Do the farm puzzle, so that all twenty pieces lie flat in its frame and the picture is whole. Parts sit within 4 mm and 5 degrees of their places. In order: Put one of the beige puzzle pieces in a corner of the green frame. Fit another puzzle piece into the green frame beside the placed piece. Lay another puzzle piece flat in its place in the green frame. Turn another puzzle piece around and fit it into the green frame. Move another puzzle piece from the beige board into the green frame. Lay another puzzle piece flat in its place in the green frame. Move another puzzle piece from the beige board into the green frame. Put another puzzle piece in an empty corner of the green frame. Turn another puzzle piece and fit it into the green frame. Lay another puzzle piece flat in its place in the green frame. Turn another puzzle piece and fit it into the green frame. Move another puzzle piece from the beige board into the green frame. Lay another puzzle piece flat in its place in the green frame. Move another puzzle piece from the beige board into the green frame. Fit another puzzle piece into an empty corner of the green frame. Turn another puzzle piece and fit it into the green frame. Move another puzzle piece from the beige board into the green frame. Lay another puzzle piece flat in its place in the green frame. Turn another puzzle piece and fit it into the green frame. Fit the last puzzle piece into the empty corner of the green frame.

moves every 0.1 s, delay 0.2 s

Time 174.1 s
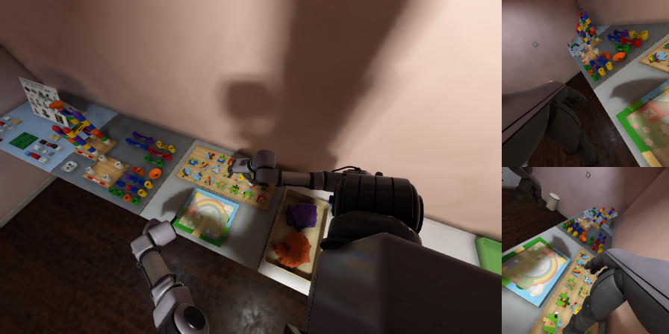C559 R490690349500600500408500539096t515488623i526605624m505606625r484606622l460602603e590636314 L402712294500600500592500461096t515512623i526395624m505394625r484394622l460398603e464626221 E432559

hold
R497498495500499503500
R492496487501497507500
R484489474502495513500
R477481463503494520500
R473468456505493527500
R474456454508494532500
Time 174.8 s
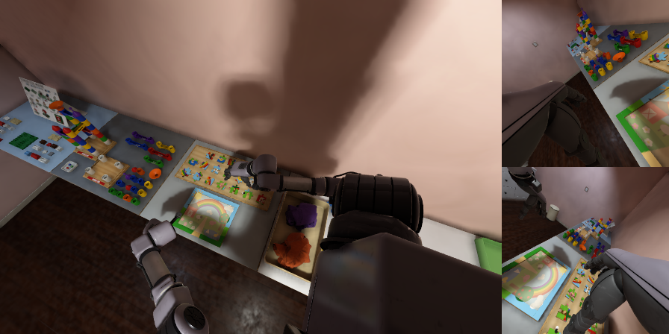C559 R483686340483598502407483533096t515488623i526605624m505606625r484606622l460602603e591640306 L402712294500600500592500461096t515512623i526395624m505394625r484394622l460398603e464626221 E432559

R481445459510497533500
R487435464512501534500
R496433473514504531500
R503436482514506528500
R507447489511506522500
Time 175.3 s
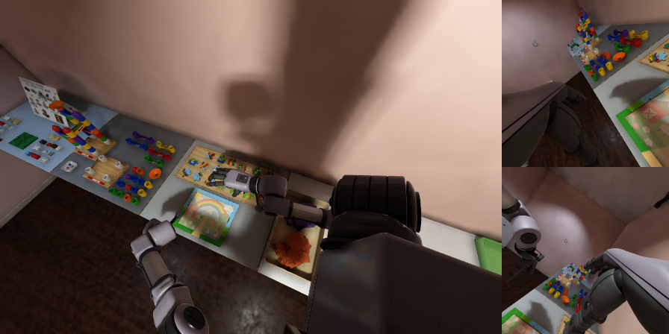C559 R472652320430569522434427520096t515488623i526605624m505606625r484606622l460602603e594645274 L402712294500600500592500461096t515512623i526395624m505394625r484394622l460398603e464626222 E432559

R507463495508505515500
R505478498505503508500
R502491499
hold
hold
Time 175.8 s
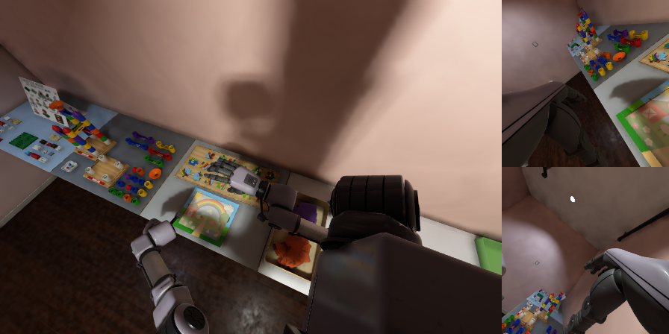C559 R475638318421552533450415515096t515488623i526605624m505606625r484606622l460602603e594644260 L402712294500600500592500461096t515512623i526395624m505394625r484394622l460398603e464626222 E432559

hold
L499501498
L493504492500498502500
L482509479501495506500
L471514464502492510500
L463519447503490513500
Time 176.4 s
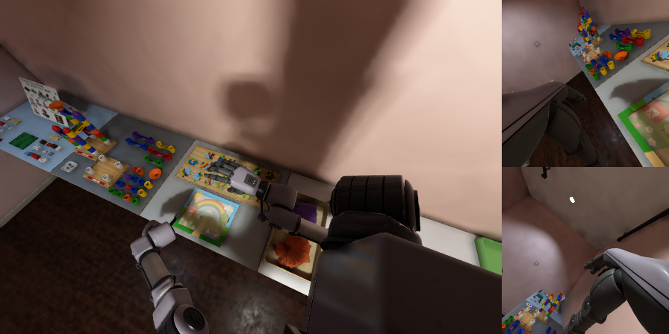C559 R475638318421552532450415515096t515488623i526605624m505606625r484606622l460602603e594644260 L398713291496600500593504464096t515512623i526395624m505394625r484394622l460398603e464628220 E432559

L458520433503489516500
L455521416503490520500
L460518406503493522500
L466513395503496523500
L475506391503501522500
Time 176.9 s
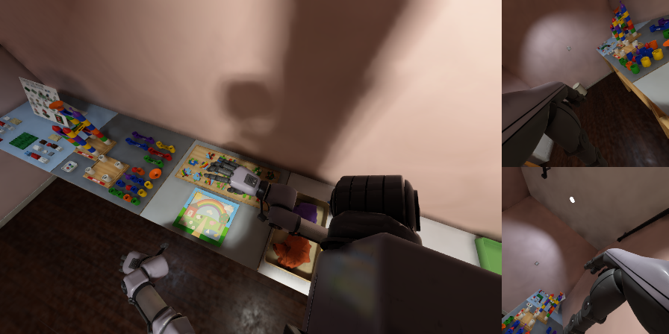C559 R475638318421552532450415515096t515488623i526605624m505606625r484606622l460602603e594644260 L376723255467594503592533481096t515512623i526395624m505394625r484394622l460398603e468642201 E432559

L486499391502506520500
L498493394501512516500
L511486397499517511500e534512419
L522478406497520505500e535502416
L530473419495522499500
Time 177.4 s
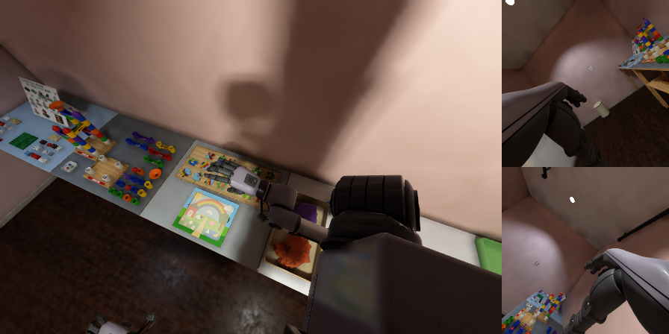C559 R475638318421552532450415515096t515488623i526605624m505606625r484606622l460602603e594644261 L370721200442580513575559470096t515512623i526395624m505394625r484394622l460398603e481654164 E432559

L534469435493522494500
L539468447491522490500
L543468460490521486500
L544471472490519484500
L545474480489518484500
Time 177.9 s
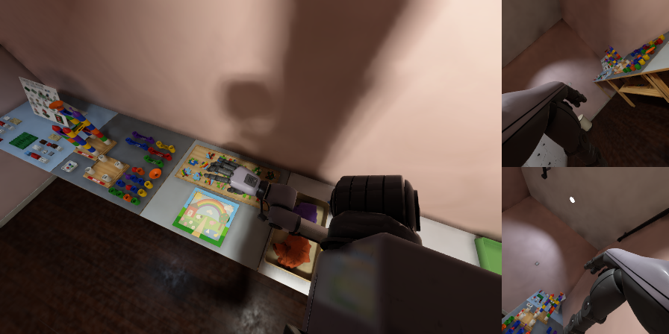C559 R475638318421552532450415515096t515488623i526605624m505606625r484606622l460602603e594644261 L391705167462590521562542434096t515512623i526395624m505394625r484394622l460398603e495643125 E432559

L545478486488516484500
L542482491489513484500
L538484493489511486500
L533487495490509488500
L526490497492507490500
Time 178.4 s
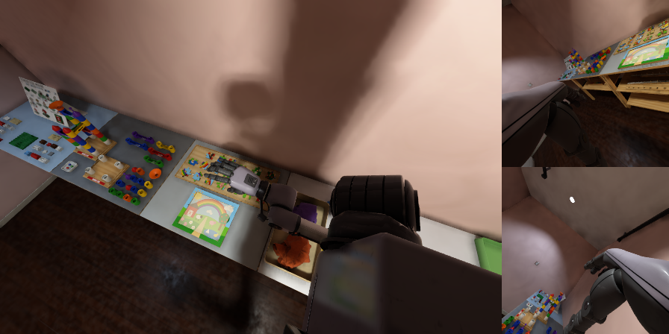C559 R475638318421552532450415515096t515488623i526605624m505606625r484606622l460602603e594644260 L413696160491599507550511414096t515512623i526395624m505394625r484394622l460398603e497624103 E432559

L519493498494505493500
L512496498497503496500
L505499499499501498500
L501500500
hold
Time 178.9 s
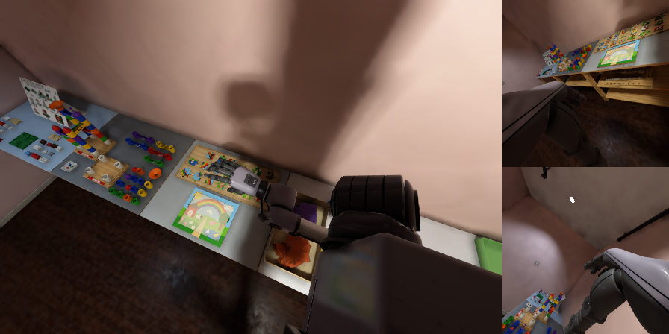C559 R475638318421552532450415515096t515488623i526605624m505606625r484606622l460602603e594644260 L421693159500600500546500411096t515512623i526395624m505394625r484394622l460398603e495616097 E432559

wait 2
B500500497
B501499490
B502499482
B503499474
B504498466
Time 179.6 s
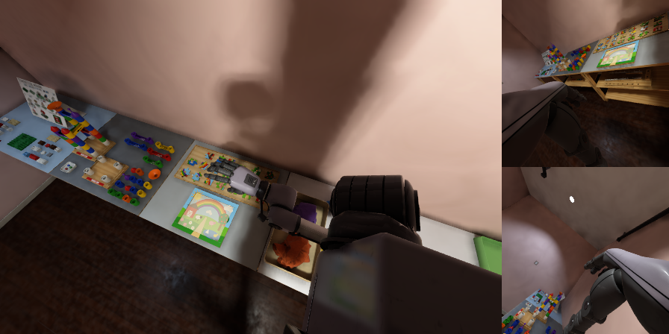C559 R476638319421552533450415516096t515488623i526605624m505606625r484606622l460602603e595644259 L420693160500600500545500411096t515512623i526395624m505394625r484394622l460398603e493616099 E432559

B505497459
B505497452
B506497445
B507497439
B507496433
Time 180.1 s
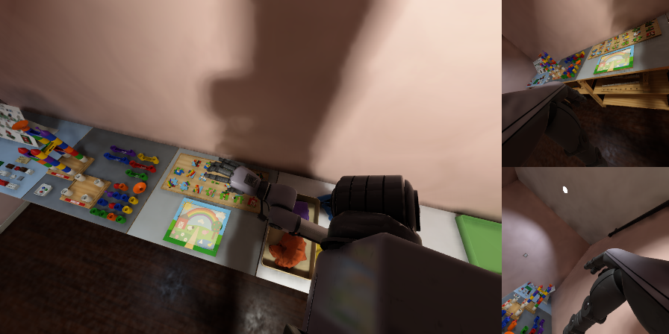C559 R477637319422552535451415517096t515488623i526605624m505606625r484606622l460602603e595643257 L417692162500600500543500409096t515512623i526395624m505394625r484394622l460398603e487615100 E432559

B508495428
B508495424
B509495420
B509495417
B509495415
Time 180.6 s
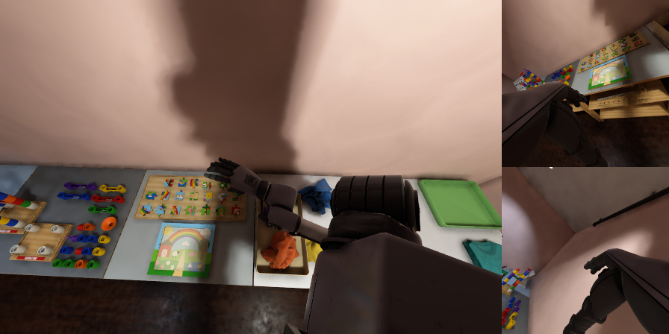C559 R478636320422552536451415518096t515488623i526605624m505606625r484606622l460602603e596642256 L417691163500600500542500409096t515512623i526395624m505394625r484394622l460398603e485614101 E432559

B509495412
B509494412
B510494411
B510494412
B509495414
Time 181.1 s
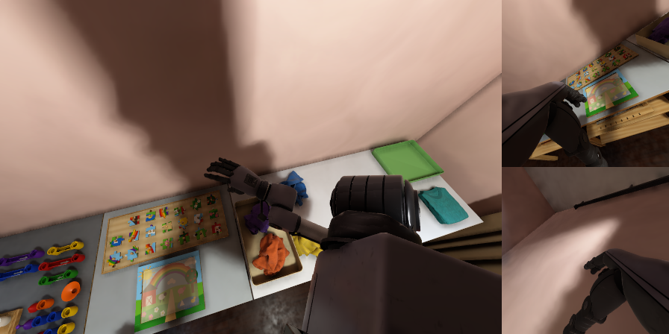C559 R479636322423552536451415518096t515488623i526605624m505606625r484606622l460602603e597642257 L417691166500600500541500409096t515512623i526395624m505394625r484394622l460398603e484614103 E432559

B509495415
B509495418
B509495422
B508495424
B507496431
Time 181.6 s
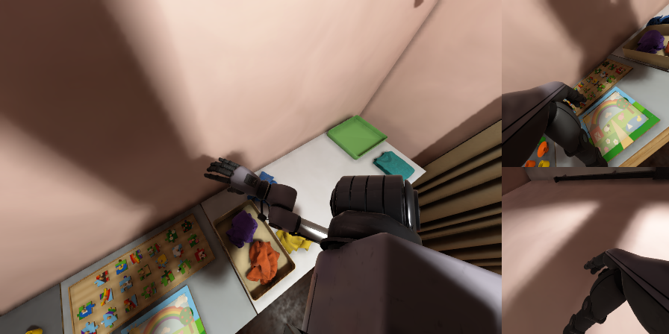C559 R478637320423552536451415518096t515488623i526605624m505606625r484606622l460602603e595643255 L416692164500600500541500409096t515512623i526395624m505394625r484394622l460398603e483615101 E432559

B507496436
B506497442
B506497448
B505497454
B504498460
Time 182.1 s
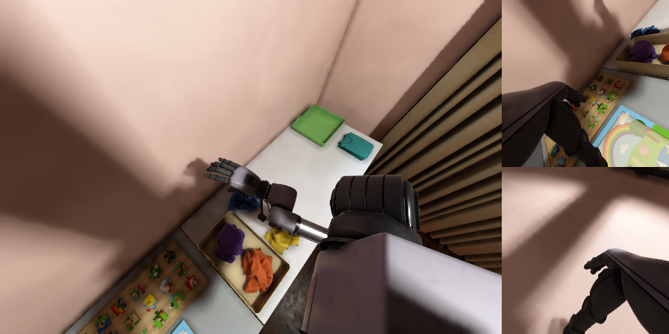C559 R476640319422552535451415517096t515488623i526605624m505606625r484606622l460602603e594646256 L416695161500600500542500409096t515512623i526395624m505394625r484394622l460398603e486618099 E432559

B503498468
B503499477
B502499485
B501500492
hold
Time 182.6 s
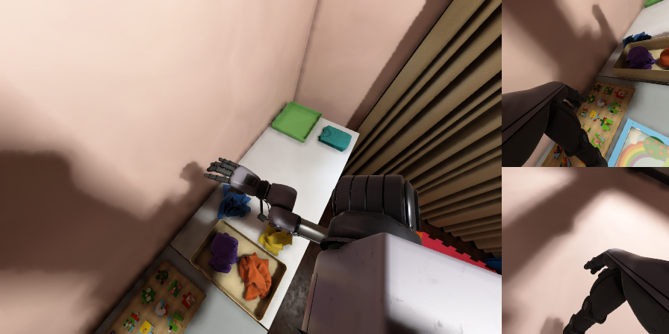C558 R474636319421552533450415516096t515488623i526605624m505606625r484606622l460602603e594642260 L419691160500600500545500411096t515512623i526395624m505394625r484394622l460398603e493614098 E432559

hold
hold
hold
R500501500 L500501500
R500504500e500504500 L500504500e500504500
R500510500e500511500 L500510500e500510500
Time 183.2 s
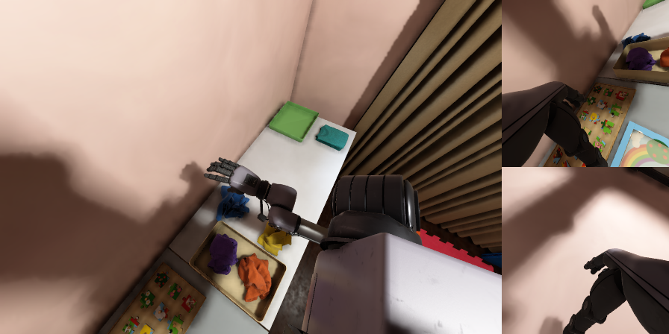C558 R473636318421552532450415515096t515488623i526605624m505606625r484606622l460602603e593642260 L420691158500600500546500411096t515512623i526395624m505394625r484394622l460398603e495614097 E432559

R500517500e500518500 L500517500e500517500
R500523500e500521500 L500523500e501524502
R500526500e500522499 L500526500e503529504
R500526500e500521499 L500526500e503528504
R500522500e500521500 L500521500e500522501
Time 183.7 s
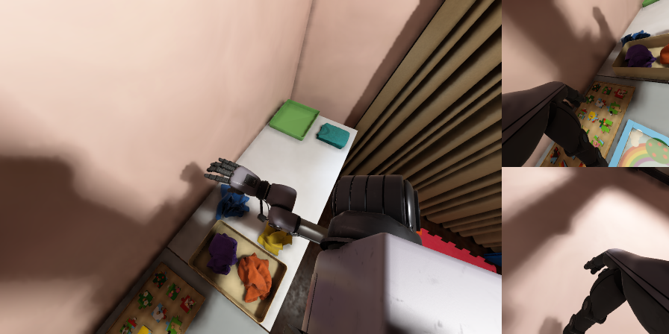C557 R472641317420552531450415514096t515488623i526605624m505606625r484606622l460602603e593647262 L422696157500600500547500412096t515512623i526395624m505394625r484394622l460398603e498621098 E432559

R500521500e500521501 L500520500e499520499
R500521500e500521501 L500521500e500521500
R500522500e500521500 L500522500e500522501
R500522500e500521500 L500522500e500523501
R500519500e500521500 L500520500e499520499
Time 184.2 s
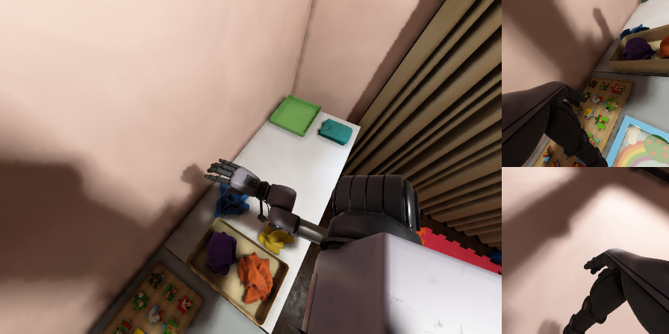C559 R474641317421552532450415515096t515488623i526605624m505606625r484606622l460602603e594647259 L420697157500600500546500411096t515512623i526395624m505394625r484394622l460398603e496621098 E432559

R500521500e500522500 L500521500e500521500
R500520500e500522500 L500520500e499520499
R500522500e500522500 L500521500e499522500
R500520500e500521500 L500520500e499520499
R500520500e500521500 L500520500e499519499
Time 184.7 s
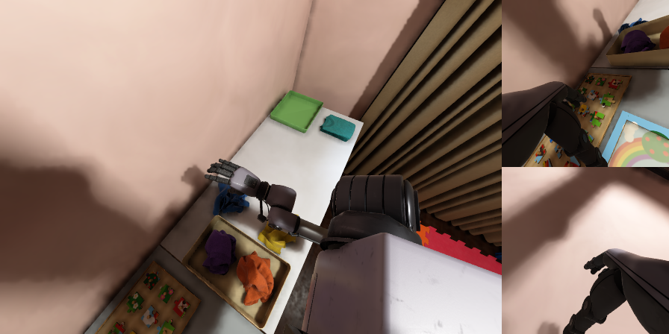C559 R472640318421552532450415515096t515488623i526605624m505606625r484606622l460602603e592646260 L418695159500600500546500411096t515512623i526395624m505394625r484394622l460398603e494620099 E432559

R500517500e500522501 L500517500e497515496
R500511500e500517501 L500511500e496509495
hold
hold
hold
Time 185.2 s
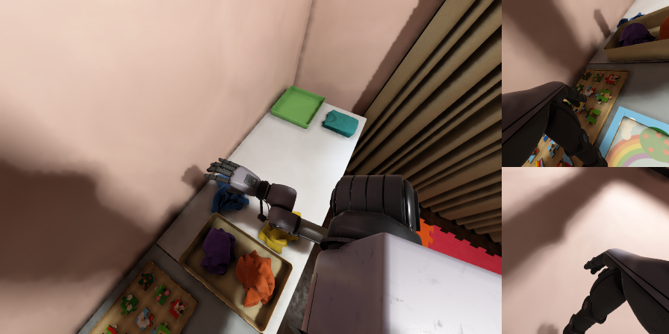C559 R478637312420552531450415514096t515488623i526605624m505606625r484606622l460602603e598644257 L426693152500600500547500412096t515512623i526395624m505394625r484394622l460398603e502615092 E432559

hold
hold
E502500
E514500
E536501
E563502
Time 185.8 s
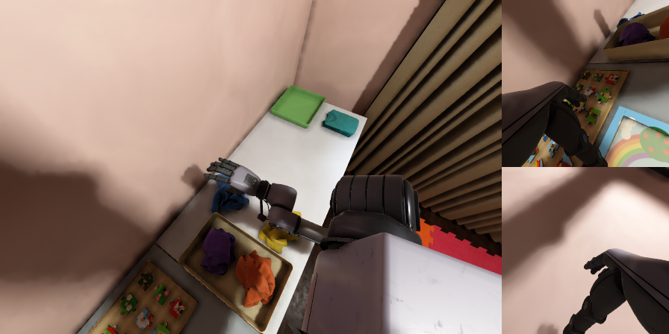C559 R478637313420552531450415514096t515488623i526605624m505606625r484606622l460602603e598643257 L426692152500600500547500412096t515512623i526395624m505394625r484394622l460398603e502614092 E433559

E591503
E618504
E640505
E659506
E672506
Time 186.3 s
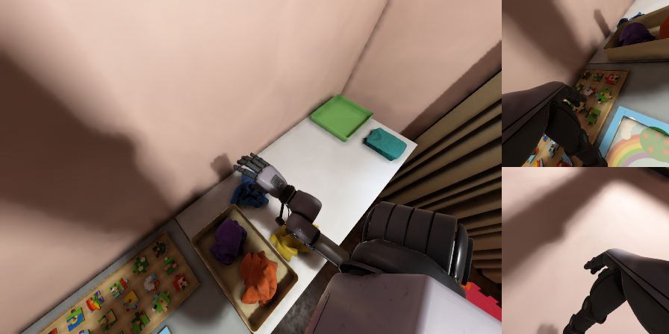C559 R496635322433552553456415528096t515488623i526605624m505606625r484606622l460602603e596641234 L401690183500600500520500402096t515512623i526395624m505394625r484394622l460398603e456613104 E460560

E680506
E681506
E678506
E668506
E654505
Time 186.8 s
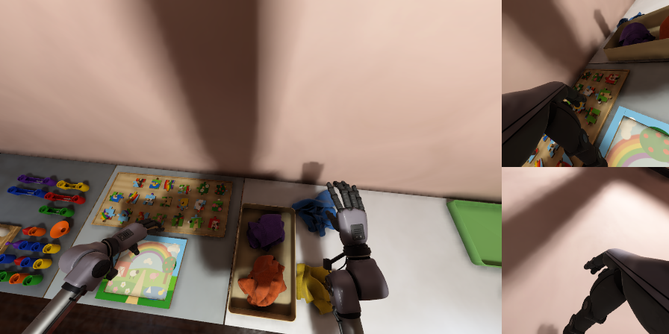C561 R560637291493552585491415551096t515488623i526605624m505606625r484606622l460602603e562643158 L393692267500600500441500419096t515512623i526395624m505394625r484394622l460398603e372614173 E507561

E633505
E609504
E582503
E552502
hold
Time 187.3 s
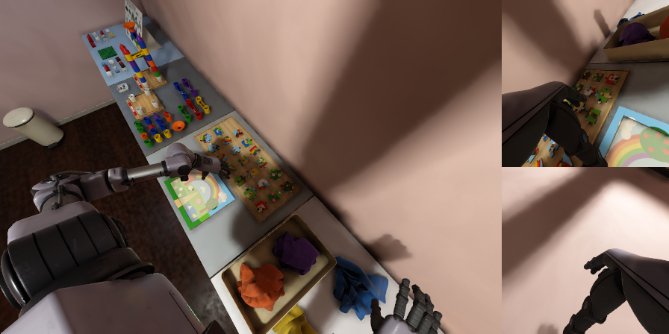C563 R586635227559552562532415541096t515488623i526605624m505606625r484606622l460602603e489642137 L457691335500600500401500489096t515512623i526395624m505394625r484394622l460398603e373613288 E549563

hold
hold
hold
hold
hold
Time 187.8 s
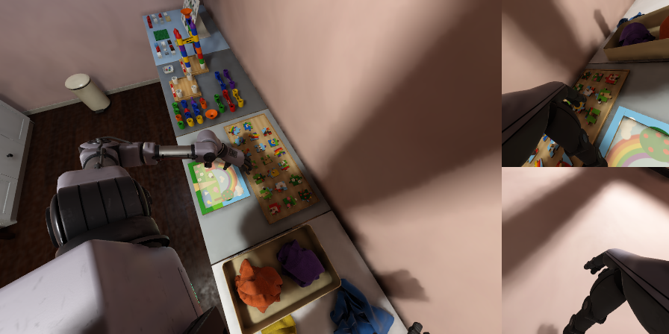C563 R582634211571552548540415533096t515488623i526605624m505606625r484606622l460602603e468640144 L480689345500600500401500511096t515512623i526395624m505394625r484394622l460398603e388612317 E557563

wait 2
Lr501513501l501503502
Lr503539494l505524506
Lr505561468l512555493
Lr504552451l512560464
Lr501526452l507538452
Ll502512466
Lr500499490l500500487
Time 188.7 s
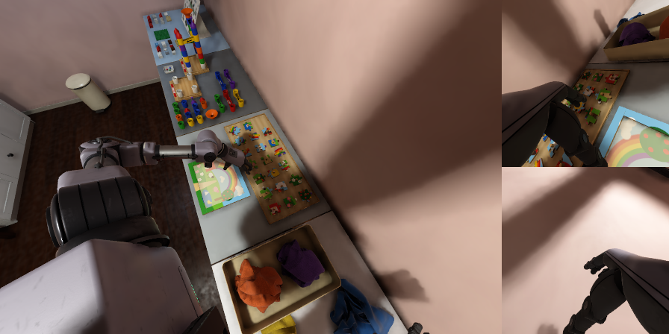C563 R582634211571552548540415533096t515488623i526605624m505606625r484606622l460602603e468640144 L480689345500600500401500512096t515512623i526395624m505394625r489459584l473460585e388612317 E557563

Lt500499500i500501500m500501500r500500497l500499495
L503501499t500496501i500504501m500504500
L507503497t500493501i499507501m500508500
L516506493t500491501i499509501m500510500
L525509489500501500500t500490500i499510500m500511500
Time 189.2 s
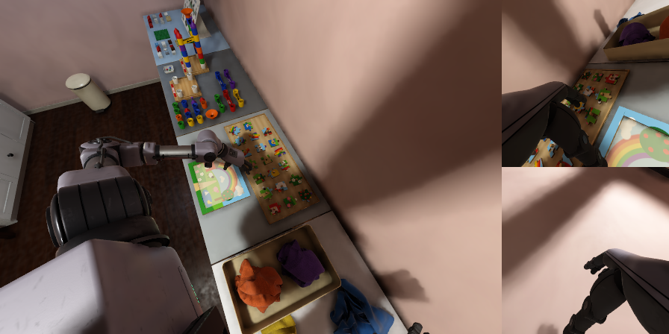C563 R582634211571552548540415533096t515488623i526605624m505606625r484606622l460602603e468640144 L481689345500600500401500512096t515510624i526397625m505396625r489460566l473462560e389615315 E557563

L535512485t500489500i499510500m500511500
L542515482500502500500t500489500i499510500m500511500
L548516479t500489500i499510500m500511500
L550517478501502500500t500488500i499511500m500511500
L551517477501502500500t500488500i499511500m500511500
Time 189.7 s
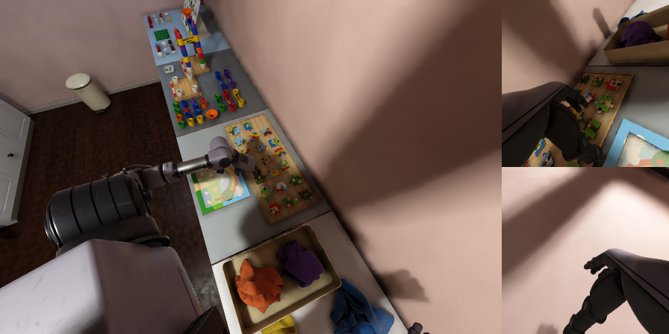C563 R582634211571552547541415533096t515488623i526605624m505606625r484606622l460602603e468640145 L499696337500600499401501514062t515492624i524415626m505415625r489460566l473462560e409641297 E557563

L552518477500502500500t500490500i499511500m500511500
L552518477500502500500t500490500i499511500m500511500
L551518477500502500500t500492500i499506500m500505500
L549517477t500498500i500504500m500504500
L548516479501502500500t500497500
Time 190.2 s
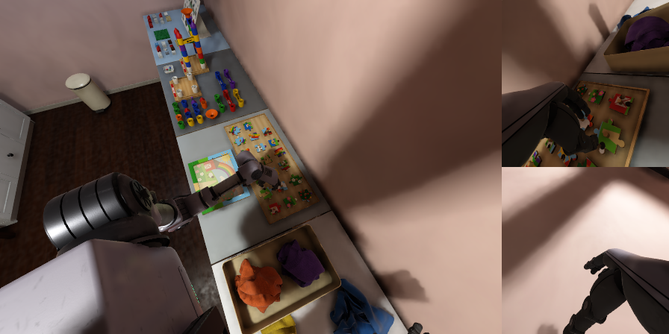C563 R582634211571552547540415533096t515488623i526605624m505606625r484606622l460602603e467640145 L523705327500600499401500517033t515478624i523430626m505430625r489460566l473462560e443653279 E557563

L543516481t500497499i500504499m500503499
L536516484t500501500i500501500m500501500
L525516489500501500500t500499500i500499500
L516514493i500499500
L508508497
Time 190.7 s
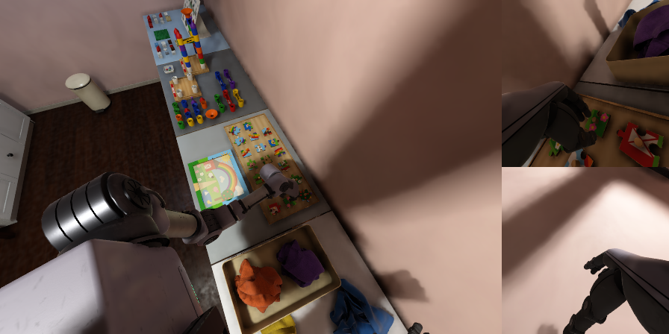C563 R582634211571552547540415533096t515488623i526605624m505606625r484606622l460602603e468640144 L545713317500600500402500519026t515474624i522434625m505433625r489460566l473462560e463651273 E557563

hold
L500501500
hold
Lm500501500
L499504501t500496500i500504500m500504500
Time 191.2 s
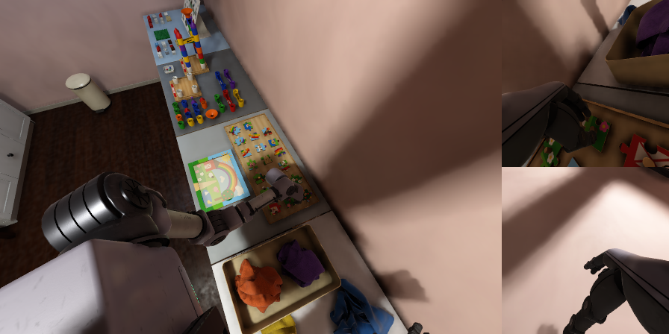C563 R582634211571552548540415533096t515488623i526605624m505606625r484606622l460602603e468640144 L548716315500600500402500520026t515474624i522433625m505433625r489460566l473462560e465650273 E557563

L499510502i500505500m500505500
L499512502t500496500m500505500
L500511501t500496500i500505500m500505500
L499509500i500505500m500505500
L500506500t500496500i500505500m500505500
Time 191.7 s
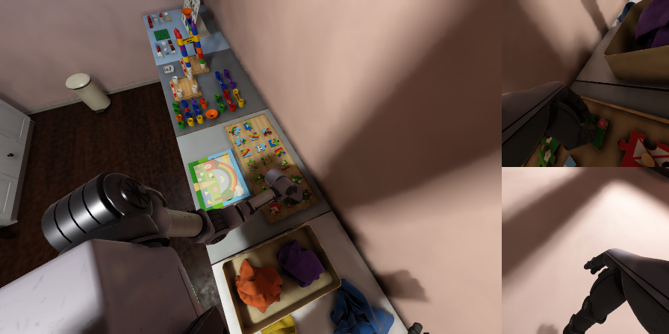C563 R582634211571552548540415533096t515488623i526605624m505606625r484606622l460602603e468640144 L548720316500600500402500520017t515470624i522438625m505438625r489460566l473462560e466650274 E557563

L500502500t500496500i500505500m500505500
L500501500t499496500i500505500m500505500
Lt499496500i499505500m500506500
Lt500498499i500501499m500501499
Lt501494498i500503499m500502498r500500499l500500499
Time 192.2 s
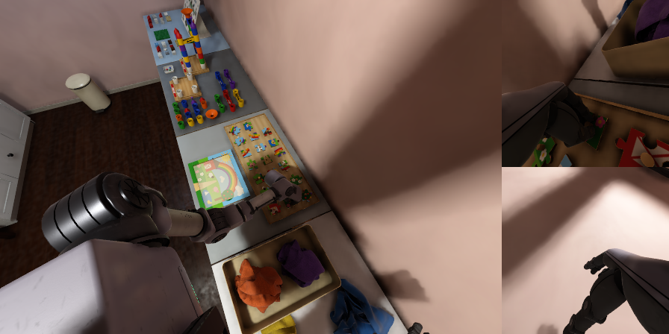C563 R582634211571552548540415533096t515488623i526605624m505606625r484606622l460602603e468640144 L548722316500600500402500520006t515465625i521444626m505445626r489460566l473462560e466650274 E557563

Lt501489496i500504498m500504497r500500497l500500497
L500498500t501488496i500505498m500505497
L500495500i500506498m500506498r500500497
L497491501m500506497r500500497l500500498
L492487503l500500498
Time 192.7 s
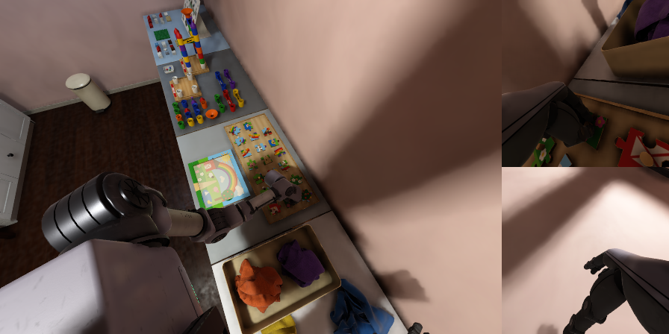C563 R582634211571552548540415533096t515488623i526605624m505606625r484606622l460602603e468640144 L548722316500600500402500520004t515464624i521445625m505445625r489460563l473462557e466650274 E557563

L482485507r500500497l500500498
L473483511r500499497l500500498
L461485516
L452488519r500499497l500499498
L444493522
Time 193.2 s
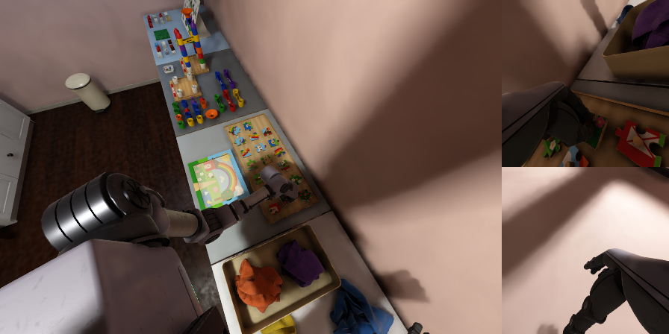C563 R582634211571552548540415533096t515488623i526605624m505606625r484606622l460602603e468640144 L539714319500600500402500520003t515464624i521445625m505445625r488459559l473462554e455652275 E557563

L442498523500501500500
L441500523r500499499l500499498
L441500523499501500500
L441500523
L440500524500501500500
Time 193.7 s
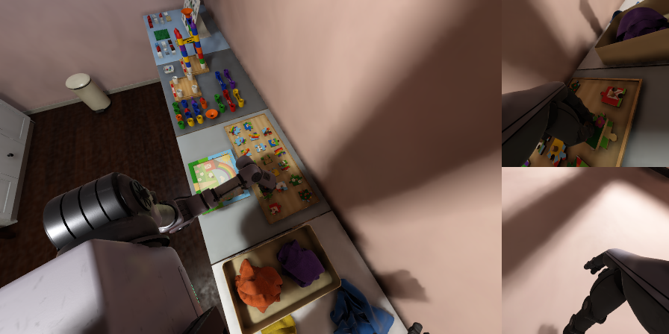C563 R582634211571552548540415533096t515488623i526605624m505606625r484606622l460602603e468640144 L511712330500600500402500521003t515464624i521445625m505445625r488458556l472461552e425649287 E557563

L442501523
L442501523
L442500523
L440500524
L440500523500501500500
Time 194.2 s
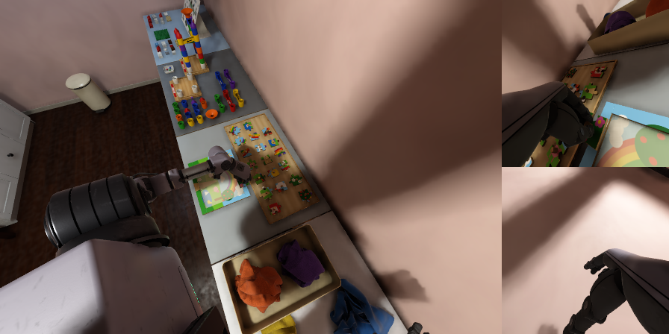C563 R582634211571552548540415533096t515488623i526605624m505606625r484606622l460602603e468640144 L480712342500600500402500522003t515464624i521445625m505445625r488458556l472461551e397631304 E557563

L440501523
L443500523499501500500
L441500523
L442500523
L445500521
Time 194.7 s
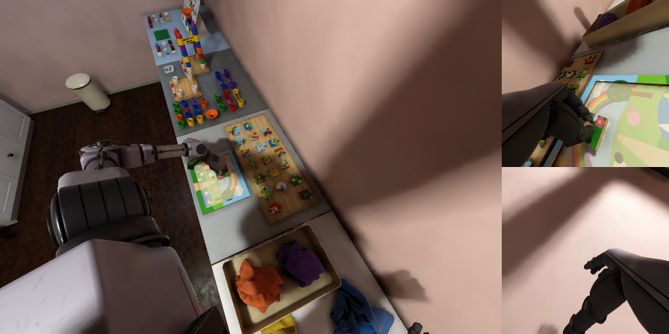C563 R582634211571552548540415533096t515488623i526605624m505606625r484606622l460602603e468640144 L449712354500600500403500524003t515464624i521445625m505445625r488458556l472461551e386608319 E557563

L451501518
L459503516500501500500
L471507511
L482509506
L491507502
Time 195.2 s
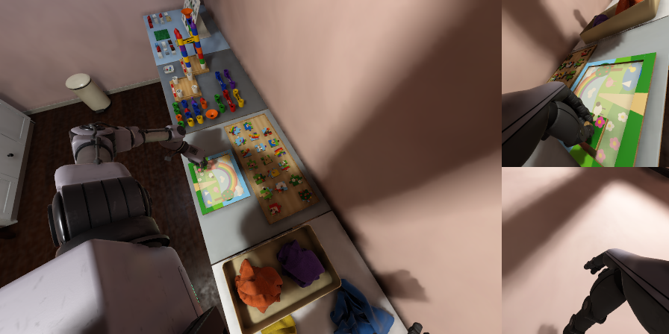C563 R582634211571552548540415533096t515488623i526605624m505606625r484606622l460602603e468640144 L424713364501600500403501524003t515464624i521445625m505445625r488458556l472461551e387605322 E557563

Lt502490497i499507497m500505498r500499500l500499500
L500500501500500501500
hold
L500500500i500506498
Lt501493498i500504498m500503498
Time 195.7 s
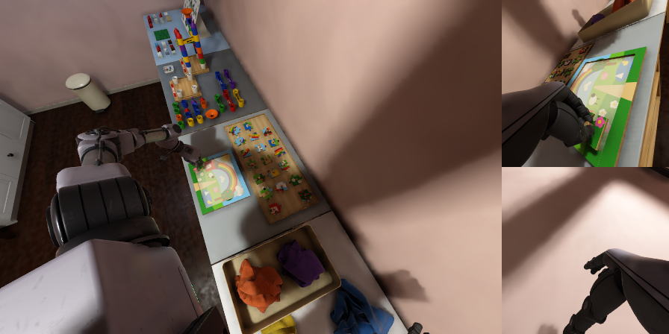C563 R582634211571552548540415533096t515488623i526605624m505606625r484606622l460602603e468640144 L421715365500600500403500524003t516464624i521445625m505446625r488457556l472460551e388607321 E557563

L500504501499501499500
L501509501498502497500
L502511500
L502510499
L500507500500500500500
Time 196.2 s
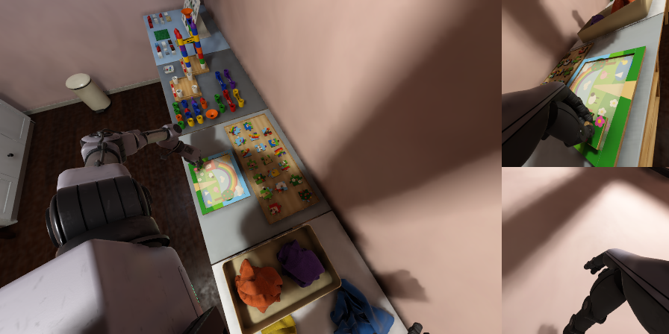C563 R582634211571552547540415533096t515488623i526605624m505606625r484606622l460602603e468640144 L421718365503600498403503526004t516464624i521445625m505445625r488457556l472460551e392612320 E557563

L500506500
L499506500
L500505500
L500504501
L499502501
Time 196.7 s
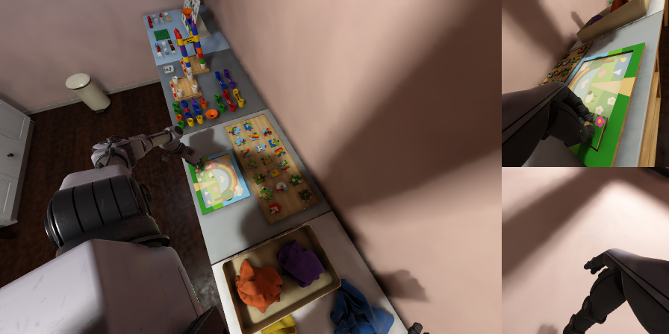C563 R582634211571552548540415533096t515488623i526605624m505606625r484606622l460602603e468640144 L421721365503600498403503526004t516464624i521445625m505445625r488457556l472460551e394616320 E557563

hold
hold
L500500500501500502500t500495499i500503499m500502499
L500500500502500503500t500499500i500501500m500501500
L500499500t500501500i500499500m500499500
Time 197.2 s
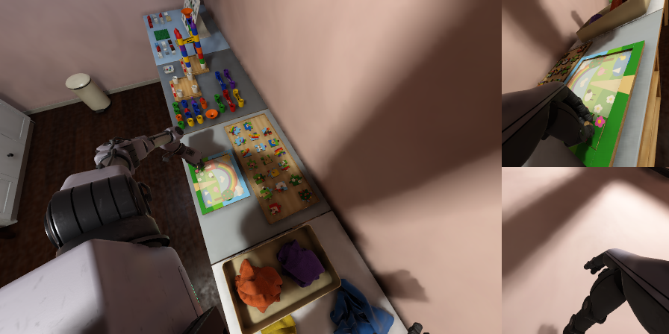C563 R582634211571552548540415533096t515488623i526605624m505606625r484606622l460602603e468640144 L421722365503600498403503526004t516464624i521445625m505445625r488457556l472460551e395617319 E557563

hold
Lt500501500i500499500m500499500
Lt500501500i500499500m500499500
L500498500t500504500i500496500m500496500
L500494500t500507500i501491500m500490500r500502504l500501503
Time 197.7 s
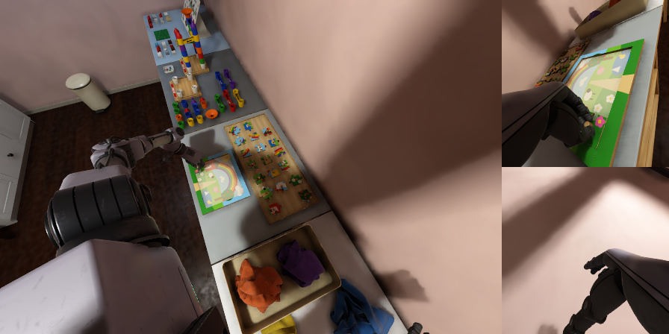C563 R582634211571552548540415533096t515488623i526605624m505606625r484606622l460602603e468640144 L421722365500600500403500526007t516466624i521443625m505444625r488457556l472460551e393615319 E557563

L500489500t500508500i501491500m500490500r500503506l500501504
L501486500t500505500r500503507l500501504
L505485500i500497500r500501505l500501505
L512486498500498500500r500500504
L524489496500496500500l500501504
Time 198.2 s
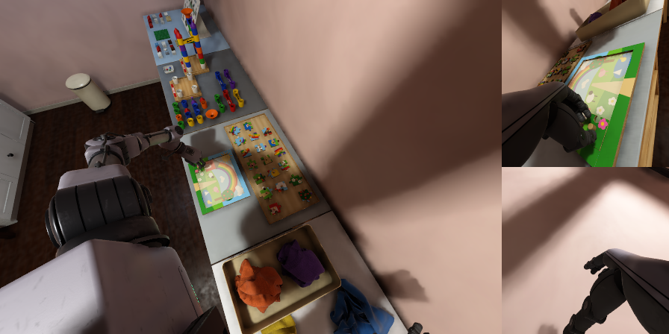C563 R582634211571552548540415533096t515488623i526605624m505606625r484606622l460602603e468640144 L421717365500600500403500526025t515474624i522434625m505433625r489460562l473461555e389609321 E557563

L534493495500494500500r500500502l500501502
L546497493500493500500
L555499492500491500500
L561500491500490499500
L564499491500489499500
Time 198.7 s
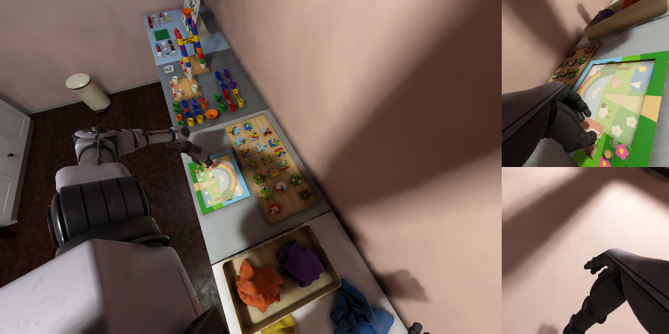C563 R582634211571552548540415533096t515488623i526605624m505606625r484606622l460602603e468640144 L438713363499600500401499517026t515474624i522433625m505433625r489460566l473462559e388608320 E557563

L565499491500489499500
L565500492501489500500
L566500491501489500500
L565500491501489500500
L565500491500489500500
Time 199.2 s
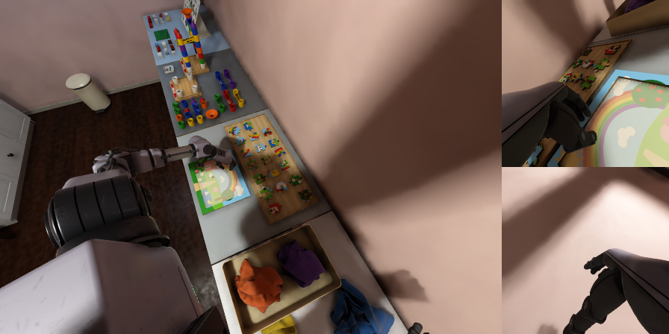C563 R582634211571552547541415533096t515488623i526605624m505606625r484606622l460602603e468640144 L470713358500600500400500498026t515474624i522433625m505433625r489460566l473462559e398629308 E557563

L564500492500489500500
L564500492501490500500
L563500492501490500500
L564500491501489500500
L565500491501489500500
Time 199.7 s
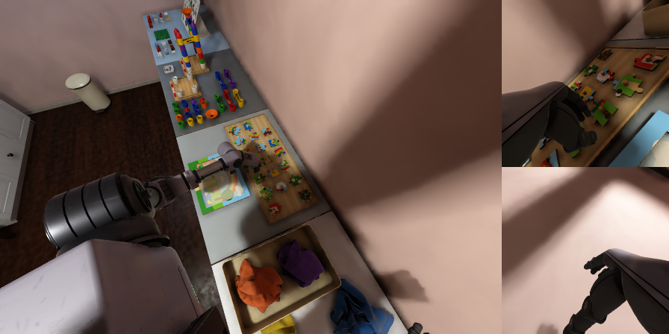C563 R582634211571552547540415533096t515488623i526605624m505606625r484606622l460602603e467640145 L504713354500600499402500479026t515474624i522433625m505433625r489460566l473462559e427647295 E557563

L564500491501490501500
L565500491500490501500
L563500492500490500500
L559500492501490500500
L551503493501491500500
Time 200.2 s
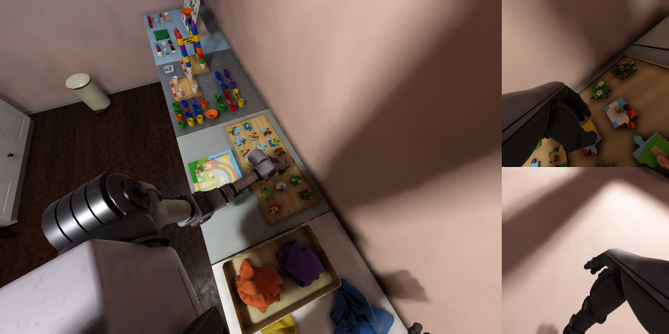C563 R582634211571552547540415533096t515488623i526605624m505606625r484606622l460602603e468640145 L537713350500600499408499461026t515474624i522433625m505433625r489460566l473462559e461649287 E557563

L542506494501493500500
L529509496501495500500
L517509497
L506506499500499500500
hold
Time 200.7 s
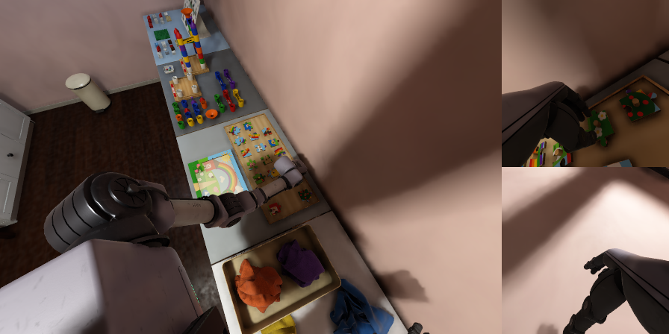C563 R582634211571552547540415533096t515488623i526605624m505606625r484606622l460602603e468640144 L559715347500600500413500450026t515474624i522433625m505433625r489460566l473462559e480642286 E557563

hold
L500500500
L500502500t500499500i500501500m500502500
L501507500t500495500i500504500m500505500
L501512501
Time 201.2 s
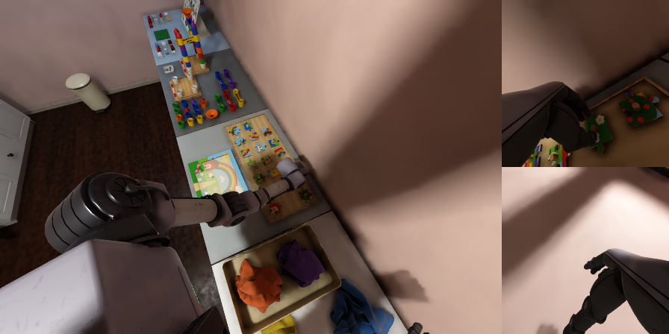C563 R582634211571552548540415533096t515488623i526605624m505606625r484606622l460602603e468640144 L560717347500600500414500450025t515474624i522433625m505434625r489460566l473462559e481641286 E557563

L500513501i500504500m500505500
L500510500t500496500i500504500m500505500
L500507500i500504500m500505500
L500505500t500496500i500504500m500505500
Lt500496500i500505500m500505500
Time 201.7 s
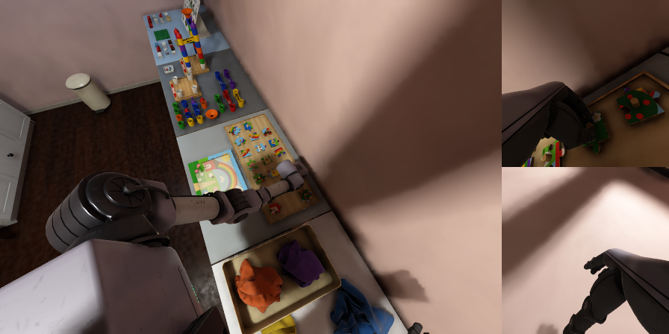C563 R582634211571552548540415533096t515488623i526605624m505606625r484606622l460602603e468640144 L560722347500600500414500450012t515468624i522439625m505441625r489460566l473462559e484639288 E557563

Lt499496500i500505500m500505500
L500500500t499496500i500505500m500506500
Lt500501500i499505500m500500499
Lt501495498i500502499m500502498
Lt501490497i500503498m500504497r500500498l500500498
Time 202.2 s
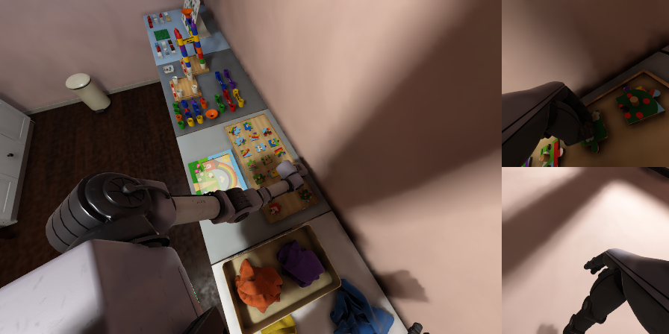C563 R582634211571552548540415533096t515488623i526605624m505606625r484606622l460602603e468640144 L561722347500600500414500450006t515466625i521444626m505446626r489460566l473462559e484639289 E557563

L500498499t501487496m500505498r500500497
L499494500t501491498m500504499l500500497
L495489500500501500500r500500497
L488486501500503500500t500493498i500505498r500500497l500500498
L478485502500507500500l500500498
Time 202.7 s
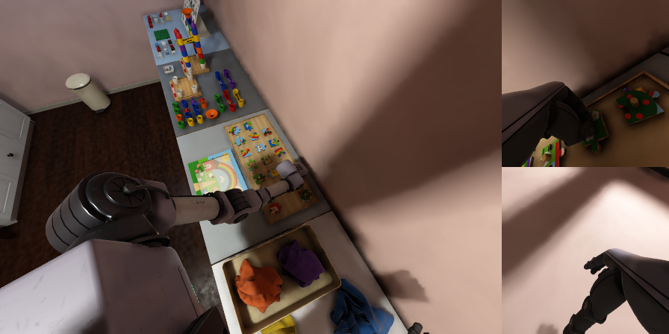C563 R582634211571552548540415533096t515488623i526605624m505606625r484606622l460602603e468640144 L560720347500600500413500450004t516464624i521444625m505445626r489460563l473462556e482641287 E557563

L467485503500511500500t500492497m500505497r500500497l500500498
L455486503500515500500
L446489503500518500500t501491497r500499497l500499498
L441494503499519500500t501489497i500505499l500499498
L438498503499520500500m500505498r500499498
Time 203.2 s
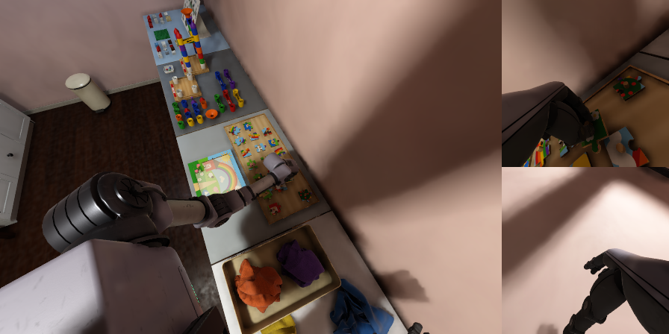C563 R582634211571552548540415533096t515488623i526605624m505606625r484606622l460602603e468640144 L538712348500600501404500472004t515464624i521444625m505446625r488459558l473462553e461649287 E557563

L436500503499521500500i500506498r500499498l500499498
L435501503499521500500
L436500504499521500500r500499499l500499499
L437500504499521500500
L437501504499521500500
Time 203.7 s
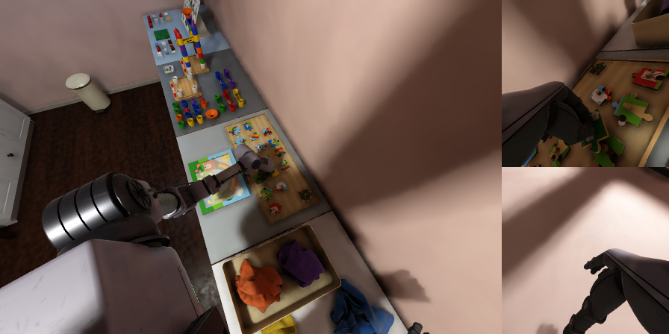C563 R582634211571552548540415533096t515488623i526605624m505606625r484606622l460602603e468640144 L510712349500600500400500505003t515464624i521444625m505446625r488458556l472461551e429647297 E557563

L435501504499520500500
L437500505500520500500
L436500505500520500500
L436501505499520500500
L437501505499520501500
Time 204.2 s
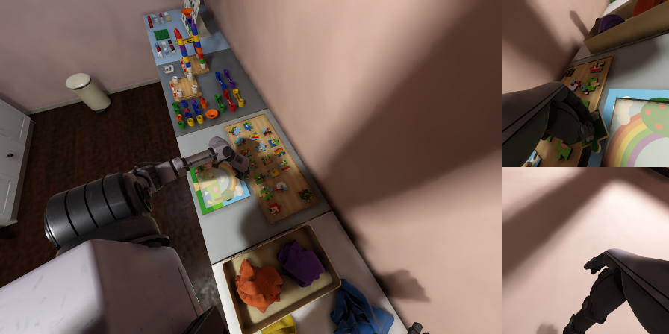C563 R582634211571552548540415533096t515488623i526605624m505606625r484606622l460602603e468640144 L477712350500600501409500541003t515464624i521444625m505446625r488458556l472460551e404632310 E557563

L437500505499520501500
L436500504500520500500
L437500504500520500500
L441501504500519500500
L450503503499516501500t501490497i500505498m500505498r500499500l500499500
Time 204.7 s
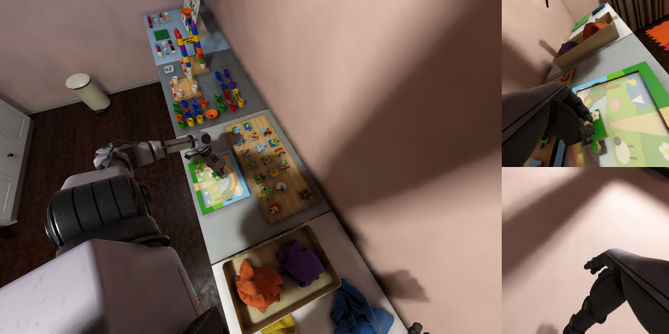C563 R582634211571552548540415533096t515488623i526605624m505606625r484606622l460602603e468640144 L445712352501600500429500570003t515464624i521444625m505446625r488458556l472460551e393616319 E557563

L460505502499513501500t501489496
L472507501500510501500
L483508501500506500500t500491497
L492505501t500494498i500505499m500504498
L498502500
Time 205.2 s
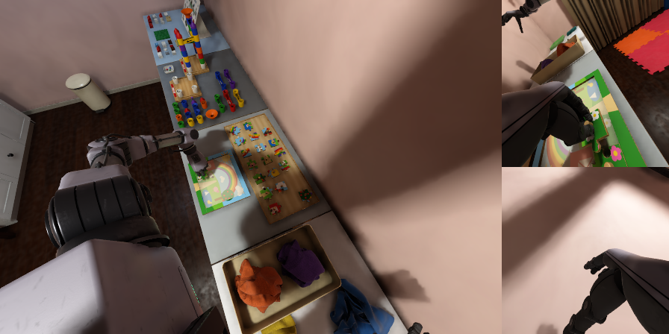C563 R582634211571552548540415533096t515488623i526605624m505606625r484606622l460602603e468640144 L427715352501600500445500584003t515463624i521444625m505446626r488457556l472460551e392614319 E557563

Lt500493498
L500500500500500501500i500504498
L500500500
hold
L500501500500500499500
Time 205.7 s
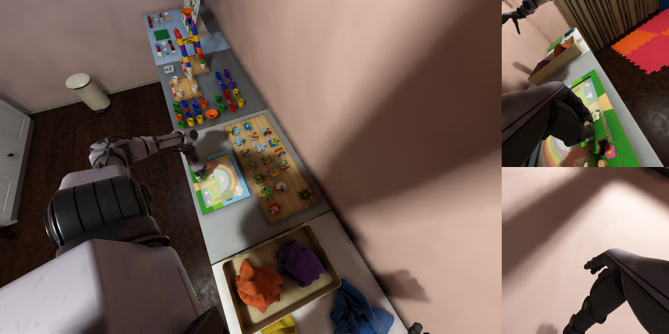C563 R582634211571552548540415533096t515488623i526605624m505606625r484606622l460602603e468640144 L426715352500600500446500584004t515464624i521444625m505446625r488457556l472459551e392615319 E557563

L500506501500502497500
L500511501499503495500
L500512500499502496500
L500509500
L500507500
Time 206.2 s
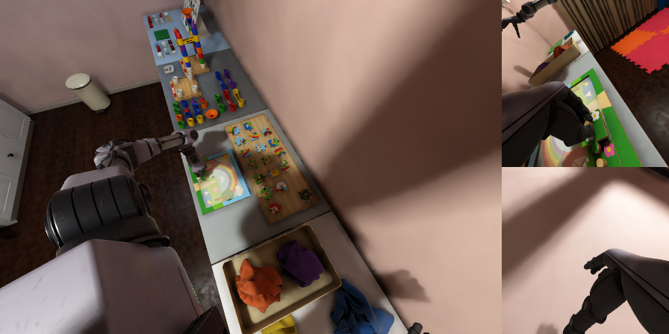C563 R582634211571552547540415533096t515488623i526605624m505606625r484606622l460602603e468640144 L426719353505600499448504585004t515464624i521444625m505446625r488457556l472459551e396619318 E557563

L500506500t501491497
L500505500
L500504500
L500504500i500505498
hold
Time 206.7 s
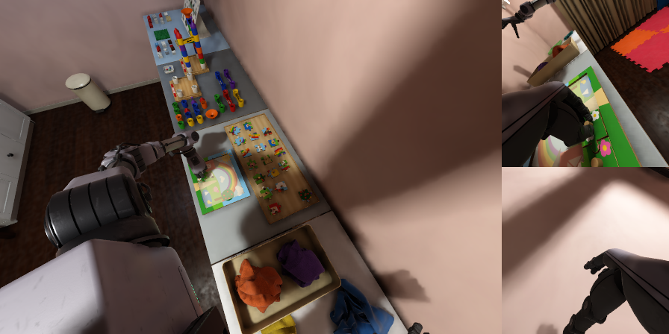C563 R582634211571552548540415533096t515488623i526605624m505606625r484606622l460602603e468640144 L426722353505600499448504585004t515464624i521444625m505446625r488457556l472459551e399622318 E557563

hold
Lt501490497i500506498m500505498
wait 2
L500500500500500503500t500495499i500503499m500503499
L501500500501500505500t500501500i500500499m500500499
L501500500501500504500i500499500m500499500
L500500500501500502500
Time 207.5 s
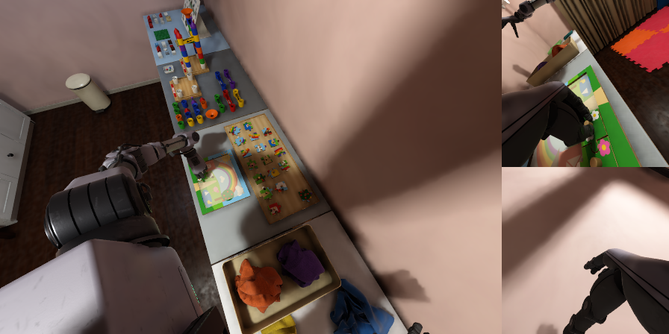C563 R582634211571552548540415533096t515488623i526605624m505606625r484606622l460602603e468640144 L426722353503600499448502586004t515464624i521444625m505446626r488457556l472459551e399622317 E557563

Lt500500499i500499500m500499500
Lt500501500i500499500m500498500
L500497500t500505500i501495500m500494500
L500494500t500509500i501490500m500486500r500502504l500502504
L500489500t500508500i501492500m500489500r500501505l500501504
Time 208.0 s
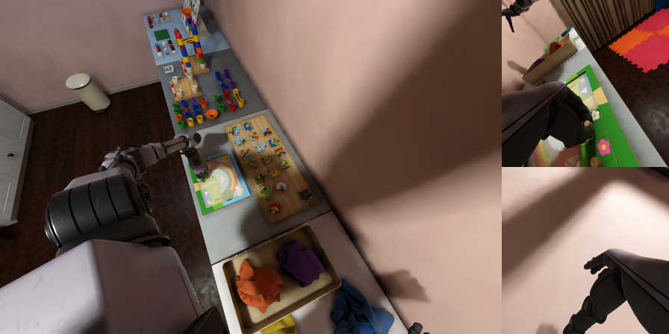C563 R582634211571552548540415533096t515488623i526605624m505606625r484606622l460602603e468640144 L426722353500600500448500585008t515466624i521442625m505444625r488457556l472459551e398622317 E557563

L501486499t500504500m500494500r500501505l500501504
L505485498500499500500r500501506l500501504
L510486495500497500500l500501504
L521489490500495499500r500501504l500501503
L530492486500493499500r500501502l500501502
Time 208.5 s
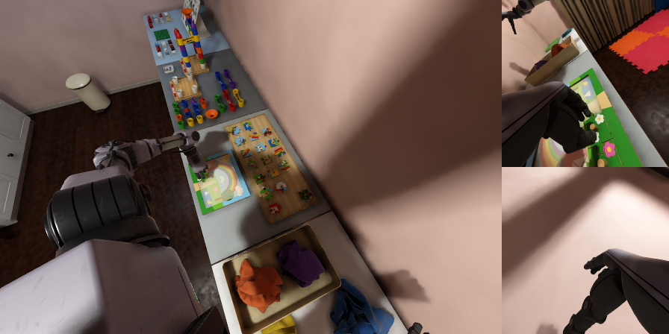C563 R582634211571552548540415533096t515488623i526605624m505606625r484606622l460602603e468640144 L427716352500600500447500585026t515474624i522433625m505432625r489459563l473461557e392615319 E557563

L542496480499490500500
L550499477499488500500
L555501474500487499500
L557500474500487499500
L557499474500487500500
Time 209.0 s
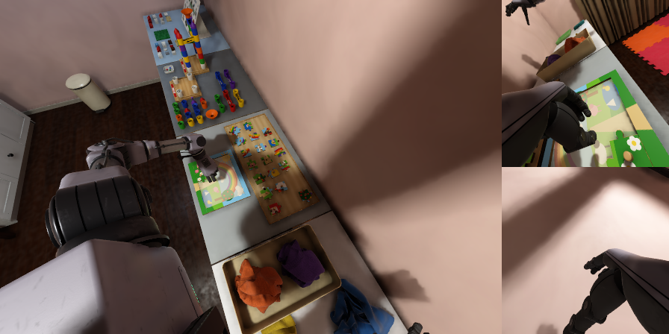C563 R582634211571552547540415533096t515488623i526605624m505606625r484606622l460602603e468640144 L447713343500600500434500575026t515474624i522433625m505433625r489460566l473463559e391618314 E557563

L558500473500486500500
L558500473500486500500
L558500473500486499500
L559500473500486499500
L558500472501486500500
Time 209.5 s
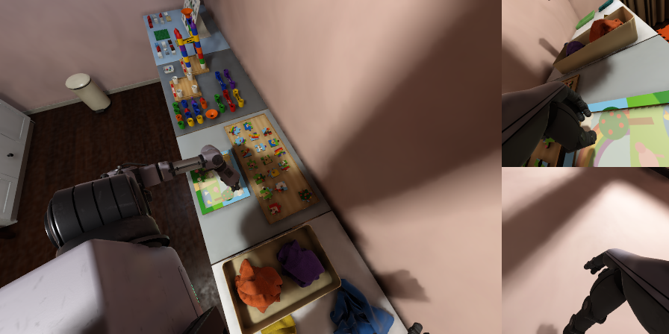C563 R582634211571552547541415533096t515488623i526605624m505606625r484606622l460602603e468640144 L476713330499600499418500558026t515474624i522433625m505433625r489460566l473463559e402637298 E557563

L557500473501487500500
L557499473500487500500
L556500475500487500500
L553500476501488500500
L547502478501489500500
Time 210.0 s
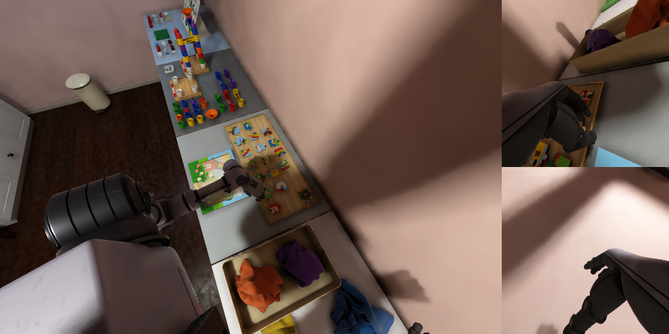C563 R582634211571552547540415533096t515488623i526605624m505606625r484606622l460602603e468640145 L506713316500600499407500536026t515474624i522433625m505433625r489460566l473463559e427652275 E557563

L537505482500491500500
L524508488500494500500
L515509493501497500500
L507506497
hold
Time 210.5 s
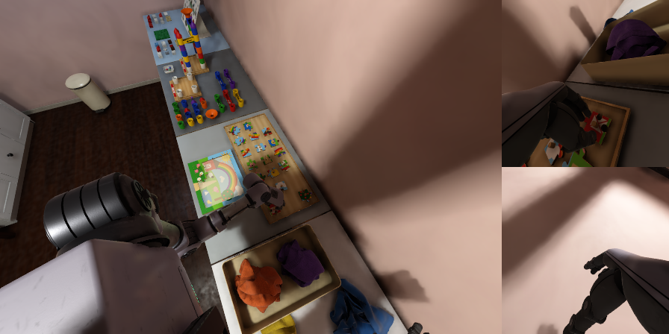C563 R582634211571552547540415533096t515488623i526605624m505606625r484606622l460602603e468640144 L526715307500600499402500521026t515474624i522433625m505433625r489460566l473463559e445653262 E557563

hold
hold
hold
hold
L500506500500499500500t500498500i500502500m500503500
L500511500t500496500i500503500m500505500
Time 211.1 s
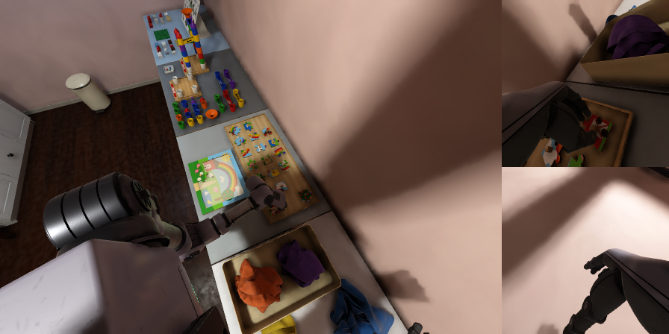C563 R582634211571552548540415533096t515488623i526605624m505606625r484606622l460602603e468640144 L527716307500600500402500521026t515474624i522433625m505433625r489460566l473463559e445653262 E557563

L500513500m500505500
L500510500t500497500i500503500m500505500
L500508500t500497500i500503500m500505500
L500505500t500497500i500503500m500505500
Lt500497500i500503500m500505500
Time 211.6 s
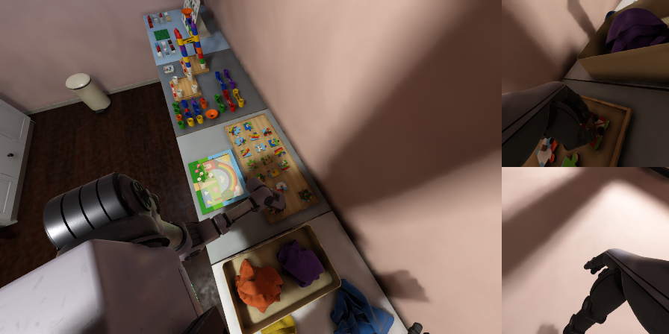C563 R582634211571552548540415533096t515488623i526605624m505606625r484606622l460602603e468640144 L527721307500600500402500520016t515469624i522437625m505440625r489460566l473463559e446653262 E557563

Lt500497501i500503501m500505500
Lt500497501i500504501m500505500
Lt500496500i500505500m500506500
Lt500499499i499507499m500501499
Li499507499m500500499
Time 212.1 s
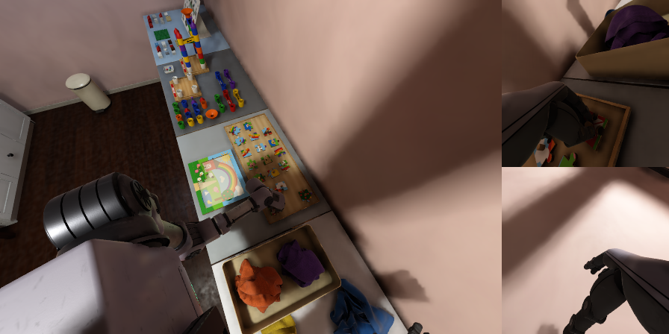C563 R582634211571552548540415533096t515488623i526605624m505606625r484606622l460602603e468640144 L527722307500600500402500520007t515466625i521441626m505445626r489460566l473463559e446653262 E557563

L500498500t500495499i500501500m500503499
L499494500t500490498i500501499m500505499r500500499l500500499
L496489503t501487497i500501499m500506498r500500497l500500497
L490486506i500504498
L481485513t501491497i500506498m500506497r500500497
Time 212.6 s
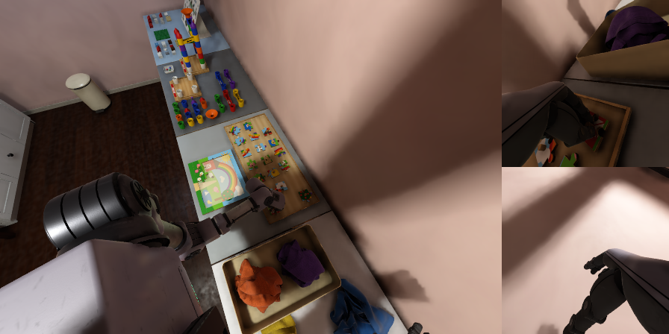C563 R582634211571552548540415533096t515488623i526605624m505606625r484606622l460602603e468640144 L527720307500600500402500520004t515465625i521444626m505447626r489460565l473463559e445653262 E557563

L472484520r500500497l500500498
L462486528l500500498
L455490532r500500497l500500498
L448495535499499500500t500490497r500499497l500500498
L447498536
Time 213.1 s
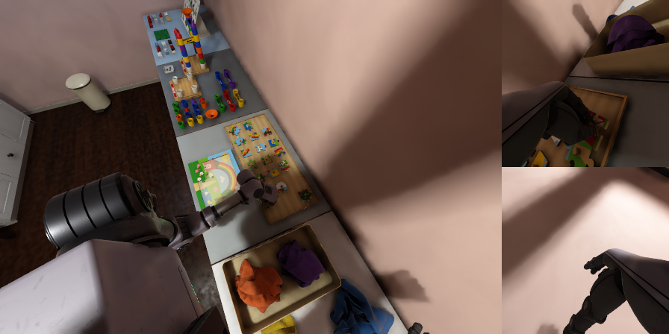C563 R582634211571552548540415533096t515488623i526605624m505606625r484606622l460602603e468640144 L511712318500600500402500520003t516464624i521444625m505448626r489460560l473463555e427652273 E557563

L446500537
L445500538t501491497i500505498r500499498l500499498
L446500537
L447500536500499500500
L446500537
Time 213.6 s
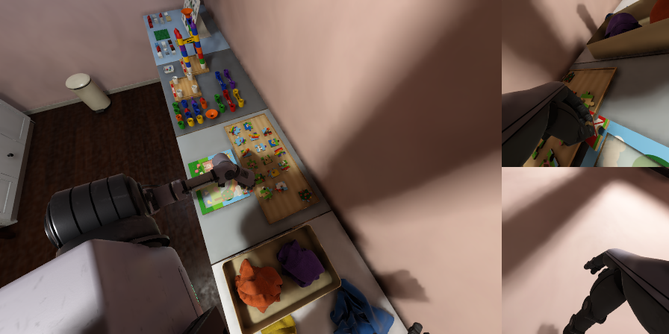C563 R582634211571552548540415533096t515488623i526605624m505606625r484606622l460602603e468640144 L486712335500600500402500519003t515464624i521444625m505448626r488459557l473462553e400636297 E557563

L446501537r500499500l500499500
L447500537500499500500
L447500536
L447500536
L451501533
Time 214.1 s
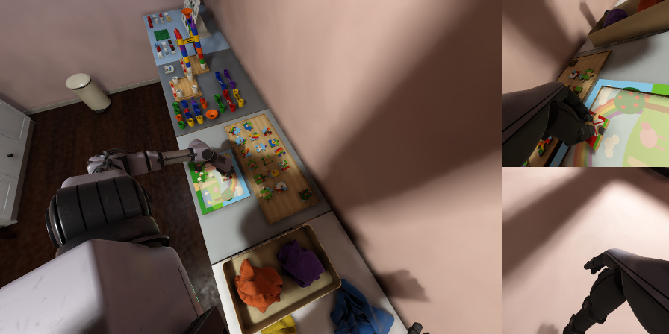C563 R582634211571552548540415533096t515488623i526605624m505606625r484606622l460602603e468640144 L458712353500600500402500518003t516464624i521444625m505448626r488457556l472461552e388614316 E557563

L458502528
L467504523
L478507515
L486508509
L493506504500499501500
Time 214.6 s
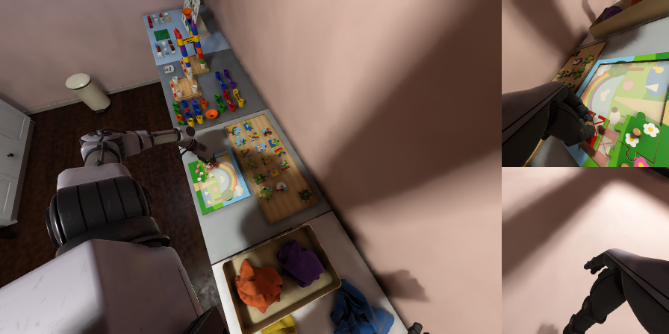C563 R582634211571552548540415533096t515488623i526605624m505606625r484606622l460602603e468640144 L435713369500600500402501517003t516464624i521444625m505448626r488457556l472461552e391610322 E557563

hold
hold
hold
L500506501501501498500
L499511501501502496500
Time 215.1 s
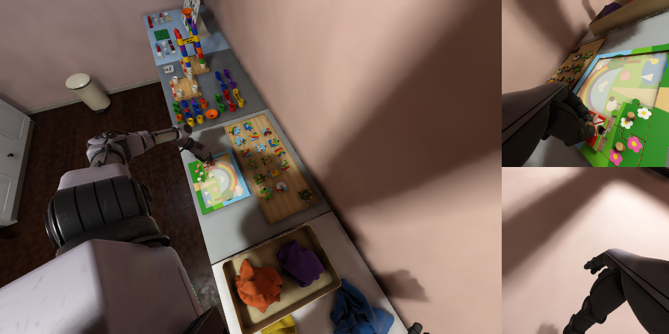C563 R582634211571552548540415533096t515488623i526605624m505606625r484606622l460602603e468640144 L433715370500600500401500516003t516464624i521444625m505448626r488457556l472461552e392612321 E557563

L501511500t500491498i500504499m500506497l500499499
L501508500
L500507500
L499506500
L500506500
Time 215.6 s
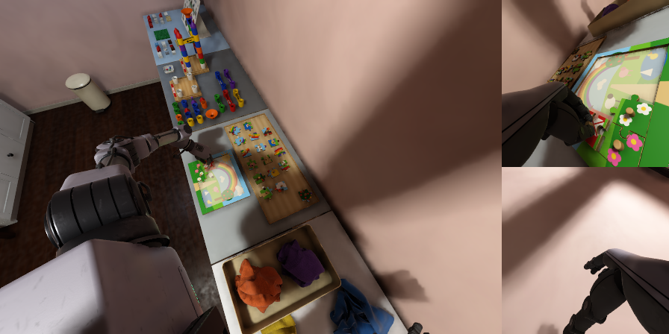C563 R582634211571552548540415533096t515488623i526605624m505606625r484606622l460602603e468640144 L434719370503600501402503518003t516464625i521444626m505448626r488457556l472460551e396617320 E557563

L500505500
L500504500
hold
hold
L500501500500500502500t500493498
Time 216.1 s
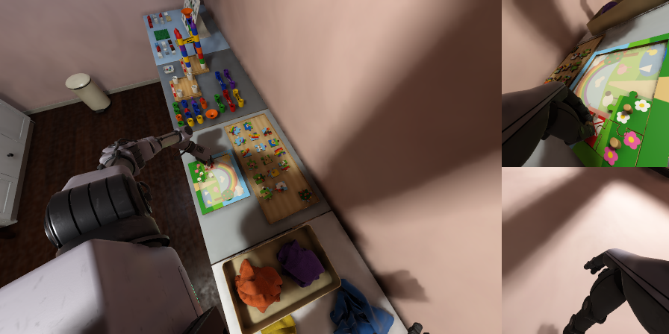C563 R582634211571552548540415533096t515488623i526605624m505606625r484606622l460602603e468640144 L433722370503600501402503518003t516464625i521444626m505448625r488457556l472460551e398619320 E557563

L501500501499500503500t500497499i500501499m500502499
Lt500501500i500499500m500499500
L500500500500500501500
Lt500501500i500499500m500499500
Lt500501500i500499500m500499500
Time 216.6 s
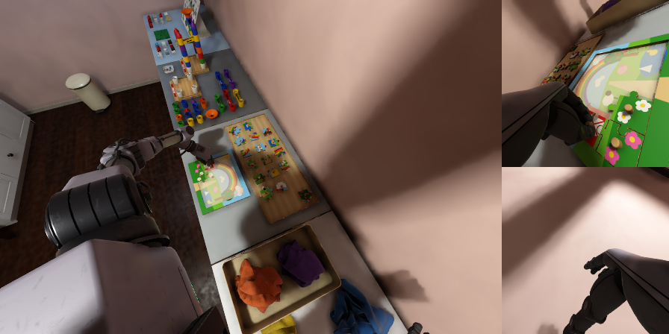C563 R582634211571552548540415533096t515488623i526605624m505606625r484606622l460602603e468640144 L434722371501600500402501518005t516466625i521443625m505447626r488457556l472460551e398619320 E557563

L500497500t500503500i500497500m500496500
L500494500t500506500i501493500m500490500r500501503l500501502
L500489501t500508500i501491500m500487500r500501505l501502505
L501486501m500489500r500501505l501503506
L505485500500499500500t499503499m500494500r500501505l500501505
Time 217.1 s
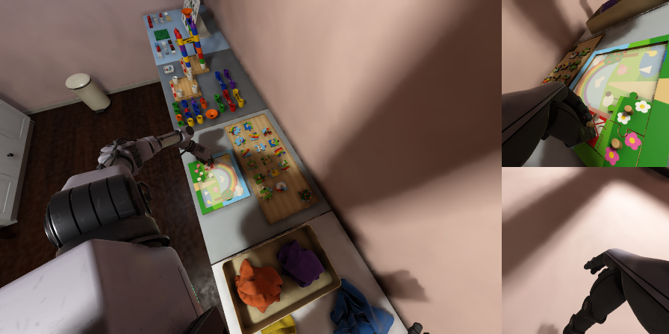C563 R582634211571552548540415533096t515488623i526605624m505606625r484606622l460602603e468640144 L433719370500600500402500518019t516471625i522436625m505438625r488458559l473461553e396617320 E557563

L511486500500498500500t499500499r500501505l500500504
L523489499499496500500r500501504
L535492499499494500500
L548496499500491500500
L556499500500490500500
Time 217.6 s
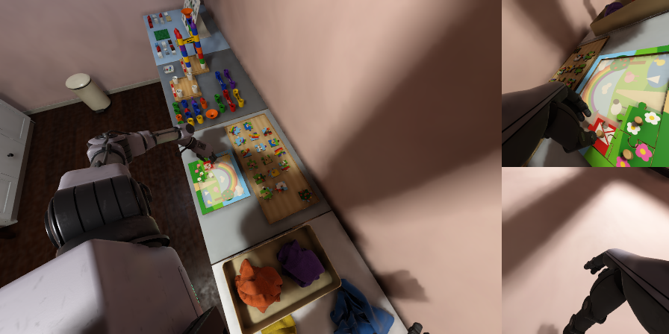C563 R582634211571552548540415533096t515488623i526605624m505606625r484606622l460602603e468640144 L440713370500600500401500514026t515474624i522432626m505432625r489460566l473462559e393612321 E557563

L562500500501489499500
L563500500501488499500
L564500499500488500500
L566500500500488500500
L566500500501488500500
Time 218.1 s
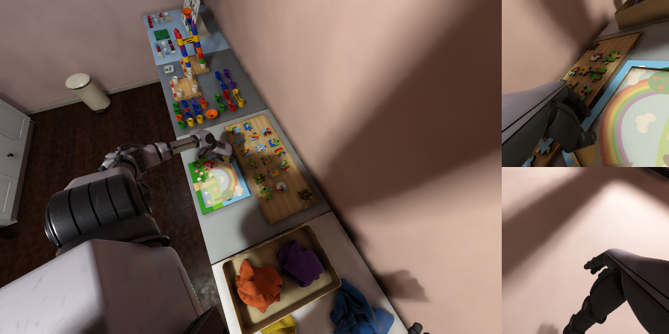C563 R582634211571552547541415533096t515488623i526605624m505606625r484606622l460602603e467640144 L469713371500600500400500495026t515474624i522432626m505432625r489460566l473462559e404629314 E557563

L564500500501488500500
L563500499501488500500
L564500500501488500500
L564500500500488500500
L565500500500488500500
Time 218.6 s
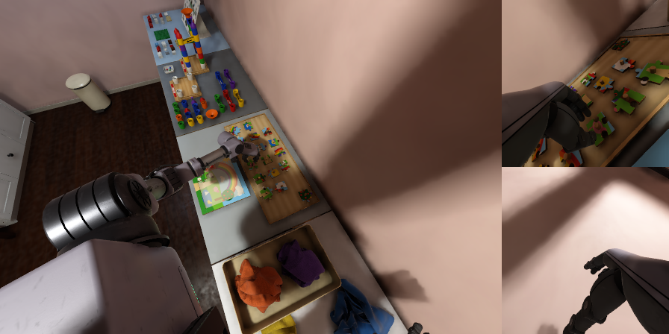C563 R582634211571552547540415533096t515488623i526605624m505606625r484606622l460602603e468640145 L503712371500600500403500474026t515474624i522432626m505432625r489460566l473462559e432643306 E557563

L564500500501489501500
L558502500501490501500
L551504500501490500500
L540507500501492500500
L528509499501495500500
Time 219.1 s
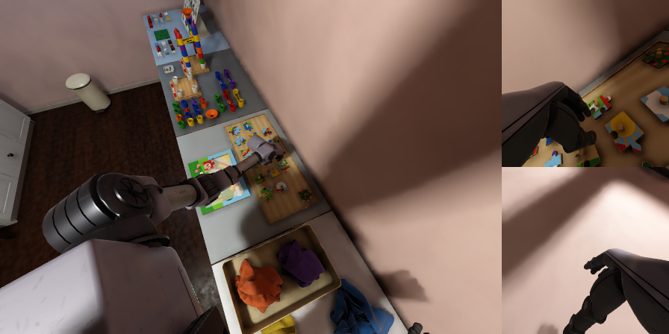C563 R583634211571552547540415533096t515488623i526605624m505606625r484606622l460602603e468640144 L537713371500600499411500454026t515474624i522432626m505432625r489460566l473462559e465642302 E557563

L517510499500497500500
L507507500
hold
hold
hold
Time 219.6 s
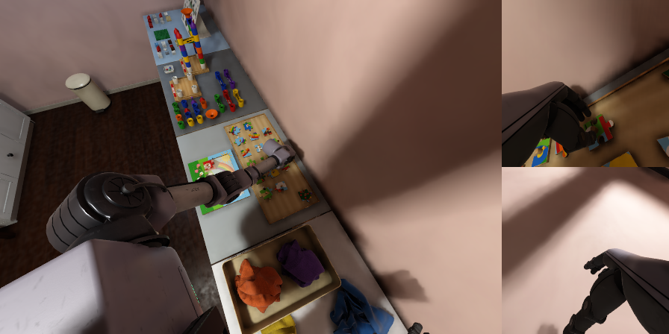C563 R582634211571552547540415533096t515488623i526605624m505606625r484606622l460602603e468640144 L546716371500600499414500449026t515474624i522432626m505432625r489460566l473462559e476637303 E557563

hold
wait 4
L498506500t500498501i500504500m500504500
L498511500t500496501i499506500m500505500
L499513500t500495500m500505500
L500510500t500494500i499506500m500506500
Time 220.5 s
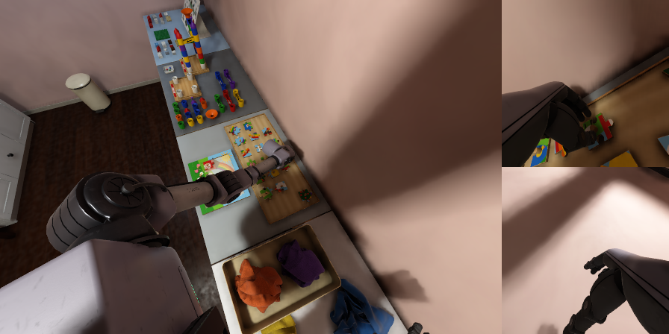C563 R582634211571552548540415533096t515488623i526605624m505606625r484606622l460602603e468640144 L545719371500600499414500449022t515472625i522435626m505435626r489460566l473462559e477637304 E557563

L500507500t500494500i499506500m500505500
L500504500t500495500i499506500m500506500
L501502500t500494500i499507500m500506500
Li499507500m500506500
Lt500499499i500501499m500503499
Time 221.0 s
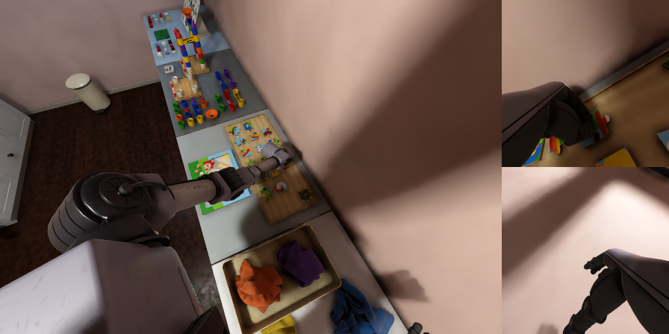C563 R582634211571552548540415533096t515488623i526605624m505606625r484606622l460602603e468640144 L545722371500600499414500449007t515465625i521443626m505443626r489460566l473462559e479635305 E557563

Lt501493498i500504498
Lt502488496i500505497m500503497r500500498l500500498
Lt502485495i499507497m500504497r500500497
L500497500m500505497l500500497
L499494500t501488496r500500497
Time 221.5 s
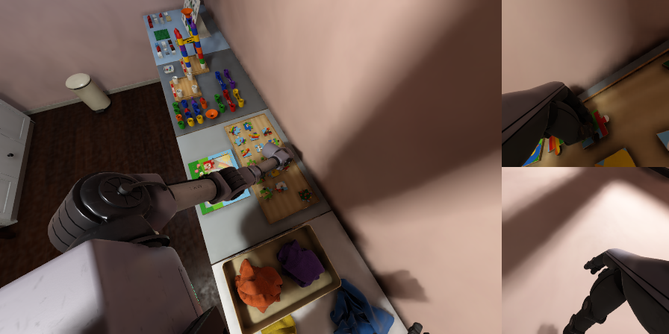C563 R582634211571552548540415533096t515488623i526605624m505606625r484606622l460602603e468640144 L545722371500600499414500449004t515464625i521445626m505445625r489460564l473462558e480635305 E557563

L494490501500497500500i499508497r500500497l500500498
L487487501500493500500l500500498
L474485501500488500500r500500497l500500498
L462484501500482500500
L449487501500476501500r500499497l500499498
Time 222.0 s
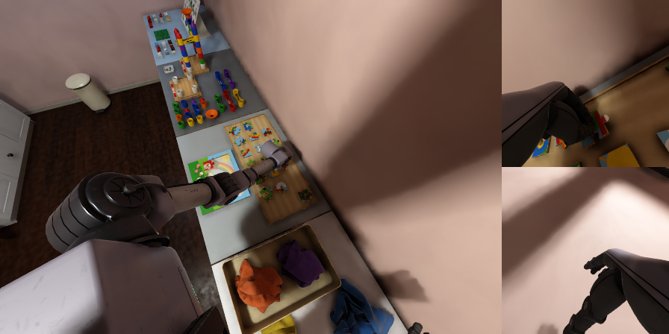C563 R582634211571552548540415533096t515488623i526605624m505606625r484606622l460602603e468640144 L540717371500600500419500442003t515463624i521445626m505445625r489460560l473462555e470642300 E557563

L442490501500471500500
L438494501500467500500
L438498500500466500500r500499498l500499498
L438500500500465501500
L441501499500465501500
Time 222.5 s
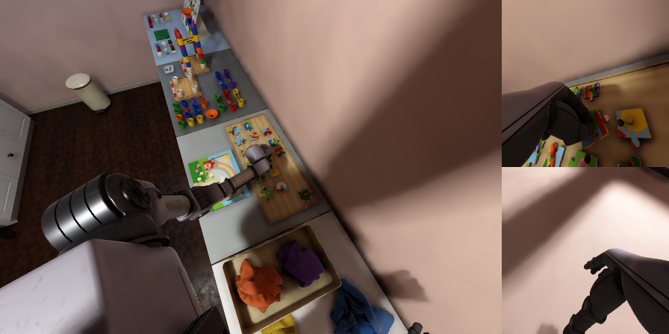C563 R582634211571552548540415533096t515488623i526605624m505606625r484606622l460602603e468640144 L511712371501600500458500409003t515463624i521445626m505445625r488458557l473461552e445650291 E557563

L443501499500464501500
L446501499500465500500
L448501498500465500500
L452501497500466501500
L456501496500465501500
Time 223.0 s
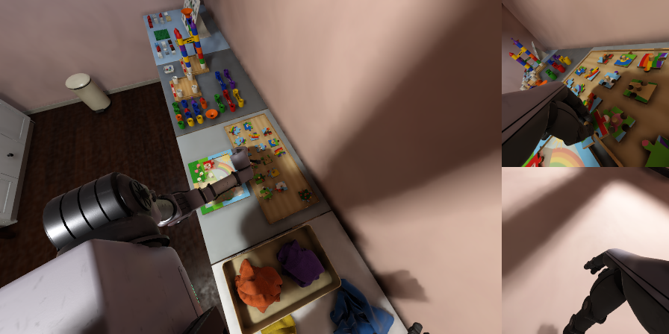C563 R582634211571552548540415533096t515488623i526605624m505606625r484606622l460602603e468640144 L483712370501600500518500402003t515463624i521445626m505445625r488458556l472460551e430650288 E557563

L457500496500465501500
L460500496499465501500
L462501495499465501500
L465501494499465501500
L468501493499466501500
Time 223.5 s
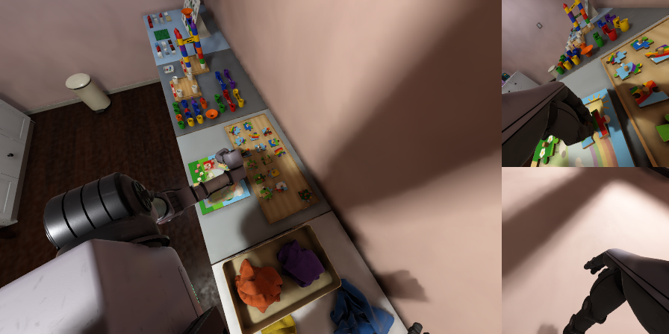C563 R582634211571552548540415533096t515488623i526605624m505606625r484606622l460602603e468640144 L461712368501600500572500430003t515463624i521445626m505445625r488458556l472460551e424648290 E557563

L470501493499465501500
L472500493499464501500
L476500492499465501500
L478500492499465500500
L481501491500466500500
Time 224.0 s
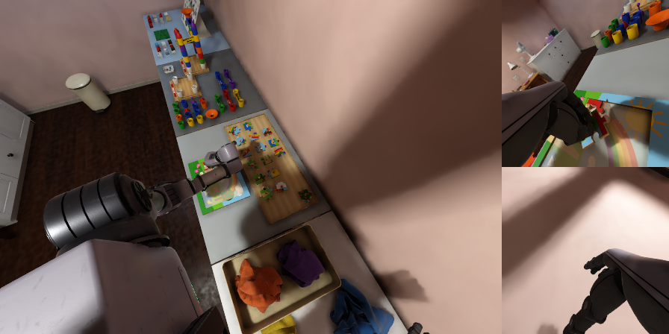C563 R582634211571552548540415533096t515488623i526605624m505606625r484606622l460602603e468640144 L447712364500600500599500484003t515463624i521445626m505445625r488458556l472460551e422646297 E557563

L484501491499468500500
L488503492499472500500
L492504494499477500500
L495507495499484500500
L497507497499490500500
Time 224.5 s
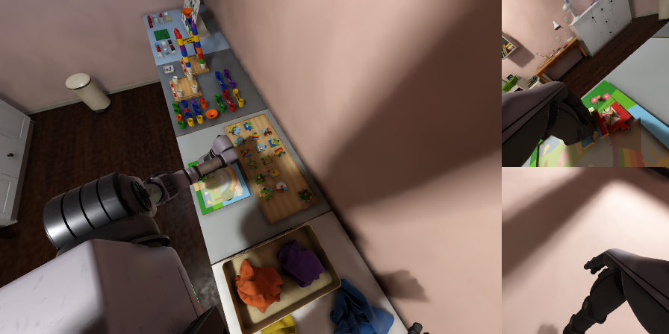C563 R582634211571552548540415533096t515488623i526605624m505606625r484606622l460602603e468640144 L439713360500600501594499535003t515463624i521445626m505445625r488458556l472460551e419642303 E557563

L499505499
L500502500
L500501500500500500500
L500500500
L500501500
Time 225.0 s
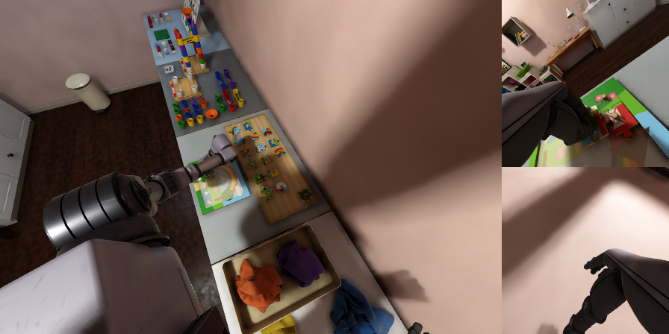C563 R582634211571552548540415533096t515488623i526605624m505606625r484606622l460602603e468640144 L438715359500600500590500544003t515463624i521445626m505445625r488458556l472460551e420642304 E557563

L501505500500502501500
L501509499499503502500
L501510499
L501508499
L500506500
L500506500
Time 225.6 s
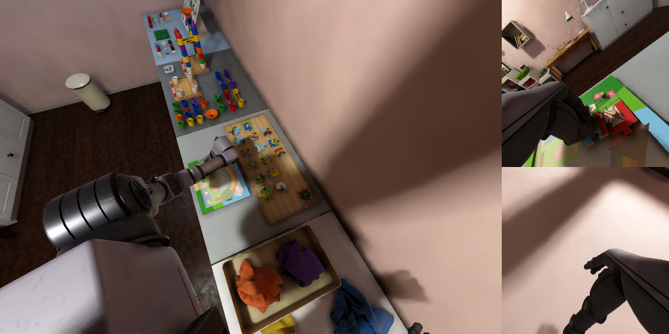C563 R582634211571552547540415533096t515488623i526605624m505606625r484606622l460602603e468640144 L439719358499600499591502541003t515463624i521445626m505445625r488458556l472460551e424643303 E557563

L500506500
L500505500
L500503501
L500502501
hold
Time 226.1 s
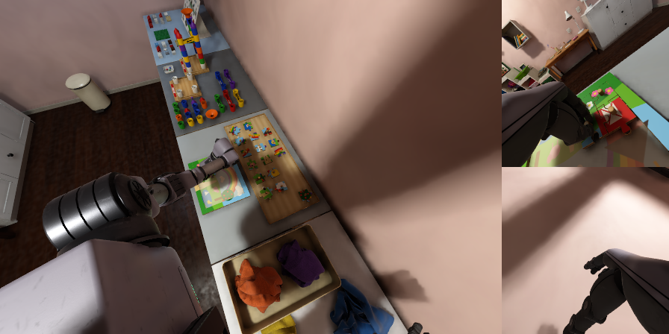C563 R582634211571552548540415533096t515488623i526605624m505606625r484606622l460602603e468640144 L439721358498600499591502541003t515463624i521445626m505445625r488458556l472460551e426644303 E557563

hold
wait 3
L501500499
hold
hold
hold
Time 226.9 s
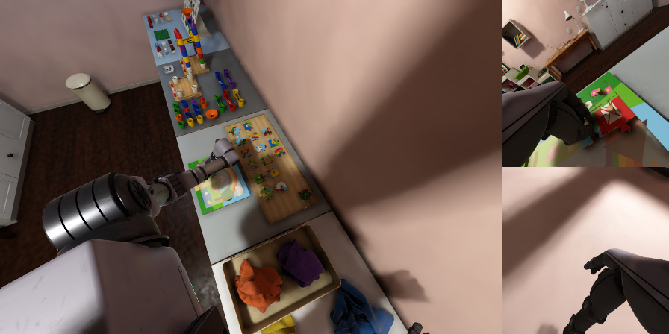C563 R582634211571552548540415533096t515488623i526605624m505606625r484606622l460602603e468640144 L439722358499600499591502541003t515463624i521445626m505445625r488458556l472460551e427644303 E557563

L500499500501500499500t501491497i500506498m500504499r500499500
Lt500497499i500502499m500501499r500499500
L499499500t500501500i500499500m500499500r500501500
L500500500500500499500r500501500
L500500500t500501500i500499500m500499500
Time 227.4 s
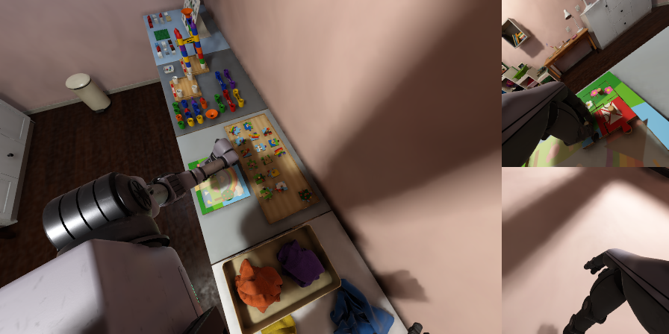C563 R582634211571552548540415533096t515488623i526605624m505606625r484606622l460602603e468640144 L439721358499600500591501541005t514464624i521444626m505444625r488457556l472460551e425644303 E557563

Li500499500m500499500
L499497500t500503500i500497500m500497500
L500495500t500506500i501491500m500493500r500501503l500501502
L500490500t501509500i501490500m500490500r500501505l500501504
L500487501t501506500r500500507l500502506
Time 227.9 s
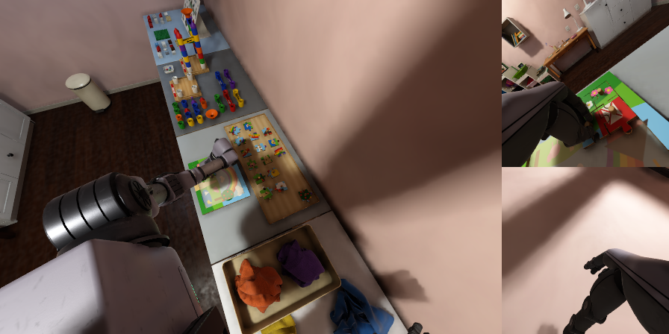C563 R582634211571552548540415533096t515488623i526605624m505606625r484606622l460602603e468640144 L439720358500600500591500541012t514468625i522440626m505440625r488458556l472461551e424644303 E557563

L499485503500503500500m500496500r500501506l500501505
L500485505500506500500r500501505l500501504
L501489507500513500500
L503493511500519500500r500500502l500500502
L507497514500526500500
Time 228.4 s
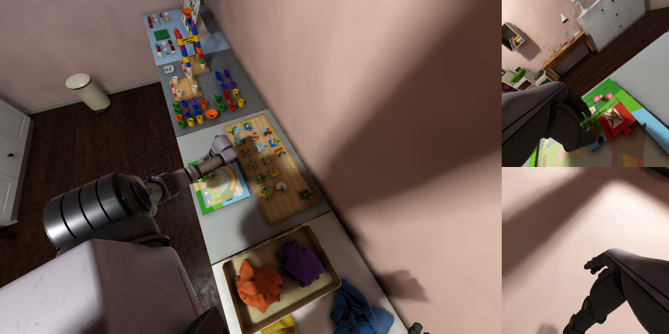C563 R582634211571552548540415533096t515488623i526605624m505606625r484606622l460602603e468640144 L439714360500600500594500533026t515474624i522432626m505433625r489460565l473463558e420642303 E557563

L512499516500531500500
L518500516500534500500
L523500516501535500500
L529500516501536500500
L535500515501537500500
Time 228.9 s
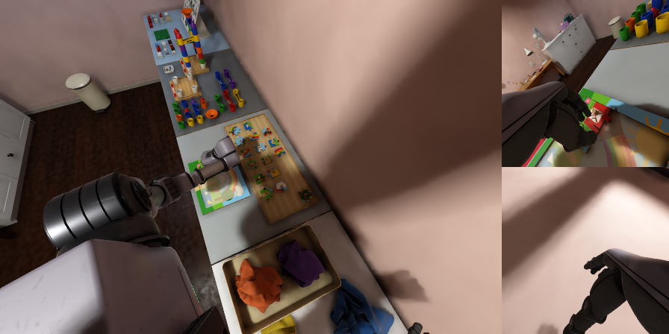C563 R582634211571552547540415533096t515488623i526605624m505606625r484606622l460602603e468640144 L446713368500600499598500480026t515474624i522432626m505433625r489460566l473462560e423645299 E557563

L541501514500537500500
L547501513500538499500
L552500511501537499500
L557500509501537499500
L564501508501536499500
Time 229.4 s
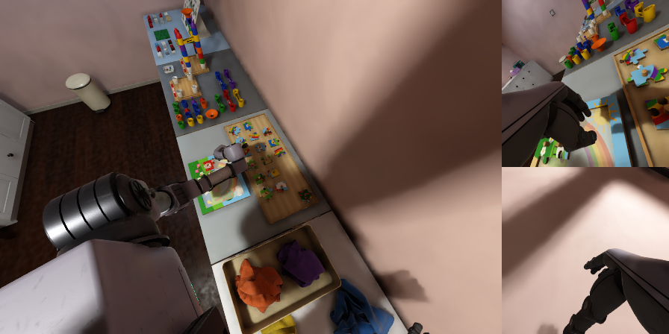C563 R582634211571552547540415533096t515488623i526605624m505606625r484606622l460602603e468640144 L467713375500600499565500424026t515474624i522432626m505433625r489460566l473462560e431648295 E557563

L568500508500536499500
L573500507500535499500
L575500505500534499500
L568503503501530499500
L558505502501525499500
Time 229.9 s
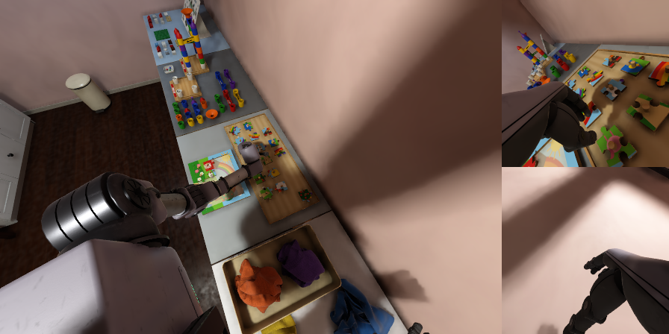C563 R582634211571552547540415533096t515488623i526605624m505606625r484606622l460602603e468640144 L501713379499600499508499400026t515474624i522432626m505433625r489460566l473462560e450648295 E557563

L541508501500517499500
L526509500500510499500
L513507500500505499500
hold
hold
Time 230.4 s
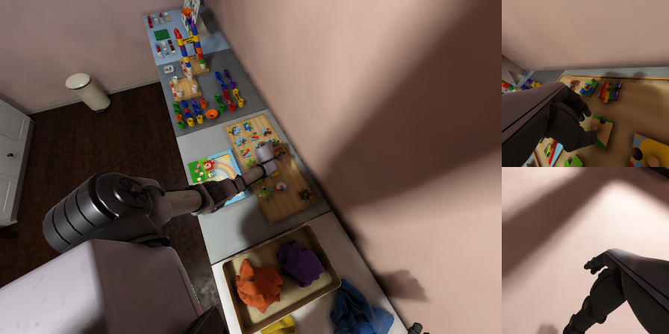C563 R582634211571552547540415533096t515488623i526605624m505606625r484606622l460602603e468640144 L520716380499600500480500402026t515474624i522432626m505433625r489460566l473462560e464645297 E557563

hold
L501505500t500496500i500505500m500503500
L502511500t500495500i499507500m500505500
L502513499t500495500
L501511499t500495500i499507499m500505500
L499508500t500495500i499507499m500505500
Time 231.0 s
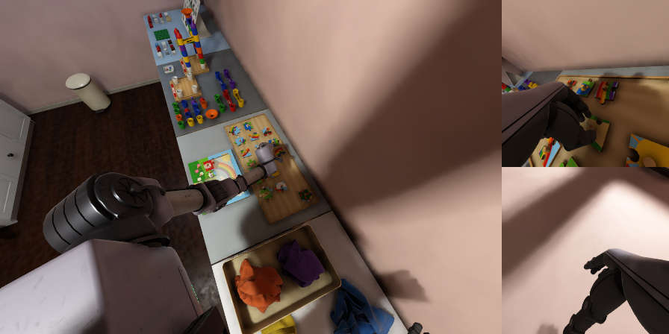C563 R582634211571552548540415533096t515488623i526605624m505606625r484606622l460602603e468640144 L521719380500600500480500402018t515470625i522437626m505436625r489460566l473462560e466644298 E557563

L499504500t500495500i499506500m500505500
L500501501t500495500i500505500m500505500
L500501500t500495500i500505500m500505500
Lt500498499i500501499m500501499
Lt500493497i500502498m500502498r500500499l500500499
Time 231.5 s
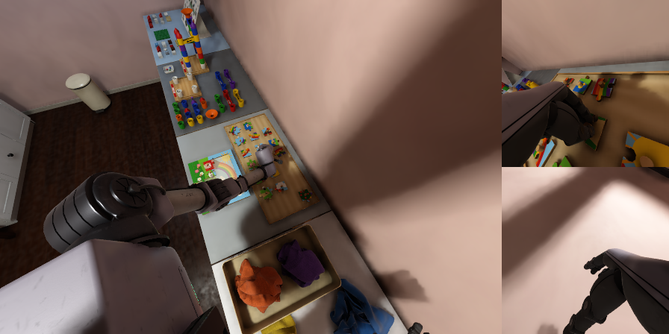C563 R582634211571552548540415533096t515488623i526605624m505606625r484606622l460602603e468640144 L521722380500600500480500402005t515464625i521447626m505443626r489460566l473462560e467643299 E557563

Lt501489496i500503498m500504497r500500497l500500497
Lt500492497i500502499m500504498
L500497500t500494498r500500497
L499494500r500500497l500500498
L495490498500502500500l500500498
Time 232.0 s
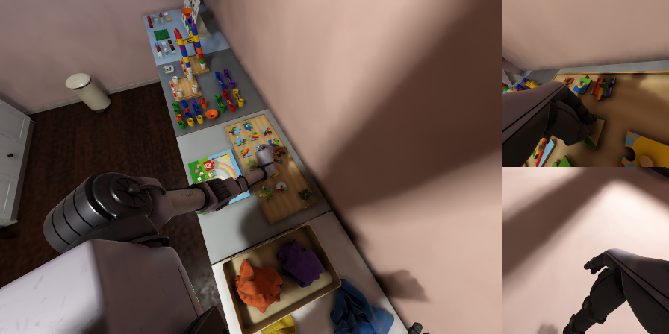C563 R582634211571552548540415533096t515488623i526605624m505606625r484606622l460602603e468640144 L521722380500600500480500402002t515462624i521448624m505442625r489460563l473462557e467644298 E557563

L490486496500505500500r500500497l500500498
L478485491500511500500r500499497l500500498
L468485487500516500500
L456488482499522500500t501493498m500505498r500499498l500499498
L450490479499526500500t501492498i500502500r500499498l500499498
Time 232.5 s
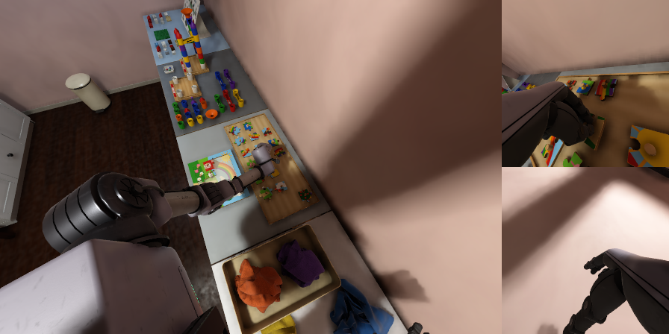C563 R583634211571552548540415533096t515488623i526605624m505606625r484606622l460602603e468640144 L515716377500600500470500405002t515462624i521448624m505442625r488459559l473462554e451649294 E557563

L445494476500529500500t501491497i500503499m500506497
L443497474500531500500r500499499l500499499
L441500473499531500500t500491497i500504499m500507497r500499499l500499499
L441500475499531500500i500503499
L442500476499530499500l500499499
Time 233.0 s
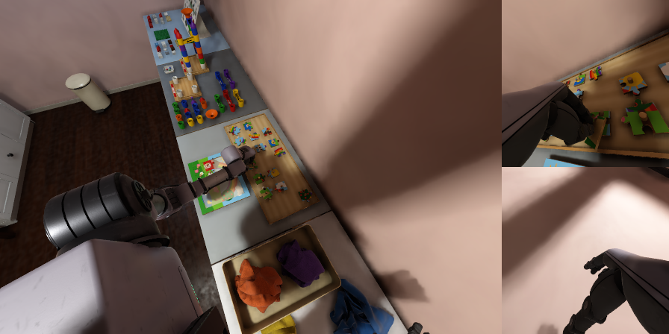C563 R582634211571552548540415533096t515488623i526605624m505606625r484606622l460602603e468640144 L488712365500600501428500430001t516462624i521448624m505442625r488458556l473461552e410643293 E557563

L442500476499530499500
L440500475499530500500
L442500476499529500500
L449500479499526500500
L455500482499523500500
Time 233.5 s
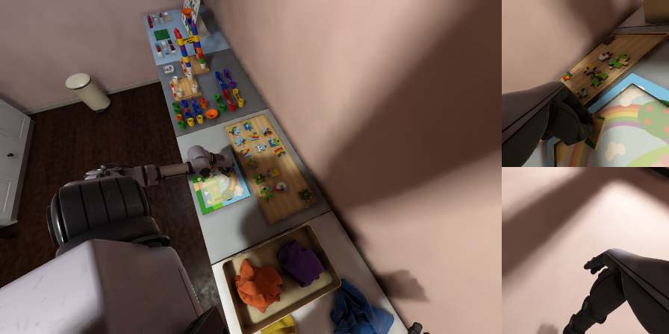C563 R582634211571552548540415533096t515488623i526605624m505606625r484606622l460602603e468640144 L459712351500600500403500477001t515462624i521449624m505442625r488457556l472460551e382615306 E557563

L459501485500521500500
L461503486500520500500
L467505488499517500500
L476506492499512500500
L485507496500507500500
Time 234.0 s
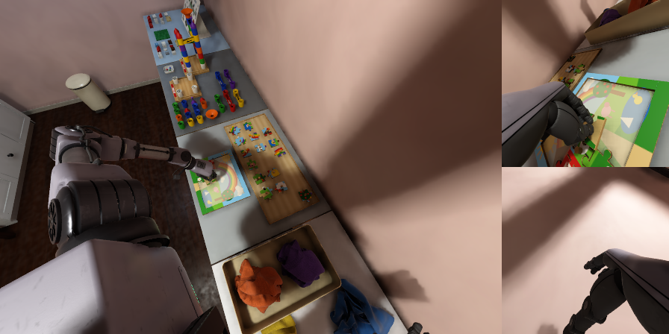C563 R582634211571552548540415533096t515488623i526605624m505606625r484606622l460602603e468640144 L437713341500600500401500516001t515462624i521449624m505442625r488457556l472460551e380597319 E557563

Li500501500
L497502501499501501500t500494498i500499500m500506497
L499500502
Li500501500
L499501500500501500500
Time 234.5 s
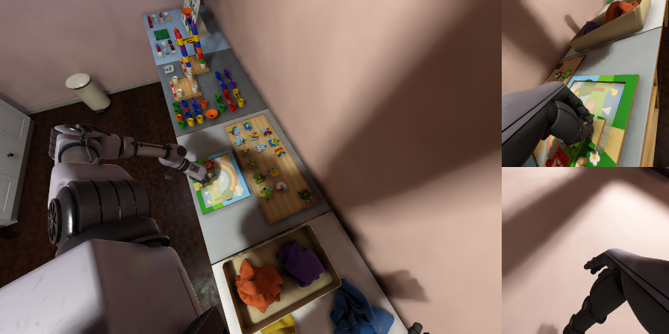C563 R582634211571552548540415533096t515488623i526605624m505606625r484606622l460602603e468640144 L432715339500600499403500526002t515462624i521448625m505442625r488457556l472460551e380598318 E557563

L498506500500504498500
L497510500500505497500
L498510499500504498500
L500508499
L500506500
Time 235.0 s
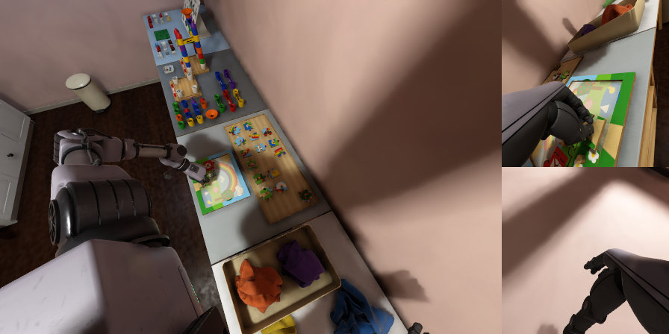C563 R582634211571552548540415533096t515488623i526605624m505606625r484606622l460602603e468640144 L431718339503600499405503530002t515462624i521448625m505442625r488457556l472460551e380603315 E557563

L500506500
L500505500
L500505500
L500503501
L500502501
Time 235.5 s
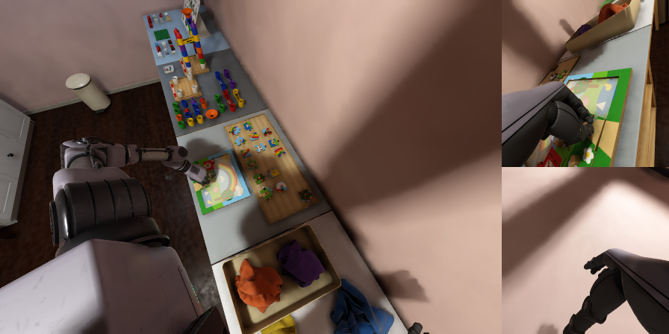C563 R582634211571552548540415533096t515488623i526605624m505606625r484606622l460602603e468640144 L431721339503600499405503531002t515462624i521448625m505442625r488457556l472460551e381608312 E557563

hold
hold
L500500500500499501500t500495499m500505498
L500499500501499503500t500498499m500502499
Lt500500499i500499500m500499500
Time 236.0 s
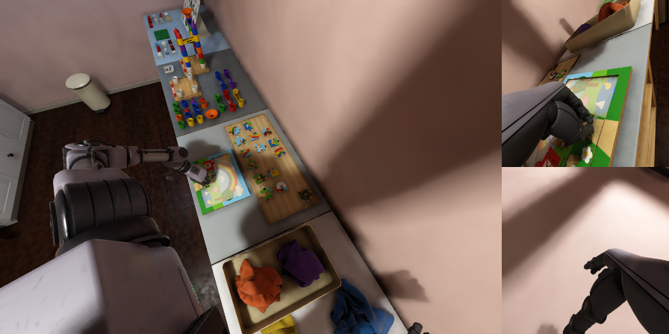C563 R582634211571552548540415533096t515488623i526605624m505606625r484606622l460602603e468640144 L431722339502600499405503531002t515462624i521448625m505442625r488457556l472460551e381608312 E557563

Lt500501500
hold
Lt500501500i500498500m500499500
L500498500t500502500i500497500m500498500
L500495500t500506500i501492500m500494500r500501502l500501501
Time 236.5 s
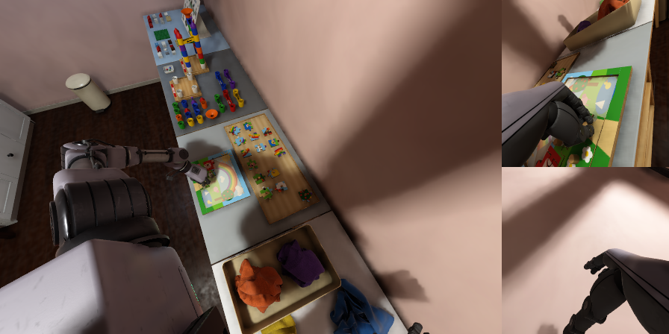C563 R582634211571552548540415533096t515488623i526605624m505606625r484606622l460602603e468640144 L431721339500600500405500531005t515464624i521448625m505440625r488457556l472460551e380607312 E557563

L500490500t500509500i501487500m500491500r500501505l500501504
L501486500m500493500r500503506l501503505
L506485499500502500500m500497500r500502507l501502506
L512485498499503500500m500501500r500501505l500501505
L523489497499506500500m500501500r500500504
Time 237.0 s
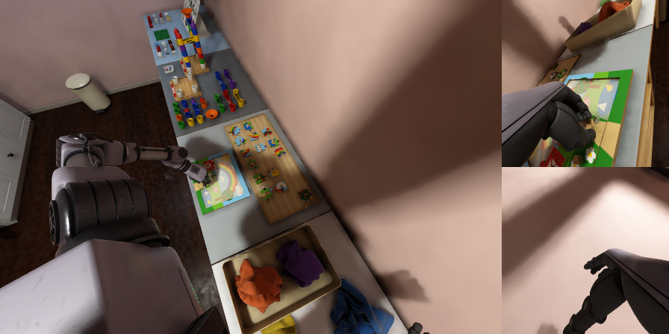C563 R582634211571552548540415533096t515488623i526605624m505606625r484606622l460602603e468640144 L431717339500600500405500531024t515472624i522435625m505432625r489459561l473462555e380600317 E557563

L534493496500508500500
L548496493500511499500l500500501
L556499491500513499500
L562500491500515500500
L564500492500515500500i500499500
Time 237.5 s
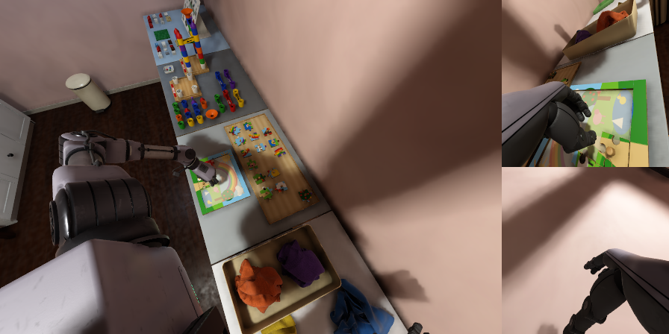C563 R582634211571552547541415533096t515488623i526605624m505606625r484606622l460602603e468640144 L448713337500600500410501544025t515473624i522433625m505433625r489460566l473462559e384611313 E557563

L566500492501516500500
L565500491501515500500
L565500491500515500500
L566500491500516500500
L563500492500516501500
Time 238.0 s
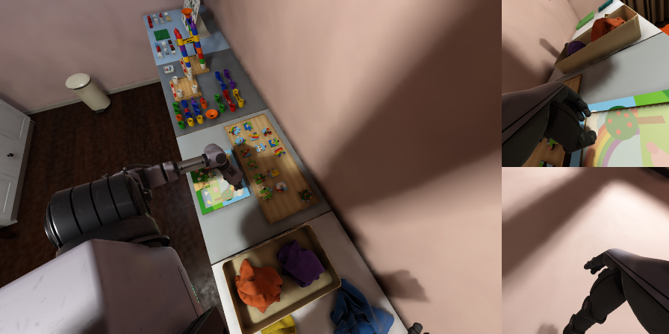C563 R582634211571552547541415533096t515488623i526605624m505606625r484606622l460602603e467640145 L481713333500600500425500567026t515473624i522433625m505433625r489460566l473462559e411640301 E557563

L559500492500514501500
L551502493500512500500
L542505494501510500500
L528508495501507500500
L517509497500504500500
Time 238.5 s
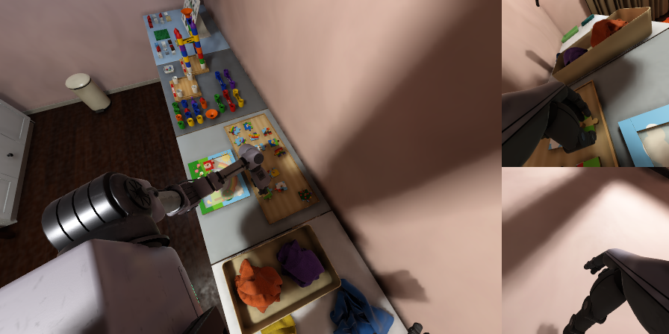C563 R582634211571552547540415533096t515488623i526605624m505606625r484606622l460602603e467640145 L511714329500600499444501583026t515473624i522432625m505433625r489460566l473462559e448648296 E557563

L507506499500502500500
L503502500
hold
hold
hold
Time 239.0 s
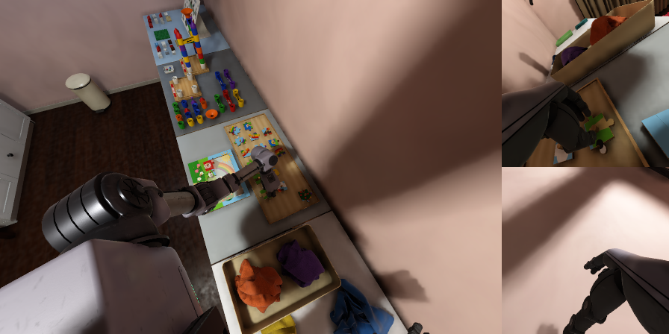C563 R582634211571552548540415533096t515488623i526605624m505606625r484606622l460602603e468640144 L518716328500600500449500586026t515473624i522432625m505433625r489460566l473462559e455647296 E557563

L499506500m500501500
L498511499t500497500i500503500m500504500
L498512499
L500510500m500505500
L501507500t500497500i500503500m500505500
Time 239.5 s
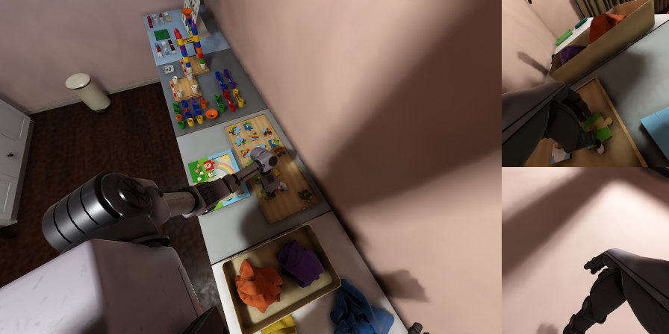C563 R582634211571552548540415533096t515488623i526605624m505606625r484606622l460602603e468640144 L517720328500600500449500586021t515471624i522434625m505436625r489460566l473462559e455647296 E557563

L501505500
Lt500497500i500503500m500505500
Li500503500m500505500
Lt500497500i500503500m500505500
Li500503500m500505500
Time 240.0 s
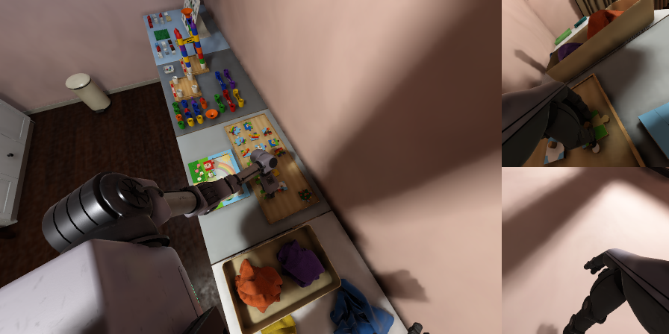C563 R582634211571552548540415533096t515488623i526605624m505606625r484606622l460602603e468640144 L517722328500600500449500586012t515468624i522438625m505443625r489460566l473462559e457647296 E557563

Lt500497500i500503500m500505500
Lt500502501i500503501m500500499
L499498500t500502500i500503500m500499499
L498494500i500504500
L495489501i499506500
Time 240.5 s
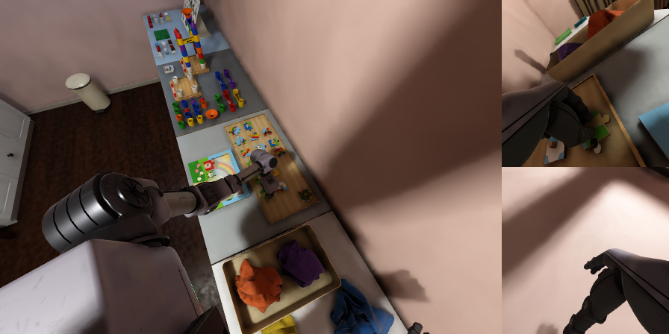C563 R582634211571552548540415533096t515488623i526605624m505606625r484606622l460602603e468640144 L517722328500600500449500586009t515468625i521443626m505446625r489460566l473462559e456647296 E557563

L489486503
L477485506500501500500t500498500i500501500
L465485509500502500500t500493499i500501499m500503500r500500499l500500499
L452487512t500499500i500502499m500501500r500500501l500500501
L445490514499502500500t500497500i500502500m500504500r500500501l500500501
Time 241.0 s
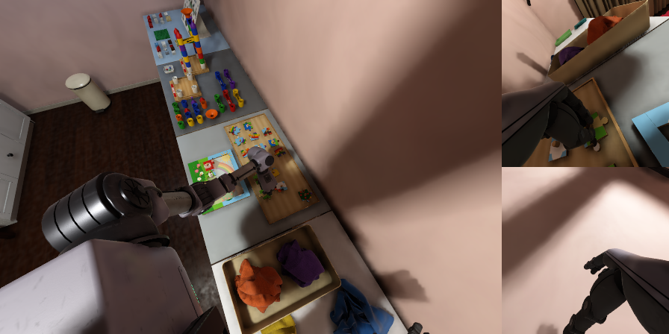C563 R582634211571552548540415533096t515488623i526605624m505606625r484606622l460602603e468640144 L508715330500600500450500587005t515466624i521448625m505445625r489460566l473462559e445648297 E557563

L437494515499502500500t500497500r500500501l500500501
L434498516500503500500t500496500
L433501516t500496500l500500499
L436501516499502500500t500497501
L437500516499502500500t500496501
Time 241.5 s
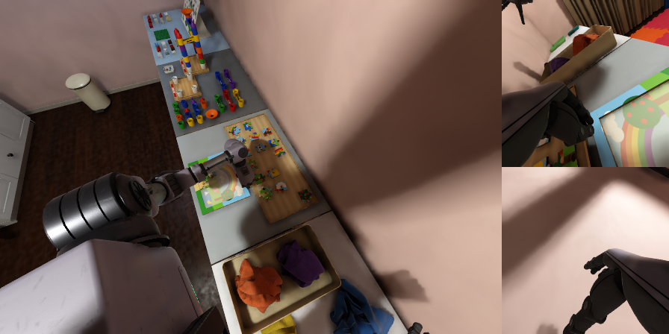C563 R582634211571552548540415533096t515488623i526605624m505606625r484606622l460602603e468640144 L480712336500600501453500588000t515462624i521449625m505449625r489460567l473462560e415639306 E557563

L440500516500503500500t500495500
L447502513t500495498i500503499m500502499r500500499
L458505510500502500500t501492497i500505498m500504499r500500497l500500498
L471507507t501496498i500504498m500502499
L483508504i500503499r500500497l500500497
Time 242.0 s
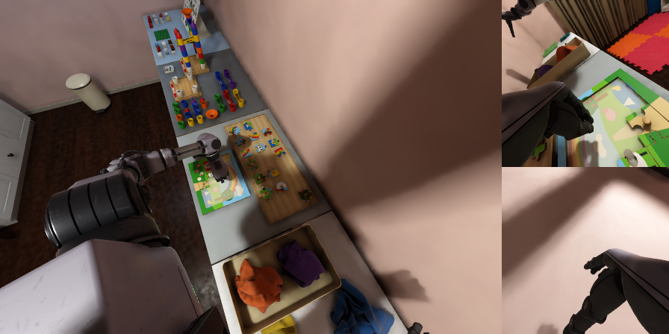C563 R582634211571552548540415533096t515488623i526605624m505606625r484606622l460602603e468640144 L450713344500600500457500590000t515459625i521448626m505450625r489460566l473462559e397624315 E557563

L492505502r500500497
Lm500501500l500499498
L500500500r500499498
hold
L501500500
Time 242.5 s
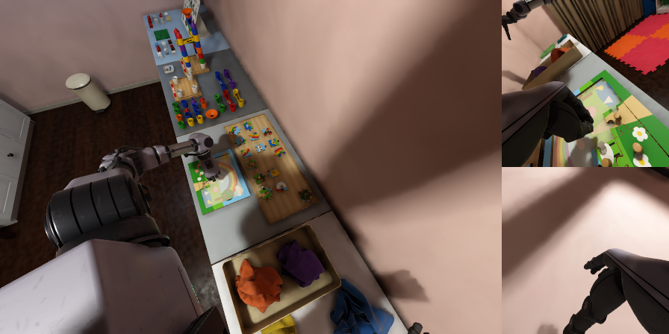C563 R582634211571552548540415533096t515488623i526605624m505606625r484606622l460602603e468640144 L444715345500600500457500590000t515459624i521449626m505450625r489459561l473462555e397623315 E557563

L505497499t500501500i500498500m500497500r500500501l500500501
L512494497500499500500t500509500i501487501m500488500r500501504l500501503
L523495494500497500500t500514500i501485500m500483501r500501505l500501504
L534498492500495500500i501486500
L547500488500494500500i501493499m500492500r500500502
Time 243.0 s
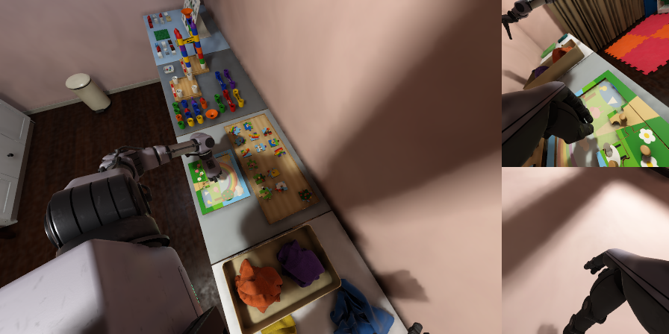C563 R582634211571552548540415533096t515488623i526605624m505606625r484606622l460602603e468640144 L448713344500600500456500590011t515466624i522439626m505441625r489460564l473462558e397624314 E557563

L556500486500494500500t500503500
L563500485500493500500
L564500485500492500500
L563500484500492500500
L564500484500492500500
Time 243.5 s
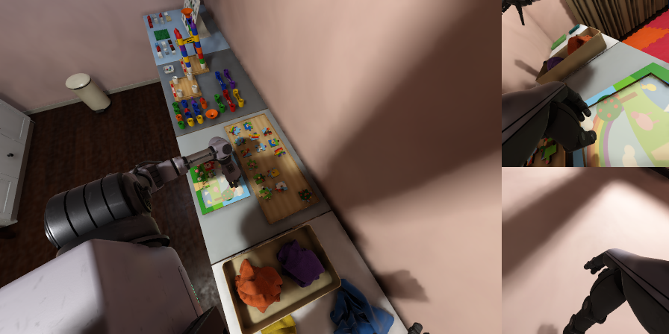C563 R582634211571552547540415533096t515488623i526605624m505606625r484606622l460602603e468640144 L477713338500600500445500584026t515473624i522432625m505433625r489460566l473462559e413638306 E557563

L564500484500493500500
L559500485500493500500
L551502487500494499500
L542504490501495499500
L528507494501497500500
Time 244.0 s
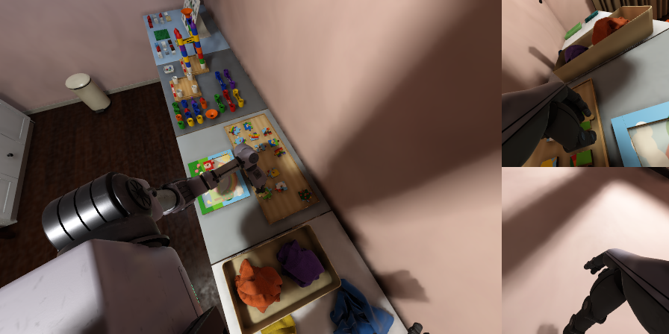C563 R582634211571552547540415533096t515488623i526605624m505606625r484606622l460602603e467640144 L508714330500600499435501576026t515473624i522432625m505433625r489460566l473462559e439648296 E557563

L518507496500498500500
L507505498500499500500
hold
hold
L500500500
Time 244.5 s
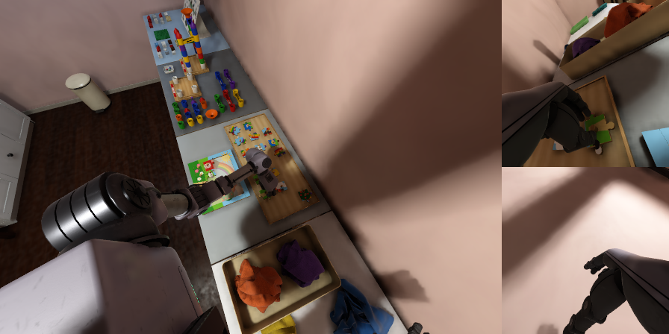C563 R582634211571552548540415533096t515488623i526605624m505606625r484606622l460602603e468640144 L516716328500600500433500574026t515473624i522432625m505433625r489460566l473462559e447649294 E557563

L501501500t500498500i500501500m500501500
L501505499t500495500i500504500m500504500
L501510499
L500512499t500496500i500504500m500504500
L500510500t500496500i500504500m500504500
L500507500i500504500m500504500
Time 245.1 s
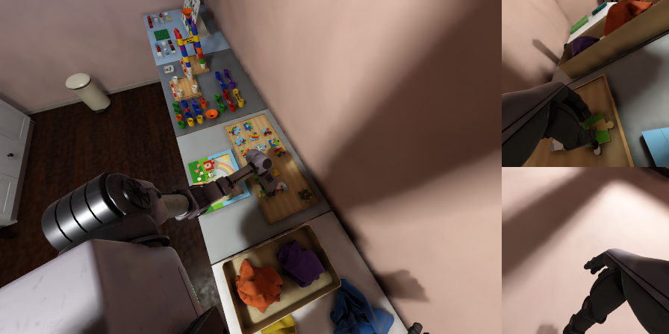C563 R582634211571552548540415533096t515488623i526605624m505606625r484606622l460602603e468640144 L517719328500600500433500574018t515469624i522436625m505436625r489460566l473462559e449649293 E557563

L500504500t500496500i500504500m500504500
L500503500t500496500i500504500m500505500
Lt500496500i500504500m500505500
Lt500496500i500505500m500505500
Lt500501500i500505500m500499500
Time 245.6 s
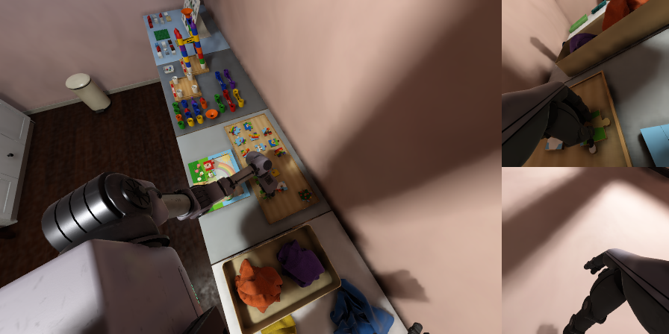C563 R582634211571552548540415533096t515488623i526605624m505606625r484606622l460602603e468640144 L517722328500600500433500574007t515464624i521441625m505442625r489460566l473462559e450649294 E557563

Li500505500
Lt500495498i500501499m500503498
L500497500t501489497i500502499m500506498r500500498l500500498
L499494500t501490498i500500499m500505499r500500497
L495489501i500502499l500500497
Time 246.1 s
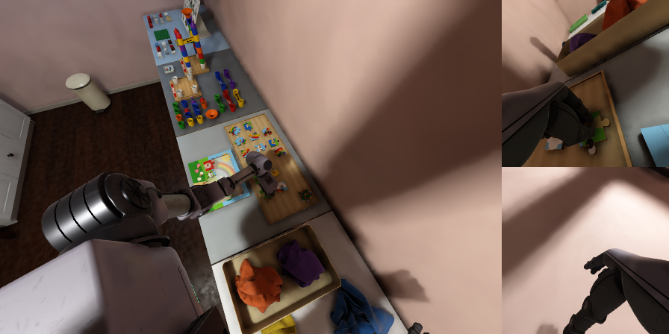C563 R582634211571552548540415533096t515488623i526605624m505606625r484606622l460602603e468640144 L517722328500600500433500574005t515464624i521446625m505443625r489460566l473462559e450649294 E557563

L488487503t500492498m500506498r500500497
L477484506500501500500i500503499m500507497r500500497l500500498
L465485509t500492497l500500498
L453487512500502500500t500491497i500503499r500500497l500500498
L443490515500503500500t500490496m500508496l500499498
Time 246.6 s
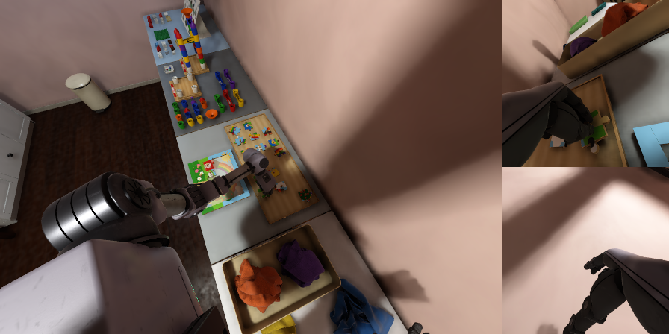C563 R582634211571552548540415533096t515488623i526605624m505606625r484606622l460602603e468640144 L510716329500600500433500574003t515462625i521445625m505442626r489460561l473462556e439649296 E557563

L438494516499503500500t500489496i500504498r500499497l500499498
L437498516499503500500m500509496l500499498
L436500516r500499498l500499498
L436501515500503500500
L438500515500503500500
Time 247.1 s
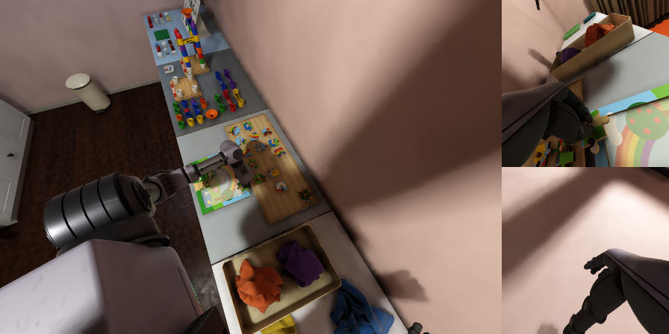C563 R582634211571552548540415533096t515488623i526605624m505606625r484606622l460602603e468640144 L480712337500600500437500577002t515462624i521446624m505443626r488459557l473461553e409636307 E557563

L441501515500503500500i500502500r500499499l500499499
L448502513
L459505510500502500500
L472507506
L482508504
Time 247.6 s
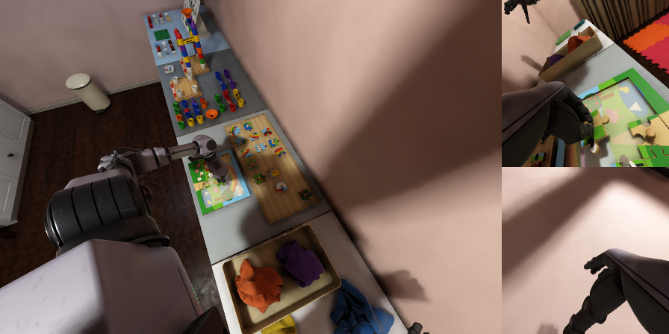C563 R582634211571552548540415533096t515488623i526605624m505606625r484606622l460602603e468640144 L449713344500600500440500580002t515462624i521446625m505443626r488458556l472460551e393620315 E557563

L492505502
hold
R500500500 L500500500
L500500500
L499501500499502500500
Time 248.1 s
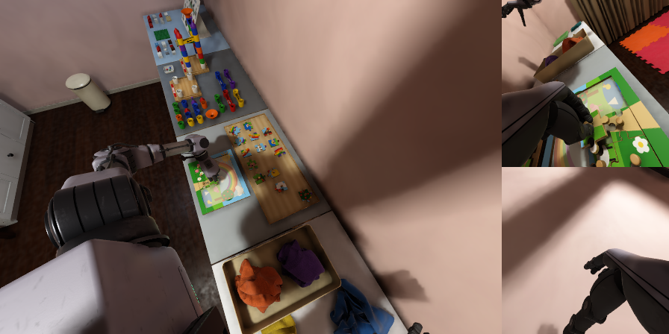C563 R582634211571552548540415533096t515488623i526605624m505606625r484606622l460602603e468640144 L444715345500600500441500581002t515462624i521446625m505443626r488458556l472460551e393619315 E557563

L499506501498509498500
L498510502497515496500
L499510501498512497500
L499508500t500490497m500510495r500499500
L499507500
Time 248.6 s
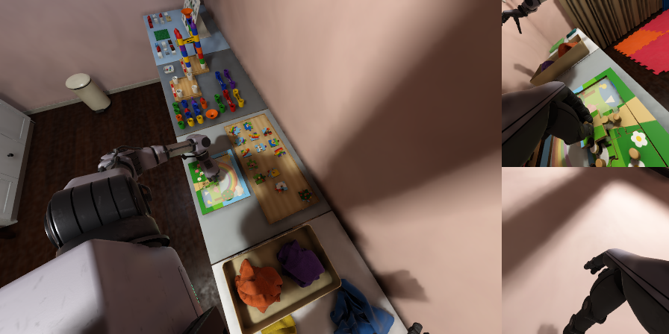C563 R582634211571552547540415533096t515488623i526605624m505606625r484606622l460602603e468640144 L443718346504600497452505588002t515462624i521446625m505443626r488458556l472460551e399625315 E557563

L500507500
L500506500
L500505500
hold
L500502500500499500500
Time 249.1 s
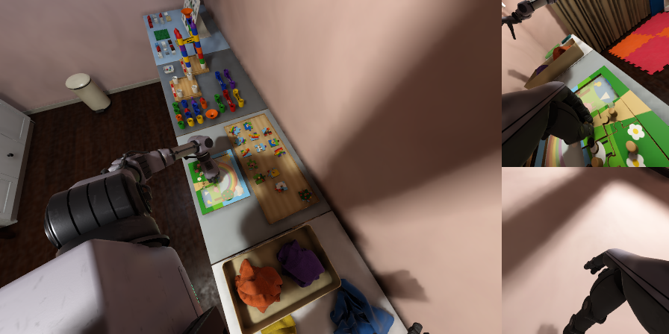C563 R582634211571552548540415533096t515488623i526605624m505606625r484606622l460602603e468640144 L443721345504600497454505589002t515462624i521446625m505443626r488457556l472460551e402628314 E557563

hold
hold
L500501500502500502500t500492498m500507497
L500500499503500504500t500497499i500501500m500502499
L500500499t500501500i500499500m500499500
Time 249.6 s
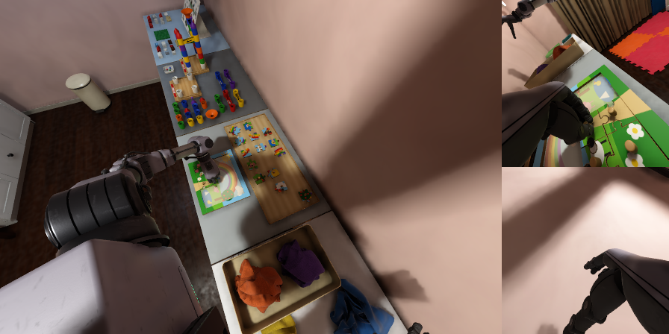C563 R582634211571552548540415533096t515488623i526605624m505606625r484606622l460602603e468640144 L443722346504600497454504588002t515462624i521446625m505443625r488457556l472460551e402628313 E557563

hold
Lt500501500i500498500m500499500
hold
L501497500t500503500i500496500m500497500
L501494500t500507499i501493500m500493499r500501503l500501502
L500490500t500510499i501489500m500491499r500502506l500501504
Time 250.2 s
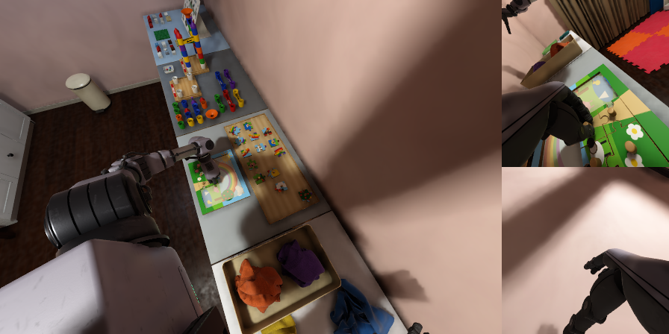C563 R582634211571552548540415533096t515488623i526605624m505606625r484606622l460602603e468640144 L443722345500600499453501588007t515465625i521444625m505441626r488457556l472460551e401627313 E557563

L499486500t500507500m500494500r500503507l500501505
L499479501501500500500r500502506l500501505
L499475501r500501504l500501504
L500482500r500500503l500501503
L501493499499500500500l500501502
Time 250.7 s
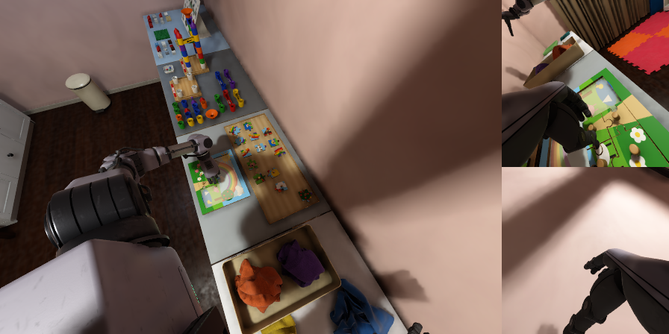C563 R582634211571552548540415533096t515488623i526605624m505606625r484606622l460602603e468640144 L443714346500600500453500589026t515474624i522433625m505432625r489460564l473461557e394619316 E557563

L501500499
L500500500l500500501
hold
B498501498
B495503494
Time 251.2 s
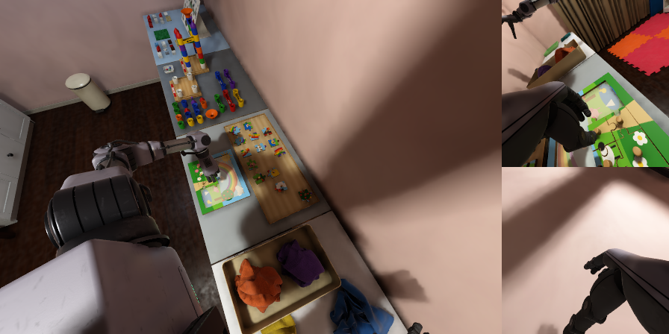C563 R582634211571552548540415533096t515488623i526605624m505606625r484606622l460602603e468640144 L443711346500600500453500588026t515474624i522433625m505432625r489460566l473462559e393617317 E557563

B492506490
B488509486
B485512481
B481515476
B478517472
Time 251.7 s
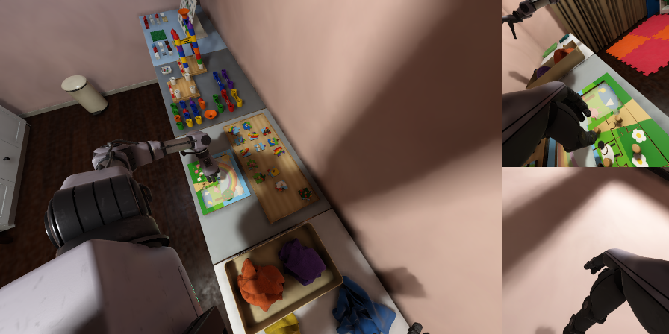C562 R583632212572552546541415532096t515488623i526605624m505606625r484606622l460602603e467639147 L447709349500600500455500590026t515474624i522433625m505432625r489460566l473462560e397616322 E557563

B475519469
B472522465
B469525460
B466527457
B464529454
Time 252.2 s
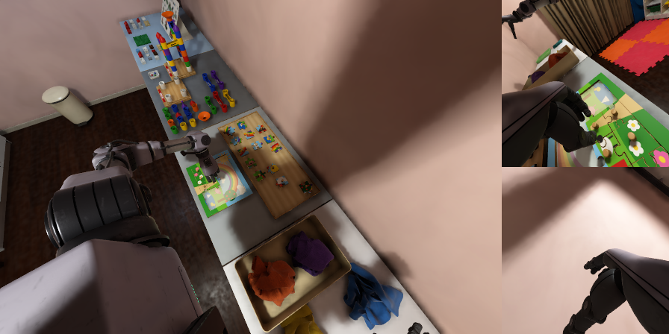C563 R579635206573552544542415531096t515488623i526605624m505606625r484606622l460602603e458642144 L445713346500600500457500590026t515474624i522433625m505432625r489460566l473462560e394619321 E557563

B460532450
B458534447
B456536444
B454538441
B451540437
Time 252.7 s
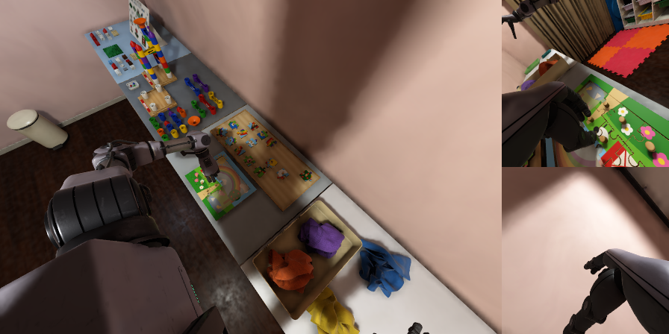C563 R573633203574552543543415530096t515488623i526605624m505606625r484606622l460602603e454639143 L443710346500600500459500591026t515474624i522433625m505432625r489460566l473462560e391617321 E557563

B449542434
L499500500 B448544432
B446546430
B444547427
B443548425
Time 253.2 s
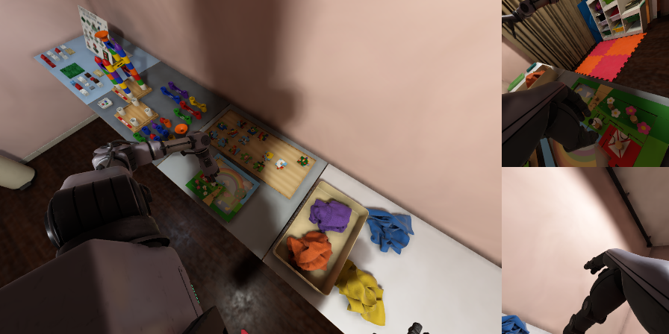C563 R576637197574552542543415530096t515488623i526605624m505606625r484606622l460602603e457643138 L447714341500600500460500592026t515474624i522433625m505432625r489460566l473462560e395621316 E557563

B442549425
B441550424
B441550423
B440551421
B439552420
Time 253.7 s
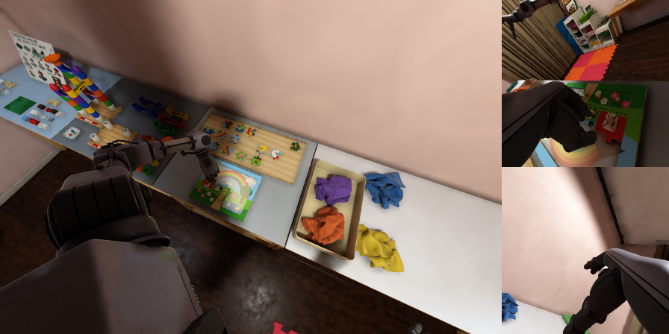C563 R577634204574552543542415530096t515488623i526605624m505606625r484606622l460602603e453641145 L447711347500600500459500591026t515474624i522433625m505432625r489460566l473462560e395618324 E557563

B439552421
B438553419
B439552420
B439552420
B439552421
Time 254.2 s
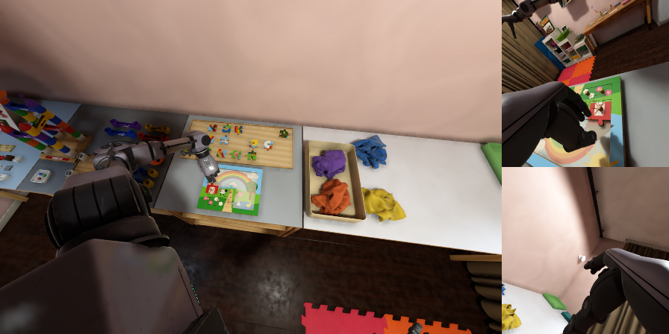C563 R577635201574552543543415530096t515488623i526605624m505606625r484606622l460602603e452641142 L447712344500600500459500591026t515474624i522433625m505432625r489460566l473462560e394619321 E557563

B440551422
B441550423
B442550423
B443548426
B444547428
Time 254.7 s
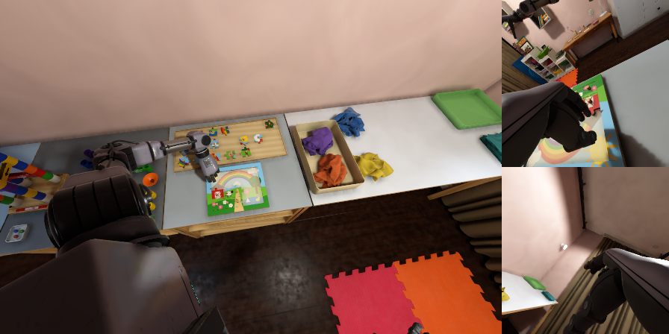C564 R578637202573552544542415531096t515488623i526605624m505606625r484606622l460602603e454643142 L446714344500600500459500591026t515474624i522433625m505432625r489460566l473462560e394620321 E557563

B447544431
B448544432
B449543434
B450541436
B453538439
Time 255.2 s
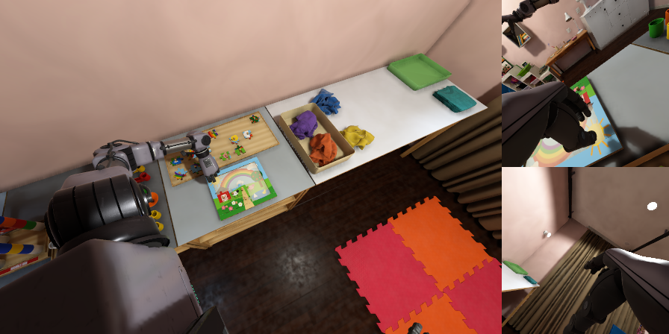C563 R575634202574552543542415530096t515488623i526605624m505606625r484606622l460602603e451641142 L444712344500600500459500591026t515474624i522433625m505432625r489460566l473462560e392618321 E557563

B456536443
B458534446
B460532449
B463529454
B465528457
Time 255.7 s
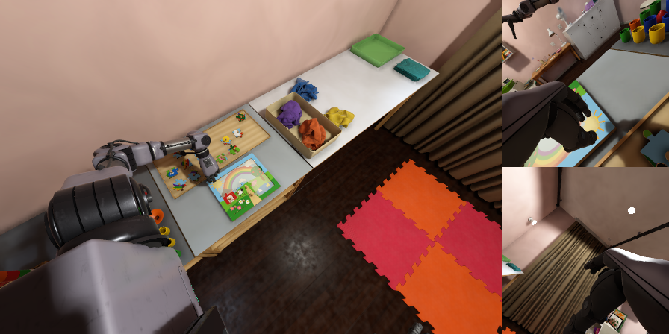C563 R581636208573552544542415531096t515488623i526605624m505606625r484606622l460602603e460642147 L449713349500600500458500591026t515474624i522433625m505432625r489460566l473462560e397620325 E557563

B469525460
B471523463
B474520467
B477517472
B481515476
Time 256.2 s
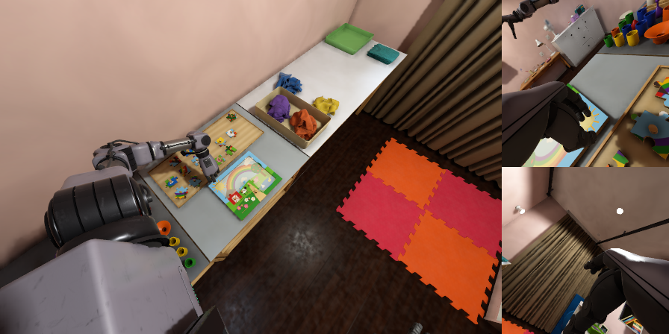C563 R580636205573552545542415531096t515488623i526605624m505606625r484606622l460602603e463642142 L445713344500600500457500590026t515474624i522433625m505432625r489460566l473462560e395620318 E557563

B484512480
B488510484
B491507489
B494504493
hold
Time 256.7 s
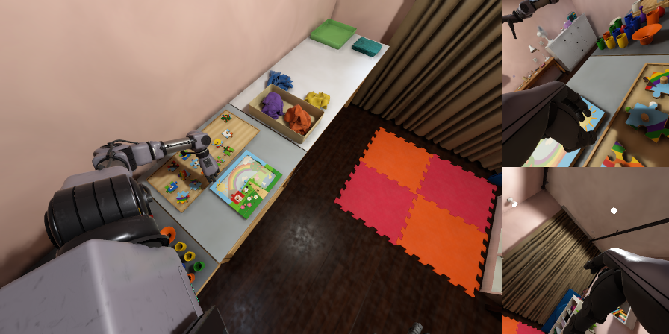C563 R585635208571552547541415533096t515488623i526605624m505606625r484606622l460602603e469641142 L446712343500600500454500589026t515474624i522433625m505432625r489460566l473462560e396619315 E557563

hold
hold
hold
hold
hold
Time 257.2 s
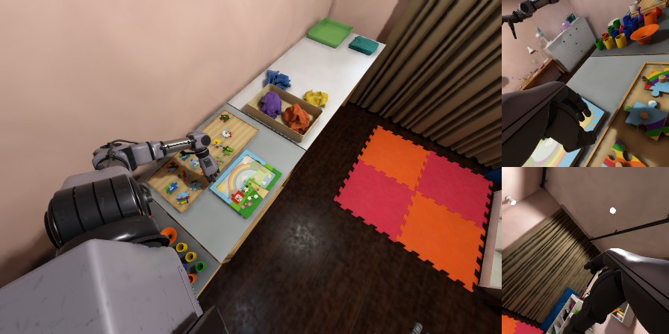C564 R586636209570552548540415533096t515488623i526605624m505606625r484606622l460602603e472642141 L445713342500600500452500588026t515474624i522433625m505432625r489460566l473462560e396619313 E557563

hold
L495500499
L489500498
L477501496500501500500
L468502494
L457502492500501500500
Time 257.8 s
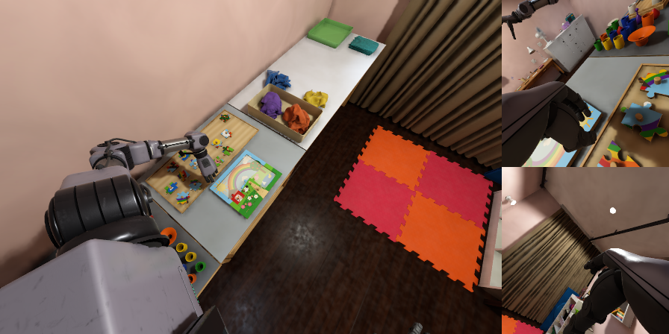C564 R586636209570552548540415533096t515488623i526605624m505606625r484606622l460602603e472642141 L441713341500600500453500588026t515474624i522433625m505432625r489460566l473462560e393616313 E557563

L449502490500501500500
L443502489500502500500
L441502489
L441503489500502500500
L445503489
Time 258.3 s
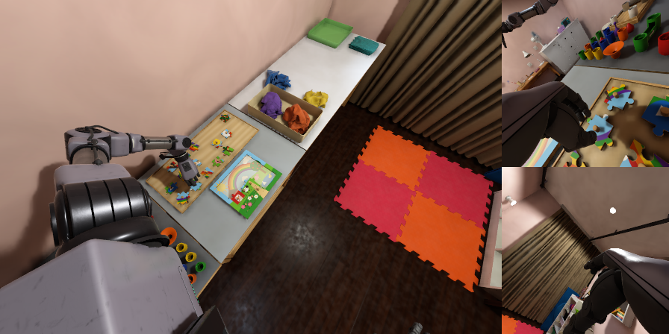C564 R586636209570552549540415533096t515488623i526605624m505606625r484606622l460602603e472642141 L414714335500600500455500589026t515474624i522433625m505432625r489460566l473462560e385602316 E557563

L452504490
L461506492499501501500
L473508495
L484509496500501500500
L493506498
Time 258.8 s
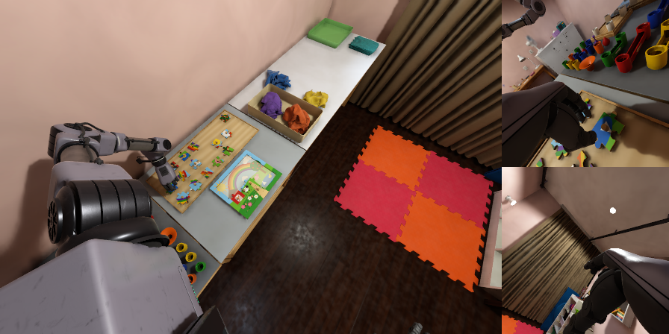C564 R586636209570552548540415533096t515488623i526605624m505606625r484606622l460602603e472642141 L391717330500600499457501590026t515474624i522433625m505432625r489460566l473462560e382600313 E557563

hold
hold
hold
L498505501t500498500m500502500
L497510502t500495500i500504501m500505500
L499513501t500495500m500505500
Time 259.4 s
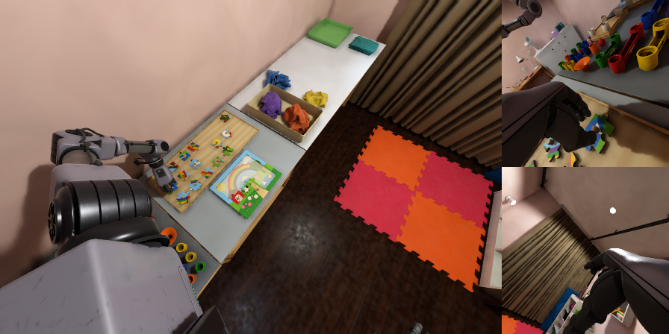C564 R586636209570552548540415533096t515488623i526605624m505606625r484606622l460602603e472642141 L390718330500600500457500590026t515474624i522433625m505433625r489460566l473462560e382603311 E557563

L500511500t500495500i500504500m500506500
L500507500t500495500i499506500m500506500
L500504500t500496500i499507500m500506500
L500502501t500495500m500506500
Lt500495500i499507500m500506500
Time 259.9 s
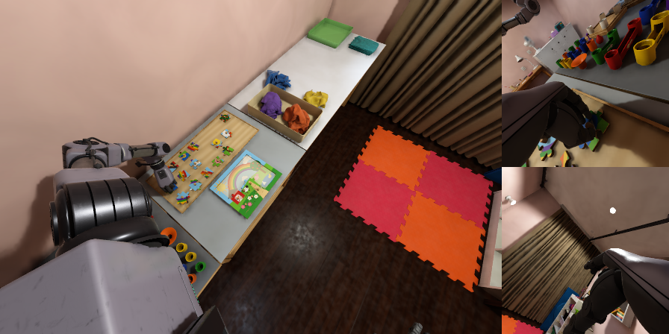C564 R586636209570552548540415533096t515488623i526605624m505606625r484606622l460602603e472642141 L389724330500600500457500590012t515467625i522439626m505441626r489460566l473462560e384610308 E557563

Lt500499500i499507500m500504500
Lt500496498i500504498m500502498
L500501500t501491497i500505497m500503497r500500498l500500498
L500500500t501488496m500503497r500500497
L500497500t501491497i500503498l500500497
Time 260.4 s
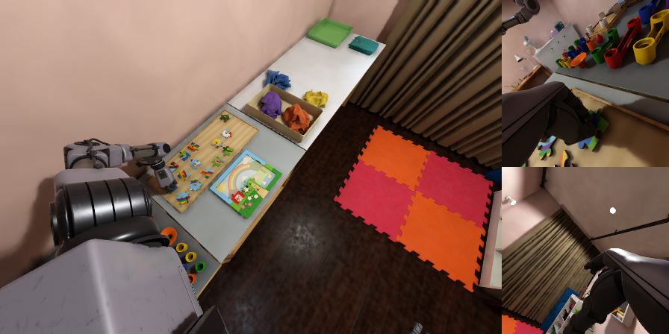C564 R586636209570552548540415533096t515488623i526605624m505606625r484606622l460602603e472642141 L389724330500600500457500590005t515466625i521445626m505445626r489460566l473462560e384610308 E557563

L501494500m500503499r500500497
L505490501t501493498r500500497l500500498
L512486501i500505499l500500498
L524484501m500504498r500500497l500500498
L536484501
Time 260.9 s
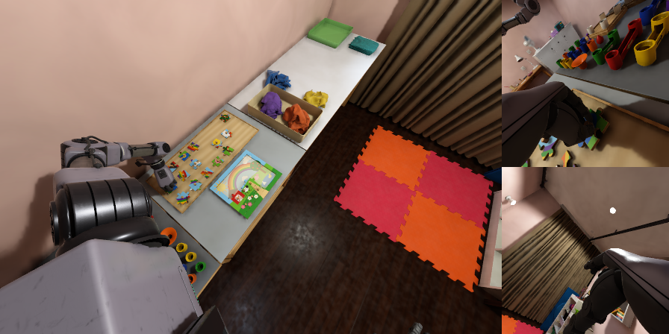C564 R586636209570552548540415533096t515488623i526605624m505606625r484606622l460602603e472642141 L391721331500600500457500590004t515463624i521444625m505444625r489460561l473462556e382605310 E557563

L548487501499499500500r500499497l500499498
L556490502
L562494504500499500500
L565498505r500499499l500499498
L566500504500499499500
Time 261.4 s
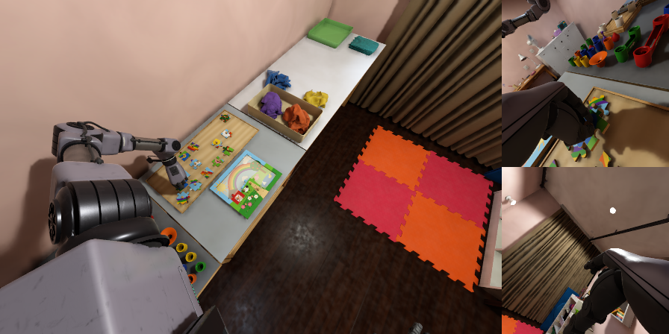C564 R586636209570552548540415533096t515488623i526605624m505606625r484606622l460602603e472642141 L413714332500600499457500590004t515464624i521444626m505445625r488459557l473461553e384601316 E557563

L567501504500499499500t501491497i500505498m500504498r500499499
L565500504t501492498r500499499l500499499
L566500505500499500500t501493498
L566500505
L567501505501499500500m500503499
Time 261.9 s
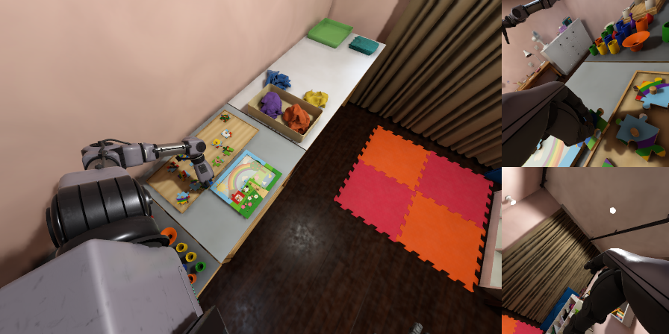C564 R586636209571552548540415533096t515488623i526605624m505606625r484606622l460602603e472642141 L447714335500600499455501589004t515464624i521444626m505445625r488457556l472460551e396623309 E557563

L566500504501499500500
L564500504
L565500504500499500500
L565500504
L564500504500499500500
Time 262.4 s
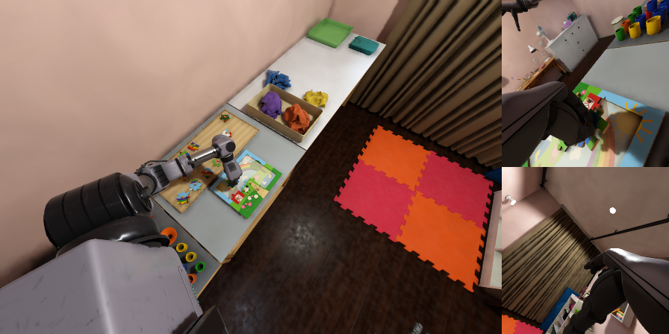C564 R586636209571552548540415533096t515488623i526605624m505606625r484606622l460602603e472642141 L480714338500600499454500589004t515464624i521444625m505445625r488457556l472460551e426642304 E557563

L561500504501499500500t501491497m500504498
L551502503501499500500t501490497i500506498m500505498
L542504503t501489497
L529506502
L517507501
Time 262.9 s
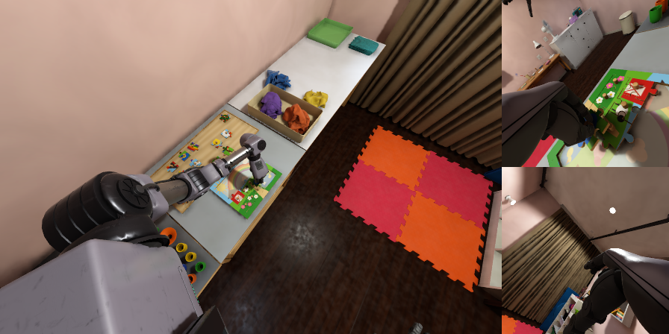C564 R586636209571552548540415533096t515488623i526605624m505606625r484606622l460602603e472642141 L511715340500600499452501588004t515463624i521444625m505445625r488457556l472460551e457644304 E557563

L507506500t501492497
Lt501493498i500505498m500504498
hold
hold
L498505500500498498500i500504499
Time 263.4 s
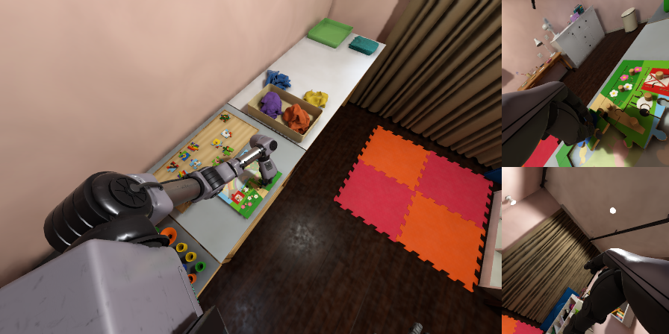C564 R586636209570552548540415533096t515488623i526605624m505606625r484606622l460602603e472642141 L517717341500600500452500588004t515464624i521444625m505445625r488457556l472460551e463642305 E557563

L497509501500496496500
L497510500
L499509500
L501507500
L501506501
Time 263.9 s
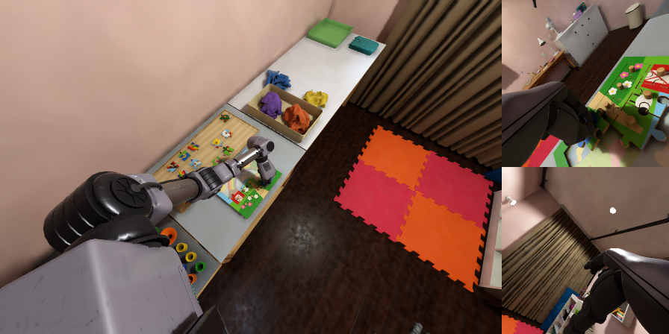C564 R586636209570552548540415533096t515488623i526605624m505606625r484606622l460602603e472642141 L516720341503600500449502586004t515464624i521444626m505445625r488457556l472460551e462643305 E557563

L500505500
L500505500
hold
L501502500
hold
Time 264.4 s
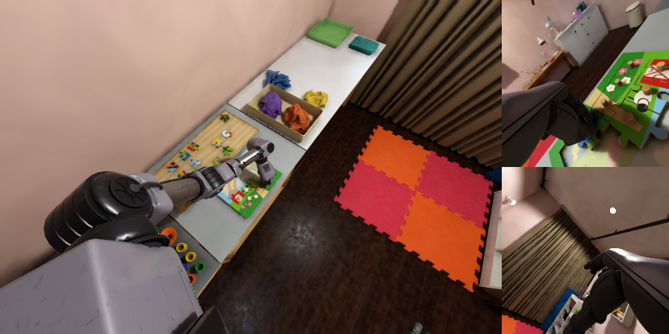C564 R586636209570552548540415533096t515488623i526605624m505606625r484606622l460602603e472642141 L517723341503600500449502586004t515464624i521444626m505445625r488457556l472460551e464642305 E557563

hold
Lt501491497i500505498
Lt501493498m500503499
Lt501494498i500503499m500502499
L500500500500500502500t500498500i500501500m500501500
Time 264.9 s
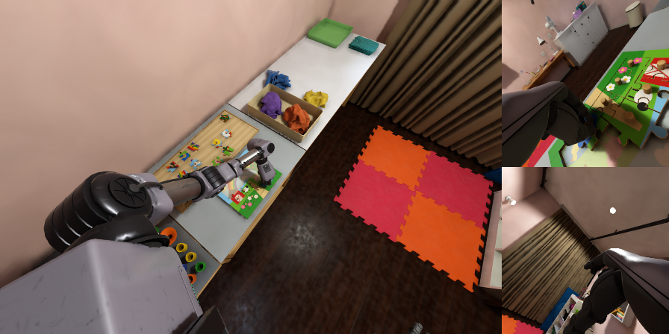C564 R586636209570552548540415533096t515488623i526605624m505606625r484606622l460602603e472642141 L517724341503600500449502586004t515463624i521444626m505445625r488457556l472460551e464642305 E557563

L500499500500500503500t500501500i500499500m500500499
Lm500499500
Lt500501500i500499500
L500500500500499501500t500501500i500499500m500499500
Lt500503500i500497500m500497500
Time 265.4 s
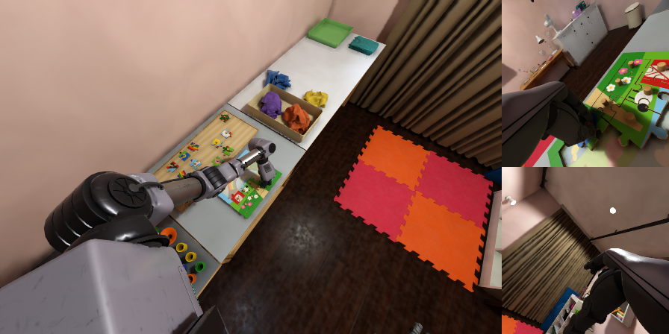C564 R586636209570552548540415533096t515488623i526605624m505606625r484606622l460602603e472642141 L517723341501600500449500586007t515465625i521442626m505443625r488457556l472460551e465642305 E557563

L500498500500500500500t500506500i501492500m500492500r500501503l500501502
L500495500t500509500i501490500m500490500r500501505l500501504
L499490500t500506500i501493500r500501505l500501504
L500486501r500501506l500501505
L499485501500497500500r500501505l500501504
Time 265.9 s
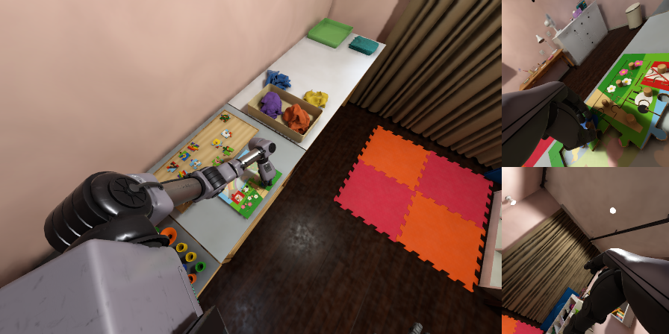C564 R586636209570552548540415533096t515488623i526605624m505606625r484606622l460602603e472642141 L517721341500600500449500586025t515473625i522433626m505434625r488458560l473461554e464642305 E557563

L498486502500493500500r500501504l500501504
L494489503500487500500r500501502
L491492505499481500500
L486496506499474500500
L483499508500470500500
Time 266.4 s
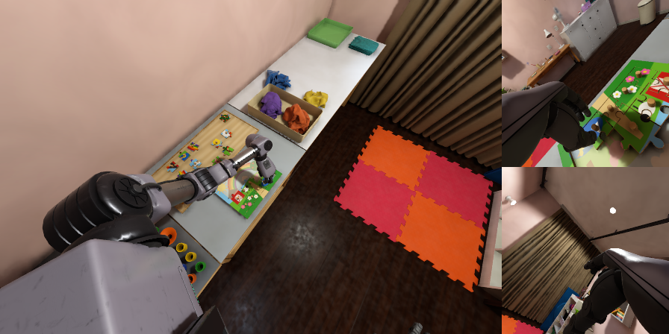C564 R586636209570552548540415533096t515488623i526605624m505606625r484606622l460602603e472642141 L515715342500600500435500576026t515474625i522433626m505433625r489460566l473462559e453645304 E557563

L478501509500467500500
L474501511500464500500
L470500512500464499500
L467500513500464499500
L464501514500464500500
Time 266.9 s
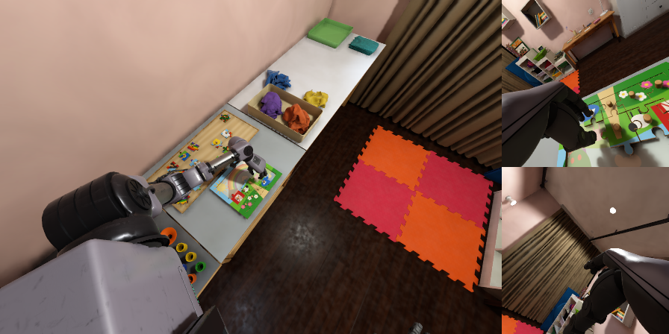C564 R586636209570552549540415533096t515488623i526605624m505606625r484606622l460602603e472642141 L501714348500600499402500520026t515474625i522433626m505433625r489460566l473462559e428645300 E557563

L461501516501464500500
L457501517501464500500
L453501517500464500500
L451501518500464500500
L449501519501464500500
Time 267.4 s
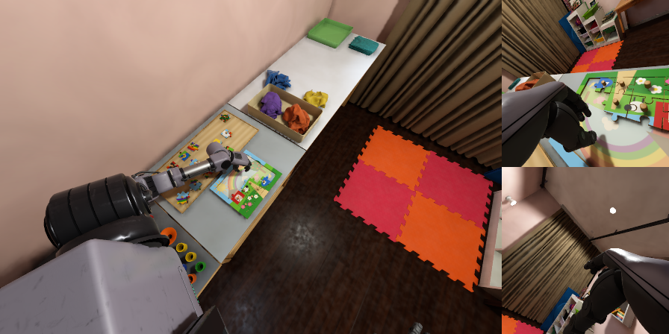C564 R586636209570552549540415533096t515488623i526605624m505606625r484606622l460602603e472642141 L482715355500600499407500464026t515474625i522433626m505433625r489460566l473462559e404638295 E557563

L444500520501464501500
L441501521500464501500
L438501522501464501500
L434501524501463501500
L430501524501464501500
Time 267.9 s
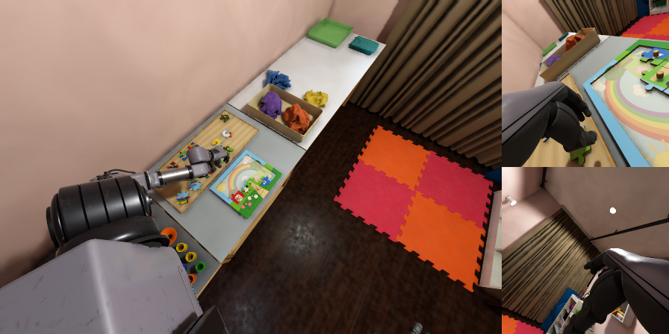C564 R586636209570552549540415533096t515488623i526605624m505606625r484606622l460602603e472642141 L454714364500600499447499415026t515474625i522433626m505433625r489460566l473462559e389628293 E557563

L427501526501463501500
L425501526501464500500
L428501525500466500500
L435503522500470501500
L447505518500476501500
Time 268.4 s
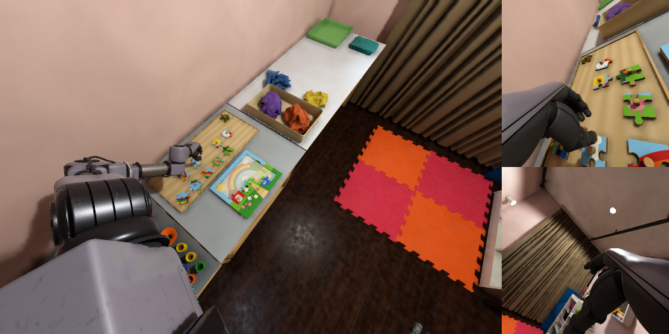C564 R586636209570552549540415533096t515488623i526605624m505606625r484606622l460602603e472642141 L416715376501600499507499400026t515474625i522433626m505433625r489460566l473462559e382615299 E557563

L462509512501483501500
L476510508501490500500
L490507503500495500500
hold
hold
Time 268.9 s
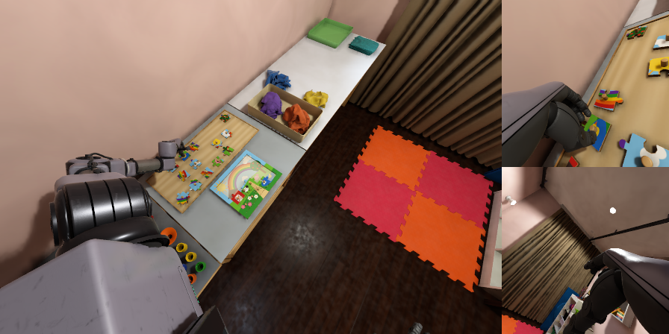C564 R586636209570552548540415533096t515488623i526605624m505606625r484606622l460602603e472642141 L399718382501600500533499406026t515474625i522433626m505433625r489460566l473462559e384617300 E557563

L499506501t500498500i500503500m500502500
L499511501t500494500i499506500m500505500
L499512500i499506500m500505500
L500510500t500495500i499507500m500505500
L500508500t500495500i499507500m500505500
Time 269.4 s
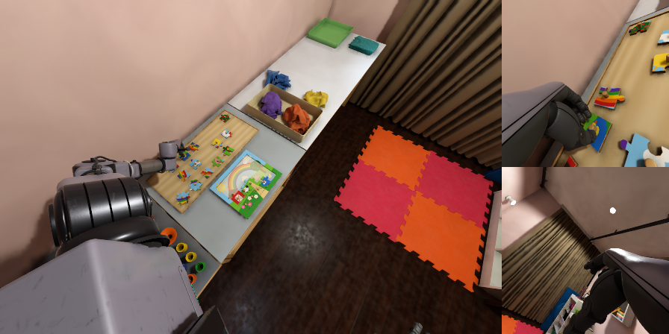C564 R586636209570552548540415533096t515488623i526605624m505606625r484606622l460602603e472642141 L398722382500600499533499406017t515470625i522437626m505437625r489460566l473462559e386621299 E557563

L500505500t500495500i499507500m500505500
Lt500495500i499507499m500505500
Lt500499500i500504499m500505500
L500500500i500502499m500505500
Lt500497499i500503499m500501499
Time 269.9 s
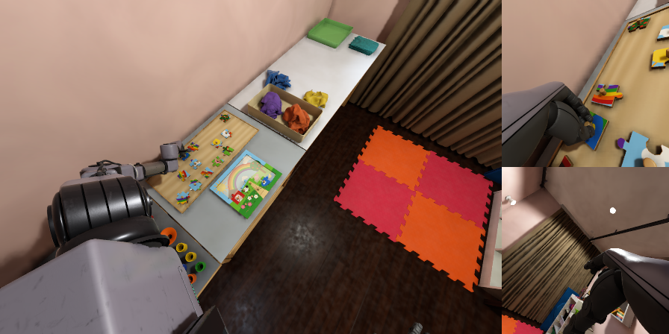C564 R586636209570552548540415533096t515488623i526605624m505606625r484606622l460602603e472642141 L398724382500600500533500406006t515465625i521445626m505443626r489460566l473462559e388624298 E557563

Lt501491498i500504499m500501499
Lt501488496i500506498m500502498r500500497l500500497
L500498500t501489497m500504498
L501494500r500500497
L505489499r500500497l500500498
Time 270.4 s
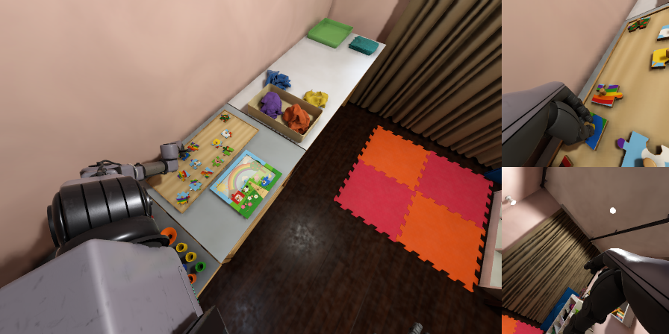C564 R586636209570552548540415533096t515488623i526605624m505606625r484606622l460602603e472642141 L399724382500600500533500406004t514464624i521446626m505444625r489460563l473462557e388624298 E557563

L512486497l500500498
L523485494r500500497l500500498
L535485490
L547487487r500499497l500499498
L557490485t502490497i499506498m500505498l500499498
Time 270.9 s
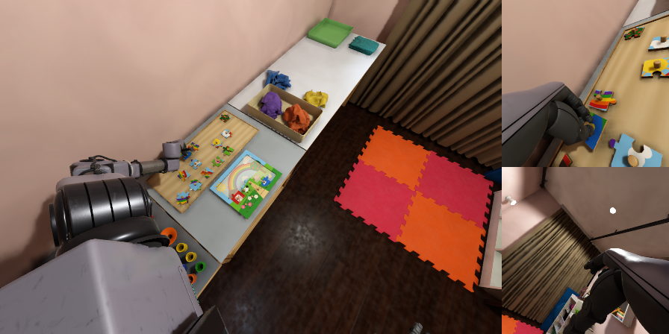C564 R586636209570552548540415533096t515488623i526605624m505606625r484606622l460602603e472642141 L407717380500600500533500406004t514464625i521446626m505444625r489460560l473462554e384618299 E557563

L564494484t502488497i499507498r500499498l500499498
L565498483500499500500t502487496m500506497r500499498l500499498
L566500483i499508497
L567501483r500499499l500499499
L566500484t501489497i499507498m500505498r500499499
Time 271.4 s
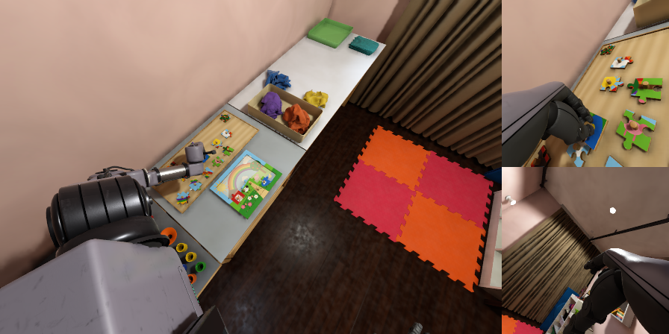C564 R586636209571552548540415533096t515488623i526605624m505606625r484606622l460602603e472642141 L439714372500600500534500406003t515463625i521446626m505444625r488458556l472460551e396633293 E557563

L565500484
L565500484r500499500
L565501484500499500500i499507497
L566500484
L565500484
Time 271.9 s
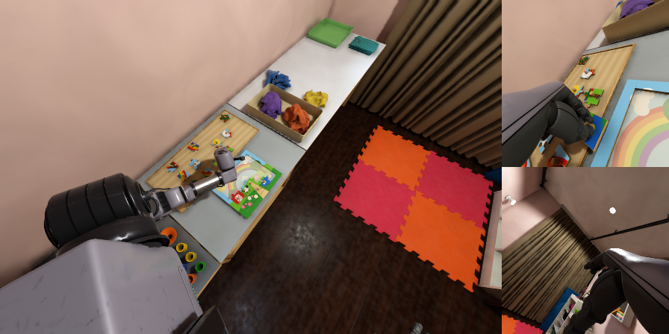C564 R586636209571552548540415533096t515488623i526605624m505606625r484606622l460602603e472642141 L473714365500600500535500406003t514464625i521446626m505444625r488457556l472460551e425651283 E557563

L564500484
L564501484
L565500484
L559500485500499500500
L552502486t502488495
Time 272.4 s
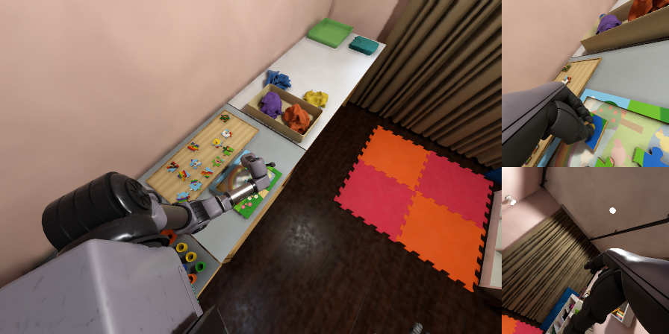C564 R586636209571552548540415533096t515488623i526605624m505606625r484606622l460602603e472642141 L506714357500600500535500406003t514464625i521446626m505444625r488457556l472460551e457653277 E557563

L541505489t502487495m500506497
L528507493
L517507496500500499500t502488496
L507505498
L502503499t502491498i500506498m500504498
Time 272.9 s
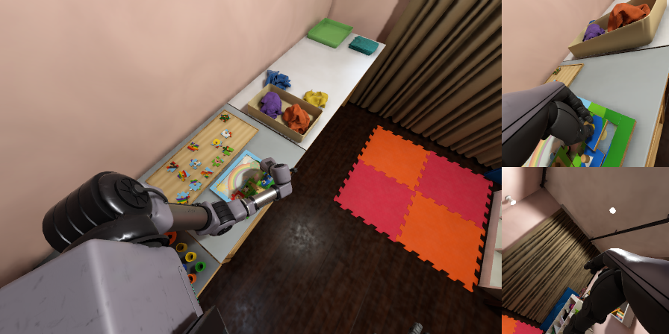C564 R586636209571552548540415533096t515488623i526605624m505606625r484606622l460602603e472642141 L526716352500600500536500407003t515463624i521446626m505444625r488457556l472460551e474649277 E557563

hold
hold
L499504500501502500500
L499510500503504501500
L499512499
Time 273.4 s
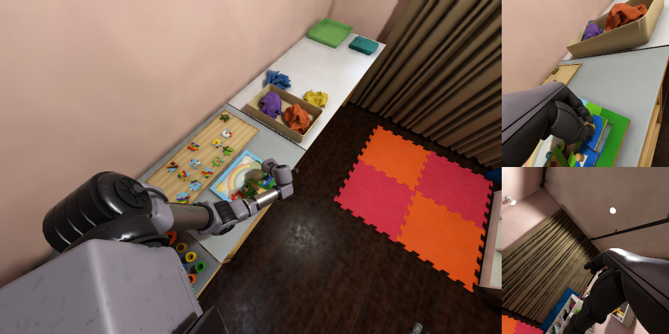C564 R586636209570552548540415533096t515488623i526605624m505606625r484606622l460602603e472642141 L526718352500600501535500406003t515464625i521446626m505444625r488457556l472460551e475649277 E557563

L500509499
L500506500
L500506501
L500506500
L501504500
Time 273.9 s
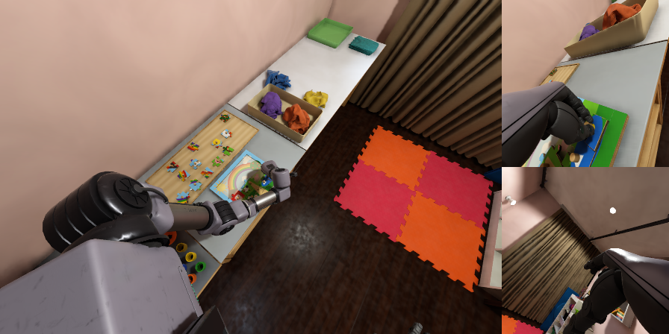C564 R586636209570552548540415533096t515488623i526605624m505606625r484606622l460602603e472642141 L526722352499600503533503406003t515464625i521446626m505444625r488457556l472460551e475649277 E557563

L501503500
L501502500500501500500
hold
Lt501490497
Lt501488496i500506498m500505498
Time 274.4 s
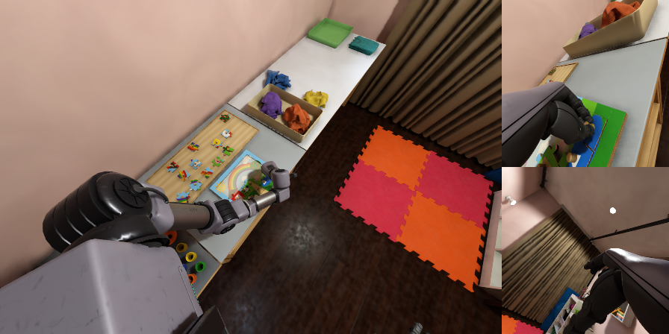C564 R586636209570552548540415533096t515488623i526605624m505606625r484606622l460602603e472642141 L526724352499600503532503405003t515463625i521447626m505444625r488457556l472460551e476648278 E557563

Lt501487495i499507497
Lt501490497i500505498m500504498
L500500500498500500500t500497499i500502499m500502499
L500500500497500499500t500501500i500499500m500499500
L500500500t500501500
Lt500501500i500499500m500499500
Lt500501500i500499500m500499500
Lt500503500i500496500m500497500
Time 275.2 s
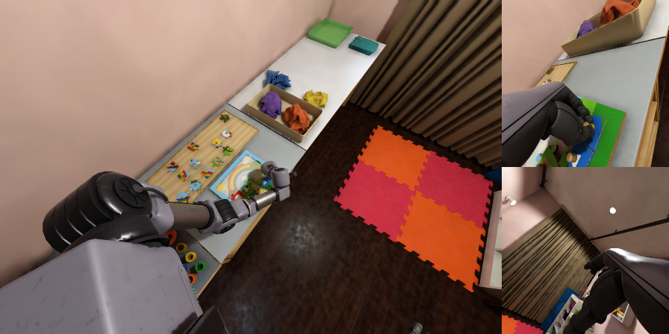C564 R586636209570552548540415533096t515488623i526605624m505606625r484606622l460602603e472642141 L526724352500600500532500405006t514466625i521446626m505442626r488457556l472460551e476648278 E557563

L500497500t501506500i501491500m500493500r500501503l500501502
L500494500t501508500i501489500m500491500r500502506l501502505
L500490500i501490500r500503507l501503506
L499486500r500502506l500501505
L495485501499503500500t500501500i500498500r500501504l500500504
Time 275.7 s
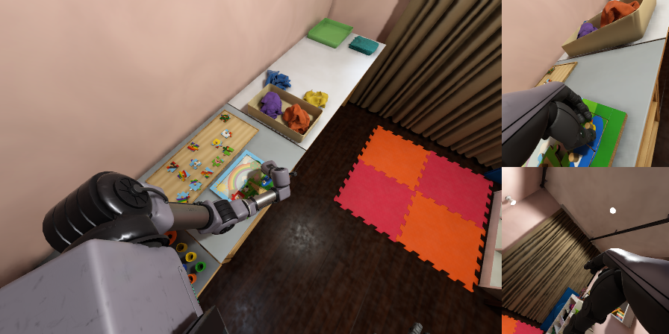C564 R586636209570552548540415533096t515488623i526605624m505606625r484606622l460602603e472642141 L526721352500600500532500405025t515474625i522434626m505433626r489459562l473463556e475649277 E557563

L490486503499506500500r500500503
L479490507500512500500
L469493510500519500500
L457497512500526500500
L450499515500530500500
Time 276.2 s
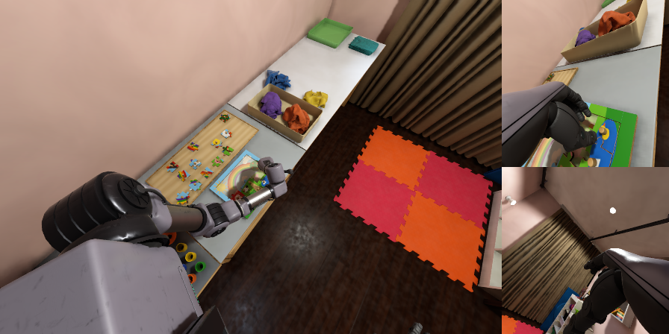C564 R586636209570552548540415533096t515488623i526605624m505606625r484606622l460602603e472642141 L518715354500600499516499401027t515474625i522433626m505433626r489460566l473462559e463653275 E557563

L444500516500534500500
L442500517500536500500
L442499517500537500500
L442500518500537499500
L442500518500537499500
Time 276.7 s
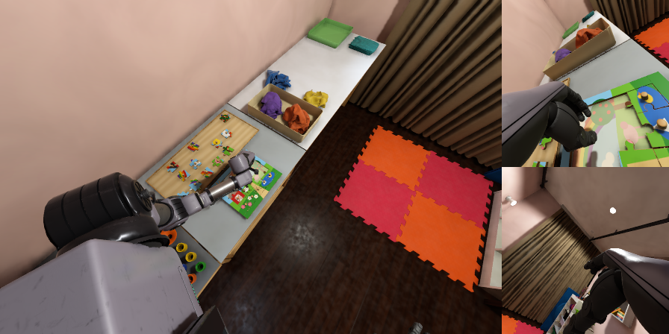C564 R586636209570552549540415533096t515488623i526605624m505606625r484606622l460602603e472642141 L488715362499600500451499413026t515474625i522433626m505433626r489460566l473462559e424650283 E557563

L443500517500535500500
L450499515500531500500
L456500514499526500500
L460502513499524500500
L461504512499523500500
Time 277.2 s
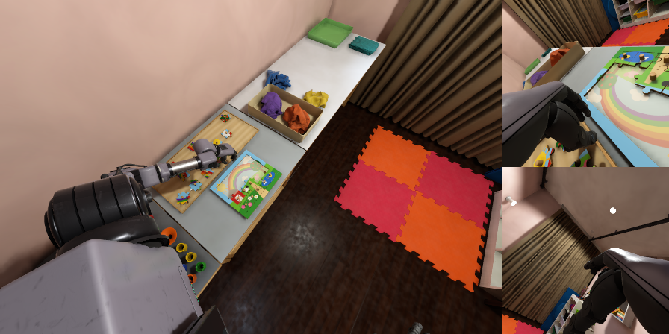C564 R586636209570552549540415533096t515488623i526605624m505606625r484606622l460602603e472642141 L464715369499600500415500448026t515474625i522433626m505433626r489460566l473462559e396628303 E557563

L467506510500520500500
L478508507500514499500
L488509503499509499500
hold
hold
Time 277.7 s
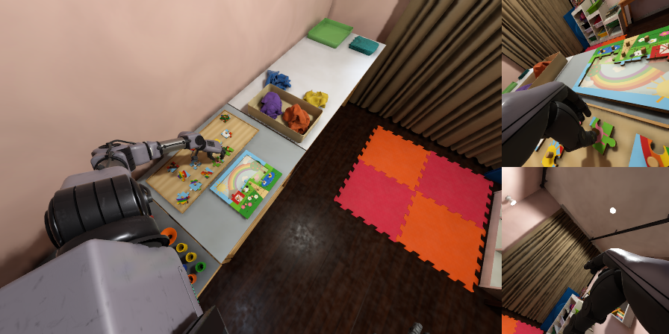C564 R586636209570552548540415533096t515488623i526605624m505606625r484606622l460602603e472642141 L450718373500600500403500476026t515474625i522433626m505433626r489460566l473462559e396619313 E557563

hold
hold
L500505500t500495500i500504500m500503500
L500511499t500493500i499506500m500506500
L500513498
L500511499t500494500i499506500m500506500
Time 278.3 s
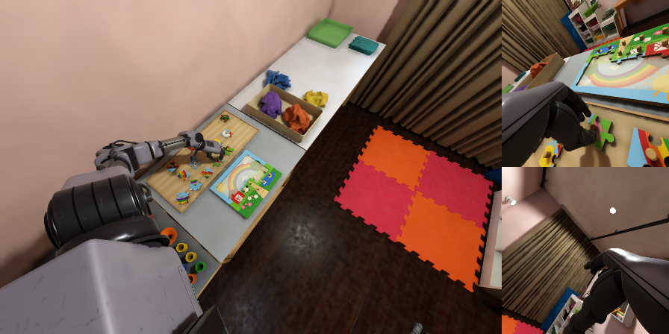C564 R586636209570552548540415533096t515488623i526605624m505606625r484606622l460602603e472642141 L450720373500600500403500477020t515471625i522436626m505435626r489460566l473462559e398622313 E557563

L500507500t500494500i499506500m500506500
L501504500t500494500i499506500m500506500
L500502500t500494499i499507499m500506499
Lt500499499i499507499m500501499
Lt500494498i500503499m500503498
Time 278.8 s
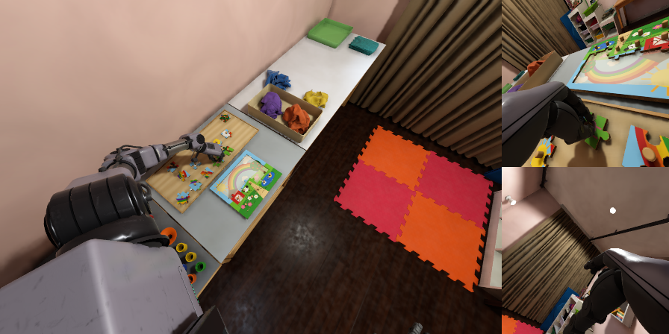C564 R586636209570552548540415533096t515488623i526605624m505606625r484606622l460602603e472642141 L450724373500600500403500477005t515464625i521444626m505443626r489460566l473462559e401625312 E557563

Lt501489497i500503499m500504498r500500498l500500498
L500501500r500500497
L500500500t501490497i500503498l500500497
L500498500i500504498m500505498r500500497
L501494499r500500497l500500498
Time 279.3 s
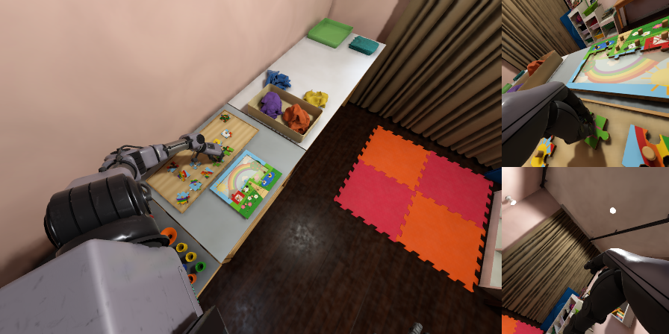C564 R586636209570552548540415533096t515488623i526605624m505606625r484606622l460602603e472642141 L450724373500600500403500477004t515462625i521444626m505443626r489460563l473462557e401625312 E557563

L503489499500497500500
L507486498500493501500r500500497l500500498
L515486493500488501500
L523486489500483500500r500499497l500499498
L529488487500478499500
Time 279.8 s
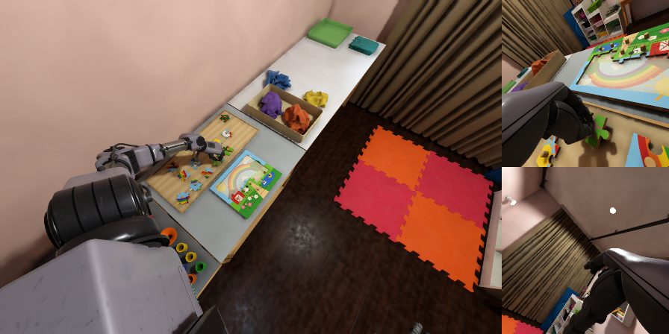C564 R586636209570552548540415533096t515488623i526605624m505606625r484606622l460602603e472642141 L454718371499600500406499465003t515462625i521444625m505443626r489460559l473462554e396622310 E557563

L530491487500476499500t501490496i500505498m500506497l500499498
L534493486501474500500t501488496i500506498m500507497r500499499l500499498
L538496485501470500500
L542499483501466500500r500499499l500499499
L544501482501464500500r500499499
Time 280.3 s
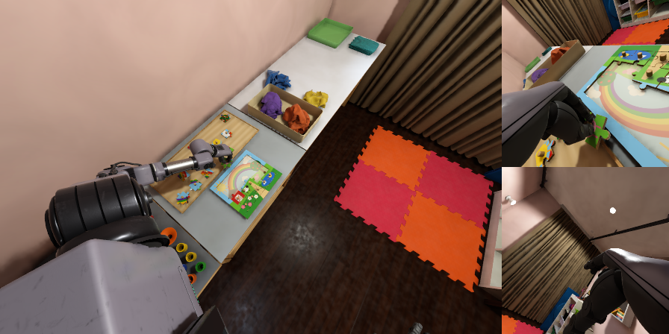C564 R586636209570552548540415533096t515488623i526605624m505606625r484606622l460602603e472642141 L469714365500600499427499431003t515462624i521445625m505443625r488458557l472460552e398634295 E557563

L545500482501464500500
L544500482500464500500
L543501483500464500500
L542501483500466501500
L540501484500469501500
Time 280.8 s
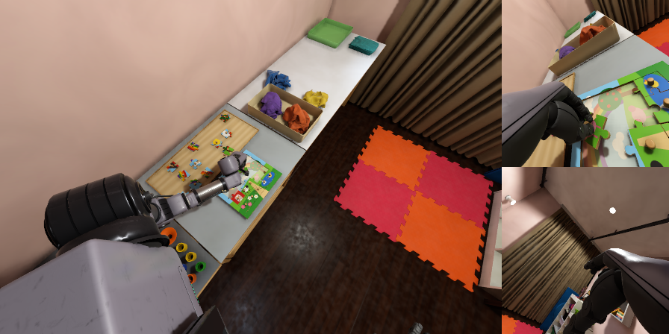C564 R586636209571552548540415533096t515488623i526605624m505606625r484606622l460602603e472642141 L491714356501600500482500402003t515462624i521445625m505443625r488457556l472460551e427653276 E557563

L533503486500474501500
L524505489500480501500
L516507493500486500500
L510507496500492500500t500491497i500505498m500506497
L504505499t500492498i500504499m500505498
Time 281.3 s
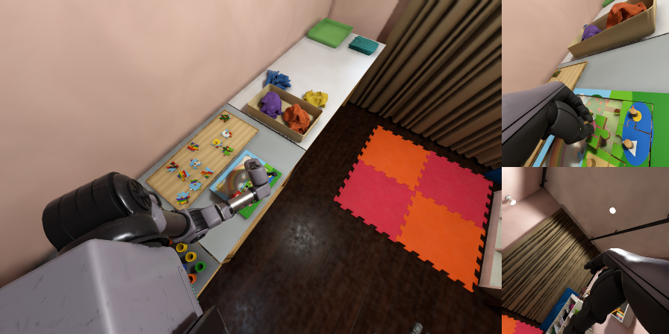C564 R586636209571552548540415533096t515488623i526605624m505606625r484606622l460602603e472642141 L507716350500600500524500403003t515462624i521445625m505443625r488457556l472460551e453655270 E557563

hold
L500500500500500500500
hold
L499502499500501500500
L499507499501504500500
L498510498502505500500
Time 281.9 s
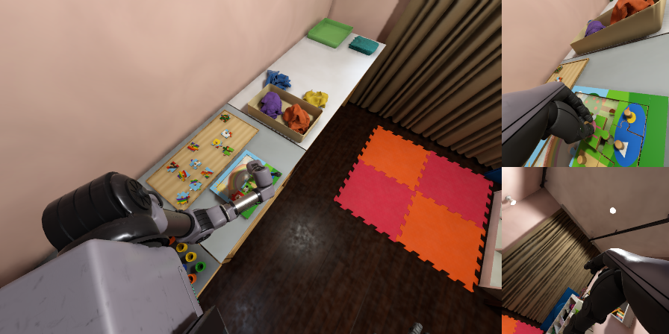C564 R586636209570552548540415533096t515488623i526605624m505606625r484606622l460602603e472642141 L508717350500600500527500404003t515462625i521445626m505443626r488457556l472460551e455654270 E557563

L499510498
L500508499
L500507500500501499500
L500506501
L499506500500500500500
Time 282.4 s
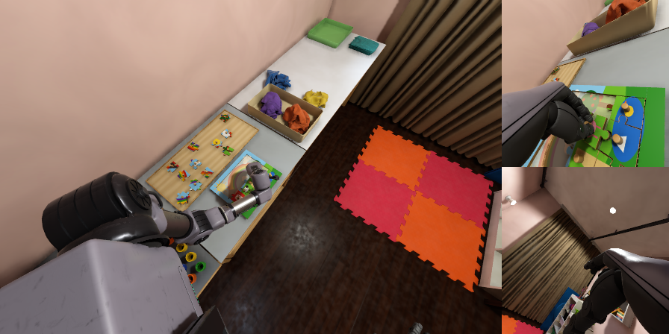C564 R586636209570552548540415533096t515488623i526605624m505606625r484606622l460602603e472642141 L507721349500600502522502403003t515462625i521445626m505443626r488457556l472460551e454655270 E557563

L500504500
L501503499500499500500
hold
hold
L500501499499500500500
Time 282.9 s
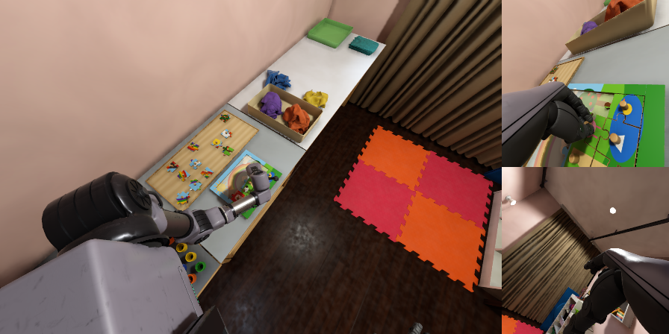C564 R586636209570552548540415533096t515488623i526605624m505606625r484606622l460602603e472642141 L507724349500600502523502403003t515462625i521445626m505443626r488457556l472460551e455655270 E557563

L500500500498500500500t500497499i500502499m500502499
Lt500501500i500499500m500499500
hold
Lt500501500i500499500m500499500
Lt500501500i500499500m500499500
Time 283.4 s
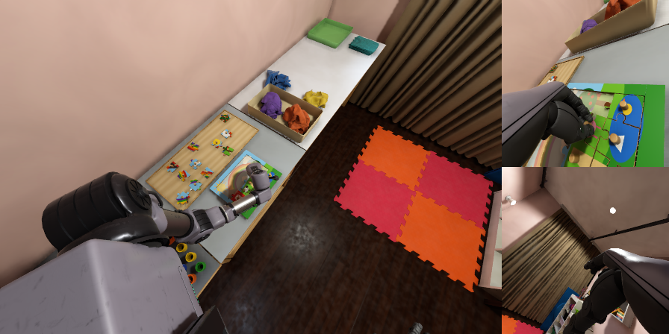C564 R586636209570552548540415533096t515488623i526605624m505606625r484606622l460602603e472642141 L507723349500600500523500403006t515464625i521444626m505442626r488457556l472460551e455655270 E557563

L500498500t500502500i500497500m500498500
L500494500t500506500i501493500m500494500r500501502l500501502
L500489500t500508500i501491500m500492500r500501505l500501504
L500486500t500508500i501492500m500493500r500501505l501502505
L497485503r500501505l500502505
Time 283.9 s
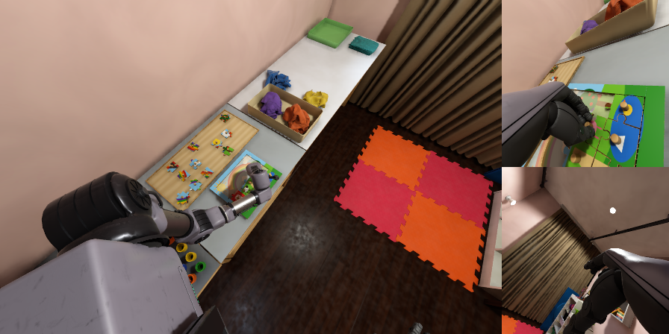C564 R586636209570552548540415533096t515488623i526605624m505606625r484606622l460602603e472642141 L507720349500600500523500403020t515470625i522436625m505435626r488458559l473461554e454655270 E557563

L491486508500501501500r500501505l500501504
L483489518500502501500r500501505l500500503
L475492527500504500500r500501503
L467496535500505500500l500500501
L460499541500505500500
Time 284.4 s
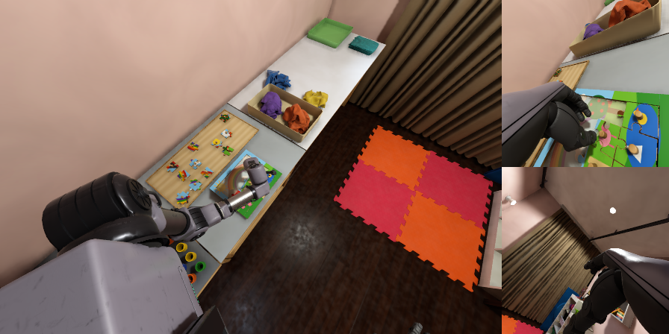C564 R586636209570552548540415533096t515488623i526605624m505606625r484606622l460602603e472642141 L501715355500600500520500402026t515474625i522433626m505432626r489460565l473462559e447655274 E557563

L456500545500506500500
L455499547500506500500
L455500545500506500500
L457500544500506500500
L462503538500505500500
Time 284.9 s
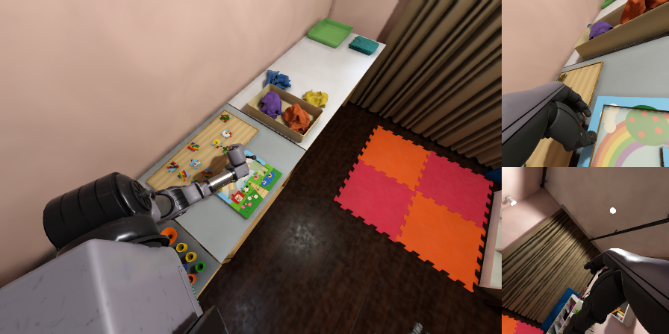C564 R586636209570552549540415533096t515488623i526605624m505606625r484606622l460602603e472642141 L476715380500600499508499400026t515474625i522433626m505432626r489460566l473462559e429649292 E557563

L471505531500504500500
L480509521500503500500
L487509513501502500500
L494506505
L498503501
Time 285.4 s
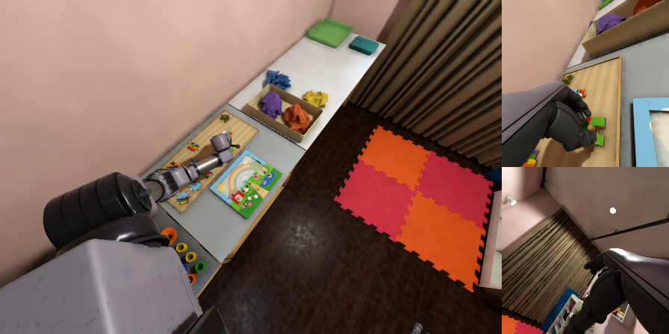C564 R586636209570552548540415533096t515488623i526605624m505606625r484606622l460602603e472642141 L465718391500600499503499400026t515474625i522433626m505432626r489460566l473462559e423643301 E557563

hold
hold
L500505501t500496500i500502500m500503500
L499510502t500493500i499506500m500506500
L500512501
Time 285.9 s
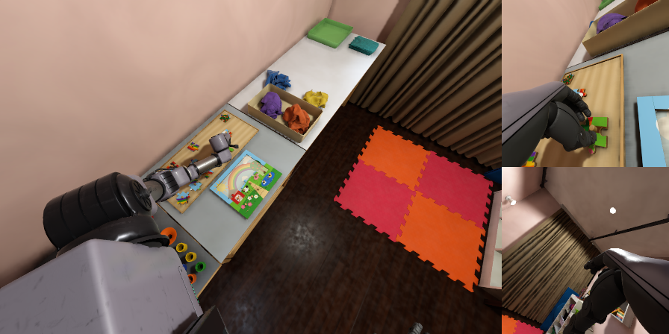C564 R586636209570552548540415533096t515488623i526605624m505606625r484606622l460602603e472642141 L464719392500600500502500400026t515473625i522433626m505432626r489460566l473462559e424643302 E557563

L500510500t500494500i499506500m500506500
L500508500t500494499i499506499m500506499
L500505500t500494499i499506499m500506499
Lt500494500i499505500m500506500
L500501500t500501500i500504500m500501500
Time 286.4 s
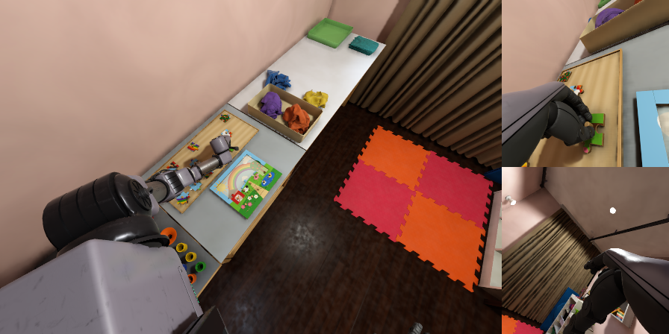C564 R586636209570552548540415533096t515488623i526605624m505606625r484606622l460602603e472642141 L464724392500600500502500400007t515464624i521443625m505442625r489460566l473462559e427644301 E557563

Lt500498499i500499500m500501499
Lt501493497i500501499m500503498r500500499l500500499
Lt501488496i500502499m500505498r500500497l500500497
L500500500t501491497i500503499m500504498
L500497500r500500497
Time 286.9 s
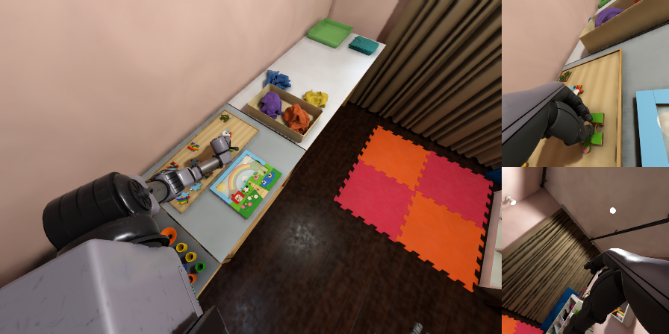C564 R586636209570552548540415533096t515488623i526605624m505606625r484606622l460602603e472642141 L464724392500600500502500400004t515463624i521444625m505443625r489460565l473462558e427644301 E557563

L501494499m500505498r500500497l500500498
L504489497i500503499l500500498
L510486494i500504499r500500497l500500498
L520485488500501500500r500499497l500500498
L530485481500502500500t500493498l500499498
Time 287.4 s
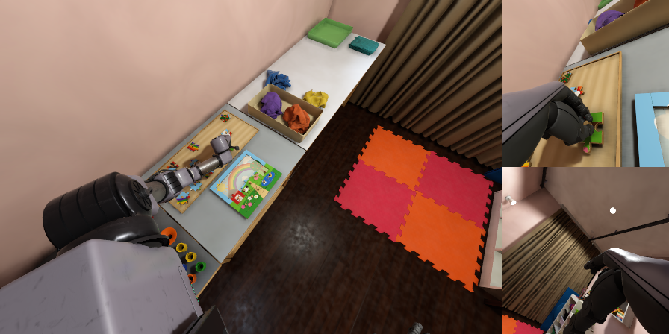C564 R586636209570552548540415533096t515488623i526605624m505606625r484606622l460602603e472642141 L467719391500600500502500400004t515462624i521444625m505443625r489460560l473462555e425644301 E557563

L541487473500502500500
L548490469499503500500r500499498l500499498
L554494466499503500500
L555498466500503500500t500491497l500499498
L555500464500503500500t501490497i500504498m500506497r500499499
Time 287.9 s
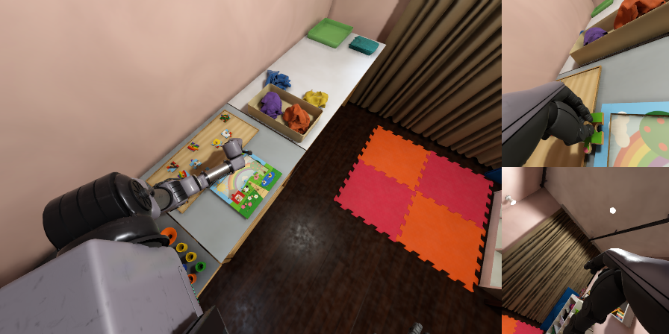C564 R586636209571552548540415533096t515488623i526605624m505606625r484606622l460602603e472642141 L487714378500600500498500400004t515463624i521445625m505443625r488458557l473461552e434649292 E557563

L552501466l500499499
L544502472500502500500
L536504477
L525507484500502499500
L515508490
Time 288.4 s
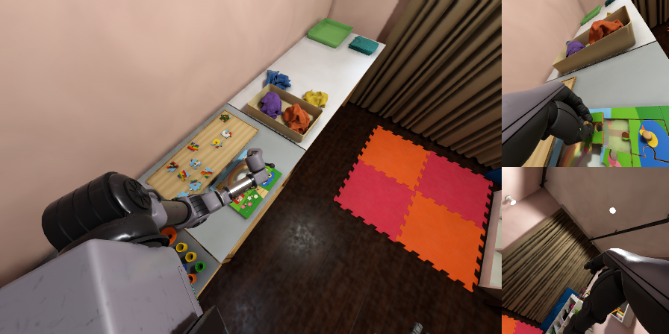C564 R586636209571552548540415533096t515488623i526605624m505606625r484606622l460602603e472642141 L513715362500600500494500400003t515462624i521445625m505443625r488457556l472460551e453653281 E557563

L506505496
hold
hold
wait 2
L499506499500504501500
L498510498501507501500
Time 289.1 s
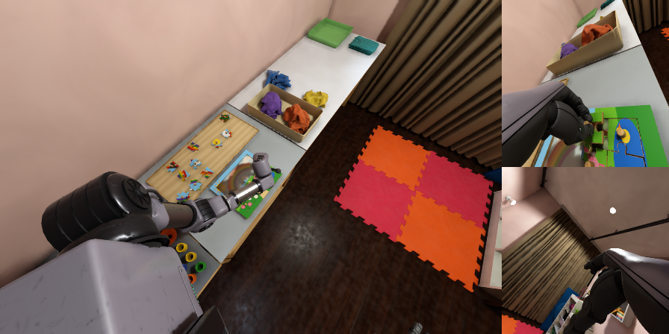C564 R586636209570552548540415533096t515488623i526605624m505606625r484606622l460602603e472642141 L516717360500600500493500400003t515462624i521445625m505443625r488457556l472460551e456653279 E557563

L497512498501506501500
L499508499t500491497
L501506500
L501506500
L500506500
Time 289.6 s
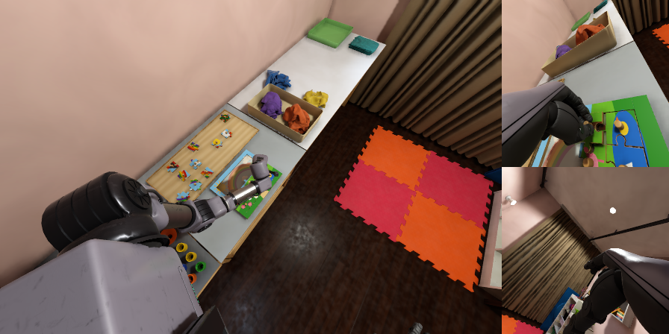C564 R586636209570552548540415533096t515488623i526605624m505606625r484606622l460602603e472642141 L515722360499600501487501401003t515462624i521445625m505443625r488457556l472460551e456653279 E557563

L500505500
L501503500
L501502500
Lt500490497
hold
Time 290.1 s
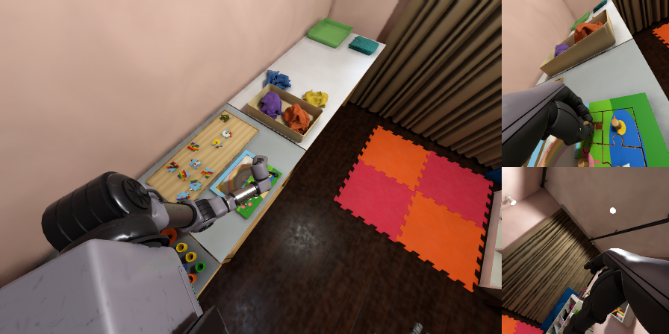C564 R586636209570552548540415533096t515488623i526605624m505606625r484606622l460602603e472642141 L515724360499600501487501401003t515462624i521445624m505443625r488457556l472460551e457653279 E557563

hold
L500501499499500500500t500495499i500502500m500503499
L500500500499500499500t501500500i500499500m500501500
L500500500t500501500m500499500
hold
Lt500501500i500499500m500499500
Li500498500m500499500
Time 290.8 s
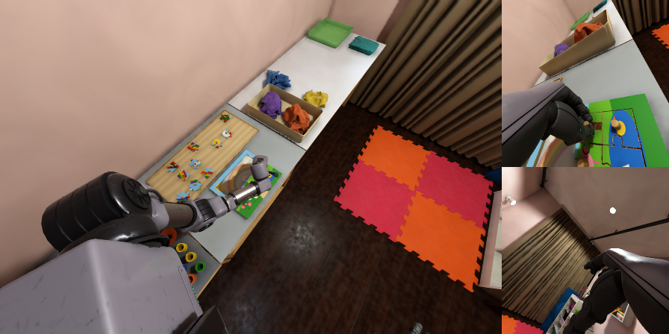C564 R586636209570552548540415533096t515488623i526605624m505606625r484606622l460602603e472642141 L515724360500600500487500401007t515464624i521444625m505441625r488457556l472460551e456653279 E557563

L500498500t500505500i501494500m500495500
L500494500t500509499i501490500m500490499r500502505l500501504
L500489500t500508500m500492500r500501505l500501505
L499486500r500500506l500501505
L494485500499499500500i500498501r500501506l500501505
L488486501499496500500t500501500
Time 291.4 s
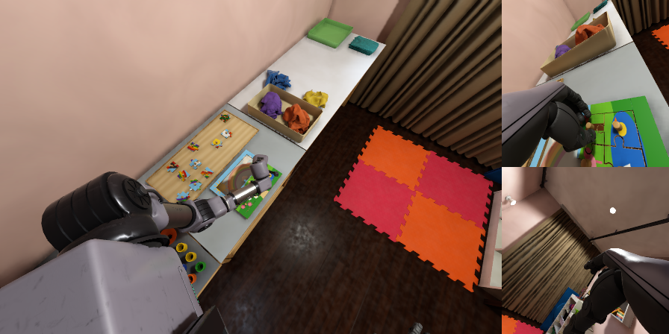C564 R586636209570552548540415533096t515488623i526605624m505606625r484606622l460602603e472642141 L515720359500600500487500401025t515473624i522433625m505432625r488458561l473461555e455653279 E557563

L476489502500492500500l500501503
L464493502500489500500r500500502
L451496502500485501500r500500501
L443499503500482501500
L437500503500480500500
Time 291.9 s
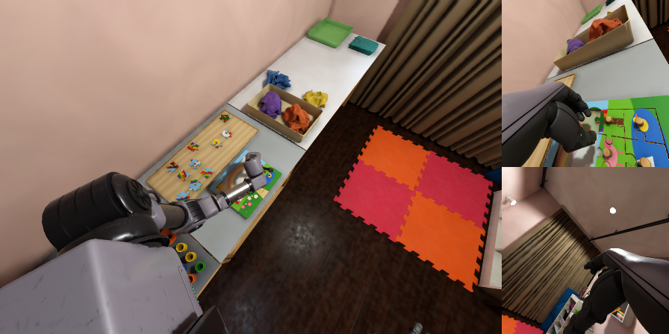C564 R586636209570552548540415533096t515488623i526605624m505606625r484606622l460602603e472642141 L498715360500600500506500400026t515473624i522433626m505432625r489460566l473462559e444654278 E557563

L435500503500480500500
L434500503500480501500
L432500504500479501500
L433500503500479500500
L433500503500479500500
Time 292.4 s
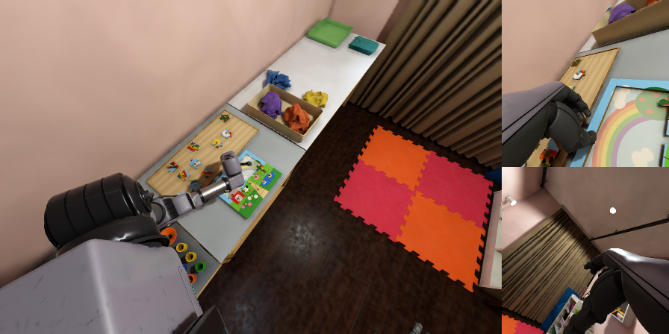C564 R586636209570552549540415533096t515488623i526605624m505606625r484606622l460602603e472642141 L467715361500600500537500407026t515473624i522433626m505432625r489460566l473462559e420650280 E557563

L433500503500479501500
L434500504500479501500
L434500504500479501500
L434500503499479500500
L432500503499479500500
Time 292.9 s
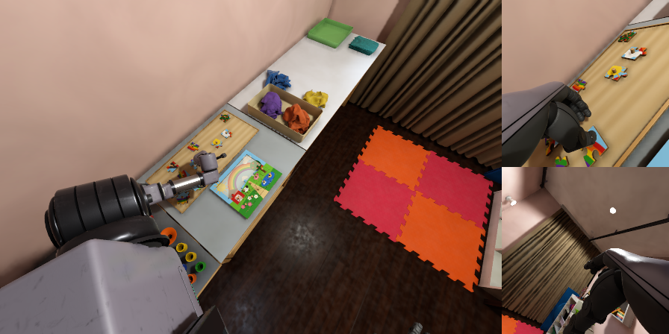C564 R586636209570552549540415533096t515488623i526605624m505606625r484606622l460602603e472642141 L433715362500600500569500427026t515473624i522433626m505432625r489460566l473462559e397637288 E557563

L433499504500479501500
L437500503500480501500
L440500503500481500500
L447502503500484500500
L457505502500487501500
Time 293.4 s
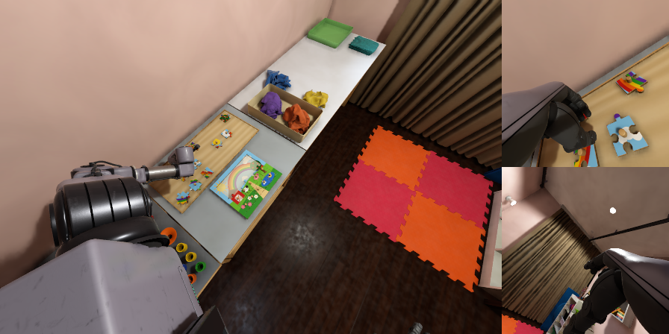C564 R586636209570552549540415533096t515488623i526605624m505606625r484606622l460602603e472642141 L399715363500600500590500457026t515473624i522433626m505432625r489460566l473462559e383618298 E557563

L472508500500490501500
L482509500500494500500
L492506501500497500500
hold
hold
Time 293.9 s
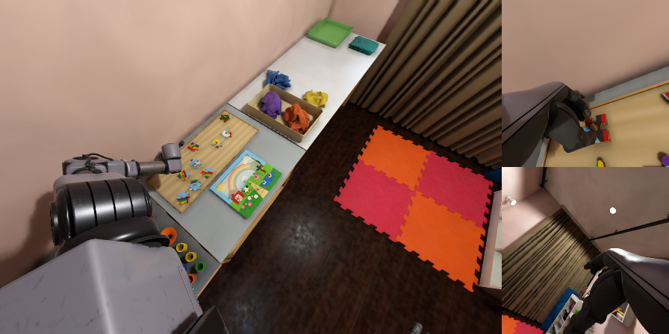C564 R586636209570552548540415533096t515488623i526605624m505606625r484606622l460602603e472642141 L385718363500600500596500472026t515473624i522433626m505432625r489460566l473462559e382616299 E557563

L500500499
L499501499t500499500i500503500m500502500
L499506500t500496500i499506500m500505500
L499510501m500505500
L500512500t500496500i499506500m500505500
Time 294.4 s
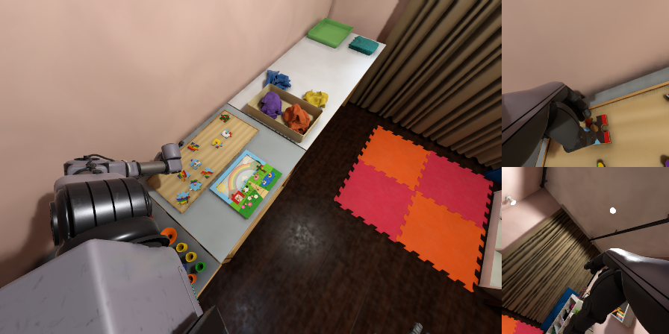C564 R586636209570552548540415533096t515488623i526605624m505606625r484606622l460602603e472642141 L385719363500600500596500472023t515472624i522435626m505434625r489460566l473462559e383618299 E557563

L500510500t500496500i499506500m500505500
L500508500i499506500m500505500
L500504500t500496500i499507500m500505500
L500502500t500496500i499507499m500505500
Lt500496500m500505500
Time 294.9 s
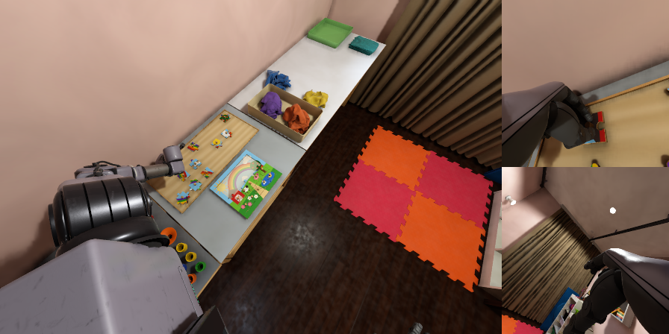C564 R586636209570552548540415533096t515488623i526605624m505606625r484606622l460602603e472642141 L385724363500600500596500472009t515467624i521444626m505442625r489460566l473462559e386623296 E557563

Lt500501500i500501499m500506500
Lt501496499i500503499m500501499
Lt501491497i500505498m500502497r500500498l500500498
Lt501489497m500502498r500500497
L500498500m500503498l500500497
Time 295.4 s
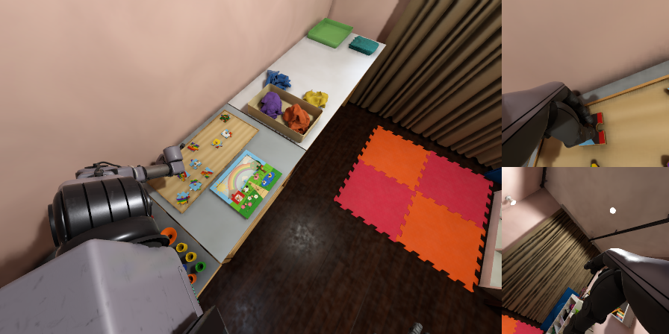C564 R586636209570552548540415533096t515488623i526605624m505606625r484606622l460602603e472642141 L385724363500600500596500472005t515466625i521447625m505445625r489460566l473462559e386623296 E557563

L501494500500501500500r500500497
L504489499500503500500i500505499m500505498r500500497l500500498
L510486496500505500500l500500498
L521485490500510500500r500500497l500500498
L532485485499515500500l500499498
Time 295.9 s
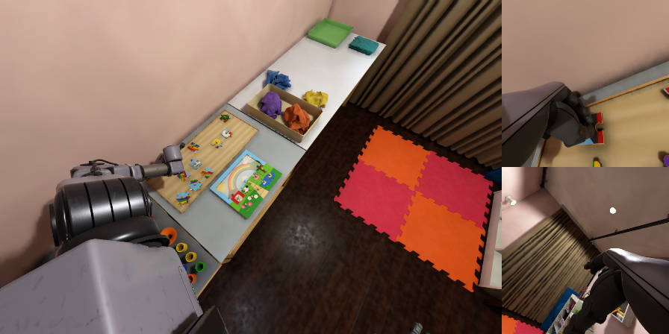C564 R586636209570552548540415533096t515488623i526605624m505606625r484606622l460602603e472642141 L387720363500600500595500468004t515465624i521448626m505445625r489460561l473462555e383619297 E557563

L541487480499521500500t501490497i500505498r500499497l500499498
L549489478500525500500t501489497i500506498l500499498
L553495475500527499500m500506497r500499498l500499498
L557499474500529499500r500499498
L557501474500529499500l500499499
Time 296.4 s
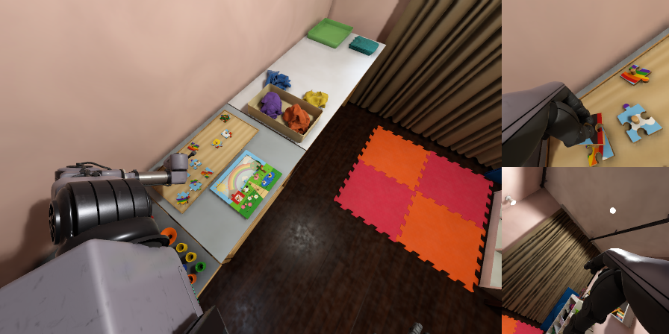C564 R586636209570552548540415533096t515488623i526605624m505606625r484606622l460602603e472642141 L408714353500600500576500436003t515465624i521448626m505445625r488459557l473461552e379619289 E557563

L557500474500530499500
L557500474500530499500
L556501474500529500500
L557501474500529500500
L557501474500529499500
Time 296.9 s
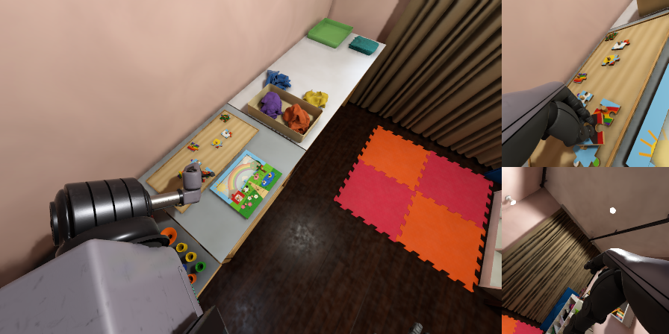C564 R586636209571552548540415533096t515488623i526605624m505606625r484606622l460602603e472642141 L438714340499600500534500406003t515465624i521448626m505445625r488458556l472460551e387633269 E557563

L555500475500529499500
L551500476500527499500
L545503479499523499500
L536505483499519499500
L525507489499514499500
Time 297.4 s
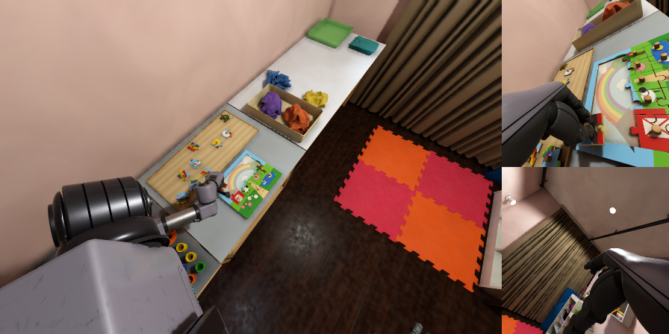C564 R586636209571552548540415533096t515488623i526605624m505606625r484606622l460602603e472642141 L465714328499600500487500401003t515465624i521448626m505445625r488458556l472460551e402643253 E557563

L515508493500508500500
L506506497500503500500
hold
hold
L499500500
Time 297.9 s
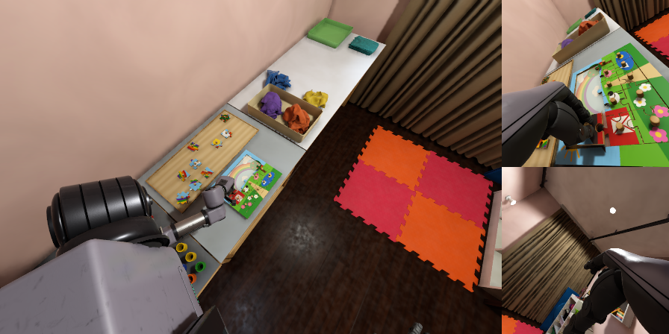C564 R586636209570552548540415533096t515488623i526605624m505606625r484606622l460602603e472642141 L473717325500600500473500404003t515465624i521448626m505445625r488458556l472460551e407646250 E557563

L500501500
L500505500501497500500
L499509500503495500500
L500510500502496500500t502488496r500499500
L500509500
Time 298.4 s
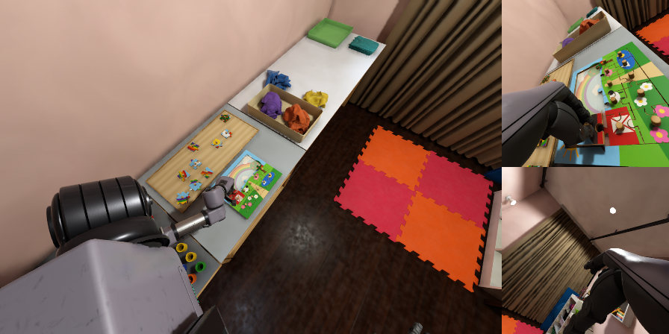C564 R586636209570552548540415533096t515488623i526605624m505606625r484606622l460602603e472642141 L472719325500600502477502403003t515465624i521448626m505445625r488458556l472460551e408646249 E557563

L500507501
L500506500
L500505499
L500505499
L500504500
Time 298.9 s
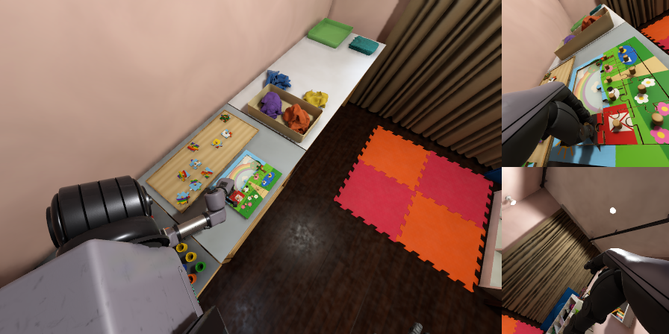C564 R586636209570552548540415533096t515488623i526605624m505606625r484606622l460602603e472642141 L472723325500600502478502402003t515464624i521448626m505445625r488457556l472460551e410647249 E557563

hold
hold
hold
L500500500499500500500t501495499i500503499m500503499
L500500500498500500500t500501500i500501500m500501500
L500500500498500500500i500499500m500499500
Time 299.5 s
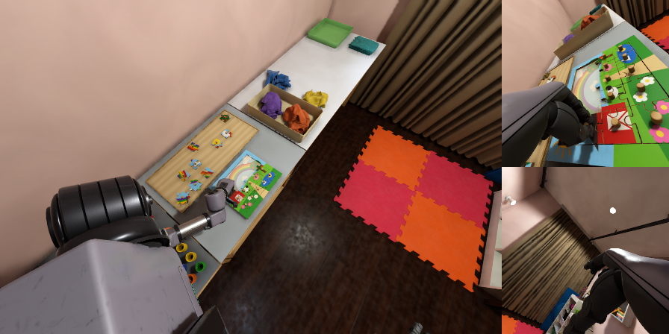C564 R586636209570552548540415533096t515488623i526605624m505606625r484606622l460602603e472642141 L472724325500600502478502402002t515464624i521449626m505445625r488457556l472460551e410647249 E557563

hold
Lt500500499i500499500m500499500
L500500499t500501500i501494501m500499500
L500497500t500504500i501492500m500495500
L500494500t500508500i502483498m500490499r500502505l500501504
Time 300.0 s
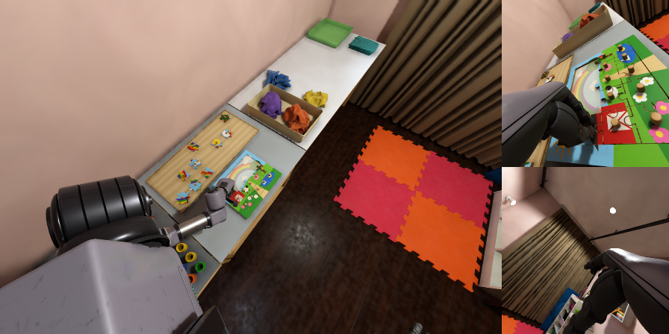C564 R586636209570552548540415533096t515488623i526605624m505606625r484606622l460602603e472642141 L473724325500600500478500402006t515467624i521449626m505443626r488457556l472460551e410647250 E557563

L500489500t500509500i502482498m500490499r500503506l501502505
L499487500t500505500i501488499m500494500r500502507l501502506
L495485500500497500500t500501500i500496501r500501505l500501504
L490486499500493500500i500501501r500500504l500500503
L480489498500487500500
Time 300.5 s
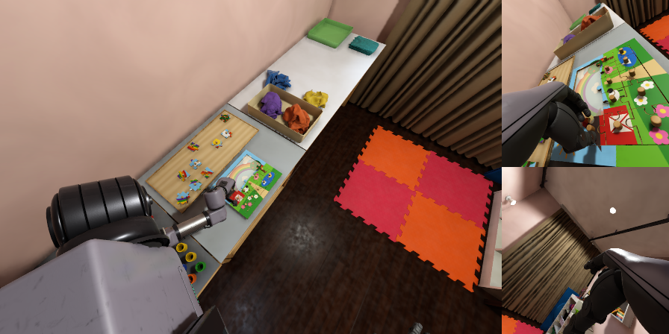C564 R586636209570552548540415533096t515488623i526605624m505606625r484606622l460602603e472642141 L472718325500600500480500402028t515475624i522431625m505432625r489460563l473462557e408646249 E557563

L470493497500481500500i500501500
L460496496500475500500r500500501l500500501
L451499495500470500500
L446500494500466500500
L445500494500465501500
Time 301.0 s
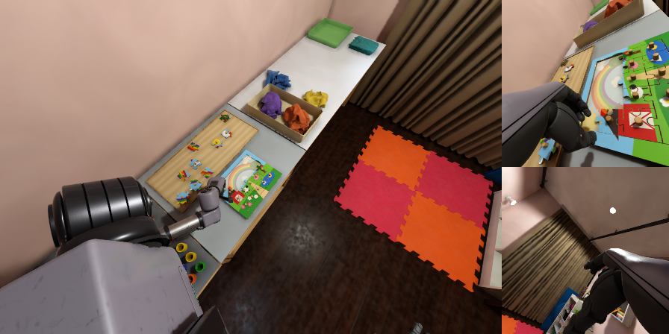C564 R586636209570552548540415533096t515488623i526605624m505606625r484606622l460602603e472642141 L458715323500600500511500401027t515474624i522432625m505432625r489460566l473462559e400641247 E557563

L444500494500464501500
L445500494500465501500
L446500494500466501500
L448501494500467501500
L455504495499471501500
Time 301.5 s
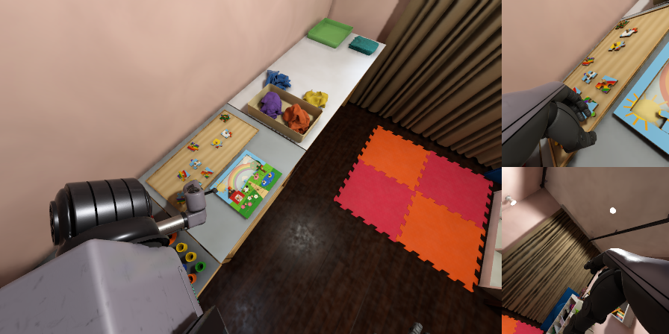C564 R586636209570552548540415533096t515488623i526605624m505606625r484606622l460602603e472642141 L429714319501600500567500426027t515474624i522432625m505432625r489460566l473462560e387633252 E557563

L463506496499476501500
L475509498499484500500
L484510498500490500500
L493507499
hold
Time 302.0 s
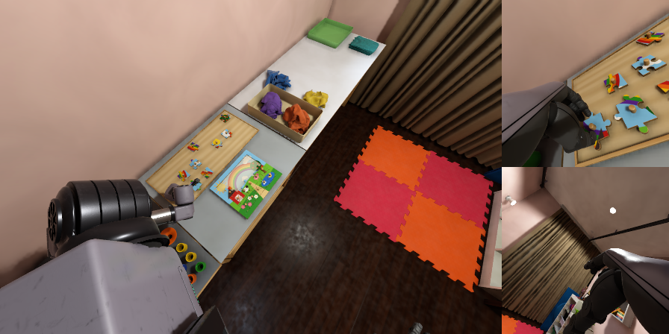C564 R586636209570552548540415533096t515488623i526605624m505606625r484606622l460602603e472642141 L410718317500600500592500460027t515474624i522432625m505432625r489460566l473462560e381627260 E557563

hold
hold
L499505501t500499500i500501500m500502500
L499510502t500495500i500505500m500505500
L499512502m500505500
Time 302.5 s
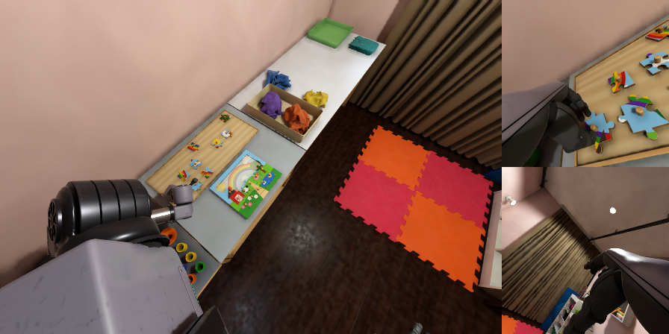C564 R586636209570552548540415533096t515488623i526605624m505606625r484606622l460602603e472642141 L409719317500600500592500461026t515474624i522433625m505433625r489460566l473462560e382628260 E557563

L500511501t500496500i500505500m500505500
L500508500t500496500i500505500m500505500
L500505499t500496500i500505500m500505500
Lt500496500i500505500m500505500
L500501500t500496500i500505500m500505500
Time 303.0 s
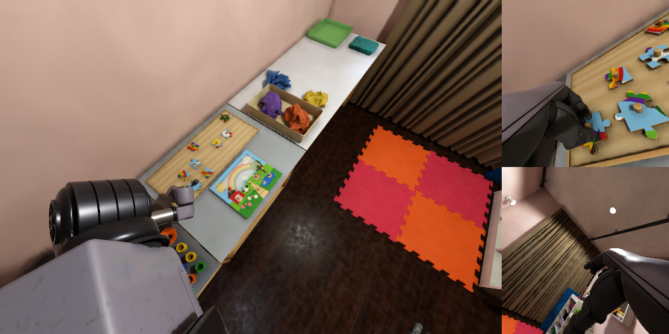C564 R586636209570552548540415533096t515488623i526605624m505606625r484606622l460602603e472642141 L409724317500600500592500461012t515467624i522440625m505441626r489460566l473462560e384630259 E557563

Lt500496500i500505500m500505500
Lt500501500i499506500m500501500
Lt500498499i500501499m500502499
Lt501493498i500502499m500503498r500500499l500500499
L500497500t501489497i500502498m500504498r500500497l500500497
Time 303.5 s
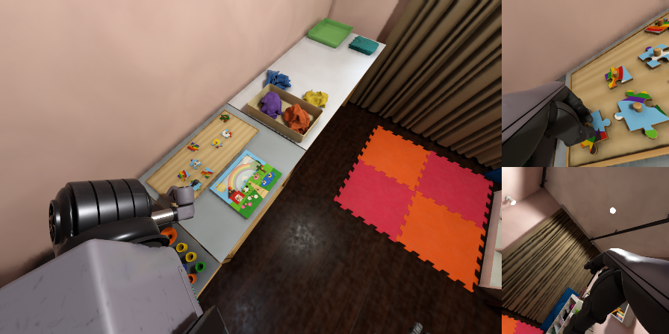C564 R586636209570552548540415533096t515488623i526605624m505606625r484606622l460602603e472642141 L409724317500600500592500461006t515466624i521446626m505445626r489460566l473462560e384630259 E557563

L501494500
L504489501500502500500t501492498i500504499m500505498r500500497
L509486502500506500500r500500497l500500498
L520485504500512500500t500493498l500500498
L531485506500519500500i500504498r500500497l500500498
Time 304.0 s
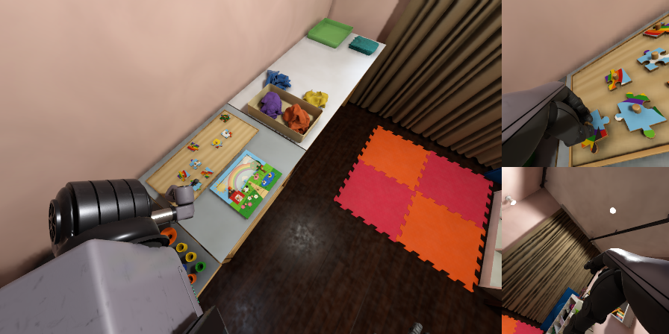C564 R586636209570552548540415533096t515488623i526605624m505606625r484606622l460602603e472642141 L411720318500600500591500458004t515464624i521445626m505445626r489460562l473462556e383629259 E557563

L542487509500525500500r500499497l500500498
L548489511500530500500
L551494512500533500500t500492498r500499498l500499498
L553498513500535500500t500491497i500504499r500499498l500499498
L553500513500535499500t500489497i500505499m500506497
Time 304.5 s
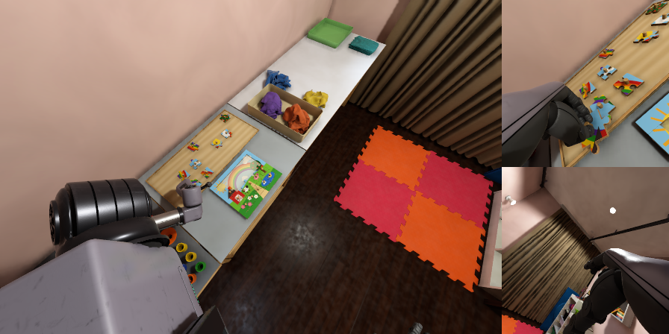C564 R586636209570552548540415533096t515488623i526605624m505606625r484606622l460602603e472642141 L434714324499600500558500418004t515464624i521445625m505445626r488459558l473462553e389635254 E557563

L553500513500535499500t501489496r500499498l500499498
L554500513500536499500r500499499
L555501513500536499500i500505498l500499499
L554501513500535499500
L550501512500532499500
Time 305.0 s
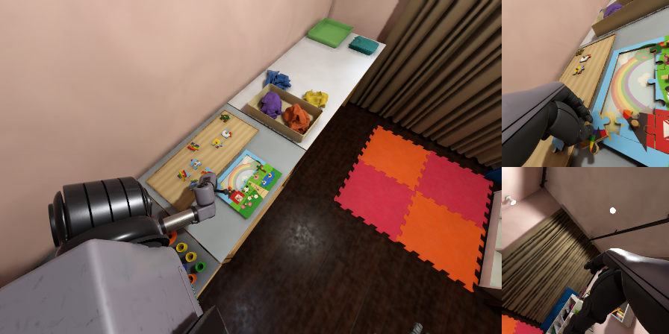C564 R586636209570552548540415533096t515488623i526605624m505606625r484606622l460602603e472642141 L459714330499600500505500400003t515464624i521445626m505445626r488457556l472460551e400642255 E557563

L542503510500528499500
L534505508500522499500
L523507506500516499500
L515507503499510499500
L506505501
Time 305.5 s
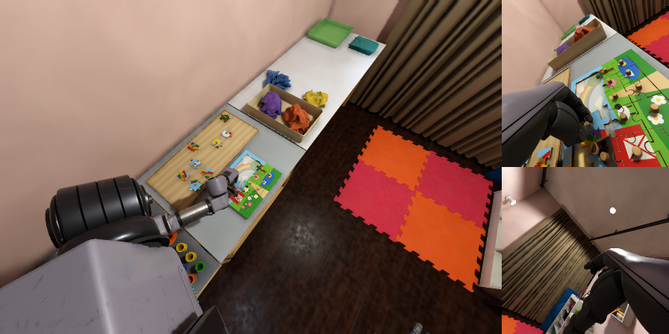C564 R586636209570552548540415533096t515488623i526605624m505606625r484606622l460602603e472642141 L479716335500600500461500408003t515464624i521445625m505445626r488457556l472460551e410648261 E557563

L502502500500501500500t500493498i500503499m500505498
L500500500
hold
L499501500500501499500
L498505500502506500500
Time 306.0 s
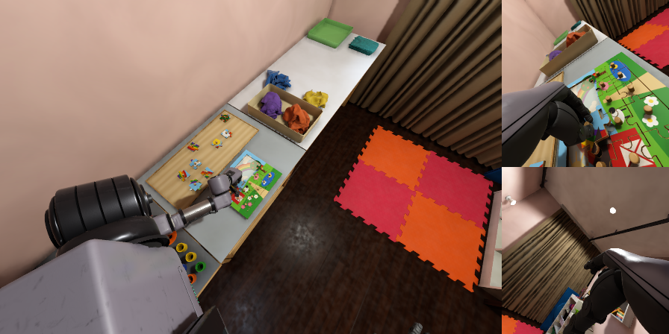C564 R586636209570552548540415533096t515488623i526605624m505606625r484606622l460602603e472642141 L481717336500600500457500410004t515464624i521445625m505445626r488457556l472460551e411648261 E557563

L497510499504510501500
L498510499504508501500
L499508499
L500507500
L500506501
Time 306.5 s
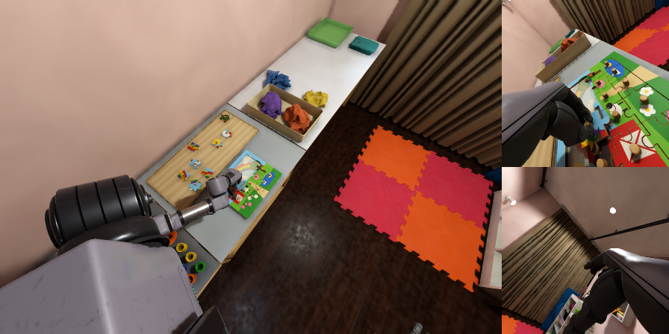C564 R586636209570552548540415533096t515488623i526605624m505606625r484606622l460602603e472642141 L480721335499600504448503415004t515464624i521445625m505445626r488457556l472460551e410648261 E557563

L500506500
L500505500
hold
L500502500
hold
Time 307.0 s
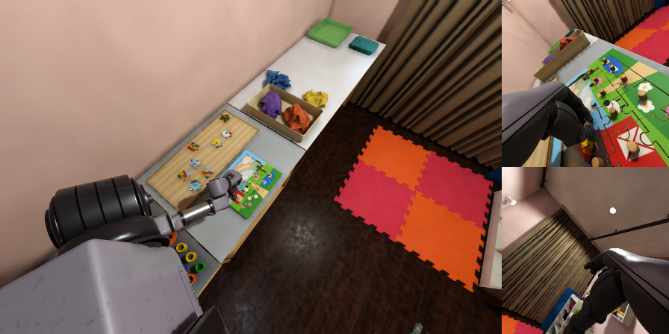C564 R586636209570552548540415533096t515488623i526605624m505606625r484606622l460602603e472642141 L480724336499600504448503415004t515464624i521445625m505445626r488457556l472460551e411648261 E557563

hold
L500500500497500500500t500494498m500504498
L500500500495500499500t500498500i500501500m500501500
Lt500501500i500499500m500499500
L500500500
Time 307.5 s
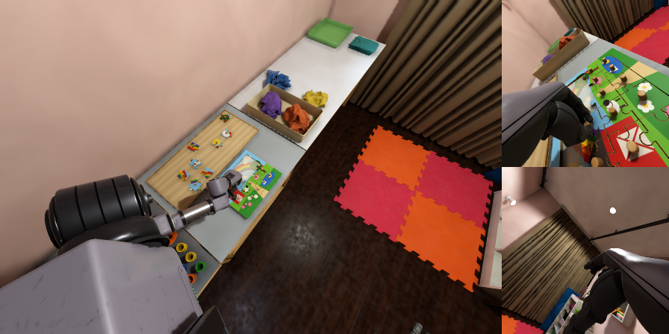C564 R586636209570552548540415533096t515488623i526605624m505606625r484606622l460602603e472642141 L480724336500600501448501415004t515465624i521445625m505445626r488457556l472460551e411648262 E557563

Lt500501500i500499500m500499500
Li500499500m500499500
L500497500t500503500i500496500m500497500
L500494500t500507500i501491500m500491500r500501503l500501502
L500490500t500509500i501489500m500489499r500501505l500501504
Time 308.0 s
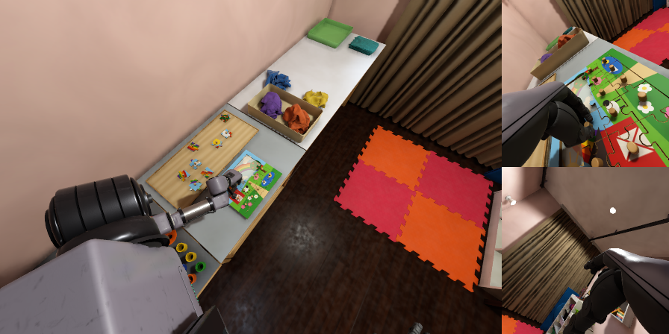C564 R586636209570552548540415533096t515488623i526605624m505606625r484606622l460602603e472642141 L480723335500600500448500415009t515467624i521443625m505443626r488457556l472460551e410648263 E557563

L499487501t500506500m500492499r500501505l500501504
L496485503500498500500t500502500r500501506l500501505
L490486506500495500500i500499500r500501505l500501504
L480489511500491501500r500501504l500501504
L471492516500487500500
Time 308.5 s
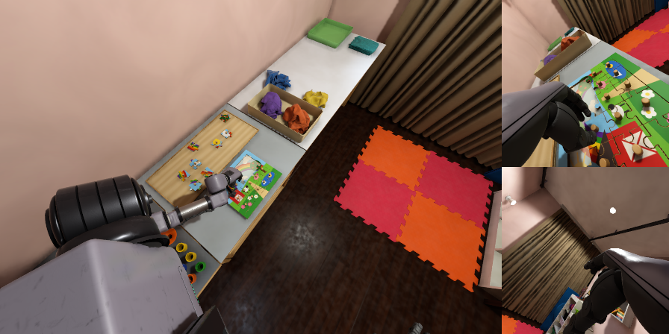C564 R586636209570552548540415533096t515488623i526605624m505606625r484606622l460602603e472642141 L478717337500600500451500413027t515474624i522432625m505432625r489459564l473462557e406646264 E557563

L460496522500482500500
L454499525500478500500
L448500528500476501500
L446500530500475500500
L446500530500475500500r500500501
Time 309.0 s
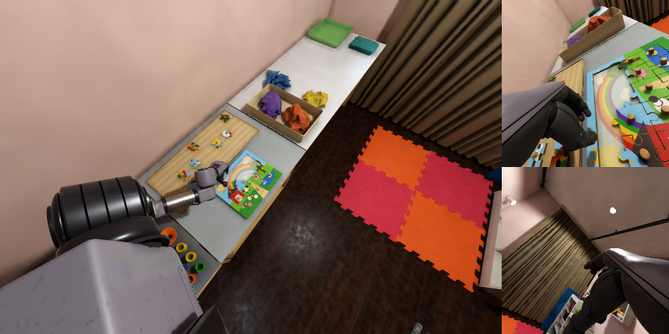C564 R586636209570552549540415533096t515488623i526605624m505606625r484606622l460602603e472642141 L455715349500600500485500401026t515474624i522432625m505432625r489460565l473462559e393637275 E557563

L445501530500474500500
L448500529500475501500
L451500528500476501500
L458502524501480501500
L465506519501484500500
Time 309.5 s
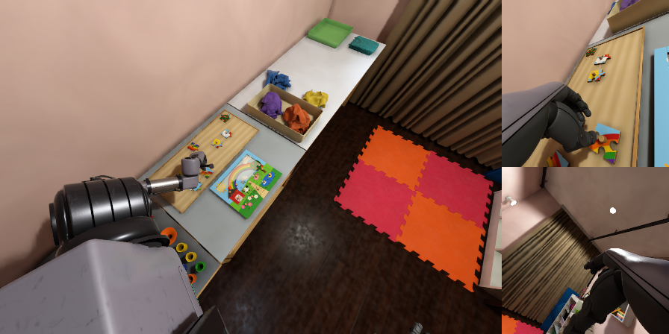C564 R586636209570552549540415533096t515488623i526605624m505606625r484606622l460602603e472642141 L430715362500600499525499403026t515474624i522432625m505432625r489460566l473462559e384625289 E557563

L476509512500489500500
L486510507500493500500
L493507504500496501500
hold
L500500500
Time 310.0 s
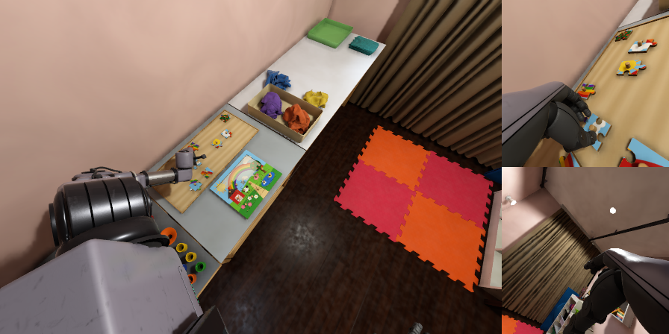C564 R586636209570552548540415533096t515488623i526605624m505606625r484606622l460602603e472642141 L418719368500600500543500410026t515474624i522432625m505432625r489460566l473462559e385624292 E557563

hold
hold
hold
L499505501t500496500i500504500m500503500
L499510501t500495500i500505500m500504500
L500512500t500495500i499505500m500504500
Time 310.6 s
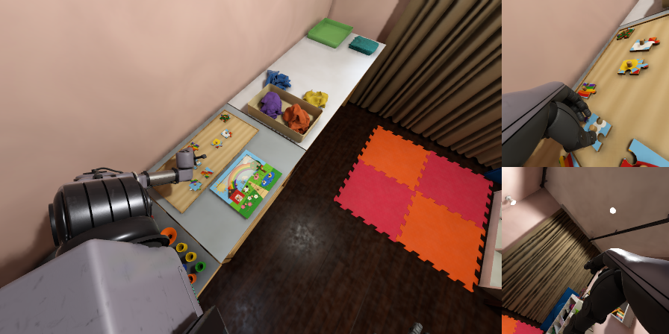C564 R586636209570552548540415533096t515488623i526605624m505606625r484606622l460602603e472642141 L418719368500600500543500410026t515474624i522433625m505432625r489460566l473462559e386625292 E557563

L500510500t500495500i499506500m500504500
L500507500t500495500i499505500m500504500
L500504500i499506500m500504500
L500502500t500495500i499506500m500505500
L499501500t500495500i499506500m500505500
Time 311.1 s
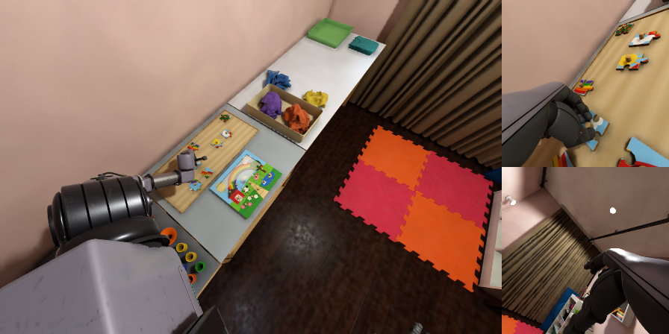C564 R586636209570552548540415533096t515488623i526605624m505606625r484606622l460602603e472642141 L418724368500600500543500410011t515466625i521441626m505439625r489460566l473462559e389629290 E557563

Lt500495500i499506499m500505500
Lt500497499i500503499m500501500
Lt501493497i500503498m500502498r500500498l500500499
Lt501488496i500505498m500504498r500500497l500500497
L500498500t501488496m500505498
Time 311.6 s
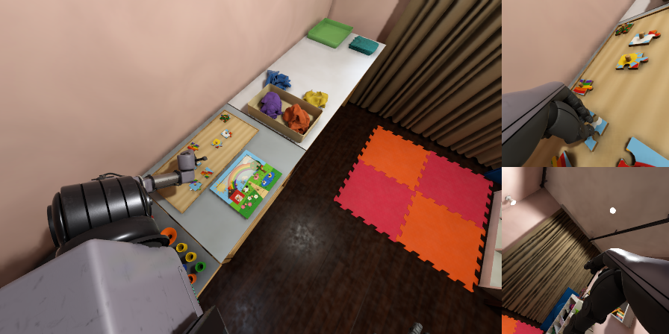C564 R586636209570552548540415533096t515488623i526605624m505606625r484606622l460602603e472642141 L418724368500600500543500410005t515464625i521446626m505443626r489460566l473462559e389629290 E557563

L502494500t501488496i500506498m500505498r500500497
L505489498m500506497r500500497l500500498
L511486496m500507497l500500498
L523485493r500500497l500500498
L535486489l500499498
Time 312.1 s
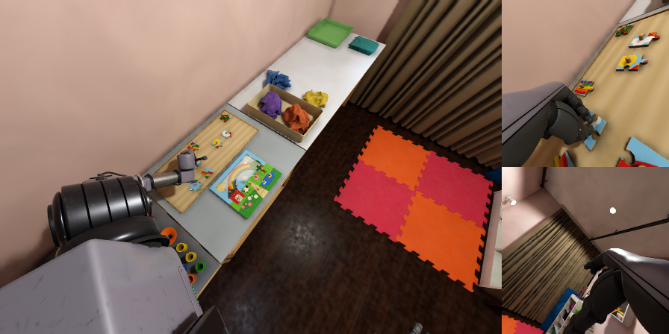C564 R586636209570552548540415533096t515488623i526605624m505606625r484606622l460602603e472642141 L419721368500600500543500410002t515462624i521447625m505442625r489459562l473462556e387627291 E557563

L546488485
L555490483r500499497l500499498
L560494481
L562498481
L563500480r500499499l500499499
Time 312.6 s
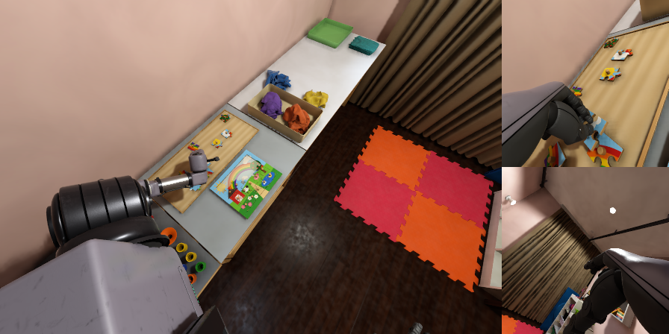C564 R586636209571552548540415533096t515488623i526605624m505606625r484606622l460602603e472642141 L440714361500600500543500410002t515462624i521447625m505442625r488459558l473461553e398638284 E557563

L562500480
L562500480
L558501482
L550503484
L540505487
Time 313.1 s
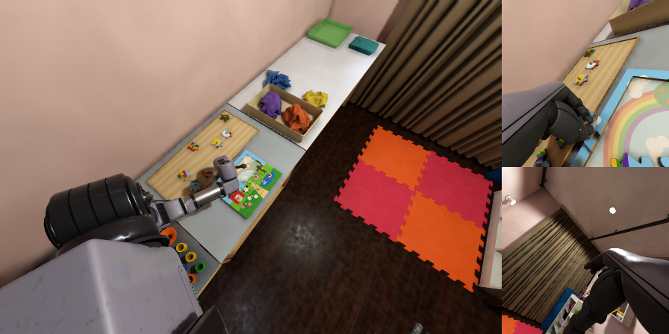C564 R586636209571552548540415533096t515488623i526605624m505606625r484606622l460602603e472642141 L472714352500600500543500410002t515462624i521447625m505442625r488458556l472460552e428653272 E557563

L527507491
L517508494
L507505497500500499500
hold
hold
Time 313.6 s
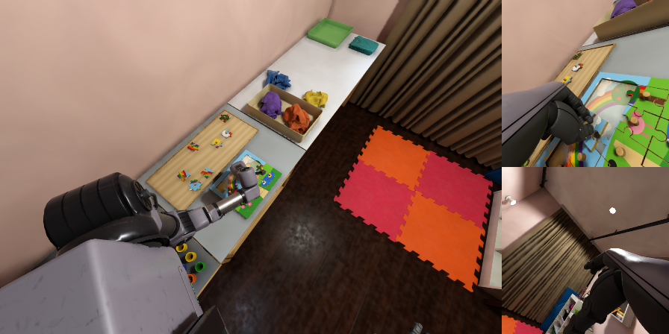C564 R586636209570552548540415533096t515488623i526605624m505606625r484606622l460602603e472642141 L489717347500600500543500410002t515462624i521447625m505442625r488458556l472460552e441655268 E557563

hold
L500506500501501501500
L500510500502503501500
L500511499
L499509499501501500500
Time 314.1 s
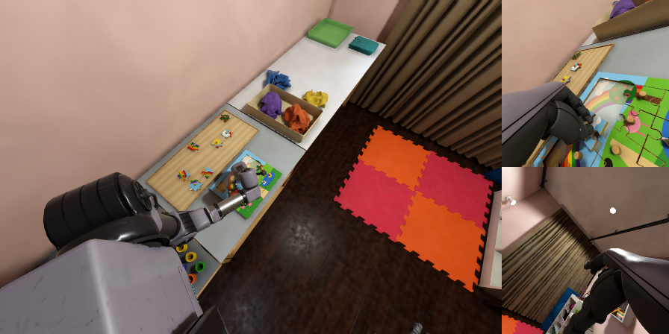C564 R586636209570552548540415533096t515488623i526605624m505606625r484606622l460602603e472642141 L489719347499600501542501409002t515462624i521447625m505442625r488458556l472460552e441655268 E557563

L500507500m500508496r500499499l500499499
L500506500
L500505500
L500505500
L500504500
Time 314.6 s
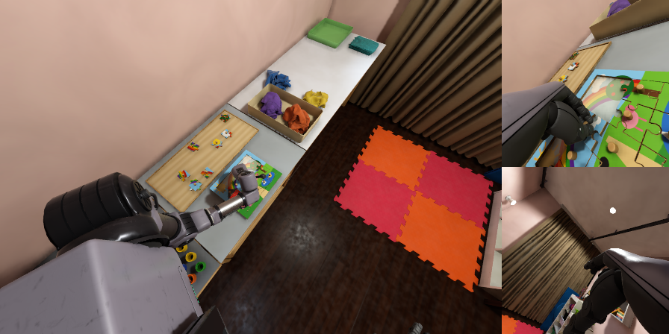C564 R586636209570552548540415533096t515488623i526605624m505606625r484606622l460602603e472642141 L489723347499600502541502409002t515462624i521447625m505442625r488457555l472460551e442655268 E557563

hold
Lt502490497i500503499m500507497
Lt502489497i500504499
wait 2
L500501500499500500500t501492497i500503499m500505498
L500500500498500499500t500497499i500501499m500502499
L500500500498500499500t500501500i500499500m500499500
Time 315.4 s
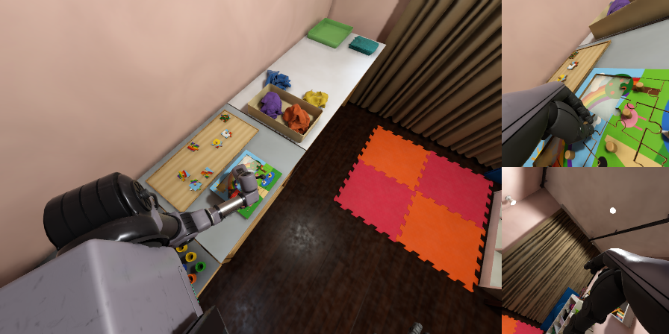C564 R586636209570552548540415533096t515488623i526605624m505606625r484606622l460602603e472642141 L489724347499600502541502409002t515462624i521447625m505443625r488457555l472459551e442655268 E557563

hold
Lt500501500i500499500m500499500
Lt500501500i500499500m500499500
L500498500t500503500i500496500m500497500
L500494500t500506500i501491500m500493500r500501503l500501502
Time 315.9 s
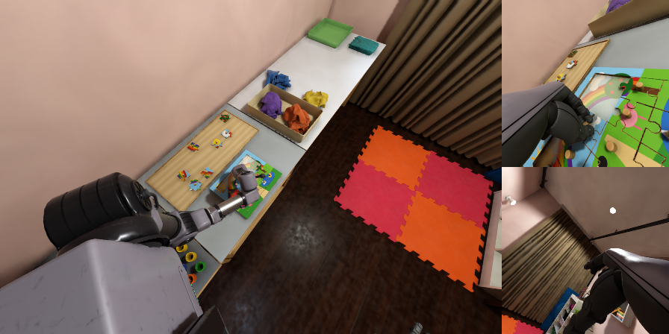C564 R586636209570552548540415533096t515488623i526605624m505606625r484606622l460602603e472642141 L489724347500600500541500409006t515464625i521446625m505441625r488457555l472459551e442655268 E557563

L500489500t500509500i501488500m500491500r500503506l501502505
L499486500i501490500r500502507l501502506
L495485499500499500500m500497500r500502506l501502506
L489486499500497500500m500501500r500501505
L479489497500496500500l500500503
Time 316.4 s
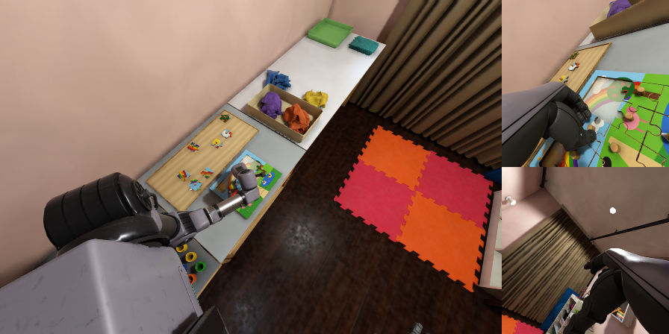C564 R586636209570552548540415533096t515488623i526605624m505606625r484606622l460602603e472642141 L488718347500600500541500409026t515473625i522433625m505431625r489459562l473462557e440655267 E557563

L469493496500494501500m500501500r500500502
L458497494499492501500l500500501
L450499493500490500500
L444500492500489500500
L441500491500489500500
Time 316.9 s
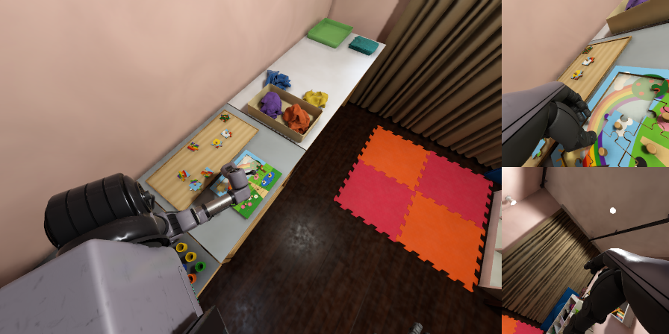C564 R586636209570552549540415533096t515488623i526605624m505606625r484606622l460602603e472642141 L468715343500600500554500416026t515474625i522433625m505433625r489460566l473462560e425653266 E557563

L442500492500489500500
L442500492500489500500
L444500492499489501500
L445500492499489501500
L453503493500491500500
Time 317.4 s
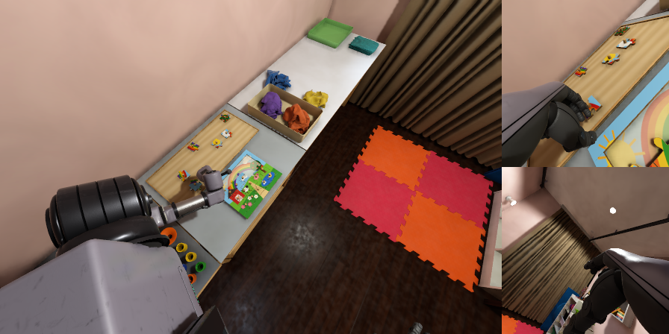C564 R586636209570552549540415533096t515488623i526605624m505606625r484606622l460602603e472642141 L441715339500600500567500426026t515474625i522433625m505433625r489460566l473462560e400642268 E557563

L463506494500493500500
L475509496500495500500
L485509498500497501500
L493506499
L497503499
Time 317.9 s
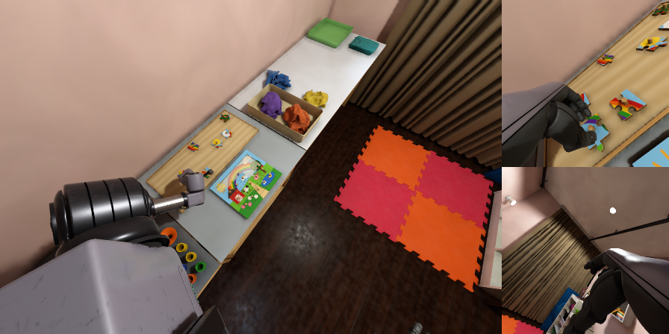C564 R586636209570552548540415533096t515488623i526605624m505606625r484606622l460602603e472642141 L424718336500600500576500435026t515474625i522433625m505433625r489460566l473462560e388634270 E557563

hold
hold
L499505501t500497500i500501500m500502500
L498510501t500494500i500505500m500505500
L499512500
L500510500t500495500i500505500m500505500
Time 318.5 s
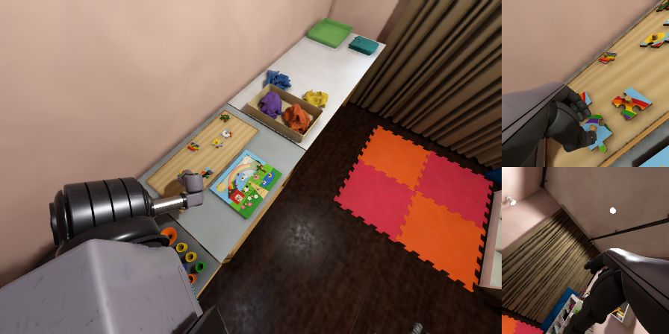C564 R586636209570552548540415533096t515488623i526605624m505606625r484606622l460602603e472642141 L423720336500600500576500435022t515472625i522434625m505435625r489460566l473462560e389635269 E557563

L500507500t500495500i500505500m500505500
L500504501t500495500i500505500m500505500
L500502500t500495500i500505500m500505500
L500501500t500495500i500505500m500505500
Lt500499500i500505500m500501500
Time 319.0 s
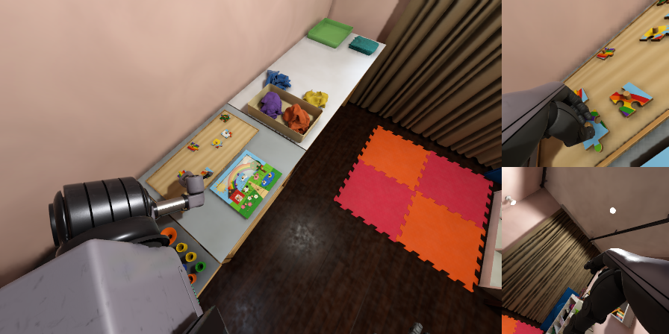C564 R586636209570552548540415533096t515488623i526605624m505606625r484606622l460602603e472642141 L423724336500600500576500435008t515465625i521441625m505442625r489460566l473462560e391636268 E557563

Li499506500
Lt501493498i500502499m500503498
Lt501488496i500503498m500505498r500500498l500500498
L500498500r500500497
L501494500t501490497m500505498l500500497
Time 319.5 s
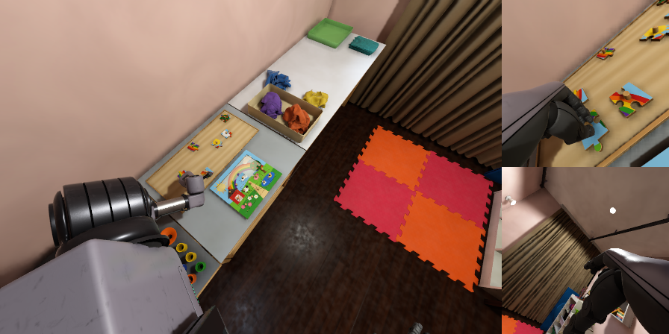C564 R586636209570552548540415533096t515488623i526605624m505606625r484606622l460602603e472642141 L423724336500600500576500435005t515464625i521445626m505443625r489460566l473462560e391636268 E557563

L504489501m500506498r500500497
L510486503r500500497l500500498
L521485506t500492497l500500498
L532485508m500506497r500500497l500500498
L543487511
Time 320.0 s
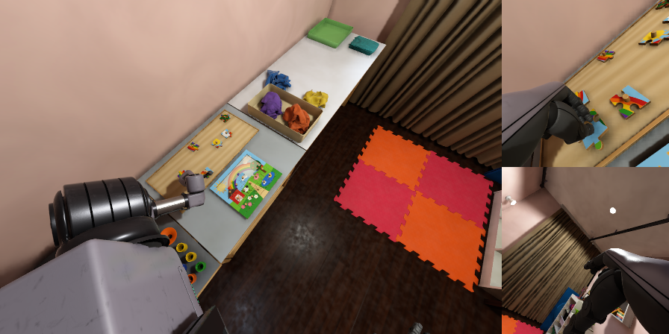C564 R586636209570552548540415533096t515488623i526605624m505606625r484606622l460602603e472642141 L426719337500600500576500435003t515462624i521444625m505443626r489460561l473462556e391636270 E557563

L549490513r500499497l500499498
L553494515
L556498515
L556500515i500504499r500499499l500499498
L556500515t500491497
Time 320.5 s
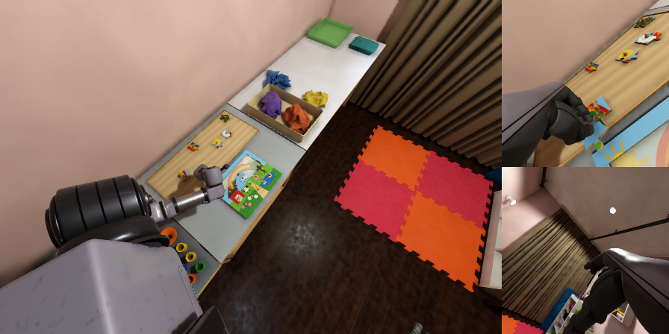C564 R586636209571552548540415533096t515488623i526605624m505606625r484606622l460602603e472642141 L451714345500600500576500435003t515462624i521445625m505443626r488459557l473462553e413649272 E557563

L556500516r500499499
L556500516m500506497r500499499l500499499
L554500515t501490497r500499499
L550500514500501499500
L543502512
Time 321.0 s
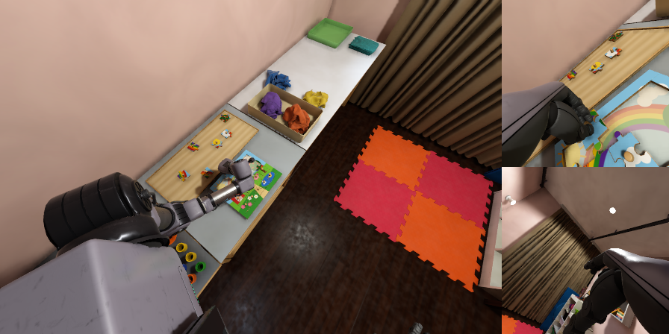C564 R586636209571552548540415533096t515488623i526605624m505606625r484606622l460602603e472642141 L480714353499600500576500435003t515462624i521445625m505443626r488457556l472460551e443654278 E557563

L536505510
L525507506
L515507504
L506505501
hold
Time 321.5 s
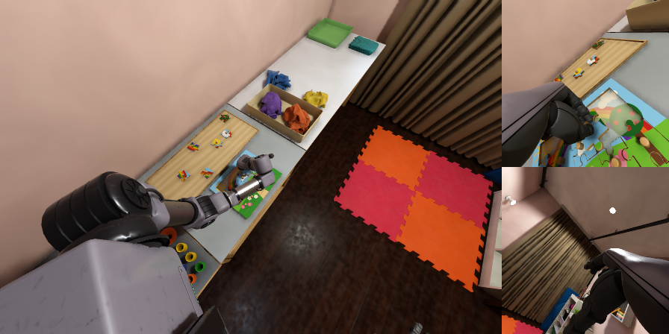C564 R586636209570552548540415533096t515488623i526605624m505606625r484606622l460602603e472642141 L496717358500600499575500434003t515462624i521445625m505443625r488457556l472460551e460652283 E557563

hold
hold
L499506501501506502500
L499511500501510504500
L499512499501508504500
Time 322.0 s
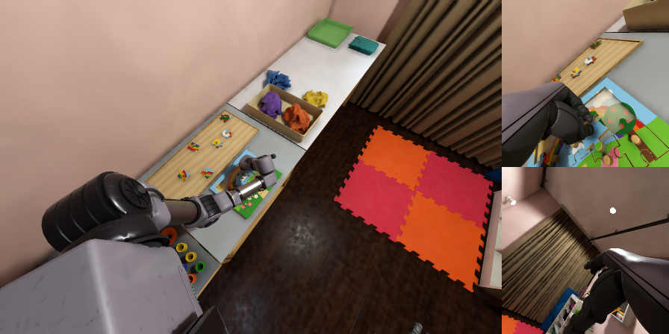C564 R586636209570552548540415533096t515488623i526605624m505606625r484606622l460602603e472642141 L497718358500600500573500432003t515462624i521445625m505443625r488457556l472460551e461652282 E557563

L500508500
L500506501
L500506500
L500506499t500491497i500504498
L501505500
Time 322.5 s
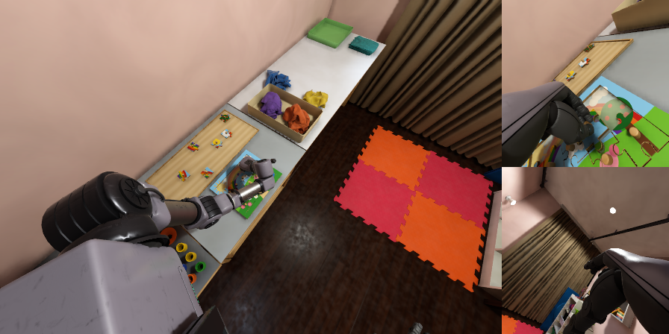C564 R586636209570552548540415533096t515488623i526605624m505606625r484606622l460602603e472642141 L496722358496600501568504427003t515462624i521445625m505443625r488457556l472460551e461652282 E557563

L501503500500501500500
L501502500
Lt500489497i500504499
Lm500507497
Li500505498
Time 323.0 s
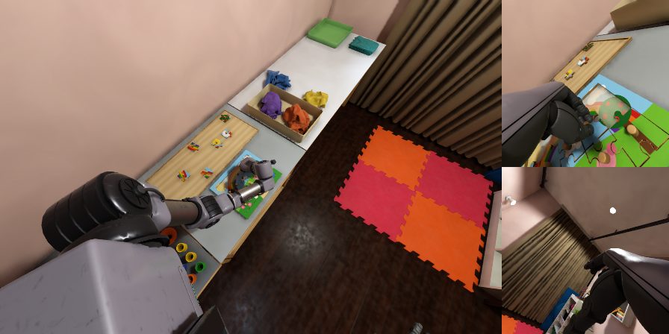C564 R586636209570552548540415533096t515488623i526605624m505606625r484606622l460602603e472642141 L496724358496600501568504427003t515462624i521445625m505443625r488457556l472460551e462652282 E557563

hold
Lt500491498i500503499m500506498
L500501499499500498500t500497499i500501500m500502499
L499500499498500496500t500501500i500499500m500499500
hold
L499501500500500498500t500501500i500499500m500499500
Lt500501500i500498500m500499500
L500500500t500503499i500496500m500497499
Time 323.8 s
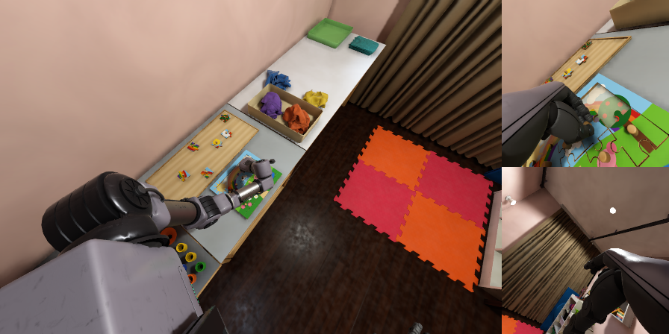C564 R586636209570552548540415533096t515488623i526605624m505606625r484606622l460602603e472642141 L496724358500600500568500427006t515464625i521444625m505441626r488457556l472460551e460652282 E557563

L500497500t500507499i501493500m500493499r500501503l500501502
L500494500t500509500i501490501m500491500r500501505l501502505
L500490500m500494500r500501506l501502506
L499486501r500501506l500501505
L496485504500502500500r500501505l500500504
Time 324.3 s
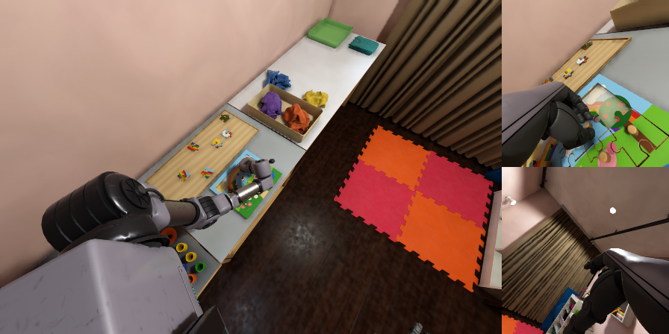C564 R586636209570552548540415533096t515488623i526605624m505606625r484606622l460602603e472642141 L496722358500600500568500427022t515471624i522436625m505434625r488458559l473462554e459652281 E557563

L492486508500504500500r500501504
L484489515500508501500
L476492523500513501500
L467497531499517500500
L460499537500520500500
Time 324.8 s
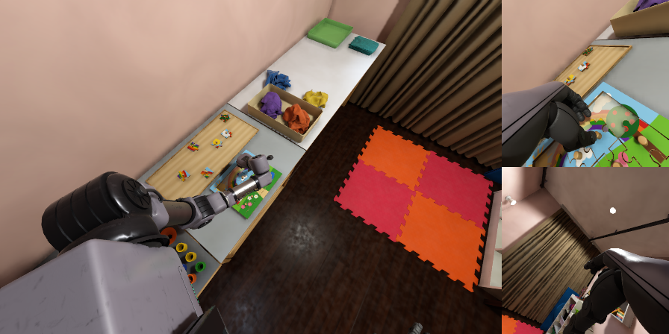C564 R586636209570552548540415533096t515488623i526605624m505606625r484606622l460602603e472642141 L492715362500600500562500421026t515474625i522433626m505433625r489460566l473462559e450653284 E557563

L457499541500522500500
L456500542500523499500
L455500544500524499500
L455500542500524500500
L456500541500523500500
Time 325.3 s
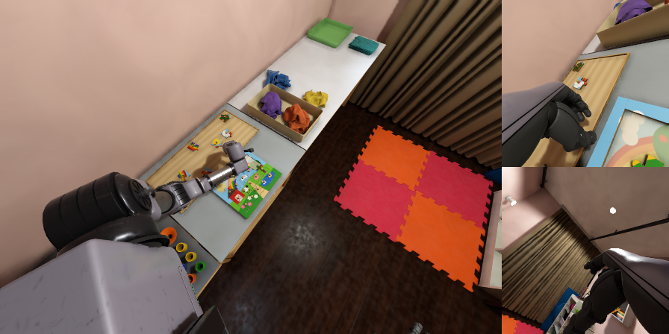C564 R586636209570552549540415533096t515488623i526605624m505606625r484606622l460602603e472642141 L471715382500600499528499404026t515474625i522433626m505432625r489460566l473462559e425646297 E557563

L459500539500521499500
L464502534501519499500
L469505528501516500500
L480508518501510500500
L488509512500506500500
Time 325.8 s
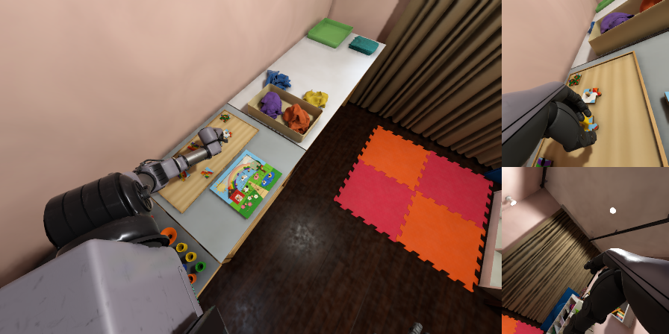C564 R586636209570552549540415533096t515488623i526605624m505606625r484606622l460602603e472642141 L449716401500600499490499401026t515474625i522433626m505432625r489460566l473462559e414635309 E557563

L495507506500503500500
hold
hold
L500500499
L500501499t500497500i500503500m500501501
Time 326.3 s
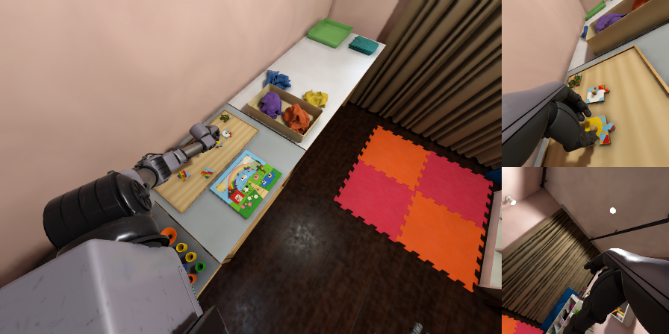C564 R586636209570552548540415533096t515488623i526605624m505606625r484606622l460602603e472642141 L445719405500600500481500402026t515474625i522433626m505432625r489460566l473462559e417635312 E557563

L500505500t500494500i499507500m500504501
L500510500t500494500
L501511500t500494500i499507500m500506500
L501510500t500494500i499507500m500506500
L500507501t500495500i499507500m500506500
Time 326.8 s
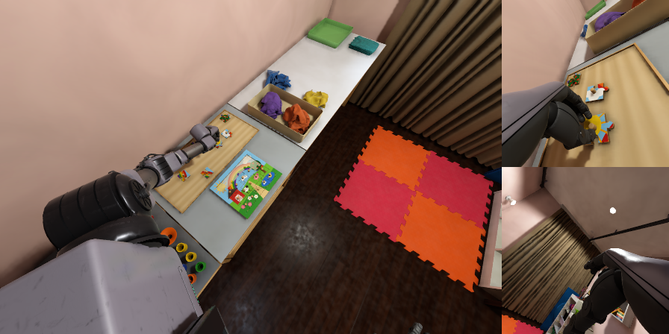C564 R586636209570552548540415533096t515488623i526605624m505606625r484606622l460602603e472642141 L445722405500600499482499402014t515468625i522440626m505437626r489460566l473462559e420636312 E557563

L500504500t500494499i499508499m500506499
L500502500t500496500m500506500
Lt501496499i500503499m500502499
L500502499t501491497i500504498m500503498r500500499l500500499
L499502499t502486495i500505498m500504497r500500497l500500497
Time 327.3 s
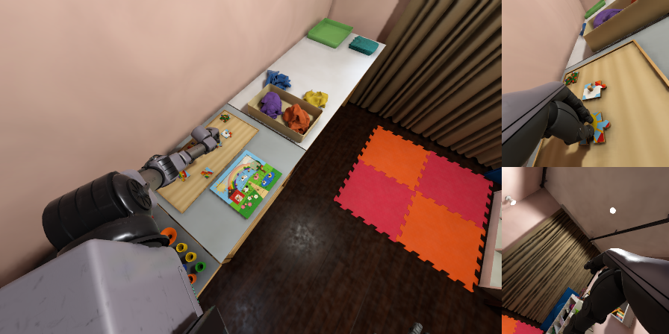C564 R586636209570552548540415533096t515488623i526605624m505606625r484606622l460602603e472642141 L445724406500600500482500402004t514464625i521447626m505443626r489460566l473462559e423637312 E557563

Lm500505497
Lt501488496i500506498m500506498r500500497
L500498500r500500497l500500498
L500494499l500500498
L501489495500497500500m500507497r500500497l500500498
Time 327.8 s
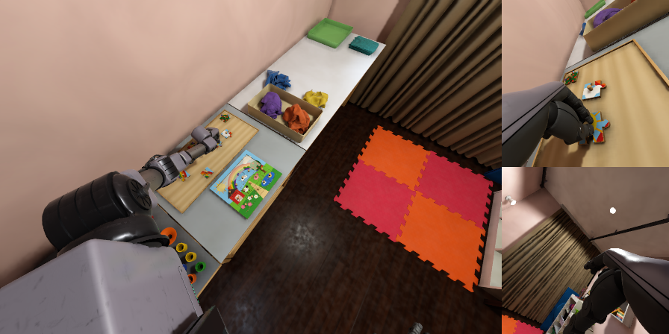C564 R586636209570552548540415533096t515488623i526605624m505606625r484606622l460602603e472642141 L445724405500600500482500402002t515462624i521448625m505442625r489460562l473462556e423637312 E557563

L502486490500494500500r500499497l500499498
L504485481500489500500
L506486472500484500500r500499497l500499498
L509488461500478500500
L510491454500473500500
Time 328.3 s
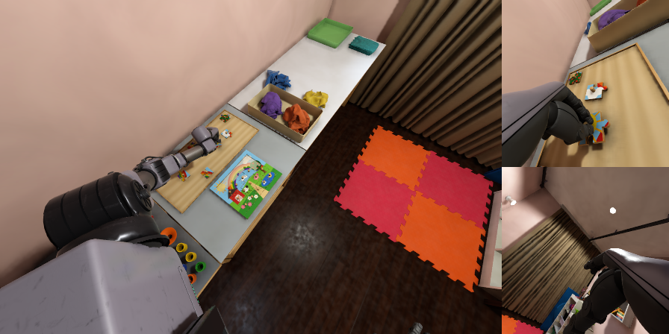C564 R586636209570552548540415533096t515488623i526605624m505606625r484606622l460602603e472642141 L446718400500600500493500400001t515462624i521449625m505442626r488459558l473461553e412636306 E557563

L511494450500470500500i500504498r500499499l500499499
L512497446500468500500
L512500445499468500500
L512501445499468500500
L512501446499468500500
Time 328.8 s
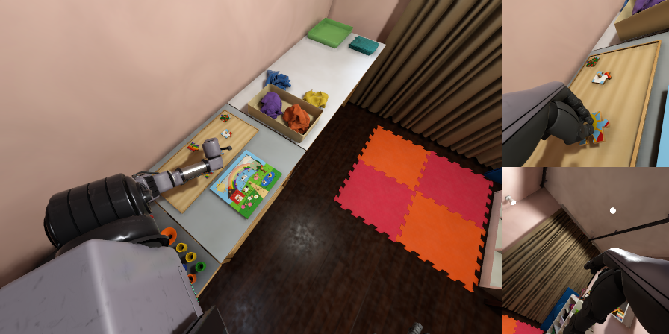C564 R586636209570552548540415533096t515488623i526605624m505606625r484606622l460602603e472642141 L452714375500600501542501409001t515462624i521449625m505442626r488457556l472460551e411643291 E557563

L513501444499468500500
L513501447499469500500
L512502450499471500500
L510504457499475500500
L509506463498479500500
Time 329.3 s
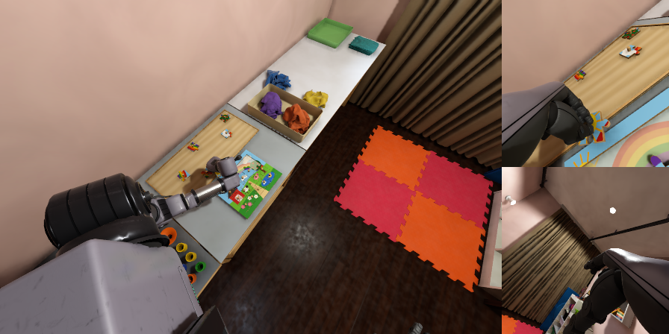C564 R586636209571552548540415533096t515488623i526605624m505606625r484606622l460602603e472642141 L458714348500600501584500445001t515462624i521449625m505442626r488457556l472460551e424652274 E557563

L507508474498485500500
L504508485499491500500
L502505493
hold
hold
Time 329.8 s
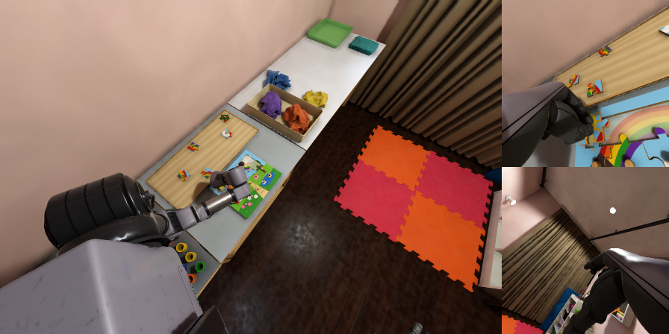C564 R586636209570552548540415533096t515488623i526605624m505606625r484606622l460602603e472642141 L461717334500600500596500471001t515462624i521449625m505442626r488457556l472460551e430654268 E557563

L500500501t501489496i500503499m500508496l500500499
hold
hold
L500506501498500503500
L500511503497501505500
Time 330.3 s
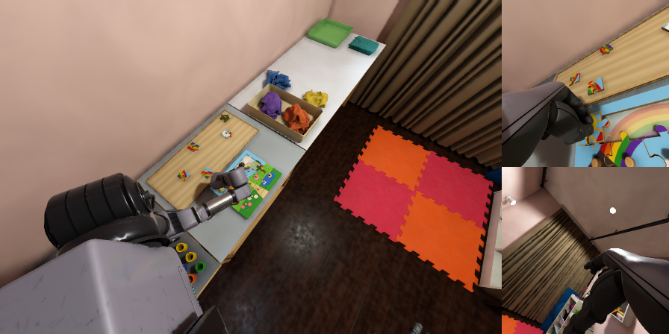C564 R586636209570552548540415533096t515488623i526605624m505606625r484606622l460602603e472642141 L461717334500600500596500471001t515462624i521448625m505442625r488457556l472460550e430654268 E557563

L500511502
L500508501
L499507499
L500506500
L500506500
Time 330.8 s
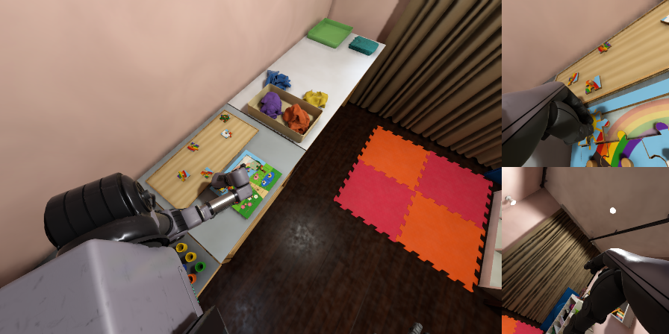C564 R586636209570552548540415533096t515488623i526605624m505606625r484606622l460602603e472642141 L461721334496600497595503470001t515462624i521448625m505442625r488457556l472460550e434654269 E557563

L500505500
L500504500
L500504499t500488496i500501500
L500504499
hold
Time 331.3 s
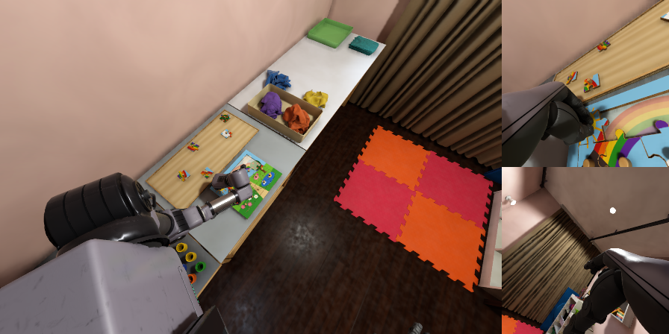C564 R586636209570552548540415533096t515488623i526605624m505606625r484606622l460602603e472642141 L461723334496600497595503470001t515462624i521450625m505443625r488457556l472460550e435655270 E557563

hold
L499500499501500498500
L499495499502500496500
L499490499502500496500
L500486500
L501487500
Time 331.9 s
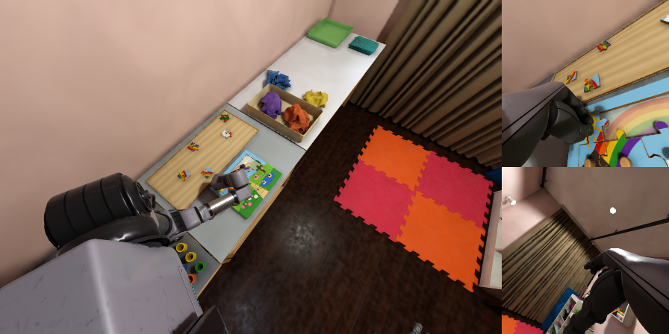C564 R586636209570552548540415533096t515488623i526605624m505606625r484606622l460602603e472642141 L461721334500600500595500470001t514462624i521449625m505442625r488457556l472460550e432654268 E557563

L502491500
hold
hold
hold
L500507501496501501500
L499514502493503501500
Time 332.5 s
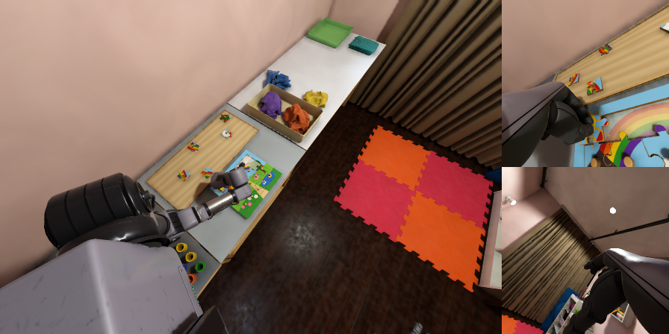C564 R586636209570552548540415533096t515488623i526605624m505606625r484606622l460602603e472642141 L462717334500600500595500470001t514462624i521449625m505442625r488457556l472460550e431654268 E557563

L499513503494502501500
L499507501
L501504500
L501503500
hold
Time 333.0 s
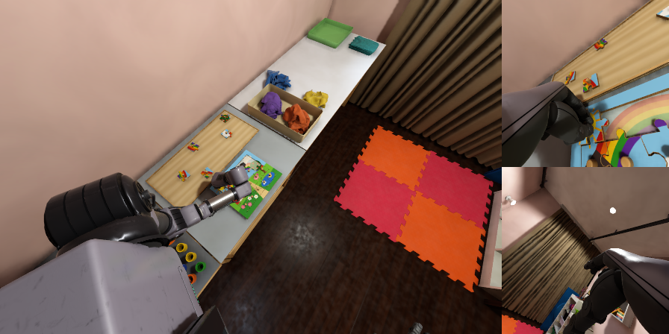C564 R586636209570552548540415533096t515488623i526605624m505606625r484606622l460602603e472642141 L461722335499600493595499468001t514462624i521449625m505442625r488457556l472460550e433654271 E557563

L499501500
Lt500492497i500499500m500506497
L499501499500502500500
L499501498500500500500m500507497l500500501
L500502498500498499500i500501500
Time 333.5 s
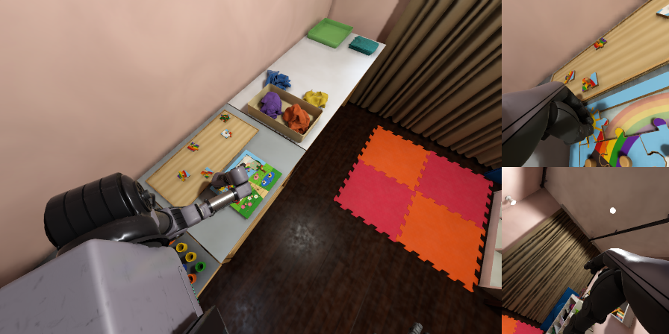C564 R586636209570552548540415533096t515488623i526605624m505606625r484606622l460602603e472642141 L461723335499600493595499468001t514462624i521449625m505442625r488457556l472460550e433654271 E557563

L501501500500499499500
L502501500500502500500
L501501501
L501502502500500500500t500490497
L499502502500498500500t500489497m500508497
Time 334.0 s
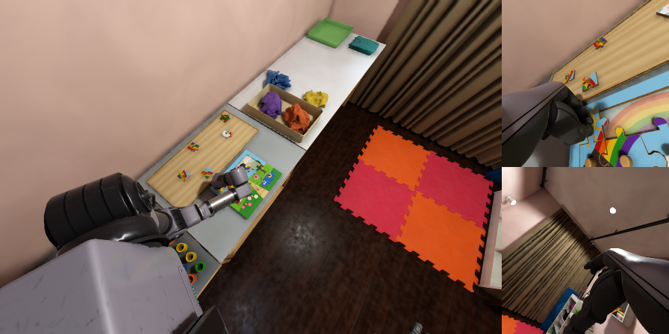C564 R586636209570552548540415533096t515488623i526605624m505606625r484606622l460602603e472642141 L462723334499600493594499467002t515463624i521450625m505442625r488457556l472460551e433654270 E557563

L499502501t500487496
L499502500l500500499
L500503499500501500500
hold
hold
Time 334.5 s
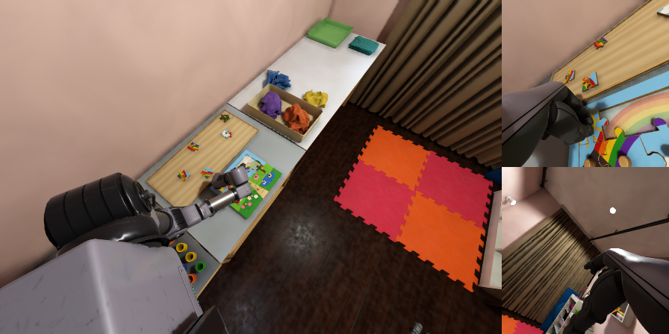C564 R586636209570552548540415533096t515488623i526605624m505606625r484606622l460602603e472642141 L461723335499600493595499468001t514463624i521451625m505443625r488457556l472460551e433654271 E557563

hold
L499503499504500499500t500494498m500504498
L499502498507500498500t500501500m500501500
Li500499500m500499500
L500501500i500499500
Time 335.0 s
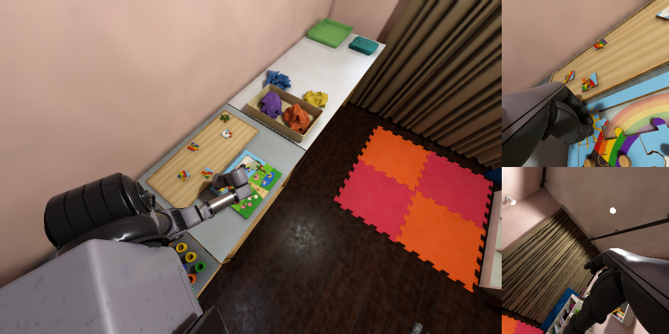C564 R586636209570552548540415533096t515488623i526605624m505606625r484606622l460602603e472642141 L461723334500600498595500468002t514464624i521450625m505443625r488457556l472460550e432654269 E557563

Lt500501500i500498500m500499500
L500500499i500497500m500498500
L500497499t500505500i501493500m500494500
L500494500t500508500i501485500m500490500r500502505l500501504
L500489500t500508500i501484501m500490501r500501505l501503505
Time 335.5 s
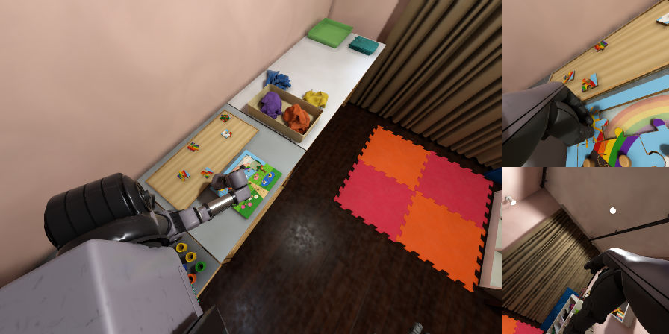C564 R586636209570552548540415533096t515488623i526605624m505606625r484606622l460602603e472642141 L462723334500600499595500468007t514466625i521447624m505440625r488457556l472460550e432654268 E557563

L499486500501501500500i501489501m500495501r500500506l501502506
L500485500501504500500m500500501r500501506l500501505
L500486500500509500500m500502500l500500504
L501489500500518500500
L501493499500526500500r500500501
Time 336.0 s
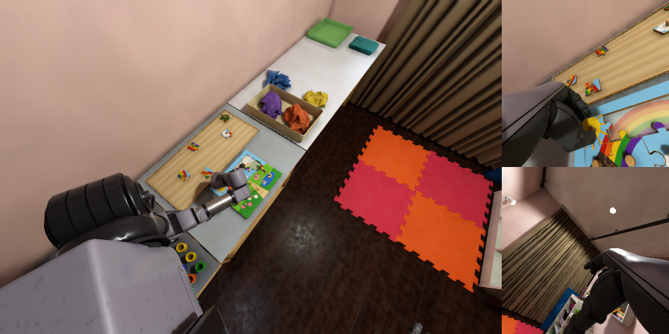C564 R586636209570552548540415533096t515488623i526605624m505606625r484606622l460602603e472642141 L462716334500600500592500462026t514474624i522433625m505432626r489460565l473462558e429654267 E557563

L501499498500530500500t501500500r500500501
L501503498500530500500
L501506499500522500500
L501507499500514500500
L501504500500507499500
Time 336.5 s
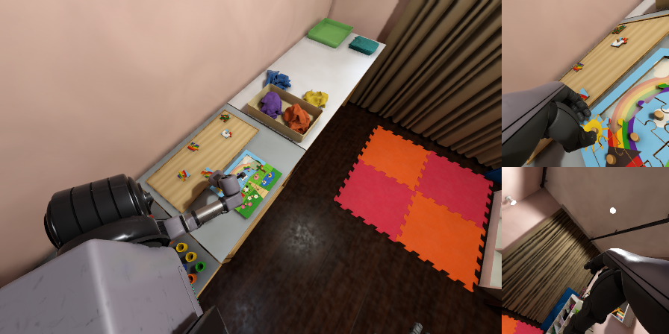C564 R586636209570552548540415533096t515488623i526605624m505606625r484606622l460602603e472642141 L462716334500600499565500424026t515474625i522433625m505433626r489460566l473462559e420652259 E557563

hold
L499500500
hold
L500501500501500501500t500498500i500501500m500502500
L499507499502500503500t500495500i500505500m500506500
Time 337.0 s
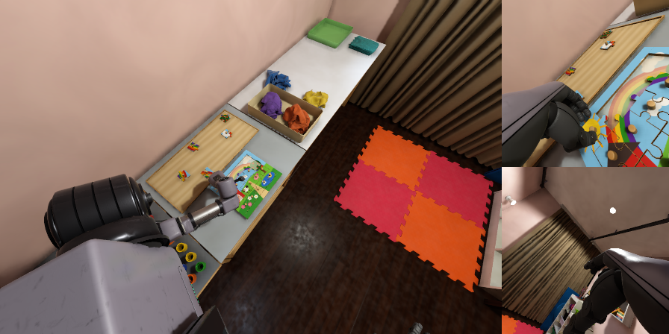C564 R586636209570552548540415533096t515488623i526605624m505606625r484606622l460602603e472642141 L462717334500600499561499420026t515474625i522433625m505433626r489460566l473462559e419651258 E557563

L498513498503500504500t500495500
L498515498504500504500t500495500i500505500m500506500
L499512499504499504500t500495500i500505500m500506500
L500508499t500495500i500505500m500506500
L500504500501500501500t500495500i500505500m500506500
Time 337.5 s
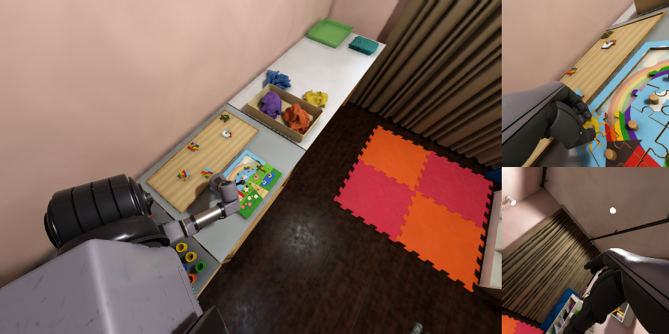C564 R586636209570552548540415533096t515488623i526605624m505606625r484606622l460602603e472642141 L461722333494600505561508421012t515467625i522439625m505441626r489460566l473462559e423652257 E557563

L499502500t500495500i500505500m500506500
Lt500500499i500505500m500506500
L500501500t500500499i499505500m500501499
Lt500495498i500501499m500503498
Lt500489498i500502499m500504498r500500499l500500499
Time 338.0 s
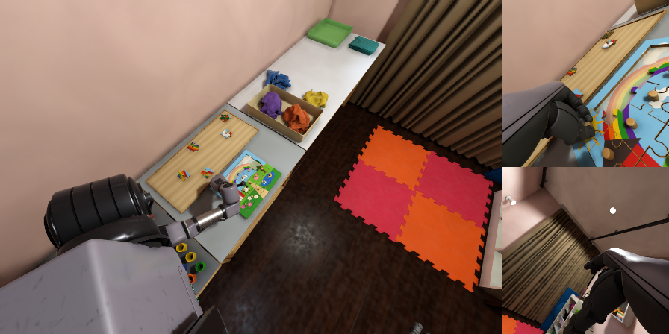C564 R586636209570552548540415533096t515488623i526605624m505606625r484606622l460602603e472642141 L461723333493600505560508421006t515467625i521445626m505447627r489460566l473462559e423652256 E557563

L500499500t501485496i500503498m500506497r500500497l500500497
L500496500t501489497
L500493501r500500497
L499490501499500499500r500500497l500500498
L499488501498500498500l500500498
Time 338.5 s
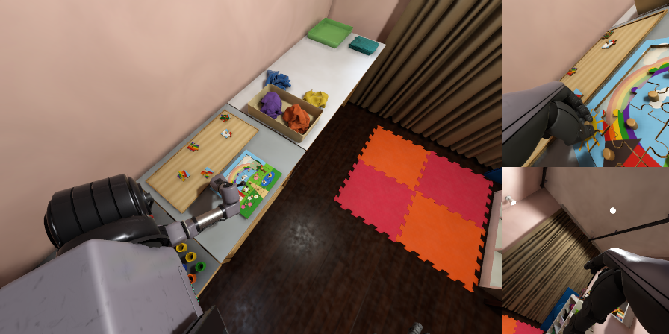C564 R586636209570552548540415533096t515488623i526605624m505606625r484606622l460602603e472642141 L461722333493600505560508421004t515464624i521444625m505446626r489460563l473462556e423652256 E557563

L500487501497500497500r500500497l500500498
L502487501497500496500r500499497l500499498
L501491501497500497500
L500495501498500497500
L499501500i500505498r500499498l500499498
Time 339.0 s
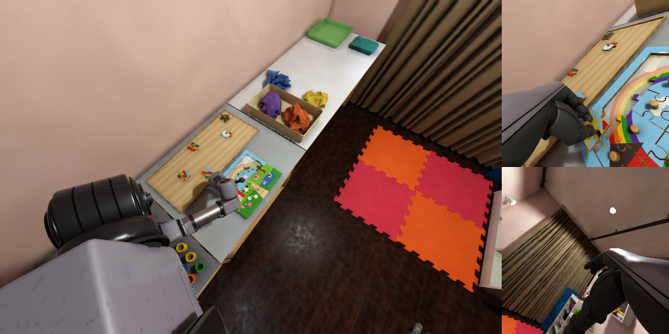C564 R586636209570552548540415533096t515488623i526605624m505606625r484606622l460602603e472642141 L462716333498600501561502421004t516464624i521444625m505446626r488459559l473462553e419651258 E557563

L500505500
L500506499
hold
L500500500
hold
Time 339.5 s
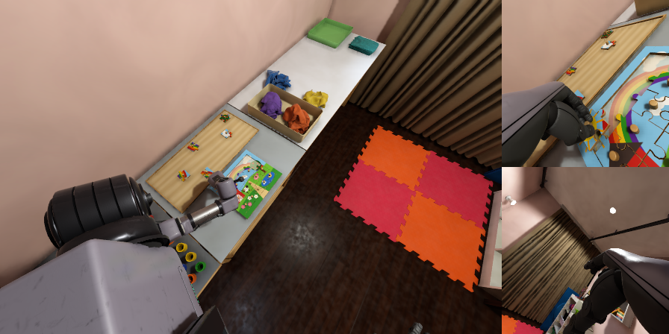C564 R586636209570552548540415533096t515488623i526605624m505606625r484606622l460602603e472642141 L461717333500600500561500421003t516464624i521445625m505446626r488458557l472461551e419651258 E557563

L500501500500501500500
L500505500500504501500
L499510500499506502500
L499511500
L500508501500502500500
L500506500
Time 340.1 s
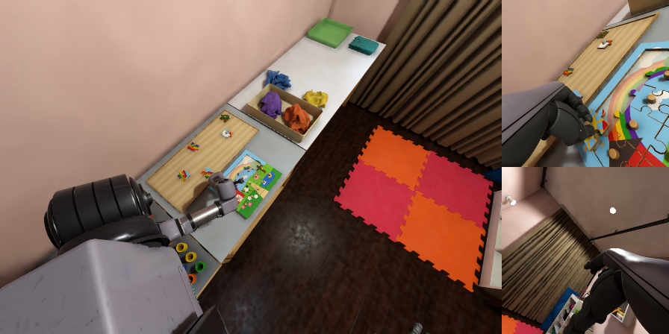C564 R586636209570552548540415533096t515488623i526605624m505606625r484606622l460602603e472642141 L461721333498600499556500417003t516464624i521445625m505446626r488458557l472461551e419651258 E557563

L500506500
L499506500
L500505500
L500503500t500491498r500499500l500499500
L500502500
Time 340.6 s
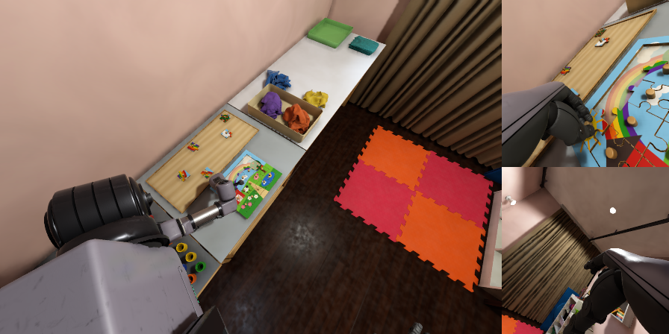C564 R586636209570552548540415533096t515488623i526605624m505606625r484606622l460602603e472642141 L461723334499600499556500417003t516464624i521445625m505446626r488458557l472461551e419651258 E557563

L499501500
hold
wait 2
Lt500495499i500502500m500503499
L500499500500500499500t500501500i500501500m500501500
Li500499500m500499500
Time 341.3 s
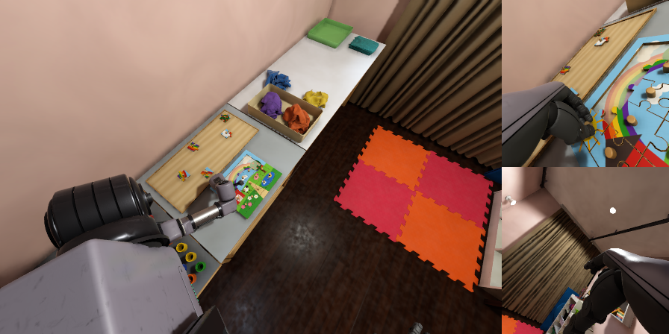C564 R586636209570552548540415533096t515488623i526605624m505606625r484606622l460602603e472642141 L461724333499600499556500417004t515464625i521445625m505446626r488457557l472460551e419651258 E557563

L500500500500500499500t500501500
L500500500i500498500m500499500
Lt500501500m500498500
L500497500t500505500i501495500m500494500
L500495500t500508499i501492500m500489499r500502504l500502504
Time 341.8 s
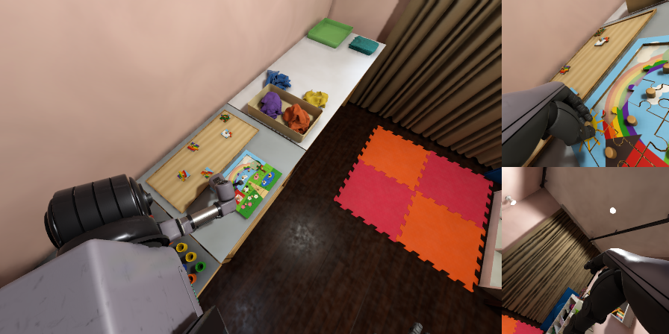C564 R586636209570552548540415533096t515488623i526605624m505606625r484606622l460602603e472642141 L461724333500600499556499417008t515467625i521442625m505444626r488457557l472460551e419651258 E557563

L500490500i501490500m500489499r500501505l500501504
L499487500i501494500r500501505l500501505
L498485502500503500500m500497500r500501505l500501504
L494486505500506500500r500501504l500501504
L488489511500513500500r500501503
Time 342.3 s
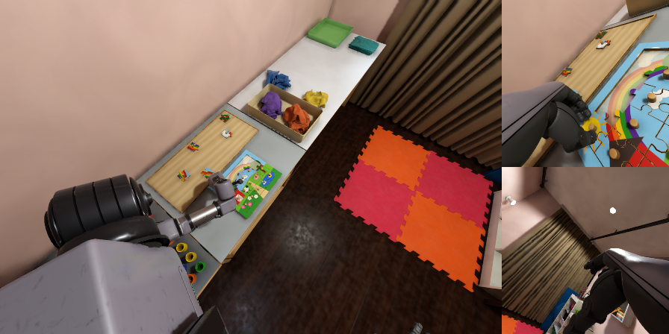C564 R586636209570552548540415533096t515488623i526605624m505606625r484606622l460602603e472642141 L460718334500600499553500415026t515474624i522433625m505432625r489459563l473462558e416650258 E557563

L482492517500519500500
L474496522500526500500t500499500r500500501
L471498525500530500500r500500501
L468500528500533500500
L469500527500531499500
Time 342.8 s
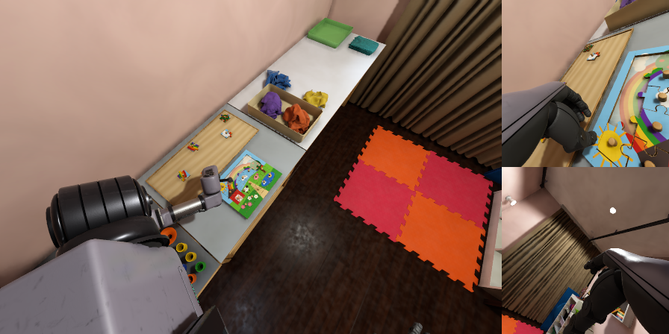C564 R586636209570552549540415533096t515488623i526605624m505606625r484606622l460602603e472642141 L450715342499600499520500402026t515474624i522433625m505432625r489460566l473462559e396640268 E557563

L473502523500528499500
L477505519500523499500
L485508513500516499500
L491509508500510500500
L496507504
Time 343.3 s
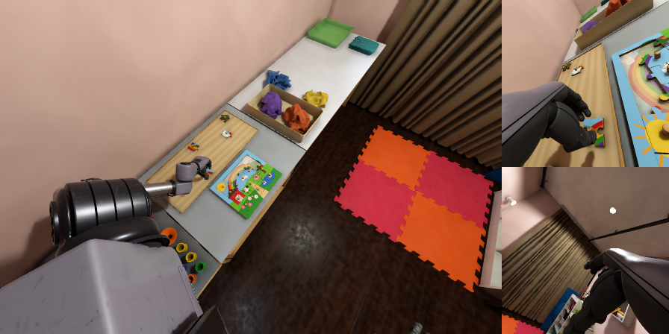C564 R586636209570552549540415533096t515488623i526605624m505606625r484606622l460602603e472642141 L438717353500600499476499403026t515473624i522433625m505432625r489460566l473462559e381623285 E557563

hold
hold
hold
L500505500t500497500i500503500m500503500
L500510500t500496500i500505500m500505500
L500512500t500496500m500505500
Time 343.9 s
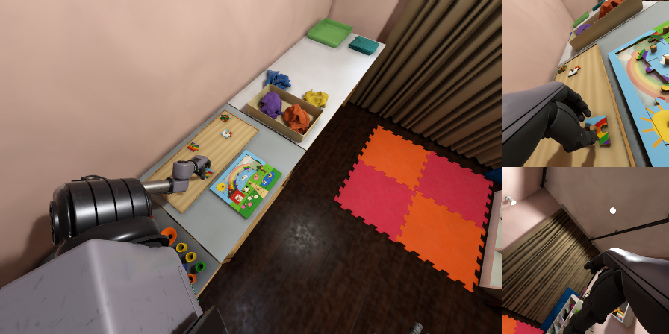C564 R586636209570552548540415533096t515488623i526605624m505606625r484606622l460602603e472642141 L436719354500600499472499404025t515473624i522433625m505433625r489460566l473462559e382624285 E557563

L501510500t500496500i500505500m500505500
L500507500t499496500i500505500m500505500
L500504500t499496500i500505500m500505500
L500502500t500496500i500505500m500505500
Lt500496500i500505500m500505500
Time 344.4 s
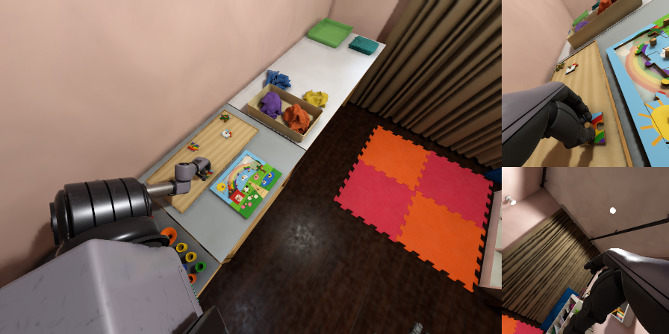C564 R586636209570552548540415533096t515488623i526605624m505606625r484606622l460602603e472642141 L436724354500600499472499404010t515467624i521441625m505441625r489460566l473462559e385628283 E557563

Lt500496500i500505500m500505500
Lt500499500m500501500
Lt501495498i500502499m500502498r500500499
Lt501490497i500503498m500504497r500500497l500500498
L500498500t501487496i500504498m500506497
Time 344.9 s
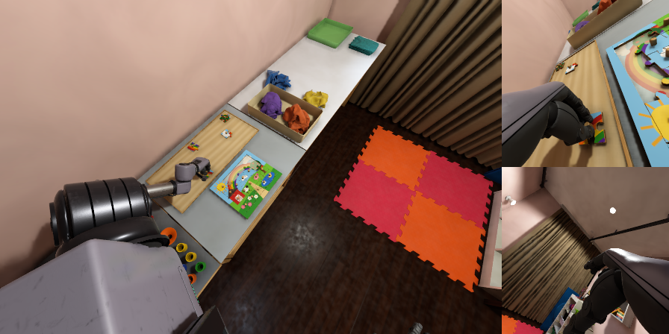C564 R586636209570552548540415533096t515488623i526605624m505606625r484606622l460602603e472642141 L437724354500600499472499404005t515465624i521445626m505444625r489460566l473462559e385628282 E557563

L500494500t501490497m500505498r500500497l500500497
L502489500500498500500i500505498r500500497
L504486499500494500500i500506498m500506498l500500498
L509485497500488500500r500500497l500500498
L514486495500482500500
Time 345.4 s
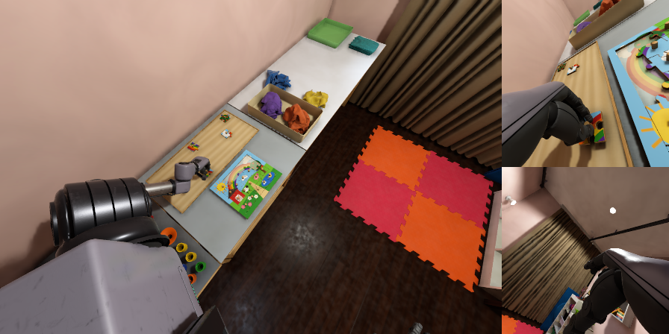C564 R586636209570552548540415533096t515488623i526605624m505606625r484606622l460602603e472642141 L437720354500600499476499403004t515463624i521445625m505444625r489460561l473462556e383626284 E557563

L520488494500475500500t501489497m500506497r500499497l500500498
L522490493500470500500t501489496r500499497l500499498
L524494493500468500500l500499498
L524498492500466501500r500499498l500499498
L525500492500465501500
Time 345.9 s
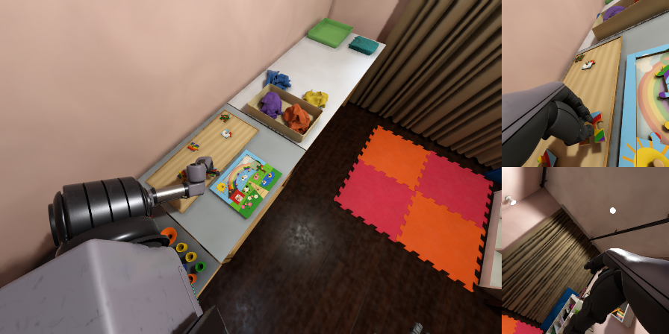C564 R586636209570552548540415533096t515488623i526605624m505606625r484606622l460602603e472642141 L447714351501600500520499402003t515463624i521445625m505445625r488459557l473461553e393636277 E557563

L525501492500466501500
L525501493500466500500r500499500l500499499
L525500493500466500500
L524500493500466501500
L523500493500468501500
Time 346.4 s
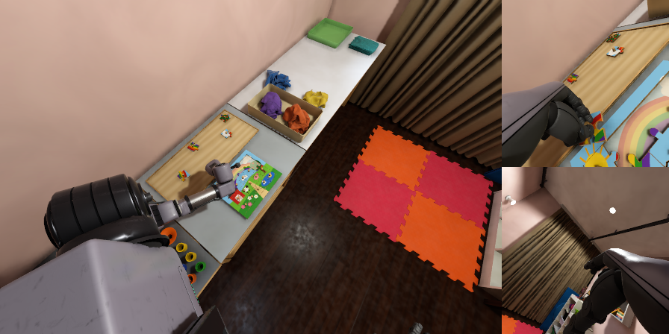C564 R586636209571552548540415533096t515488623i526605624m505606625r484606622l460602603e472642141 L459714347501600500573499431003t515463624i521445625m505445625r488457556l472460551e420651273 E557563

L520503494500473501500
L516505495499477500500
L511507497499484500500
L506507498500490500500
L503505499
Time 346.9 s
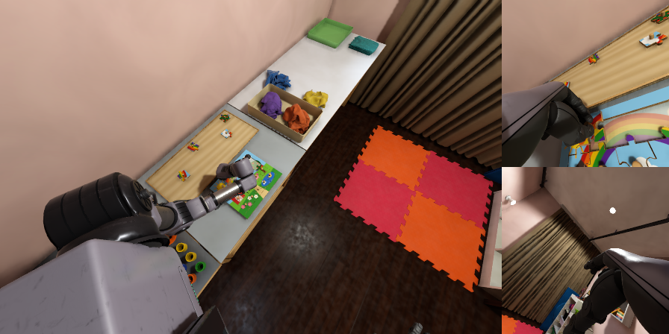C564 R586636209570552548540415533096t515488623i526605624m505606625r484606622l460602603e472642141 L469716345500600500596499470003t515463624i521445625m505445625r488457556l472460551e439654277 E557563

hold
hold
hold
L499506500500505502500
L499510501500509504500
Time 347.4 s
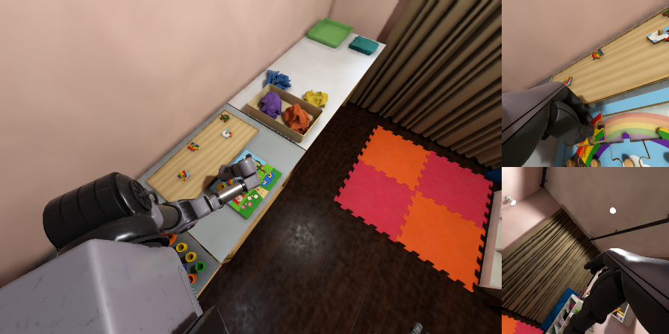C564 R586636209570552548540415533096t515488623i526605624m505606625r484606622l460602603e472642141 L469717345500600500597500474003t515463624i521445625m505445625r488457556l472460551e441654278 E557563

L499511500
L500509500500503501500
L500507500
L500506500
L500506500
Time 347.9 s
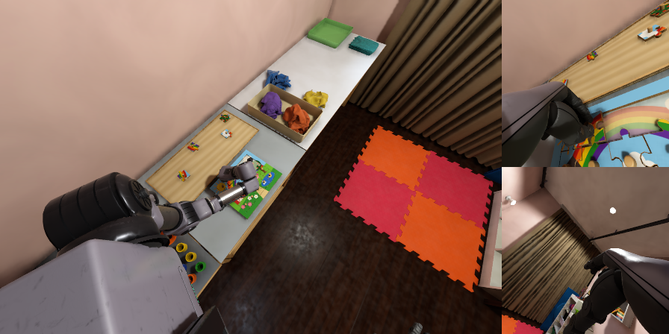C564 R586636209570552548540415533096t515488623i526605624m505606625r484606622l460602603e472642141 L469722345497600500594503466003t515464624i521446625m505445625r488457556l472460551e442654276 E557563

L499506500
L498504500
L498504500
hold
hold
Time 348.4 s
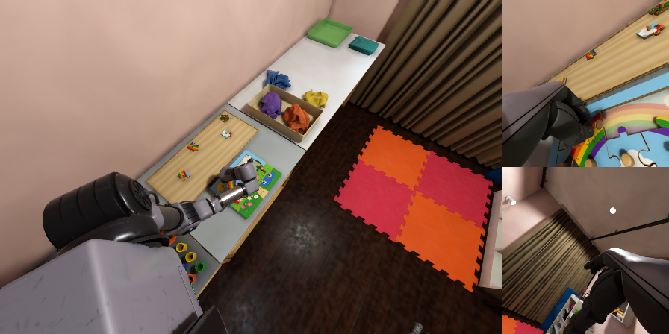C564 R586636209570552548540415533096t515488623i526605624m505606625r484606622l460602603e472642141 L469723345497600500594503466003t515464624i521447625m505445625r488457556l472460551e443654276 E557563

hold
L499500500500500498500t500494499i500502499m500503499
L499499500500500497500t500501500i500501500m500501500
L499499500500500497500i500499500m500499500
hold
L500500500t500500499i500499500m500499500
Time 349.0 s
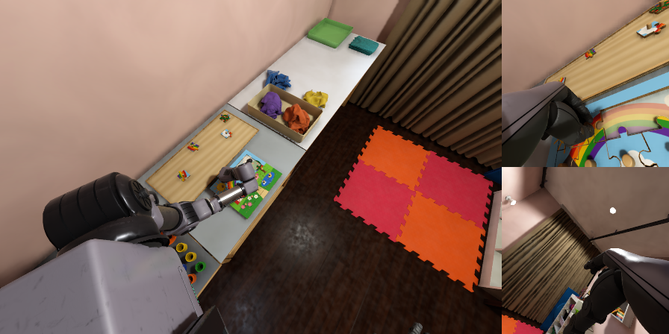C564 R586636209570552548540415533096t515488623i526605624m505606625r484606622l460602603e472642141 L469724345500600500594500466006t515466624i521446625m505445625r488457556l472460551e441654276 E557563

Lt500501500i500499500m500499500
L500498500t500505500i501494500m500494500
L500495500t500510500i501488500m500488499r500502504l500501504
L500491500t500508500m500490500r500501505
L499487501t500504500r500501505l500501504
L496485504500501500500r500501506l500501504
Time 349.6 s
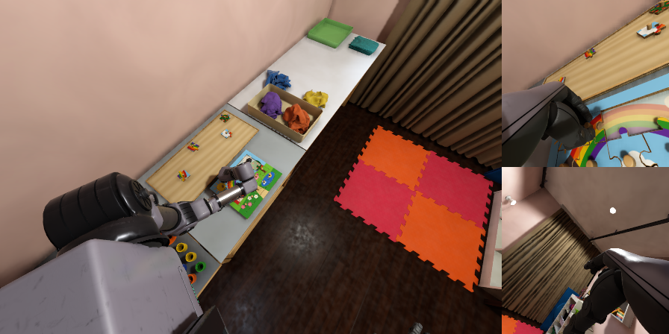C564 R586636209570552548540415533096t515488623i526605624m505606625r484606622l460602603e472642141 L469722345500600500594500466021t515472624i522437625m505436625r488458558l472461553e440654276 E557563

L492485507500502500500t500499500l500501504
L484489515500505500500r500501504
L476493522500508500500l500501502
L467496530500511500500
L461498535500512500500
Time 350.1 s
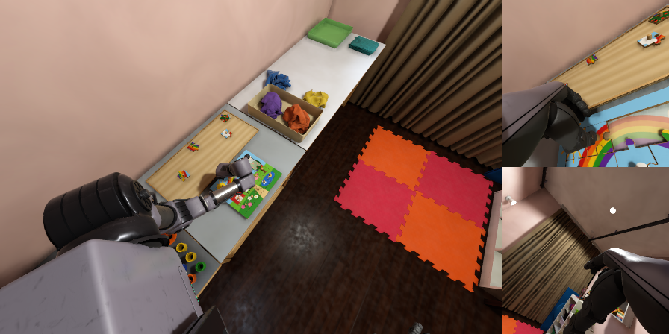C564 R586636209570552548540415533096t515488623i526605624m505606625r484606622l460602603e472642141 L464716349500600500592500461026t515474624i522433625m505432625r489460565l473462559e432653280 E557563

L457500539500513500500
L455500541500514500500
L455500541500515500500
L456500540500515500500
L455500540500515500500
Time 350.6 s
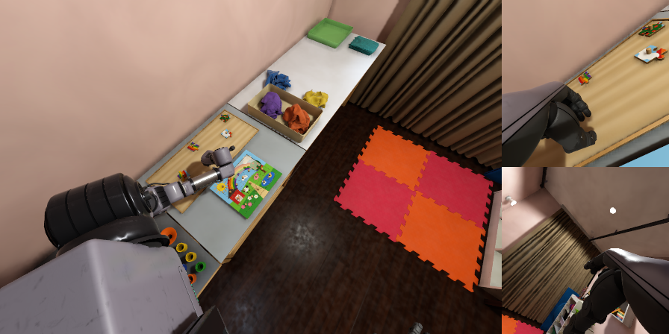C564 R586636209570552549540415533096t515488623i526605624m505606625r484606622l460602603e472642141 L443715367500600499581500441026t515474624i522433625m505432625r489460566l473463559e411643293 E557563

L456499540501514500500
L457499540501514500500
L460500537501513500500
L464503532500511500500
L471505526500509500500
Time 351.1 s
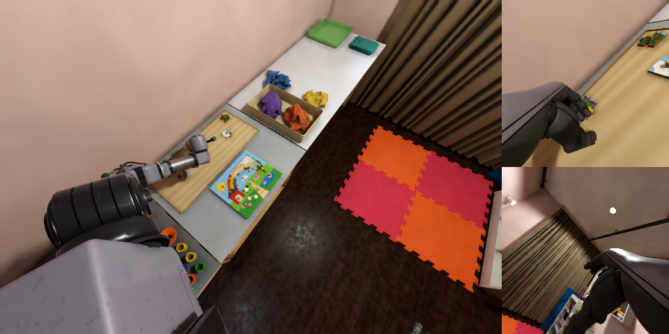C564 R586636209570552549540415533096t515488623i526605624m505606625r484606622l460602603e472642141 L420715388500600499563499422026t515474624i522433625m505432625r489460566l473463559e399630304 E557563

L480508518501507500500
L488509510501504500500
L495508504
L499503501
hold
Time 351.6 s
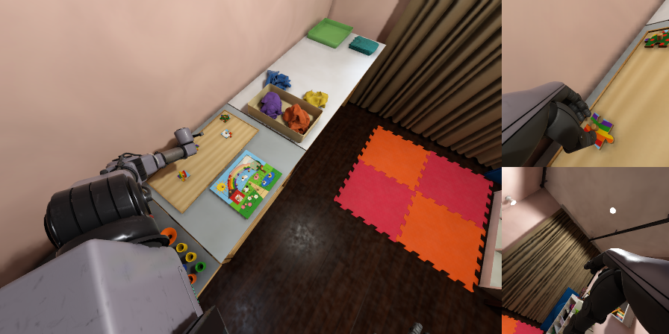C564 R586636209570552548540415533096t515488623i526605624m505606625r484606622l460602603e472642141 L408719398500600499552499415026t515474624i522433625m505432625r489460566l473463559e402629308 E557563

hold
L501505501i500502500m500502500
L502510502t500496500i500505500m500505500
L503512501m500505500
L501510500i500505500m500505500
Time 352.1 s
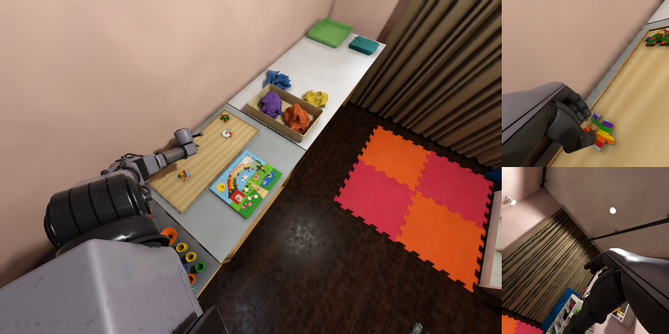C564 R586636209570552548540415533096t515488623i526605624m505606625r484606622l460602603e472642141 L408720398500600500552500415025t515474624i522434625m505433625r489460566l473463559e405631308 E557563

L500507500t500497500i500505500m500505500
L499504500t500497500i500505500m500505500
L500502500t500497500i500505500m500505500
Lt500497500i499505500m500505500
Lt500497501i499505500m500505500
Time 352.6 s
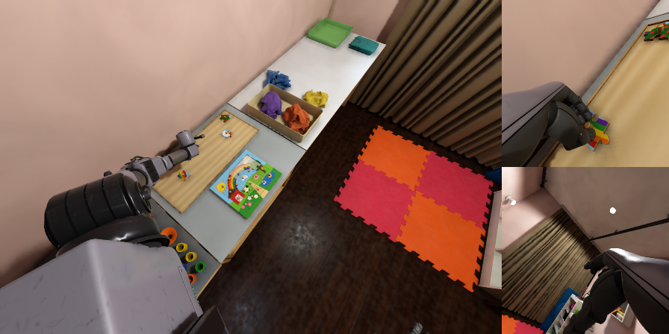C564 R586636209570552548540415533096t515488623i526605624m505606625r484606622l460602603e472642141 L409724398500600500552500415012t515468624i521442625m505441625r489460566l473463559e409633308 E557563

Lt500496501i499506500m500506500
Lt500499499i500502499m500501499
Lt501494497i500503498m500502498r500500499l500500499
L500498499t501489496i500504498m500504497r500500497l500500497
L501494500500501500500t501490497i500503499m500504498
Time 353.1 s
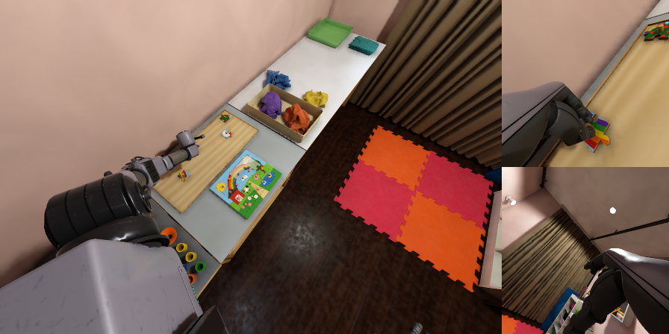C564 R586636209570552548540415533096t515488623i526605624m505606625r484606622l460602603e472642141 L409724398500600500552500415006t515467624i521446625m505446625r489460566l473463559e409634308 E557563

L504489498500503500500t500493498m500503499r500500497
L508486494500506500500r500500497l500500498
L518485487500513500500t500494498m500503498l500500498
L527486481500519500500i500504498m500504498r500500497l500500498
L537488475500526500500t501493498r500499497l500500498
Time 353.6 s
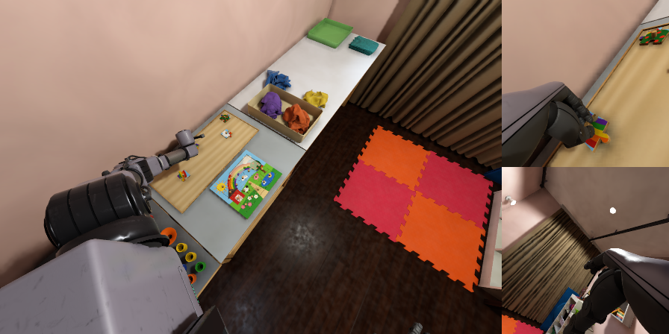C564 R586636209570552548540415533096t515488623i526605624m505606625r484606622l460602603e472642141 L411719397500600500547500412004t515465624i521446625m505445626r489460562l473463556e400629306 E557563

L544490470499531499500t501491497i500504498m500505498l500499498
L549494467499535499500r500499497l500499498
L550498467500536499500r500499498
L552500466500537499500i500505498r500499498l500499499
L552500465499536499500r500499499l500499499
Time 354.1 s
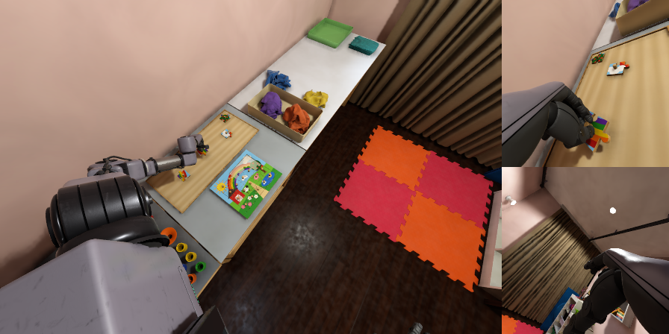C564 R586636209570552548540415533096t515488623i526605624m505606625r484606622l460602603e472642141 L432714383499600500498500400004t515465623i521446625m505446625r488459557l473462553e390625300 E557563

L552500466499537499500
L552500467500537499500
L550500468500535499500i500504499r500499500l500499499
L548500469500534499500
L543501473500530500500
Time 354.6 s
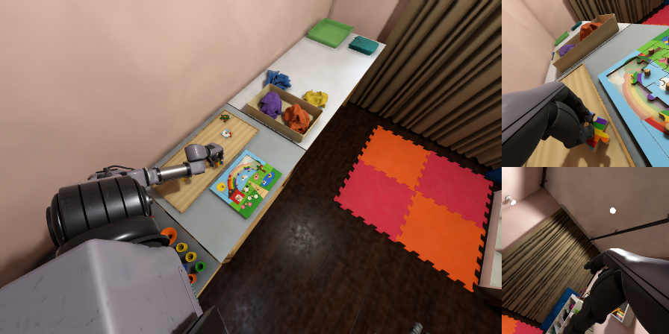C564 R586636209570552548540415533096t515488623i526605624m505606625r484606622l460602603e472642141 L459714366500600500438500421004t515465623i521447625m505446625r488458556l472461552e393631294 E557563

L535504478500524500500
L524507485499517500500
L515508491499511499500
L507505496
hold
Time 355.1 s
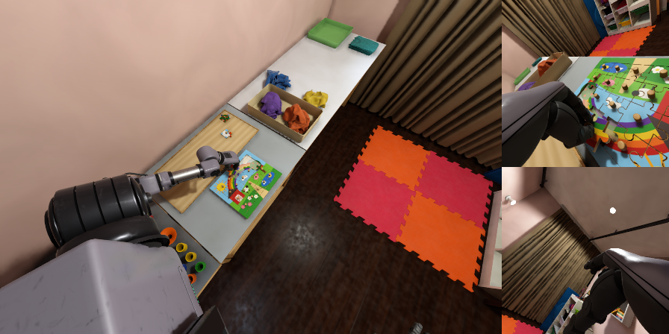C564 R586636209570552548540415533096t515488623i526605624m505606625r484606622l460602603e472642141 L477717355500600500411500455004t515465623i521446625m505446625r488457556l472460551e401637293 E557563

L500500500
hold
hold
hold
L500505500502504499500
L499510500503507498500
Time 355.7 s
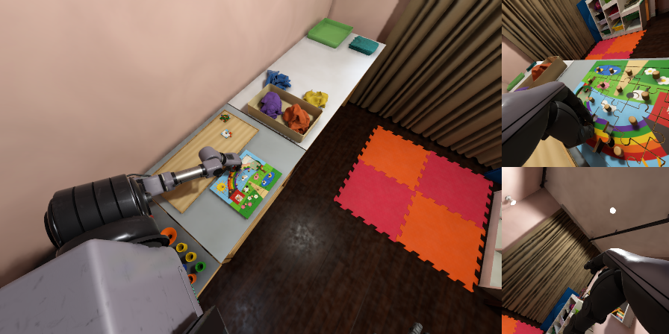C564 R586636209570552548540415533096t515488623i526605624m505606625r484606622l460602603e472642141 L477717354500600500410500456004t515465623i521446625m505446625r488457556l472460551e402638293 E557563

L499511499502506498500
L500508500
L501507500
L500506500
L500506500
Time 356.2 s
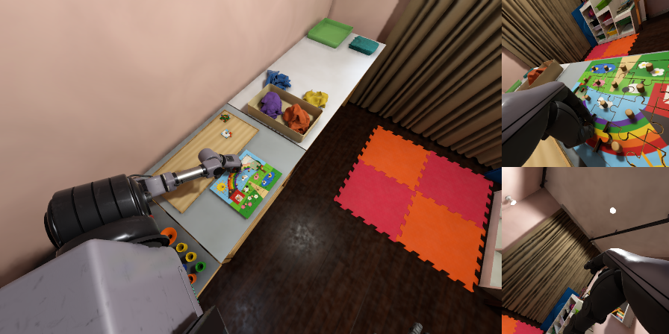C564 R586636209570552548540415533096t515488623i526605624m505606625r484606622l460602603e472642141 L478722354502600502407503463004t515465623i521446625m505446625r488457556l472460551e403639292 E557563

L500504500t499492497m500505497
L500503500
L499502500
hold
hold
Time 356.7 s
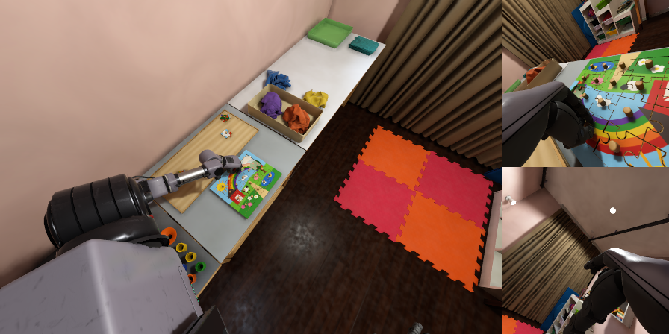C564 R586636209570552548540415533096t515488623i526605624m505606625r484606622l460602603e472642141 L477724354503600503407503462004t515465623i521447625m505446625r488457556l472460551e405640292 E557563

hold
L500500500499500501500t500496499i500502499m500502499
L500500500497500503500t500501500i500501500m500501500
L500499501i500499500m500499500
Li500499500
Lt500501500i500498500m500499500
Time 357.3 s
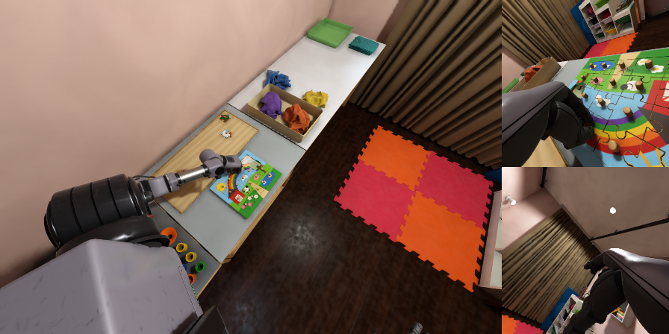C564 R586636209570552548540415533096t515488623i526605624m505606625r484606622l460602603e472642141 L477724354500600500407500462006t515467623i521446625m505445625r488457556l472460551e405640293 E557563

Lm500498500
L500498500t500505500i501495500m500494500
L500495500t500508501i501487500m500488500r500502504l500501504
L500491500i501489500m500490500r500501505
L499487500500501500500r500501505l500501505
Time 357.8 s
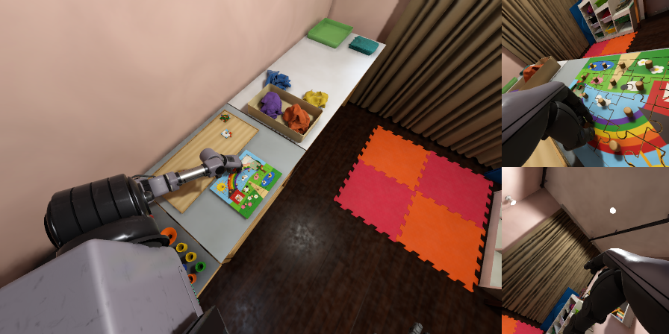C564 R586636209570552548540415533096t515488623i526605624m505606625r484606622l460602603e472642141 L477723354500600500407500462016t515471624i522440625m505439625r488457557l472460551e405639293 E557563

L496485500500503500500t500501500r500501505l500501504
L491485499500506500500t500499500r500501504l500501504
L483489499500513500500r500502504l500501503
L475493499499519500500
L465497499499526500500
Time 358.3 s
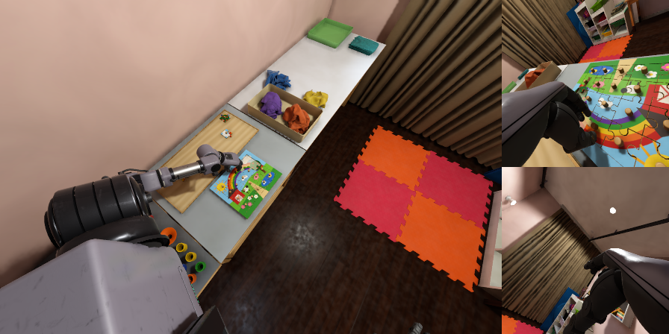C564 R586636209570552548540415533096t515488623i526605624m505606625r484606622l460602603e472642141 L472716354500600500403500475026t515474624i522432625m505433625r489460565l473462559e398632298 E557563

L457499499500531500500
L453499498500535500500
L453499498499536500500
L452499498499537500500
L453499498499536499500
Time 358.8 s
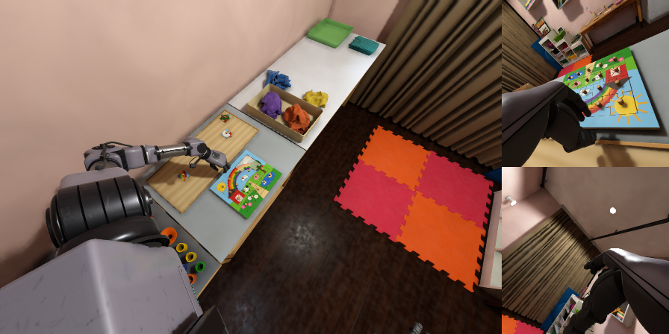C564 R586636209570552549540415533096t515488623i526605624m505606625r484606622l460602603e472642141 L453715352499600501403499525026t515474624i522432625m505433625r489460566l473462559e391615313 E557563

L452500497499537500500
L452500497499537500500
L451500497499537501500
L451500497499537501500
L452501497500536501500
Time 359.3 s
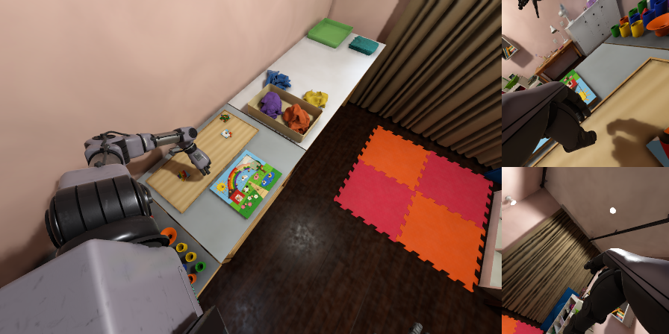C564 R586636209570552548540415533096t515488623i526605624m505606625r484606622l460602603e472642141 L426715351500600500443500582026t515474624i522432625m505433625r489460566l473462559e394613316 E557563

L454501497500534501500
L460503497499529501500
L468506498499523501500
L479509499500516501500
L487510499500511501500
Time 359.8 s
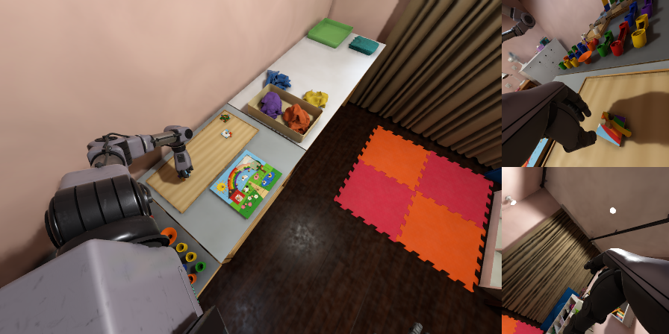C564 R586636209570552548540415533096t515488623i526605624m505606625r484606622l460602603e472642141 L407716349501600500488500599026t515474624i522432625m505433625r489460566l473462559e395616315 E557563

L494507499
L498503499
hold
hold
L498505501t500498500i500502500m500501500
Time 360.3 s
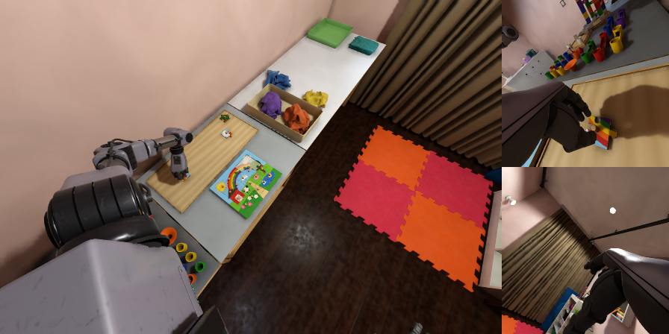C564 R586636209570552548540415533096t515488623i526605624m505606625r484606622l460602603e472642141 L404719349500600499497500600026t515474624i522432625m505433625r489460566l473462559e396619314 E557563

L497509502t500495500i500505500m500504500
L498511501
L499510500t500495500i500505500m500504500
L499508500t500496500i500505500m500504500
L500505500t500496500i500505500m500504500
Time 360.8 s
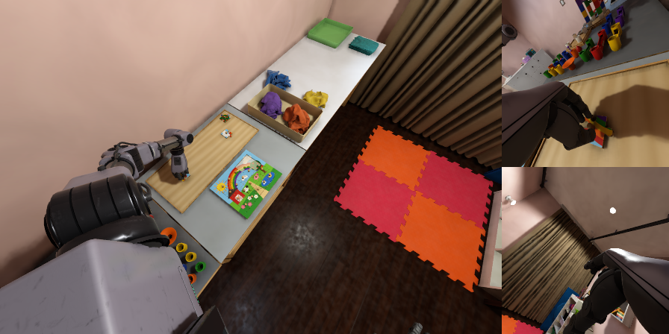C564 R586636209570552548540415533096t515488623i526605624m505606625r484606622l460602603e472642141 L403722349500600499497501600017t515469624i522437625m505436625r489460566l473462559e401624313 E557563

Lt500496500i500505500m500504500
L500501500t500496500i499505500m500504500
Lt500496500i499505500m500504500
Lt500499500i499506500m500504500
Lt500498499i500502499m500501500
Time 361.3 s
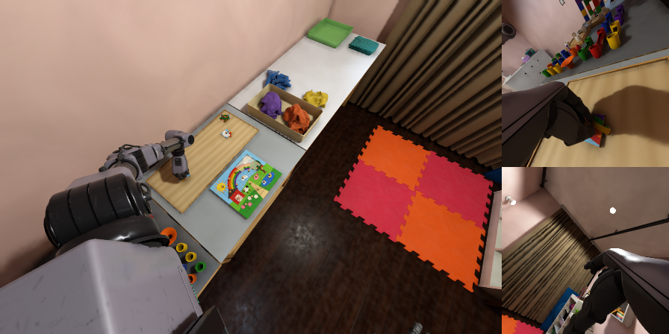C564 R586636209570552548540415533096t515488623i526605624m505606625r484606622l460602603e472642141 L403724349500600499497501600006t515464625i521444626m505442625r489460566l473462559e402625313 E557563

L500500500t501493498i500503498m500502499r500499499l500500499
L500497500t501487496i500504498m500503498r500500497l500500497
L500494500i500505498m500504498
L504489501500498500500t501488496i499506498m500505498r500500497
L511486502500494499500i499507497m500506497r500500497l500500498
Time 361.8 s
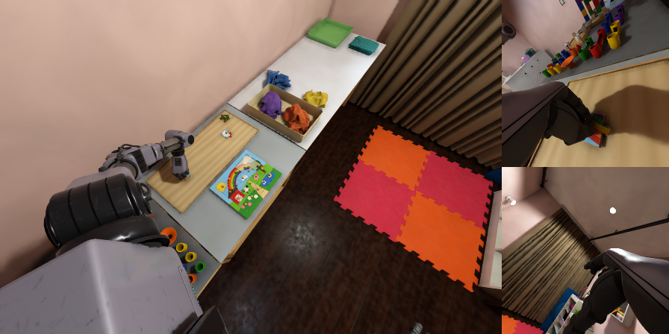C564 R586636209570552548540415533096t515488623i526605624m505606625r484606622l460602603e472642141 L403723349499600500497500600003t515462624i521445626m505442625r489460563l473462557e401624313 E557563

L523485503500487499500l500500498
L535486505500481500500r500500497l500500498
L547487507500475500500i500505498r500499497l500499498
L554490509500471500500
L558494511500468499500r500499498l500499498
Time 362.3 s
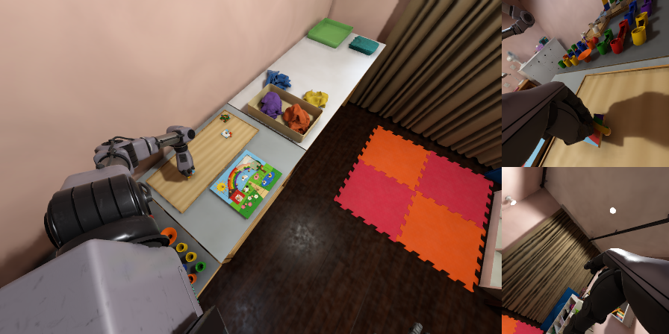C564 R586636209570552548540415533096t515488623i526605624m505606625r484606622l460602603e472642141 L417716352499600500472500596002t515462624i521446625m505443625r489460559l473462554e397618316 E557563

L561498511500466499500
L563500511500465499500
L562500511500465500500r500499499l500499499
L564500511500464499500
L563500511501464499500
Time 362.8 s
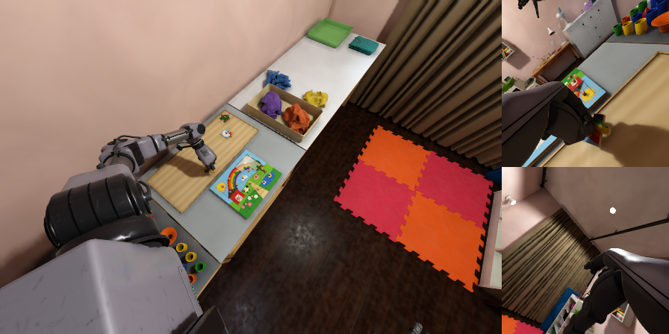C564 R586636209570552548540415533096t515488623i526605624m505606625r484606622l460602603e472642141 L447714358499600499423500564003t515462624i521446625m505442625r488459557l473461552e401621317 E557563

L561501511501466499500
L559501511501468500500
L550503509501472500500
L542505507501477499500
L529507505501484499500
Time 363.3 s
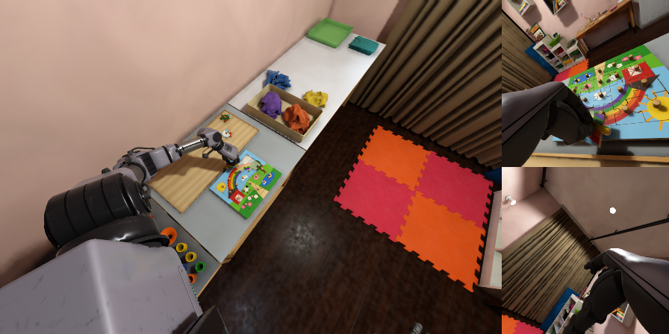C564 R586636209571552548540415533096t515488623i526605624m505606625r484606622l460602603e472642141 L479715364499600499400500507003t515462624i521446625m505442625r488458556l472460551e410632311 E557563

L518508503501490500500
L508506502501495500500
hold
hold
hold
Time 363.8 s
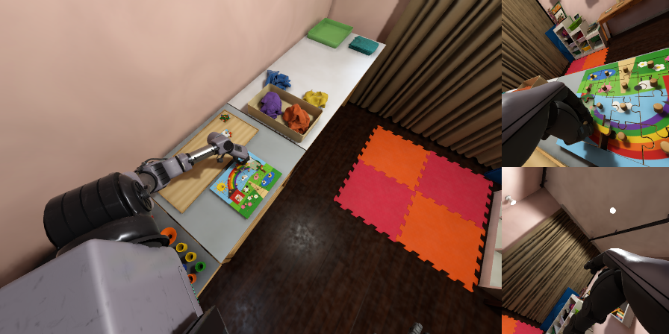C564 R586636209570552548540415533096t515488623i526605624m505606625r484606622l460602603e472642141 L485717365500600499400500494003t515462624i521446625m505442625r488458556l472460551e416638307 E557563

L499505499501500498500
L497509498502499497500
L497511498502499497500
L499509499
L500507500
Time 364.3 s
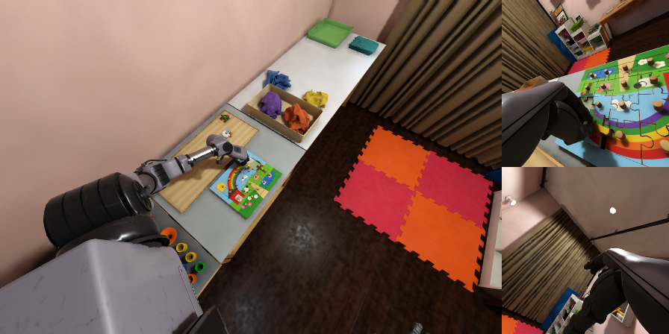C564 R586636209570552548540415533096t515488623i526605624m505606625r484606622l460602603e472642141 L485721365504600502400504494003t515462624i521446625m505442625r488458556l472460551e416638306 E557563

L501505500
L500505500
L500505500
L500504500i500505499m500507497r500499499l500499499
hold
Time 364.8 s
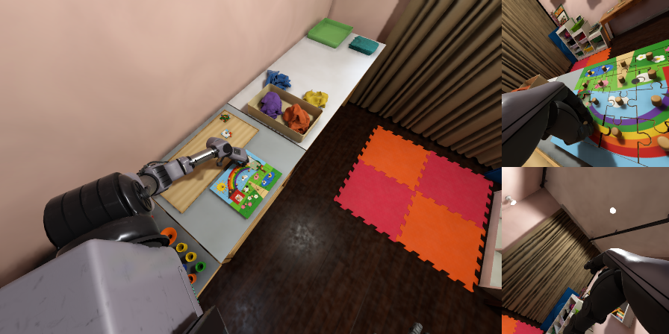C564 R586636209570552548540415533096t515488623i526605624m505606625r484606622l460602603e472642141 L485723365504600502400504494003t515462624i521446625m505442625r488458556l472460551e418639305 E557563

hold
hold
L500501500499500502500t501492498i500503499m500505498
L500500500498500504500t500497499i500501499m500502499
Lt500501500i500499500m500499500
hold
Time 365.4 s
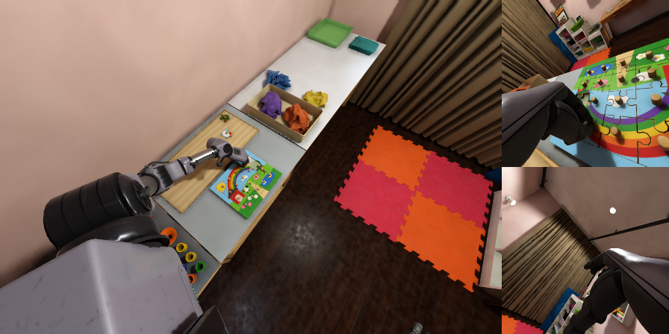C564 R586636209570552548540415533096t515488623i526605624m505606625r484606622l460602603e472642141 L485724365501600500400501494003t515463624i521446626m505442625r488457555l472459550e419640306 E557563

Li500499500m500499500
Lt500501500i500499500m500499500
L500498500t500503500i500497500m500497500
L500495500t500508500i501490500m500493500r500501503l500501503
L500490500t500510500i501487500m500490500r500503506l500501504
L500485500t500507500i501491500m500494500r500502507l500501504
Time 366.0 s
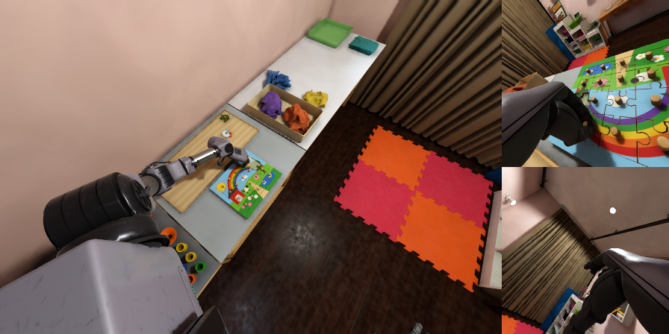C564 R586636209570552548540415533096t515488623i526605624m505606625r484606622l460602603e472642141 L485723364500600500400500494009t515465624i521443626m505439625r488457556l472459550e419639306 E557563

L500479501m500498500r500502506l500501505
L500476501m500501500r500500505
L500483500l500501504
Lr500500502l500501502
L500500499499500500500l500501502
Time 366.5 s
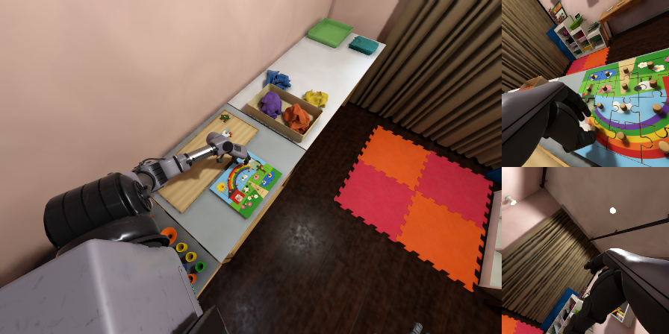C564 R586636209570552548540415533096t515488623i526605624m505606625r484606622l460602603e472642141 L485714365500600500400500494026t514474624i522432626m505432625r489460565l473461557e412636307 E557563

hold
hold
B501501500
B506505500
B515513499
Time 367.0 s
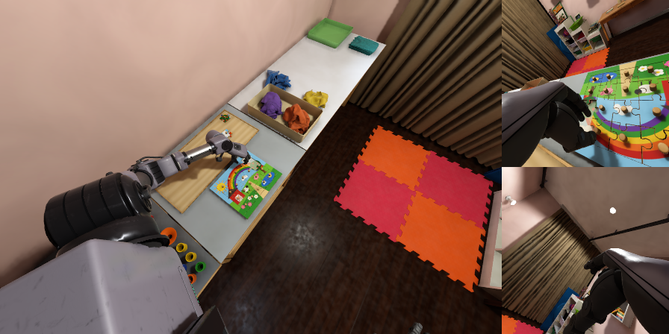C564 R586636209570552548540415533096t515488623i526605624m505606625r484606622l460602603e472642141 L485713365500600500400500494026t514474624i522432626m505432625r489460566l473462560e412635308 E557563

B527523498
B537533497
B544539496
B547542496
B547541496
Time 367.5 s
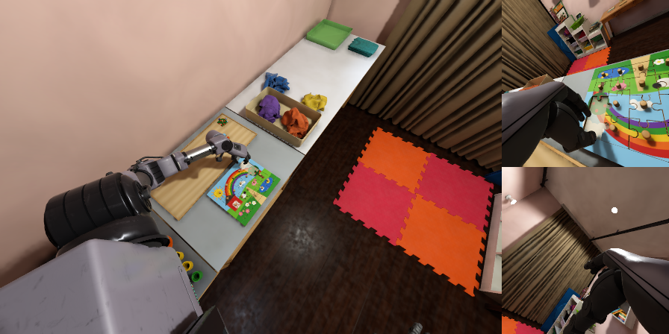C563 R588636214571552547541415533096t515488623i526605624m505606625r484606622l460602603e473642151 L489713372500600500400500496026t514474624i522432626m505432625r489460566l473462560e417636320 E557563

B543538496
B538534497
B529526498
B519517499
hold
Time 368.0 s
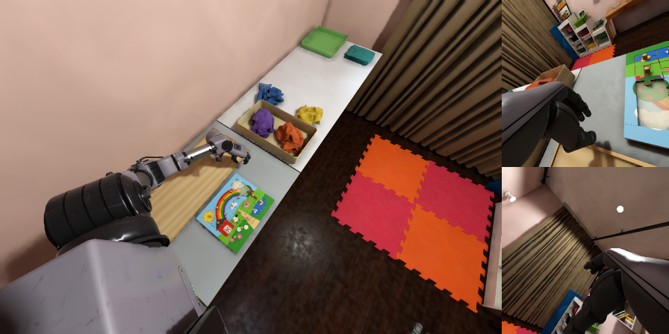C562 R584636223571552547541415532096t515488623i526605624m505606625r484606622l460602603e469642156 L486713380500600500400500496026t514474624i522432626m505432625r489460566l473462560e412636324 E557563

hold
hold
hold
hold
hold
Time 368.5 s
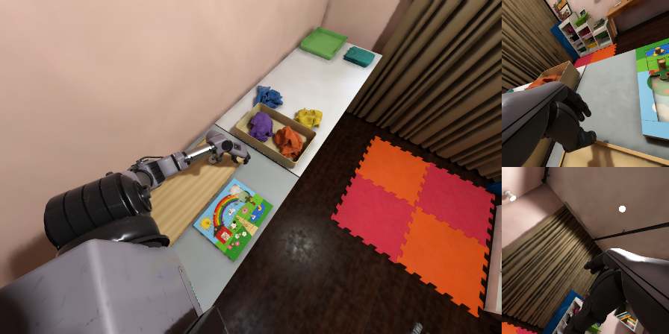C563 R584635209571552547540415533096t515488623i526605624m505606625r484606622l460602603e470641142 L485712365500600499400500495026t514474624i522432626m505432625r489460566l473462560e412634310 E557563

hold
L497500503500497500500
L492500508500494500500
L484501514500488500500
L477502521500482500500
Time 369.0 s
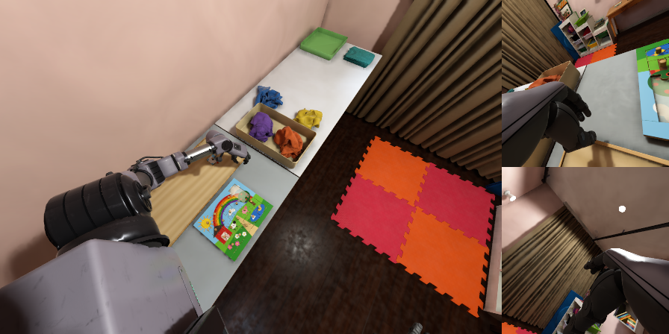C563 R584634211571552547541415533096t515488623i526605624m505606625r484606622l460602603e469640144 L485711369500600500400500493026t514474624i522432626m505432625r489460566l473462560e411632312 E557563

L469502529500475500500
L464502534500471500500
L460502537500468500500
L458503539500466501500
L458503539501466501500
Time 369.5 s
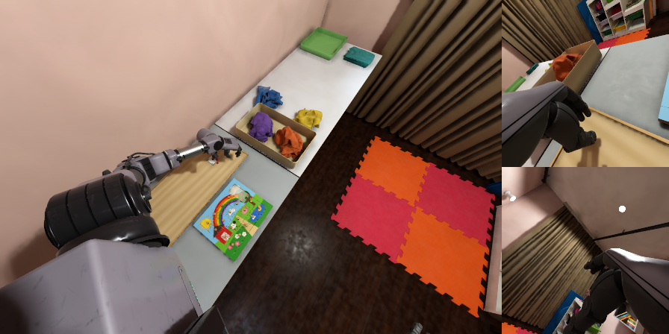C563 R584635209571552548540415533096t515488623i526605624m505606625r484606622l460602603e470641142 L470713380500600499411500455026t514474624i522432626m505432625r489460566l473462560e404629311 E557563

L458503540501465501500
L459503539501466500500
L460503537501468500500
L466505532501472501500
L473507526500477501500
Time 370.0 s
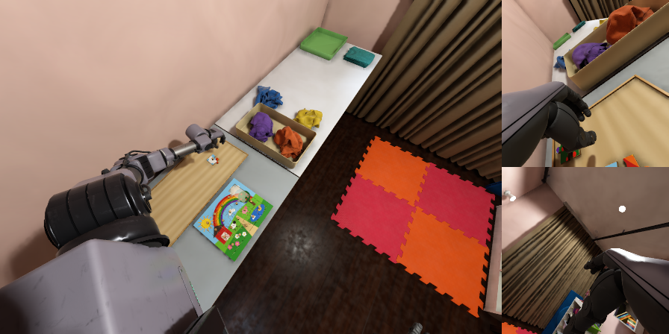C563 R584635209571552548540415533096t515488623i526605624m505606625r484606622l460602603e470641142 L448714400501600499452499412026t514474624i522432626m505432625r489460566l473462560e407629313 E557563

L482509518500484501500
L488509511501490501500
L494506505
L499503501
hold
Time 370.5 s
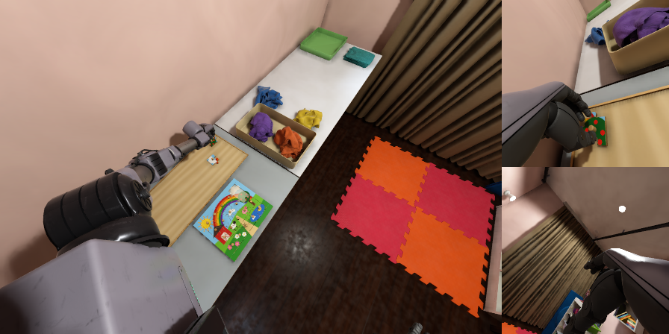C563 R584635209571552548540415533096t515488623i526605624m505606625r484606622l460602603e470641142 L437717410500600499481499402026t514474624i522432626m505432625r489460566l473462560e415631316 E557563

L500500500500500500500
hold
hold
L500504501t501498500i500502500m500502500
L500508501t501495500i499506500m500505500
L501510501m500505500
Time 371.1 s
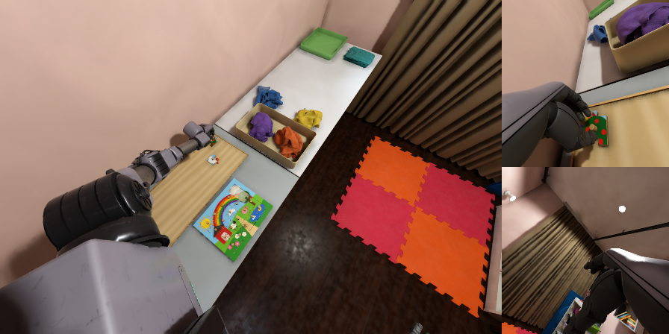C563 R584635209571552548540415533096t515488623i526605624m505606625r484606622l460602603e470641142 L437718410500600500481500402025t515473624i522433626m505433625r489460566l473462560e416632316 E557563

L501510500t500496500i499506500m500505500
L501508500t500496500i499506500m500505500
L500505500t500496500i499506500m500505500
Lt500496500i499506500m500505500
Lt500496500i499507500m500505500
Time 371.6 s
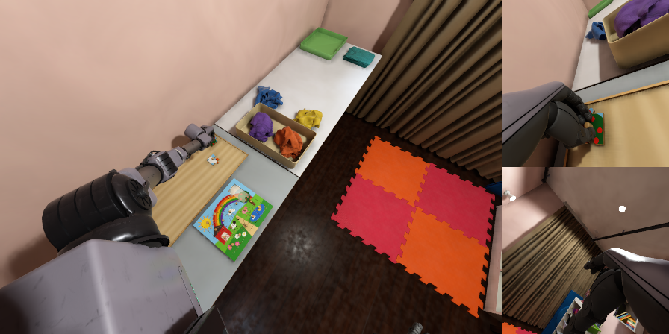C563 R584635209571552548540415533096t515488623i526605624m505606625r484606622l460602603e470641142 L437722410500600500481500402010t515467624i521442626m505441625r489460566l473462560e422633317 E557563

Lt500496500m500505500
Lt500498499i500503498m500501499
Lt500493498i500503498m500502498r500500499l500500499
Lt501489496i500504497m500504497r500500497l500500497
L500498500t501488496i500505498m500505497
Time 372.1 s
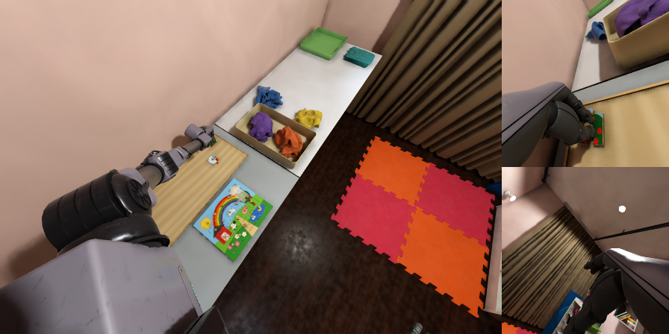C563 R584635209571552548540415533096t515488623i526605624m505606625r484606622l460602603e470641142 L437723410500600500481500402005t515465624i521447626m505444625r489460566l473462560e422633317 E557563

L501494499i500506498m500506497r500500497
L502489496500497500500r500500497l500500498
L506486490500494500500l500500498
L512486479499489500500r500500497l500500498
L518488467499484500500r500499497l500500498
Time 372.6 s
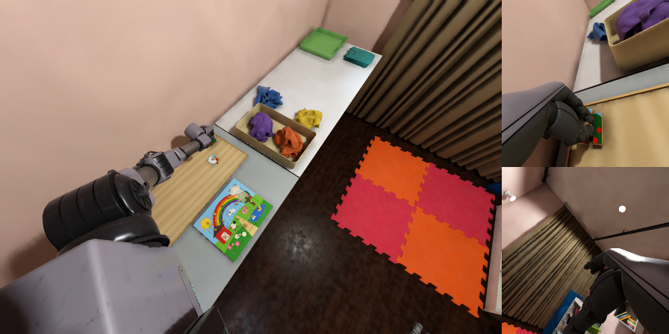C563 R584635209571552548540415533096t515488623i526605624m505606625r484606622l460602603e470641142 L439718407500600500486500401003t515463624i521447625m505444625r489460561l473462555e416633314 E557563

L525489456500478500500
L529491449500474500500r500499497l500499498
L532494446500471499500
L535497444500470499500
L535500443500470500500r500499499l500499498
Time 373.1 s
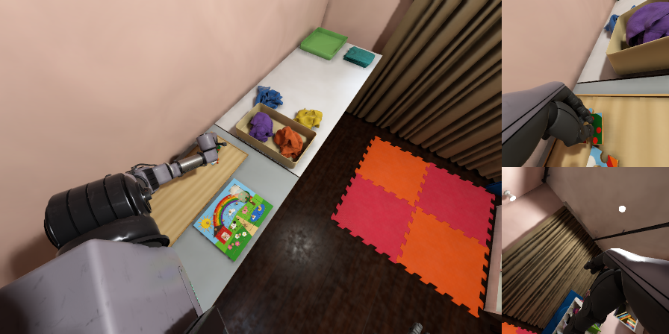C563 R584634211571552547541415533096t515488623i526605624m505606625r484606622l460602603e469640144 L452712389500600500523500403003t515463624i521447625m505444625r488459557l473461553e409637303 E557563

L535501443499469500500
L536501442499469500500
L536501441498469500500
L536502442498470501500
L536501442499469501500
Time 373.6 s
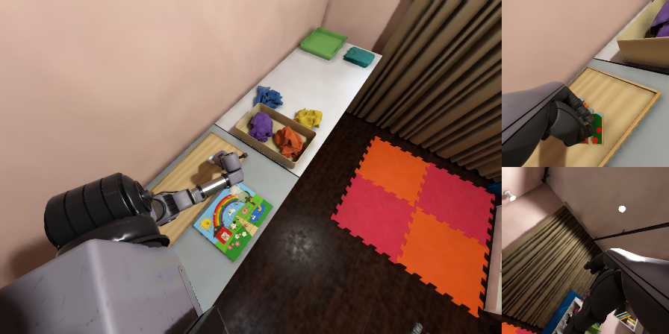C563 R585635209571552547540415533096t515488623i526605624m505606625r484606622l460602603e470641143 L468713357501600501570500429003t515463624i521447625m505444625r488458556l472461551e429651281 E557563

L535501444499471500500
L533501446498472500500
L529503453498476500500
L524505463499480500500
L517508473499486500500
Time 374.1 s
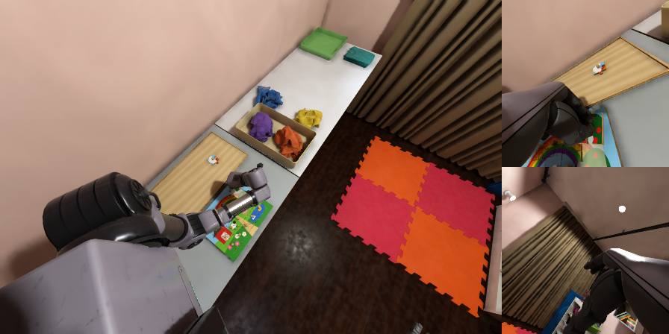C563 R585635209571552547540415533096t515488623i526605624m505606625r484606622l460602603e470641143 L486713328500600500597500475003t515463624i521447625m505444625r488458556l472461551e452654266 E557563

L510509483499492500500
L505506493499496500500
hold
hold
hold
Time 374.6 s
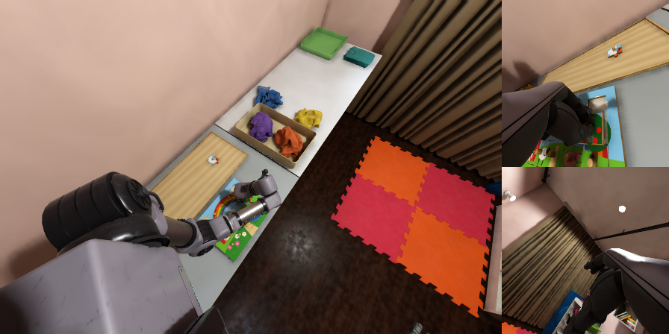C563 R584635209571552548540415533096t515488623i526605624m505606625r484606622l460602603e470641142 L490716323500600500599500486003t515463624i521447625m505444625r488458556l472461551e458653264 E557563

L498505500500502502500
L497509500501504504500
L498510499501503504500
L500508500
L500507501
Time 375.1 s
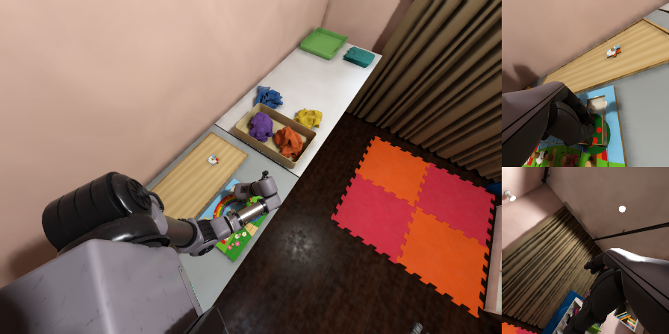C563 R584635209571552548540415533096t515488623i526605624m505606625r484606622l460602603e470641142 L489719322496600500598504483003t515463624i521447625m505444625r488458556l472461551e459653263 E557563

L500506501
L500506500
L500505499
L500503500
L500502500
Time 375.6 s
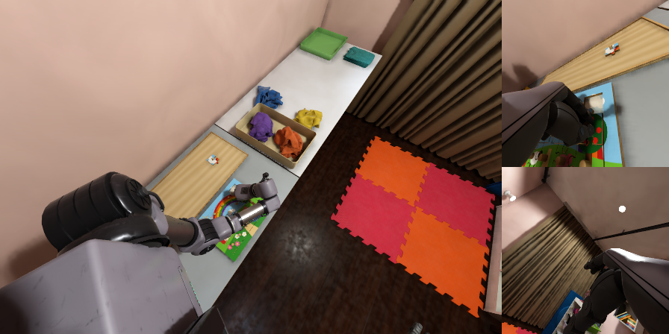C563 R584635209571552548540415533096t515488623i526605624m505606625r484606622l460602603e470641142 L489722322496600501598505483003t515463624i521447625m505444625r488458556l472461551e460653264 E557563

hold
hold
L500500500500500497500t501492498i500504499m500505498l500499500
L500499500499500495500t500497499i500501499m500502499
Lt500501500i500499500m500499500l500501500
Ll500501500
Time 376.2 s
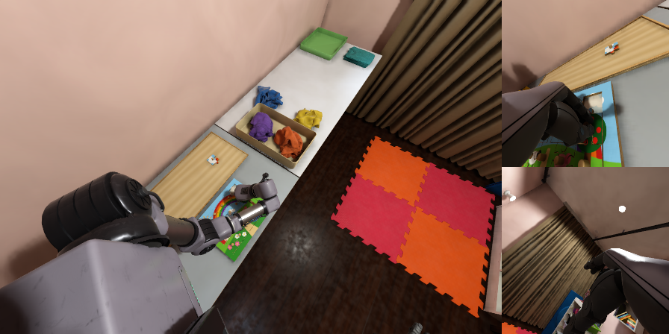C563 R584635209571552548540415533096t515488623i526605624m505606625r484606622l460602603e470641142 L489722323498600501599502483003t515463624i521447626m505444625r488458556l472460551e458653264 E557563

L500500500t500501500i500499500m500499500
Li500499500m500499500
L499498500t500503500i500497500m500497500
L500495500t500507500i501491500m500493500r500501503l500501502
L500491500t500509500i501488500m500491500r500501505l500501504
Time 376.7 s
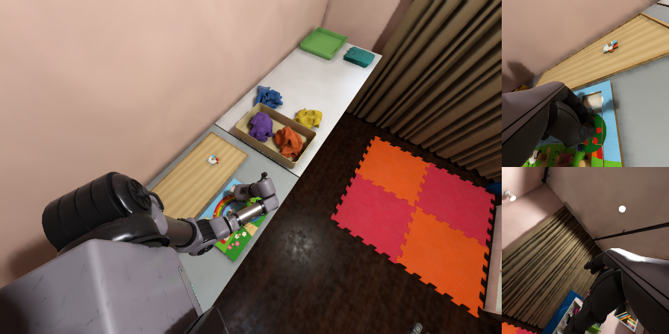C563 R584635209571552548540415533096t515488623i526605624m505606625r484606622l460602603e470641142 L489722323500600500599500483007t515465624i521445625m505441625r488458556l472461551e458653264 E557563

L500487501i501490500m500494500r500501506l500501505
L497485504500503500500t500503500m500497500r500501506l500501505
L493486509500506500500r500501505l500501504
L485489517500510500500l500500503
L478493526500515500500r500500502l500500502
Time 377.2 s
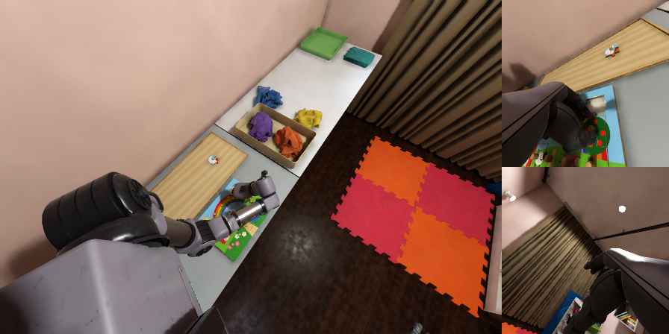C563 R585635209571552548540415533096t515488623i526605624m505606625r484606622l460602603e470641142 L488716324500600500598500480026t515474624i522433625m505433625r489459563l473462557e455653263 E557563

L470497536500522500500r500500501
L465499542500526500500
L461500547500529500500
L460500549500529500500
L459500550501530500500
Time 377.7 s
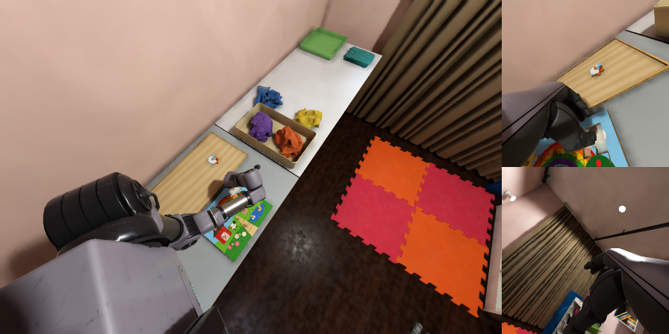C563 R584635209571552548540415533096t515488623i526605624m505606625r484606622l460602603e470641142 L472714342500600499583499444026t515474624i522433625m505433625r489460566l473463559e436653271 E557563

L459500549501530499500
L461500546500529499500
L462500545500527499500
L467502540501523500500
L473505532501519500500
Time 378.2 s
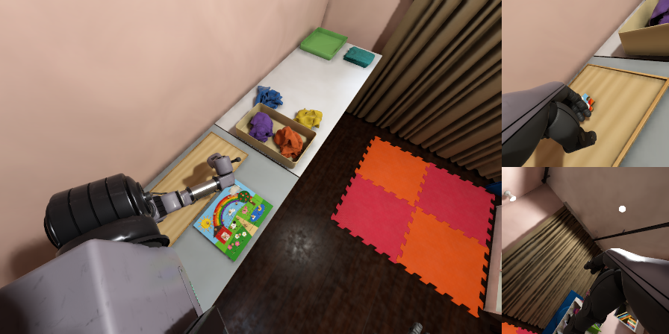C563 R584635209571552548540415533096t515488623i526605624m505606625r484606622l460602603e470641142 L452714367500600499543499410026t515474624i522433625m505433625r489460566l473463559e407642288 E557563

L483509521500514499500
L489510513500508499500
L495507506
L499502502501501500500
L500500500
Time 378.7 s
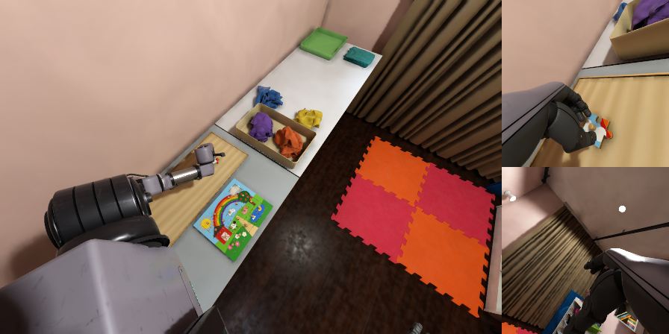C563 R584635209571552548540415533096t515488623i526605624m505606625r484606622l460602603e470641142 L443717377500600499523499403026t515474624i522433625m505433625r489460566l473463559e400636295 E557563

hold
hold
hold
L499504501t500497500i500504500m500504500
L499509501t500496500i500505500m500505500
L500511500t500496500i500505500m500505500
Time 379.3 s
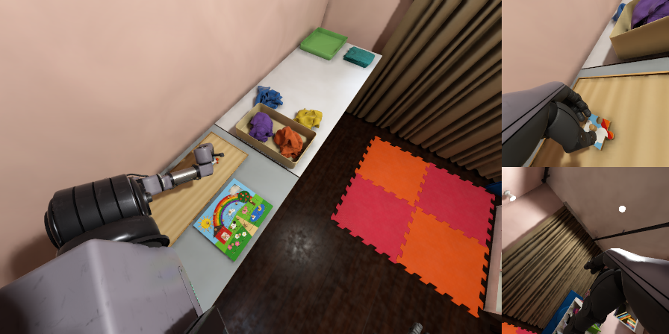C563 R584635209571552548540415533096t515488623i526605624m505606625r484606622l460602603e470641142 L443718377500600500523500403026t515474624i522433625m505433625r489460566l473463559e401636295 E557563

L500510499t500496500i500505500m500505500
L500507500t500496500i500505500m500505500
L500504501i500505500m500505500
L500502501t500496500i499506500m500505500
Lt500496500i499506500m500505500
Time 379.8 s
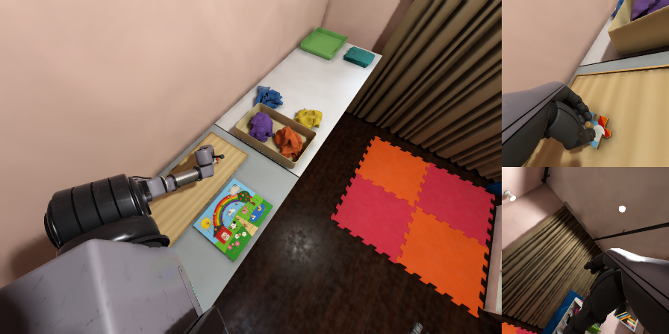C563 R584635209571552548540415533096t515488623i526605624m505606625r484606622l460602603e470641142 L443722378500600500523500403011t515467624i521442625m505442625r489460566l473463559e404638294 E557563

Lt500496500i499506500m500505500
Lt500499499i500502499m500501499
Lt501494498i500503498m500502498r500500499l500500499
Lt501490496i500504497m500504497r500500497l500500498
L500498500t501488497i500505498m500505498l500500497
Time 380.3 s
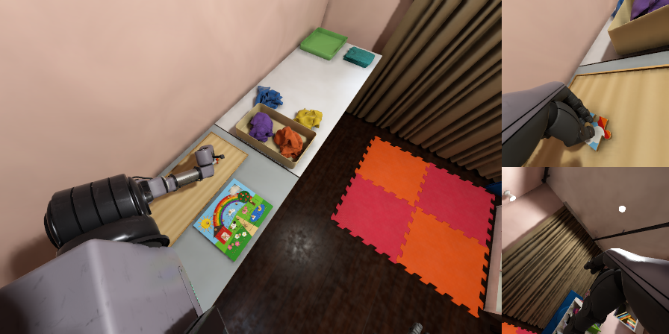C563 R584635209571552548540415533096t515488623i526605624m505606625r484606622l460602603e470641142 L443722378500600500523500403006t515466624i521446626m505445626r489460566l473463559e404638294 E557563

L500494499t501489497r500500497
L502489497500503500500i500506498m500505498r500500497l500500498
L505486494500506500500l500500498
L510485487499512500500t501491497r500500497l500500498
L515487480499517500500
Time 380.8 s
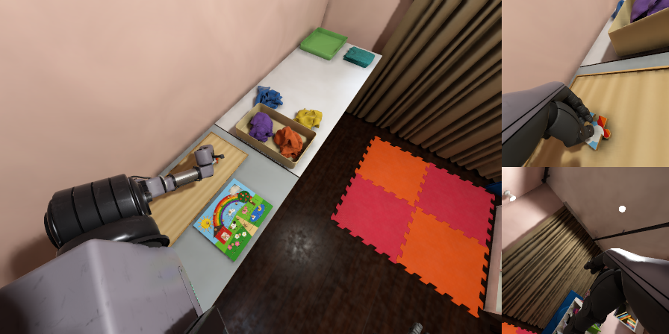C563 R584635209571552548540415533096t515488623i526605624m505606625r484606622l460602603e470641142 L443719376500600500519500402004t515464624i521445625m505445625r489460561l473463556e400636294 E557563

L519489473500523500500r500499497l500499498
L523490469500528499500
L525494465500531499500
L526498465500532499500r500499498l500499498
L527500463499533499500
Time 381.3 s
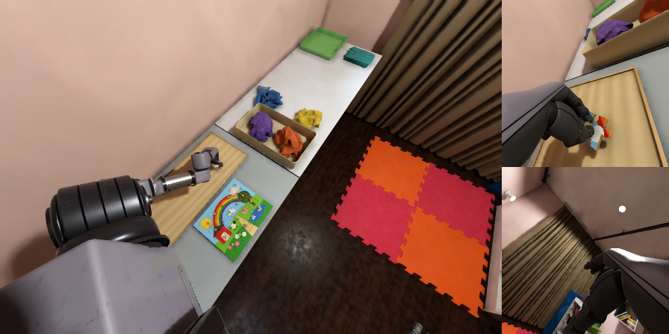C563 R584635209571552548540415533096t515488623i526605624m505606625r484606622l460602603e470641142 L452713365500600500482500402004t515464624i521446625m505445625r488459558l473462553e392632289 E557563

L527500463499533500500
L527499464500533500500
L527500463500533499500r500499500l500499499
L526500464499532499500
L524500467499530499500
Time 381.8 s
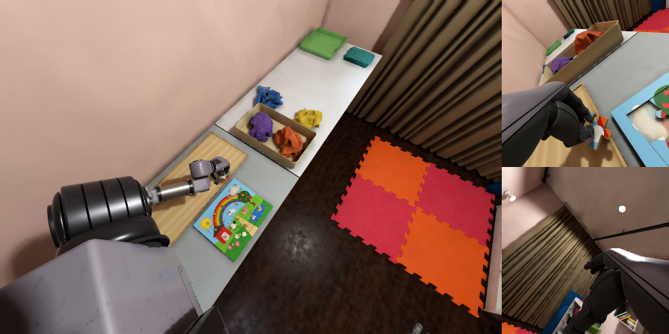C563 R584635209571552548540415533096t515488623i526605624m505606625r484606622l460602603e470641142 L466713346499600500431500428004t515464624i521446625m505445625r488458556l472461551e391634281 E557563

L522502472499527499500
L519505476499522500500
L513507483499515500500
L508507489499510500500
L503506495
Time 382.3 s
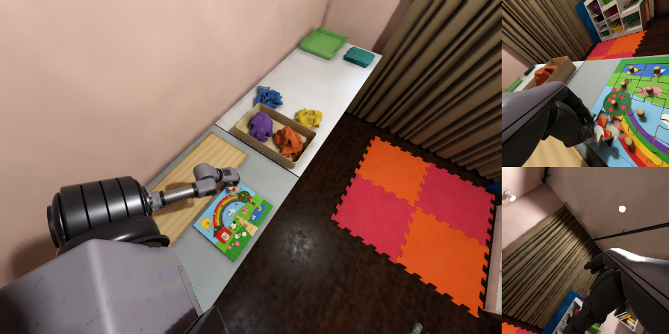C563 R584635209571552547540415533096t515488623i526605624m505606625r484606622l460602603e470641142 L477714331500600500406500466004t515464624i521446625m505445625r488457556l472460550e394637278 E557563

hold
hold
hold
L499504500502501499500
L498508499503501498500
L498510498503501499500
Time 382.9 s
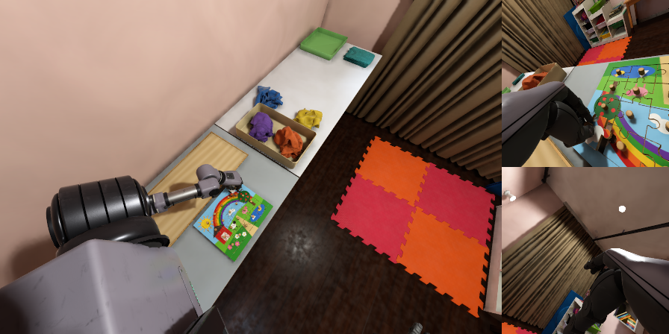C563 R584635209571552548540415533096t515488623i526605624m505606625r484606622l460602603e470641142 L479716329500600500404500472004t515464624i521446625m505445625r488457556l472460550e396638278 E557563

L499509499
L500507501
L500506501
L499505500
L500505500
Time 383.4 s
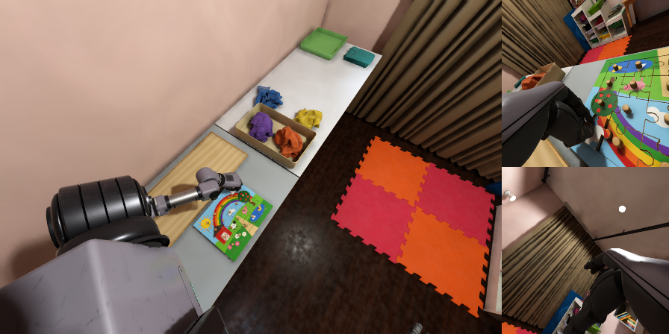C563 R584635209571552548540415533096t515488623i526605624m505606625r484606622l460602603e470641142 L478721329501600503404502473004t515464624i521446625m505445625r488457556l472460550e397640276 E557563

hold
L500502500
hold
hold
hold
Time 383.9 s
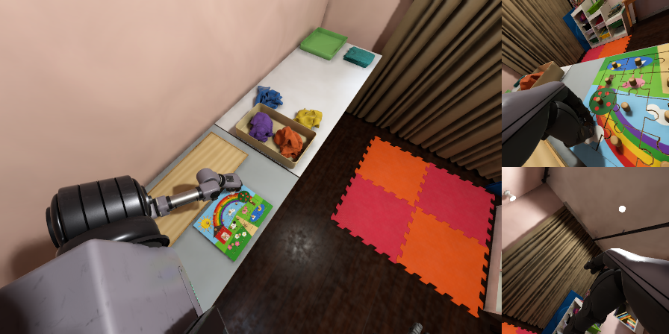C563 R584635209571552548540415533096t515488623i526605624m505606625r484606622l460602603e470641142 L478722329501600503404502473004t515464624i521446625m505446625r488457556l472460550e398640275 E557563

L500500501498500500500t500495499i500503499m500502499
L500499501496500501500t501500500i500501500m500501500
Lt500501500i500499500m500499500
hold
Lt500501500i500499500m500499500
Li500498500m500498500
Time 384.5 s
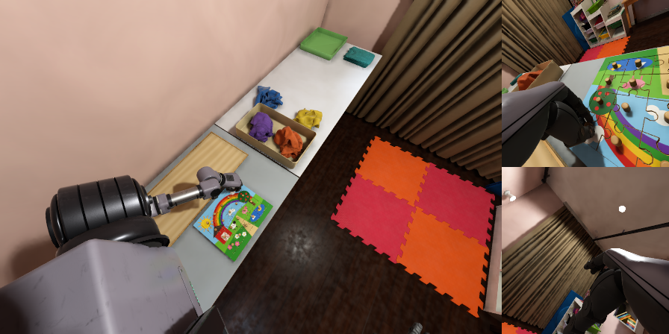C563 R584635209571552548540415533096t515488623i526605624m505606625r484606622l460602603e470641142 L478722329500600499404500473006t515466624i521445625m505445625r488457556l472460550e398640277 E557563

L500498500t500505500i501494500m500494500
L500496500t500508500i501489500m500489500r500502504l500501504
L500491500t500511500i501487500m500487500r500503506l501502506
L500486500t500512500i501487500m500488500r500502508l501502507
L498480497t500512500i501489500m500489500
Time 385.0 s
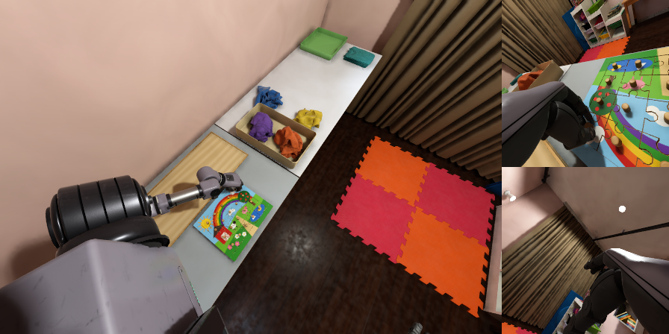C563 R584635209571552548540415533096t515488623i526605624m505606625r484606622l460602603e470641142 L478721329500600499404500473020t515472624i522437625m505436625r488458558l472461552e397639277 E557563

L495475492t500512500i501489500m500489500r500500504l500500503
L489470485t500507500l500500502
L485469480t500503500
L483468476i500499500
L484470477t500499500
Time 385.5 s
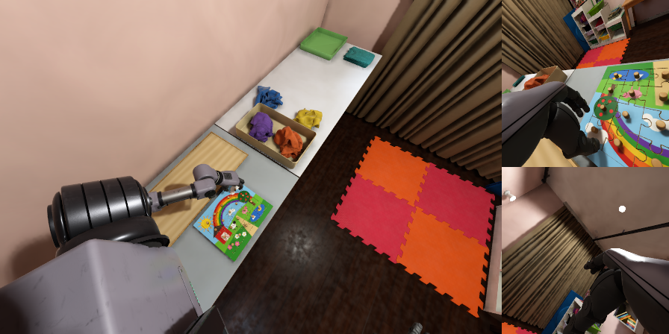C563 R585635209571552548540415533096t515488623i526605624m505606625r484606622l460602603e470641142 L475709325500600500404500473052t515487624i523420625m505420625r489460565l473462559e386630278 E557563

L487470481
L492473489
L497482495
L499493499
hold
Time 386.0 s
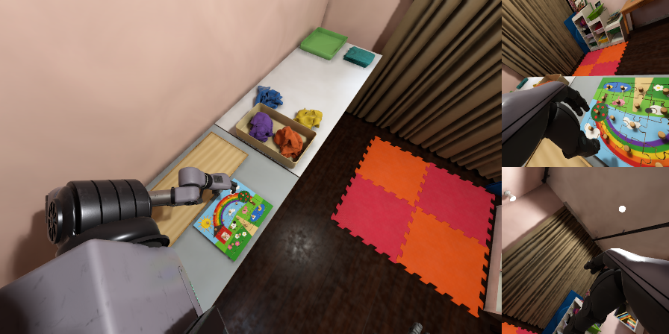C563 R584634211571552547541415533096t515488623i526605624m505606625r484606622l460602603e469640144 L469693318500600500404500474052t515487624i524420625m505419625r489460566l473462559e375615285 E557563

hold
hold
hold
hold
hold
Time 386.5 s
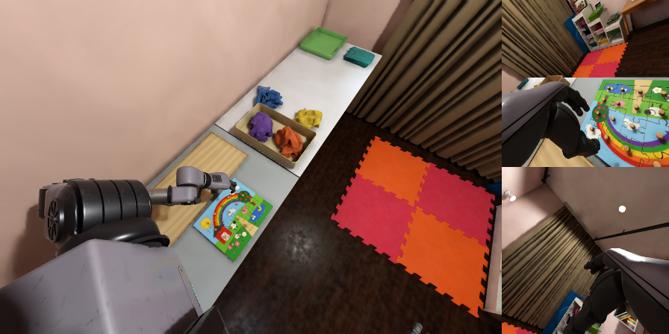C563 R584635209571552548540415533096t515488623i526605624m505606625r484606622l460602603e470641142 L469693316500600499404500473052t515487624i524420625m505419625r489460566l473462559e374616283 E557563

hold
hold
hold
hold
hold
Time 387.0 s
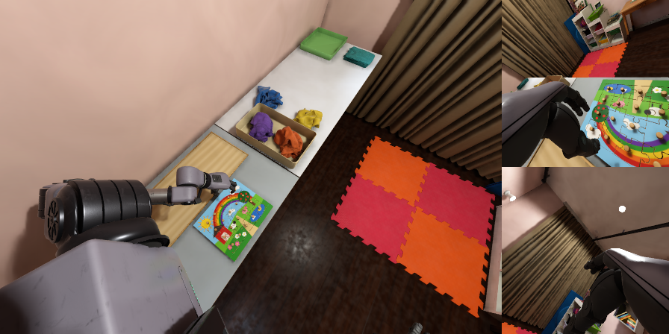C563 R584635209571552548540415533096t515488623i526605624m505606625r484606622l460602603e470641142 L469693316500600499404500473052t515487624i524420625m505419625r489460566l473462559e374616283 E557563

done
